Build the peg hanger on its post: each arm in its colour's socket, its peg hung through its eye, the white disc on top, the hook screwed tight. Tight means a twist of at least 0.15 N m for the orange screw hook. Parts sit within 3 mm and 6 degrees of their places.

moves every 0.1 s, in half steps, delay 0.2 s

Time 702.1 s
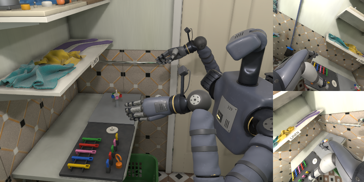C526 R537609555427547450452517586096t515488623i521606624m504606625r487607622l472604602e625647582 L503608429465544583592500539096t515512623i521394624m504394625r487393622l472396602e552650348

hold
R500496500 L500496500
R500484500e500484500 L500484500e500484500
R500470500e501470498 L500470500e500470500
R500458500e500458500 L502458501e500458500
R503448499e494450504 L503448499e496452500
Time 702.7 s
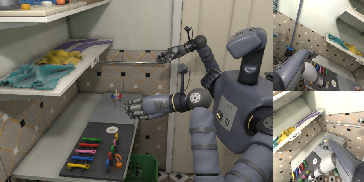C526 R537605555427547450452517586096t515488623i521606624m504606625r487607622l472604602e625644582 L503604429465544583592500539096t515512623i521394624m504394625r487393622l472396602e551646348

R501450498e494452504 L500450500e495452502
R500458500e500458500 L500458500e500458500
R500460500e503460499 L500460500e501458498
R500460500e503460499 L500460500e500460500
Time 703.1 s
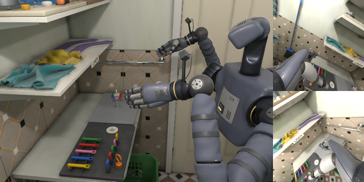C526 R537594555427547450452517586096t515488623i521606624m504606625r487607622l472604602e624633582 L503593429465544583592500539096t515512623i521394624m504394625r487393622l472396602e551636348

R500458500e500458500 L500458500e499460502
R500458500e500458500 L500458500e500458500
R500460500e500460500 L500460500e501460498
R500464500e501464498 L501464498e503464499
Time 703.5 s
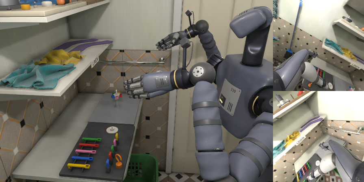C526 R537584555427547450452517586096t515488623i521606624m504606625r487607622l472604602e624624582 L503583429465544583592500539096t515512623i521394624m504394625r487393622l472396602e551626348

R501474498e509472493 L501474498e508472496
R501488498 L500488500
hold
hold
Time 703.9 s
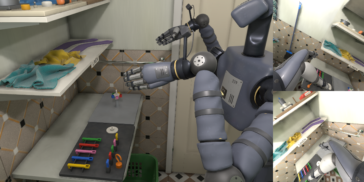C526 R537579555427547450452517586096t515488623i521606624m504606625r487607622l472604602e626618581 L504578429465544583592500539096t515512623i521394624m504394625r487393622l472396602e552620348

hold
hold
hold
B500500497
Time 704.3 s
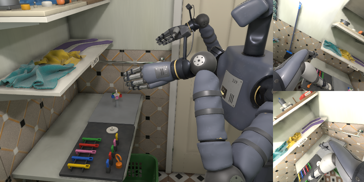C526 R537579555427547450452517586096t515488623i521606624m504606625r487607622l472604602e625618582 L503579429465544583592500539096t515512623i521394624m504394625r487393622l472396602e551621348

B501500491
B502500483
B503500476
R501500503 B504500470
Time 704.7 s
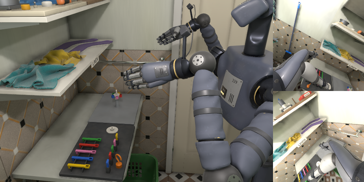C526 R539579557426547452454517587096t515488623i521606624m504606625r487607622l472604602e628618581 L503578431467544584593500536096t515512623i521394624m504394625r487393622l472396602e548620350

R501500503 B505500464
B506500458
L499500502 B507500452
R502500501 B508500446
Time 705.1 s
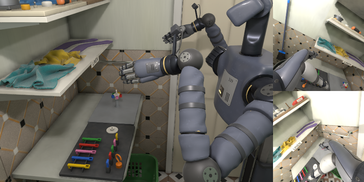C526 R548579565421547460464517592096t515488623i521606624m504606625r487607622l472604602e640618580 L498578444477544587597500526096t515512623i521394624m504394625r487393622l472396602e535620358

B508500441
B508500437
B509499433
B510499428
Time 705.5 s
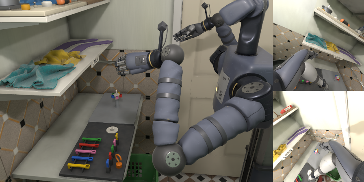C526 R569579578415547477484517597096t515488623i521606624m504606625r487607622l472604602e658618574 L494579470495544590600500506096t515512623i521394624m504394625r487393622l472396602e515621375

B510499425
L499500502 B510499423
B511499421
B511499420
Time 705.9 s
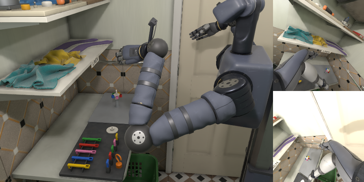C526 R591579585412547495504517598096t515488623i521606624m504606625r487607622l472604602e680618562 L496579495513544589599500485096t515512623i521394624m504394625r487393622l472396602e495620401

R502500501 B511499419
B511499418
B512499418
B511499419
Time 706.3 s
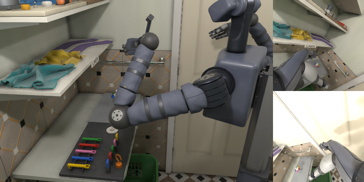C526 R619579589413547518528517594096t515488623i521606624m504606625r487607622l472604602e700618543 L505579525535544583592500461096t515512623i521394624m504394625r487393622l472396602e481620435

B511499420
B511499422
B510499425
B509499428
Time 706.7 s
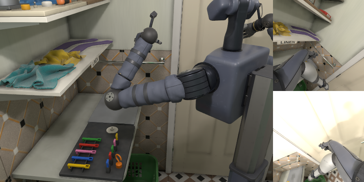C526 R651579584422547541553517583096t515488623i521606624m504606625r487607622l472604602e714618521 L524578555557544570578500437096t515512623i521394624m504394625r487393622l472396602e475620470

B509499431
B509499436
B508499441
B507499445
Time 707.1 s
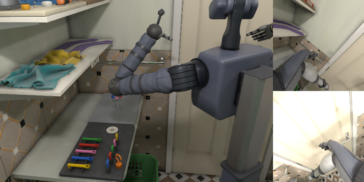C526 R673579575432547556569517570096t515488623i521606624m504606625r487607622l472604602e722618499 L542578573570544556563500422096t515512623i521394624m504394625r487393622l472396602e477620501

R498498499 L499500497 B507499450
B506499456
B505500463
R497500501 B504500469
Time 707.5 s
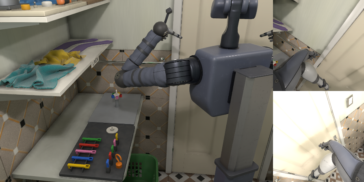C526 R686579567440547565578517560096t515488623i521606624m504606625r487607622l472604602e725618483 L556579582577544546552500414096t515512623i521394624m504394625r487393622l472396602e483620523

B503500475
L498498499 B503500481
B502500488
L496500499
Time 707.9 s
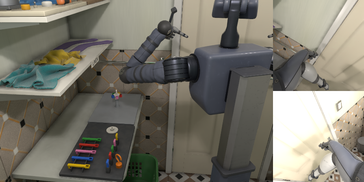C526 R693579561445547570583517554096t515488623i521606624m504606625r487607622l472604602e725618474 L565578586581544540545500410096t515512623i521394624m504394625r487393622l472396602e487620533

hold
hold
hold
hold
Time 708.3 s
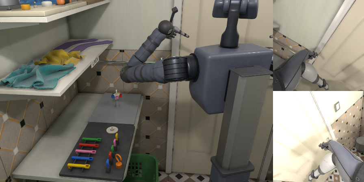C526 R693579560446547570583517553096t515488623i521606624m504606625r487607622l472604602e725618473 L565578587581544539544500410096t515512623i521394624m504394625r487393622l472396602e487621534

hold
hold
Li501500500r500507501l500501500
Li502500500m501500500r500533498l502518507
Lm502500500r502562474l505549500
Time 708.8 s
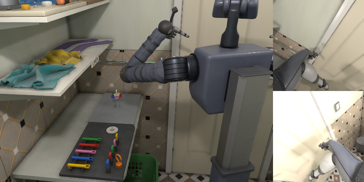C526 R693579561446547570583517553096t515488623i521606624m504606625r487607622l472604602e725618474 L565579587581544539544500410096t515512623i521394624m504394625r487393622l472396602e487621534

Li502500500r502556453l507563475
Lr503532451l505546453
Ll503518460
Lr500501490l500501479
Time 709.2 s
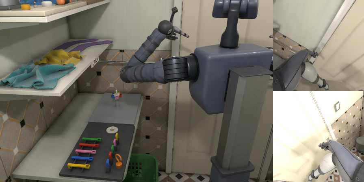C526 R693579561446547570583517553096t515488623i521606624m504606625r487607622l472604602e725618474 L565578587581544539544500410096t515512623i523395624m506394625r490458588l477455593e487621534

Ll501500496
R499500502 Lt500493501i500510501m500507500r500500496l501499496
R499502504498500499500 L497504497500502500500t500488501i500515501m500512500
R491510512494498500500 L492512488498510499500t500488501i500514500m500512500l500499498
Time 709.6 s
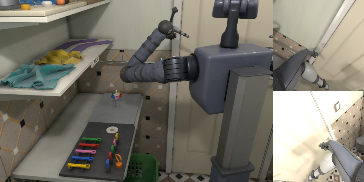C526 R693579561446547570583517553096t515488623i521606624m504606625r487607622l472604602e725618474 L565578587581544539544500410096t515512623i524395624m506394625r490460570l479462562e487621534

R482522525487494501500 L481522476494520500500t500487500i500511500m500512500
R473538539476490502500 L464538465492530499500t500487500i500512500m500512500
R461554552468486501500 L440554454495540496500t500487500i500513500m500512500
R452572559463484501500 L422564447502542494500t500487500i500512500m500512500e458572369
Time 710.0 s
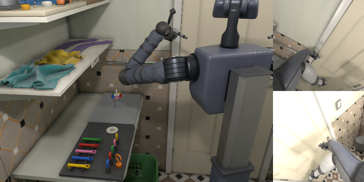C526 R691583565443552564581522554096t515488623i521606624m504606625r487607622l472604602e728613477 L563582582585545529534497406071t515497624i524413625m506409625r490460566l479461559e482626525

R446586559460486504500 L410566445511536493500t500489500i500512500m500512500e476574359
R446594552457486505500 L405568447515528495500t500490500i500510500m500512500e498572363
R447598544459484506500 L403570451518520496500t500491500i500505500m500511500e519570377
R446604535463486507500 L402572453520512497500t500493500i500503500m500505500e536568392
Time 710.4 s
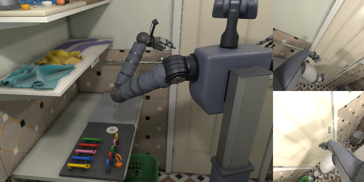C526 R678603578434567536573543554096t515488623i521606624m504606625r487607622l472604602e732601490 L542598569591540504504502400037t515480624i524430626m506426625r490460566l479461560e476642496

R444606528465488508500 L402572453521506501500t500497500m500504500e548562407
R444606519465488508500 L401572450522500504500e553552422
R440606512467488509500 L402574448521496506500t501493498i499505499m500505498r500499498l500500499e554544431
R439606503470490512500 L405574445520494510500t500498500i500502500m500501500r500499500l501500500e550534440
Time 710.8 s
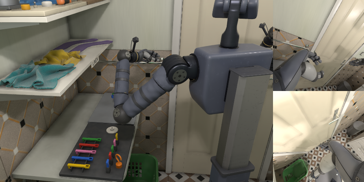C526 R667624583428569512565560547096t515488623i521606624m504606625r487607622l472604602e733595505 L523611560592539506499517401027t515474624i524433625m506433625r490460566l479461560e485655474

R439606496469492514500 L406574443517492513500i500499500e545524449
R438604488471494515500 L409574442515490516500i500498500r500500501
R437602480472494517500 L409572442514488520500
R434600475472496517500 L410572438511486521500
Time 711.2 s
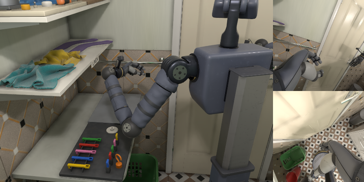C526 R653648583421561490554576535096t515488623i521606624m504606625r487607622l472604602e730594520 L501627548588544518504531405023t515472624i524434625m506434625r490459566l479461559e495661461

R432598470472498517500 L411572435509486522500
R431596463473502520500 L414570433505486526500
R431592457474504522500 L415570432502488529500
R430588452474506522500e464540557 L418568429498488527500
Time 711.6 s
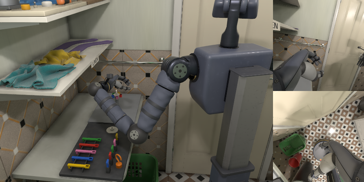C526 R635673575413542475539591516096t515488623i521606624m504606625r487607622l472604602e725599535 L478645533575557533508542409023t515473624i523434625m506434625r490460566l479461560e500662453

R428586447474510522500e461548552 L419566427496488528500
R427584445474514524500e458560544 L421566425495490530500
R426582440472518524500e459574529 L424564422491494531500
R428580436472522524500e463590507 L428564419488494532500
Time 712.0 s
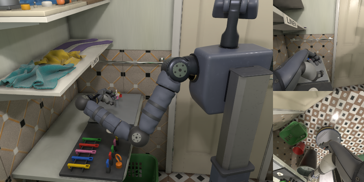C526 R621689565406523474524597497096t515488623i521606624m504606625r487607622l472604602e716610546 L461658519560570538508543410023t515473624i523434625m506434625r490460566l479461560e499659447

R430578431472526524500e465602485 L432562414486496531500
R435578429468532522500e468610460 L435560411483498528500
R440578426467538520500e472614434 L439556411481500527500
R450580423467544515500e474610409 L444554411479502526500
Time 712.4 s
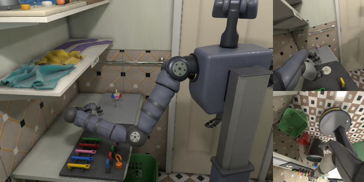C526 R604707551401500489503596473096t515488623i521606624m504606625r487607622l472604602e708633544 L445673501540585534502536407023t515473624i523434625m506434625r490460566l479461560e496653441

R459578421465546513500 L447552407477504526500
R471576419467546509500 L452548405476506523500
R482572416467546503500 L459544404475508521500
R493564423470542499500 L466538408474508518500
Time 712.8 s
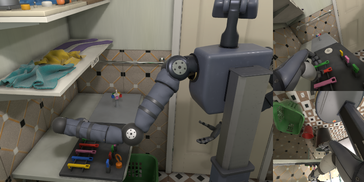C526 R592726533404490527477583450096t515488623i521606624m504606625r487607622l472604602e701655519 L430686477522596517494519402023t515473624i523434625m506434625r490460566l479461560e491646436

R500548438477532498500 L474530426477508515500
R502532454482522496500 L483520449484506509500
R503518475491512496500 L493510472490504505500
R502508490496504499500 L498504489
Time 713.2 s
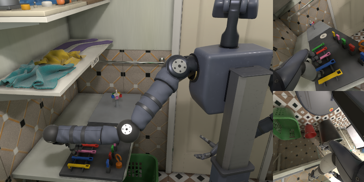C526 R592738519414499551464574442096t515488623i521606624m504606625r487607622l472604602e696662496 L423693460512599501487502401023t515473624i523434625m506434625r490460566l479461560e488640433

R501502498
hold
hold
L500510500
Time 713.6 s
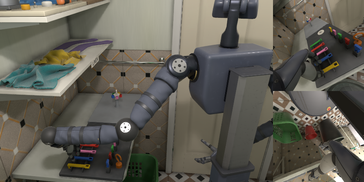C526 R592739518415500553464573442096t515488623i521606624m504606625r487607622l472604602e696663494 L423694458511599499486500401023t515473624i523434625m506434625r490460566l479461560e488639432

L501520498
L501530498
L501536496499500502500
L501532496
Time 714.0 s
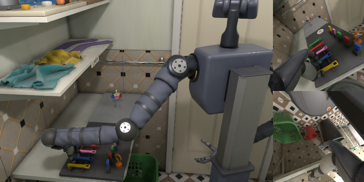C526 R592739518415500553464573442096t515488623i521606624m504606625r487607622l472604602e696663494 L423698458511599499486500401023t515473624i523434625m506434625r490460566l479461560e487640434

L501524498
L500518500
L500516500t500495500i500503500m501504500
L500514500t500494500i500504500m501505500
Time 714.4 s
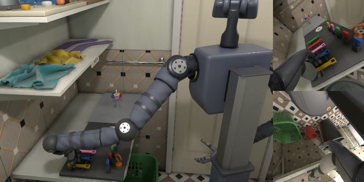C526 R592739518415500553464573442096t515488623i521606624m504606625r487607622l472604602e696662494 L423704457510599498486500401023t515473624i523434625m506434625r490460566l479461560e487642435

L500514500m500505500
Lt500495500i500504500m500506500
L500502500t500496500i500504500m500505500
Lt499500500m500501500
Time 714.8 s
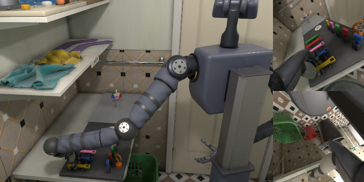C526 R592739518415500553464573442096t515488623i521606624m504606625r487607622l472604602e696662494 L423707457510599498486500401013t515467625i523438625m506440626r490460566l479461560e487642437

Lt500500499i500504500
L500498500t501489497i500503499m499506498r500500499l500500499
L500488500t502479493i499506498m499511496r500500497l500500498
L501474503t503472489i498510496m499514493l500500497
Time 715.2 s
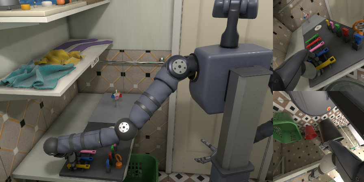C526 R592739518415500553464573442096t515488623i521606624m504606625r487607622l472604602e696663494 L423707457510600498486500401011t515467624i524441625m506441626r490460566l479461559e487642437

L506448519500496500500i498511495r500500497
L511426538500492500500i498512495m499514493r500500497l501499497
L518414567500486500500
L524412590501482498500t502475490r500500497l501499498
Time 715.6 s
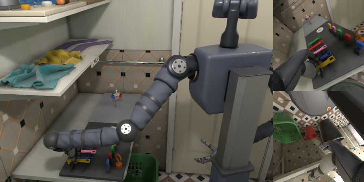C526 R592739518415500553464573442096t515488623i521606624m504606625r487607622l472604602e696663494 L424696462510600498489499401008t516464624i523440625m506442626r490460562l479461556e490642433

L527412604501480498500r500500497l500500498
L526418606500478500500
L526436606502478501500r500499497l500500498e500510511
L529456605503478499500
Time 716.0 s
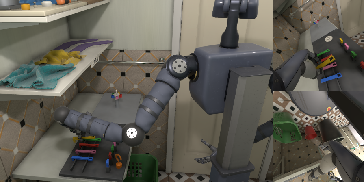C526 R592739518415500553464573442096t515488623i521606624m504606625r487607622l472604602e696663494 L430677483510600499504499400008t516465624i523441625m505442626r490460559l479460553e494646432

L529478605501478498500
L526492606501478498500r500499499l500499499
L526498606502478501500
L528500607502478501500
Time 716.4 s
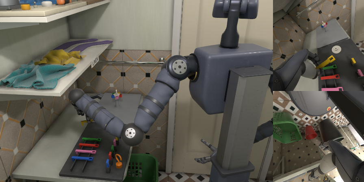C526 R592739518415500553464573442096t515488623i521606624m504606625r487607622l472604602e696663494 L437671510510599501523499403008t516465624i523441625m505442626r490459557l478459552e492648437

L529500605502478501500t501475490r499499499l500499499
L527498604500478500500
L527500604500478500500
L527500604502478501500
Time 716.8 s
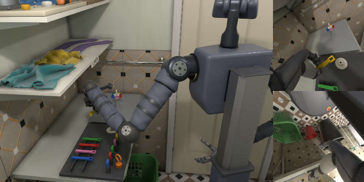C526 R592739518415500553464573442096t515488623i521606624m504606625r487607622l472604602e696663494 L443671533509600503539499408008t515465624i523441625m505442626r490458556l478458551e489651447

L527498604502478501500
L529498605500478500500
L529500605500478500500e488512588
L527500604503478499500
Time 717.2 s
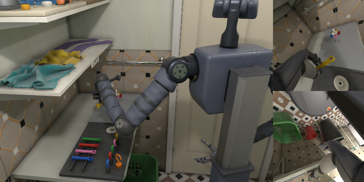C526 R592739518415500553464573442096t515488623i521606624m504606625r487607622l472604602e696663494 L450670557508600504554499416008t515465624i523441625m505442626r489458556l478458551e484652462

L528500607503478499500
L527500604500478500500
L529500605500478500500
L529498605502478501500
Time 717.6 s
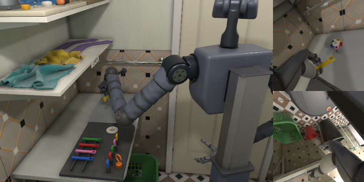C526 R592739518415500553464573442096t515488623i521606624m504606625r487607622l472604602e696663494 L455671578508599506566499425008t515465624i523441625m505442626r489458556l478458551e484654484

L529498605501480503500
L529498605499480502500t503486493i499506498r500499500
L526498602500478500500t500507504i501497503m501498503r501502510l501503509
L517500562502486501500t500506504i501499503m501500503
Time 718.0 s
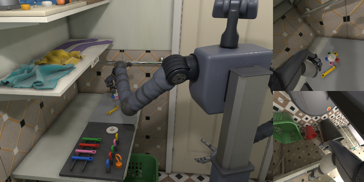C526 R592739518415500553464573442096t515488623i521606624m504606625r487607622l472604602e696663494 L462670601507600506577499436000t515453621i523446623m505449623r489458556l478458551e491652508

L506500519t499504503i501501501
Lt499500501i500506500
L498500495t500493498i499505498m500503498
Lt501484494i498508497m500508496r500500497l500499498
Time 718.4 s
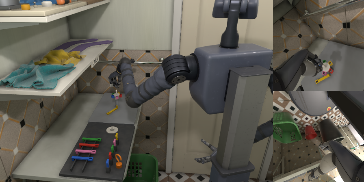C526 R592739518415500553464573442096t515488623i521606624m504606625r487607622l472604602e696663494 L464670610506600507581500441000t515458624i524446626m506449626r490460566l479461560e494650517

Lt501485494l501500497
Lt500494498i499503499m500503499l501500498
Lt500498499i500498501m499504498l501500499
Lt499513503i501483504m498509488
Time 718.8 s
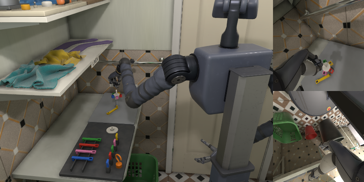C526 R592739518415500553464573442096t515488623i521606624m504606625r487607622l472604602e696663494 L464670610506600508581500441000t516456624i523447625m507450625r491460563l479461557e494650516

Lt500526503i498465503m497513472r500500501
Lt498545501i495455499m498508458r500500502l500500501
Lt500541498i493465495m501498463l500500502
Lt500532496i494481496m502496480r499500502
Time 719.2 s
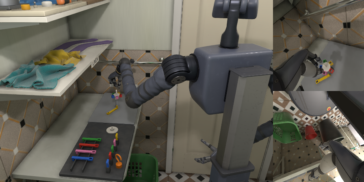C526 R592739518415500553464573442096t515488623i521606624m504606625r487607622l472604602e696663494 L464670609506600508581500441038t515488628i521408628m504462589r491460564l479461558e494650516

Lt500517496i495491497l500500502
Lm501499497
Lt500503499i499497499
L498498499t500493501i500510501
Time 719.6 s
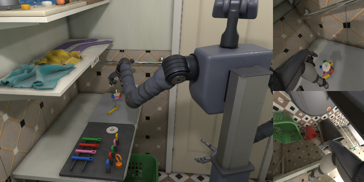C526 R592739518415500553464573442096t515488623i521606624m504606625r487607622l472604602e696663494 L464670609506600508581500441070t515512623i515395624m506458577r490460566l479461560e494650516

L495496492503500497500t500489502i500511502m500499499
L486504480512500492500t500485501i500513501
L470530455525500484500t500488500i500512500
L454554434534500477500t500490500i500512500
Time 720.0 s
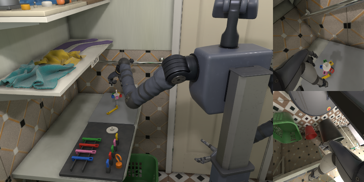C526 R592739518415500553464573442096t515488623i521606624m504606625r487607622l472604602e696663494 L463671608509599511581499441055t515502625i515406626m506456574r490460566l479461560e494651513

L445568419541502471500t500489500i500512500
L445572419544502469500t500488500i500512500
L452572429540500474500t500490500i500512500
L463572445530498482500t500491500i500505500
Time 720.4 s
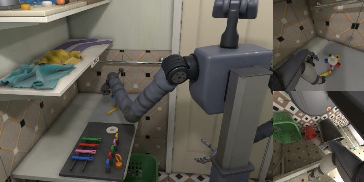C526 R592739518415500553464573442096t515488623i521606624m504606625r487607622l472604602e696663494 L452684592529587539580500440034t515488625i515421626m506456574r490460566l479461560e493661489

L480572469517498489500t500492500i500505500
L493566489507500494500t500498499i500505499l500500499
L498550499503500499500t500501500i500501500l500500499
L499530502t500498500i500502500
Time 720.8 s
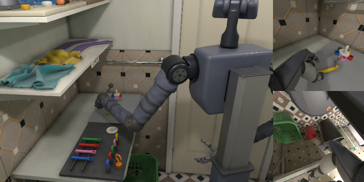C526 R592739518415500553464573442096t515488623i521606624m504606625r487607622l472604602e696663494 L447701585538577552580500441020t515479624i515430625m506456574r490460566l479461559e496663481

L502514501t501487498i501510498m500500498r500500498l500500499
Lt500496500i500501500m500501500r500500501l500500501
Lm500500501r500500501
Li499495501m500500501
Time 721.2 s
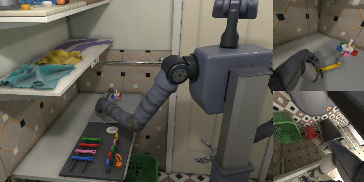C526 R592739518415500553464573442096t515488623i521606624m504606625r487607622l472604602e696663494 L447703585537577552581501441010t516472624i516436624m506457573r490460565l478461559e497664482

L500502500
L500508500
L502516501
L502526501
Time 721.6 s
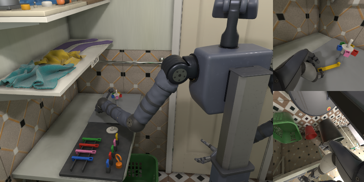C526 R592739518415500553464573442096t515488623i521606624m504606625r487607622l472604602e696663494 L447705585537577552581501441017t515475624i515431625m506456574r490460566l478461560e497664482

L502530501t500494500i500504500
L500526500
L499516497i500505500
L501506498t499495500i500505500
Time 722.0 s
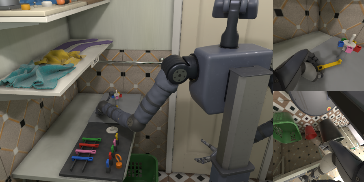C526 R592739518415500553464573442096t515488623i521606624m504606625r487607622l472604602e696663494 L447710585537577552581501441012t516472625i515433625m506457574r490460566l478461560e498664483

L500506500i500505500
Lt498495500i500505500
Lt498495500i500505500
L499504497t498496499i500503499l501500499
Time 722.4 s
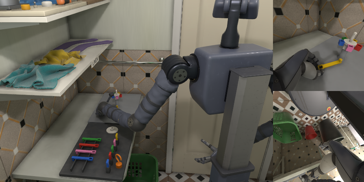C526 R592739518415500553464573442096t515488623i521606624m504606625r487607622l472604602e696663494 L447710585537577552581501441006t517469625i515438626m506457574r490460566l478461560e498664483

L495502490t499491497i501508497m500500498r500500498l501500498
L489498479t499487495i502512495m500500497r500500497l501500497
L482492468i502512496m500500497
L482488463t500489497i502510497m500500497r500500497l501500497
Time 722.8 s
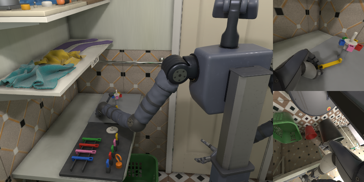C526 R592739518415500553464573442096t515488623i521606624m504606625r487607622l472604602e696663494 L446710583537577552581501441004t517467625i516439625m506456573r490460565l479461558e497664481

L486490469t499495499i500505499m500500497r500500497
L490488481t501497499i500501500m500500497l500500498
L495482490m500500497r500500497l500500498
L499468497497502501500t501496499i500502500m500500497r500499498l500499498
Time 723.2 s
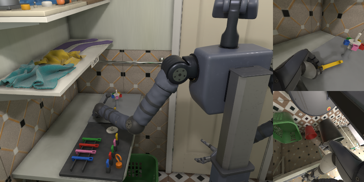C526 R592739518415500553464573442096t515488623i521606624m504606625r487607622l472604602e696663494 L443708577537577552581501441000t515464624i516443624m507456569r490460561l479461555e496663476

L503440499492508505500
L505420498485516511500l500499499
L508412496475524521500t501495499i501505499r500499499
L510418497470530527500t501494498i501506498m500499499l500499499
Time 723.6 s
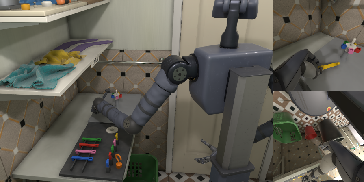C526 R592739518415500553464573442096t515488623i521606624m504606625r487607622l472604602e696663494 L443694575535584542575501434000t516463624i516443625m507456566r490459559l479460553e491660473

L510442495470534529500t501493498i501507498m500499498r500499498
L511468493471534532500t501491497i501508497m500499498l500499498
L511484493474534535500t502489497i501508497m500500498r500499498
L512494492476536536500t502491497i501507497
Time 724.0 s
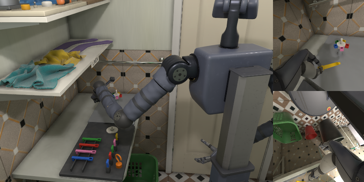C526 R592739518415500553464573442096t515488623i521606624m504606625r487607622l472604602e696663494 L445683573522596517559501419000t515464624i516444625m507455565r490458558l478459552e480651473

L514498490480534537500t502493498i500503499
L514500490481534538500t502495499i500501500
L514502490485534541500m500500501r500500501l501501501
L515500489486534542500i500502499m500500502
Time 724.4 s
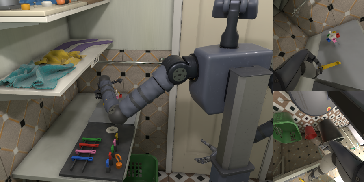C526 R592739518415500553464573442096t515488623i521606624m504606625r487607622l472604602e696663494 L447683570491600497532500405000t516463624i516443625m507455563r490458557l478458551e475645472

L516500487489534541500t501494498i501505498l501501502
L516502487493534542500
L514504486496534544500
L512504485497532542500
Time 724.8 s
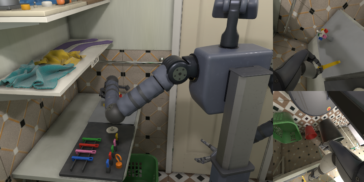C526 R592739518415500553464573442096t515488623i521606624m504606625r487607622l472604602e696663494 L448683568461592496509500400000t516463624i516444625m507455565r490458558l479459553e473641466

L511504489500528534500
L510506491501522526500
L505512493501512515500
L501516498
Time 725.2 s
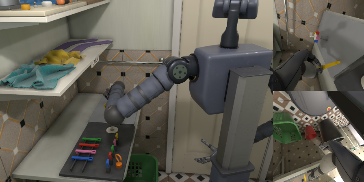C526 R592739518415500553464573442096t515488623i521606624m504606625r487607622l472604602e696663494 L450683565437577507487499401000t516463624i516444625m507455565r490458558l479459553e473639459

L500512500502500501500
hold
L500500500500500500500
hold
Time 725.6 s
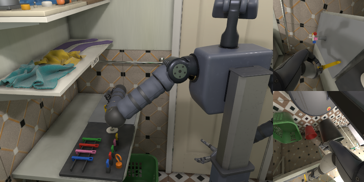C526 R592739518415500553464573442096t515488623i521606624m504606625r487607622l472604602e696663494 L450685565436577508486499401000t516463624i516444625m507455565r490458558l479459553e475641458

L500500500500502500500t501495499i500503500m500500501r500500501
L500502500500506500500l500500501
L500502500500514500500t501496499m500501502r500500502
L500506500500528500500l500500501
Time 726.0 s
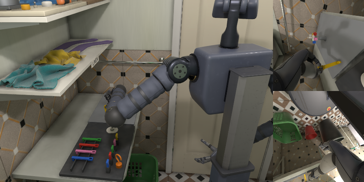C526 R592739518415500553464573442096t515488623i521606624m504606625r487607622l472604602e696663494 L450686566437577511483499402000t516463624i516443626m507455566r490458559l479459553e474640458

L498506499500536500500r500501501
L498508499501538498500
L500508500501536498500
L500506500500526500500
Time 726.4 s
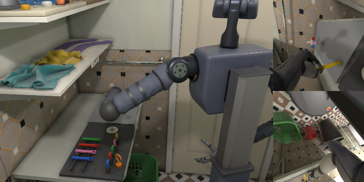C526 R592739518415500553464573442096t515488623i521606624m504606625r487607622l472604602e696663494 L450687566441577525460500408000t516463624i516443625m507456567r490459560l479460554e467626456

L500502500500516500500
L503502497499508497500
L509500493496502494500t499497499i500502499m500500501
L523500485493500489500t498503501i500498501m500500504r500500503l500501503
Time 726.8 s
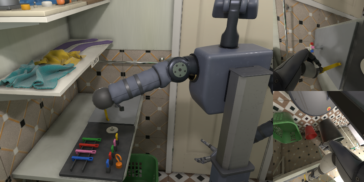C526 R592739518415500553464573442096t515488623i521606624m504606625r487607622l472604602e696663494 L451688566446577533448499415000t517460623i516446625m507456567r490459560l479460554e463616458

L524498488493500489500t498499501i500502501m499500507r500501506l500501505
hold
L503500499499500497500t500496500i501505499
Li501505498
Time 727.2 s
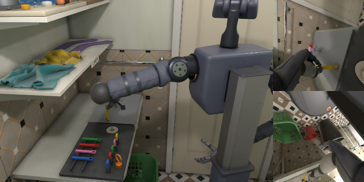C526 R592739518415500553464573442096t515488623i521606624m504606625r487607622l472604602e696663494 L454688564450582530448499415000t515460624i516447626m506457574r490460566l478461559e461611459

Lt501493497i502509497m500500498r500500498l501500499
Lt501495498i501506498m501500497r500500497l501500497
hold
Lm500500497r500500497
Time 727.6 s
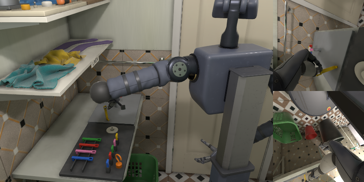C526 R592739518415500553464573442096t515488623i521606624m504606625r487607622l472604602e696663494 L454688564451582530448500415000t515459624i517449625m506456572r491460564l479461557e461611459

Li500505499m500500497l500499498
Lt500496499i500504499m500500497r499499498
hold
hold
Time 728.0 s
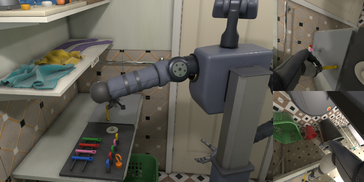C526 R592739518415500553464573442096t515488623i521606624m504606625r487607622l472604602e696663494 L454688564451582530448500415000t515460624i517448626m506456569r490460561l479460555e461611459

hold
hold
hold
hold
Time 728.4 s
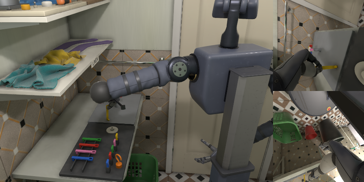C526 R592739518415500553464573442096t515488623i521606624m504606625r487607622l472604602e696663494 L454688564451582530448500415000t515460624i517448626m507456568r490459561l479459555e461611459

Li501504499
hold
hold
hold
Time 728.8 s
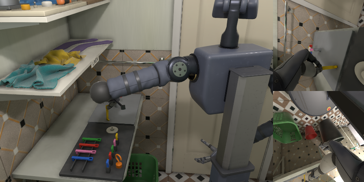C526 R592739518415500553464573442096t515488623i521606624m504606625r487607622l472604602e696663494 L454688564451582530448500415000t515460624i517449626m507456568r490459561l479459555e461611459

hold
Lt501496498
hold
Li501503499
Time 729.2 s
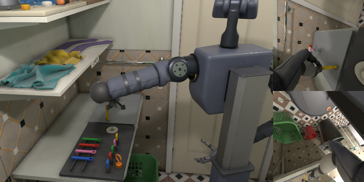C526 R592739518415500553464573442096t515488623i521606624m504606625r487607622l472604602e696663494 L454688564451582530448500415000t515460624i517449626m507456568r490459561l479459555e461611459

Lt500496499
hold
Li500502499
Lt500496499i500501500
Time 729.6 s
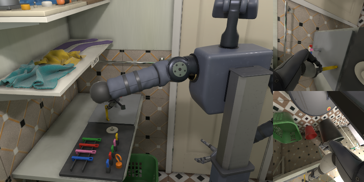C526 R592739518415500553464573442096t515488623i521606624m504606625r487607622l472604602e696663494 L454688564451582530448500415000t515461624i518450625m507456568r490459561l479459555e461611459

Li500499500m500500501r500500501l500501501
Lm500500502r500500502l500501502
Lt500495498i500501499
Lt500496499i500499500
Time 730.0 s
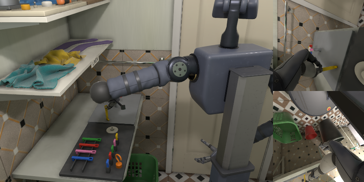C526 R592739518415500553464573442096t515488623i521606624m504606625r487607622l472604602e696663494 L454688564451582530448500415000t515461624i518450625m507456569r490459562l478460556e461611459

Lm500500501r500500501
Li500499500
Lm500500501
Lt500497498l501500501
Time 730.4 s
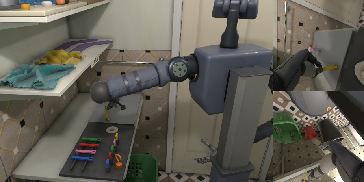C526 R592739518415500553464573442096t515488623i521606624m504606625r487607622l472604602e696663494 L454688564451582530448500415000t514462625i518451625m507456571r490460563l478460557e461611459

Li499498500m500500501
Lt500496498i500499500r500500501
Lt500494498i500500499m500500499r500500499l500500499
Lm500500498
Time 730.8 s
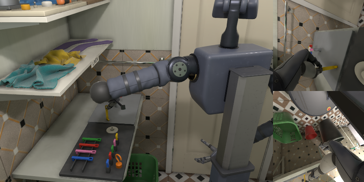C526 R592739518415500553464573442096t515488623i521606624m504606625r487607622l472604602e696663494 L454688564451582530448500415000t514462624i518451625m507456572r490460564l479460558e461611459

Lr500499498l500500498
Lm500500498r500499498
hold
Lt501495499
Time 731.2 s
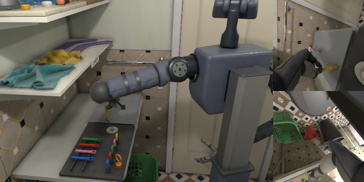C526 R592739518415500553464573442096t515488623i521606624m504606625r487607622l472604602e696663494 L454688564451582530448500415000t514462624i518451625m507456570r490459562l478460556e461611459

Lr500500499l500499499
hold
Li500499500
Lt500496498l501500500
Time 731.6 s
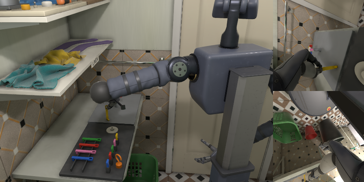C526 R592739518415500553464573442096t515488623i521606624m504606625r487607622l472604602e696663494 L454688564451582530448500415000t514462624i518451625m507456569r490459561l478460555e461611459

Li500498500
hold
hold
Li500499500
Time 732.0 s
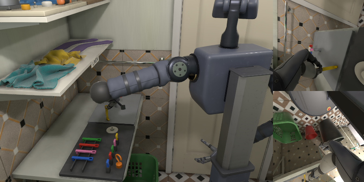C526 R592739518415500553464573442096t515488623i521606624m504606625r487607622l472604602e696663494 L454688564451582530448500415000t514462624i518451625m507456569r490459561l479460555e461611459

L502500501499502497500t500497499i500497500
L502500501494504493500t500506500i499488502m500500502r500500502l500500502
L496498500490506492500t500517500i498477502m500500505r500500503
L492498499489506489500t500520500i498474501m500500505r500499503l500500503
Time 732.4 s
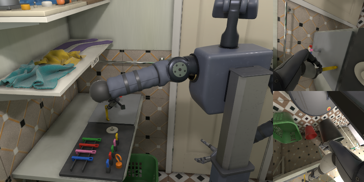C526 R592739518415500553464573442096t515488623i521606624m504606625r487607622l472604602e696663494 L455688564453584529446499416000t514463623i518450625m507456569r490459561l479460555e460608461

L492498499488508487500i498479499r500500502
L494498500487510484500t500507500i499492498r500500502
L496498500482512478500t501501500l500501501
L496496500479514475500r500501501
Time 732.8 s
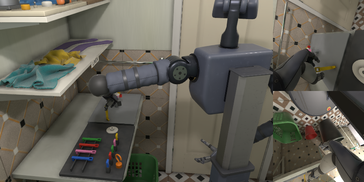C526 R592739518415500553464573442096t515488623i521606624m504606625r487607622l472604602e696663494 L453688563463590523441496419026t514482623i515424626m507456574r490459564l479460558e459606464

L495496502478516474500t501498501i500501500r500501501
L493498502476518472500i500501500l501501501
L493500502475518471500
L493500502474516473500t500499500i500501500
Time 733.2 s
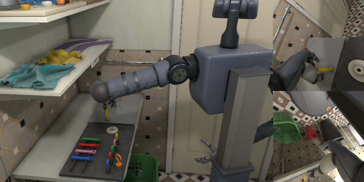C526 R592739518415500553464573442096t515488623i521606624m504606625r487607622l472604602e696663494 L452687563487599509429497429024t515480624i515426626m507456574r490460566l479461559e461618470

L494500500476516474500
L494500500476516474500t500499500i500502500
L496500500480514480500
L497500501487510489500
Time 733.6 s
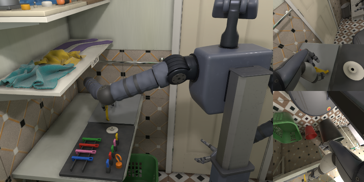C526 R592739518415500553464573442096t515488623i521606624m504606625r487607622l472604602e696663494 L452688563505600493422499438023t515480624i515427626m507456574r490460566l479461560e465627487

L495500502493504495500
L493498506496500499500
L489500513
L485500518
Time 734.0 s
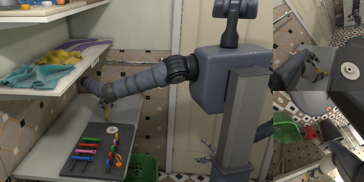C526 R592739518415500553464573442096t515488623i521606624m504606625r487607622l472604602e696663494 L451687564510599486419500441022t515479624i516428625m507456574r490460566l479461560e467627496

L487500518
L492500514
L495498507
L498498499
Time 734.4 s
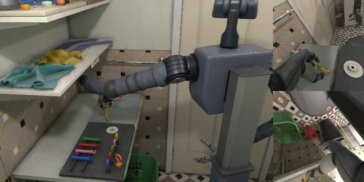C526 R592739518415500553464573442096t515488623i521606624m504606625r487607622l472604602e696663494 L449687567510598486419500441022t515479624i516428625m507456574r490460566l479461560e469627503

hold
hold
L499502504500502500500t500498500i500503500
L498502506t500497499i500504499
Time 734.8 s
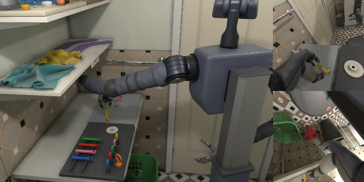C526 R592739518415500553464573442096t515488623i521606624m504606625r487607622l472604602e696663494 L448687567510598486419500441022t515479624i516428625m507456574r490460566l479461560e469626503

L499502504t500492499i500508499m500500498r500500498l500499498
Lt500496500i500504500m500500501r499500500l500499500
Lm500500501r500500501
Lt500498501i500503501r500500501l500500501
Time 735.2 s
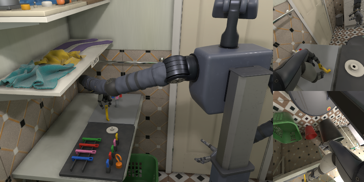C526 R592739518415500553464573442096t515488623i521606624m504606625r487607622l472604602e696663494 L448688568510598486419500442013t515473624i516434625m507457573r490460565l479461559e470626505

Lt500497500i500504500
Lt500496500i500505500
Lt500495500i500506500
Li500505500
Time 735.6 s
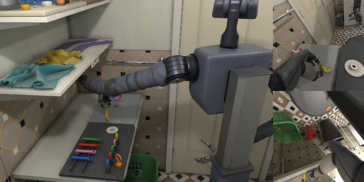C526 R592739518415500553464573442096t515488623i521606624m504606625r487607622l472604602e696663494 L448688568510598486419500442008t515471624i516438626m507457574r490460566l479461560e470626505

Lt499500500i500502500
Lt500495498i501506498m500500499r500500499l500500499
Lt501489496i502511496m500500497r500500497l500500497
Lt502485495i503514495l501500497
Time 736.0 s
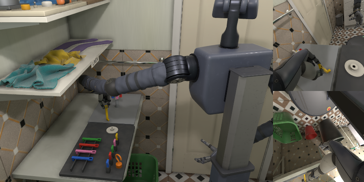C526 R592739518415500553464573442096t515488623i521606624m504606625r487607622l472604602e696663494 L448688568510598486419500442006t515470624i516440626m507456574r490460566l478461559e470626505

Li502513495m500500497r500500497
Lt502486496m500500497r500500497l501499498
Li501514495m500500497l501500498
Lm500500497r500500497l500500498
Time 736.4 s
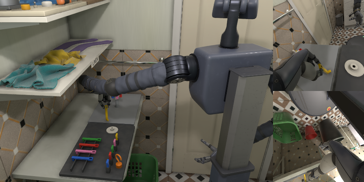C526 R592739518415500553464573442096t515488623i521606624m504606625r487607622l472604602e696663494 L448688568510598486419500442005t515469624i516441625m507456570r490460562l479460556e470626505

Li502513495m500500497r500500497l500500498
L503498499502502501500
L503498497506500502500m500500497r500499497l500499498
L506498489512496507500
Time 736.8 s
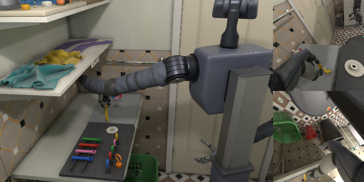C526 R592739518415500553464573442096t515488623i521606624m504606625r487607622l472604602e696663494 L448688568510599486418500442005t515469624i516441625m507456567r490460559l479460554e470626505

L511496481517490513500m500500497l500499498
L518496475521480519500e470482375
L524496475524470522500m500499498r499499499l500499499e468450370
L529498479522466521500e475432390
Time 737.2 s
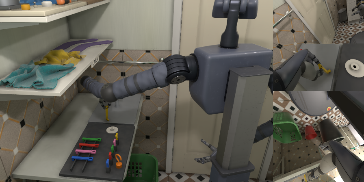C526 R592739518415500553464573442096t515488623i521606624m504606625r487607622l472604602e696663494 L450687565500600498423499436005t515469624i516441625m507456564r490459557l478459551e465626485

L530500488518464520500e481426425
L527504495514464518500r500498499e489436451
L527506497514464518500
L526504499513468518500
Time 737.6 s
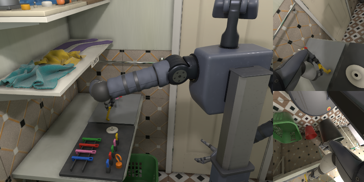C526 R592739518415500553464573442096t515488623i521606624m504606625r487607622l472604602e696663494 L456688562481598510447498415006t515469624i516441625m507455563r490457556l478458551e460611467

L525504501508474514500
L524506505507476511500
L521506508507476511500
L519506507507476511500
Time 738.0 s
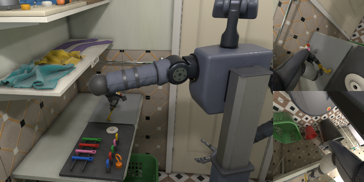C526 R592739518415500553464573442096t515488623i521606624m504606625r487607622l472604602e696663494 L461689562470595511462499407006t515469624i516441625m507455563r490457556l478458551e459605465

L521510508505476515500e517568489
L527520508505474521500e533608487
L530528505505476526500
L529528502505486526500
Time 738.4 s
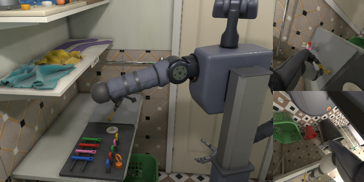C526 R592739518415500553464573442096t515488623i521606624m504606625r487607622l472604602e696663494 L466691564458590509480500402006t515469624i516441625m507455563r490457556l478458551e463620463

L528532500502496522500
L526534499501500520500
L520536497503500516500
L517540496501500513500
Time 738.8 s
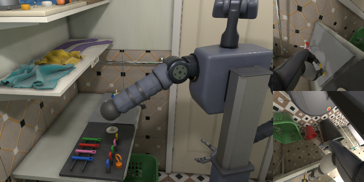C526 R592739518415500553464573442096t515488623i521606624m504606625r487607622l472604602e696663494 L471698564442581508486500401006t515469624i516441625m507455563r490457556l478458551e471637462

L513540499500502511500
L508538501501502509500
L504534501502500507500
L503526499
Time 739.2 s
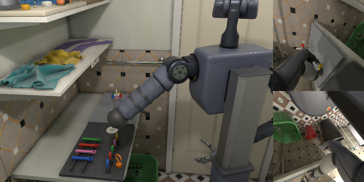C526 R592739518415500553464573442096t515488623i521606624m504606625r487607622l472604602e696663494 L474706563436576509486500401006t515469624i516441625m507455563r490457556l478458551e478645462

L501518498
hold
L500502500499500502500
hold
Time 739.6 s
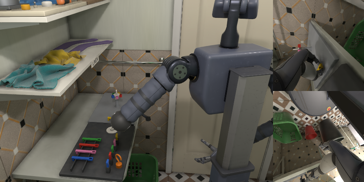C526 R592739518415500553464573442096t515488623i521606624m504606625r487607622l472604602e696663494 L474710563434575509486500401006t515469624i516441625m507455563r490457556l478458551e480648461

hold
Lt501487497i502511497
Lt501495499i501505499
Lt500501500i500499500
Lt500502500i500499500
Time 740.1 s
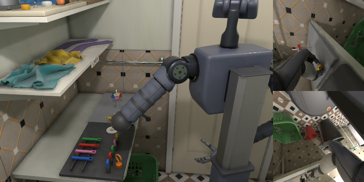C526 R592739518415500553464573442096t515488623i521606624m504606625r487607622l472604602e696663494 L474710563434574509486500401006t515469624i516440626m507455563r490457556l478458551e480649462

Lt500502500
Li500499500
hold
Li500500499
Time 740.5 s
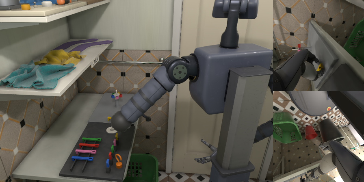C526 R592739518415500553464573442096t515488623i521606624m504606625r487607622l472604602e696663494 L474710563434574509486500401009t515471624i516439626m507455563r490457556l478458551e480648462

L500498500t500501500i499499500
L500488500t500504500i499494500m500499503r500501502l500500502
L500474500m500500505r500502506l500501504
L500468500t500502500m500501504r500502504l501503505
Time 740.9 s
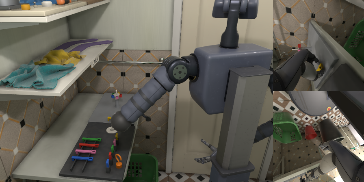C526 R592739518415500553464573442096t515488623i521606624m504606625r487607622l472604602e696663494 L474708563434574509486500401013t515473624i515436625m507455564r490457557l478458552e480648462

L500468500i500498500m499502507r500502507l501502505
L500478500m499500504l500500503
Lm499499504r500501505l500500503
Lm500500502r500500502
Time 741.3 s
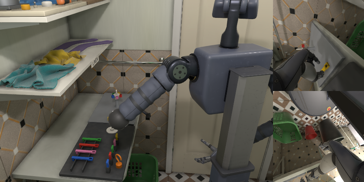C526 R592739518415500553464573442096t515488623i521606624m504606625r487607622l472604602e696663494 L474703563434574509486500401015t515474624i515432625m506456571r490460564l478461557e477645461

Lm500500502r500500501
Lm500501502
Lt500503501i500496501m500500504
Lt499513502i501485502m499499517
Lt500526501i504474501m498481539
Lt500530499i504470498m499449547l501500501
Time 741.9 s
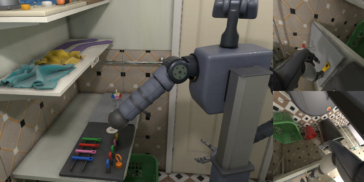C526 R592739518415500553464573442096t515488623i521606624m504606625r487607622l472604602e696663494 L474703563434574509486500401021t515478625i515427627m506457578r490460566l478461559e477645461

Lt500526497i505479498m499445535
Lt500515497i506487497m502461514
Lm502478501
hold
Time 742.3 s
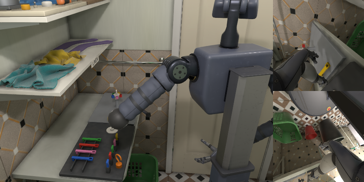C526 R592739518415500553464573442096t515488623i521606624m504606625r487607622l472604602e696663494 L474703563434574509486500401095t515510624i521397625m505404627r490460566l479461560e477645461

L500498500t500498501i501501500m500500499
L497490501501500496500t500489501i500509500m500510499
L493478502500500494500t500489501i500509499
L485472501498500482500t500487501i500506499m500512500
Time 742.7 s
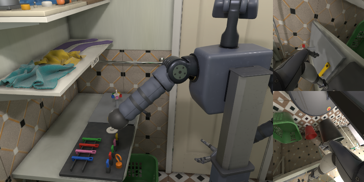C526 R592739518415500553464573442096t515488623i521606624m504606625r487607622l472604602e696663494 L474703563434575509486500401096t515511623i524400626m506397626r490460566l479461560e477644461

L474472501497502469500i500508499m500512500
L465480502495502457500i500512500m500512500
L461490502493502450500t500498498i500512500m500512500
L462496505494500453500t500493499i500512500m500512500
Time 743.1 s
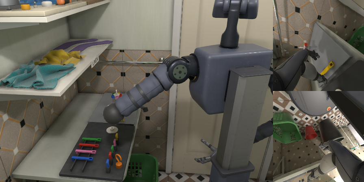C526 R592739518415500553464573442096t515488623i521606624m504606625r487607622l472604602e696663494 L470697563448585508485501401069t515496626i524411625m506413625r490460566l479461560e468631462

L466498504497500458500t500491500i500512500m500512500
L470498501498500461500t500489500i500512500m500512500
L474498501497500467500t500489500i500505500m500505500
L480502501497500475500t500490500i500505500m500504500
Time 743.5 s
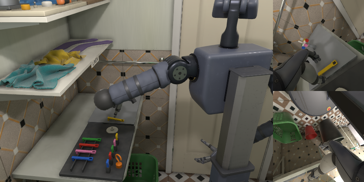C526 R592739518415500553464573442096t515488623i521606624m504606625r487607622l472604602e696663494 L463697564483598504485502401043t515488625i524429626m506429625r490460566l479461560e462618466

L491510501499500487500t500489500
L500516500t500498499i500503499m500503499
L503510499501500498500t500499500i500501500m500501500
Lt500498500i500501500
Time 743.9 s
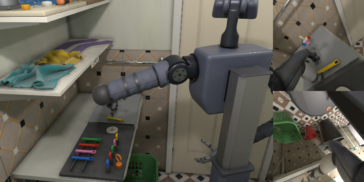C526 R592739518415500553464573442096t515488623i521606624m504606625r487607622l472604602e696663494 L460698564494600503485502401028t515477625i524433626m506433625r490460566l479461560e462619467

Lt501491499i500503500m500502500r500500499l500500499
Lt500498500i500499500m501500500l500500499
L500504500t500499500i500499500m500499500r500500501l500501500
L500512500m500499500r500500501l500500501
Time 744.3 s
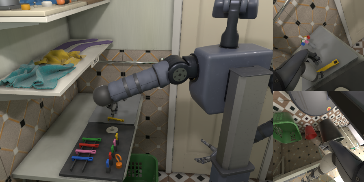C526 R592739518415500553464573442096t515488623i521606624m504606625r487607622l472604602e696663494 L460699564495600503485503401021t516472624i524436625m506435625r490460565l479461559e462619467

L502520501497498501500
L501530503
L499536502t500495500i500505500m500505500
L500532500
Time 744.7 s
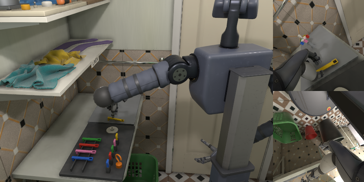C526 R592739518415500553464573442096t515488623i521606624m504606625r487607622l472604602e696663494 L460704565494600502486501401025t515474624i524434625m506433625r490460566l479461560e463622468

L501522498t500495500i500505500m500505500
L501510498t500495500i500505500m500505500
Lt500496500i500505500m500505500
Lt500496500i500505500m500505500
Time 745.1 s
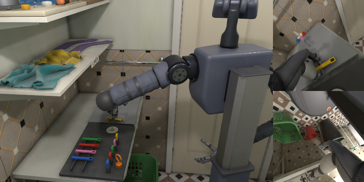C526 R592739518415500553464573442096t515488623i521606624m504606625r487607622l472604602e696663494 L460709565494600502486501401014t515468624i524439625m506439625r490460566l479461560e465626469

Lt500494498i499503499m500502499l500500499
L500496500t501484494i499506497m500506496r500500497l500500497
L500486500t502475490i498510495m499510494l501500497
L500468504500498500500t503475490i498512495m499511494r500500497
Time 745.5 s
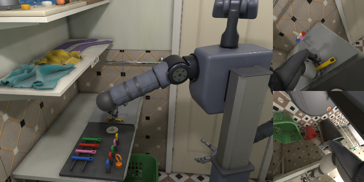C526 R592739518415500553464573442096t515488623i521606624m504606625r487607622l472604602e696663494 L460708564494600502486501401010t515466624i524442626m506441625r490460566l478461559e464626469

L501442520501490498500r500500497l501499497
L504420540499478497500m499512495r500500497
L510412566498464495500r500500497
L510410587500452494500r500500497l500500498
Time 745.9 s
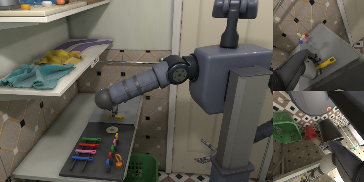C526 R592739518415500553464573442096t515488623i521606624m504606625r487607622l472604602e696663494 L461697569495600501494501400008t515465624i524442625m506442625r490460562l479460555e463622470

L510410598500444494500
L509414600500442494500r500499497l500500498
L510428598503444493500
L510446598503444493500
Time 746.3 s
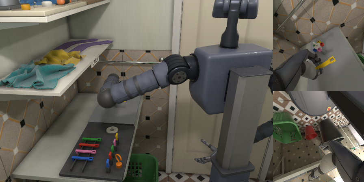C526 R592739518415500553464573442096t515488623i521606624m504606625r487607622l472604602e696663494 L463679587499600500529500404008t515465624i524442625m506442625r490460559l479460553e467631486

L512472599502444494500r499499499l500499499
L512494599504444495500
L513502597506444496500
L513510590505448498500r500499499l500499499
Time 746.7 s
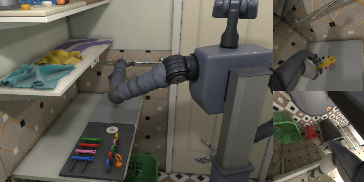C526 R592739518415500553464573442096t515488623i521606624m504606625r487607622l472604602e696663494 L466669608505600503566499425008t515465624i524442625m506442625r490459557l479459552e479636512

L512528571503458499500
L508542548503472499500
L502542524502486501500
L500534506
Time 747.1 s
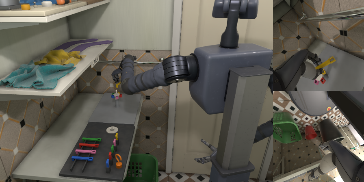C526 R592739518415500553464573442096t515488623i521606624m504606625r487607622l472604602e696663494 L469674628505600508589499455008t515465624i524442625m506442625r490458556l478458551e493634531

hold
L501506498
L500502500
hold
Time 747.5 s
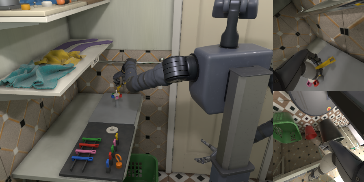C526 R592739518415500553464573442096t515488623i521606624m504606625r487607622l472604602e696663494 L468678628505600509590500457008t515465624i524442625m506442625r490458556l478458551e495635532

L500502500503500499500
L501508498504500500500
L500514496506500500500e490508486
L499516497509502499500
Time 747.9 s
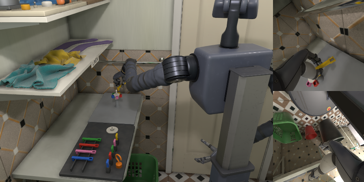C526 R592739518415500553464573442096t515488623i521606624m504606625r487607622l472604602e696663494 L469679629505599510590500457008t515465624i524442625m506442625r490458556l478458551e495636531

L499518497507502498500
L503518499
L502514501
L500508500
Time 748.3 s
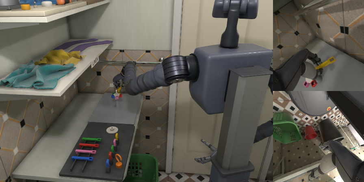C526 R592739518415500553464573442096t515488623i521606624m504606625r487607622l472604602e696663494 L468683628506599515590501456008t515465624i524442625m506442625r490458556l478458551e493638529

hold
hold
L500506500499498502500
L502512501499498504500
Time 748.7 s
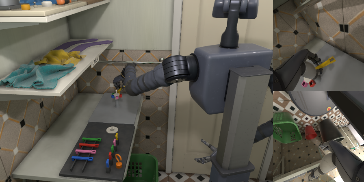C526 R592739518415500553464573442096t515488623i521606624m504606625r487607622l472604602e696663494 L469684628506599515590501456008t515465624i524442625m506442625r490458556l478458551e494638529

L502514501496500505500
L502512501495500502500
L500508500
hold
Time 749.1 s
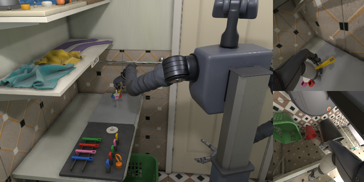C526 R592739518415500553464573442096t515488623i521606624m504606625r487607622l472604602e696663494 L469686628503599513590503456008t515465624i524442625m506442625r490458556l478458551e495638530

hold
Lt501482494i498510497m500509496r500499500
Lt500494498i499503499m500503499
L500500500t500501500i500499500m500499500r500501500
Lt500502500i500498500m500498500r500501500
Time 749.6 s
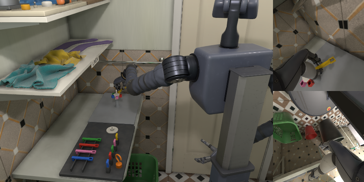C526 R592739518415500553464573442096t515488623i521606624m504606625r487607622l472604602e696663494 L469687628503599512590502456010t515466624i524441625m506441625r490457556l478458551e496638530

Lt500503500i500497500m500497500
Li500497500m500497500
Lt500502500
Lm500498500r500501502l500501501
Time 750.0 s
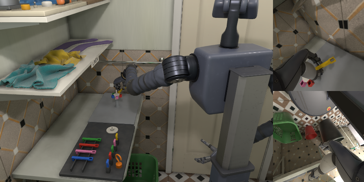C526 R592739518415500553464573442096t515488623i521606624m504606625r487607622l472604602e696663494 L469687628503599512590502456015t515469624i524438625m506439625r490458556l478458551e496638530

L500496500t500503500i500496500m500496500r500501506l501502505
L500482500t500503500r500501505l500502504
L500468500l501502506
L501460498r500500502
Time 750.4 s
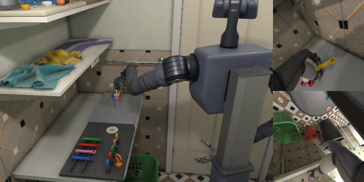C526 R592739518415500553464573442096t515488623i521606624m504606625r487607622l472604602e696663494 L469686628503599512590502456022t515471624i524435625m506435625r490460561l478460555e495638530

L501462498r500500502l501501504
L500478500r500500502
Lr500500502
L500500500r500500502
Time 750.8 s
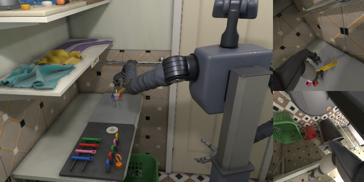C526 R592739518415500553464573442096t515488623i521606624m504606625r487607622l472604602e696663494 L469678628503599512590503456024t515472624i524434625m506434625r490460564l479461559e494636530

Lr500500502
hold
L500500500e512510502
Le526522505
Le532526506
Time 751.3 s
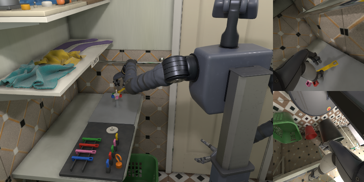C526 R592739518415500553464573442096t515488623i521606624m504606625r487607622l472604602e696663494 L469678628503599512590502456024t515472624i524434625m506434625r490460566l479461560e495637530

Le536524507
Le537522510
L500500500e539518510
Le539516510
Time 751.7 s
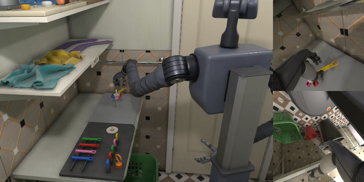C526 R592739518415500553464573442096t515488623i521606624m504606625r487607622l472604602e696663494 L469678628503599512590502456024t515472624i524434625m506434625r490460566l479461560e502642532

Le541514511
Le540510513
hold
hold
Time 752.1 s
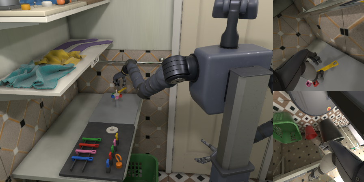C526 R592739518415500553464573442096t515488623i521606624m504606625r487607622l472604602e696663494 L469678628504599512590502456024t515472624i524434625m506434625r490460566l479461560e511645534

hold
L493488491499502502500
L486476480499506502500
L470476455500514500500
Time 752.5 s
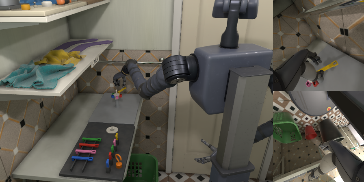C526 R592739518415500553464573442096t515488623i521606624m504606625r487607622l472604602e696663494 L468677627503599512590503456024t515472624i524434625m506434625r490460566l479461560e511646534

L454484429498520499500
L443494414497526501500
L443498408497528501500
L445500407497528501500
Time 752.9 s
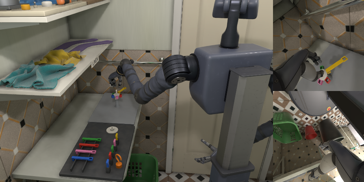C526 R592739518415500553464573442096t515488623i521606624m504606625r487607622l472604602e696663494 L457674611504599510581503441024t515472624i524434625m506434625r490460566l479461560e503652522

L450498406497528501500
L454498406497526501500
L457500405497526501500
L458500401496528500500
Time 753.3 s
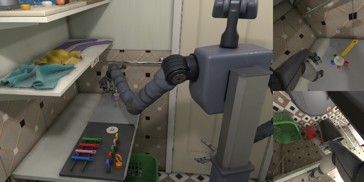C526 R592739518415500553464573442096t515488623i521606624m504606625r487607622l472604602e696663494 L447674593504600508568503427024t515472624i524434625m506434625r490460566l479461560e494656504

L460500402496528500500e474500422
L466500402497526501500
L471500401497526501500
L472500400497528501500
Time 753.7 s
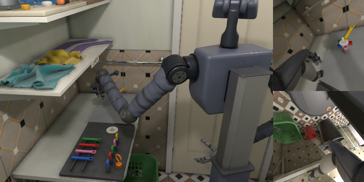C526 R592739518415500553464573442096t515488623i521606624m504606625r487607622l472604602e696663494 L437674568504600504549502413024t515472624i524434625m506434625r490460566l479461560e487657486

L474500398497528501500
L479500398497528501500
L481500397497528501500
L486504396497526501500
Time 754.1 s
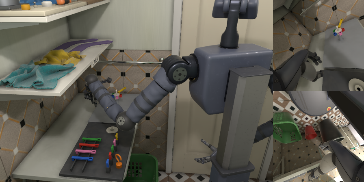C526 R592739518415500553464573442096t515488623i521606624m504606625r487607622l472604602e696663494 L432674548503600503532501405024t515472624i524434625m506434625r490460566l479461560e485655468

L487512397499526502500e513498447
L491534394499528502500
L493554393497528503500
L496566392497528503500
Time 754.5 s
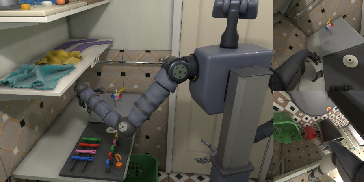C526 R592739518415500553464573442096t515488623i521606624m504606625r487607622l472604602e696663494 L429677524502600502511502401024t515472624i524434625m506434625r490460566l479461560e488654455

L499570395499528502500
L502570409499524502500
L503566429497518503500
L502552460497510501500
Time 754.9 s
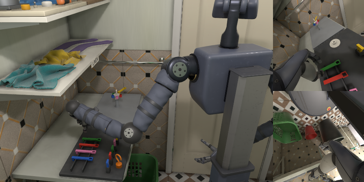C526 R592739518415500553464573442096t515488623i521606624m504606625r487607622l472604602e696663494 L428692502500600501491501400024t515472624i524434625m506434625r490460566l479461560e493654445

L501534485
L501516498
hold
hold
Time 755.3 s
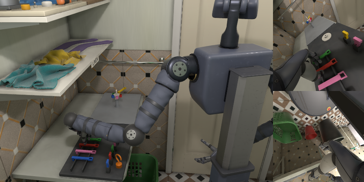C526 R592739518415500553464573442096t515488623i521606624m504606625r487607622l472604602e696663494 L429701496500600500487500401024t515472624i524434625m506434625r490460566l479461560e495655444

hold
hold
L497512501
L497524501499502502500t500496500i500504500m501504500
L497528501i500505500m501505500
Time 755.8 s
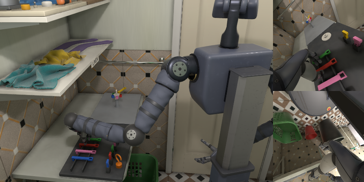C526 R592739518415500553464573442096t515488623i521606624m504606625r487607622l472604602e696663494 L428701496500600500487500401024t515472624i524434625m506434625r490460566l479461560e495655445

L499526502t500496500i500505500m500505500
L500516500t500496500i500505500m500505500
Li500505500m500505500
L500500500t500496500i500505500m500505500
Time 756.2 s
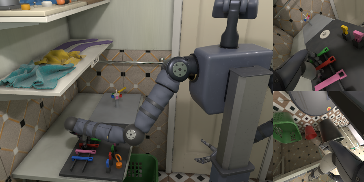C526 R592739518415500553464573442096t515488623i521606624m504606625r487607622l472604602e696663494 L428707496499600500486500401014t515468624i524439625m506439625r490460566l479461560e495655446

Lt500497499i499502499m500502499
L500498500t501486496i499505498m499505497r500500498l500499498
L500488500t502477491i498509496m499509495r500500497l501500497
L501472503t503475489i498512495m499511494
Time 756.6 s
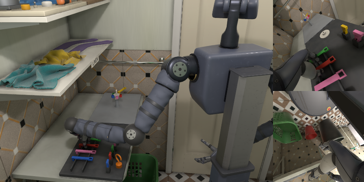C526 R592739518415500553464573442096t515488623i521606624m504606625r487607622l472604602e696663494 L428707496499600500486500401010t515467624i524441625m506442625r490460565l479461559e495655446

L508446518t503476490i498513495m499512494r500500497l501500497
L518424539r500500497
L528414568l500500497
L536414591r500500497l500500498
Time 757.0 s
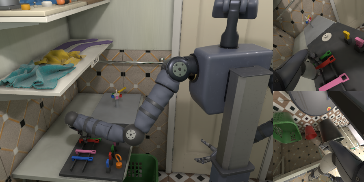C526 R592739518415500553464573442096t515488623i521606624m504606625r487607622l472604602e696663494 L431693502499600500486499401008t515465624i524442625m505442625r490460561l479461555e494654445

L541422601
L543436602r500499497l500499498e477502543
L543462602
L543486602
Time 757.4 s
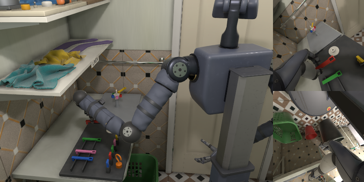C526 R592739518415500553464573442096t515488623i521606624m504606625r487607622l472604602e696663494 L439678522499600499486499401008t515465624i525442625m505442625r491460559l479461553e490654451

L541496601498500499500i497513495r499499499l500499499
L541498601
L543500602
L543500602r500499499l500499499
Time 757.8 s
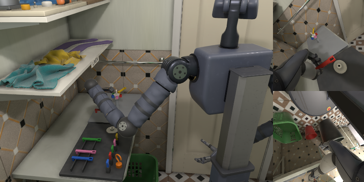C526 R592739518415500553464573442096t515488623i521606624m504606625r487607622l472604602e696663494 L449676544499600498486498401008t515465624i524442625m505442625r490459557l479459552e486655463

L543498602e498506574
L543498602e502504580
L543500602e504500581
L543500602500500500500e507498584
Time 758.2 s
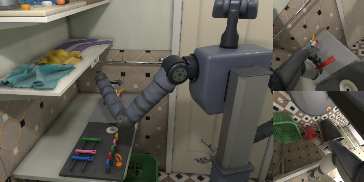C526 R592739518415500553464573442096t515488623i521606624m504606625r487607622l472604602e696663494 L460676570499600498486498401008t515465624i524442625m505442625r490458556l478458551e485655479

L543500602e513496586
L543500602e519492586
L543498602e523488588
L542498599500500500500
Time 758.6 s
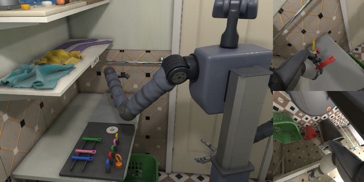C526 R592739518415500553464573442096t515488623i521606624m504606625r487607622l472604602e696663494 L470676593499600497486497401008t515465624i524442625m505442625r490458556l478458551e488654498

L537502589
L530506573
L518516543
L507522515
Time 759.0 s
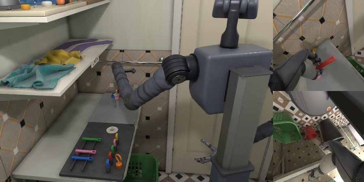C526 R592739518415500553464573442096t515488623i521606624m504606625r487607622l472604602e696663494 L477677611499600497486497401008t515465624i524442625m505442625r490458556l478458551e494650515

L501514503
L500504500t502477491r500499500
hold
hold
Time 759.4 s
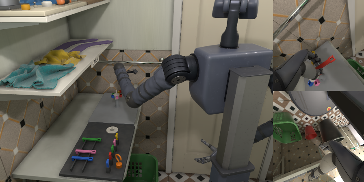C526 R592739518415500553464573442096t515488623i521606624m504606625r487607622l472604602e696663494 L478680612499600497486497401008t515465624i524442625m505442625r490458556l478458551e495650517

L499504497501502496500
L497506497503502493500
L497508497502502490500
L497508497502502490500
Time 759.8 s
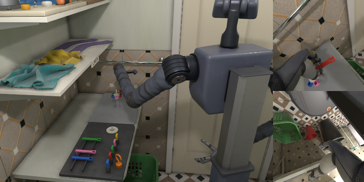C526 R592739518415500553464573442096t515488623i521606624m504606625r487607622l472604602e696663494 L478681612503600498485499401008t515465624i524442625m505442625r490457556l478458551e495650516

L498510499
L500514500501500498500
L503510499
hold
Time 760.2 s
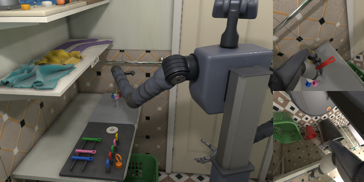C526 R592739518415500553464573442096t515488623i521606624m504606625r487607622l472604602e696663494 L478683612507600499484500401008t515465624i524442625m505442625r490457556l478458551e495650516

hold
hold
L497498501500498494500
L496496500500496487500
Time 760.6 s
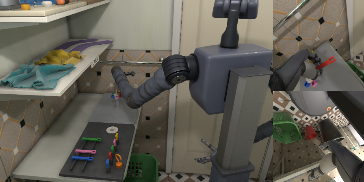C526 R592739518415500553464573442096t515488623i521606624m504606625r487607622l472604602e696663494 L478683611507600499484500401008t515465624i524442625m505442625r490457556l478458551e495651516

L496500500500498489500
L498506499
L500508500500500500500
L500510500
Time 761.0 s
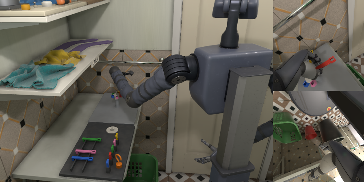C526 R592739518415500553464573442096t515488623i521606624m504606625r487607622l472604602e696663494 L478683611513599499485501401008t515465624i524442625m505442625r490457556l478458551e495650517

Li497514495m500511496
hold
hold
hold
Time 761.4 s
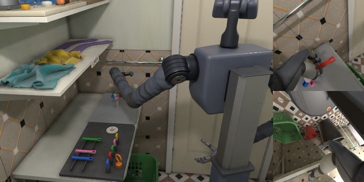C526 R592739518415500553464573442096t515488623i521606624m504606625r487607622l472604602e696663494 L477685612513599499486501401008t515465624i524442625m506442625r490457556l478458551e495650517

hold
L500502500
L500510500501500503500
L500518500500502506500
L500514500
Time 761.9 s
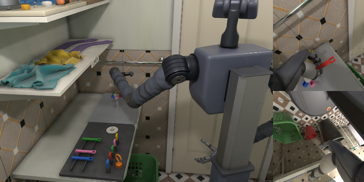C526 R592739518415500553464573442096t515488623i521606624m504606625r487607622l472604602e696663494 L477685612513599499486501401008t515465624i524442626m506442625r490457556l478458551e495651516

hold
hold
Lt501482494i498511496m500508496
Lt500494498i499504499m500503499
Lt500501500i500499500m500499500
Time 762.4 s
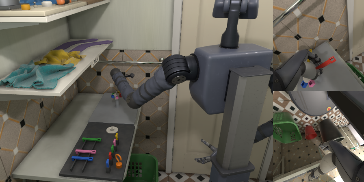C526 R592739518415500553464573442096t515488623i521606624m504606625r487607622l472604602e696663494 L478687612510599499485501401008t515466624i524442626m506442625r490457556l478458551e496651516

Lt500502500i500498500m500498500
Lt500503500i500496500m500496500
Lt500503500i500496500m500496500
L500498500
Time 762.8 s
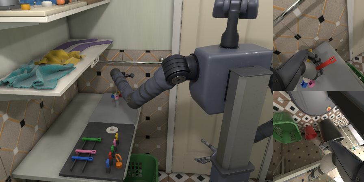C526 R592739518415500553464573442096t515488623i521606624m504606625r487607622l472604602e696663494 L478687612510599499485501401013t516468624i524440626m506441625r490457556l478458551e496651516

Lt500501500i500498500m500498500r500502503l500501504
L502496501t500502500i500496500m500496500r500502506l500501503
L500488500r500501504l501502506
L501476498r500500502l500500503
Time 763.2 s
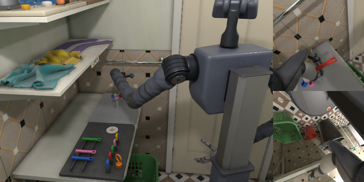C526 R592739518415500553464573442096t515488623i521606624m504606625r487607622l472604602e696663494 L477687611510599499485501401019t516470624i524436626m506437625r490458558l478459553e496651516

L498462493r500500502l500500503
L493454480501498503500l500500502
L483468453504498508500r500500502
L476490427505500515500r500500502
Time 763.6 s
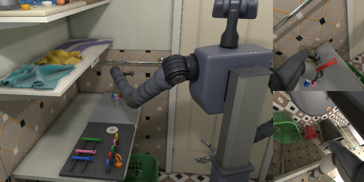C526 R592739518415500553464573442096t515488623i521606624m504606625r487607622l472604602e696663494 L477681610510600499485501401023t515472624i524433626m506434625r490459562l478460557e494650515

L470498410507500522500r500500502l500500501
L467500400507500526500r500500502e489530393
L468502398508500529500
L469502401510500531500r500501501
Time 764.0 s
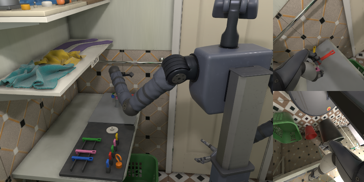C526 R592739518415500553464573442096t515488623i521606624m504606625r487607622l472604602e696663494 L471678594496600504485504401024t515472624i524433626m506433625r490459564l478460558e490657494

L467502400508500531500r500501501l501501501
L467502400507500526500
L466502402507500522500e522502395
L465502401506500519500
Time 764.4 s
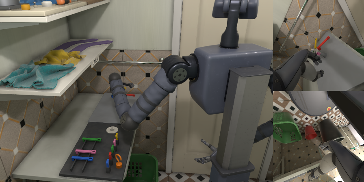C526 R592739518415500553464573442096t515488623i521606624m504606625r487607622l472604602e696663494 L462678572473596512484508402024t515472624i524433626m506433625r490460566l479461559e490659468

L465504401503498514500
L465502401
L463502400
L460502402497500497500e518478436
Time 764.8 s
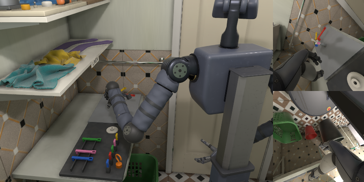C526 R592739518415500553464573442096t515488623i521606624m504606625r487607622l472604602e696663494 L452678547461591516484510402024t515472624i524433626m506433625r490460566l479461560e496657447

L460502402493500489500e511476449
L459500404492498482500
L459500404491498479500
L459504404491500478500
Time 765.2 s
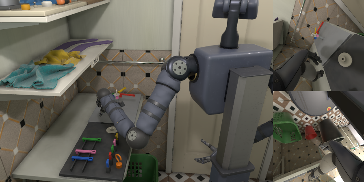C526 R592739518415500553464573442096t515488623i521606624m504606625r487607622l472604602e696663494 L445678527466593513484508402024t515472624i524433626m506433625r490460566l479461560e498651434

L458518403491500473500
L458536403489500472500
L459552405490500475500
L460562408491498478500
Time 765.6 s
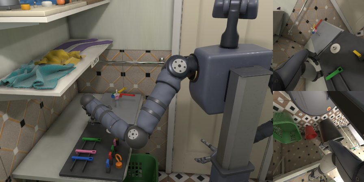C526 R592739518415500553464573442096t515488623i521606624m504606625r487607622l472604602e696663494 L435683503487599506486504401024t515472624i524433626m506433625r490460566l479461560e496645429

L466568419493498485500
L476566438495500492500
L487550465
L496532488
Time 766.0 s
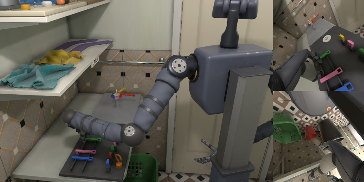C526 R592739518415500553464573442096t515488623i521606624m504606625r487607622l472604602e696663494 L428697485500600501487501401024t515472624i524433626m506433625r490460566l479461560e493644431

L499516497
hold
hold
L500510500
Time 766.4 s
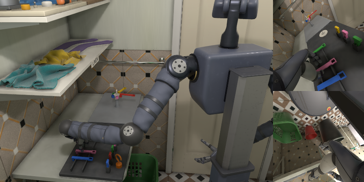C526 R592739518415500553464573442096t515488623i521606624m504606625r487607622l472604602e696663494 L427701483500600501487501401024t515472624i524433626m506433625r490460566l479461560e493644432

L499520502t500497501i500506500m500504500
L499524502498500499500t500496501i500507500m500505500
L499522502t500496500i500507499m500505500
L500512500t500494500i499507500m500505500
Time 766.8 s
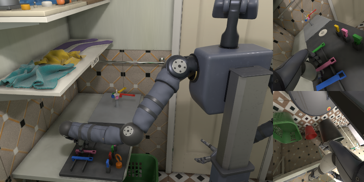C526 R592739518415500553464573442096t515488623i521606624m504606625r487607622l472604602e696663494 L427704483500600500487500401020t515471625i524436626m506435626r490460566l479461560e492645433

Lt500494500i500506500m500505500
L500500500t500499500i500502500m500505500
Lt500497499i500504499m500501499
L500500500t501487495i498507497m500505497r500500499l500500499
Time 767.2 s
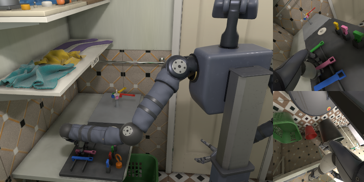C526 R592739518415500553464573442096t515488623i521606624m504606625r487607622l472604602e696663494 L427706483500600500487500401011t515467625i524442627m506441626r490460566l479461560e492646434

L500490500t502476492i497511496m500508496r500500497l500500497
L503474499t503472488i497514494m499512494l501500497
L517450494t503473489r500500497
L536428484r500500497l501499497
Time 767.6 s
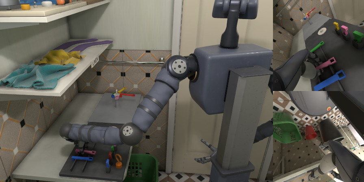C526 R592739518415500553464573442096t515488623i521606624m504606625r487607622l472604602e696663494 L427704483500600500487500401008t515466624i524443626m506441625r490460564l479461557e492645433

L562416472
L584416463t504474489r500500497
L595420459500500500500r500500497l500500498
L599426458e588504458
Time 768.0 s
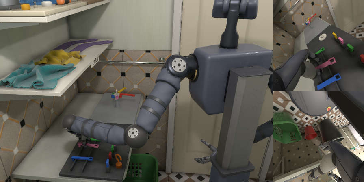C526 R592739518415500553464573442096t515488623i521606624m504606625r487607622l472604602e696663494 L437689479500600500487500401008t514465624i525443626m506441625r491460561l479460555e503642421

L599452458i496514494r500499497l500500498e593514473
L597478458e597506475
L592492460
L582500463i497515494r499499499l500499499
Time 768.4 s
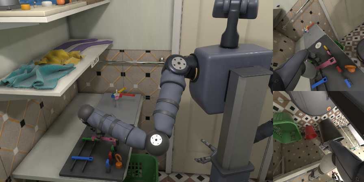C526 R592739518415500553464573442096t515488623i521606624m504606625r487607622l472604602e696663494 L458676469499600500487499401008t515465624i524443626m506441625r491460558l479460552e524643412

L557510474
L530516488
L510512497r500498499l500499499
hold
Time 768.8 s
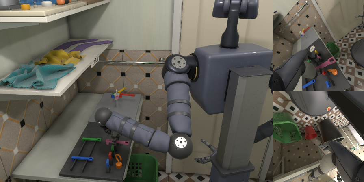C526 R592739518415500553464573442096t515488623i521606624m504606625r487607622l472604602e696663494 L474677462499600500487500401008t515465624i523442626m505441625r490459557l479459551e539642410

hold
hold
B500500499
B500500491
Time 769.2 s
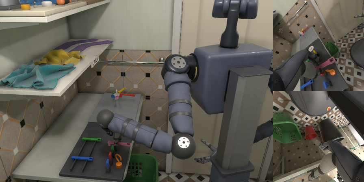C526 R592739518415500553464573442096t515488623i521606624m504606625r487607622l472604602e696663494 L474677462500600500487500401008t515465624i523442626m505441625r490457556l478458551e539642410

L500500500 B500500477
B500500461
B500500448
L501500503 B500500439
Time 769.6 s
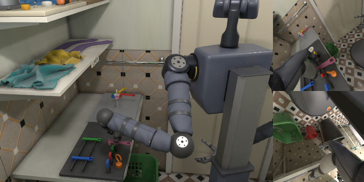C526 R594739518418500557461573444096t515488623i521606624m504606625r487607622l472604602e697663488 L474677468500600500482500402008t515465624i523442626m505441625r490457556l478458551e535642414

B500500433
B500500432
B500500436
B500500444
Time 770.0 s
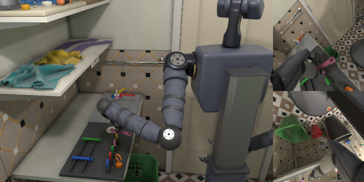C526 R605739518432500573450573453096t515488623i521606624m504606625r487607622l472604602e698663468 L476677495500600500461500408008t515465624i523442626m505441625r490457556l478458551e525642428

B500500454
B500500468
B500500484
L499500497 B503500496
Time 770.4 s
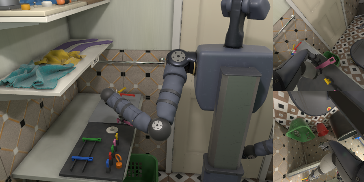C526 R611739517443500582444573461096t515488623i521606624m504606625r487607622l472604602e697663453 L481677512499600500449499414008t515465624i523442626m505441625r490457556l478458551e519642439

B511500501
B522500502
B533500501
B542500500
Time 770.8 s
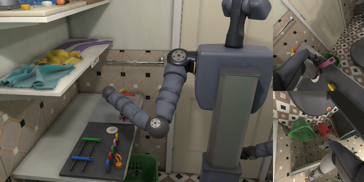C526 R612738520444500583443573462096t515488623i521606624m504606625r487607622l472604602e698663457 L482677517500600500448500415008t515465624i523442626m505441625r490457556l478458551e520642444

B550500500
B557500500
B561500501
B564500501
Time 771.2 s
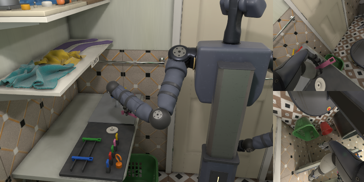C526 R616739539444500583443573462096t515488623i521606624m504606625r487607622l472604602e702663479 L486677535500600500448500415008t515465624i523442626m505441625r490457556l478458551e525642465

B565500501
B564500501
B561500501
B556500501
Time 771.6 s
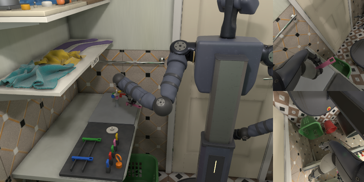C526 R622739567444500583444573461096t515488623i521606624m504606625r487607622l472604602e708663507 L492677564500600500448500415008t515465624i523442626m505441625r490457556l478458551e531642493

B550500500
B542500500
B533500500
B523500500
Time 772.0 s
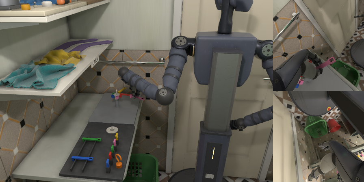C526 R627739591443500582444573461096t515488623i521606624m504606625r487607622l472604602e713663530 L497678587499600500448499415008t515465624i523442626m505441625r490457556l478458551e536642515

B512500500
B503500503
B499500513
B499500526
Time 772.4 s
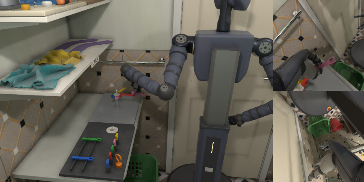C526 R629739599443500582444573461096t515488623i521606624m504606625r487607622l472604602e715663536 L499677595499600499448499414008t515465624i523442626m505441625r490457556l478458551e537642521

L499500497 B500500539
B500500550
R499500502 B500500559
B500500566
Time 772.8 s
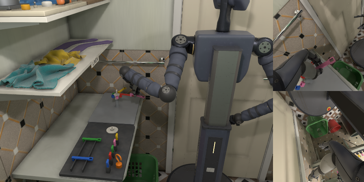C526 R624739600435500576448573455096t515488623i521606624m504606625r487607622l472604602e716662547 L495677581499600500458499409008t515465624i523442626m505441625r490457556l478458551e541642512

B500500570
B500500573
L500498500 B500500574
B500500572
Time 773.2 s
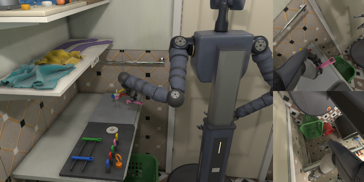C526 R613739600420500560459573445096t515488623i521606624m504606625r487607622l472604602e715663568 L492677554500600500478500402008t515465624i523442626m505441625r490457556l478458551e552642497

B500500567
B500500560
B500500551
B500500540
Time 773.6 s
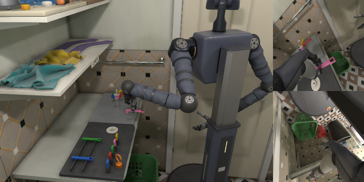C526 R605739599410500544470573438096t515488623i521606624m504606625r487607622l472604602e709663588 L494677531500600500497500400008t515465624i523442626m505441625r490457556l478458551e565642485

L501500503 B500500528
B500500515
L499500504
hold
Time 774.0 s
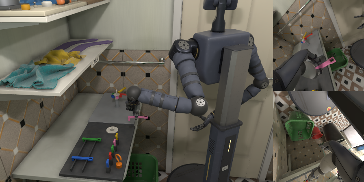C526 R599739597406500533477573435096t515488623i521606624m504606625r487607622l472604602e706663597 L497677517500600500509500400008t515465624i523442626m505441625r490457556l478458551e572642481

Lt504475490m500512494
hold
hold
L496500509500504500500
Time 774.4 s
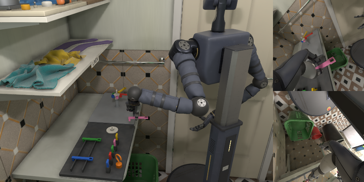C526 R599739597406500533477573435096t515488623i521606624m504606625r487607622l472604602e706663597 L497677517500600500509500400008t515465624i523442626m506441625r490457556l478458551e571642481

L490500522500512500500
L478500547500526500500
L468500573498538499500
L459500591498546499500
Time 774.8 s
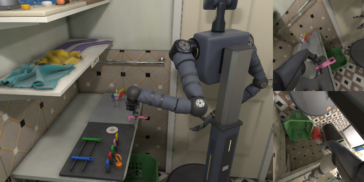C526 R600739597406500533477573435096t515488623i521606624m504606625r487607622l472604602e706663597 L495677523499600500498500400008t515465624i523442626m506442625r490457556l478458551e565643480

L456500599500552500500
L456498601500554500500
L456498601498552499500
L458500602498552499500
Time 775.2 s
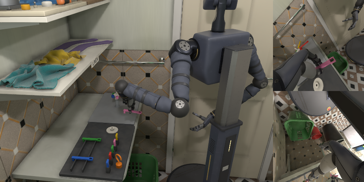C526 R599739597406500533477573435096t515488623i521606624m504606625r487607622l472604602e706663597 L485677544500600499460499408008t515465624i523442626m506442625r490457556l478458551e537643483

L458500602500552500500
L456498601500552500500
L457498597500552500500
L463498587502546501500
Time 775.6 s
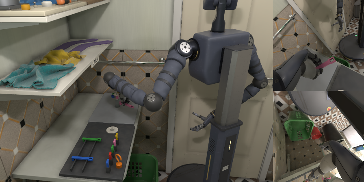C526 R600739597406500533477573435096t515488623i521606624m504606625r487607622l472604602e706663597 L477678564500600497431498428008t515465624i523442626m506442625r490457556l478458551e508638498

L469500578501540503500
L471500570501536503500
L472498564502534501500
L474500563500532500500e465494587
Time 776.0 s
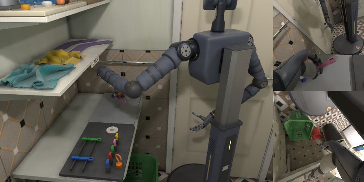C526 R599739597406500533477573435096t515488623i521606624m504606625r487607622l472604602e706663597 L469678583498600497410497456008t515465624i523442626m506442625r490457556l478458551e490629516

L479500550500524500500e478498571
L488498532502516501500
L496498516
hold
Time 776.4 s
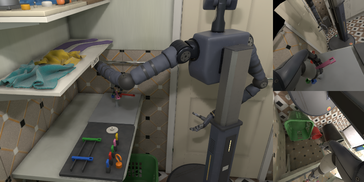C526 R599739598406500533477573435096t515488623i521606624m504606625r487607622l472604602e706663597 L464677595498600497403497476008t515465624i523442626m506442625r490457556l478458551e485629532

hold
hold
L500502500
L503508503496502499500
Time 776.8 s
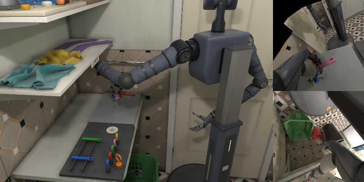C526 R600739597406500533477573435096t515488623i521606624m504606625r487607622l472604602e706663597 L464677596497600498403497478008t515465624i523442626m506442625r490457556l478458551e485629533

L506512507491502496500e497500520
L506516507489502496500e495498524
L504516506491502495500e496500522
L505510504495500496500
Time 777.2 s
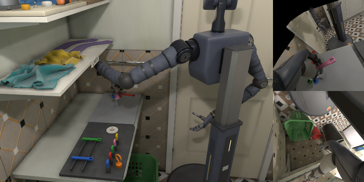C526 R600739597406500533477573435096t515488623i521606624m504606625r487607622l472604602e706663597 L464680597499600492402498479008t515465624i523442626m506442625r490457556l478458551e484629536

L502502501
L501506498
L500512500
L500510500
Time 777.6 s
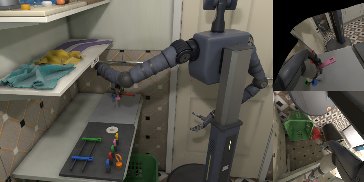C526 R599739597406500533477573435096t515488623i521606624m504606625r487607622l472604602e706663597 L465681597501599490402499479008t515465624i523442626m506442625r490457556l478458551e484630538

hold
hold
hold
hold
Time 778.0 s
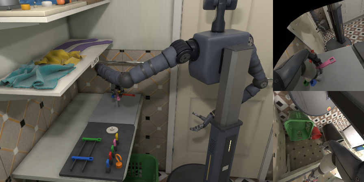C526 R599739597406500533477573435096t515488623i521606624m504606625r487607622l472604602e706663597 L465683597501599490402499479008t515465624i523442626m506442625r490457556l478458551e484630538

hold
L500506500501500498500
L498512499501498496500
L498514499
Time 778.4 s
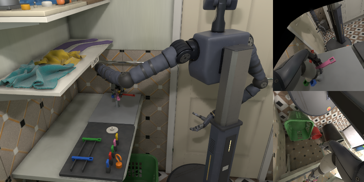C526 R600739597406500533477573435096t515488623i521606624m504606625r487607622l472604602e706663597 L465683597501600490402499479008t515465624i523442626m506442625r490457556l478458551e484631538

L501514498503500499500
L501508498
L500502500502500501500
hold
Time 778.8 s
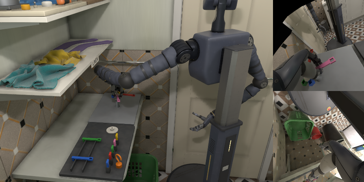C526 R599739597406500533477573435096t515488623i521606624m504606625r487607622l472604602e706663597 L465686597503600492402501478008t515465624i523442626m506442625r490457556l478458551e485632538

hold
Lt502481493i499511496m499509496
Lt501493498i500504499m500503499
Lt500501500i500499500m500499500
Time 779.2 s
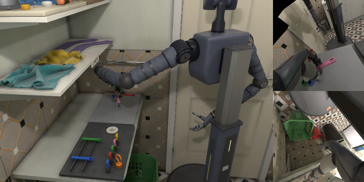C526 R600739597406500533477573435096t515488623i521606624m504606625r487607622l472604602e706663597 L465686597503600492402501478008t515465624i523442626m506442625r490457556l478458551e485632538

Lt500502500i499498500m500498500
L500498500t500503500i499497500m500497500
Lt500504500i499496500m500496500
Li500495500m500496500r500502504l500501504
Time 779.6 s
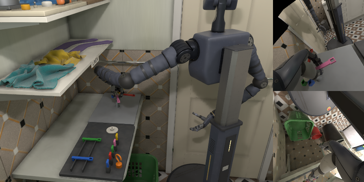C526 R600739597406500533477573435096t515488623i521606624m504606625r487607622l472604602e706663597 L465686597503600492402501478014t515469625i523440626m506439625r490457556l478458551e485632538

Lt500501500m500498500r500501504l500501503
Li501499499r500502507l501502506
Ll500501503
L500498500t500502500i501498500m500498500r500500504
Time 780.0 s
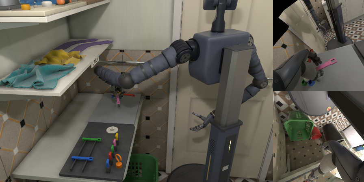C526 R600739597406500533477573435096t515488623i521606624m504606625r487607622l472604602e706663597 L465686597503600492402501478020t515471625i523436626m506436625r490459560l478460554e485631538

L500484500r500500502l500500502
L500468500m500498500r500500502e492480493
L500462500i500499500e487468489
L501464498r500500502l500500502
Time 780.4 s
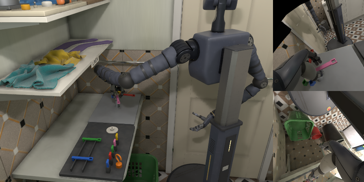C526 R600739597406500533477573435096t515488623i521606624m504606625r487607622l472604602e706663597 L465683597503600492402501478023t515472625i524434626m506434625r490459564l478461558e484629537

L503478499
hold
hold
Ll501500500
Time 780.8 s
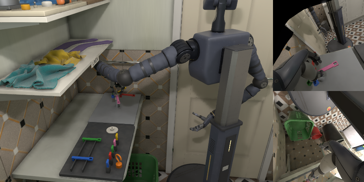C526 R599739597406500533477573435096t515488623i521606624m504606625r487607622l472604602e706663597 L465678597503600492402501478024t515473625i524434626m506434625r490459566l478461559e483626536

hold
L503500503
L507498509503502499500
L521498523510506497500
L539498538514508497500
L559496552520508493500
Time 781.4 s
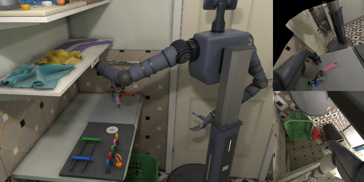C526 R600739597406500533477573435096t515488623i521606624m504606625r487607622l472604602e706663597 L466677598503600494402502480024t515473625i524434626m506434625r490459566l479461559e483627536

L577490563527510491500
L590484568534510489500
L596474568539508487500
L599462561542502486500
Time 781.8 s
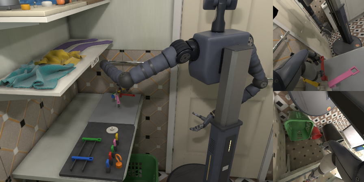C526 R600739597406500533477573435096t515488623i521606624m504606625r487607622l472604602e706663597 L484675614510598515401512489024t515473625i524434626m506434625r490459566l479461559e486633537

L598452552544494485500
L589442536548484482500e527524446
L578434521548472480500e538524427
L554436499542458479500e553528409
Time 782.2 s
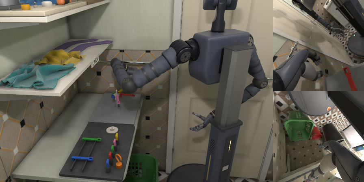C526 R600739597406500533477573435096t515488623i521606624m504606625r487607622l472604602e706663597 L506665626520586546404526492024t515473625i524434626m506434625r490459566l479461559e491639530

L529446479532448478500
L503460463521444478500
L486474452513440477500
L474490445505438476500
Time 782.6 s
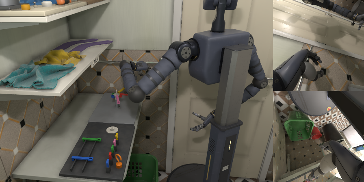C526 R599739597406500533477573435096t515488623i521606624m504606625r487607622l472604602e706663597 L513653625512570570415543471024t515473625i524434626m506434625r490459566l479461559e504645509

L464500442498440476500
L457510439492442476500
L453518437490442475500
L450524434490442475500
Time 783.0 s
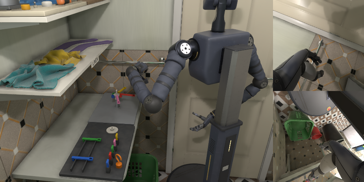C526 R600739597406500533477573435096t515488623i521606624m504606625r487607622l472604602e706663597 L504651610489570570451557435024t515473625i524434626m506434625r490459566l479461559e525646491

L444530432489442472500
L439536428489442472500e572494474
L436542425491442473500e575514494
L433548423491442473500e567522504
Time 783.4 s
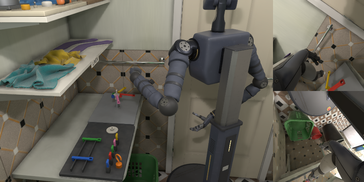C526 R600739597406500533477573435096t515488623i521606624m504606625r487607622l472604602e706663597 L493657597477578558490558419024t515473625i524434626m506434625r490459566l479461559e541642482

L429554422491444473500e555526514
L428556424491448478500e543530523
L434556430494454481500e532534529
L448548444497466486500e520530527
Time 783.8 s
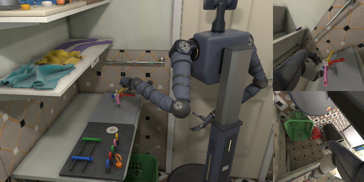C526 R600739597406500533477573435096t515488623i521606624m504606625r487607622l472604602e706662597 L475669577472587539542548423024t515473625i524434626m506434625r490459566l479461559e554647484

L463536463497476490500e509524521
L478522479498486495500
L491510490498494499500
L497502497498498499500
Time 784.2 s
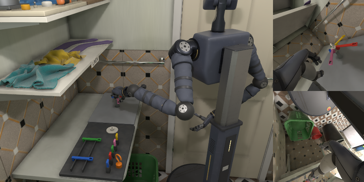C526 R599739597406500533477573435096t515488623i521606624m504606625r487607622l472604602e706663597 L467677568472590532559543432024t515473625i524434626m506434625r490459566l479461559e557652488

hold
hold
hold
L491490496500496500500
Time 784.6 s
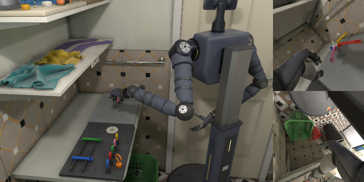C526 R600739597406500533477573435096t515488623i521606624m504606625r487607622l472604602e706663597 L466678567472591531561542432024t515473625i524434626m506434625r490459566l479461559e557653488

L478480492498488499500
L449484481497474497500
L423494467496460494500
L410498455495452492500
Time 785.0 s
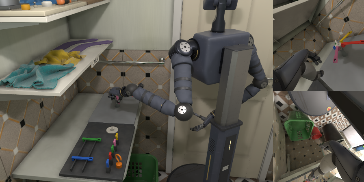C526 R600739597406500533477573435096t515488623i521606624m504606625r487607622l472604602e706663597 L458675563469592526571540441024t515473625i524434626m506434625r490459566l479461559e554656492

L408498450495448492500
L412498443495444492500
L420498440495444490500
L428498436495444490500
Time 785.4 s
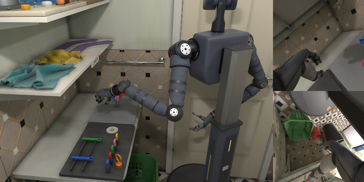C526 R599739597406500533477573435096t515488623i521606624m504606625r487607622l472604602e706663597 L438675551469595510591532473024t515473625i524434626m506434625r490459566l479461559e544664506

L435500435497444490500
L443500429499444491500
L449498425500444489500
L459498422500444489500
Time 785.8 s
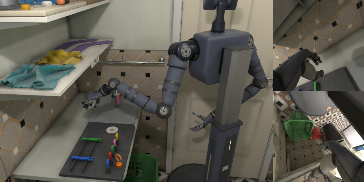C526 R600739597406500533477573435096t515488623i521606624m504606625r487607622l472604602e706663597 L424675536476597498596524513024t515473625i524434626m506434625r490459566l479461559e532667518

L466500419502444490500
L474500415504444491500
L482498412504444491500
L490500408504444491500
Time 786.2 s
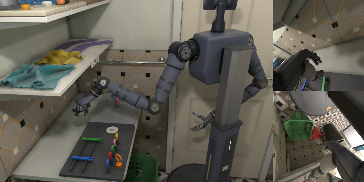C526 R600739597406500533477573435096t515488623i521606624m504606625r487607622l472604602e706663597 L417675518486599492583516553024t515473625i524433626m506434625r490459566l479461559e520664525

L497506405505446493500
L508524400507446494500
L515546397508444495500
L522560395508444495500e480480484
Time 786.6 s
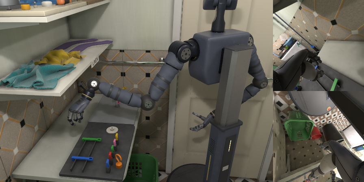C526 R600739597406500533477573435096t515488623i521606624m504606625r487607622l472604602e706663597 L418679496495600494554508584024t515473625i524433626m506434625r490459566l479461559e511659527

L529568395508448495500
L531570405506454496500
L529568423504464500500
L519552454502478501500
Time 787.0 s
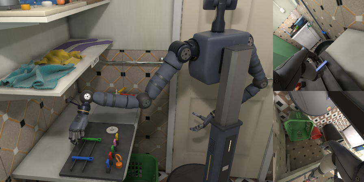C526 R599739597406500533477573435096t515488623i521606624m504606625r487607622l472604602e706663597 L423692477500600499523501597024t515473625i524433626m506434625r490459566l479461559e507654523

L509534482500490500500
L501516496
hold
hold
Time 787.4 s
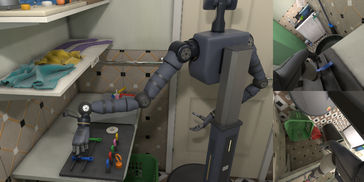C526 R599739597406500533477573435096t515488623i521606624m504606625r487607622l472604602e706663597 L425701471499600500513500599024t515473625i524433626m506434625r490459566l479461559e506653521

L500512500
L498524499500502500500t500495500i500505500m500504500
L497528501t500494500i500506500m500505500
L497526501i500506500
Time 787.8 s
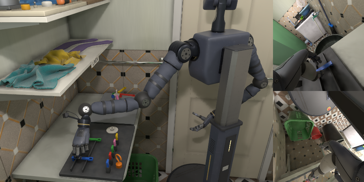C526 R600739597406500533477573435096t515488623i521606624m504606625r487607622l472604602e706663597 L425703470499600500513500599022t515472625i524434626m506434625r490459566l479461559e506653521

L500516500t500495500i500506500m500505500
Lt500495500i500506500m500505500
Lt500500499i500502500m500505500
Lt501493498i499504499m500502499
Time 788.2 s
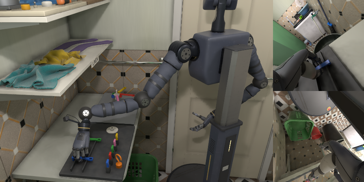C526 R600739597406500533477573435096t515488623i521606624m504606625r487607622l472604602e706663597 L425707470499600500513500599011t515467625i524441626m506440626r490459566l479461559e506653521

L500500500t502483494i498508497m500505497r500500497l500500498
L500490500t503474490i498512495m499509495
L499474504500502500500t503473489i498513494m499511494l501500497
L496450518501510498500i497514494m499512494r500500497
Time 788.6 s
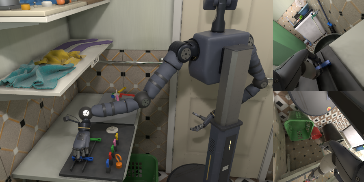C526 R599739597406500533477573435096t515488623i521606624m504606625r487607622l472604602e706663597 L425706471499600500514500599009t515465624i524442626m506441625r490459564l479460558e506653521

L492428538501520498500l501500498
L490418567500532500500r500500497l500500498
L487418591500544500500r500500497l500500498
L485422601500552500500
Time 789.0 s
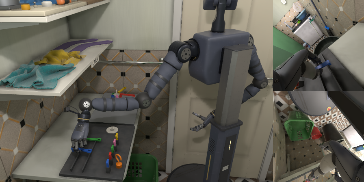C526 R599739597406500533477573435096t515488623i521606624m504606625r487607622l472604602e706663597 L424692479500600500528500596008t514465624i523442625m506441625r490459561l479460555e508656524

L488430605501554498500r499500497l500499498e512510509
L492456606501554498500e514512508
L493480604503554499500e517514511
L497496606503554499500r500499498l500499498e519516511
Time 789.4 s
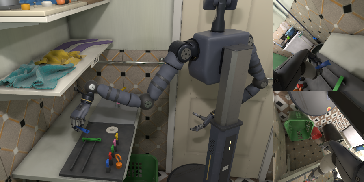C526 R600739597406500533477573435096t515488623i521606624m504606625r487607622l472604602e706663597 L421677505500600499567500574008t514465624i523442625m506441625r490460558l479459553e512659527

L499500604502554501500e520514510
L504502602502554501500e519514507
L507500601502554501500
L511502602501554498500r500498499
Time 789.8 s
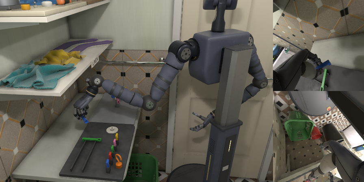C526 R599739597406500533477573435096t515488623i521606624m504606625r487607622l472604602e706663597 L422676525500600499589500545008t514465624i523442625m506441625r490459556l478459551e516662529

L513500601501554498500
L515500602502554501500
L518502601502554501500
L523500598502554501500
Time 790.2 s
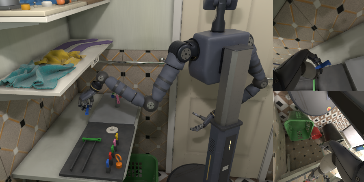C526 R599739597406500533477573435096t515488623i521606624m504606625r487607622l472604602e706663597 L425676551500600499600500499008t514465624i523442625m506441625r490457556l478459551e518664530

L527500600503554499500
L529500599503554499500
L530500597502554501500
L534500598502554501500
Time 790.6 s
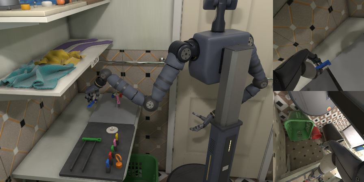C526 R600739597406500533477573435096t515488623i521606624m504606625r487607622l472604602e706663597 L431676570500600499593500464008t514465624i523442625m506441625r490457556l478459551e517664531

L538500598500552500500
L541500596500552500500
L540500592503552499500
L535504577503544499500
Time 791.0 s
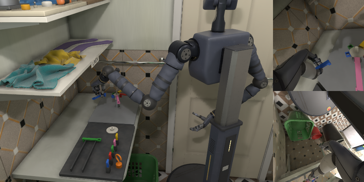C526 R600739597406500533477573435096t515488623i521606624m504606625r487607622l472604602e706663597 L440676592499600499571500429008t514465624i523442625m506441625r490457556l478459551e515663534

L529506560503534499500
L519514535501520498500
L508520514500508500500
L501516503
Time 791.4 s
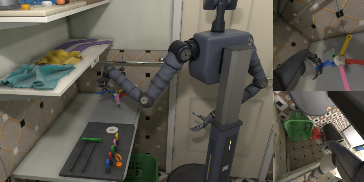C526 R600739597406500533477573435096t515488623i521606624m504606625r487607622l472604602e706663597 L446678605500600500550500413008t514465624i523442625m506441625r490457556l478459551e512662538

L501506498
hold
hold
L502502501500498504500
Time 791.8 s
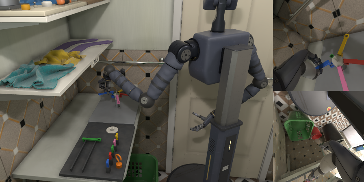C526 R600739597406500533477573435096t515488623i521606624m504606625r487607622l472604602e706663597 L447680605500600500549500413008t514465624i523442625m506441625r490457556l478459551e513662538

L504504500501498509500
L504504500499498508500
L504504500499498508500
hold
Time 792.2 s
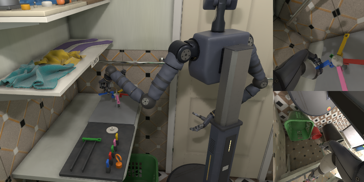C526 R600739597406500533477573435096t515488623i521606624m504606625r487607622l472604602e706663597 L447681605495600500550503413008t514465624i523442625m506441625r490457556l478459551e515664537

L502502501
L500506500
L500514500
hold
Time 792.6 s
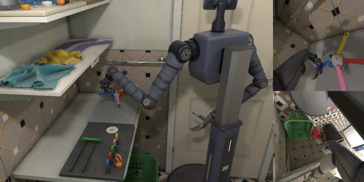C526 R600739597406500533477573435096t515488623i521606624m504606625r487607622l472604602e706663597 L447682605493600500550504414008t514465624i523442625m506441625r490457556l478459551e516664536

hold
hold
L502498501496500505500
L503496503494498511500
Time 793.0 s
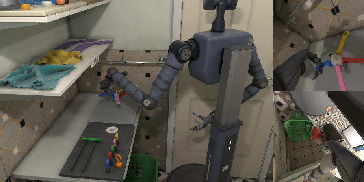C526 R600739597406500533477573435096t515488623i521606624m504606625r487607622l472604602e706663597 L447683605492600500550504414008t514465624i523442625m506441625r490457556l478459551e517664536

L501498503
L500504500
L501508498
L500508500
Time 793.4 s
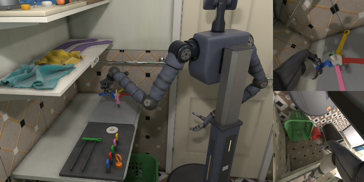C526 R600739597406500533477573435096t515488623i521606624m504606625r487607622l472604602e706663597 L447683606488599497551504414008t514465624i523442625m506441625r490457556l478459551e517665536

L502506501
L502502501499500502500
hold
hold
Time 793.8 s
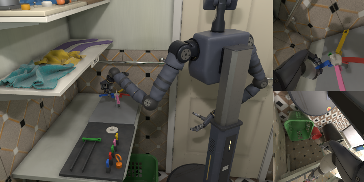C526 R600739597406500533477573435096t515488623i521606624m504606625r487607622l472604602e706663597 L447684606488599497551504414008t514465624i523442625m506441625r490457556l478459551e518665535

L498510499504500495500
L497518497505500491500
L499512497505500493500
L500504500
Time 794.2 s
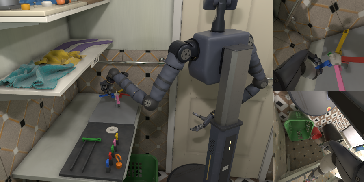C526 R599739597406500533477573435096t515488623i521606624m504606625r487607622l472604602e706663597 L447686605492600500551504414008t514465624i523442625m506441625r490457556l478459551e518665535

hold
hold
Lt503481493i499510496m500509495
Lt501493498i500503499m500503499
Lt500501500i500499500m500499500
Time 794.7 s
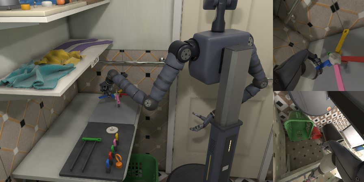C526 R600739597406500533477573435096t515488623i521606624m504606625r487607622l472604602e706663597 L447686605492600500551504414008t514465624i523442625m506441625r490457556l478459551e518665535

Lt500502500i499498500m500498500
Lt500503500i499497500m500497500
L500498500t500503500i500496500m500497500
Lt500503500i500497500
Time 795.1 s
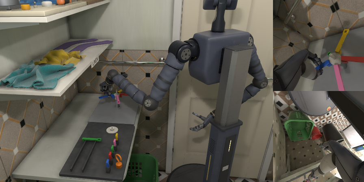C526 R600739597406500533477573435096t515488623i521606624m504606625r487607622l472604602e706663597 L447686605492600500551504414013t514468624i523440626m506439625r490457556l478459551e518665536

Lt501502500r500501502l501502502
L500498500t501503500i500496500m500497500r500502506l500502505
L500488500t501503500r500501505l500501504
L498474499r500501503l500501503
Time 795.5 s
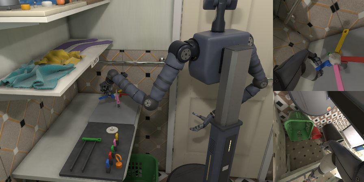C526 R600739597406500533477573435096t515488623i521606624m504606625r487607622l472604602e706663597 L447686605492600500551504414021t514471624i523435626m506435625r490459559l478461554e518665536

L491462495500496500500r500502504l500500502
L482458487499488502500
L459470472502474505500l501500502
L442488457507462509500r500500502l501500502
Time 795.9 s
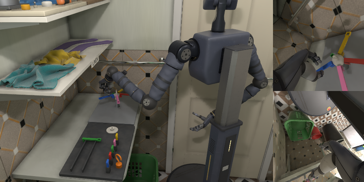C526 R600739597406500533477573435096t515488623i521606624m504606625r487607622l472604602e706663597 L445679604491600500555505416024t515473624i523433626m506434625r490460563l478461556e515664536

L435500446510454512500
L435502441511452515500r500499501l500500502
L442500440515452516500r500499501e530518516
L446500439517450517500
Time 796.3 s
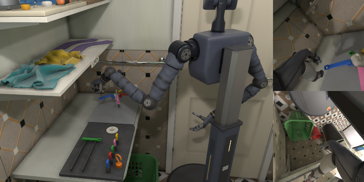C526 R599739597406500533477573435096t515488623i521606624m504606625r487607622l472604602e706663597 L431677593483598503578515439024t515473624i523433626m506434625r490460565l479461559e518665536

L452500439520450516500
L457500437520452514500
L463502435521452512500
L467502434522452508500
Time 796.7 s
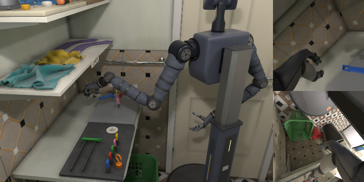C526 R600739597406500533477573435096t515488623i521606624m504606625r487607622l472604602e706662597 L419677580470595509592531475024t515473624i523433626m506434625r490460566l479461560e524669541

L475502435520452503500
L482500435520452499500
L487500433519454494500
L489500432518454492500
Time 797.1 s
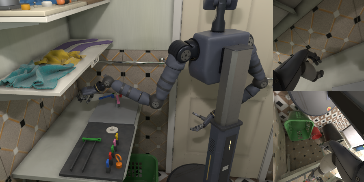C526 R600739597406500533477573435096t515488623i521606624m504606625r487607622l472604602e706663597 L413677565464592512593535515024t515473624i523433626m506434625r490460566l479461560e527670551

L494498431515452489500
L503498430513452483500
L507498430510454480500
L512498430507454477500
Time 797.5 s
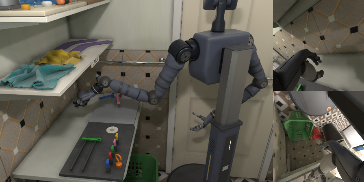C526 R600739597406500533477573435096t515488623i521606624m504606625r487607622l472604602e706663597 L412677548469595511581520555024t515473624i523433626m506434625r490460566l479461560e523667559

L519498428505452476500
L523500427503450475500
L529514428501450475500
L534530425498450476500
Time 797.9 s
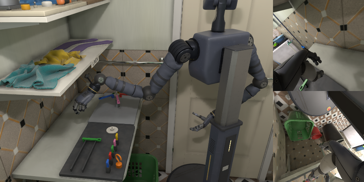C526 R600739597406500533477573435096t515488623i521606624m504606625r487607622l472604602e706663597 L417678531484599506558505582024t515473624i523433626m506434625r490460566l479461560e514661563

L542550424497452480500
L545564425496454482500e495502474
L543568437497460486500
L535566451496468492500
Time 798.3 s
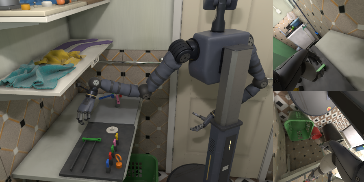C526 R600739597406500533477573435096t515488623i521606624m504606625r487607622l472604602e706663597 L426690514498600501525500597024t515473624i523433626m506434625r490460566l479461560e510660560

L521552474499482497500
L508534490
L503516499
hold
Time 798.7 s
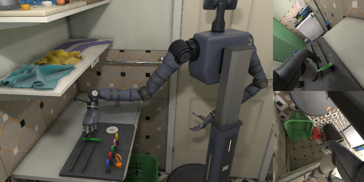C526 R599739597406500533477573435096t515488623i521606624m504606625r487607622l472604602e706663597 L430700509500600500514500599024t515473624i523433626m506434625r490460566l479461560e511661557

hold
L500504500498500499500
L500512500
L498522499500498500500
L498530499t500496500i501505500m500504500
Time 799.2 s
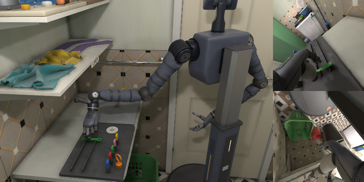C526 R600739597406500533477573435096t515488623i521606624m504606625r487607622l472604602e706663597 L430701509500600499514501599024t515473624i523433626m506434625r490460566l479461560e512661557

L500524500t500495500i501506500m500505500
L500514500i500506500m500505500
L500506500t500496500i500506500m500505500
Lt500496500i500506500m500505500
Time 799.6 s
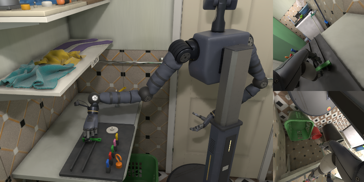C526 R599739597406500533477573435096t515488623i521606624m504606625r487607622l472604602e706663597 L430706509500600500513500599017t515469624i524438626m506438625r490460566l479461560e512661556

Lt500496500i500506500m500505500
Lt500499499i499502499m500501499
Lt501489496i498505497m500504497r500500499l500500499
L501490503t502479492i498509496m500508495r500500497l501500497
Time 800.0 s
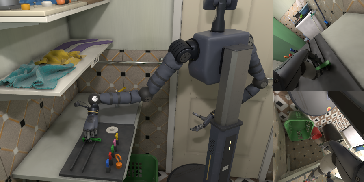C526 R600739597406500533477573435096t515488623i521606624m504606625r487607622l472604602e706663597 L430707509500600500513500599011t515468625i524443626m506442626r490460566l479461560e512661556

L500472504500502500500t503474490i498512495m500511495
L502446511500512500500i498513495r500500497
L504424523500522500500m499511495r500500497l500500498
L506414541500536500500l500500498
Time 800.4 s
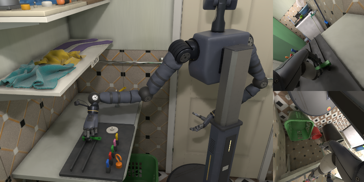C526 R599739597406500533477573435096t515488623i521606624m504606625r487607622l472604602e706663597 L430700510500600500517500599008t515466624i524443625m507442625r490460563l479461557e512662557

L507412554500550500500r500500497l500500498
L510418559501556498500r500500497l501499498
L510430559501556498500e519510501
L510458559500556500500r499499497l500499498
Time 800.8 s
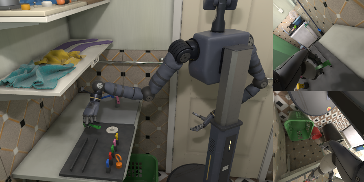C526 R600739597406500533477573435096t515488623i521606624m504606625r487607622l472604602e706663597 L432681521500600500549500587008t515466624i524443625m506442625r491460560l479461554e517664561

L510484559500556500500
L510496559500556500500
L510500559500556500500m499512494r500499499l500499499
L510500559503556499500
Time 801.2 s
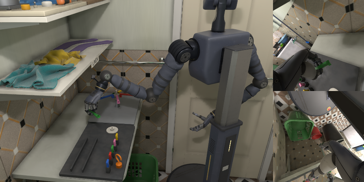C526 R600739597406500533477573435096t515488623i521606624m504606625r487607622l472604602e706663597 L434675533500600499578501563008t515466624i524443625m506442625r490459557l479459552e523667560

L510500559503556499500
L510500559500556500500r500499499l500499499
L510500559500556500500
L509500561503556499500
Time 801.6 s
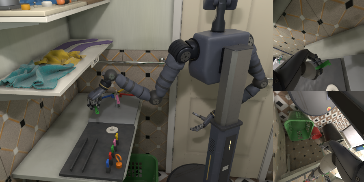C526 R600739597406500533477573435096t515488623i521606624m504606625r487607622l472604602e706663597 L436675546500600500597500524008t515466624i524443625m506442625r490458557l478458552e528669557

L508500559503556499500
L508500559502556501500
L510500559500556500500
L510500559500556500500
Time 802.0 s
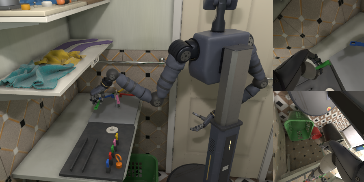C526 R600739597406500533477573435096t515488623i521606624m504606625r487607622l472604602e706663597 L439675562500600500597500475008t515466624i524443625m506442625r490458556l478458551e528670554

L509500561503556499500
L510500559503554499500
L510500559500554500500
L510500559500556500500
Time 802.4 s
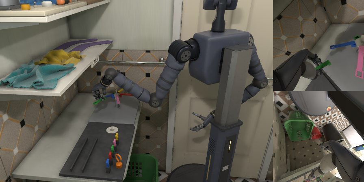C526 R600739597406500533477573435096t515488623i521606624m504606625r487607622l472604602e706662597 L441675575500600500577500436008t515466624i524443625m506442625r490458556l478458551e524669551

L508500559503556499500
L508500559503556499500
L509500561500556500500
L509500561500554500500t504476490r500499500e464478516
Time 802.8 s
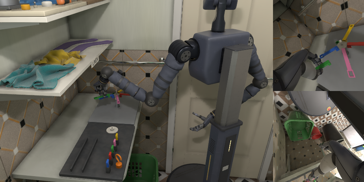C526 R600739597406500533477573435096t515488623i521606624m504606625r487607622l472604602e706662597 L444676588500600500543500410008t515466624i524443625m506442625r490458556l478458551e517665550

L509498561503554499500e464474523
L510498559503556499500e462470522
L510500559500556500500
L510500559500556500500
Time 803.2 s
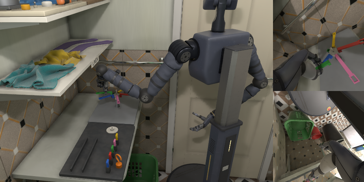C526 R600739597406500533477573435096t515488623i521606624m504606625r487607622l472604602e706662597 L446675602501600500501500400008t515465624i524443625m506442625r490457556l478458551e509659554

L509500561500556500500e453458517
L509500561502554501500e454454521
L509500557503554499500e462452539
L508504552501548498500
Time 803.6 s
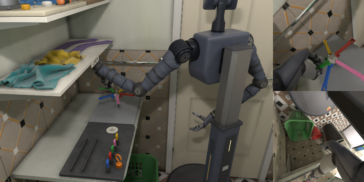C526 R599739597406500533477573435096t515488623i521606624m504606625r487607622l472604602e706663597 L448676615500600499458499409008t515465624i524443625m506442625r490457556l478458551e499650559

L507512543500540500500
L505520527502526501500
L502524511502510501500
L501516503
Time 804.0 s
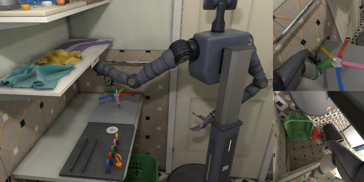C526 R600739597406500533477573435096t515488623i521606624m504606625r487607622l472604602e706663597 L450678624501600499434500425008t515465624i524443625m506442625r490457556l478458551e495642568

L501506498500500500500
hold
hold
L500502500503500503500
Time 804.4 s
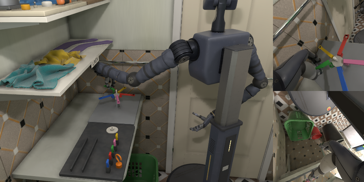C526 R600739597406500533477573435096t515488623i521606624m504606625r487607622l472604602e706663597 L450681625501600500432500427008t515465624i524443625m506442625r490457556l478458551e495642568

L499504497507498505500
L499504497507498503500
L501504498506498502500
L503508499503500503500
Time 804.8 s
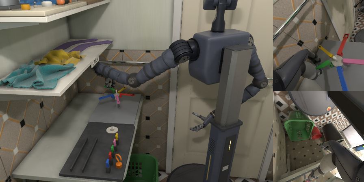C526 R600739597406500533477573435096t515488623i521606624m504606625r487607622l472604602e706663597 L450681625499600503433501426008t515465624i524443625m506442625r490457556l478458551e496644567

L502514501
L500510500
hold
hold
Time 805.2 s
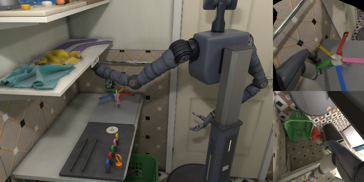C526 R600739597406500533477573435096t515488623i521606624m504606625r487607622l472604602e706663597 L450683625497600505433502426008t515465624i524443625m506442625r490457556l478458551e497645566

L500500500
hold
L500506500503498499500
L500512500503498497500
L500516500500500496500
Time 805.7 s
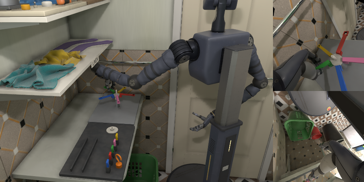C526 R600739597406500533477573435096t515488623i521606624m504606625r487607622l472604602e706663597 L450684625497600506433502426008t515465624i524443625m506442625r490457556l478458551e497646566

L500514500
L500508500
L500504500
hold
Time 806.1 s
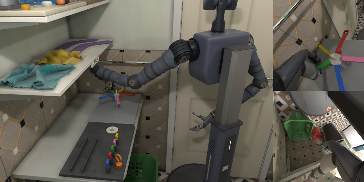C526 R599739597406500533477573435096t515488623i521606624m504606625r487607622l472604602e706663597 L450687625500600505433504426008t515465624i524443625m506442625r490457556l478458551e496645566

hold
Lt503482494i498510497m500509496
Lt501494498i499503499m500503499
Lt500501500i500499500m500499500
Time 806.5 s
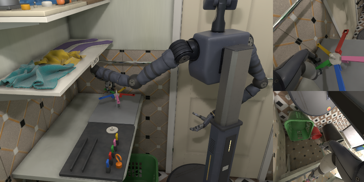C526 R600739597406500533477573435096t515488623i521606624m504606625r487607622l472604602e706663597 L450687625499600505433504426008t515466624i524442626m506442625r490457556l478458551e496645566

Lt500502500i500498500m499498500
Lt500503500i500497500m500497500
Li500497500m500497500
L500498500t500502500
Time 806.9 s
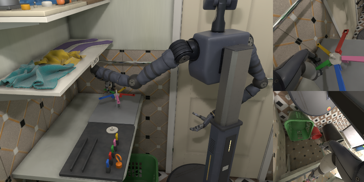C526 R600739597406500533477573435096t515488623i521606624m504606625r487607622l472604602e706663597 L450687625499600505433504426013t515468624i524440626m506439625r490457556l478458551e496645566

Li500497500m500498500r500500503l500500502
L500496500t500503500i500495500m500496500r500501504l501502505
L500484500r500504505l501503506
L500468500r500502505l500502503
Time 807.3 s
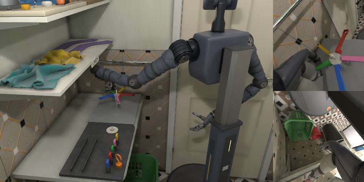C526 R600739597406500533477573435096t515488623i521606624m504606625r487607622l472604602e706663597 L450686625499600505433504426021t515471624i524435626m506435625r490458559l478459554e496645566

L500460500r499500504l500500502
L500464500r500499503l500500502
L500478500r500500502
L500492500r500500502
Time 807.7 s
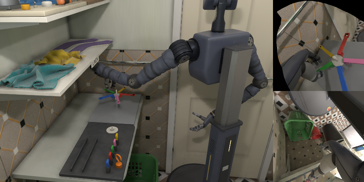C526 R600739597406500533477573435096t515488623i521606624m504606625r487607622l472604602e706663597 L450679625499600505433503426024t515472624i524433626m506434625r490459564l478460557e496644566

Ll500500501
Lr500500501
hold
Lt500505501i499494501m500503498
Lt500516503i497481503m499516486
Lt500528502i494470501m499523467
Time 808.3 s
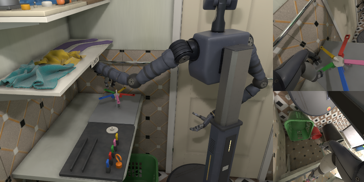C526 R600739597406500533477573435096t515488623i521606624m504606625r487607622l472604602e706663597 L450678625499600505433504426025t515473624i524432626m506434625r490459566l478460559e495644566

Lt501532499i495470498m500517461l501501501
Lt501525496i494479495m501506465
Lm501501481
Lm500501491
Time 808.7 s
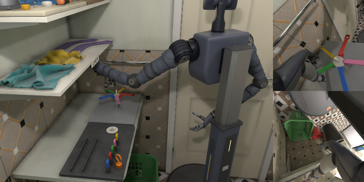C526 R600739597406500533477573435096t515488623i521606624m504606625r487607622l472604602e706663597 L450678625499600505433504426058t515503626i519401626m505456589r490459566l479461559e495644566

Lm500501497
L501498498t499491501i499504501
L499490491500496500500t500483502i500512502
L495482479502492501500t500484501i500511501
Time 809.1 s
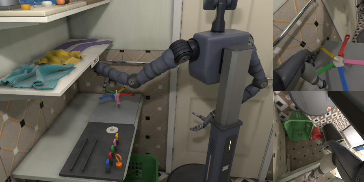C526 R600739597406500533477573435096t515488623i521606624m504606625r487607622l472604602e706663597 L450678625499600505433504426071t515512623i516394624m506457575r490459566l479461560e495644566

L493486450508482507500t500487500i500513500e511530436
L491494422516470515500t500488500i500511500e530554402
L490498402523464519500t500486500i500513500
L491500392528460523500t500486500i500513500
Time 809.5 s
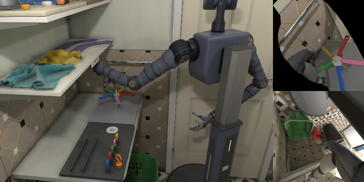C526 R600739598406500533477573435096t515488623i521606624m504606625r487607622l472604602e706663597 L448676617495599509441504419045t515493624i515409625m506457575r490459566l479461560e499651553

L494502391531458525500t500489500i500512500
L496502392531458525500t500491500i500512500e601560442
L498504392532458523500t500492500i500512500e603550464
L500504393533460521500t500499499i500504499m500500499e600542480
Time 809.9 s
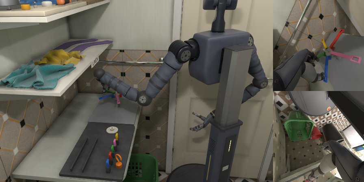C526 R600739597406500533477573435096t515488623i521606624m504606625r487607622l472604602e706663597 L445675591469591528471519406020t515477625i515427625m506457575r490459566l479461560e518665535

L500504393530460516500t501489497i501512497m500500498r500500498l500499498e591534491
L503506394529458513500t500499500i500501500m500499500r500501500l500499500e581526501
L505506395526458510500t501491498i501509498m500500499r500500499l500500499e573518506
L506504398522458504500t499503501i499497501m500500501r500500501l500500501e559512507
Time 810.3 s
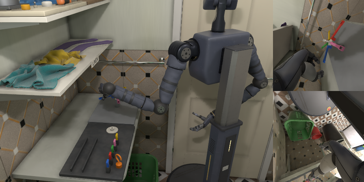C526 R599739597406500533477573435096t515488623i521606624m504606625r487607622l472604602e706663597 L444675570450579535494537407008t515470623i516436624m506457573r490459565l479461559e538672532

L508502400517460500500t500496499i500504499e547508507
L509500401514460497500t501489497i501510497m500500498r500500498l500500498e539506504
L511500402509460493500t500499500i500500501m500499500r500500501l501500500e532504499
L513500402504458489500t501494499i501505499m500500498r500500498l500500499e526504499
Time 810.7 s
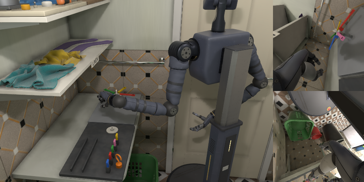C526 R600739597406500533477573435096t515488623i521606624m504606625r487607622l472604602e706662597 L445675547437572529521551417005t515468623i516438624m506457574r490460566l479461559e549674533

L516500401497458484500t499509503i499491503m500500502r500500502l500500501e516502504
L518496402492458482500l500500501e510500497
L519498405487458478500t499508502e509498486
L521498405483458477500i499498500e505496481
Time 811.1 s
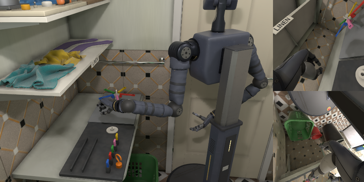C526 R600739597406500533477573435096t515488623i521606624m504606625r487607622l472604602e706663597 L448675521439579507554548431005t515467624i516438625m506457574r490460566l478461559e553675532

L521498405479458477500e501496479
L523498406474458477500e499496480
L524498407472458479500e496496483
L527502405470458478500e492496486
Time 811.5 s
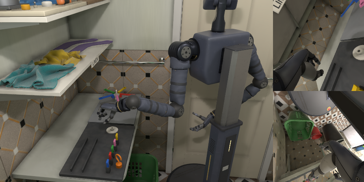C526 R600739597406500533477573435096t515488623i521606624m504606625r487607622l472604602e706663597 L453675501454587480578529445009t515471624i515436625m506457574r490460566l479461560e554674528

L529514406469458480500
L530530409471458485500
L528550421476464489500
L523562438484474492500
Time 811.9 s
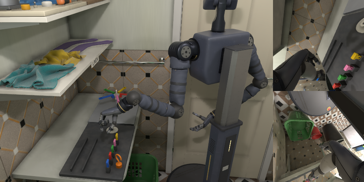C526 R600739597406500533477573435096t515488623i521606624m504606625r487607622l472604602e706662597 L461678476482583447596505474009t515471624i515436625m506457574r490460566l479461560e553673526

L515552465491486496500
L507536488496494499500
L501520498498498499500
L500506500
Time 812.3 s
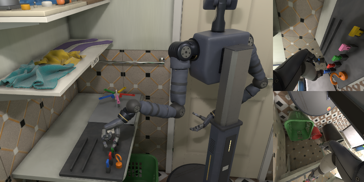C526 R600739597406500533477573435096t515488623i521606624m504606625r487607622l472604602e706662597 L465689466492579439599500487009t515471624i515436625m506457574r490460566l479461560e555674528

hold
hold
L499506502
L497514501e498502510
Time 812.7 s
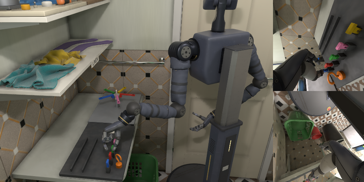C526 R600739597406500533477573435096t515488623i521606624m504606625r487607622l472604602e706662597 L465689466492579439599499487009t515471624i515436625m506457574r490460566l479461560e556674529

L498522499e500502511
L498528499t500495500i500503500e504502508
L498526499t500494500e504502506
L500516500t500494500i500504501
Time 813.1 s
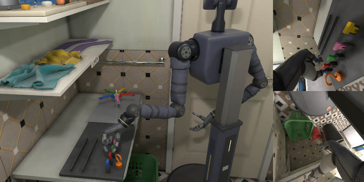C526 R600739597406500533477573435096t515488623i521606624m504606625r487607622l472604602e706662597 L464694466492579439599499487008t515470625i515437625m506457574r490460566l479461560e556675530

L500506500t500495500i500504500
L500502500t500495500i501505500
Lt500495500i501506500
Lt500499499i500502499
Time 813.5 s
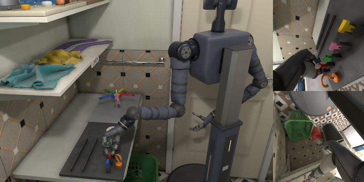C526 R600739597406500533477573435096t515488623i521606624m504606625r487607622l472604602e706663597 L464696466492579439599499487000t515464625i516441626m506457574r490460566l479461560e556675531

L500498500t501495498i501506498m500500499r500500499l500500499
L500488500t501490496i501509496m500500497r500500497l500500497
L500472500l501500497
L499446502t501490497i502510497m500500497r500500497
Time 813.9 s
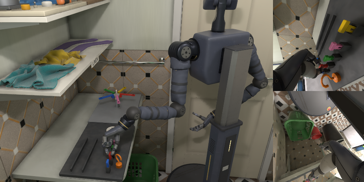C526 R600739597406500533477573435096t515488623i521606624m504606625r487607622l472604602e706663597 L464695466492579439599499487000t515463624i516443625m506456573r490460565l479461559e556675531

L497424507499502502500m500500497r500500497l501499498
L488414527499508502500m500500497l500500498e476496485
L478414554500514500500m500500497r500500497l500500498e468496488
L468416580500522500500m500500497r500500497l500500498e465494491
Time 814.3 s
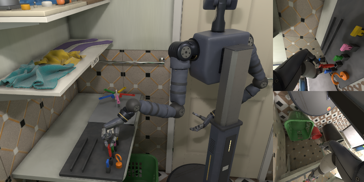C526 R600739597406500533477573436096t515488623i521606624m504606625r487607622l472604602e706663597 L462677470489578439598500482000t515462624i517443626m506456569r490460561l479460555e553674527

L463424597500528500500e463494497
L467448605500530500500t501490497m500500497r500499497l500499498
L471474605500530500500
L476492602500530500500m500500497l500499498
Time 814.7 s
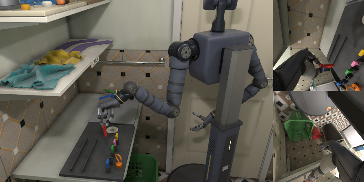C526 R600739597406500533477573435096t515488623i521606624m504606625r487607622l472604602e706663597 L455664492476578442593500462000t515462624i517443626m506456566r491459558l479460553e546673527

L481500602500530500500m500499498r499499499
L485502601502530501500e502506524
L492500600502530501500e503506525
L497500599499530502500t502490497m500500499r500499499l500499499e507504520
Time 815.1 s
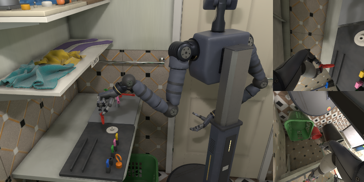C526 R600739597406500533477573435096t515488623i521606624m504606625r487607622l472604602e706663597 L451663513465578448583500444000t515462624i517443626m506455564r490459557l478459551e546674531

L502500597499530502500e509504516
L509500595502530501500e509504516
L513500595502530501500e511504515
L519500592500530500500e512502513
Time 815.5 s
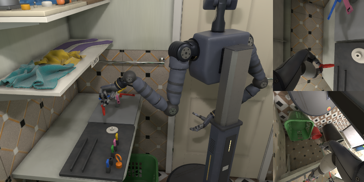C526 R600739597406500533477573435096t515488623i521606624m504606625r487607622l472604602e706663597 L451663535453577457568501427000t516462624i517443626m506455563r490458556l478458551e548675535

L523500592500532500500e514502514
L528502590502532501500e517502506
L533500589502530501500e512498473
L540500588500530500500e504492438
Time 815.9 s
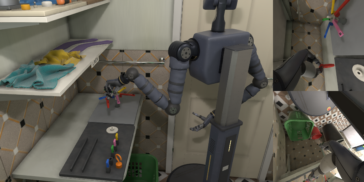C526 R600739597406500533477573435096t515488623i521606624m504606625r487607622l472604602e706662597 L456663556444577470549501413000t516462624i517443626m506455563r490458556l478458551e551675538

L544500587502530501500e493486423
L549502585502530501500e483480421
L554500584502530501500e475476431
L560500585502530501500e481486465
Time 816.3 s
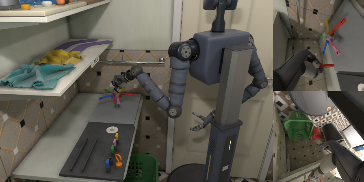C526 R600739597406500533477573435096t515488623i521606624m504606625r487607622l472604602e706663597 L466663576438576483528501404000t516462624i517443626m506455563r490458556l478458551e549673523

L566502585500530500500e492498499
L571502584500530500500e498504516
L572500581502530501500e503506520
L569506571503528499500e503506514
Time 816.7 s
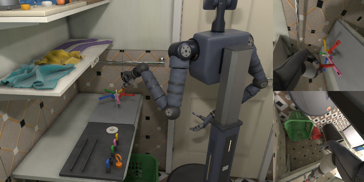C526 R600739597406500533477573435096t515488623i521606624m504606625r487607622l472604602e706663597 L481663596435576497505501400000t516462624i517443626m506455563r490458556l478458551e547671521

L560512557503522499500e488496491
L537520533500514500500e491492479
L515526512e504494482
L505518504e508498490
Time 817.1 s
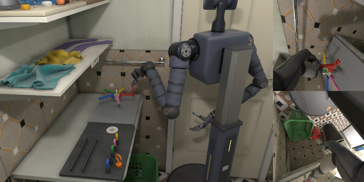C526 R600739597406500533477573435096t515488623i521606624m504606625r487607622l472604602e706662597 L494667608435576509488501401000t516462624i517443626m506455563r490458556l478458551e546671520

Le504500495
hold
hold
hold
hold
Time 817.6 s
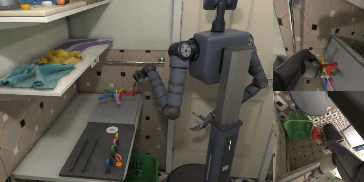C526 R600739597406500533477573435096t515488623i521606624m504606625r487607622l472604602e706663597 L494668609436576509488502401000t516462624i517443626m506455563r490458556l478458551e547671519

L498500499
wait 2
L496502500503502497500
L492504499506502496500
L490506498506502496500
L492506499506502496500
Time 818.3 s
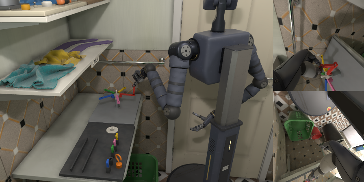C526 R600739597406500533477573435096t515488623i521606624m504606625r487607622l472604602e706662597 L493669609437577510488503401000t516462624i517443626m506455563r490458556l478458551e547670518

L496504500503500497500
hold
L500506500
L500514500
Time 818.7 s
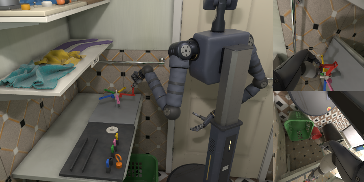C526 R600739597406500533477573435096t515488623i521606624m504606625r487607622l472604602e706662597 L492670609439578513487507401000t516462624i517443626m506455563r490458556l478458551e546670517

L500514500
L502510501
L502506501
hold
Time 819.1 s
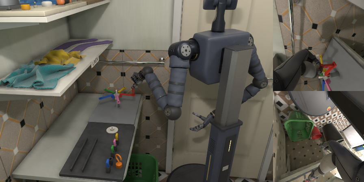C526 R600739597406500533477573435096t515488623i521606624m504606625r487607622l472604602e706662597 L492672609439578513487507401000t516462624i517443626m506455563r490458556l478458551e548670516

hold
L494506500t503488496i502512495r500499500l500500501
L491510501t504479492i503521491m500500501r500500501
L491512501t504473488i504526487
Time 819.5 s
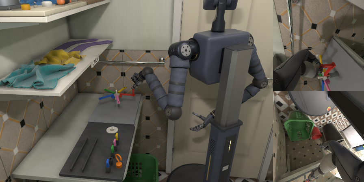C526 R600739597406500533477573435096t515488623i521606624m504606625r487607622l472604602e706662597 L492673609439578513487507401000t516462624i517443626m506455563r490458556l478458551e548670516

L490510503
L489512502i502527486r500499499
L489514500m500500499
L492516499504500500500l501500499
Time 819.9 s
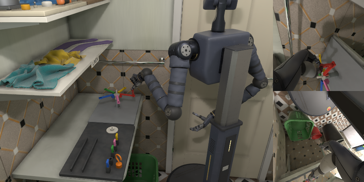C526 R600739597406500533477573435096t515488623i521606624m504606625r487607622l472604602e706662597 L490675609439578513487507401000t516461624i517444625m506455564r490458557l478458551e547670516

L497518497507500498500e518500492
L500522496505500498500e521500491
L500526496505500498500t507474488
hold
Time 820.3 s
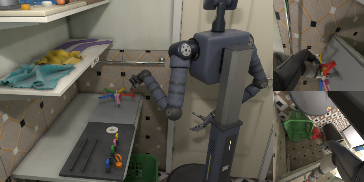C526 R600739597406500533477573435096t515488623i521606624m504606625r487607622l472604602e706663597 L489676609439577517487511401000t514461624i517443625m507455563r490457556l478458551e550669514

L497522497t506474488
hold
hold
L508522496e506496489
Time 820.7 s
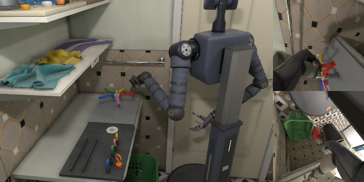C526 R600739597406500533477573436096t515488623i521606624m504606625r487607622l472604602e706663597 L489677609438577519487514402000t512459623i516442626m507455563r490457556l478458551e551669513

L517524496500500496500e511492481
L523524496e513490477
L524524494e512490479
L513528494
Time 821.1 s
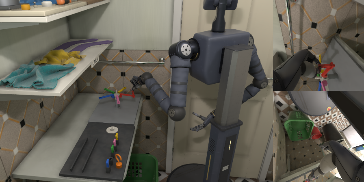C526 R600739597406500533477573435096t515488623i521606624m504606625r487607622l472604602e706663597 L492678609439577520487515402000t511459623i516442626m507455563r490457556l478458551e552668510

L503536497
L498544499
L494548498t509477490
L494548498
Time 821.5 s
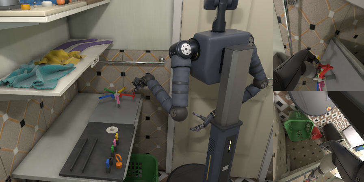C526 R600739597406500533477573435096t515488623i521606624m504606625r487607622l472604602e706662597 L494682609439576520488515402000t510458622i516441626m507455563r490457556l478458551e554667509

L497544497
L499534497
hold
hold
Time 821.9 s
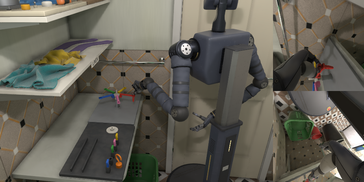C526 R600739597406500533477573436096t515488623i521606624m504606625r487607622l472604602e706663597 L493687608439576520488515402000t509458622i516441626m507455563r490457556l478458551e555667508

hold
L498510499498500499500t504488496i502515495
L498500499500500500500t499500500i500501500e493496491
L500494500t500501500i500499500e488496491
L497490501t500503500i500498500e491498496
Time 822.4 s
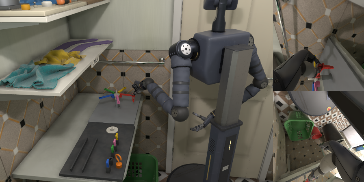C526 R600739597406500533477573435096t515488623i521606624m504606625r487607622l472604602e706663597 L493686608438576520488516402000t509458623i516440626m507455563r490457556l478458551e555666507

L497484501t500504500i500497499e493500502
L500484500t502507500i500496499m500500502r500501502l500501501e494500500
L503490499t504508501i499497499m500503504r500503503l501503503
Li499499500m500501507r500501505l500501504
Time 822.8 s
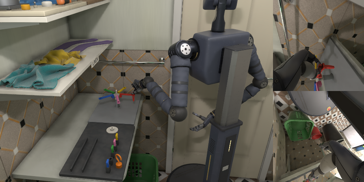C526 R600739597406500533477573435096t515488623i521606624m504606625r487607622l472604602e706663597 L493683608439576520488515402001t509463623i516437626m507455563r490457556l478458551e553666507

Lt503504501m500500504r500501503l500501503
Lt502502501m500500503r499499505l500501506
Li500501500m500500502r500501505
L499502502496500500500r500501505
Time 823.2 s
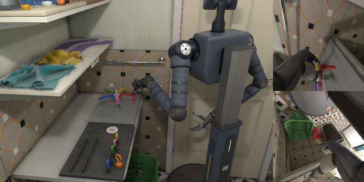C526 R600738597406500533477573435096t515488623i521606624m504606625r487607622l472604602e706663597 L493683608439577520488515402008t514469624i515436626m507457569r490459561l478460555e553666507

L498502506489500502500t501500500m500500502
L499502508478500502500m500500502
L498504510469502503500t500496500i500505500m500499504
L497504507473502503500t500496500i500506500
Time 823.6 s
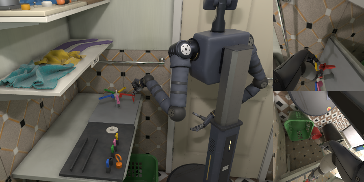C526 R600739597406500533477573435096t515488623i521606624m504606625r487607622l472604602e706663597 L493683609438577513487506401008t515470624i515436626m507457571r490460566l479461559e550668511

L499502504482500502500t500496500i500506500
Lt501496500i501506500
L500500500t500496500i501506500
Lt500496500i501506499
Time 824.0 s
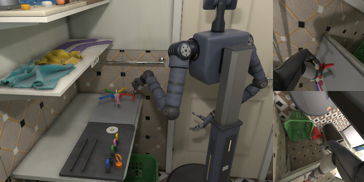C526 R600739597406500533477573435096t515488623i521606624m504606625r487607622l472604602e706663597 L492684610436577502487492401001t515465624i516442626m507456574r490460566l479461559e545670517

Lt500495498i501507497
Lt502484494i503517493m500500497r500500498l500499498
L499500497507500498500t503474488i505525487r500500497l501500497
L500500494513502499500t503473488i505526487m500500497l501499497
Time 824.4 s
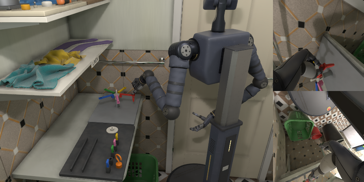C526 R600739597406500533477573435096t515488623i521606624m504606625r487607622l472604602e706663597 L492684610436577503487492401000t515464624i517445625m507456573r490460565l478461558e545670517

L501500492518502498500t503473488i505527486m500500497r500500497l501499497
L499500491518500498500m500500497r500500497
L500504496m500500497l500500498
L503508499t505474488m500500497r500500497l500500498
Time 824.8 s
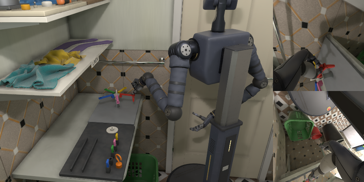C526 R600739597406500533477573435096t515488623i521606624m504606625r487607622l472604602e706663597 L492684608438577512486504401000t514463624i516445625m507456569r490460562l479460555e549668511

L502512501
L502514501m500500497r500499497l500499498
L501516496503500499500
L500520494505500498500t506475489m500500497l500499498
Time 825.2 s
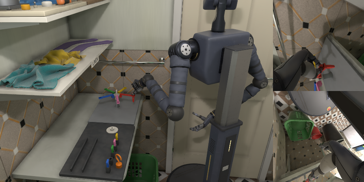C526 R600739597406500533477573435096t515488623i521606624m504606625r487607622l472604602e706663597 L493685609437577513486506401000t513462623i516445626m507456566r490459558l479459553e550667510

L498524493505500498500r499499499
L498526493505500498500
L500524496503500497500
L500522496501500496500m500499499r500499499
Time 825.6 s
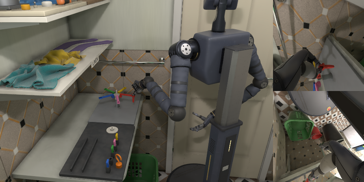C526 R600739597406500533477573435096t515488623i521606624m504606625r487607622l472604602e706663597 L493687609437576518486512402000t513461623i516444626m507456564r490458557l478459551e552666507

L500522494
hold
Lt506476490r500499499
hold
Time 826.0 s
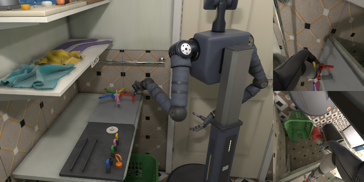C526 R600739597406500533477573435096t515488623i521606624m504606625r487607622l472604602e706663597 L493687608437575519486513402000t512461623i516444626m507455563r490457556l478459551e553666506

hold
L499510497499500497500t504488496i503516494
L500500500500500500500t501500500i500501500
L499490502t500502500i500499500
L498478499t500503500i500498500
L495460496500498500500t500503499i500497499e492502505
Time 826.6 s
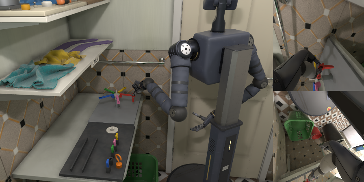C526 R599739597406500533477573435096t515488623i521606624m504606625r487607622l472604602e706663597 L493686609437575520486514402000t512463623i516442626m507455563r490457556l478459551e553666506

L492448488502494501500t501506500i499493499m500500502r500501502l500501501e496502505
L479462464504486500500t502506501m500502504r500500504l500501503e514496490
L463484439510476497500i499496500m500501508r500501504l501503504e533486474
L453496420517466496500t502502501m500501504r500502506l501501505e536470449
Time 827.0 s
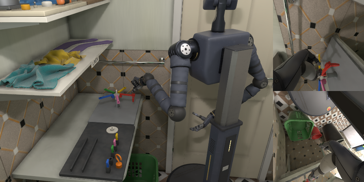C526 R600739597406500533477573435096t515488623i521606624m504606625r487607622l472604602e706663597 L490677605436575517491515402007t513468623i515436625m507455565r490458558l478459552e553666506

L451500409524462494500r500501504e533456435
L452500405527462491500m499500502r500499503l500500503e536454439
L454500406526462488500r500500502e540462455
L459500405524464488500r500501503l500500502
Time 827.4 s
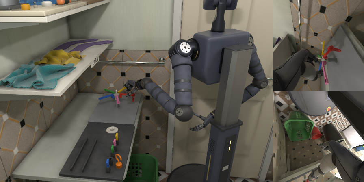C526 R600738597406500533477573435096t515488623i521606624m504606625r487607622l472604602e706662597 L478676583438577512523533408009t514470624i515435625m506457570r490458563l479461557e560657493

L465500406520464486500m500500502
L468500404515464484500m500500502l500500502
L469498405510466485500m500500502
L474498405504466484500m500500502
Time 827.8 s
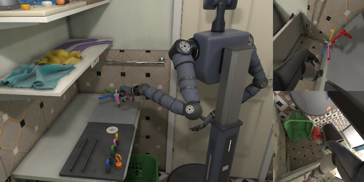C526 R600739597406500533477573435096t515488623i521606624m504606625r487607622l472604602e706662597 L470676561444583507550541424009t514470624i515435625m506457572r490460566l478461559e569651488

L478500404496466482500m500500502
L483500404488466481500
L485500403483464483500
L489500404478464485500
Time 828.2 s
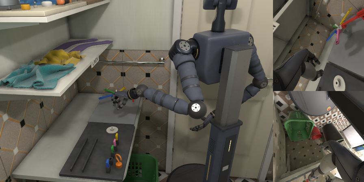C526 R600739597406500533477573435096t515488623i521606624m504606625r487607622l472604602e706662597 L466677542455589494571531437009t514470624i515435625m506457574r490460566l478461560e571649487

L491500405471464487500
L495500404468464488500
L501502402467464490500
L503512401469462492500
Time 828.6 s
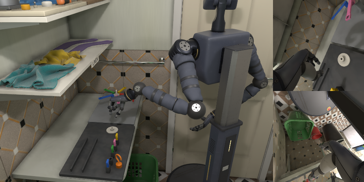C526 R600739597406500533477573435096t515488623i521606624m504606625r487607622l472604602e706662597 L465677516472588462590511458009t514470624i515435625m506457574r490460566l478461560e570650487

L506526404471464493500
L508544417478470496500
L507558436486476497500
L507552464492486499500
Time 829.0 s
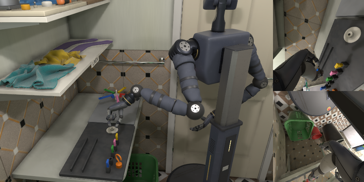C526 R600739597406500533477573435096t515488623i521606624m504606625r487607622l472604602e706662597 L466682497486581443598501479009t514470624i515435625m506457574r490460566l478461560e570653490

L502534488
L501516498
L500504500500500500500
hold
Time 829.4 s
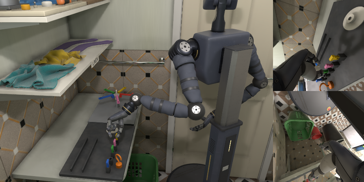C526 R600739597406500533477573435096t515488623i521606624m504606625r487607622l472604602e706662597 L467690492490579439599500485009t514470624i515435625m506457574r490460566l478461560e572655493

hold
L499510502500498500500
L500522500501496498500t501496500i501504500
L500528500i501505500
L499526502500498500500t500496500i500505500
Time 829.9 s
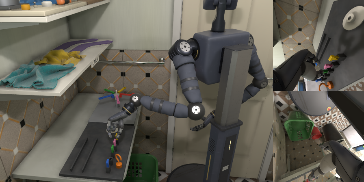C526 R600739597406500533477573435096t515488623i521606624m504606625r487607622l472604602e706662597 L467693492492579439599500487008t515470624i515436625m506457574r490460566l478461560e571657495

L502516501t500496500i500505500
Lt500496500i500505500
Lt500496500i501505500
Lt500499500
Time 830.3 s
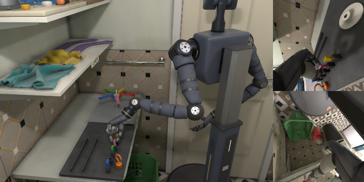C526 R600739597406500533477573435096t515488623i521606624m504606625r487607622l472604602e706662597 L467696492493579439599500488001t515465624i516441626m506457574r490460566l478461560e572658496

L500498500t501496499i501505498m500500499r500500499l501500499
L500488500t501492497i501509496m500500497r500500497l501500497
L498472499t501490496i501509496
L498446499t501489497i502510497m500500497r500500497l501500497
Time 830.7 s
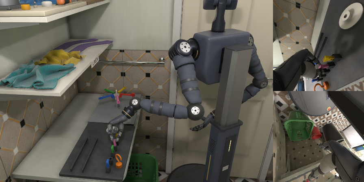C526 R600739597406500533477573435096t515488623i521606624m504606625r487607622l472604602e706662597 L468695492493579439599500488000t515464624i516444625m506457573r490460565l479461559e572658496

L497424503500504500500m500500497r500500497l501500497
L484412513500514500500t501490497m500500497
L470412527500526500500m500500497r500500497l500500498
L456424543498540499500m500500497r500500497l500500498
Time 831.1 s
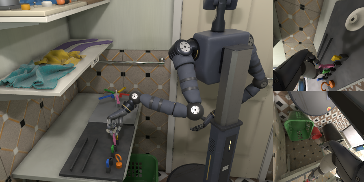C526 R600739597406500533477573435096t515488623i521606624m504606625r487607622l472604602e706662597 L466680493489579440598500483000t515463624i517444626m506457569r490460561l479461555e568653490

L445440554498550499500e450464462
L447464557500554500500m500500497r500499497l500499498e457478477
L451488556500556500500e467492492
L457498558500556500500m500500497e470492495
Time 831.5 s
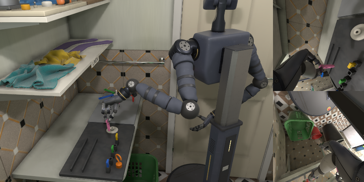C526 R599739597406500533477573435096t515488623i521606624m504606625r487607622l472604602e706663597 L454666505469579446586499449000t515463624i517444626m506456566r491460558l479461553e558646482

L461500558501556503500e470492495
L468500556501558503500i501510496m500499498r499499499l500499499e472492496
L473500556500558500500e467498503
L479500556500556500500e463488497
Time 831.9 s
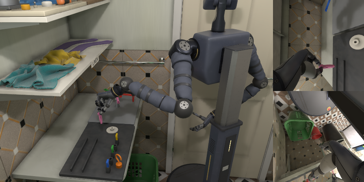C526 R600739597406500533477573435096t515488623i521606624m504606625r487607622l472604602e706663597 L445666519449578464556499417000t515463624i517444626m506456563r490459557l479460552e551644481

L483502558499556502500r500498499l500499499e462490499
L490502556499558502500e461498507
L493500557502558501500e457494507
L500500558500556500500e454488504
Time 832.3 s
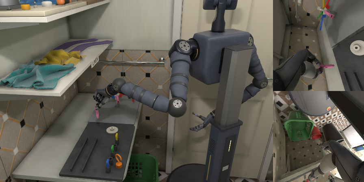C526 R600739597406500533477573435096t515488623i521606624m504606625r487607622l472604602e706662597 L441666532438577489516499401000t515463624i516444625m506455563r490457556l478458551e542643482

L504500557500556500500
L510498557500558500500
L515498557500558500500
L521500557500556500500
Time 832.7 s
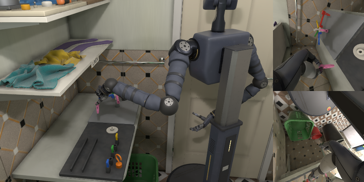C526 R599739597406500533477573435096t515488623i521606624m504606625r487607622l472604602e706663597 L441666544438577513478499402000t515463624i516444625m506455563r490457556l478458550e531640483

L526500557502556501500
L532500557502558501500
L536500558500558500500
L539500560500556500500
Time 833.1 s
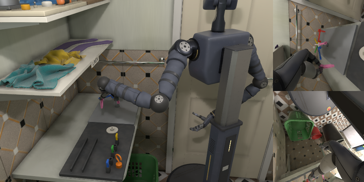C526 R600739597406500533477573435096t515488623i521606624m504606625r487607622l472604602e706662597 L448666560451577542434499425000t515463624i516444625m506455563r490457556l478458550e521639488

L546500560500556500500t502490497
L553500558500556500500e454480521
L554500556500552500500
L545500545500540500500
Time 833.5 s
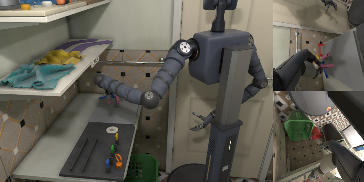C526 R599739597406500533477573435096t515488623i521606624m504606625r487607622l472604602e706663597 L459666574473577558408499460000t515463624i516444625m506455563r490457556l478458550e510635493

L532500529500528500500
L518508515500516500500
L507512505
L500508500
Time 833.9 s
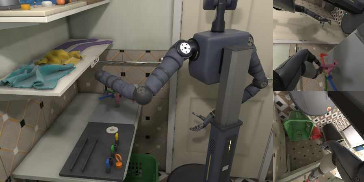C526 R600739597406500533477573435096t515488623i521606624m504606625r487607622l472604602e706663597 L467667581487577563402498482000t515463624i516444625m506455563r490457556l478458550e505634497

hold
hold
hold
L499504504500500496500
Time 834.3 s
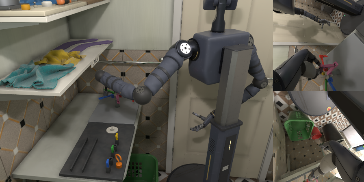C526 R600739597406500533477573435096t515488623i521606624m504606625r487607622l472604602e706663597 L467668581487577563402498482000t515463624i516444625m506455563r490457556l478458550e505634497

L496508505497500490500
L495508507498500489500
L495508507497498490500
L497504503498498495500
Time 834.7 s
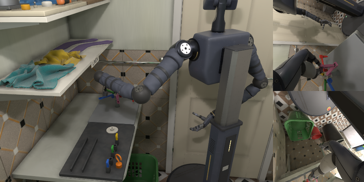C526 R600739597406500533477573435096t515488623i521606624m504606625r487607622l472604602e706663597 L467669582492578562402504482000t515463624i516444625m506455563r490457556l478458550e503633499

hold
L502506501
L502512501
L500514500
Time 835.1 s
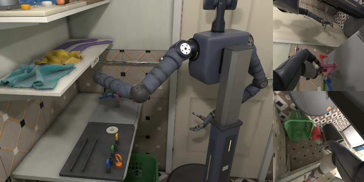C526 R600739597406500533477573435096t515488623i521606624m504606625r487607622l472604602e706663597 L467671583493579561402506481000t515463624i516444625m506455563r490457556l478458550e502633500

L500512500
L500506500
hold
hold
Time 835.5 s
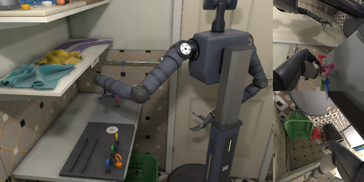C526 R599739597406500533477573435096t515488623i521606624m504606625r487607622l472604602e706663597 L467673583493579561402506481000t515463624i516444625m506455563r490457556l478458550e503634500

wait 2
L500506504t504483494i503516494m500500501r500500501l500500501
L499510508t505474489i505525488e492494505
L498510510t504473488i504526487
L498512510i504527487
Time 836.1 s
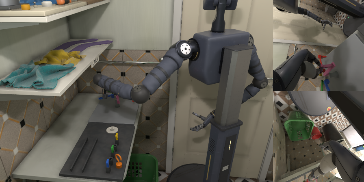C526 R600739597406500533477573435096t515488623i521606624m504606625r487607622l472604602e706663597 L467674583493579561402506481000t516463624i518444626m506455563r490457556l478458551e502634501

L498512510m500500499r500500499
L498512510501500498500
L497516507501500496500t505474488
L497518503500500494500
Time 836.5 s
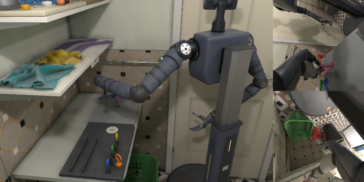C526 R600739597406500533477573435096t515488623i521606624m504606625r487607622l472604602e706662597 L466676585493579561402506481000t515462624i516444626m506455563r490457556l478458551e501634502

L496522499500500494500
L496524499500500494500
L497524501
L497522501t505476489i506529486
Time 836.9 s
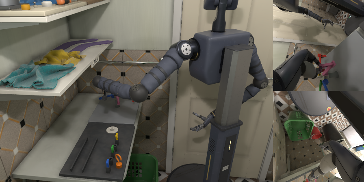C526 R600739597406500533477573436096t515488623i521606624m504606625r487607622l472604602e706662597 L466677586497578563402511482000t513461623i516443626m506455563r490457556l478458551e500635504

hold
hold
L499522491497500497500
L501524481498500495500
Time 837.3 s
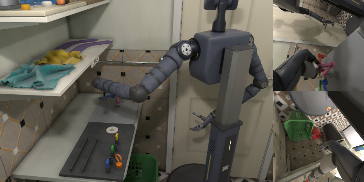C526 R600739597406500533477573436096t515488623i521606624m504606625r487607622l472604602e706663597 L466677586497578563402511482000t512460623i516443626m506455563r490457556l478458551e500635504

L501524475
L501524475
L500526483
L498530493
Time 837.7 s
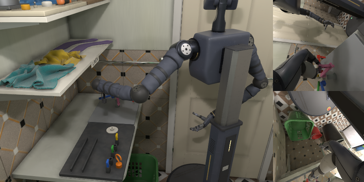C526 R600739597406500533477573435096t515488623i521606624m504606625r487607622l472604602e706663597 L467679582499578563403513482000t511459622i516442626m506455563r490457556l478458551e502636502

L498536499
L497540501
L498540499
L498536499e498504506
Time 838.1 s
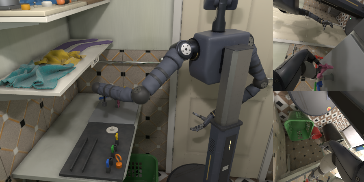C526 R600739597406500533477573435096t515488623i521606624m504606625r487607622l472604602e706662597 L467685582499578563403513482000t511459622i516442626m506455563r490457556l478458551e503637503

L498526499
hold
hold
hold
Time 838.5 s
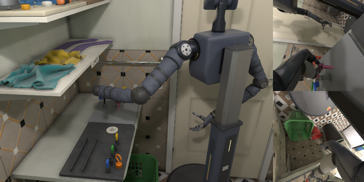C526 R600739597406500533477573435096t515488623i521606624m504606625r487607622l472604602e706663597 L467687582499578563403513482000t511459622i516442626m506455563r490457556l478458551e502638504

L497516497498500495500
L495514496500502489500
L493514495500502487500
L495514496500500489500
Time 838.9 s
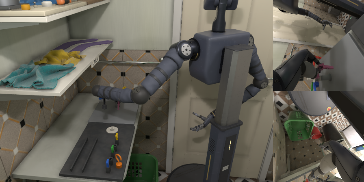C526 R600739597406500533477573435096t515488623i521606624m504606625r487607622l472604602e706663597 L466687582503577564403518483000t511459622i516442626m506455563r490457556l478458551e501638505

L496518494498500493500
L498522495
L498522495
hold
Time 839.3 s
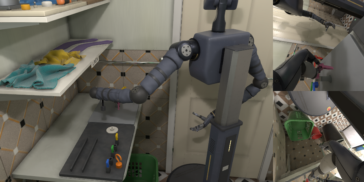C526 R600739597406500533477573435096t515488623i521606624m504606625r487607622l472604602e706663597 L466688581507576565404523483000t510458622i516442626m506455563r490457556l478458551e500639508

hold
L499510497498500499500t506484494i505524490
L500500500500500500500t502494498i501508497
L500488500t500501500i500499500
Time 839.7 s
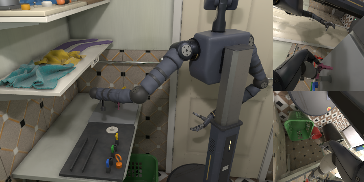C526 R600739597406500533477573435096t515488623i521606624m504606625r487607622l472604602e706663597 L466688581507576565404523483000t510458622i516442626m506455563r490457556l478458551e501639507

L500476500500500500500t500502500i500498500
L500458496500498500500t500503500i500497500
L499448487500494500500t500503500i499496500
L492464465499480502500t502509501i499494499m500501505r500502504l501502502e524488458
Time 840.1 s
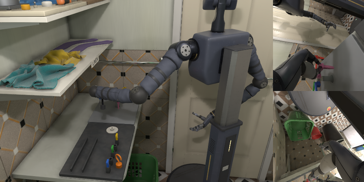C526 R599739597406500533477573435096t515488623i521606624m504606625r487607622l472604602e706663597 L466681581506576565404523482000t510462622i515438627m506455563r490457556l478458551e501637505

L483488442499464502500t503508502i499497499m500501504r500501504l500501503e549498444
L479498424499450502500t504506502i500499499m500501508r500502507l501502505
L477500414499444504500t503503501
L478500411496442505500i500501500m500499504r500500504l500500502
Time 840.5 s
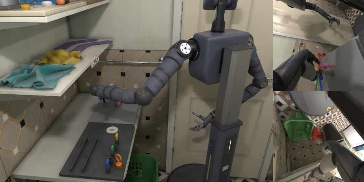C526 R599739597406500533477573435096t515488623i521606624m504606625r487607622l472604602e706663597 L461677567485576563414521454009t513470624i515435626m507457569r490459561l478460555e511637494

L482500412496442505500m500500502r500500502l500500502
L484500413497442503500m500500502r500500502e588502458
L486500412495442502500e585502468
L488502412495442502500m500500502r500500502l500500502e586522487
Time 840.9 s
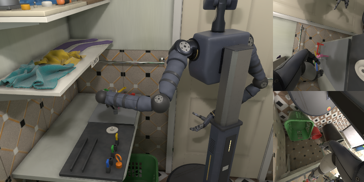C526 R600739597406500533477573435096t515488623i521606624m504606625r487607622l472604602e706662597 L456677549460577550438518424009t514470624i515435626m507457572r490459564l478460558e531639483

L491502415496442500500e583524495
L493500416496442500500l501500501e577514495
L496500415495442502500e574522509
L498502416496442500500e568520513
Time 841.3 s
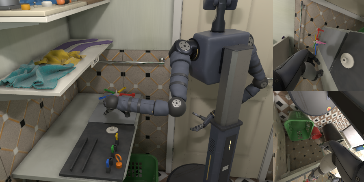C526 R600739597406500533477573435096t515488623i521606624m504606625r487607622l472604602e706663597 L453677528443578525478514404009t514470624i515435626m507457574r490459566l478461559e549643480

L498502416494442500500e560506505
L500500415494442500500
L504500416496442499500
L506500415496442499500
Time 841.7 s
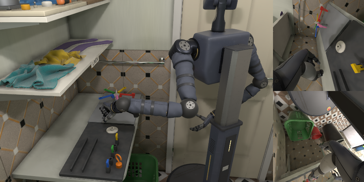C526 R600739597406500533477573435096t515488623i521606624m504606625r487607622l472604602e706662597 L452678505439579490528510404009t514470624i515435626m507457574r490459566l479461559e562645482

L506500415494442498500
L509500414495442496500e525514514
L512500412495440496500e517526523
L513502413495440496500e506532530
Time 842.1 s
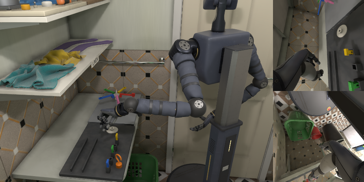C526 R600739597406500533477573435096t515488623i521606624m504606625r487607622l472604602e706663597 L454677487449579466562506422009t514470624i515435626m507457574r490459566l479461559e570645483

L516502412497442497500e496534533
L519506411498442495500e487536534
L520516413498442495500e481532529
L519540426498450495500e483526523
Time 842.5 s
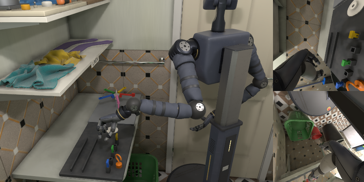C526 R600739597406500533477573435096t515488623i521606624m504606625r487607622l472604602e706662597 L458678467472579446590503457009t514470624i515435626m507457574r490459566l479461559e570652489

L517558444498462495500
L509552469499478497500
L502538488
L501520498
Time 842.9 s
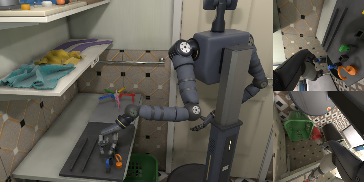C526 R599739597406500533477573435096t515488623i521606624m504606625r487607622l472604602e706663597 L462688454490579440599500484009t514470624i515435626m507457574r490459566l479461559e567658495

hold
L501502503
hold
hold
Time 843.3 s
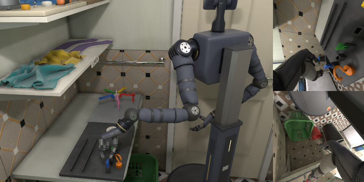C526 R600739597406500533477573435096t515488623i521606624m504606625r487607622l472604602e706663597 L462690453491579440599500485009t514470624i515435626m507457574r490459566l479461559e567658495

hold
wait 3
L503510499498498499500
L503522499498496499500t501496500i501505500
L503526499500496500500i501506500
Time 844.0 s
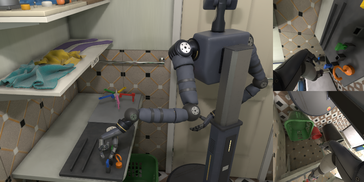C526 R600739597406500533477573435096t515488623i521606624m504606625r487607622l472604602e706663597 L462691453491579439599500485009t514470624i515435626m507457574r490459566l479461559e567659496

L500524500i501506500
L500514500t500496500i500506500
L500504500i501506500
Lt500497500i501506499
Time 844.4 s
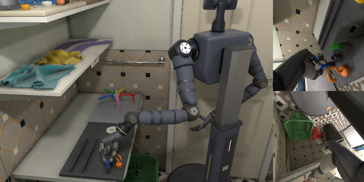C526 R599739597406500533477573435096t515488623i521606624m504606625r487607622l472604602e706663597 L463696453492579439599500487002t515466624i516442626m507457574r490459566l479461559e566660498

Lt500499500i501504499
L500498500t501494498i501507497m500500499r500500499l500500499
L500488500t501489496i501510496m500500497r500500497l500500497
L501474498
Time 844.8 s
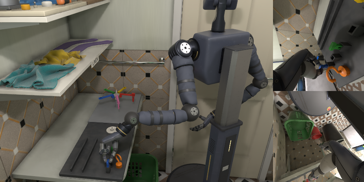C526 R600739597406500533477573435096t515488623i521606624m504606625r487607622l472604602e706663597 L463696453492579439599500487000t515466625i516445626m507457574r490459566l479461559e566660498

L500448500i502510497m500500497r500500497
L500426506m500500497r500500497l501499498
L496416526500504500500m500500497l501499498
L489414551500510500500i501511496m500500497r500500497l500499498
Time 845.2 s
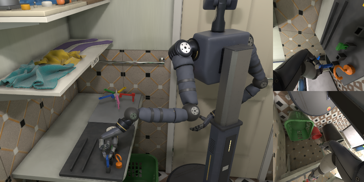C526 R600739597406500533477573435096t515488623i521606624m504606625r487607622l472604602e706663597 L463685454492579439599500487000t515464624i517445626m507457570r490459562l479460556e566658494

L484414577500514500500
L480424597501518498500m500500497r499500497l500500498e473496492
L480450606501520498500
L479474607503520499500m500500497r500499497l500499498
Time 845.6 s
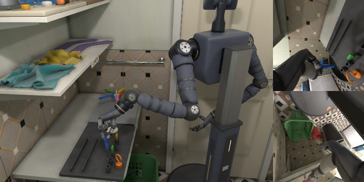C526 R600739597406500533477573435096t515488623i521606624m504606625r487607622l472604602e706663597 L459667470486579440597500477000t515464624i516445626m507457567r490459560l479459554e563655491

L478490605503520499500
L478498603501520498500
L480500606501520498500m500499499r500499499l500500499
L480500606501518498500
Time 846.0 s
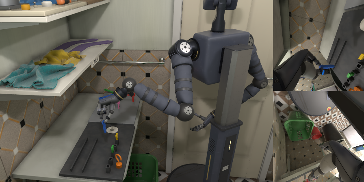C526 R600739597406500533477573435096t515488623i521606624m504606625r487607622l472604602e706663597 L454663497477579444592499460000t515464624i516445626m507457564r490459557l478458552e556657493

L480500606502520501500
L480500606502520501500
L480500606501520498500
L478500605501520498500
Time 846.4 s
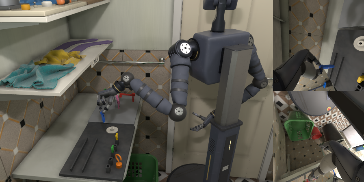C526 R600739597406500533477573435096t515488623i521606624m504606625r487607622l472604602e706663597 L450663521469580448585499447000t515464624i516445626m507456563r490458556l478459551e547659497

L478502605503520499500
L478500605503520499500
L480500604501520498500
L480500604501520498500t503491497m500499499r499499499
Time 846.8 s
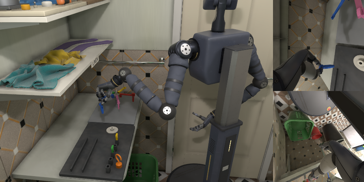C526 R600739597406500533477573435096t515488623i521606624m504606625r487607622l472604602e706663597 L445663544462580454576498435000t515464624i516445626m507456563r490458556l478459551e534660504

L480500606503520499500
L478500605502520501500
L478500605500520500500
L480498606501520498500
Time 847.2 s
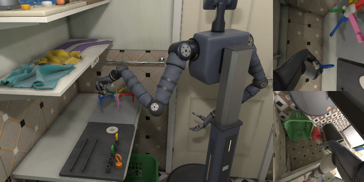C526 R600739597406500533477573435096t515488623i521606624m504606625r487607622l472604602e706663597 L441664565457581459566497425000t516465624i516445626m507455563r490457556l478458551e521660513

L480498606503522499500
L479502601503520499500
L483508585501518498500
L487514568502514501500
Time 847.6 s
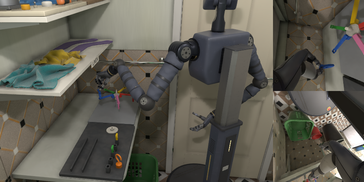C526 R600739597406500533477573435096t515488623i521606624m504606625r487607622l472604602e706663597 L435664591452581467553496415000t516465624i516445626m507455563r490457556l478458551e509657525

L493522540502508501500
L499524515
L499516502t501491497
hold
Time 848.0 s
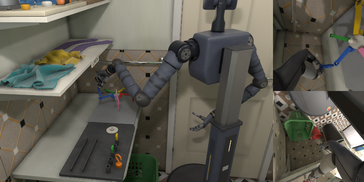C526 R600739597406500533477573435096t515488623i521606624m504606625r487607622l472604602e706663597 L434668599450581469548497413000t516465624i516445626m507455563r490457556l478458551e507657530

L500500500
hold
L502500501
L504502501503504503500
L506504502505508508500
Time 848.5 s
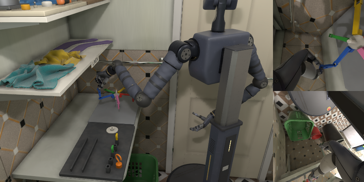C526 R600739597406500533477573435096t515488623i521606624m504606625r487607622l472604602e706663597 L434669599450581470548497413000t516465624i516445626m507455563r490457556l478458551e508657530

L508506501505508508500
L508506501505506508500
L504504501502504505500
L500502500
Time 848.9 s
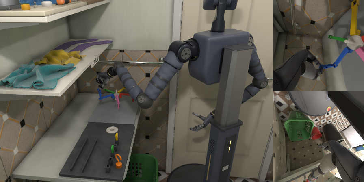C526 R600739597406500533477573435096t515488623i521606624m504606625r487607622l472604602e706663597 L435670600445580475544503410000t516465624i516445626m507455563r490457556l478458551e511659527

L500508500
L500512500
L500514500
L500512500
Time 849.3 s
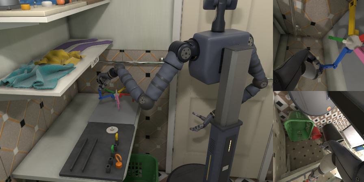C526 R599739597406500533477573435096t515488623i521606624m504606625r487607622l472604602e706663597 L435671600443579476543504410000t516465624i516445626m507455563r490457556l478458551e512659526

hold
hold
hold
L506504502t501484495i503517493m500501501r500500501
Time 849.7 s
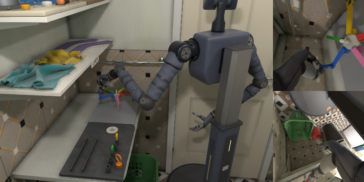C526 R600739597406500533477573435096t515488623i521606624m504606625r487607622l472604602e706663597 L435673600443579476543504410000t516465624i516445626m507455563r490457556l478458551e512659526

L509510504t502475490i505525487l501500501
L509512504t503473489i506527486
L509510505
L509512505m500500499r500500499l500500499
L509512505
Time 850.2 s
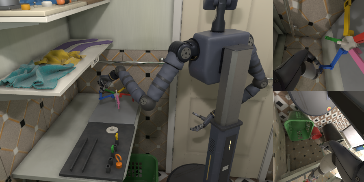C526 R600739597406500533477573435096t515488623i521606624m504606625r487607622l472604602e706663597 L437675600443579476543504410000t515464624i516446625m507455564r490457557l478458552e514661526

L507514503504500501500
L503518499506500502500
L501520496506500502500
L501524496504500501500
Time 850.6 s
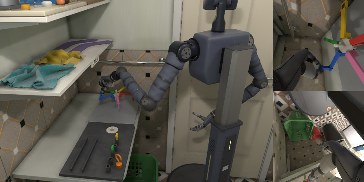C526 R600739597406500533477573435096t515488623i521606624m504606625r487607622l472604602e706662597 L438676601442578478543506410000t514464624i516446625m507455563r490457556l478458551e516662526

L501524498503500499500
hold
Lt507475489r500499500
hold
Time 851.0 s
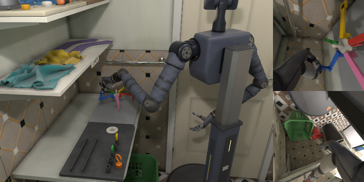C526 R600739597406500533477573436096t515488623i521606624m504606625r487607622l472604602e706663597 L439677601440577481543511410000t513463623i516445625m507455563r490457556l478458551e518663525

L496522499
L488524493
L479526488501500498500
L474526484
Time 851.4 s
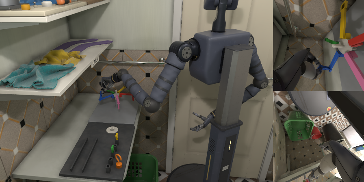C526 R600739597406500533477573435096t515488623i521606624m504606625r487607622l472604602e706663597 L438677601440577481542511410000t513462623i516445626m507455563r490457556l478458551e518663525

L476526485
L485528490t508476490
L496532494
L501540498499500497500
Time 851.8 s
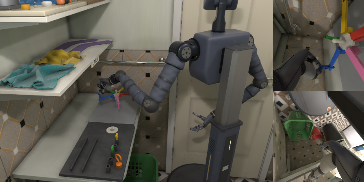C526 R600739597406500533477573435096t515488623i521606624m504606625r487607622l472604602e706663597 L434679599440578482543512410000t513462623i516445626m507455563r490457556l478458551e518662524

L501544498
L499542497
L497538497
L496528494
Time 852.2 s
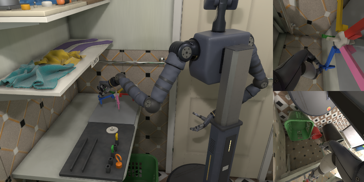C526 R600739597406500533477573435096t515488623i521606624m504606625r487607622l472604602e706663597 L435686599440578482542512410000t514462623i516445626m507455563r490457556l478458551e520663524

hold
hold
hold
L499508497500500500500t504487496i502515495
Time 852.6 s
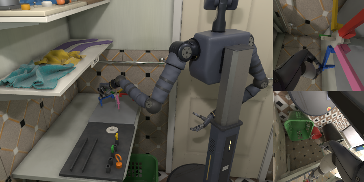C526 R600739597406500533477573435096t515488623i521606624m504606625r487607622l472604602e706662597 L435687599440578482542512410000t514462623i516445626m507455563r490457556l478458551e520664524

L501498498t500499500i500501500
L500484500500500500500t500502500i500499500
L498470499t500503499i500498499
L498460499t500503499i500497499
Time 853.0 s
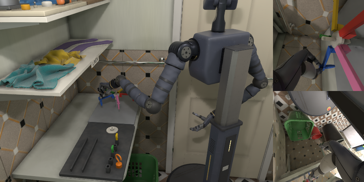C526 R599739597406500533477573435096t515488623i521606624m504606625r487607622l472604602e706663597 L435684599440578482542512410000t514465624i516443626m507455563r490457556l478458551e520663523

L501460498t500506500i499492499m500500502r500501502l500501501
L500476500t501506501m500501507r500500504l501502505
Lt501503501i499495500m500501505r500501504l500501504
Lt501501501m500502505r500503504l501502504
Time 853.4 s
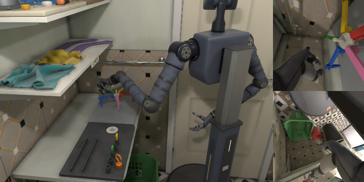C526 R600739597406500533477573435096t515488623i521606624m504606625r487607622l472604602e706662597 L435678599439578482542512410009t514470624i515436625m507456567r490457559l478460553e518662523

Lm499502504r500503504l501501504
Lr500501504l501501504e506506507
Lm500500502r500500504l500499503e522522526
Lm500499502r500500502l500500501e538534546
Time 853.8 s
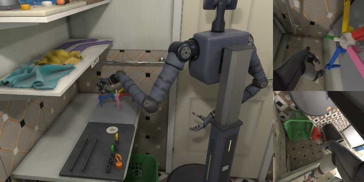C526 R600739597406500533477573435096t515488623i521606624m504606625r487607622l472604602e706663597 L435678599439578482542512410009t515471624i515435625m506459571r490460564l479461558e518662523

Lr500500502l500500501e545536557
Le545530562
Lm500499501e544526566
Lm500499501e540522569
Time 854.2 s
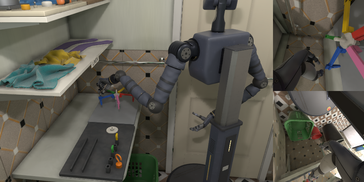C526 R600738597406500533477573435096t515488623i521606624m504606625r487607622l472604602e706662597 L435678599439578482542512410009t515471624i515435625m506458573r490460566l479461559e527669535

Lm500499501e527514548
Lm500499501
hold
hold
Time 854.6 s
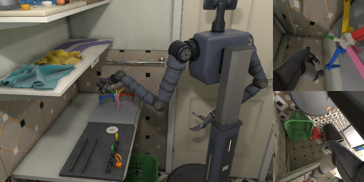C526 R600739598406500533477573435096t515488623i521606624m504606625r487607622l472604602e706663597 L435678599439578482542512410010t515471624i515435625m507457574r490460566l479461560e533672545

L499490491502498501500
L498480478504496501500
L496484447509490504500
L496494419519482507500
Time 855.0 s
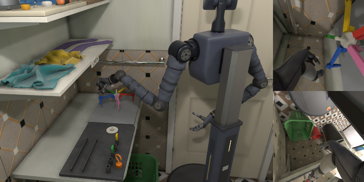C526 R600739597406500533477573435096t515488623i521606624m504606625r487607622l472604602e706663597 L435676597439577482543514411010t515471624i515435625m507456574r490460566l479461560e533672544

L497500401530478511500e550504429
L498500390537476514500e552494396
L504500388542478514500e556484391
L507500390543478512500e565484418
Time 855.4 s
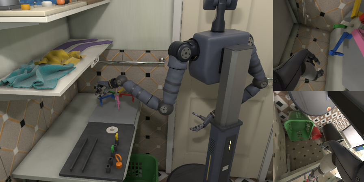C526 R600739597406500533477573435096t515488623i521606624m504606625r487607622l472604602e706663597 L434675576436576489555535424010t515471624i515435625m507456574r490460566l479461560e542673528

L509500390540478508500e565486446
L512502394537480505500e559486456
L516502395530480499500
L520500396522480493500
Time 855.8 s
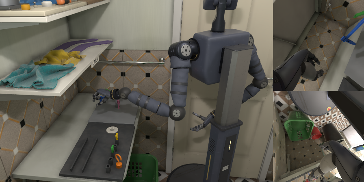C526 R600739597406500533477573435096t515488623i521606624m504606625r487607622l472604602e706662597 L436675549432574503563560451010t515471624i515435625m507456574r490460566l479461560e556669513

L524500398511482489500
L527500401502482484500
L530498404493480478500
L533498408484480475500
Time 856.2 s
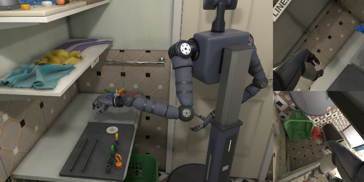C526 R600739597406500533477573435096t515488623i521606624m504606625r487607622l472604602e706663597 L440675529438579500574558465010t515471624i515435625m507456574r490460566l479461560e564664504

L535498408475480471500
L538498410467480468500
L542498411463480469500
L546504413458478469500
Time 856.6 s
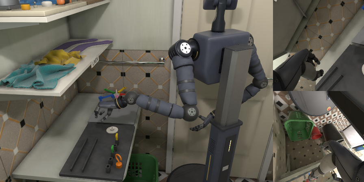C526 R600739597406500533477573435096t515488623i521606624m504606625r487607622l472604602e706663597 L450675505461588473590531469010t515471624i515435625m507456574r490460566l479461560e566660498

L549516414459476472500
L550532418465476474500
L545552431475480482500
L537562448485486490500
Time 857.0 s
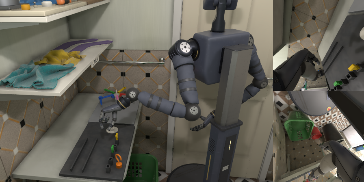C526 R600739597406500533477573435096t515488623i521606624m504606625r487607622l472604602e706663597 L460678487483583446598507479010t515471624i515435625m507456574r490460566l479461560e568657494

L521552472491492495500
L508536490
L501518498
hold
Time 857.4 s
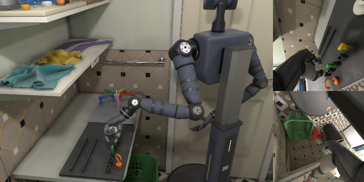C526 R600739597406500533477573435096t515488623i521606624m504606625r487607622l472604602e706663597 L466689479491579439599500486010t515471624i515435625m507456574r490460566l479461560e572659498

L499500502
hold
L500502500
L500512500
L499522502501500498500t500496500i500503500
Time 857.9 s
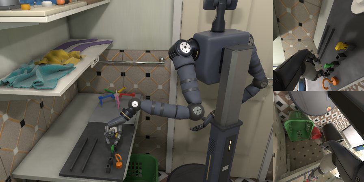C526 R600739597406500533477573435096t515488623i521606624m504606625r487607622l472604602e706663597 L466690479491579439599500486010t515471624i515435625m507456574r490460566l479461560e573659498

L499526502t500495500i500504500
L499524502i501504500
L502516501t500496500i501505500
Lt500496500i501504500
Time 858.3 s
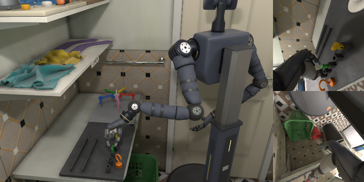C526 R600739597406500533477573435096t515488623i521606624m504606625r487607622l472604602e706663597 L466696479492579439599500486003t515466624i516439625m507456574r490460566l479461560e573660500

Lt500496500i500504500
Lt500496500i500505500
Lt500498499i500502499e498508510
Lt501494498i501506498m500500498r500500498l500499499e497520531
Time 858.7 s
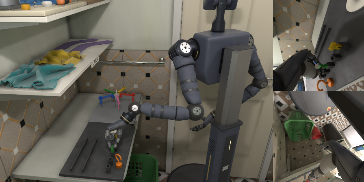C526 R600739597406500533477573435096t515488623i521606624m504606625r487607622l472604602e706663597 L466696479492579439599500486000t515464625i516442626m507456574r490460566l479461560e573660500

Lt501490496i502509496m500500497r500500497l501500497e494530549
L500500500m500500497e491534559
Li502510497m500500497r500500497l501499497e488534562
L500500500m500500497r500500497l501499497e486528559
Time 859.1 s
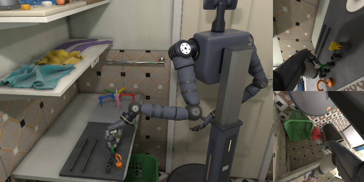C526 R600739597406500533477573435096t515488623i521606624m504606625r487607622l472604602e706663597 L466696479492579440599500486000t515462624i516443625m507456571r490460563l479461557e572666509

Lm500500497e490518539
Lm500500497r500500497l500500498
hold
Lm500500497r500499497l500500498
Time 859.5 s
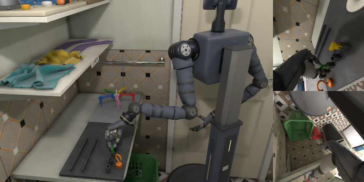C526 R599739597406500533477573435096t515488623i521606624m504606625r487607622l472604602e706663597 L466696479492579439599500486000t515463624i517443625m507456568r490460560l479460554e570670518

hold
Lm500500497r500499498l500499498
L500490500
L500478500e501490479
L500454500m500499498r499499499l500499499e501482458
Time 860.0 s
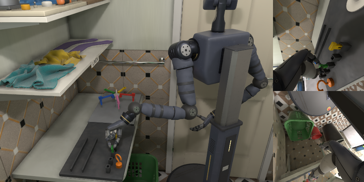C526 R600739597406500533477573435096t515488623i521606624m504606625r487607622l472604602e706663597 L466696479492579439599500486000t515463624i517443625m507456565r490459557l479459552e570670517

L501430503e493482455
L499416521500508500500e488484463
L492412544500518500500
L488420572502528501500
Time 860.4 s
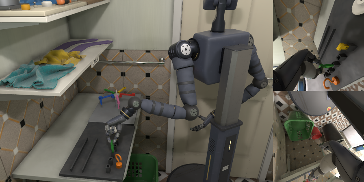C526 R600739597406500533477573435096t515488623i521606624m504606625r487607622l472604602e706663597 L466684480491579439599500485000t515463624i517443625m507455562r490458556l478458551e569666509

L486432595503538499500
L485456601501544498500
L485482603500544500500
L482496604502544501500
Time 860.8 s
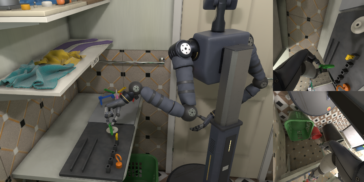C526 R600739597406500533477573435096t515488623i521606624m504606625r487607622l472604602e706662597 L462667500474579445591500458000t515463624i517443625m507455562r490458556l478458551e564663503

L481500606503544499500
L482500604503544499500
L483500603503544499500e462500499
L483500603502544501500
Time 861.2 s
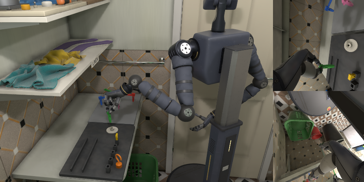C526 R600739597406500533477573435096t515488623i521606624m504606625r487607622l472604602e706662597 L458666524458580457571500430000t515463624i517443625m507455562r490458556l478458551e559662501

L482500604502544501500
L482500604503544499500
L481500602503544499500
L479502601501544498500t502491497r500499499
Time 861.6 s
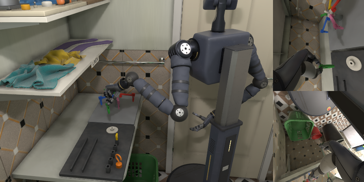C526 R600739597406500533477573435096t515488623i521606624m504606625r487607622l472604602e706663597 L455666545447580471548500412000t515463624i517443625m507455562r490458556l478458551e547662500

L481500602501544498500e428490516
L480498604502542501500
L480500604502542501500
L481500602501544498500
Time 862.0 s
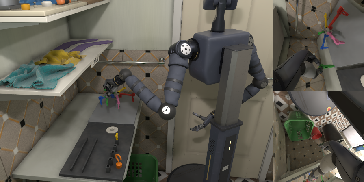C526 R600739597406500533477573435096t515488623i521606624m504606625r487607622l472604602e706662597 L450666569442581490516500401000t515463624i517443625m507455562r490457556l478458551e531659504

L479498601501544498500
L479500601503544499500
L478500603503544499500e423474552
L478500605501544498500e424474565
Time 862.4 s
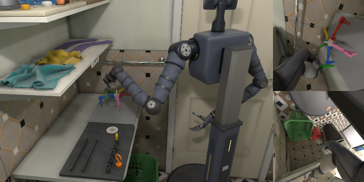C526 R600739597406500533477573435096t515488623i521606624m504606625r487607622l472604602e706662597 L446666596443581513479500402000t516463624i517443625m507455562r490457556l478458551e513653510

L478498605501544498500e429470574
L476498602503544499500e437468583
L478500599503542499500e447472595
L482498583500536500500
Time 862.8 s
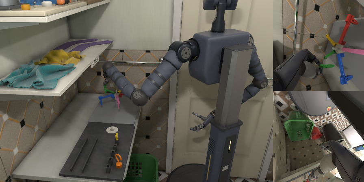C526 R600739597406500533477573435096t515488623i521606624m504606625r487607622l472604602e706662597 L442666620451582531447500415000t516463624i517443625m507455562r490457556l478458551e497646527

L488498562500526500500
L494504534502514501500
L500510513
L500508500
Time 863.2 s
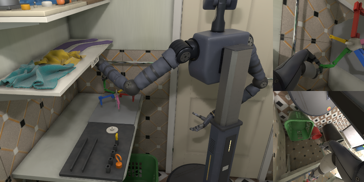C526 R600739598406500533477573435096t515488623i521606624m504606625r487607622l472604602e706662597 L439667634458582540431500427000t516463624i517443625m507455562r490457556l478458551e491642543

L501504498500500500500
hold
hold
L503502499507502498500
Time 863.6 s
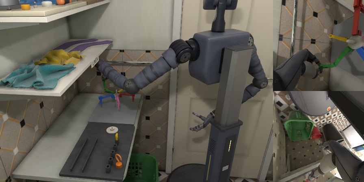C526 R599739597406500533477573435096t515488623i521606624m504606625r487607622l472604602e706662597 L439668634459582540431501428000t516463624i517443625m507455562r490457556l478458551e492643543

L503506497512502496500
L504510495514500497500
L503510497513500499500
L503506499507500498500t503492498i501510496
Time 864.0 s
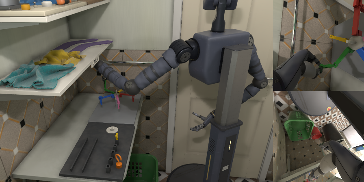C526 R600739597406500533477573435096t515488623i521606624m504606625r487607622l472604602e706662597 L439669634460580545430506428000t516463624i517443625m507455562r490457556l478458551e494645542

L500502500503500499500
L500506500
L500512500t501490497i501508497
L500514500
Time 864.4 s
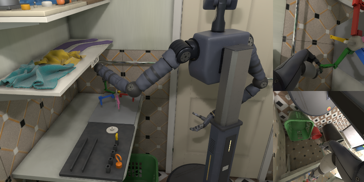C526 R600739597406500533477573435096t515488623i521606624m504606625r487607622l472604602e706662597 L440671634461578549430510429000t517464624i517444625m507455562r490457556l478458551e495646541

L502512501
hold
hold
L500506500
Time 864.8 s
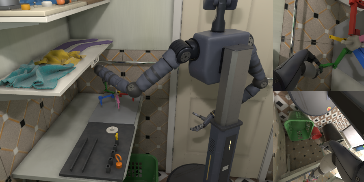C526 R600739597406500533477573435096t515488623i521606624m504606625r487607622l472604602e706662597 L440672634461578550431511429000t516463624i516444625m507455562r490457556l478458551e495647541

hold
L500504500
L500496500
L500488500
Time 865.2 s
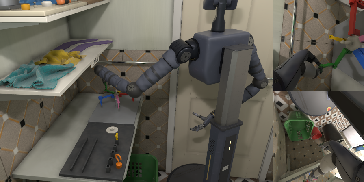C526 R600739597406500533477573435096t515488623i521606624m504606625r487607622l472604602e706662597 L440672634461578550431511429000t516463624i516444625m507455562r490457556l478458551e495647541

L499480502
L499476502502500501500
L502480501
L501484498
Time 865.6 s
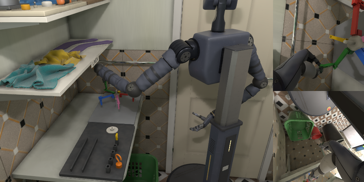C526 R599739597406500533477573435096t515488623i521606624m504606625r487607622l472604602e706663597 L440669634461578549430511429000t516463624i516444625m507455562r490457556l478458551e494646541

hold
hold
hold
L502502501497500501500
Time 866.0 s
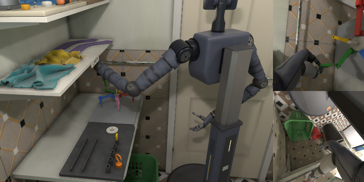C526 R600739597406500533477573435096t515488623i521606624m504606625r487607622l472604602e706662597 L440667634461577550430511429000t516463624i516444625m507455562r490457556l478458551e494645541

L502506501494502504500
L502512501493502508500
L502516501489502511500
L502514501490502509500
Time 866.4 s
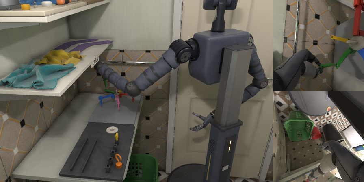C526 R600739597406500533477573435096t515488623i521606624m504606625r487607622l472604602e706662597 L440669634458578547429504429000t516463624i516444625m507455562r490457556l478458551e494645541

L502506501493500506500
L502502501
hold
L500508500
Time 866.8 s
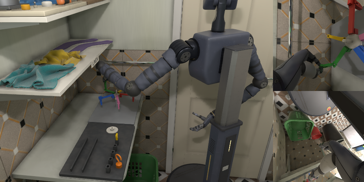C526 R600739597406500533477573435096t515488623i521606624m504606625r487607622l472604602e706662597 L440670634455578544429499430000t516463624i516444625m507455562r490457556l478458551e493645540

L500514500
L502514501
L502510501t500490497i501509497
L501506498
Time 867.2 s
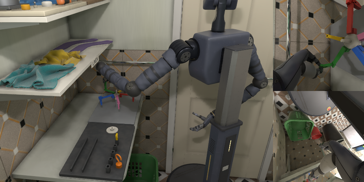C526 R599739597406500533477573435096t515488623i521606624m504606625r487607622l472604602e706662597 L440672634455578544429499430000t516463624i516444625m507455562r490457556l478458551e494645541

hold
L500500500
hold
Lt501488496i502512495m500500501r500500501
L503504497t502480492i504520491m500500502l500500501
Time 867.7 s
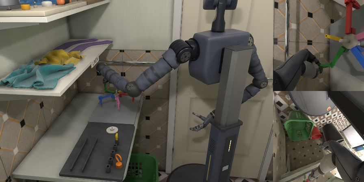C526 R600739597406500533477573435096t515488623i521606624m504606625r487607622l472604602e706662597 L440673634455578544429499430000t515463624i516443625m507455562r490457556l478458551e494646541

L507508494t503474488i505526487m500500501
L507510492t503473488
L507510492r500500499l501500500
L507512494m500500499
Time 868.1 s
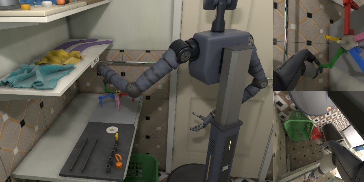C526 R600739597406500533477573435096t515488623i521606624m504606625r487607622l472604602e706662597 L441675633455578544429499430000t515462624i516444625m507455563r490457557l478458552e495647539

L507514494
L504514495501500498500
L501516496504502495500
L499522497505502493500
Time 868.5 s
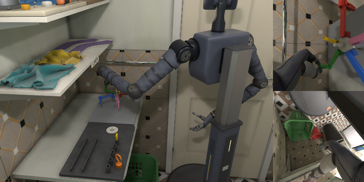C526 R600739597406500533477573435096t515488623i521606624m504606625r487607622l472604602e706662597 L443676632455578544429499429000t514462624i516444625m507455563r490457556l478458551e496648538

L499524497502500494500
L499522497500500496500
L501520498
hold
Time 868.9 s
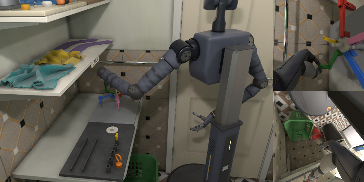C526 R600739597406500533477573435096t515488623i521606624m504606625r487607622l472604602e706662597 L442677632457577548429504430000t513461623i516444625m507455563r490457556l478458551e497649538

Lt506475489r500499500
L500520500
L494520504
L488522510500502496500
L481524516
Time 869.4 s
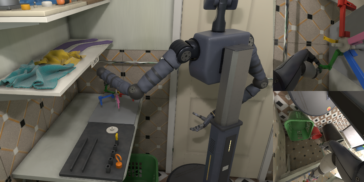C526 R600739597406500533477573436096t515488623i521606624m504606625r487607622l472604602e706663597 L442677632457577548429504430000t514461624i516444625m507455563r490457556l478458551e497649539

L481522516
L490522509498500499500
L497524503
L501528498
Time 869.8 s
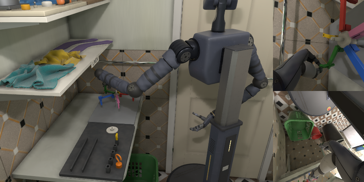C526 R599739597406500533477573435096t515488623i521606624m504606625r487607622l472604602e706663597 L439681635459578548429506430000t515462624i517444625m507455563r490457556l478458551e496648544

L501536498
L498536499
L498532499
hold
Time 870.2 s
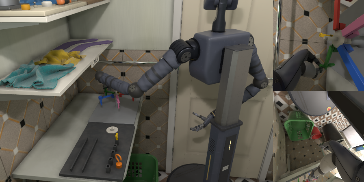C526 R600739597406500533477573435096t515488623i521606624m504606625r487607622l472604602e706662597 L439687634459578548429506430000t515461624i517444625m507455563r490457556l478458551e497650545

hold
L497508501
hold
hold
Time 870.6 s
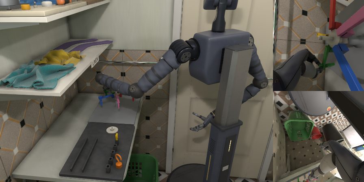C526 R600739597406500533477573435096t515488623i521606624m504606625r487607622l472604602e706662597 L439688634459578548429506430000t515462624i517444625m507455563r490457556l478458551e498650545

hold
L497506501
hold
Lt506475489
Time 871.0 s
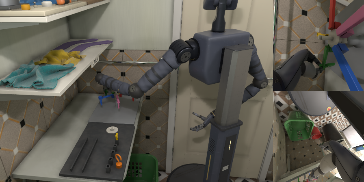C526 R600739597406500533477573435096t515488623i521606624m504606625r487607622l472604602e706662597 L439689634459578548429506430000t515462624i517444625m507455563r490457556l478458551e498650545

hold
hold
hold
hold
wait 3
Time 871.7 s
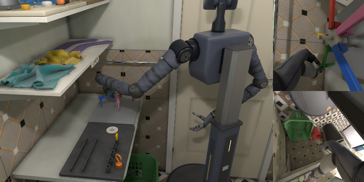C526 R600739597406500533477573435096t515488623i521606624m504606625r487607622l472604602e706662597 L439689634459578548429506430000t516462624i517444625m507455563r490457556l478458551e498650545

hold
hold
hold
hold
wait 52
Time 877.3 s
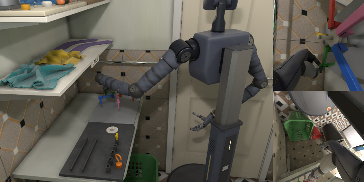C526 R600739597406500533477573435096t515488623i521606624m504606625r487607622l472604602e706662597 L439689634459578548429506430000t516462624i517444625m507455563r490457556l478458551e498650545

L502494501504500506500
L503488499509500510500
L503486497511502511500
L505488498511500511500
L504488500511500511500
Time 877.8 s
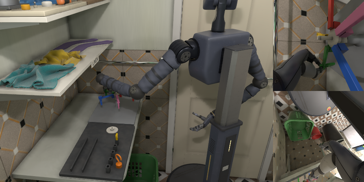C526 R599739597406500533477573435096t515488623i521606624m504606625r487607622l472604602e706663597 L439687634455573552428505431000t516462624i517444625m507455563r490457556l478458551e499652542

L503490499511500511500
L501490496510500512500
L503492497511500511500
L503496499506500507500
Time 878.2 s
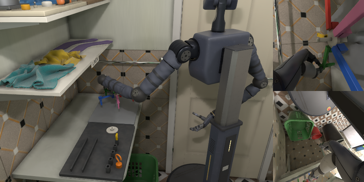C526 R600739597406500533477573435096t515488623i521606624m504606625r487607622l472604602e706662597 L440684634449564557428505431000t516462624i517444625m507455563r490457556l478458551e503654539

hold
L499502502
hold
L500502500
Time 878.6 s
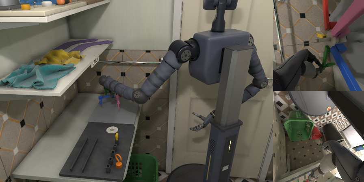C526 R600739597406500533477573435096t515488623i521606624m504606625r487607622l472604602e706662597 L440683633448562559428505431000t516462624i517444625m507455563r490457556l478458551e504655538

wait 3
Lt502487495i502514494
L500498500t500499500i500501500
Lt500502500i500499500
Lt500502500i500497500
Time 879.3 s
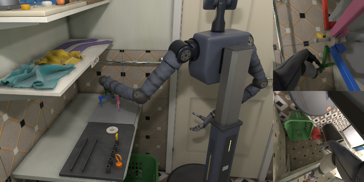C526 R600739597406500533477573435096t515488623i521606624m504606625r487607622l472604602e706662597 L440684633448562559428505431000t516463624i517444625m507455563r490457556l478458551e504655538

Lt500502500i500497500
Li500498500
Lt500502500m500500501
L500500500t500502500i499500500m500500502r500500503l500500503
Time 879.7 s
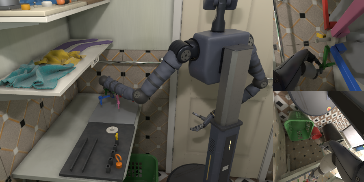C526 R600739597406500533477573435096t515488623i521606624m504606625r487607622l472604602e706662597 L440684633448561559428505431002t516465624i517441625m507455563r490457556l478458551e504655538

L500494500t500505500i499496500m500501507r500502506l501502505
L500480500i499496500m500501505r500501504l500501503
L498464495500498500500m499501507r500502505l501503504
L494452487498494499500m499500505r500502504l500501504
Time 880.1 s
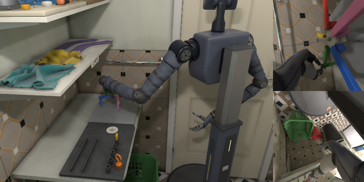C526 R600739597406500533477573435096t515488623i521606624m504606625r487607622l472604602e706662597 L440682634448561559428505431006t516469624i516438625m507456567r490458560l479459555e503655537

L485456467493486495500m499500505
L473476436487474495500t499500500m500500502r500500502l500500502
L467492417482462496500m500500502r500500501
L467498406480456497500r500500501
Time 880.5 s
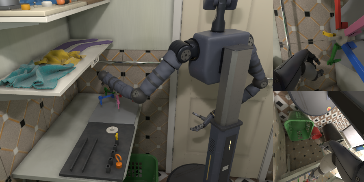C526 R600739597406500533477573435096t515488623i521606624m504606625r487607622l472604602e706662597 L436674625443566549436502423009t515471624i516436625m506457573r490460565l479461559e501651530

L469498405482454497500
L474500405485454499500
L480500407489452500500e533510459
L486500407494452500500e539518470
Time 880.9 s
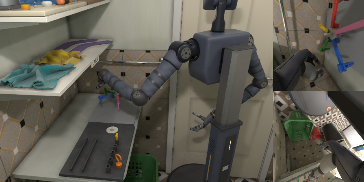C526 R599739597406500533477573435096t515488623i521606624m504606625r487607622l472604602e706662597 L429673606433571522462493408009t515471624i516436625m506457574r490460566l479461559e504649517

L490500407497452497500e543522476
L494502408502452494500
L500502408507454492500
L507500408511456489500
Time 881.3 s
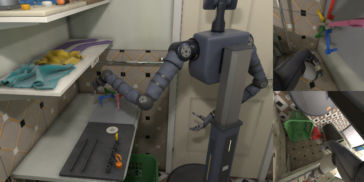C526 R600739597406500533477573435096t515488623i521606624m504606625r487607622l472604602e706662597 L426673584432573494497490401009t515471624i516436625m506457574r490460566l479461559e513653511

L512500411516456487500
L517498410521456484500
L520498412525456479500
L527498412526458476500e541520498
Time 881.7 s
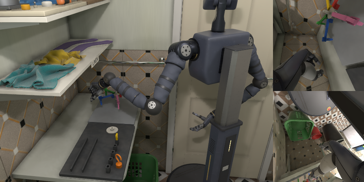C526 R600739597406500533477573435096t515488623i521606624m504606625r487607622l472604602e706663597 L429673560445581481535501406009t515471624i516436625m506457574r490460566l479461559e524658507

L531498411530460473500
L538498412532460471500
L543498414535458470500
L549500414536458467500
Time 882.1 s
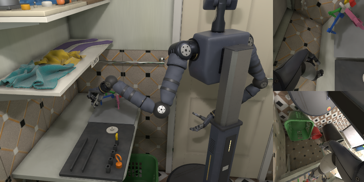C526 R599739597406500533477573435096t515488623i521606624m504606625r487607622l472604602e706663597 L435673543466593485560509421009t515471624i516436625m506457574r490460566l479461559e533661506

L554500413536460467500
L560500414538460467500
L568512417537458469500e546510502
L574530417534458472500e557514508
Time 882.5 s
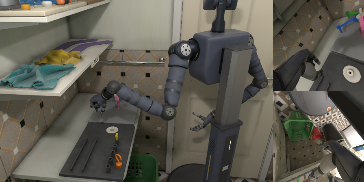C526 R600739597406500533477573435096t515488623i521606624m504606625r487607622l472604602e706663597 L447674524492599506584510447009t515471624i516436625m506457574r490460566l479461559e542663504

L573550425530460477500
L568564438525466484500
L550562459517476489500
L525546479508488495500
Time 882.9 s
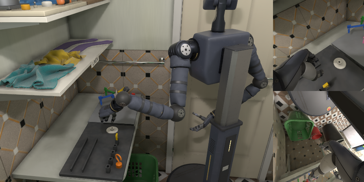C526 R600739597406500533477573435096t515488623i521606624m504606625r487607622l472604602e706663597 L465683506505594534598502480009t515471624i516436625m506457574r490460566l479461559e556666507

L507528494
hold
L500502500
hold
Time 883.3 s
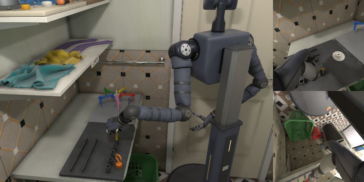C526 R599739597406500533477573435096t515488623i521606624m504606625r487607622l472604602e706663597 L469690503505592538599500486009t515471624i516436625m506457574r490460566l479461559e559667509

hold
L500510500498498499500
L502522501t500496500i500503500
L502526501500498500500t500495500i500504500
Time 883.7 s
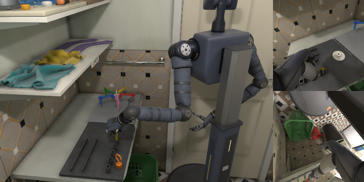C526 R600739597406500533477573435096t515488623i521606624m504606625r487607622l472604602e706663597 L469691503505593537599500486009t515471624i516436625m506457574r490460566l479461559e560667509

L500524500499498502500i500504500
L500514500t500496500i500505500
Lt500496500i500505500
L500500500t500496500i500505500
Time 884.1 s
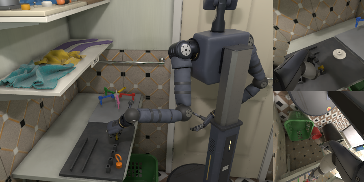C526 R600739597406500533477573435096t515488623i521606624m504606625r487607622l472604602e706663597 L469696503505593537599500487003t515466624i516440625m506457574r490460566l479461559e561668511

hold
L500498500t501496498i501504498m500500499
L500488500t501492497i501508497m500500497r500500498l500499498
L500474500t501490496i502510496r500500497l501500497
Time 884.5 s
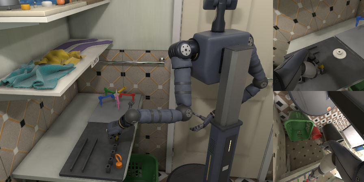C526 R600739597406500533477573435096t515488623i521606624m504606625r487607622l472604602e706663597 L469696503504593537599500487000t515464625i516443626m506457574r490460566l479461559e561668511

L500448500m500500497l501499497e489496489
L500424504t501491497m500500497r500500497l501499497
L502414524m500500497r500500497
L501412548500504500500m500500497l500500498
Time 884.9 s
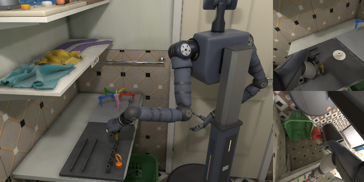C526 R599739597406500533477573435096t515488623i521606624m504606625r487607622l472604602e706663597 L469685503504593537599500487000t515463624i516444625m506456571r490460563l479460556e559667508

L501416577500506500500m500500497r500500497l500500498
L501424599500508500500
L502448610500508500500m500500497r500499497l500499498e471508521
L503474612501508498500e475514533
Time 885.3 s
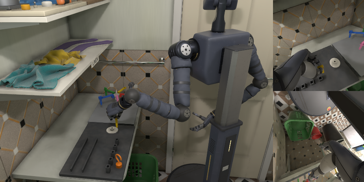C526 R600739597406500533477573435096t515488623i521606624m504606625r487607622l472604602e706663597 L470666519505593536599501484000t515463624i516444625m506456567r491460559l479460554e555666507

L503488612500508500500m500500497l500499498
L502496610500508500500r499499499
L502500608502508501500e488504510
L503500610502508501500m500499498r499499499e485502505
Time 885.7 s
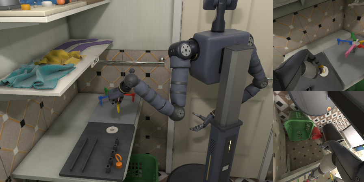C526 R600739597406500533477573435096t515488623i521606624m504606625r487607622l472604602e706663597 L471663544508593535598500478000t515463624i516444625m506456564r490459557l478459551e550669514

L504500608500508500500
L503500610499508502500
L503500612499506502500r500498499
L502500610500506500500
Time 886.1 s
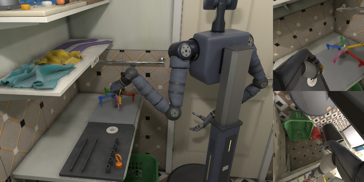C526 R600739597406500533477573435096t515488623i521606624m504606625r487607622l472604602e706663597 L472663565509593534596500473000t515463624i516444625m506455562r490458556l478458551e545670519

L502500608500508500500
L504500608502508501500
L503500610502508501500
L503500610499508502500
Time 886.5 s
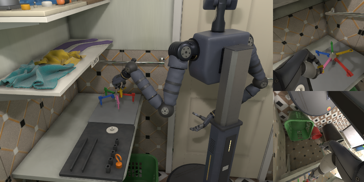C526 R600739597406500533477573435096t515488623i521606624m504606625r487607622l472604602e706663597 L473663590511594533595501467000t515463624i516444625m506455562r490457556l478458551e536672530

L503500610499508502500
L502498610500508500500
L502498610502506501500
L503500606501506503500
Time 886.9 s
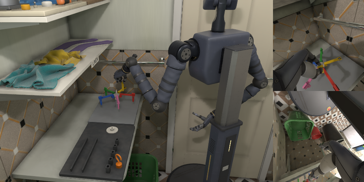C526 R600739597406500533477573435096t515488623i521606624m504606625r487607622l472604602e706663597 L474663618513594532592501461000t515463624i516444625m506455562r490457556l478458551e528671546

L504506591500506500500
L503512572500506500500
L502522541
L501526515
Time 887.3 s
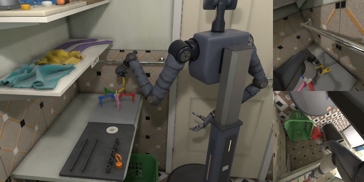C526 R600739597406500533477573435096t515488623i521606624m504606625r487607622l472604602e706663597 L474664637514594531590501457000t515463624i516444625m506455562r490457556l478458551e525668559

L501516503
hold
hold
hold
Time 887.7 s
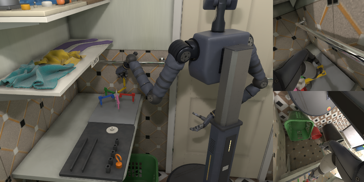C526 R600739597406500533477573435096t515488623i521606624m504606625r487607622l472604602e706663597 L475668641514594531590502456000t515463624i516444625m506455562r490457556l478458551e526669559

L500506496502496501500
L498510493504490500500t502491498
L500510494504488500500
L500508496504488500500
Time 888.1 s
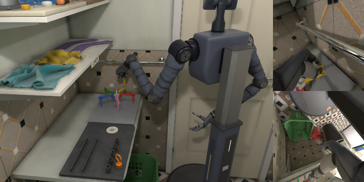C526 R599739597406500533477573435096t515488623i521606624m504606625r487607622l472604602e706663597 L475669640513594532591502458000t515463624i516444625m506455562r490457556l478458551e528670558

hold
L500502500
L500506500
L500514500
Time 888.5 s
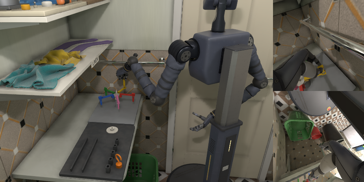C526 R600739597406500533477573435096t515488623i521606624m504606625r487607622l472604602e706663597 L474670640511593536594503465000t516463624i516444625m506455562r490457556l478458551e531671558

L500514500
L500510500
L500506500
hold
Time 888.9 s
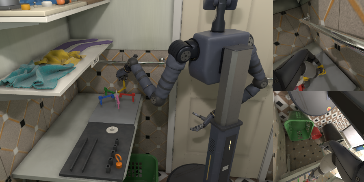C526 R600739597406500533477573435096t515488623i521606624m504606625r487607622l472604602e706663597 L474673640511593536593503465000t516463624i516444625m506455562r490457556l478458551e531671557

hold
hold
L499504497t502484494i502515494m500500501r500500501
L498510493t503475489i504524489l500500501
L497512490t504473488i505525488
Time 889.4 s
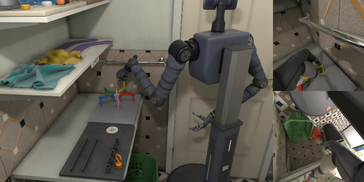C526 R600739597406500533477573435096t515488623i521606624m504606625r487607622l472604602e706663597 L474673639511593536593503465000t516463624i516444625m506455562r490457556l478458551e532671557

L495512490i505526487l500499500
L495512492r500500499l500500499
L495514492
L498518493499500502500
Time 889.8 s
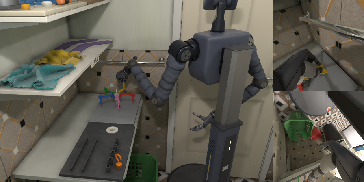C526 R600739597406500533477573435096t515488623i521606624m504606625r487607622l472604602e706663597 L473675638511593536593503464000t516462624i516444625m506455563r490457557l478458551e532672555

L501522496500500504500
L503524499502500507500
L502526501500500506500e508504478
L502526501499500502500e503502482
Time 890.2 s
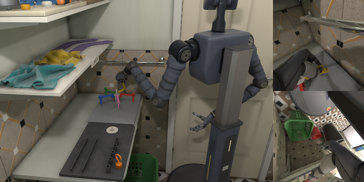C526 R600739597406500533477573436096t515488623i521606624m504606625r487607622l472604602e706663597 L473677636507592538593508465000t516461624i517444625m506455563r490457556l478458551e534672552

hold
hold
hold
L504526512496500499500
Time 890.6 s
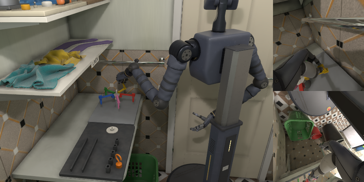C526 R600739597406500533477573436096t515488623i521606624m504606625r487607622l472604602e706663597 L473677636505592539593510465000t517461624i517444625m506455563r490457556l478458551e534673550

L509528521497500501500
L512528526e506502507
L509524522e496498500
L504524512e492496493
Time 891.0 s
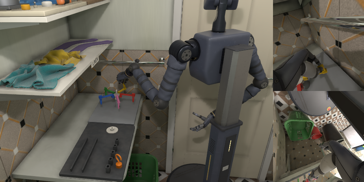C526 R600739597406500533477573436096t515488623i521606624m504606625r487607622l472604602e706663597 L475678639504592539593511465000t516461624i517444625m506455563r490457556l478458551e535673551

L501524503e493498485
L501528498e499500485
L499536497e507502488
L498540499e510502491
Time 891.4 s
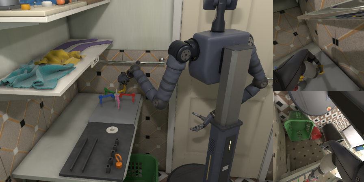C526 R600738597406500533477573436096t515488623i521606624m504606625r487607622l472604602e706663597 L475683641504592539593511465000t516461624i517444625m506455563r490457556l478458551e534672549

L498538499e509504493
L500528500e506502496
hold
hold
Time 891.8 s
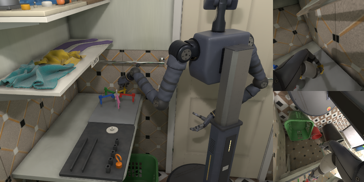C526 R600739597406500533477573435096t515488623i521606624m504606625r487607622l472604602e706663597 L475688640504592539593511465000t516461624i517444625m506455563r490457556l478458551e535673547

hold
hold
hold
hold
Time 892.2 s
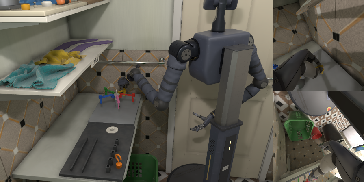C526 R600739597406500533477573435096t515488623i521606624m504606625r487607622l472604602e706663597 L475688640504592539593510465000t516461624i517444625m506455563r490457556l478458551e535673547

hold
hold
hold
hold
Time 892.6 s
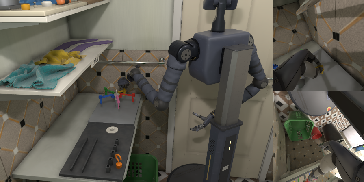C526 R600739597406500533477573435096t515488623i521606624m504606625r487607622l472604602e706663597 L475689641504592538593510465000t515461624i517444625m506455563r490457556l478458551e535673547

hold
hold
hold
hold
hold
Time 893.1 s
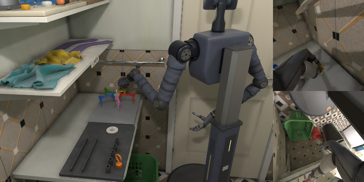C526 R600739597406500533477573435096t515488623i521606624m504606625r487607622l472604602e706662597 L475689641505592538593510465000t515461624i517444625m506455563r490457556l478458551e535673547

hold
hold
hold
hold
hold
hold
hold
hold
Lt505474488m500500499
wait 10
L501492498505500498500
L500484496512500496500
L497484497515500495500
L497486497515500495500
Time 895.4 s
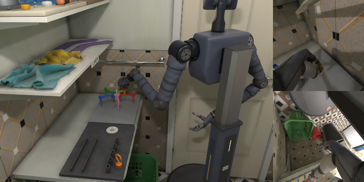C526 R600739597406500533477573435096t515488623i521606624m504606625r487607622l472604602e706663597 L475688640506591541593510465000t515461624i517444625m506455562r490457556l478458551e535673546

L497490497513500494500
L499490497513500494500t506474488
L500490496513500494500
L500490496515500493500
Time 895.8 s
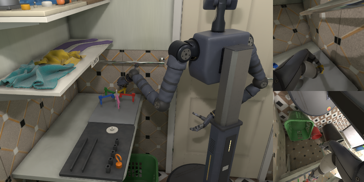C526 R600739597406500533477573435096t515488623i521606624m504606625r487607622l472604602e706663597 L475685640510586550594509466000t515461624i517444625m506455562r490457556l478458551e536673544

L499490497515500493500
L499490497513500494500
hold
L500500500
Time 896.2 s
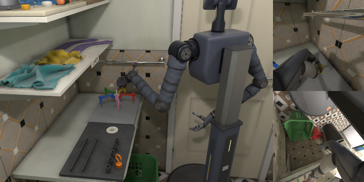C526 R599739597406500533477573435096t515488623i521606624m504606625r487607622l472604602e706663597 L475682639514579560594508467000t516461624i517444625m506455562r490457556l478458551e537673541

hold
L501504503
hold
hold
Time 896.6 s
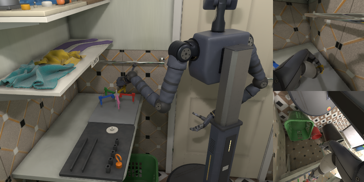C526 R600739597406500533477573435096t515488623i521606624m504606625r487607622l472604602e706662597 L475683639514579560594508467000t516461624i517444625m506455562r490457556l478458551e537673541

hold
L500498500t503486495i502514495
Lt499500500i500501500
Lt500502500i500499500
Lt500503500i500498500
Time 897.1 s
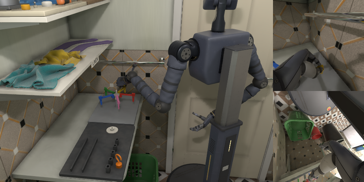C526 R600739597406500533477573435096t515488623i521606624m504606625r487607622l472604602e706662597 L475682639514579560594508467000t515463624i516442626m506455562r490457556l478458551e537673541

Lt501502499i500497499
Lt501502500
hold
Lt500502500m500501505r500502504l501501504
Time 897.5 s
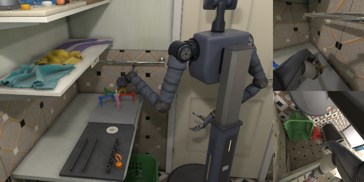C526 R600739597406500533477573435096t515488623i521606624m504606625r487607622l472604602e706663597 L475682639514579560594508467002t516465624i516440625m506455562r490457556l478458551e537673541

L500494500t499510500i499491500m500501504r500501503l500501503
L500482500t499514500i499487500m500501508r500502507l501502506
L493464495497504501500m500500505r500500504l500500503
L483444487495508502500m500500503r500500504l500500503
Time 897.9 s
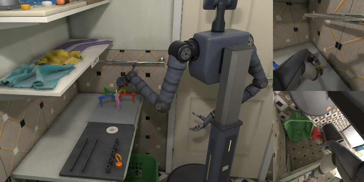C526 R600739597406500533477573435096t515488623i521606624m504606625r487607622l472604602e706663597 L475681639514579560594508467014t515473624i516432625m506456567r490459560l478460554e536673541

L466444477488516508500m500500504r500500502l500500502
L446466461479528516500m500500504r500500502
L434484449472536524500i500500501r500500502
L432494442469540531500r500500502l501500501
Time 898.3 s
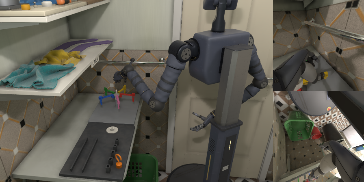C526 R600739597406500533477573435096t515488623i521606624m504606625r487607622l472604602e706663597 L467671633516585550588511454023t515480624i515426625m506456573r490459564l478460558e522667537

L439496441468540535500r500501501
L448498440466538539500r500501501
L454498440466538540500l500501501
L461500440466536540500
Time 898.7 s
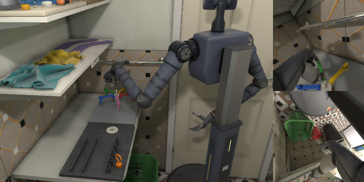C526 R600739597406500533477573435096t515488623i521606624m504606625r487607622l472604602e706663597 L451670618499598521563517424024t515480624i515426626m506456574r490460566l479460559e506654525

L466502438465536536500
L471500436468536535500
L478500434470538534500
L484502434472538530500
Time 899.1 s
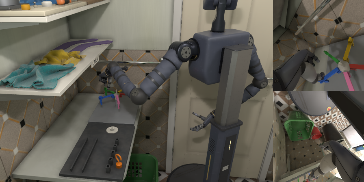C526 R599739597406500533477573435096t515488623i521606624m504606625r487607622l472604602e706662597 L443670603474597500534509407024t515480624i515426626m506456574r490460566l478461560e500643513

L489502432473538526500
L494502430477538521500
L499502429481538516500
L502502426484540513500
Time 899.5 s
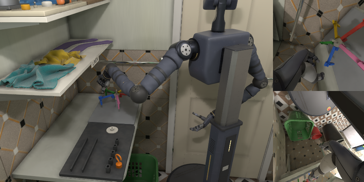C526 R600739597406500533477573435096t515488623i521606624m504606625r487607622l472604602e706663597 L440670589456590493509497400024t515480624i515426626m506456574r490460566l478461560e502635502

L509502424488542510500
L514502422492542505500
L519512422497544503500
L523532421502544501500
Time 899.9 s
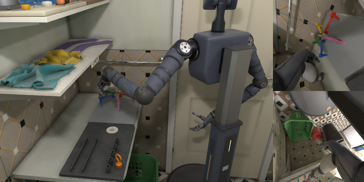C526 R600739597406500533477573435096t515488623i521606624m504606625r487607622l472604602e706663597 L442671571448585503474487404024t515480624i515426626m506456574r490460566l478461560e510632491

L530550420506544500500
L535564417509544499500
L540570417513544500500
L546572417516544502500
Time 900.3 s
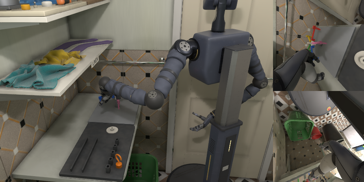C526 R600739597406500533477573435096t515488623i521606624m504606625r487607622l472604602e706663597 L449683553453585525444493418024t515480624i515426626m506456574r490460566l478461560e522636485

L545572425516540502500
L540572440514532503500
L527564461509522504500
L513546482503510503500
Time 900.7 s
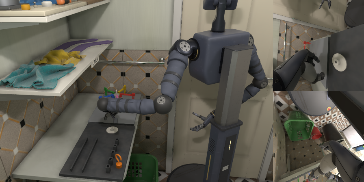C526 R600739597406500533477573435096t515488623i521606624m504606625r487607622l472604602e706662597 L459698538461579547424501435024t515480624i515426626m506456574r490460566l478461560e530642485

L506526496
L502510501
L500502500
hold
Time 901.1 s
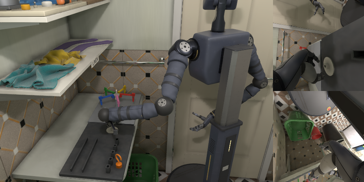C526 R600739597406500533477573435096t515488623i521606624m504606625r487607622l472604602e706662597 L460703537461578549422500437024t515480624i515426626m506456574r490460566l478461560e531644487

hold
L497488501t500492501i499506500
L495474509498498499500t500491501
L481450527494488498500t500496500i500507499
L467426547492476499500t500498499i500503499
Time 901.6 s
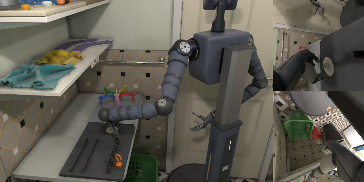C526 R599739597406500533477573435096t515488623i521606624m504606625r487607622l472604602e706663597 L459701538461579548422500437017t515475625i515430626m506456574r490460566l478461560e530643486

L457416569491466501500t500494498i501509498m500500499r500500499l501500499e482478491
L452416582490460503500t500497500i500503500m499500500r499500500l501500500
L456422588494458504500t501493499i501507499m500500499r500500499l500500499
L461434588498458506500t500501501i500498501m500500501r500500501l500500501
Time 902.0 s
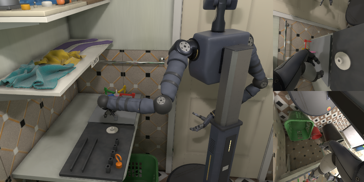C526 R600739597406500533477573435096t515488623i521606624m504606625r487607622l472604602e706663597 L451686549453581534437496423009t515471624i515436625m506456574r490460566l479461559e526639485

L466458585500456506500t501494499i501506499m500500499r500500499l500499500
L471482583502456505500t500503501i499497501m500500501r500500501l500500501
L480496582506458500500
L484500582510458497500
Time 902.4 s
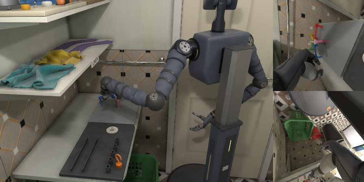C526 R600739597406500533477573435096t515488623i521606624m504606625r487607622l472604602e706663597 L443674568442580514465492407004t515467624i516440625m506456573r490460566l479461559e518637489

L489500581513460494500
L496500580517460489500
L501500577519460484500
L506500575519462479500
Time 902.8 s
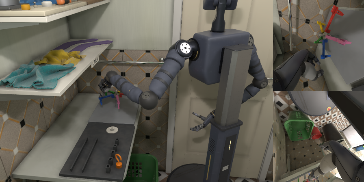C526 R599739597406500533477573435096t515488623i521606624m504606625r487607622l472604602e706663597 L440673585442582502496500400009t515471624i515436625m506456574r490460567l478461560e511643500

L513498573521464474500
L517498573522464470500
L524498571522464465500
L530498569523464462500
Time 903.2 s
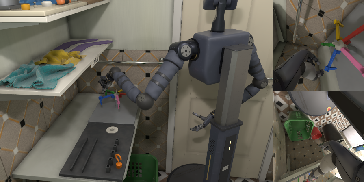C526 R600739597406500533477573435096t515488623i521606624m504606625r487607622l472604602e706663597 L442673602458591500526512404009t515471624i515436625m506456574r490460567l478461560e508652516

L536498569522462459500e513538584
L543498567522462459500
L550498566522462459500
L555500564522462459500
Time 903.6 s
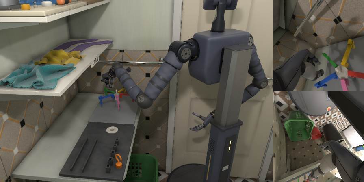C526 R600739597406500533477573435096t515488623i521606624m504606625r487607622l472604602e706662597 L452673620489599509560514421009t515471624i515436625m506456574r490460567l478461560e511660534

L561500564520460463500
L565502561519460467500
L562508551516466474500
L554514539513474483500
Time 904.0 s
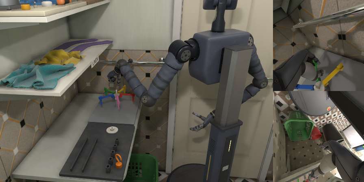C526 R599739597406500533477573435096t515488623i521606624m504606625r487607622l472604602e706662597 L467673634513596525583504444009t515471624i515436625m506456574r490460567l478461560e520667550

L531522520507484492500
L512526507503494497500
L504518501
hold
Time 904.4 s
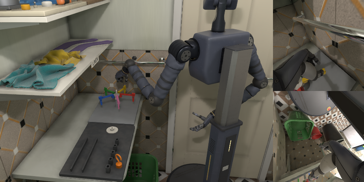C526 R600739597406500533477573435096t515488623i521606624m504606625r487607622l472604602e706662597 L474677640517593533590500456009t515471624i515436625m506456574r490460567l478461560e529670554

hold
hold
L500504500t500499500i500501500
L498510499501500503500
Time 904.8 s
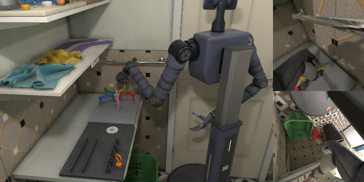C526 R600739597406500533477573435096t515488623i521606624m504606625r487607622l472604602e706662597 L475678640517593534590500456009t515471624i515436625m506456574r490460567l478461560e530671554

L498518499
L501524498501500503500t500495500i501504500
L501520498501500503500t500495500i501505500
L500512500501500503500t500495500i501505500
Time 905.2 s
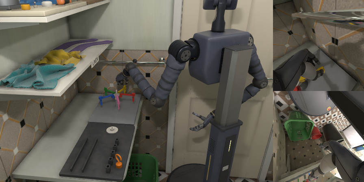C526 R600739597406500533477573435096t515488623i521606624m504606625r487607622l472604602e706662597 L474683640515593534590501456005t515468625i516439626m506456574r490460567l478461560e531671553

Lt500495500i500505500
L500502500t500495500i500505500
Lt500499500i500503500
Lt501490496i502511496m500500499r500500498l501499499
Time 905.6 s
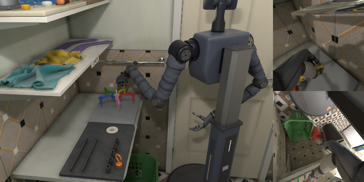C526 R600739597406500533477573435096t515488623i521606624m504606625r487607622l472604602e706662597 L474684640514593535590503456000t515464625i516442626m506456574r490460567l478461560e532672552

Lt502479491i504521490m500500497r500500497l501500497
Lt503471487i505527486
L500500500499500497500i505525487m500500497r500500497l501500497
Li505526487m500500497r500500497l501500497
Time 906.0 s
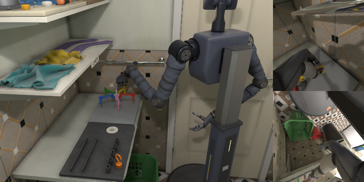C526 R600739597406500533477573435096t515488623i521606624m504606625r487607622l472604602e706662597 L474684640515593535590502456000t516463624i517445625m506456572r490460564l479461557e532672552

L497500501499500497500i505526487m500500497r500500497
L497502501499500497500m500500497r500500497l500500498
L499506502m500500497r500500497l500500498
L501510503
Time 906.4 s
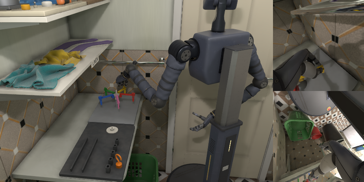C526 R600739597406500533477573435096t515488623i521606624m504606625r487607622l472604602e706662597 L474684640516593534590500456000t515463624i516445625m506456568r490460560l479461554e531671553

L502512501m500500497r500499497l500499498
L502514501
L502518501500500504500
L502522501502500507500m500499497r500499499l500499499
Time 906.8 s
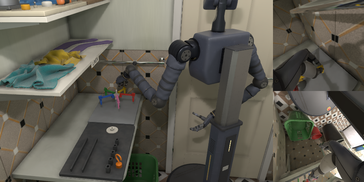C526 R600739597406500533477573435096t515488623i521606624m504606625r487607622l472604602e706662597 L474685640516593534590501456000t515463624i516445625m506456565r490460558l479460552e532672552

L503524499502500505500
L503524499500500504500
L502524501499500502500r499499499l500499499
hold
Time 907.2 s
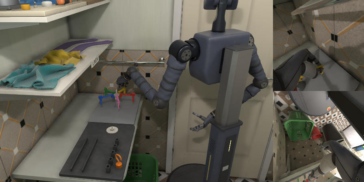C526 R600739597406500533477573436096t515488623i521606624m504606625r487607622l472604602e706662597 L475686641510592537590507456000t516462624i516445625m507455563r490459557l478459551e534672550

L501524503498500499500
hold
hold
L502512501498500499500t501482493i503518492r500499500
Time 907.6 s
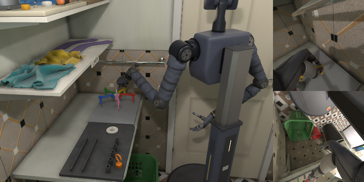C526 R600739597406500533477573436096t515488623i521606624m504606625r487607622l472604602e706663597 L475686641510592537590508457000t516462624i516445625m507455563r490458556l478458551e535673550

L500500500t500496499i501504499r500499500
L500492500500500500500t500501500i500499500r500501500
L498478499t500503500i500498500r500501500
L488454491499502502500t501503500i500497500
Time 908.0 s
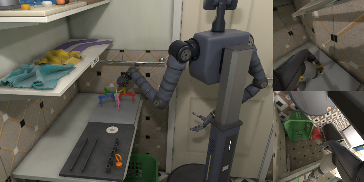C526 R599739597406500533477573435096t515488623i521606624m504606625r487607622l472604602e706663597 L475685641510592537590508456000t515463624i516443626m507455563r490458556l478458551e535673550

L474436479497504503500t500505500i499495500m500500501r500500501l500500501
L449448459493504508500t500513500i499487500m500501505r500502503l500502504
L429472439491506512500t499514500i499486500m500501504r500501505l500501503
L422490428494508517500m500501507l501502505
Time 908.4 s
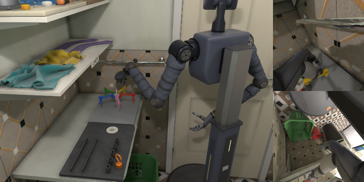C526 R600739597406500533477573435096t515488623i521606624m504606625r487607622l472604602e706662597 L468674636507594534588510454008t515470624i515437626m507455564r490459557l478459552e527670550

L428498424497508520500t500505500m500499504r500500503l501500503
L440500422497508520500m500500506r500499504l500500503
L446498422497506520500l500500502
L454500423494504521500m500501503r500499503
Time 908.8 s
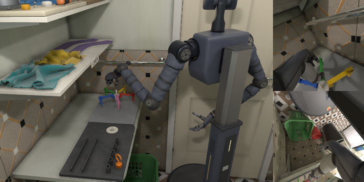C526 R599739597406500533477573435096t515488623i521606624m504606625r487607622l472604602e706662597 L452673619496595530583520448024t515480624i515426626m507456571r490460562l478460557e521666536

L461502421492504521500r500500502l501500501
L471500419489504519500l501500501
L479500419485502518500r500501501
L487500420481502516500
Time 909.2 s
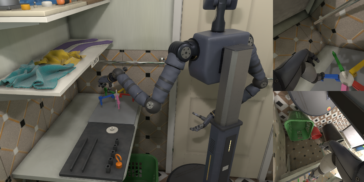C526 R599739597406500533477573435096t515488623i521606624m504606625r487607622l472604602e706662597 L442673601482595525578529444024t515480624i515426626m507457574r490459565l479460558e521663521

L494500419477502515500l500501501
L503500418472504513500
L510504416468504511500
L518516417466504511500
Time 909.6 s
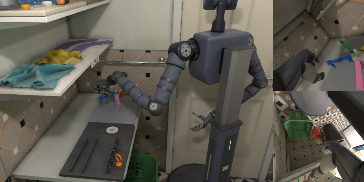C526 R600739597406500533477573435096t515488623i521606624m504606625r487607622l472604602e706662597 L440673580470595506572527436024t515480624i515426626m507457574r490460566l479461559e524659508

L527530418464504510500
L536548415462504509500
L543564414462506509500
L552570413462506509500
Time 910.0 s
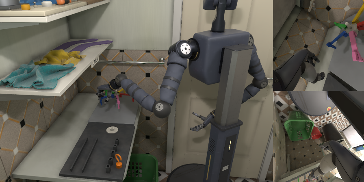C526 R599739597406500533477573435096t515488623i521606624m504606625r487607622l472604602e706662597 L446681560462591482568514428024t515480624i515426626m507457574r490460566l479461559e533654496

L558572413464506510500
L554570424473508509500
L545566442482506508500
L527552467490502505500
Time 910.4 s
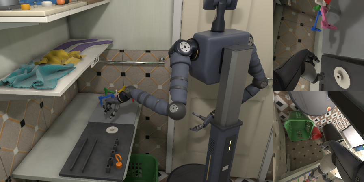C526 R600739597406500533477573435096t515488623i521606624m504606625r487607622l472604602e706662597 L456695543454582465564502423024t515480624i515426626m507457574r490460566l479461559e552651487

L511536489
L501518498
L500504500500500500500
L500500500
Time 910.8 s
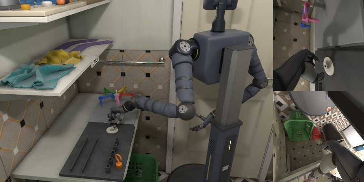C526 R599739597406500533477573435096t515488623i521606624m504606625r487607622l472604602e706662597 L460703538452579462563500422024t515480624i515426626m507457574r490460566l479461559e558652488

hold
L500502500
L499512502
L499522502t500496500i500505500
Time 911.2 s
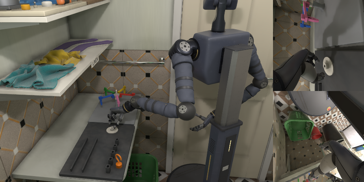C526 R600739597406500533477573435096t515488623i521606624m504606625r487607622l472604602e706662597 L460703538452579462563500422024t515480624i515426626m507457574r490460566l479461559e558652488

L500526500t500495500i500506500
L500526500i500506500
L500516500t500496500i500506500
Lt500496500i500506500
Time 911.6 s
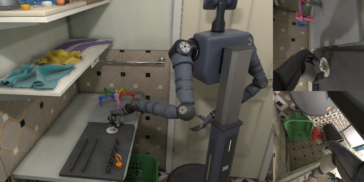C526 R600739597406500533477573435096t515488623i521606624m504606625r487607622l472604602e706662597 L460709538452579461563500422017t515476624i515431626m507457574r490460566l479461559e559654490

Lt500496500i501507500
Lt500496500i501507500
L502498501500502500500t500499500i500504499
L499490502t501494499i501507498m500500499r500500499l500500499
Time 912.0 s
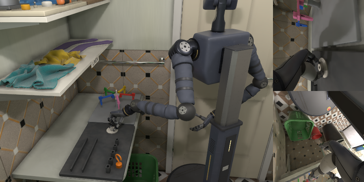C526 R600739597406500533477573435096t515488623i521606624m504606625r487607622l472604602e706662597 L460709538452579462563500422012t515474625i515437626m507457574r490460566l479461559e559654490

L495478507t501489497i502510496m500500497r500500497l501500497
L485452524500506500500
L473430548500512500500t500487497i501511497m500500497r500500497l501499497
L465420570500518500500t500488497m500500497r500500497l501499497
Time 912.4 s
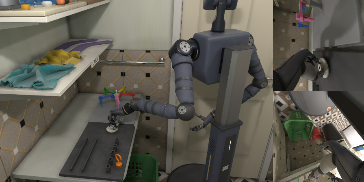C526 R600739597406500533477573435096t515488623i521606624m504606625r487607622l472604602e706662597 L458703541451579463561500420010t516473624i516438625m507456571r490460564l479461557e556653488

L464418585500524500500m500500497
L468418591500526500500t501489497m500500497r500500497l500500498
L476418593500524500500m500500497r500500497l500500498
L486420593500524500500
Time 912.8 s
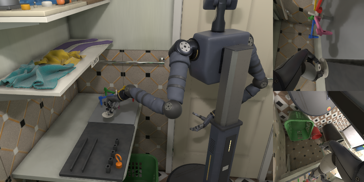C526 R599739597406500533477573435096t515488623i521606624m504606625r487607622l472604602e706662597 L451685559445579472546500411010t515472624i515438626m507456568r490460561l479460554e536648488

L495426592500526500500m500500497r500499498l500499498
L502448591500526500500
L509472591500524500500
L517490590501524498500i502512496m500499498r500499499l500499499
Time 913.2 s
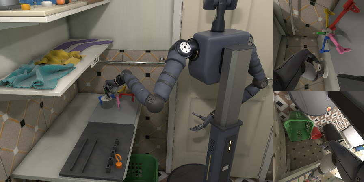C526 R600739597406500533477573435096t515488623i521606624m504606625r487607622l472604602e706662597 L450670583440578483526500404010t515472624i515438626m507456564r490459558l479459552e516642494

L528498590503526499500
L537500589502526501500
L542500586500524500500r499499499
L539508572500520500500
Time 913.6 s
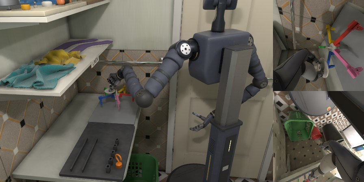C526 R599739597406500533477573435096t515488623i521606624m504606625r487607622l472604602e706662597 L456669601439579494510500400010t515472624i515438626m507455563r490459557l478459551e505640503

L533518555501516498500
L520522531503510499500
L509522510
L504516501
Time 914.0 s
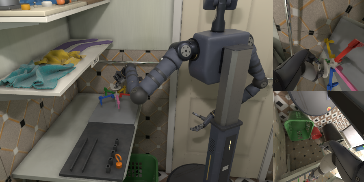C526 R600739597406500533477573435096t515488623i521606624m504606625r487607622l472604602e706662597 L463672613438579501498500400010t515472624i515438626m507455563r490458556l478458551e501642511

L500506500500500500500
L500500500
hold
hold
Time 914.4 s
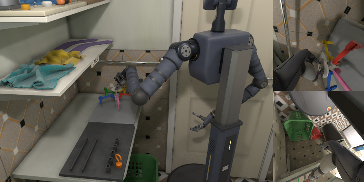C526 R600739597406500533477573435096t515488623i521606624m504606625r487607622l472604602e706662597 L463674613439579501498500400010t515472624i515438626m507455563r490458556l478458551e502643511

L498502499
L497504501
L497504501
L499502502
L500508500
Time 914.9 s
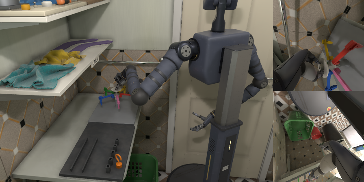C526 R600739597406500533477573435096t515488623i521606624m504606625r487607622l472604602e706662597 L463675614439579501498500400010t515472624i515438626m507455563r490458556l478458551e502643511

L500514500
L500520500
L500522500
L500520500
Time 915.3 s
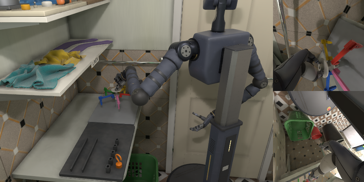C526 R600739597406500533477573435096t515488623i521606624m504606625r487607622l472604602e706662597 L462678614439579501498500400010t515472624i515438626m507455563r490458556l478458551e503644511

L500518500
L503514499
L502508501
L500504500
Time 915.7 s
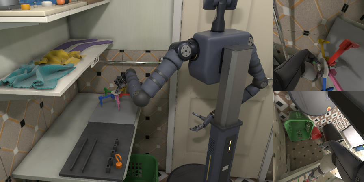C526 R600739597406500533477573435096t515488623i521606624m504606625r487607622l472604602e706662597 L463682614439579501498500400010t515472624i515438626m507455563r490458556l478458551e505646511

hold
hold
hold
Lt501495499i501506499
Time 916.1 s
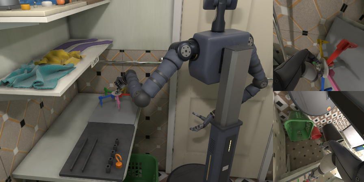C526 R600739597406500533477573435096t515488623i521606624m504606625r487607622l472604602e706662597 L462682614439579501498500400010t515472624i515438626m507455563r490458556l478458551e505646511

Lt501500500i500501500
L500498500t500501500i500499500
Lt500503500i500498500
Lt500504500i500496500
Lt500504500i500493500m500500502r500501502l500501501
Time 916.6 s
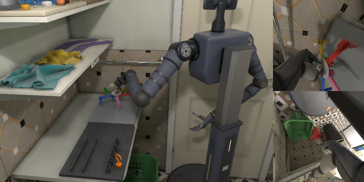C526 R600739597406500533477573435096t515488623i521606624m504606625r487607622l472604602e706662597 L462682614439579501498500400014t516474624i515436626m507455563r490458556l478458551e505646511

Lt500502500i500495499m500503504l501503503
Lt499499500m500502508r500501506l500502505
Lm499501507r500501504l500501503
Lm499499506l500500502
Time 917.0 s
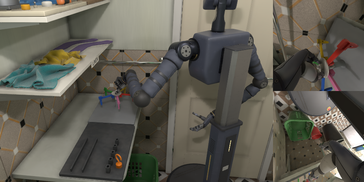C526 R600739597406500533477573435096t515488623i521606624m504606625r487607622l472604602e706662597 L462682614439579501498500400018t516477624i515431625m507458567r490459559l478461554e505646511

L500492500t500504500i500496500m500500502r500500502l501500502
L500476500t500504500m500500502r500500502
L502464501m500499502r500500502
L502460501m500499502r500500502l500500502
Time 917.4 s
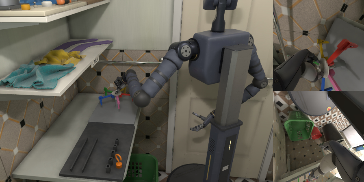C526 R600739597406500533477573435096t515488623i521606624m504606625r487607622l472604602e706662597 L462680614438579502498500400021t515479624i515427625m506457572r490460563l479461557e504645511

L500468500r500500502
Lr500500502l500500502
L500498500
hold
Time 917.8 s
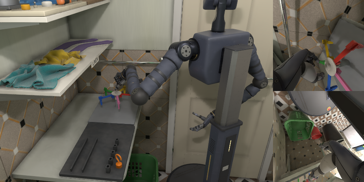C526 R600739597406500533477573435096t515488623i521606624m504606625r487607622l472604602e706662597 L463674614439579502498500400023t515480624i515426625m506456574r490460565l478461559e501642511

hold
Le512516502
Le532542512
Le546558519
Le550560525
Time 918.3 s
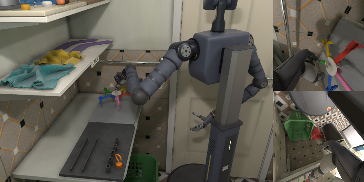C526 R600739597406500533477573435096t515488623i521606624m504606625r487607622l472604602e706662597 L463674614439579502498500400024t515480624i515426625m506456574r490460566l478461559e505647512

Le551558530
Le552554537
L500500500499500502500e553550541
Le550544542
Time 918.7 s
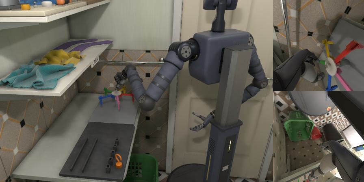C526 R600739597406500533477573435096t515488623i521606624m504606625r487607622l472604602e706662597 L463674614439579502498500400024t515480624i515426625m506456574r490460566l478461559e516659519

Le534528530
hold
hold
hold
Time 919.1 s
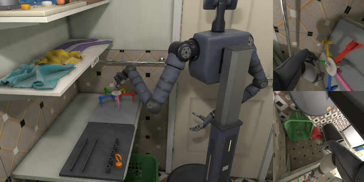C526 R600739597406500533477573435096t515488623i521606624m504606625r487607622l472604602e706662597 L463674614438578502497500400024t515480624i515426625m506456574r490460566l478461559e523665525

Lt500503500i500496501m500500503r500500501
Lt500512502i501487502m499499519r500502511l501501504
Lt500523501i504475501m498480541r499492536l501501523
Lt500527498i505475498m498446546r497459553l498479545
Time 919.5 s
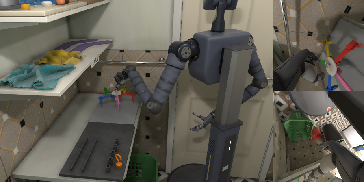C526 R600739597406500533477573435096t515488623i521606624m504606625r487607622l472604602e706662597 L463674614438578501498500400029t515483625i515421626m506457579r490461568l479461560e523665525

Lt500521497i505483497m499446531r498439543l492444542
Li503492498r499446520l492439521
Li501494498m500481500l496459500
Lm500490500r500488499l500485495
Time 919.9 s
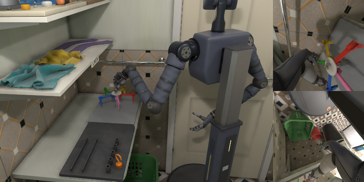C526 R600739597406500533477573435096t515488623i521606624m504606625r487607622l472604602e706662597 L463674614438578501498500400091t515510624i520400626m504407626r488416623l474427610e523665525

L500498500t500497501i500502500m500504500r500501499l501509502
L496490494501496498500t500489501i500510500m500512500r500510499l500508504
L489480483503492499500t500489501i500509500m500511500
L477482459503480499500t500487501i500507499m500512500r500512500l500508501
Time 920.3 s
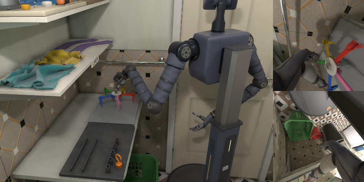C526 R600739597406500533477573435096t515488623i521606624m504606625r487607622l472604602e706662597 L462673613438579501499500400091t515509624i521402627m504403626r488402622l473410608e523665525

L464490435505466498500t500489500i500508499m500512500r500512500l500507501
L457496415509458499500t500488500i500510500m500512500r500510500
L456500407515454501500t500490500i500511500m500505500r500505500l500502500
L459500404518452503500t500497500i500505500m500503500r500502500
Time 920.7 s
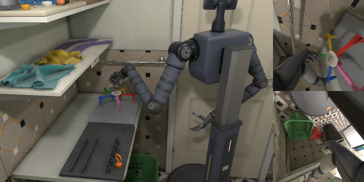C526 R600739597406500533477573435096t515488623i521606624m504606625r487607622l472604602e706662597 L455670600440580491522505402063t515493625i521414625m504417626r488417621l472416610e527666522

L461500404520452503500t500497500i500503500e558520505
L466500404523452502500t500499500
L472500404525454503500t500494499i500504499m500503499
L476500404525454501500t500500499i500501500m500501500e543508499
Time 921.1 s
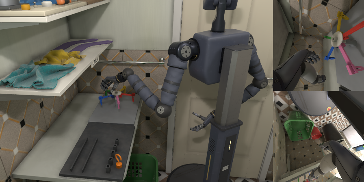C526 R600739597406500533477573435096t515488623i521606624m504606625r487607622l472604602e706663597 L447670580444581483551518416054t515488625i521419626m504420626r488419621l473418609e540670521

L480500405528456500500t500499500e530500483
L485500404529456498500m500499500e522494470
L489500404529458496500e522496481
L493498405528458493500e520504503
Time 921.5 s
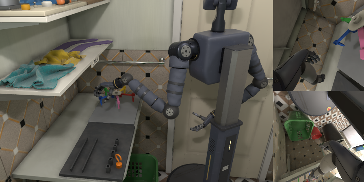C526 R600739597406500533477573435096t515488623i521606624m504606625r487607622l472604602e706663597 L442670559450585483576533444051t515487624i521421625m504421625r488419621l473418609e547670518

L498498408529458492500
L503498407527458491500
L506500404526458488500
L512500406523458485500
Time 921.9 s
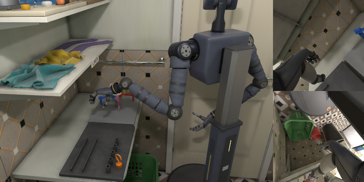C526 R600739597406500533477573435096t515488623i521606624m504606625r487607622l472604602e706663597 L441670538460591488591537479050t515486624i521421626m504421625r488419621l473418609e550671519

L516500408521458484500
L520498407519458484500
L524498409517458483500
L528498408513456482500
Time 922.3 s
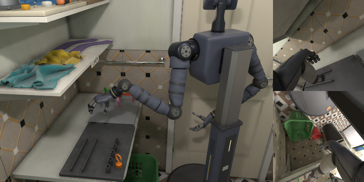C526 R600739597406500533477573435096t515488623i521606624m504606625r487607622l472604602e706663597 L444671517474596495595527516050t515486624i521421626m504421625r488419621l473418609e548672521

L535500408511454481500
L538498410508454484500
L542500411506454483500
L548508411504452484500
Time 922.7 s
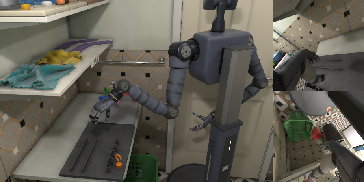C526 R600739597406500533477573435096t515488623i521606624m504606625r487607622l472604602e706663597 L452671496488599500586510550050t515486624i521421626m504421625r488419621l473418609e543670519

L553522411500452487500e497500503
L557542410499452491500
L561560416500452494500
L556570429499460497500
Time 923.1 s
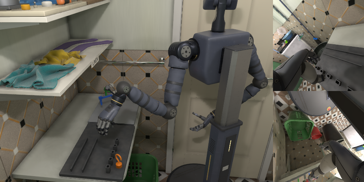C526 R600739597406500533477573435096t515488623i521606624m504606625r487607622l472604602e706663597 L464676474499600501559500581050t515486624i521421626m504421625r488419621l473418609e542670519

L544568446498470499500
L526554469498482499500
L511536489
L501518498
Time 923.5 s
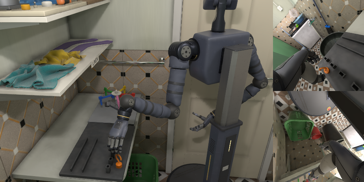C526 R600739597406500533477573435096t515488623i521606624m504606625r487607622l472604602e706663597 L474690462500600501538499592050t515486624i521421626m504421625r488419621l473418609e547672522

hold
hold
L500508500
L500516500
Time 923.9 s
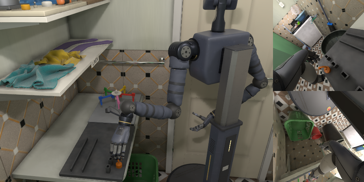C526 R600739597406500533477573435096t515488623i521606624m504606625r487607622l472604602e706663597 L474692461500600500538500593050t515486624i521421626m504421625r488419621l473418609e548672523

L500528500501500503500
L497536501
L498538499
L498538499
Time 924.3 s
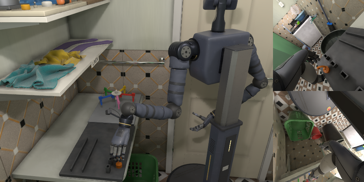C526 R600739597406500533477573435096t515488623i521606624m504606625r487607622l472604602e706663597 L474698461499600501538500593050t515486624i521421626m504421625r488419621l473418609e550673524

L500538500
L500538500t500496500i500504500m500504500r500504500l500503500
L500530500t500495500i500505500m500505500r500505500l500504500
L500520500t500495500i500505500
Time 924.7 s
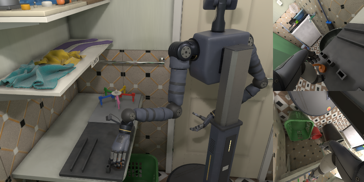C526 R600739597406500533477573435096t515488623i521606624m504606625r487607622l472604602e706663597 L474705461499600501538500592050t515486624i521421626m504421625r488419621l473418609e551673526

Lt500495500i500506500m500505500r500505500l500504500
Lt500496500i500506500m500504500r500505500l500504500
L500500500t500496500i500506500m500505500r500505500l500504500
Lt500496500i500506500m500504500r500505500l500504500
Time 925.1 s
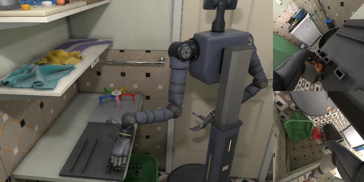C526 R600739597406500533477573435096t515488623i521606624m504606625r487607622l472604602e706663597 L474709461499600501538500593038t515480625i521428626m504427625r488425622l472423609e551673527

Lt500496500i500506500m500504500r500505500l500504500
Lt500495500i500506500m500504500r500505500l500505500
L500490500t500495500i500506500m500504500r500505500l500505500
L500478500t500500499i500501500m500504500r500505500l500505500
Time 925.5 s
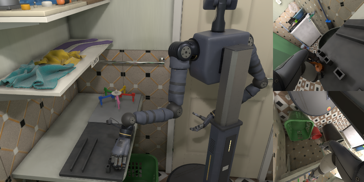C526 R600739597406500533477573435096t515488623i521606624m504606625r487607622l472604602e706663597 L474709461499600501538500593026t515475625i521435626m504433625r488433621l472429609e551673527

L499454502m500505500r500505500l500506500
L495428507500502500500t500493499i500505499m499500500r500506500l500508500
L477412526500508500500t501485497i500508498m500501499
L457410552500518500500t501484497i500509498
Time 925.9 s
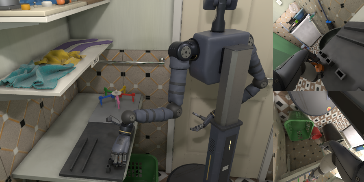C526 R600739597406500533477573435096t515488623i521606624m504606625r487607622l472604602e706663597 L473699462499600500538500592024t515476624i521437626m504436626r488439622l472436610e549673525

L441410576500524500500t501485496i500509497m500503498e459490489
L435410589501528498500t502485496i499510496m500505498
L435418593501530498500t502484496i499512496m500506498
L441430595500532500500
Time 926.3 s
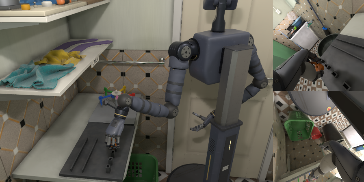C526 R600739597406500533477573435096t515488623i521606624m504606625r487607622l472604602e706662597 L464681475499600500551500586021t515472624i521437626m504434625r488441622l472440609e540671523

L447454595500532500500
L451482597502530501500
L455496596502530501500e481498516
L461500597502532501500
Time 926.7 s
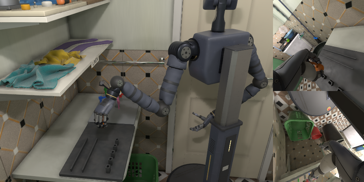C526 R600739597406500533477573435096t515488623i521606624m504606625r487607622l472604602e706663597 L451669496500600500570500571021t515472624i521438626m504435625r488442621l472440609e531669526

L468500597502532501500
L472500598500530500500
L478500599500530500500
L484500599502530501500
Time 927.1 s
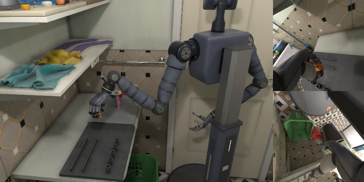C526 R599739597406500533477573435096t515488623i521606624m504606625r487607622l472604602e706663597 L443669518500600500585500553021t515472624i521438626m504435625r488442621l472440609e527669530

L488500600502530501500
L492500600502530501500e491500518
L499500600501532498500
L505500600501532498500
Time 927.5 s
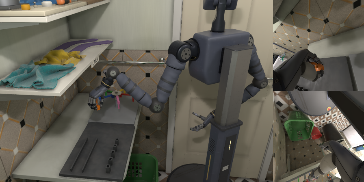C526 R600739597406500533477573435096t515488623i521606624m504606625r487607622l472604602e706663597 L440669543500600501596500529021t515472624i521438626m504435625r488442621l472440609e525669535

L511500600502530501500
L515500602502530501500
L520500601502530501500
L526500602500530500500
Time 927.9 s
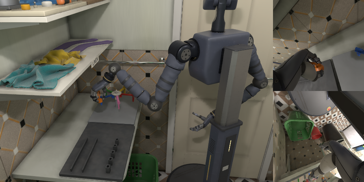C526 R600739597406500533477573435096t515488623i521606624m504606625r487607622l472604602e706663597 L442669566500600501600500505021t515472624i521438626m504435625r488442621l472440609e524669541

L531500604500530500500
L536500603501530498500
L540500605503532499500
L544500604502532501500
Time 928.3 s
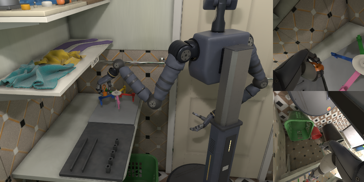C526 R600739597406500533477573435096t515488623i521606624m504606625r487607622l472604602e706663597 L448669586500600500599500485021t515472624i521438626m504435625r488442621l472440609e524669548

L548506595500528500500
L544510583501524498500
L530518556503516499500
L515524527502508501500
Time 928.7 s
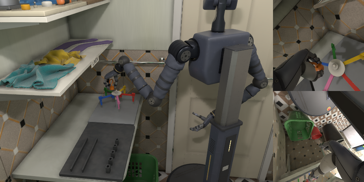C526 R600739597406500533477573435096t515488623i521606624m504606625r487607622l472604602e706663597 L459670610501600500592499461021t515472624i521438626m504435625r488442621l472440609e526669555

L506520507
L500508500
hold
L500500500
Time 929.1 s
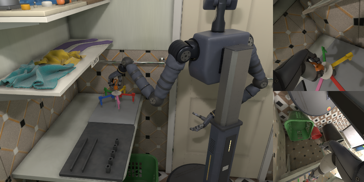C526 R600739597406500533477573435096t515488623i521606624m504606625r487607622l472604602e706663597 L462674614501600500590500457021t515472624i521438626m504435625r488442621l472440609e529670555

hold
L502504501501500503500
L504508501500500506500
L504506501500500506500
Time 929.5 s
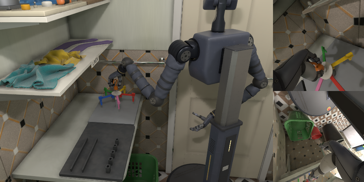C526 R600739597406500533477573435096t515488623i521606624m504606625r487607622l472604602e706663597 L462674614500600501590500457021t515472624i521438626m504435625r488442621l472440609e529671555

L502502501
L500504500
L500508500
L500510500
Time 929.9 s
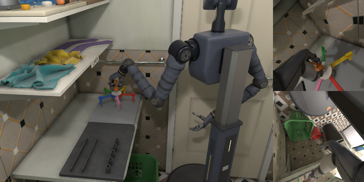C526 R600739597406500533477573435096t515488623i521606624m504606625r487607622l472604602e706663597 L462675614497600501590503457021t515472624i521438626m504435625r488442621l472440609e531671554

L500510500
L501508498
hold
L500502500500504500500
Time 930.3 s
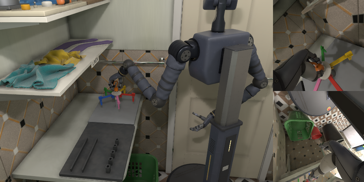C526 R600739597406500533477573435096t515488623i521606624m504606625r487607622l472604602e706663597 L462677614497600501590503457021t515472624i521438626m504435625r488442621l472440609e532672553

L500502500500510500500
L501502498500526500500
L501502498500548500500
L501502498500568500500
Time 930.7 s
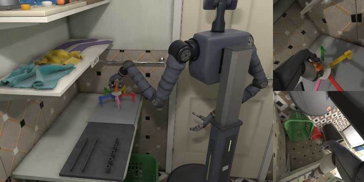C526 R600739597406500533477573435096t515488623i521606624m504606625r487607622l472604602e706663597 L462678614497600501588503452020t515472624i521438626m504435625r488442621l472440609e530671551

L501502496500580500500
L501502496501586498500t500484495m501505498
L501502496501588498500
L500502496500588500500
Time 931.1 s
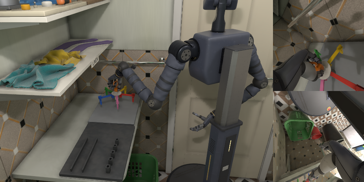C526 R600739597406500533477573435096t515488623i521606624m504606625r487607622l472604602e706663597 L462678614498600502551503414020t516472624i521438626m504435625r488442621l472440609e520667540

L500502496500588500500e441460497
L499500497501586498500
L499500497501586498500
L497500497500580500500
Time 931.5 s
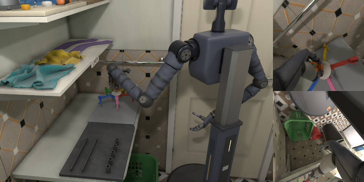C526 R600739597406500533477573435096t515488623i521606624m504606625r487607622l472604602e706663597 L463678613500600503478503403020t515472624i521438626m504435625r488442621l472440609e506658538

L498500499500570500500
L498500499500548500500e466464517
L498500499500526500500
L498500499500512500500e487486500
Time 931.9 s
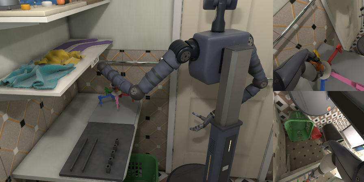C526 R600739597406500533477573435096t515488623i521606624m504606625r487607622l472604602e706662597 L462678613501600503435503424020t515472624i521438626m505435625r488442622l472440609e496648543

L500500500
hold
hold
Lt500486497i499511497
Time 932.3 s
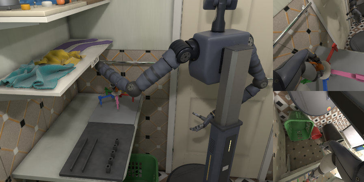C526 R600739597406500533477573435096t515488623i521606624m504606625r487607622l472604602e706663597 L462678612502600503429503430021t515472624i521438626m505435625r488442622l472440609e495646543

Lt500494499i500505499m500502500
Lt500501500i500499500m500499500
Lt500501500i500498500m500498500r500498500l500498500
Lt500502500i500497500m500497500r500496500l500496500
Lt500503500i500496500m500496500r500495500l500495500
L500500500t500508499i500489499m500493500r500487500l501490500
Lt500506500i500491499m500496500r500490500l500490500
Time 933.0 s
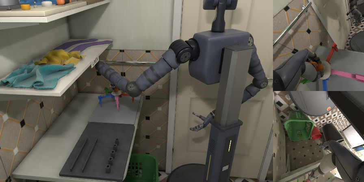C526 R600739597406500533477573435096t515488623i521606624m504606625r487607622l472604602e706663597 L462678612502600503429503430027t515475624i521435626m504431625r488438621l472437609e495647543

Lt500503500m500497500r500491500l500490500
Li500499500l500494500
hold
L499498502497496501500
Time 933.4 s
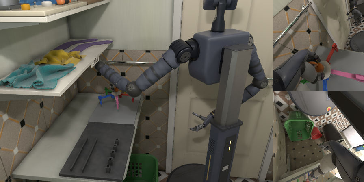C526 R600739597406500533477573435096t515488623i521606624m504606625r487607622l472604602e706663597 L462678613502600503429503430039t515480624i521426625m504427625r488427622l472425610e495647543

L499498504495490502500
L499498504497472503500
L500500500497450501500
L502500501500430500500
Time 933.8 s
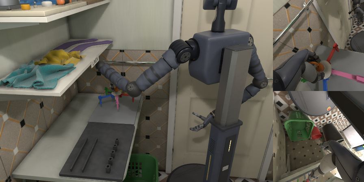C526 R599739597406500533477573435096t515488623i521606624m504606625r487607622l472604602e706663597 L462677613500600500441500419038t515480624i521426625m504426625r488426622l473424610e496647541

L502500501500414500500e550544463
L502500501500406500500
L501498503500404500500
L500498504500404500500e559542503
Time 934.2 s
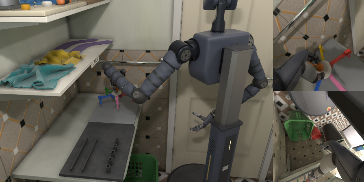C526 R599739597406500533477573435096t515488623i521606624m504606625r487607622l472604602e706663597 L462678613500600500495500400038t515480624i521426625m504426625r488426622l473424610e505656533

L499500504500404500500
L499502502500404500500
L501502503498404499500
L499500504498404499500e543530572
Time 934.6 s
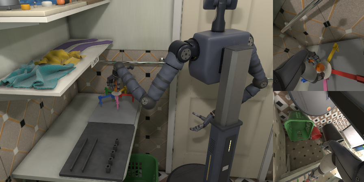C526 R600739597406500533477573435096t515488623i521606624m504606625r487607622l472604602e706662597 L462677613501600501570500429038t515480624i521426625m504426625r488426622l473424610e518665536

L499500504497404501500t500498500i500501500m500501500r500502500
L500500504497414501500t500495500i500504500m500504500r500505500l500503500
L501500503498428499500t500495500i500504500
L501500503498450499500t500495500i500505500m500504500r500505500l500504500
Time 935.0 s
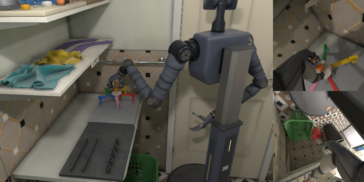C526 R600739597406500533477573435096t515488623i521606624m504606625r487607622l472604602e706663597 L461677614500600501599500490033t515477624i521429625m504429625r488429622l472426610e526670552

L499500502498474499500t500496500i500504500m500504500r500505500l500504500
Lt500496500i500504500m500504500r500505500l500504500
L500502500500506500500t500501500i500505500m500504500r500505500l500505500
L502502501500528500500i500505500m500502500r500505500l500505500
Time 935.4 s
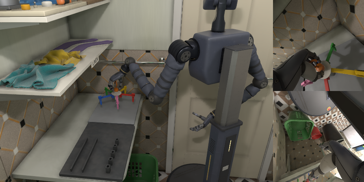C526 R600739597406500533477573435096t515488623i521606624m504606625r487607622l472604602e706663597 L461677614500600500600500508026t515474624i521433625m504433625r488435622l472430610e528669559

L502500501498552499500t500497499i499500500m499500500r500502500l500505500
L501500498498572499500t501487497i499502499m500501499
L501500498500586500500t501480495i499507497m500504498e470490420
L501500496503594499500t501479494i500511496m500506498
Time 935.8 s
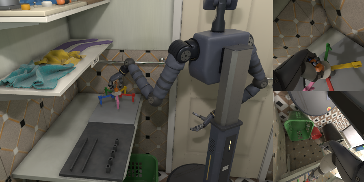C526 R600739597406500533477573435096t515488623i521606624m504606625r487607622l472604602e706663597 L462678614500600499596499472024t516473624i521435625m504434625r488438622l472436610e525669550

L501498498503598499500t500482494i500511496
L499498497502598501500i500512497m500507498r500501500l500501500
L499498497502596501500m501507498
L501498498501596498500e443458481
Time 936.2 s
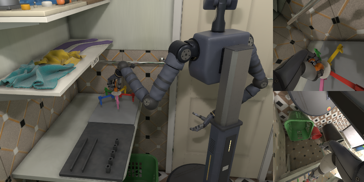C526 R599739597406500533477573435096t515488623i521606624m504606625r487607622l472604602e706663597 L462678613500600499552500415020t517470624i521435625m503434625r488438622l472436610e515663535

L499498497501596498500
L498498499501596498500
L498498499501596498500e443454532
L499498497503588499500t499482495
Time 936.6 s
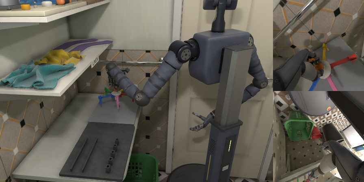C526 R599739597406500533477573435096t515488623i521606624m504606625r487607622l472604602e706663597 L462678613500600499473499404020t517470624i521436625m504434625r488439622l472437610e502653533

L499498497500574500500t499484495i499510497m500506498
L498498499500550500500t499493498i500504499m500503499
L500498500500526500500t501500500i500499500m500499500
L500498500500512500500t500502500i500498500m500498500r500498500l500498500
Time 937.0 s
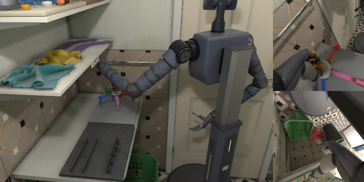C526 R599739597406500533477573435096t515488623i521606624m504606625r487607622l472604602e706663597 L462678613500600500433500426021t516471624i521436625m504434625r488439622l472437610e494646541

Lt500502500i500497500m500497500r500496500l500496500
Lt500503500i500496500m500496500r500495500l500495500
Lt499507500i500493500m500494500r500490500l501490500
Lm500496500r500490500l500490500
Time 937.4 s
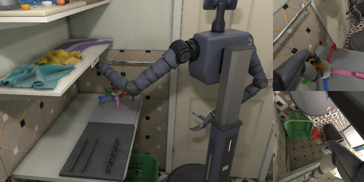C526 R600739597406500533477573435096t515488623i521606624m504606625r487607622l472604602e706663597 L462678613500600500429500430027t517474624i521432625m504431625r488436622l472434610e493645542

hold
Lt499502500
L503500499500494500500
L503498499500488500500
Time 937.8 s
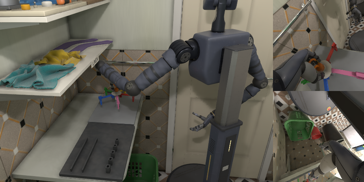C526 R600739597406500533477573435096t515488623i521606624m504606625r487607622l472604602e706663597 L462678613500600500429500430038t516480624i521427625m504427625r488426622l472424610e493645542

L502498501499466502500
L501500503499440502500
L502500501500418500500e545540459
L502500501500404500500
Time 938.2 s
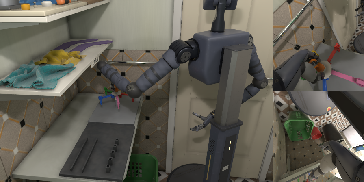C526 R599739597406500533477573435096t515488623i521606624m504606625r487607622l472604602e706663597 L462677613500600499457499409038t515480624i521426625m504427625r488426622l472424610e497649537

L501500503500396500500e559548473
L501500503500396500500
L501500503500396500500e560546512
L499500504499394502500
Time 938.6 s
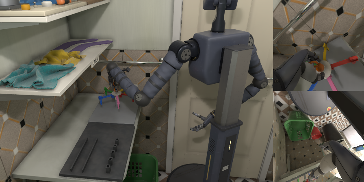C526 R600739597406500533477573435096t515488623i521606624m504606625r487607622l472604602e706663597 L462677613500600500525499403038t515480624i521426625m504427625r488426622l472424610e509659531

L499500504499394502500
L499500504499396502500
L499500504500396500500
L499500504498394499500
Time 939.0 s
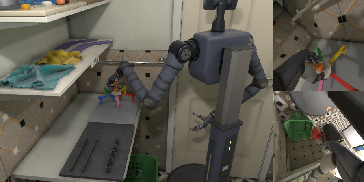C526 R600739597406500533477573435096t515488623i521606624m504606625r487607622l472604602e706663597 L462678613500600500587500451038t515480624i521426625m504427625r488426622l472424610e521667542

L499500504498394499500
L499500504498396499500t500499500i500502500m500502500r500502500
L501500503498404499500t500495500i500505500m500505500r500505500l500503500
L501500503496416499500m500505500
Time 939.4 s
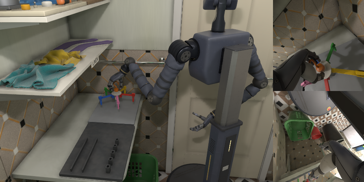C526 R600739597406500533477573435096t515488623i521606624m504606625r487607622l472604602e706663597 L461677614500600501596500529038t515480624i521427625m504427625r488426622l472424610e527668563

L501498503496440499500i500505500m500505500r500505500l500503500e505478566
L502498501498468499500t500497500i500505500m500505500r500505500l500504500e509486544
L500500500t500497500i500505500m500505500r500505500l500504500
L500500500500508500500t500497500i500505500m500505500r500505500l500505500
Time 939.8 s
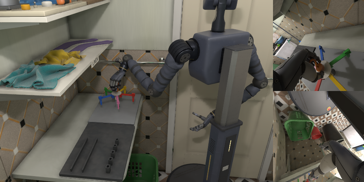C526 R600739597406500533477573435096t515488623i521606624m504606625r487607622l472604602e706663597 L461677614500600500572500569027t515475624i521433625m504433625r488432622l472427610e529664578

L500500500500534500500t500499500i500501500m500501500r500506500l500508500
L502500501500562500500t500490498i499504499m500502499
L502500501500584500500t501482495i499508497m500504498
L502500501500598500500t501480493i499510496m501506497
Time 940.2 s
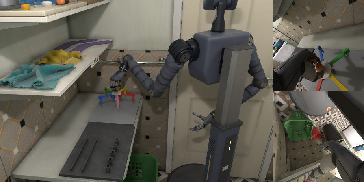C526 R600739597406500533477573435096t515488623i521606624m504606625r487607622l472604602e706663597 L461677614500600500587500549024t516474624i521435626m504435626r488439622l472436610e530667572

L503500499500602500500t500480494i500512496m501508497l501502500
L503500499500604500500r500502500l501503500e475502403
L501498498500606500500t500482495m500509497
L501498498501606498500
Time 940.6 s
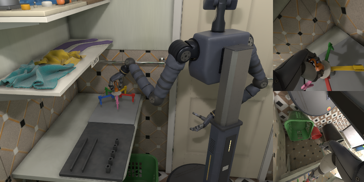C526 R600739597406500533477573435096t515488623i521606624m504606625r487607622l472604602e706663597 L462678614500600499597500475021t516471624i521436625m504435626r488440622l473438610e527670552

L501498498503606499500
L501500498503606499500
L501498498501604498500e440458460
L499498497501604498500
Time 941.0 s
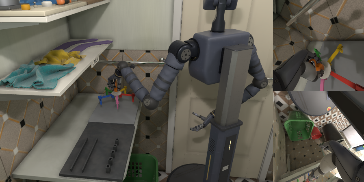C526 R600739597406500533477573435096t515488623i521606624m504606625r487607622l472604602e706663597 L462678613500600499539499408021t516472624i521436625m503435626r488442622l473440610e515664535

L499498497501606498500
L499498497501604498500e438450524
L499498497501596498500
L498498499501584498500t500483495i499510498m501507498
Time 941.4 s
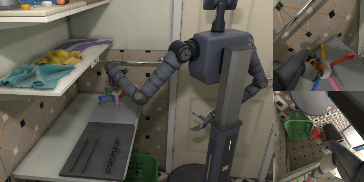C526 R599739597406500533477573435096t515488623i521606624m504606625r487607622l472604602e706663597 L462678613499600499471499404021t516472624i521436625m503435626r488442622l473440610e501653535

L498498499503560499500t500492498i500504499m500503499
L500498500502534501500t500501500i500499500m500499500
L500498500500514500500t500502500i500498500m500498500r500498500l500498500
Lt500503500i500497500m500497500r500496500l500496500
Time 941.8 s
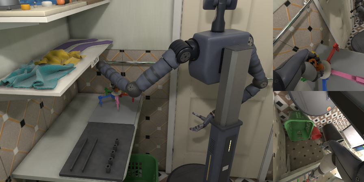C526 R600739597406500533477573435096t515488623i521606624m504606625r487607622l472604602e706663597 L462678613500600500429500429024t516473624i522435625m503434626r488442622l473440610e494646542

Lt499503500i500496500m500496500r500495500l500495500
Lt499507500i500493500m500493500r500487500l500491500
Lt499505500m500494499r500487500l501490500
Ll500490500
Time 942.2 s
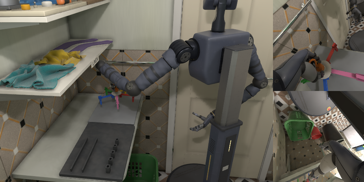C526 R600739597406500533477573435096t515488623i521606624m504606625r487607622l472604602e706663597 L462677613500600500429500429031t516477624i521431625m503430626r488436622l473434610e494646543

hold
L501500498500496500500m501500500
L500500500500488500500
L502502501500466500500
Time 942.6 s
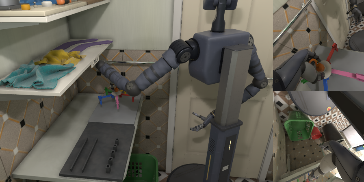C526 R600739597406500533477573435096t515488623i521606624m504606625r487607622l472604602e706663597 L462677613500600500430500428039t515480624i521427625m504426625r488426622l473425610e494646542

L502502501500440500500
L502500501500418500500e547542460
L502498501499404502500
L501500503499398502500e561550474
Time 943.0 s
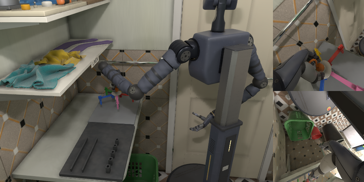C526 R599739597406500533477573435096t515488623i521606624m504606625r487607622l472604602e706662597 L462678613500600500466500406039t515480624i521427625m504426625r488425622l473424610e500652536

L501500503500396500500
L500500504500394500500e563546515
L500500504502394501500
L500500504500396500500
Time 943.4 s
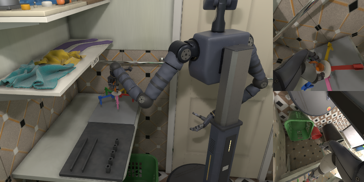C526 R600739597406500533477573435096t515488623i521606624m504606625r487607622l472604602e706662597 L462678613500600499544499410039t515480624i521427625m504426625r488425622l473424610e514662534

L499500504497396501500
L499500504499394502500
L499500504500394500500
L499500502498396499500
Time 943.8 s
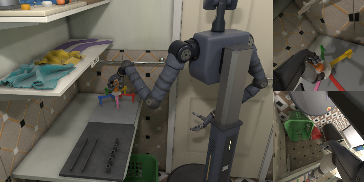C526 R600739597406500533477573435096t515488623i521606624m504606625r487607622l472604602e706662597 L461678613500600501598501480039t515480624i521427625m504426625r488425622l473424610e525669548

L499500502498396499500t500499500i500502500m500501500r500502500
L499500504498404499500t500495500i500505500m500505500r500505500l500503500
L500500504498416499500i500505500
L501500503498440499500i500505500m500505500r500505500
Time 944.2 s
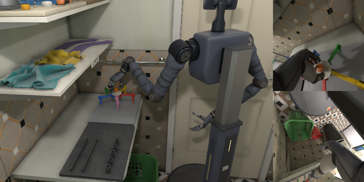C526 R600739597406500533477573435096t515488623i521606624m504606625r487607622l472604602e706662597 L461678614499600501585500552033t515478624i521430626m504429625r488429622l473426610e529667569

L502500501498468499500t500497500i500505500m500505500r500505500l500503500
L500500500498492499500t500497500i500505500m500505500r500505500l500504499
L500500500498508499500t500497500i500506500m500505500r500505500
L500500500500534500500t499500500i500501500m499500500r500506500l500506500
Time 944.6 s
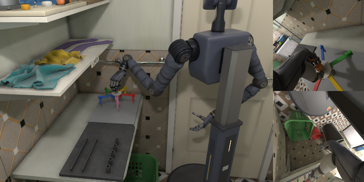C526 R600739597406500533477573435096t515488623i521606624m504606625r487607622l472604602e706662597 L461678614499600500572501569026t515475624i521434626m504434625r488434622l473429609e529664578

L502500501501560498500t500492498i499505498m500501499l500507500
L502500501501582498500t501483495i499508497m500503498
L502500501500598500500t501479494i499511496m500505498
L503500499500604500500e482514399
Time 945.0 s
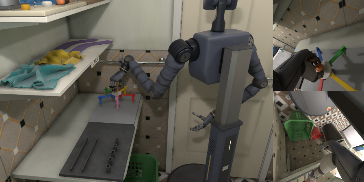C526 R600739597406500533477573435096t515488623i521606624m504606625r487607622l472604602e706662597 L461678614500600500594500534023t516473624i521435625m504435625r488439622l473437609e530668567

L503500499500604500500i500513496m500506498r500501500l500502500
L503500499500606500500
L501500498501606498500m501507498l500501500
L501500498501606498500
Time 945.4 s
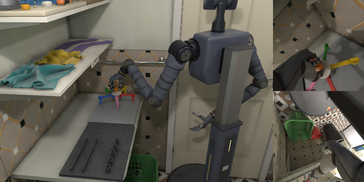C526 R600739597406500533477573435096t515488623i521606624m504606625r487607622l472604602e706663597 L462678614500600499590500456022t516472624i522436625m503435625r488440622l473439609e524669546

L501500498503606499500
L501500498501604498500
L499500497501604498500e438452483
L499500497501606498500
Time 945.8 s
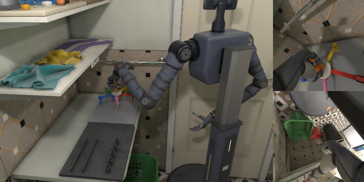C526 R600739597406500533477573435096t515488623i521606624m504606625r487607622l472604602e706663597 L462678613499600499520499402022t515472624i522436625m504435625r488441622l473439609e511661533

L499500497501604498500
L499500497501596498500e445454537
L498498499501584498500t501483495i499510497m500506498
L498498499500560500500t500492498i499505499m500503499
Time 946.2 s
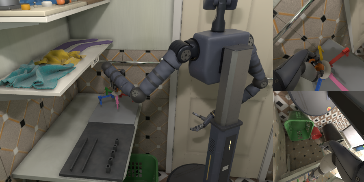C526 R600739597406500533477573435096t515488623i521606624m504606625r487607622l472604602e706662597 L462678613500600499454499411022t515472624i522436625m504435625r488441622l473439609e498650537

L500498500502532501500t500501500i500499500m500499500
L500498500500514500500t500502500i500498500m500498500r500498500l500498500
Lt500502500i500497500m500497500r500496500l500496500
L500500500500500500500t500503500i500497500m500496500r500495500l500495500
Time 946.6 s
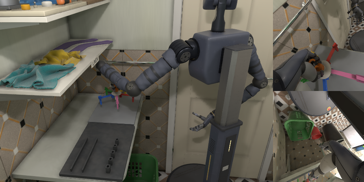C526 R600739597406500533477573435096t515488623i521606624m504606625r487607622l472604602e706662597 L462678613500600500429499430026t516475624i522434626m504433625r488440622l473438609e494645542

Lt500506500i500493500m500493500r500490500l500487500
Lt500505500r500490500
Lr500491500
Li499498500m500499500l500497500
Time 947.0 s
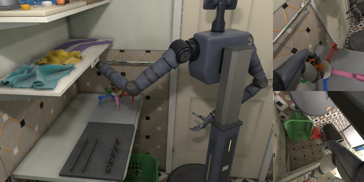C526 R600739597406500533477573435096t515488623i521606624m504606625r487607622l472604602e706662597 L462678613500600500429500429038t516480624i522427626m504427625r488429622l472426609e494645543

L500500500500494500500
L500500500500484500500
L500500500500460500500
L502500501500436500500
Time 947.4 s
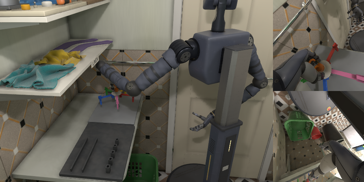C526 R599739597406500533477573435096t515488623i521606624m504606625r487607622l472604602e706662597 L462678613500600500437500423039t515480624i521426626m504426625r488426622l472424609e494646541

L504500501500416500500e548544458
L502500501500402500500
L501500503502396501500e563550475
L501500503502396501500
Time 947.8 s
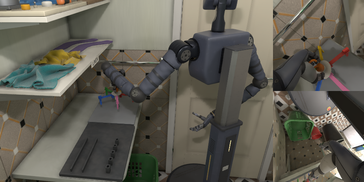C526 R599739597406500533477573435096t515488623i521606624m504606625r487607622l472604602e706663597 L462678613500600499489499401039t515480624i521426626m504426625r488426622l472424609e504654533

L501500503500396500500e559546518
L499500504500394500500
L498500506500394500500
L499500504498396499500
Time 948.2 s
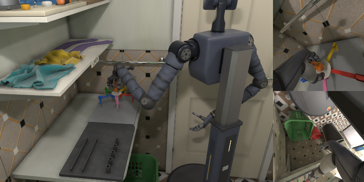C526 R600739597406500533477573435096t515488623i521606624m504606625r487607622l472604602e706663597 L462678613500600501564500423039t515480624i521426626m504426625r488426622l472424609e517665535

L499500504498396499500
L499500504498394499500
L499500502498394499500
L499500502498396499500t500497501i500504500m500504500r500503500l500504500
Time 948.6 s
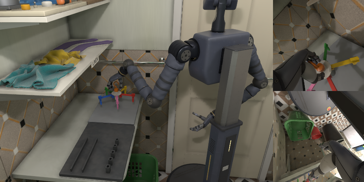C526 R600739597406500533477573435096t515488623i521606624m504606625r487607622l472604602e706663597 L461678613500600502600500504039t515480624i521426626m504426625r488426622l472424609e526669554

L500500504496406499500t500495501i500506500m500505500r500505500l500505500
L500498504496420499500m500505500l500505500
L501498503498446499500t499494500i500506500m500505500r500505500l500505500
L500500500498472499500t499494500i500506500m500505500r500505500l500505500
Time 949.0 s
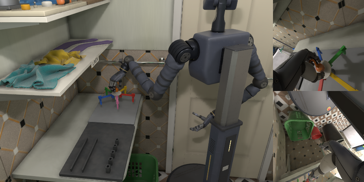C526 R600739597406500533477573435096t515488623i521606624m504606625r487607622l472604602e706663597 L461678614500600501580500561030t516477625i521431626m504431625r488430622l472429609e529666574

L500500500498494499500t500494500i500506500m500505500r500505500l500505500
L502500501500514500500t500499500i500501500m500506500r500505500l500505500
L502500501500540500500t500494498i500504499m500501499r500506500l500506500
L502502501500566500500t501485495i500508497m500503498
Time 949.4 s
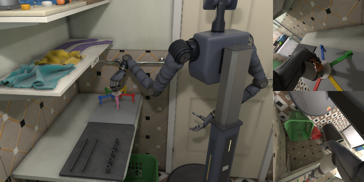C526 R600739597406500533477573435096t515488623i521606624m504606625r487607622l472604602e706663597 L461678614500600500577500563024t515474625i521434626m504435626r488437622l472435609e529665576

L502502501500586500500t500482495i500510497
L502500501500598500500m501504498
L503500499500604500500t500483495i499511497m501505498
L503500499500606500500t501481494i499512496m501506498
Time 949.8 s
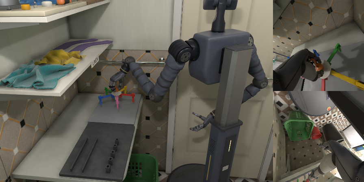C526 R600739597406500533477573435096t515488623i521606624m504606625r487607622l472604602e706663597 L462678614500600500600500501022t515472624i521435626m504434625r488440622l472439609e528669560

L501500498501606498500t501479493i499513496
L501500498501604498500i499514496
L501500498501604498500m500507498
L501500498501604498500
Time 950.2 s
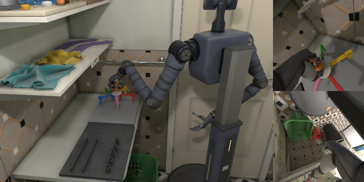C526 R600739597406500533477573435096t515488623i521606624m504606625r487607622l472604602e706663597 L462678614500600499576500435022t515471624i521435626m504434625r488440622l472439609e521667541

L501500498503604499500
L499500497501604498500e437452485
L499500497501606498500
L498500499501604498500
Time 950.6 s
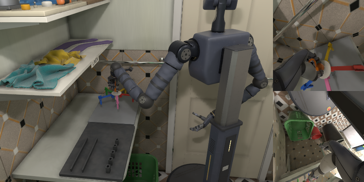C526 R600739597406500533477573436096t515488623i521606624m504606625r487607622l472604602e706663597 L462678613500600499506499400021t515471624i521435626m504435625r488440622l472439609e508658532

L499500497500594500500
L499500497500580500500t501483495i500511497m501505498e459462547
L498498499500554500500t500493498i500504499m500502499
L500498500500528500500t500501500i500499500m500499500r500499500l500499500
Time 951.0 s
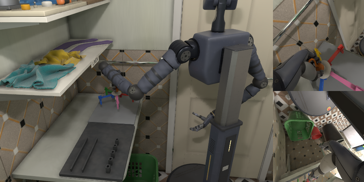C526 R599739597406500533477573435096t515488623i521606624m504606625r487607622l472604602e706662597 L462678613500600500439500421022t515471624i521435626m504435625r488440622l472439609e496647540

L500498500500512500500t500502500i500498500m500498500r500498500l500498500
Lt500503500i500497500m500497500r500496500l500496500
L500500500t500503500i500496500m500496500r500495500l500495500
Lt500507500i500493500m500493500r500487500l499487500
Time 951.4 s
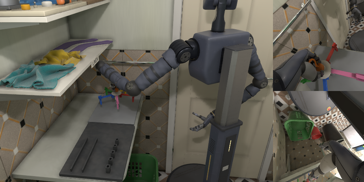C526 R600739597406500533477573435096t515488623i521606624m504606625r487607622l472604602e706662597 L462678613500600500429500430027t515474624i521432626m504433625r488439622l472437609e494645543

Lt500505500i500495500m500495500r500490500l500489500
Lr500492500
Ll501497500
hold
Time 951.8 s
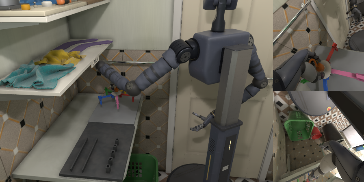C526 R600739597406500533477573435096t515488623i521606624m504606625r487607622l472604602e706662597 L462678613500600500429500429038t515480624i521426626m504426625r488426622l472425609e494645543

L500500500500494500500
L500500500500482500500
L502500501500458500500
L502500501500432500500
L502500501500412500500
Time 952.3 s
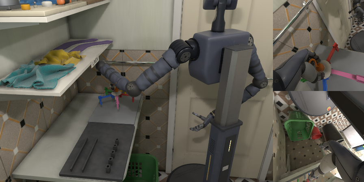C526 R599739597406500533477573435096t515488623i521606624m504606625r487607622l472604602e706662597 L462678613500600500437500422039t515480624i521426626m504426625r488426622l472424609e496648539

L502500501499402502500e558548464
L501500503500396500500
L500500504500394500500e560548499
L500500504500396500500
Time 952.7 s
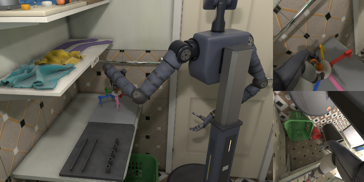C526 R600739597406500533477573435096t515488623i521606624m504606625r487607622l472604602e706662597 L462678613500600500511500401039t515480624i521426626m504426625r488426622l472424609e508657532

L500498504499396502500e557542543
L499500504499396502500
L499500504500394500500
L499500504498394499500
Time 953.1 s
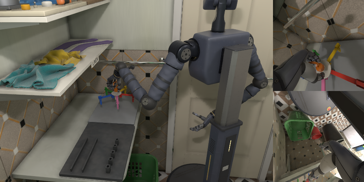C526 R600738597406500533477573435096t515488623i521606624m504606625r487607622l472604602e706662597 L462678613500600500573500431039t515480624i521426626m504426625r488426622l472424609e520667539

L499500504498396499500
L499500502498396499500
L499500502498396499500t500495500i500506500m500505500r500504500l500504500
L501500503498406499500t500494500i500507500r500505500l500505500
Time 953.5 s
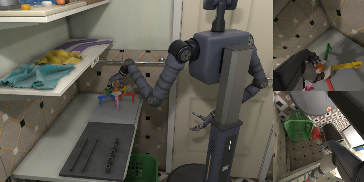C526 R600739597406500533477573435096t515488623i521606624m504606625r487607622l472604602e706662597 L461678613500600501599500515039t515480624i521426626m504426625r488426622l472424609e528669560

L500500504496422499500i500507500m500505500r500505500
L499500502496448499500t500495500i500507500m500506500r500505500l500505500
L500498500498476499500t500496500i500507500m500505500r500505500l500505500
L502500501500498500500t500501500i500502499m500506500r500505500l500505500
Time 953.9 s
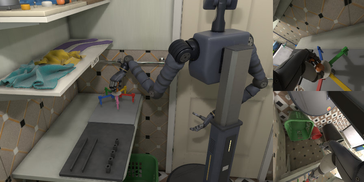C526 R600739597406500533477573435096t515488623i521606624m504606625r487607622l472604602e706662597 L461678614500600500576500565027t515475624i521433626m504432625r488431622l472429609e529664577

L502500501500514500500t500496499i500505498m500501499r500508500l500508500
L502500501498542499500t501487497i500508498m501502499r500507500l500507500
L502500501500568500500t501479494i499512497m501503498
L502500501500588500500m501504498
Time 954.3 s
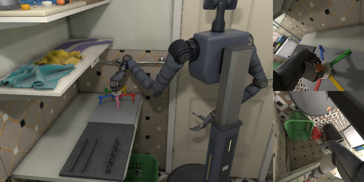C526 R600739597406500533477573435096t515488623i521606624m504606625r487607622l472604602e706662597 L461678614500600500582500558024t516474624i521436626m504435625r488440622l472438609e529666574

L503500499500600500500i499513496m500507498r500501500l500501500
L503500499501604498500t501481494i499514495
L503500499501606498500t500480494m500508498e471498401
L503500499500606500500
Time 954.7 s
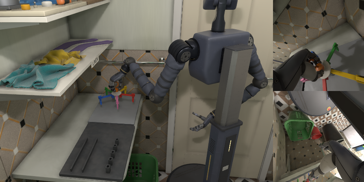C526 R600739597406500533477573435096t515488623i521606624m504606625r487607622l472604602e706662597 L462678614500600499600500499021t516472624i521436626m504434625r488442622l472440609e528670555

L503500499501604498500
L501500496501604498500
L501500496503606499500
L501500496501606498500e438456466
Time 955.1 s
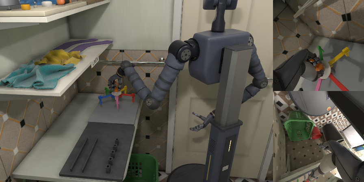C526 R600739597406500533477573435096t515488623i521606624m504606625r487607622l472604602e706662597 L462678614500600499568499427021t516472624i521437626m503435626r488442622l472440609e517665536

L500500496501604498500
L499500497501604498500e436450512
L499498497499604497500
L497498497499594497500
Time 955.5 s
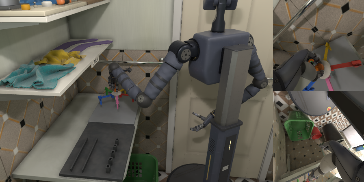C526 R600739597406500533477573435096t515488623i521606624m504606625r487607622l472604602e706663597 L462678613499600500484500401021t516472624i521437625m503435626r488442622l472440609e504655533

L496498499501578498500t500484495i500510497m501505498
L498498499500552500500t500495499i500503499m500502499
L498498499500526500500t500501500i500499500m500499500r500499500l500499500
L501498498500510500500t500502500i499498500m500498500r500497500l500497500
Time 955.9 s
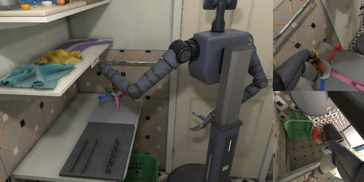C526 R599739597406500533477573435096t515488623i521606624m504606625r487607622l472604602e706663597 L462678613500600500432500426022t516473624i521436626m503435626r488442622l472440609e494646541

Lt499503500i500497500m500497500r500496500l500496500
L500500500t499504500i500496500m500496500r500495500l500495500
Lt499507500i500492500m500493500r500491500l500490500
Lt499505500r500490500l500490500
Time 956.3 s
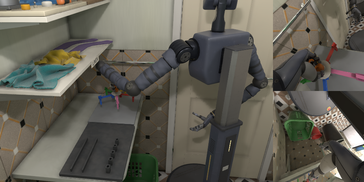C526 R600739597406500533477573435096t515488623i521606624m504606625r487607622l472604602e706663597 L462678613500600500429500430027t516475624i521433626m503432626r488439622l472437609e493645542

L500500500r500490500l501490500
Lm501499500
L500500500500496500500
L500500500500492500500t500499500
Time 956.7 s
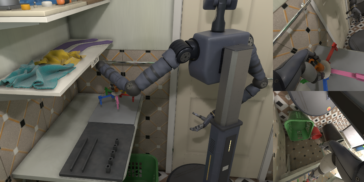C526 R600739597406500533477573435096t515488623i521606624m504606625r487607622l472604602e706663597 L462678613500600500429500430039t515481624i521426626m503426626r488428622l472425610e493645542

L502500501500474500500t500499500
L502500501500452500500
L502500501500432500500e539536465
L502498501500414500500
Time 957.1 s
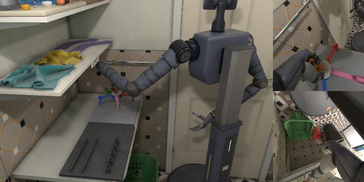C526 R599739597406500533477573435096t515488623i521606624m504606625r487607622l472604602e706663597 L462678613500600500440500420039t515480624i521426626m504426626r488426622l473424609e496648538

L501500503500406500500
L501500503500404500500e556544483
L499500502500404500500
L499500504500404500500
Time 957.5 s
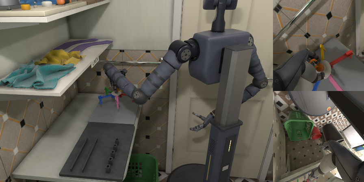C526 R600739597406500533477573435096t515488623i521606624m504606625r487607622l472604602e706662597 L462678613500600500511500401039t515480624i521426626m504426626r488426622l473424609e508657531

L499500504500404500500e552540537
L501500503499404502500
L500500504497404501500
L499500504498404499500t500499500i500502500m500502500r500501500
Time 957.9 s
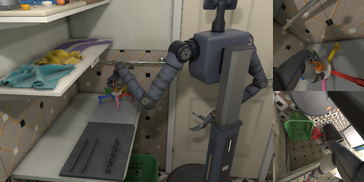C526 R600739597406500533477573435096t515488623i521606624m504606625r487607622l472604602e706662597 L462678613500600500575500434039t515480624i521426626m504426626r488426622l473424609e519666538

L499500504498414499500t500495500i500506500m500506500r500505500l500504500
L499500502498426499500i500506500
L501500503498446499500t500495500i500506500m500506500r500505500
L501500503498472499500t500496500i500507500m500506500r500505500l500504500
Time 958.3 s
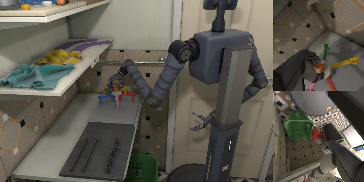C526 R600739597406500533477573435096t515488623i521606624m504606625r487607622l472604602e706662597 L461678614500600501599500488033t515477624i521429626m504429626r488429622l473426609e526669554

Lt500496500i500507500m500506500r500505500l500504500
L500502500498506499500t499500500i500502500m500501500r500506500l500505500
L502502501500526500500t500491497i500504498m500502498r500506500l500509500
L503502499500548500500t501482495i500508497m500504498
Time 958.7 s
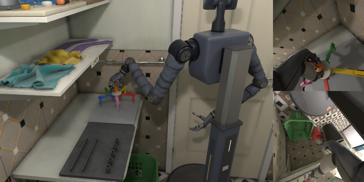C526 R600739597406500533477573435096t515488623i521606624m504606625r487607622l472604602e706662597 L461678614500600500600500507025t515475625i521436626m504435626r488435622l473431610e526669557

L503500499500570500500t502478493i499511496m500506497
L501500498500586500500t500483495i499510497
L501500498500594500500t500482494i499511496m500507497
L501498498501596498500
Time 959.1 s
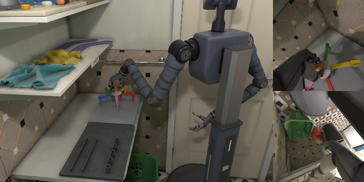C526 R600739597406500533477573435096t515488623i521606624m504606625r487607622l472604602e706662597 L462678614500600499590500457021t517471624i521436625m504434625r488440622l473439609e523668545

L501498498501598498500
L499498497503598499500i500511497
L499498497503596499500
L499498497502596501500e442456495
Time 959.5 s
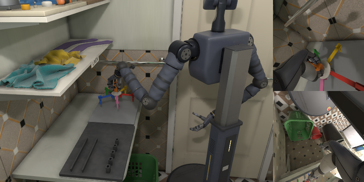C526 R600739597406500533477573435096t515488623i521606624m504606625r487607622l472604602e706662597 L462679614500600499546499411021t517471624i521436625m503435625r488440622l473439609e512660532

L499498497500598500500
L498498499501598498500t498483495m501507498
L498498499501588498500
L498498499501574498500i499510497
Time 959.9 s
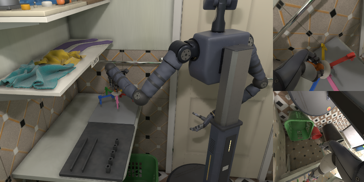C526 R600739597406500533477573435096t515488623i521606624m504606625r487607622l472604602e706663597 L462679613500600499474499403021t517471624i521436625m503434625r488440622l473439609e499650534

L498498499501554498500t499492498i500505499m500503499
L498498499500530500500t501500500i500499500m499500500
L500498500500514500500t501501500i500498500m500498500r500498500l500498500
Lt500502500i500497500m500497500r500496500l500496500
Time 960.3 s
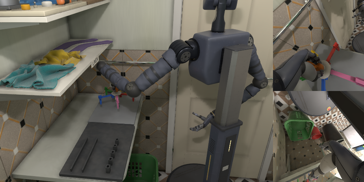C526 R600739597406500533477573435096t515488623i521606624m504606625r487607622l472604602e706663597 L462678613500600500432500427022t516472624i521436625m504434625r488440622l473439609e493644541

Lt500503500i500497500m500496500r500495500l500495500
Lt499507500i500493500m500494500r500490500l500489500
Lt498506500r500490500l501490500
Lr500491500l500491500
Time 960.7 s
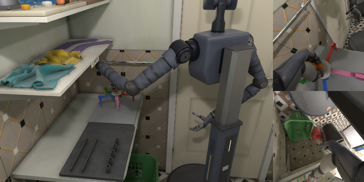C526 R600739597406500533477573435096t515488623i521606624m504606625r487607622l472604602e706663597 L462678613500600500429500430028t517475624i521432625m503430625r488436622l473435610e493644541

Lr500496500
L500500500500496500500m501500500
L500500500500490500500
L500500500499474502500e516516485
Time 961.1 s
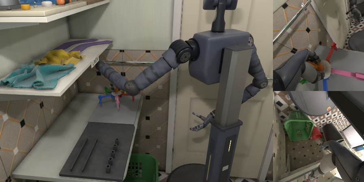C526 R600739597406500533477573435096t515488623i521606624m504606625r487607622l472604602e706663597 L462678613500600500430500429038t515480624i521427625m504426625r488426622l473424610e493644541

L502500501501452503500
L502500501502430501500
L502500501500414500500
L501498503500406500500e551542466
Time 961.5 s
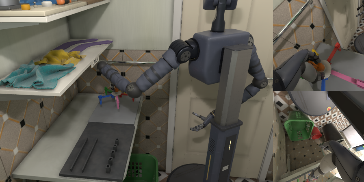C526 R600739597406500533477573435096t515488623i521606624m504606625r487607622l472604602e706662597 L462678613500600500459500409038t515480624i521427625m504427625r488426622l473424610e498649535

L501498503500404500500
L500500504500404500500e556544498
L500500504500402500500
L499500502500402500500
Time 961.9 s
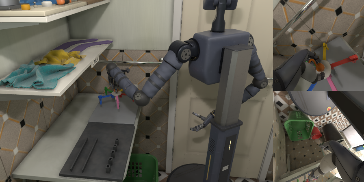C526 R599739597406500533477573435096t515488623i521606624m504606625r487607622l472604602e706662597 L462678613500600500521500402038t515480624i521427625m504427625r488426622l473424610e510658530

L499502502500404500500e548540554
L499502504500404500500
L499500504498402499500
L499500504498402499500
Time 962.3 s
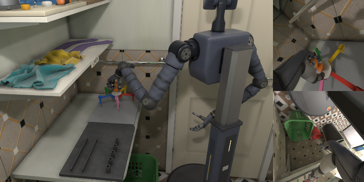C526 R599739597406500533477573436096t515488623i521606624m504606625r487607622l472604602e706663597 L462678613500600501582500443038t515480624i521427625m504427625r488426622l473424610e521667540

L500500504498404499500i500501500m500501500r500501500l500499500
L501500503498412499500t500495500i500505500m500505500r500505500l500503500
L501500503498424499500
L501500503498448499500i500505500m500505500r500506500
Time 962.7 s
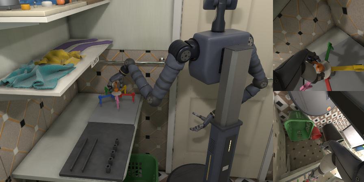C526 R600739597406500533477573435096t515488623i521606624m504606625r487607622l472604602e706663597 L461678614500600501599500513038t515480624i521427625m504427625r488427622l472424610e526669560

L499500502498472499500t500497500i500505500m500505500r500506500l500504500
Lt500497500i500505500m500505500r500506500l500504500
L500500500498502499500i500506500m500505500r500506500l500504500
L502500501498514499500t500501500i500506500m499500500r500506500l500505500
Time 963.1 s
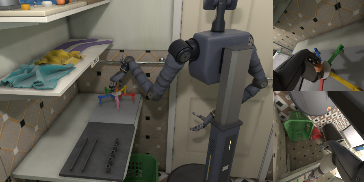C526 R600739597406500533477573435096t515488623i521606624m504606625r487607622l472604602e706663597 L461678614500600501589500546026t515475624i521434626m504433625r488434622l472428610e527667568

L502502501500528500500t500493499i499504499m500502499l500508500
L502502501500542500500t501480494i499509496m500505497e493508455
L503500499500552500500t502468488i499515493m501509496
L503500499500552500500t502468487i499517493m500509496
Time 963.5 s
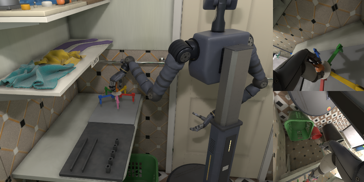C526 R600739597406500533477573435096t515488623i521606624m504606625r487607622l472604602e706663597 L461678614500600500596500527023t516473624i521436626m504435625r488441622l472437610e526668562

L501498498500544500500t502470488i499519493m500511496r500501500l500502500
L500498500500532500500
L500498500500518500500t501471489m501511496
hold
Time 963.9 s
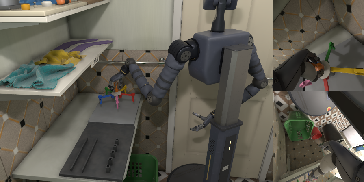C526 R600739597406500533477573435096t515488623i521606624m504606625r487607622l472604602e706663597 L462678614500600500600500494020t517471623i521436625m503435625r488442622l472439610e525669553

Lt500475490i499518494m501510496
Lt501471488i499519493m501511496
hold
Lt500471489
hold
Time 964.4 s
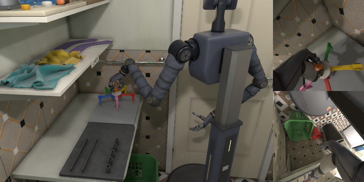C526 R600739597406500533477573435096t515488623i521606624m504606625r487607622l472604602e706663597 L462678614500600500600500492020t517471624i521436625m504435625r488442622l472440610e525669552

hold
L499498497
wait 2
L499498497500504500500
L499498497500520500500
L501498498500536500500
L501498498500542500500
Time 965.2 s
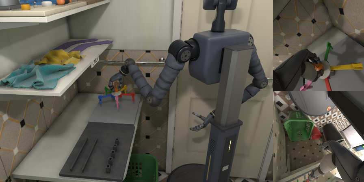C526 R600739597406500533477573435096t515488623i521606624m504606625r487607622l472604602e706663597 L462678614500600500599500488020t517471624i521436625m504435625r488442622l472440610e524669551

L501498498502544501500
L501498498502544501500
L501498498500544500500t498472488
L501498498500544500500
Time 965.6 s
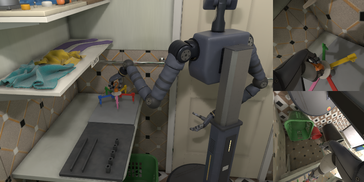C526 R600739597406500533477573435096t515488623i521606624m504606625r487607622l472604602e706663597 L462678614500600500589500455020t517471624i521436625m504435625r488442622l472440610e522668542

L501498498500544500500
L501498498500544500500
L499498497502544501500
L499498497502534501500t495473489
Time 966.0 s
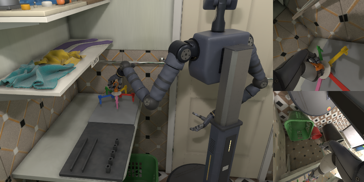C526 R600739597406500533477573435096t515488623i521606624m504606625r487607622l472604602e706663597 L462678614500600500570500428019t519470623i521436625m503435625r488442622l472440610e517665536

L500498500500522500500
L500498500501516498500
L500498500503516499500t492473489
L500500500500498500500
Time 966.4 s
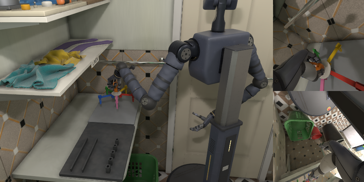C526 R600739597406500533477573435096t515488623i521606624m504606625r487607622l472604602e706663597 L462678614500600500556500417019t520470623i521436625m503435625r488442622l472440610e515662532

hold
hold
hold
Lt491473489m502512495
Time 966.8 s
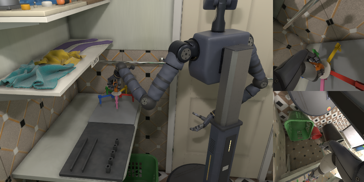C526 R600739597406500533477573435096t515488623i521606624m504606625r487607622l472604602e706663597 L462678614500600500557500418019t519470623i521436625m503435625r488442622l472440610e515663532

Lt496481494i499514496m501508497
Lt498494498i500504499m500502499
Lt500501500i500499500m500499500r500499500l500499500
Lt500502500i500498500m500497500r500497500l500497500
Lt499503500i500497500m500496500r500496500l500496500
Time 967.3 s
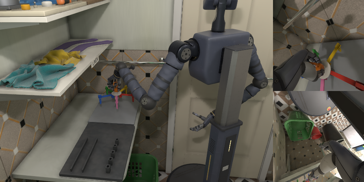C526 R600739597406500533477573435096t515488623i521606624m504606625r487607622l472604602e706663597 L462678614500600500556500417021t520471624i522435626m502435625r488442622l472440610e515662532

Lt499504500i500496500m500496500r500494500l500494500
Lt497506500i500494500m501495500r500491500l500491500
Lt497504501i500496500m501497500r500490500l501491500
Lt497502501l500493500
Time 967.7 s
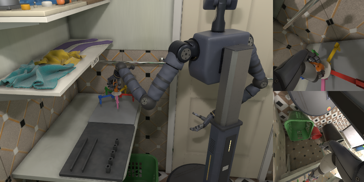C526 R600739597406500533477573435096t515488623i521606624m504606625r487607622l472604602e706663597 L462678613500600500556500417031t519476624i522430626m503430626r488435622l472433610e515662532

Lt498500501
Lt498500500
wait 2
Li499500500m501500500
hold
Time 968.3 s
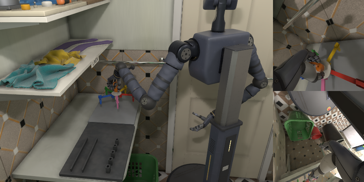C526 R600739597406500533477573435096t515488623i521606624m504606625r487607622l472604602e706663597 L462678614500600500556500417035t515478624i521428626m504428625r488428622l472426610e515662532

hold
hold
L502500501
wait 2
Lt500499500i500502500m500501500r500501500
L499500502t500495500i500506500m500505500r500506500l500504500
L497500501500502500500
L498498499499516502500t500495500i500506500m500505500r500506500l500504500
L501498498499532502500t500496500i500506500m500505500r500506500l500506500
L501500498500540500500t500501500i500506500m500506500r500506500
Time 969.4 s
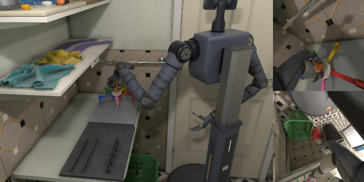C526 R600739597406500533477573435096t515488623i521606624m504606625r487607622l472604602e706663597 L462678614500600500554500416026t515475624i521433626m504433626r488433622l472430610e514662532

L499500497501542498500t500494499i500504499m500502499r500505500l500507499
L499500497501540498500t500481494i500510496m500504497
L501500498500540500500t501468488i500516494m500506497
L502498501500542500500i499517494m500507497
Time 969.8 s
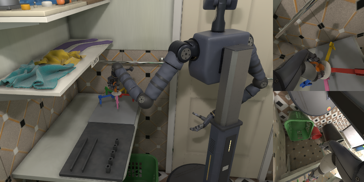C526 R599739597406500533477573435096t515488623i521606624m504606625r487607622l472604602e706663597 L462678614500600500527500404023t517474625i521436626m504436626r488440622l472437609e508657529

L502498501500542500500t499471488i499518493
L502498501500540500500t498470488i499519493m501508497
L502496501500538500500t496471488i500520493e480486514
L503496499500530500500t494471488
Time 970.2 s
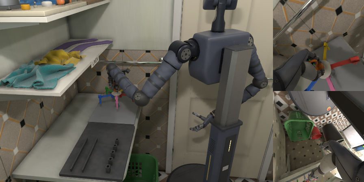C526 R599739597406500533477573435096t515488623i521606624m504606625r487607622l472604602e706663597 L462679613499600500496500400019t521470624i520435626m503436625r488440622l472438609e503653530

L503498499500520500500
L503498499498516499500t491472488i500521492
L504496500498516499500
L504498501500516500500
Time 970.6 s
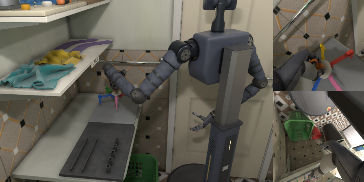C526 R599739597406500533477573435096t515488623i521606624m504606625r487607622l472604602e706663597 L462679613499600500477500403018t523469624i520435626m504437625r488440622l472438609e500651532

L504498501500514500500t490471487
hold
L502498501500496500500t489471487
hold
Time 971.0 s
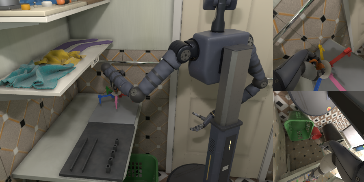C526 R599739597406500533477573435096t515488623i521606624m504606625r487607622l472604602e706663597 L462679613500600500468500405018t522470624i522436626m504437625r488440622l472438609e499650533

Lt488471487
hold
hold
Lt496483494i499512496m501504498
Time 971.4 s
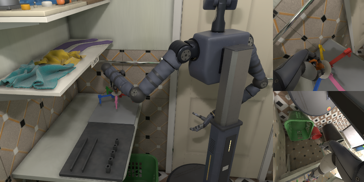C526 R600739597406500533477573435096t515488623i521606624m504606625r487607622l472604602e706663597 L462679613500600500471500404018t521470624i522436626m503436625r488440622l472438609e500651532

Lt499497500i499502500m500501500
Lt500501500i499498500m500499500r500499500l500499500
Lt499502500i500497500m500498500r500497500l500497500
Lt499503500i500496500m500496500r500495500l500495500
Lt498506500i500494500m500494500r500491500l500491500
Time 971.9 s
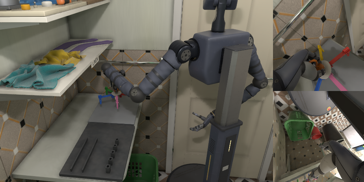C526 R600739597406500533477573435096t515488623i521606624m504606625r487607622l472604602e706663597 L462678613500600500470500405023t522472624i522434626m503435625r488439622l472437609e500650532

Lt495506500m501494500r500490500l500491500
Lt494505500m501496500
Lt495502500
Lt497500500i499500500
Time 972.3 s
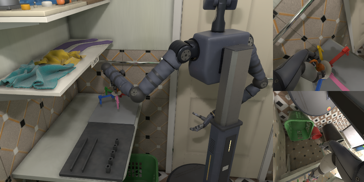C526 R600739597406500533477573435096t515488623i521606624m504606625r487607622l472604602e706663597 L462678613500600500470500405035t518478624i522428626m504428625r488429622l472427609e499650532

Ll501499500
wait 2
Lt500507500i500493500m500493500r500493500l500493500
Lt500515500i500485500m500485500r500485500l500484500
Lt500516500i500484500m500484500r500484500l500487501
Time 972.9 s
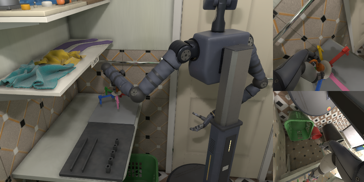C526 R600739597406500533477573435096t515488623i521606624m504606625r487607622l472604602e706663597 L462678613500600500470500405041t515481624i521425626m504425625r488424622l473422609e499650532

Ll501493500
Ll500499500
Ll500498499
hold
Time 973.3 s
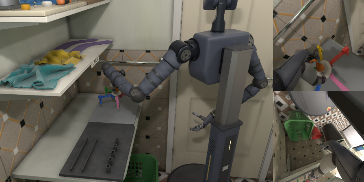C526 R600739597406500533477573435096t515488623i521606624m504606625r487607622l472604602e706663597 L462678613500600500470500405068t515494624i521411626m504411625r488411622l473413610e500650532

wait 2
L500500500500496500500
L500500500500484500500
L500500500500466500500
L500500500500450500500
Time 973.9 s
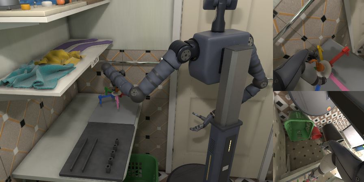C526 R600739597406500533477573435096t515488623i521606624m504606625r487607622l472604602e706663597 L462679613500600500473500404069t515495624i521411626m504411625r488411622l473413610e500651532

L502500501500436500500
L501500503500430500500e543534495
L499500502500428500500
L499500502500430500500
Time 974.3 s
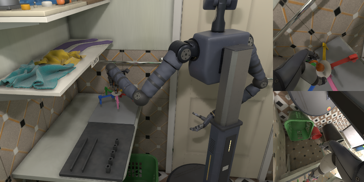C526 R600739597406500533477573435096t515488623i521606624m504606625r487607622l472604602e706663597 L462679613500600500521500402069t515495624i521411626m504411625r488411622l473413610e508657529

L499498502499438502500
L500498500499452502500
L500500500500472500500
L500498500500486500500
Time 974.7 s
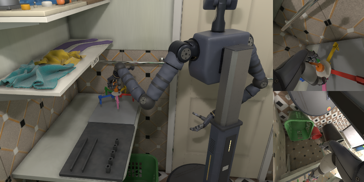C526 R600739597406500533477573435096t515488623i521606624m504606625r487607622l472604602e706663597 L462678614499600500563501422069t515495624i521411626m504411625r488411622l473413610e515662532

L500486500
L500466500
L500438500
L501424498
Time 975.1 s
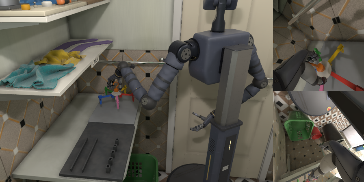C526 R600739597406500533477573435096t515488623i521606624m504606625r487607622l472604602e706663597 L462676614499600500567500426069t515495624i521411626m504411625r488411622l473413610e514662534

L501424498500500500500
L499440487503496503500
L497468467511486511500
L497490445519478518500
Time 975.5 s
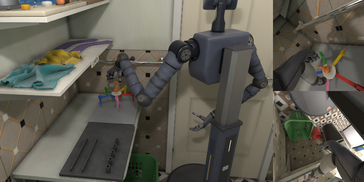C526 R600739597406500533477573435096t515488623i521606624m504606625r487607622l472604602e706663597 L462660613498600501568502426069t515495624i521411626m504411625r488411622l473413610e508658536

L498498426524470526500e590544442
L496502415524466533500e616546441
L496504413523464536500
L497504418520464537500
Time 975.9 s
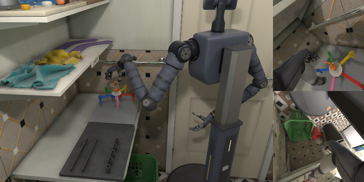C526 R599739597406500533477573435096t515488623i521606624m504606625r487607622l472604602e706663597 L460658600481597514578524442069t515495624i521411626m504411625r488411622l473413610e526667524

L497506424516466536500e618514463
L496510437510472530500e590498459
L498520461506484519500e556492465
L498522482503494510500e530492477
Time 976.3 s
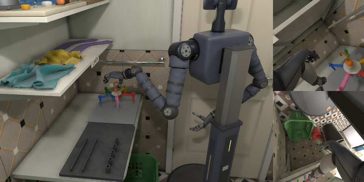C526 R600739597406500533477573435096t515488623i521606624m504606625r487607622l472604602e706663597 L458658581449584519579554471069t515495624i521411626m504411625r488411622l473413610e551670515

L500514496501498503500e512496490
Le501498498
hold
hold
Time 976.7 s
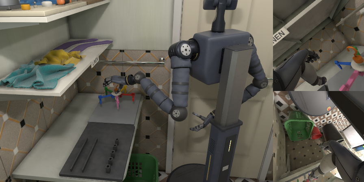C526 R600739597406500533477573435096t515488623i521606624m504606625r487607622l472604602e706663597 L457661579445582518578558474069t515495624i521411626m504411625r488411622l473413610e555669512

hold
hold
hold
hold
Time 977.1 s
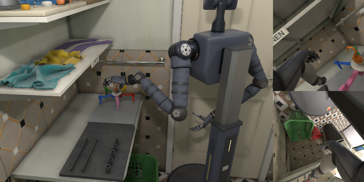C526 R600739597406500533477573435096t515488623i521606624m504606625r487607622l472604602e706663597 L457661579445582518578557474069t515495624i521411626m504411625r488411622l473413610e555669512

hold
hold
hold
hold
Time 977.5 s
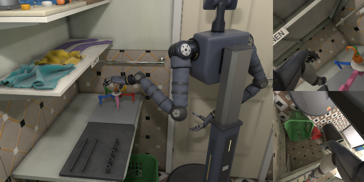C526 R600739597406500533477573435096t515488623i521606624m504606625r487607622l472604602e706663597 L457661579446582518578557474069t515495624i521411626m504411625r488411622l473413610e555669512

done
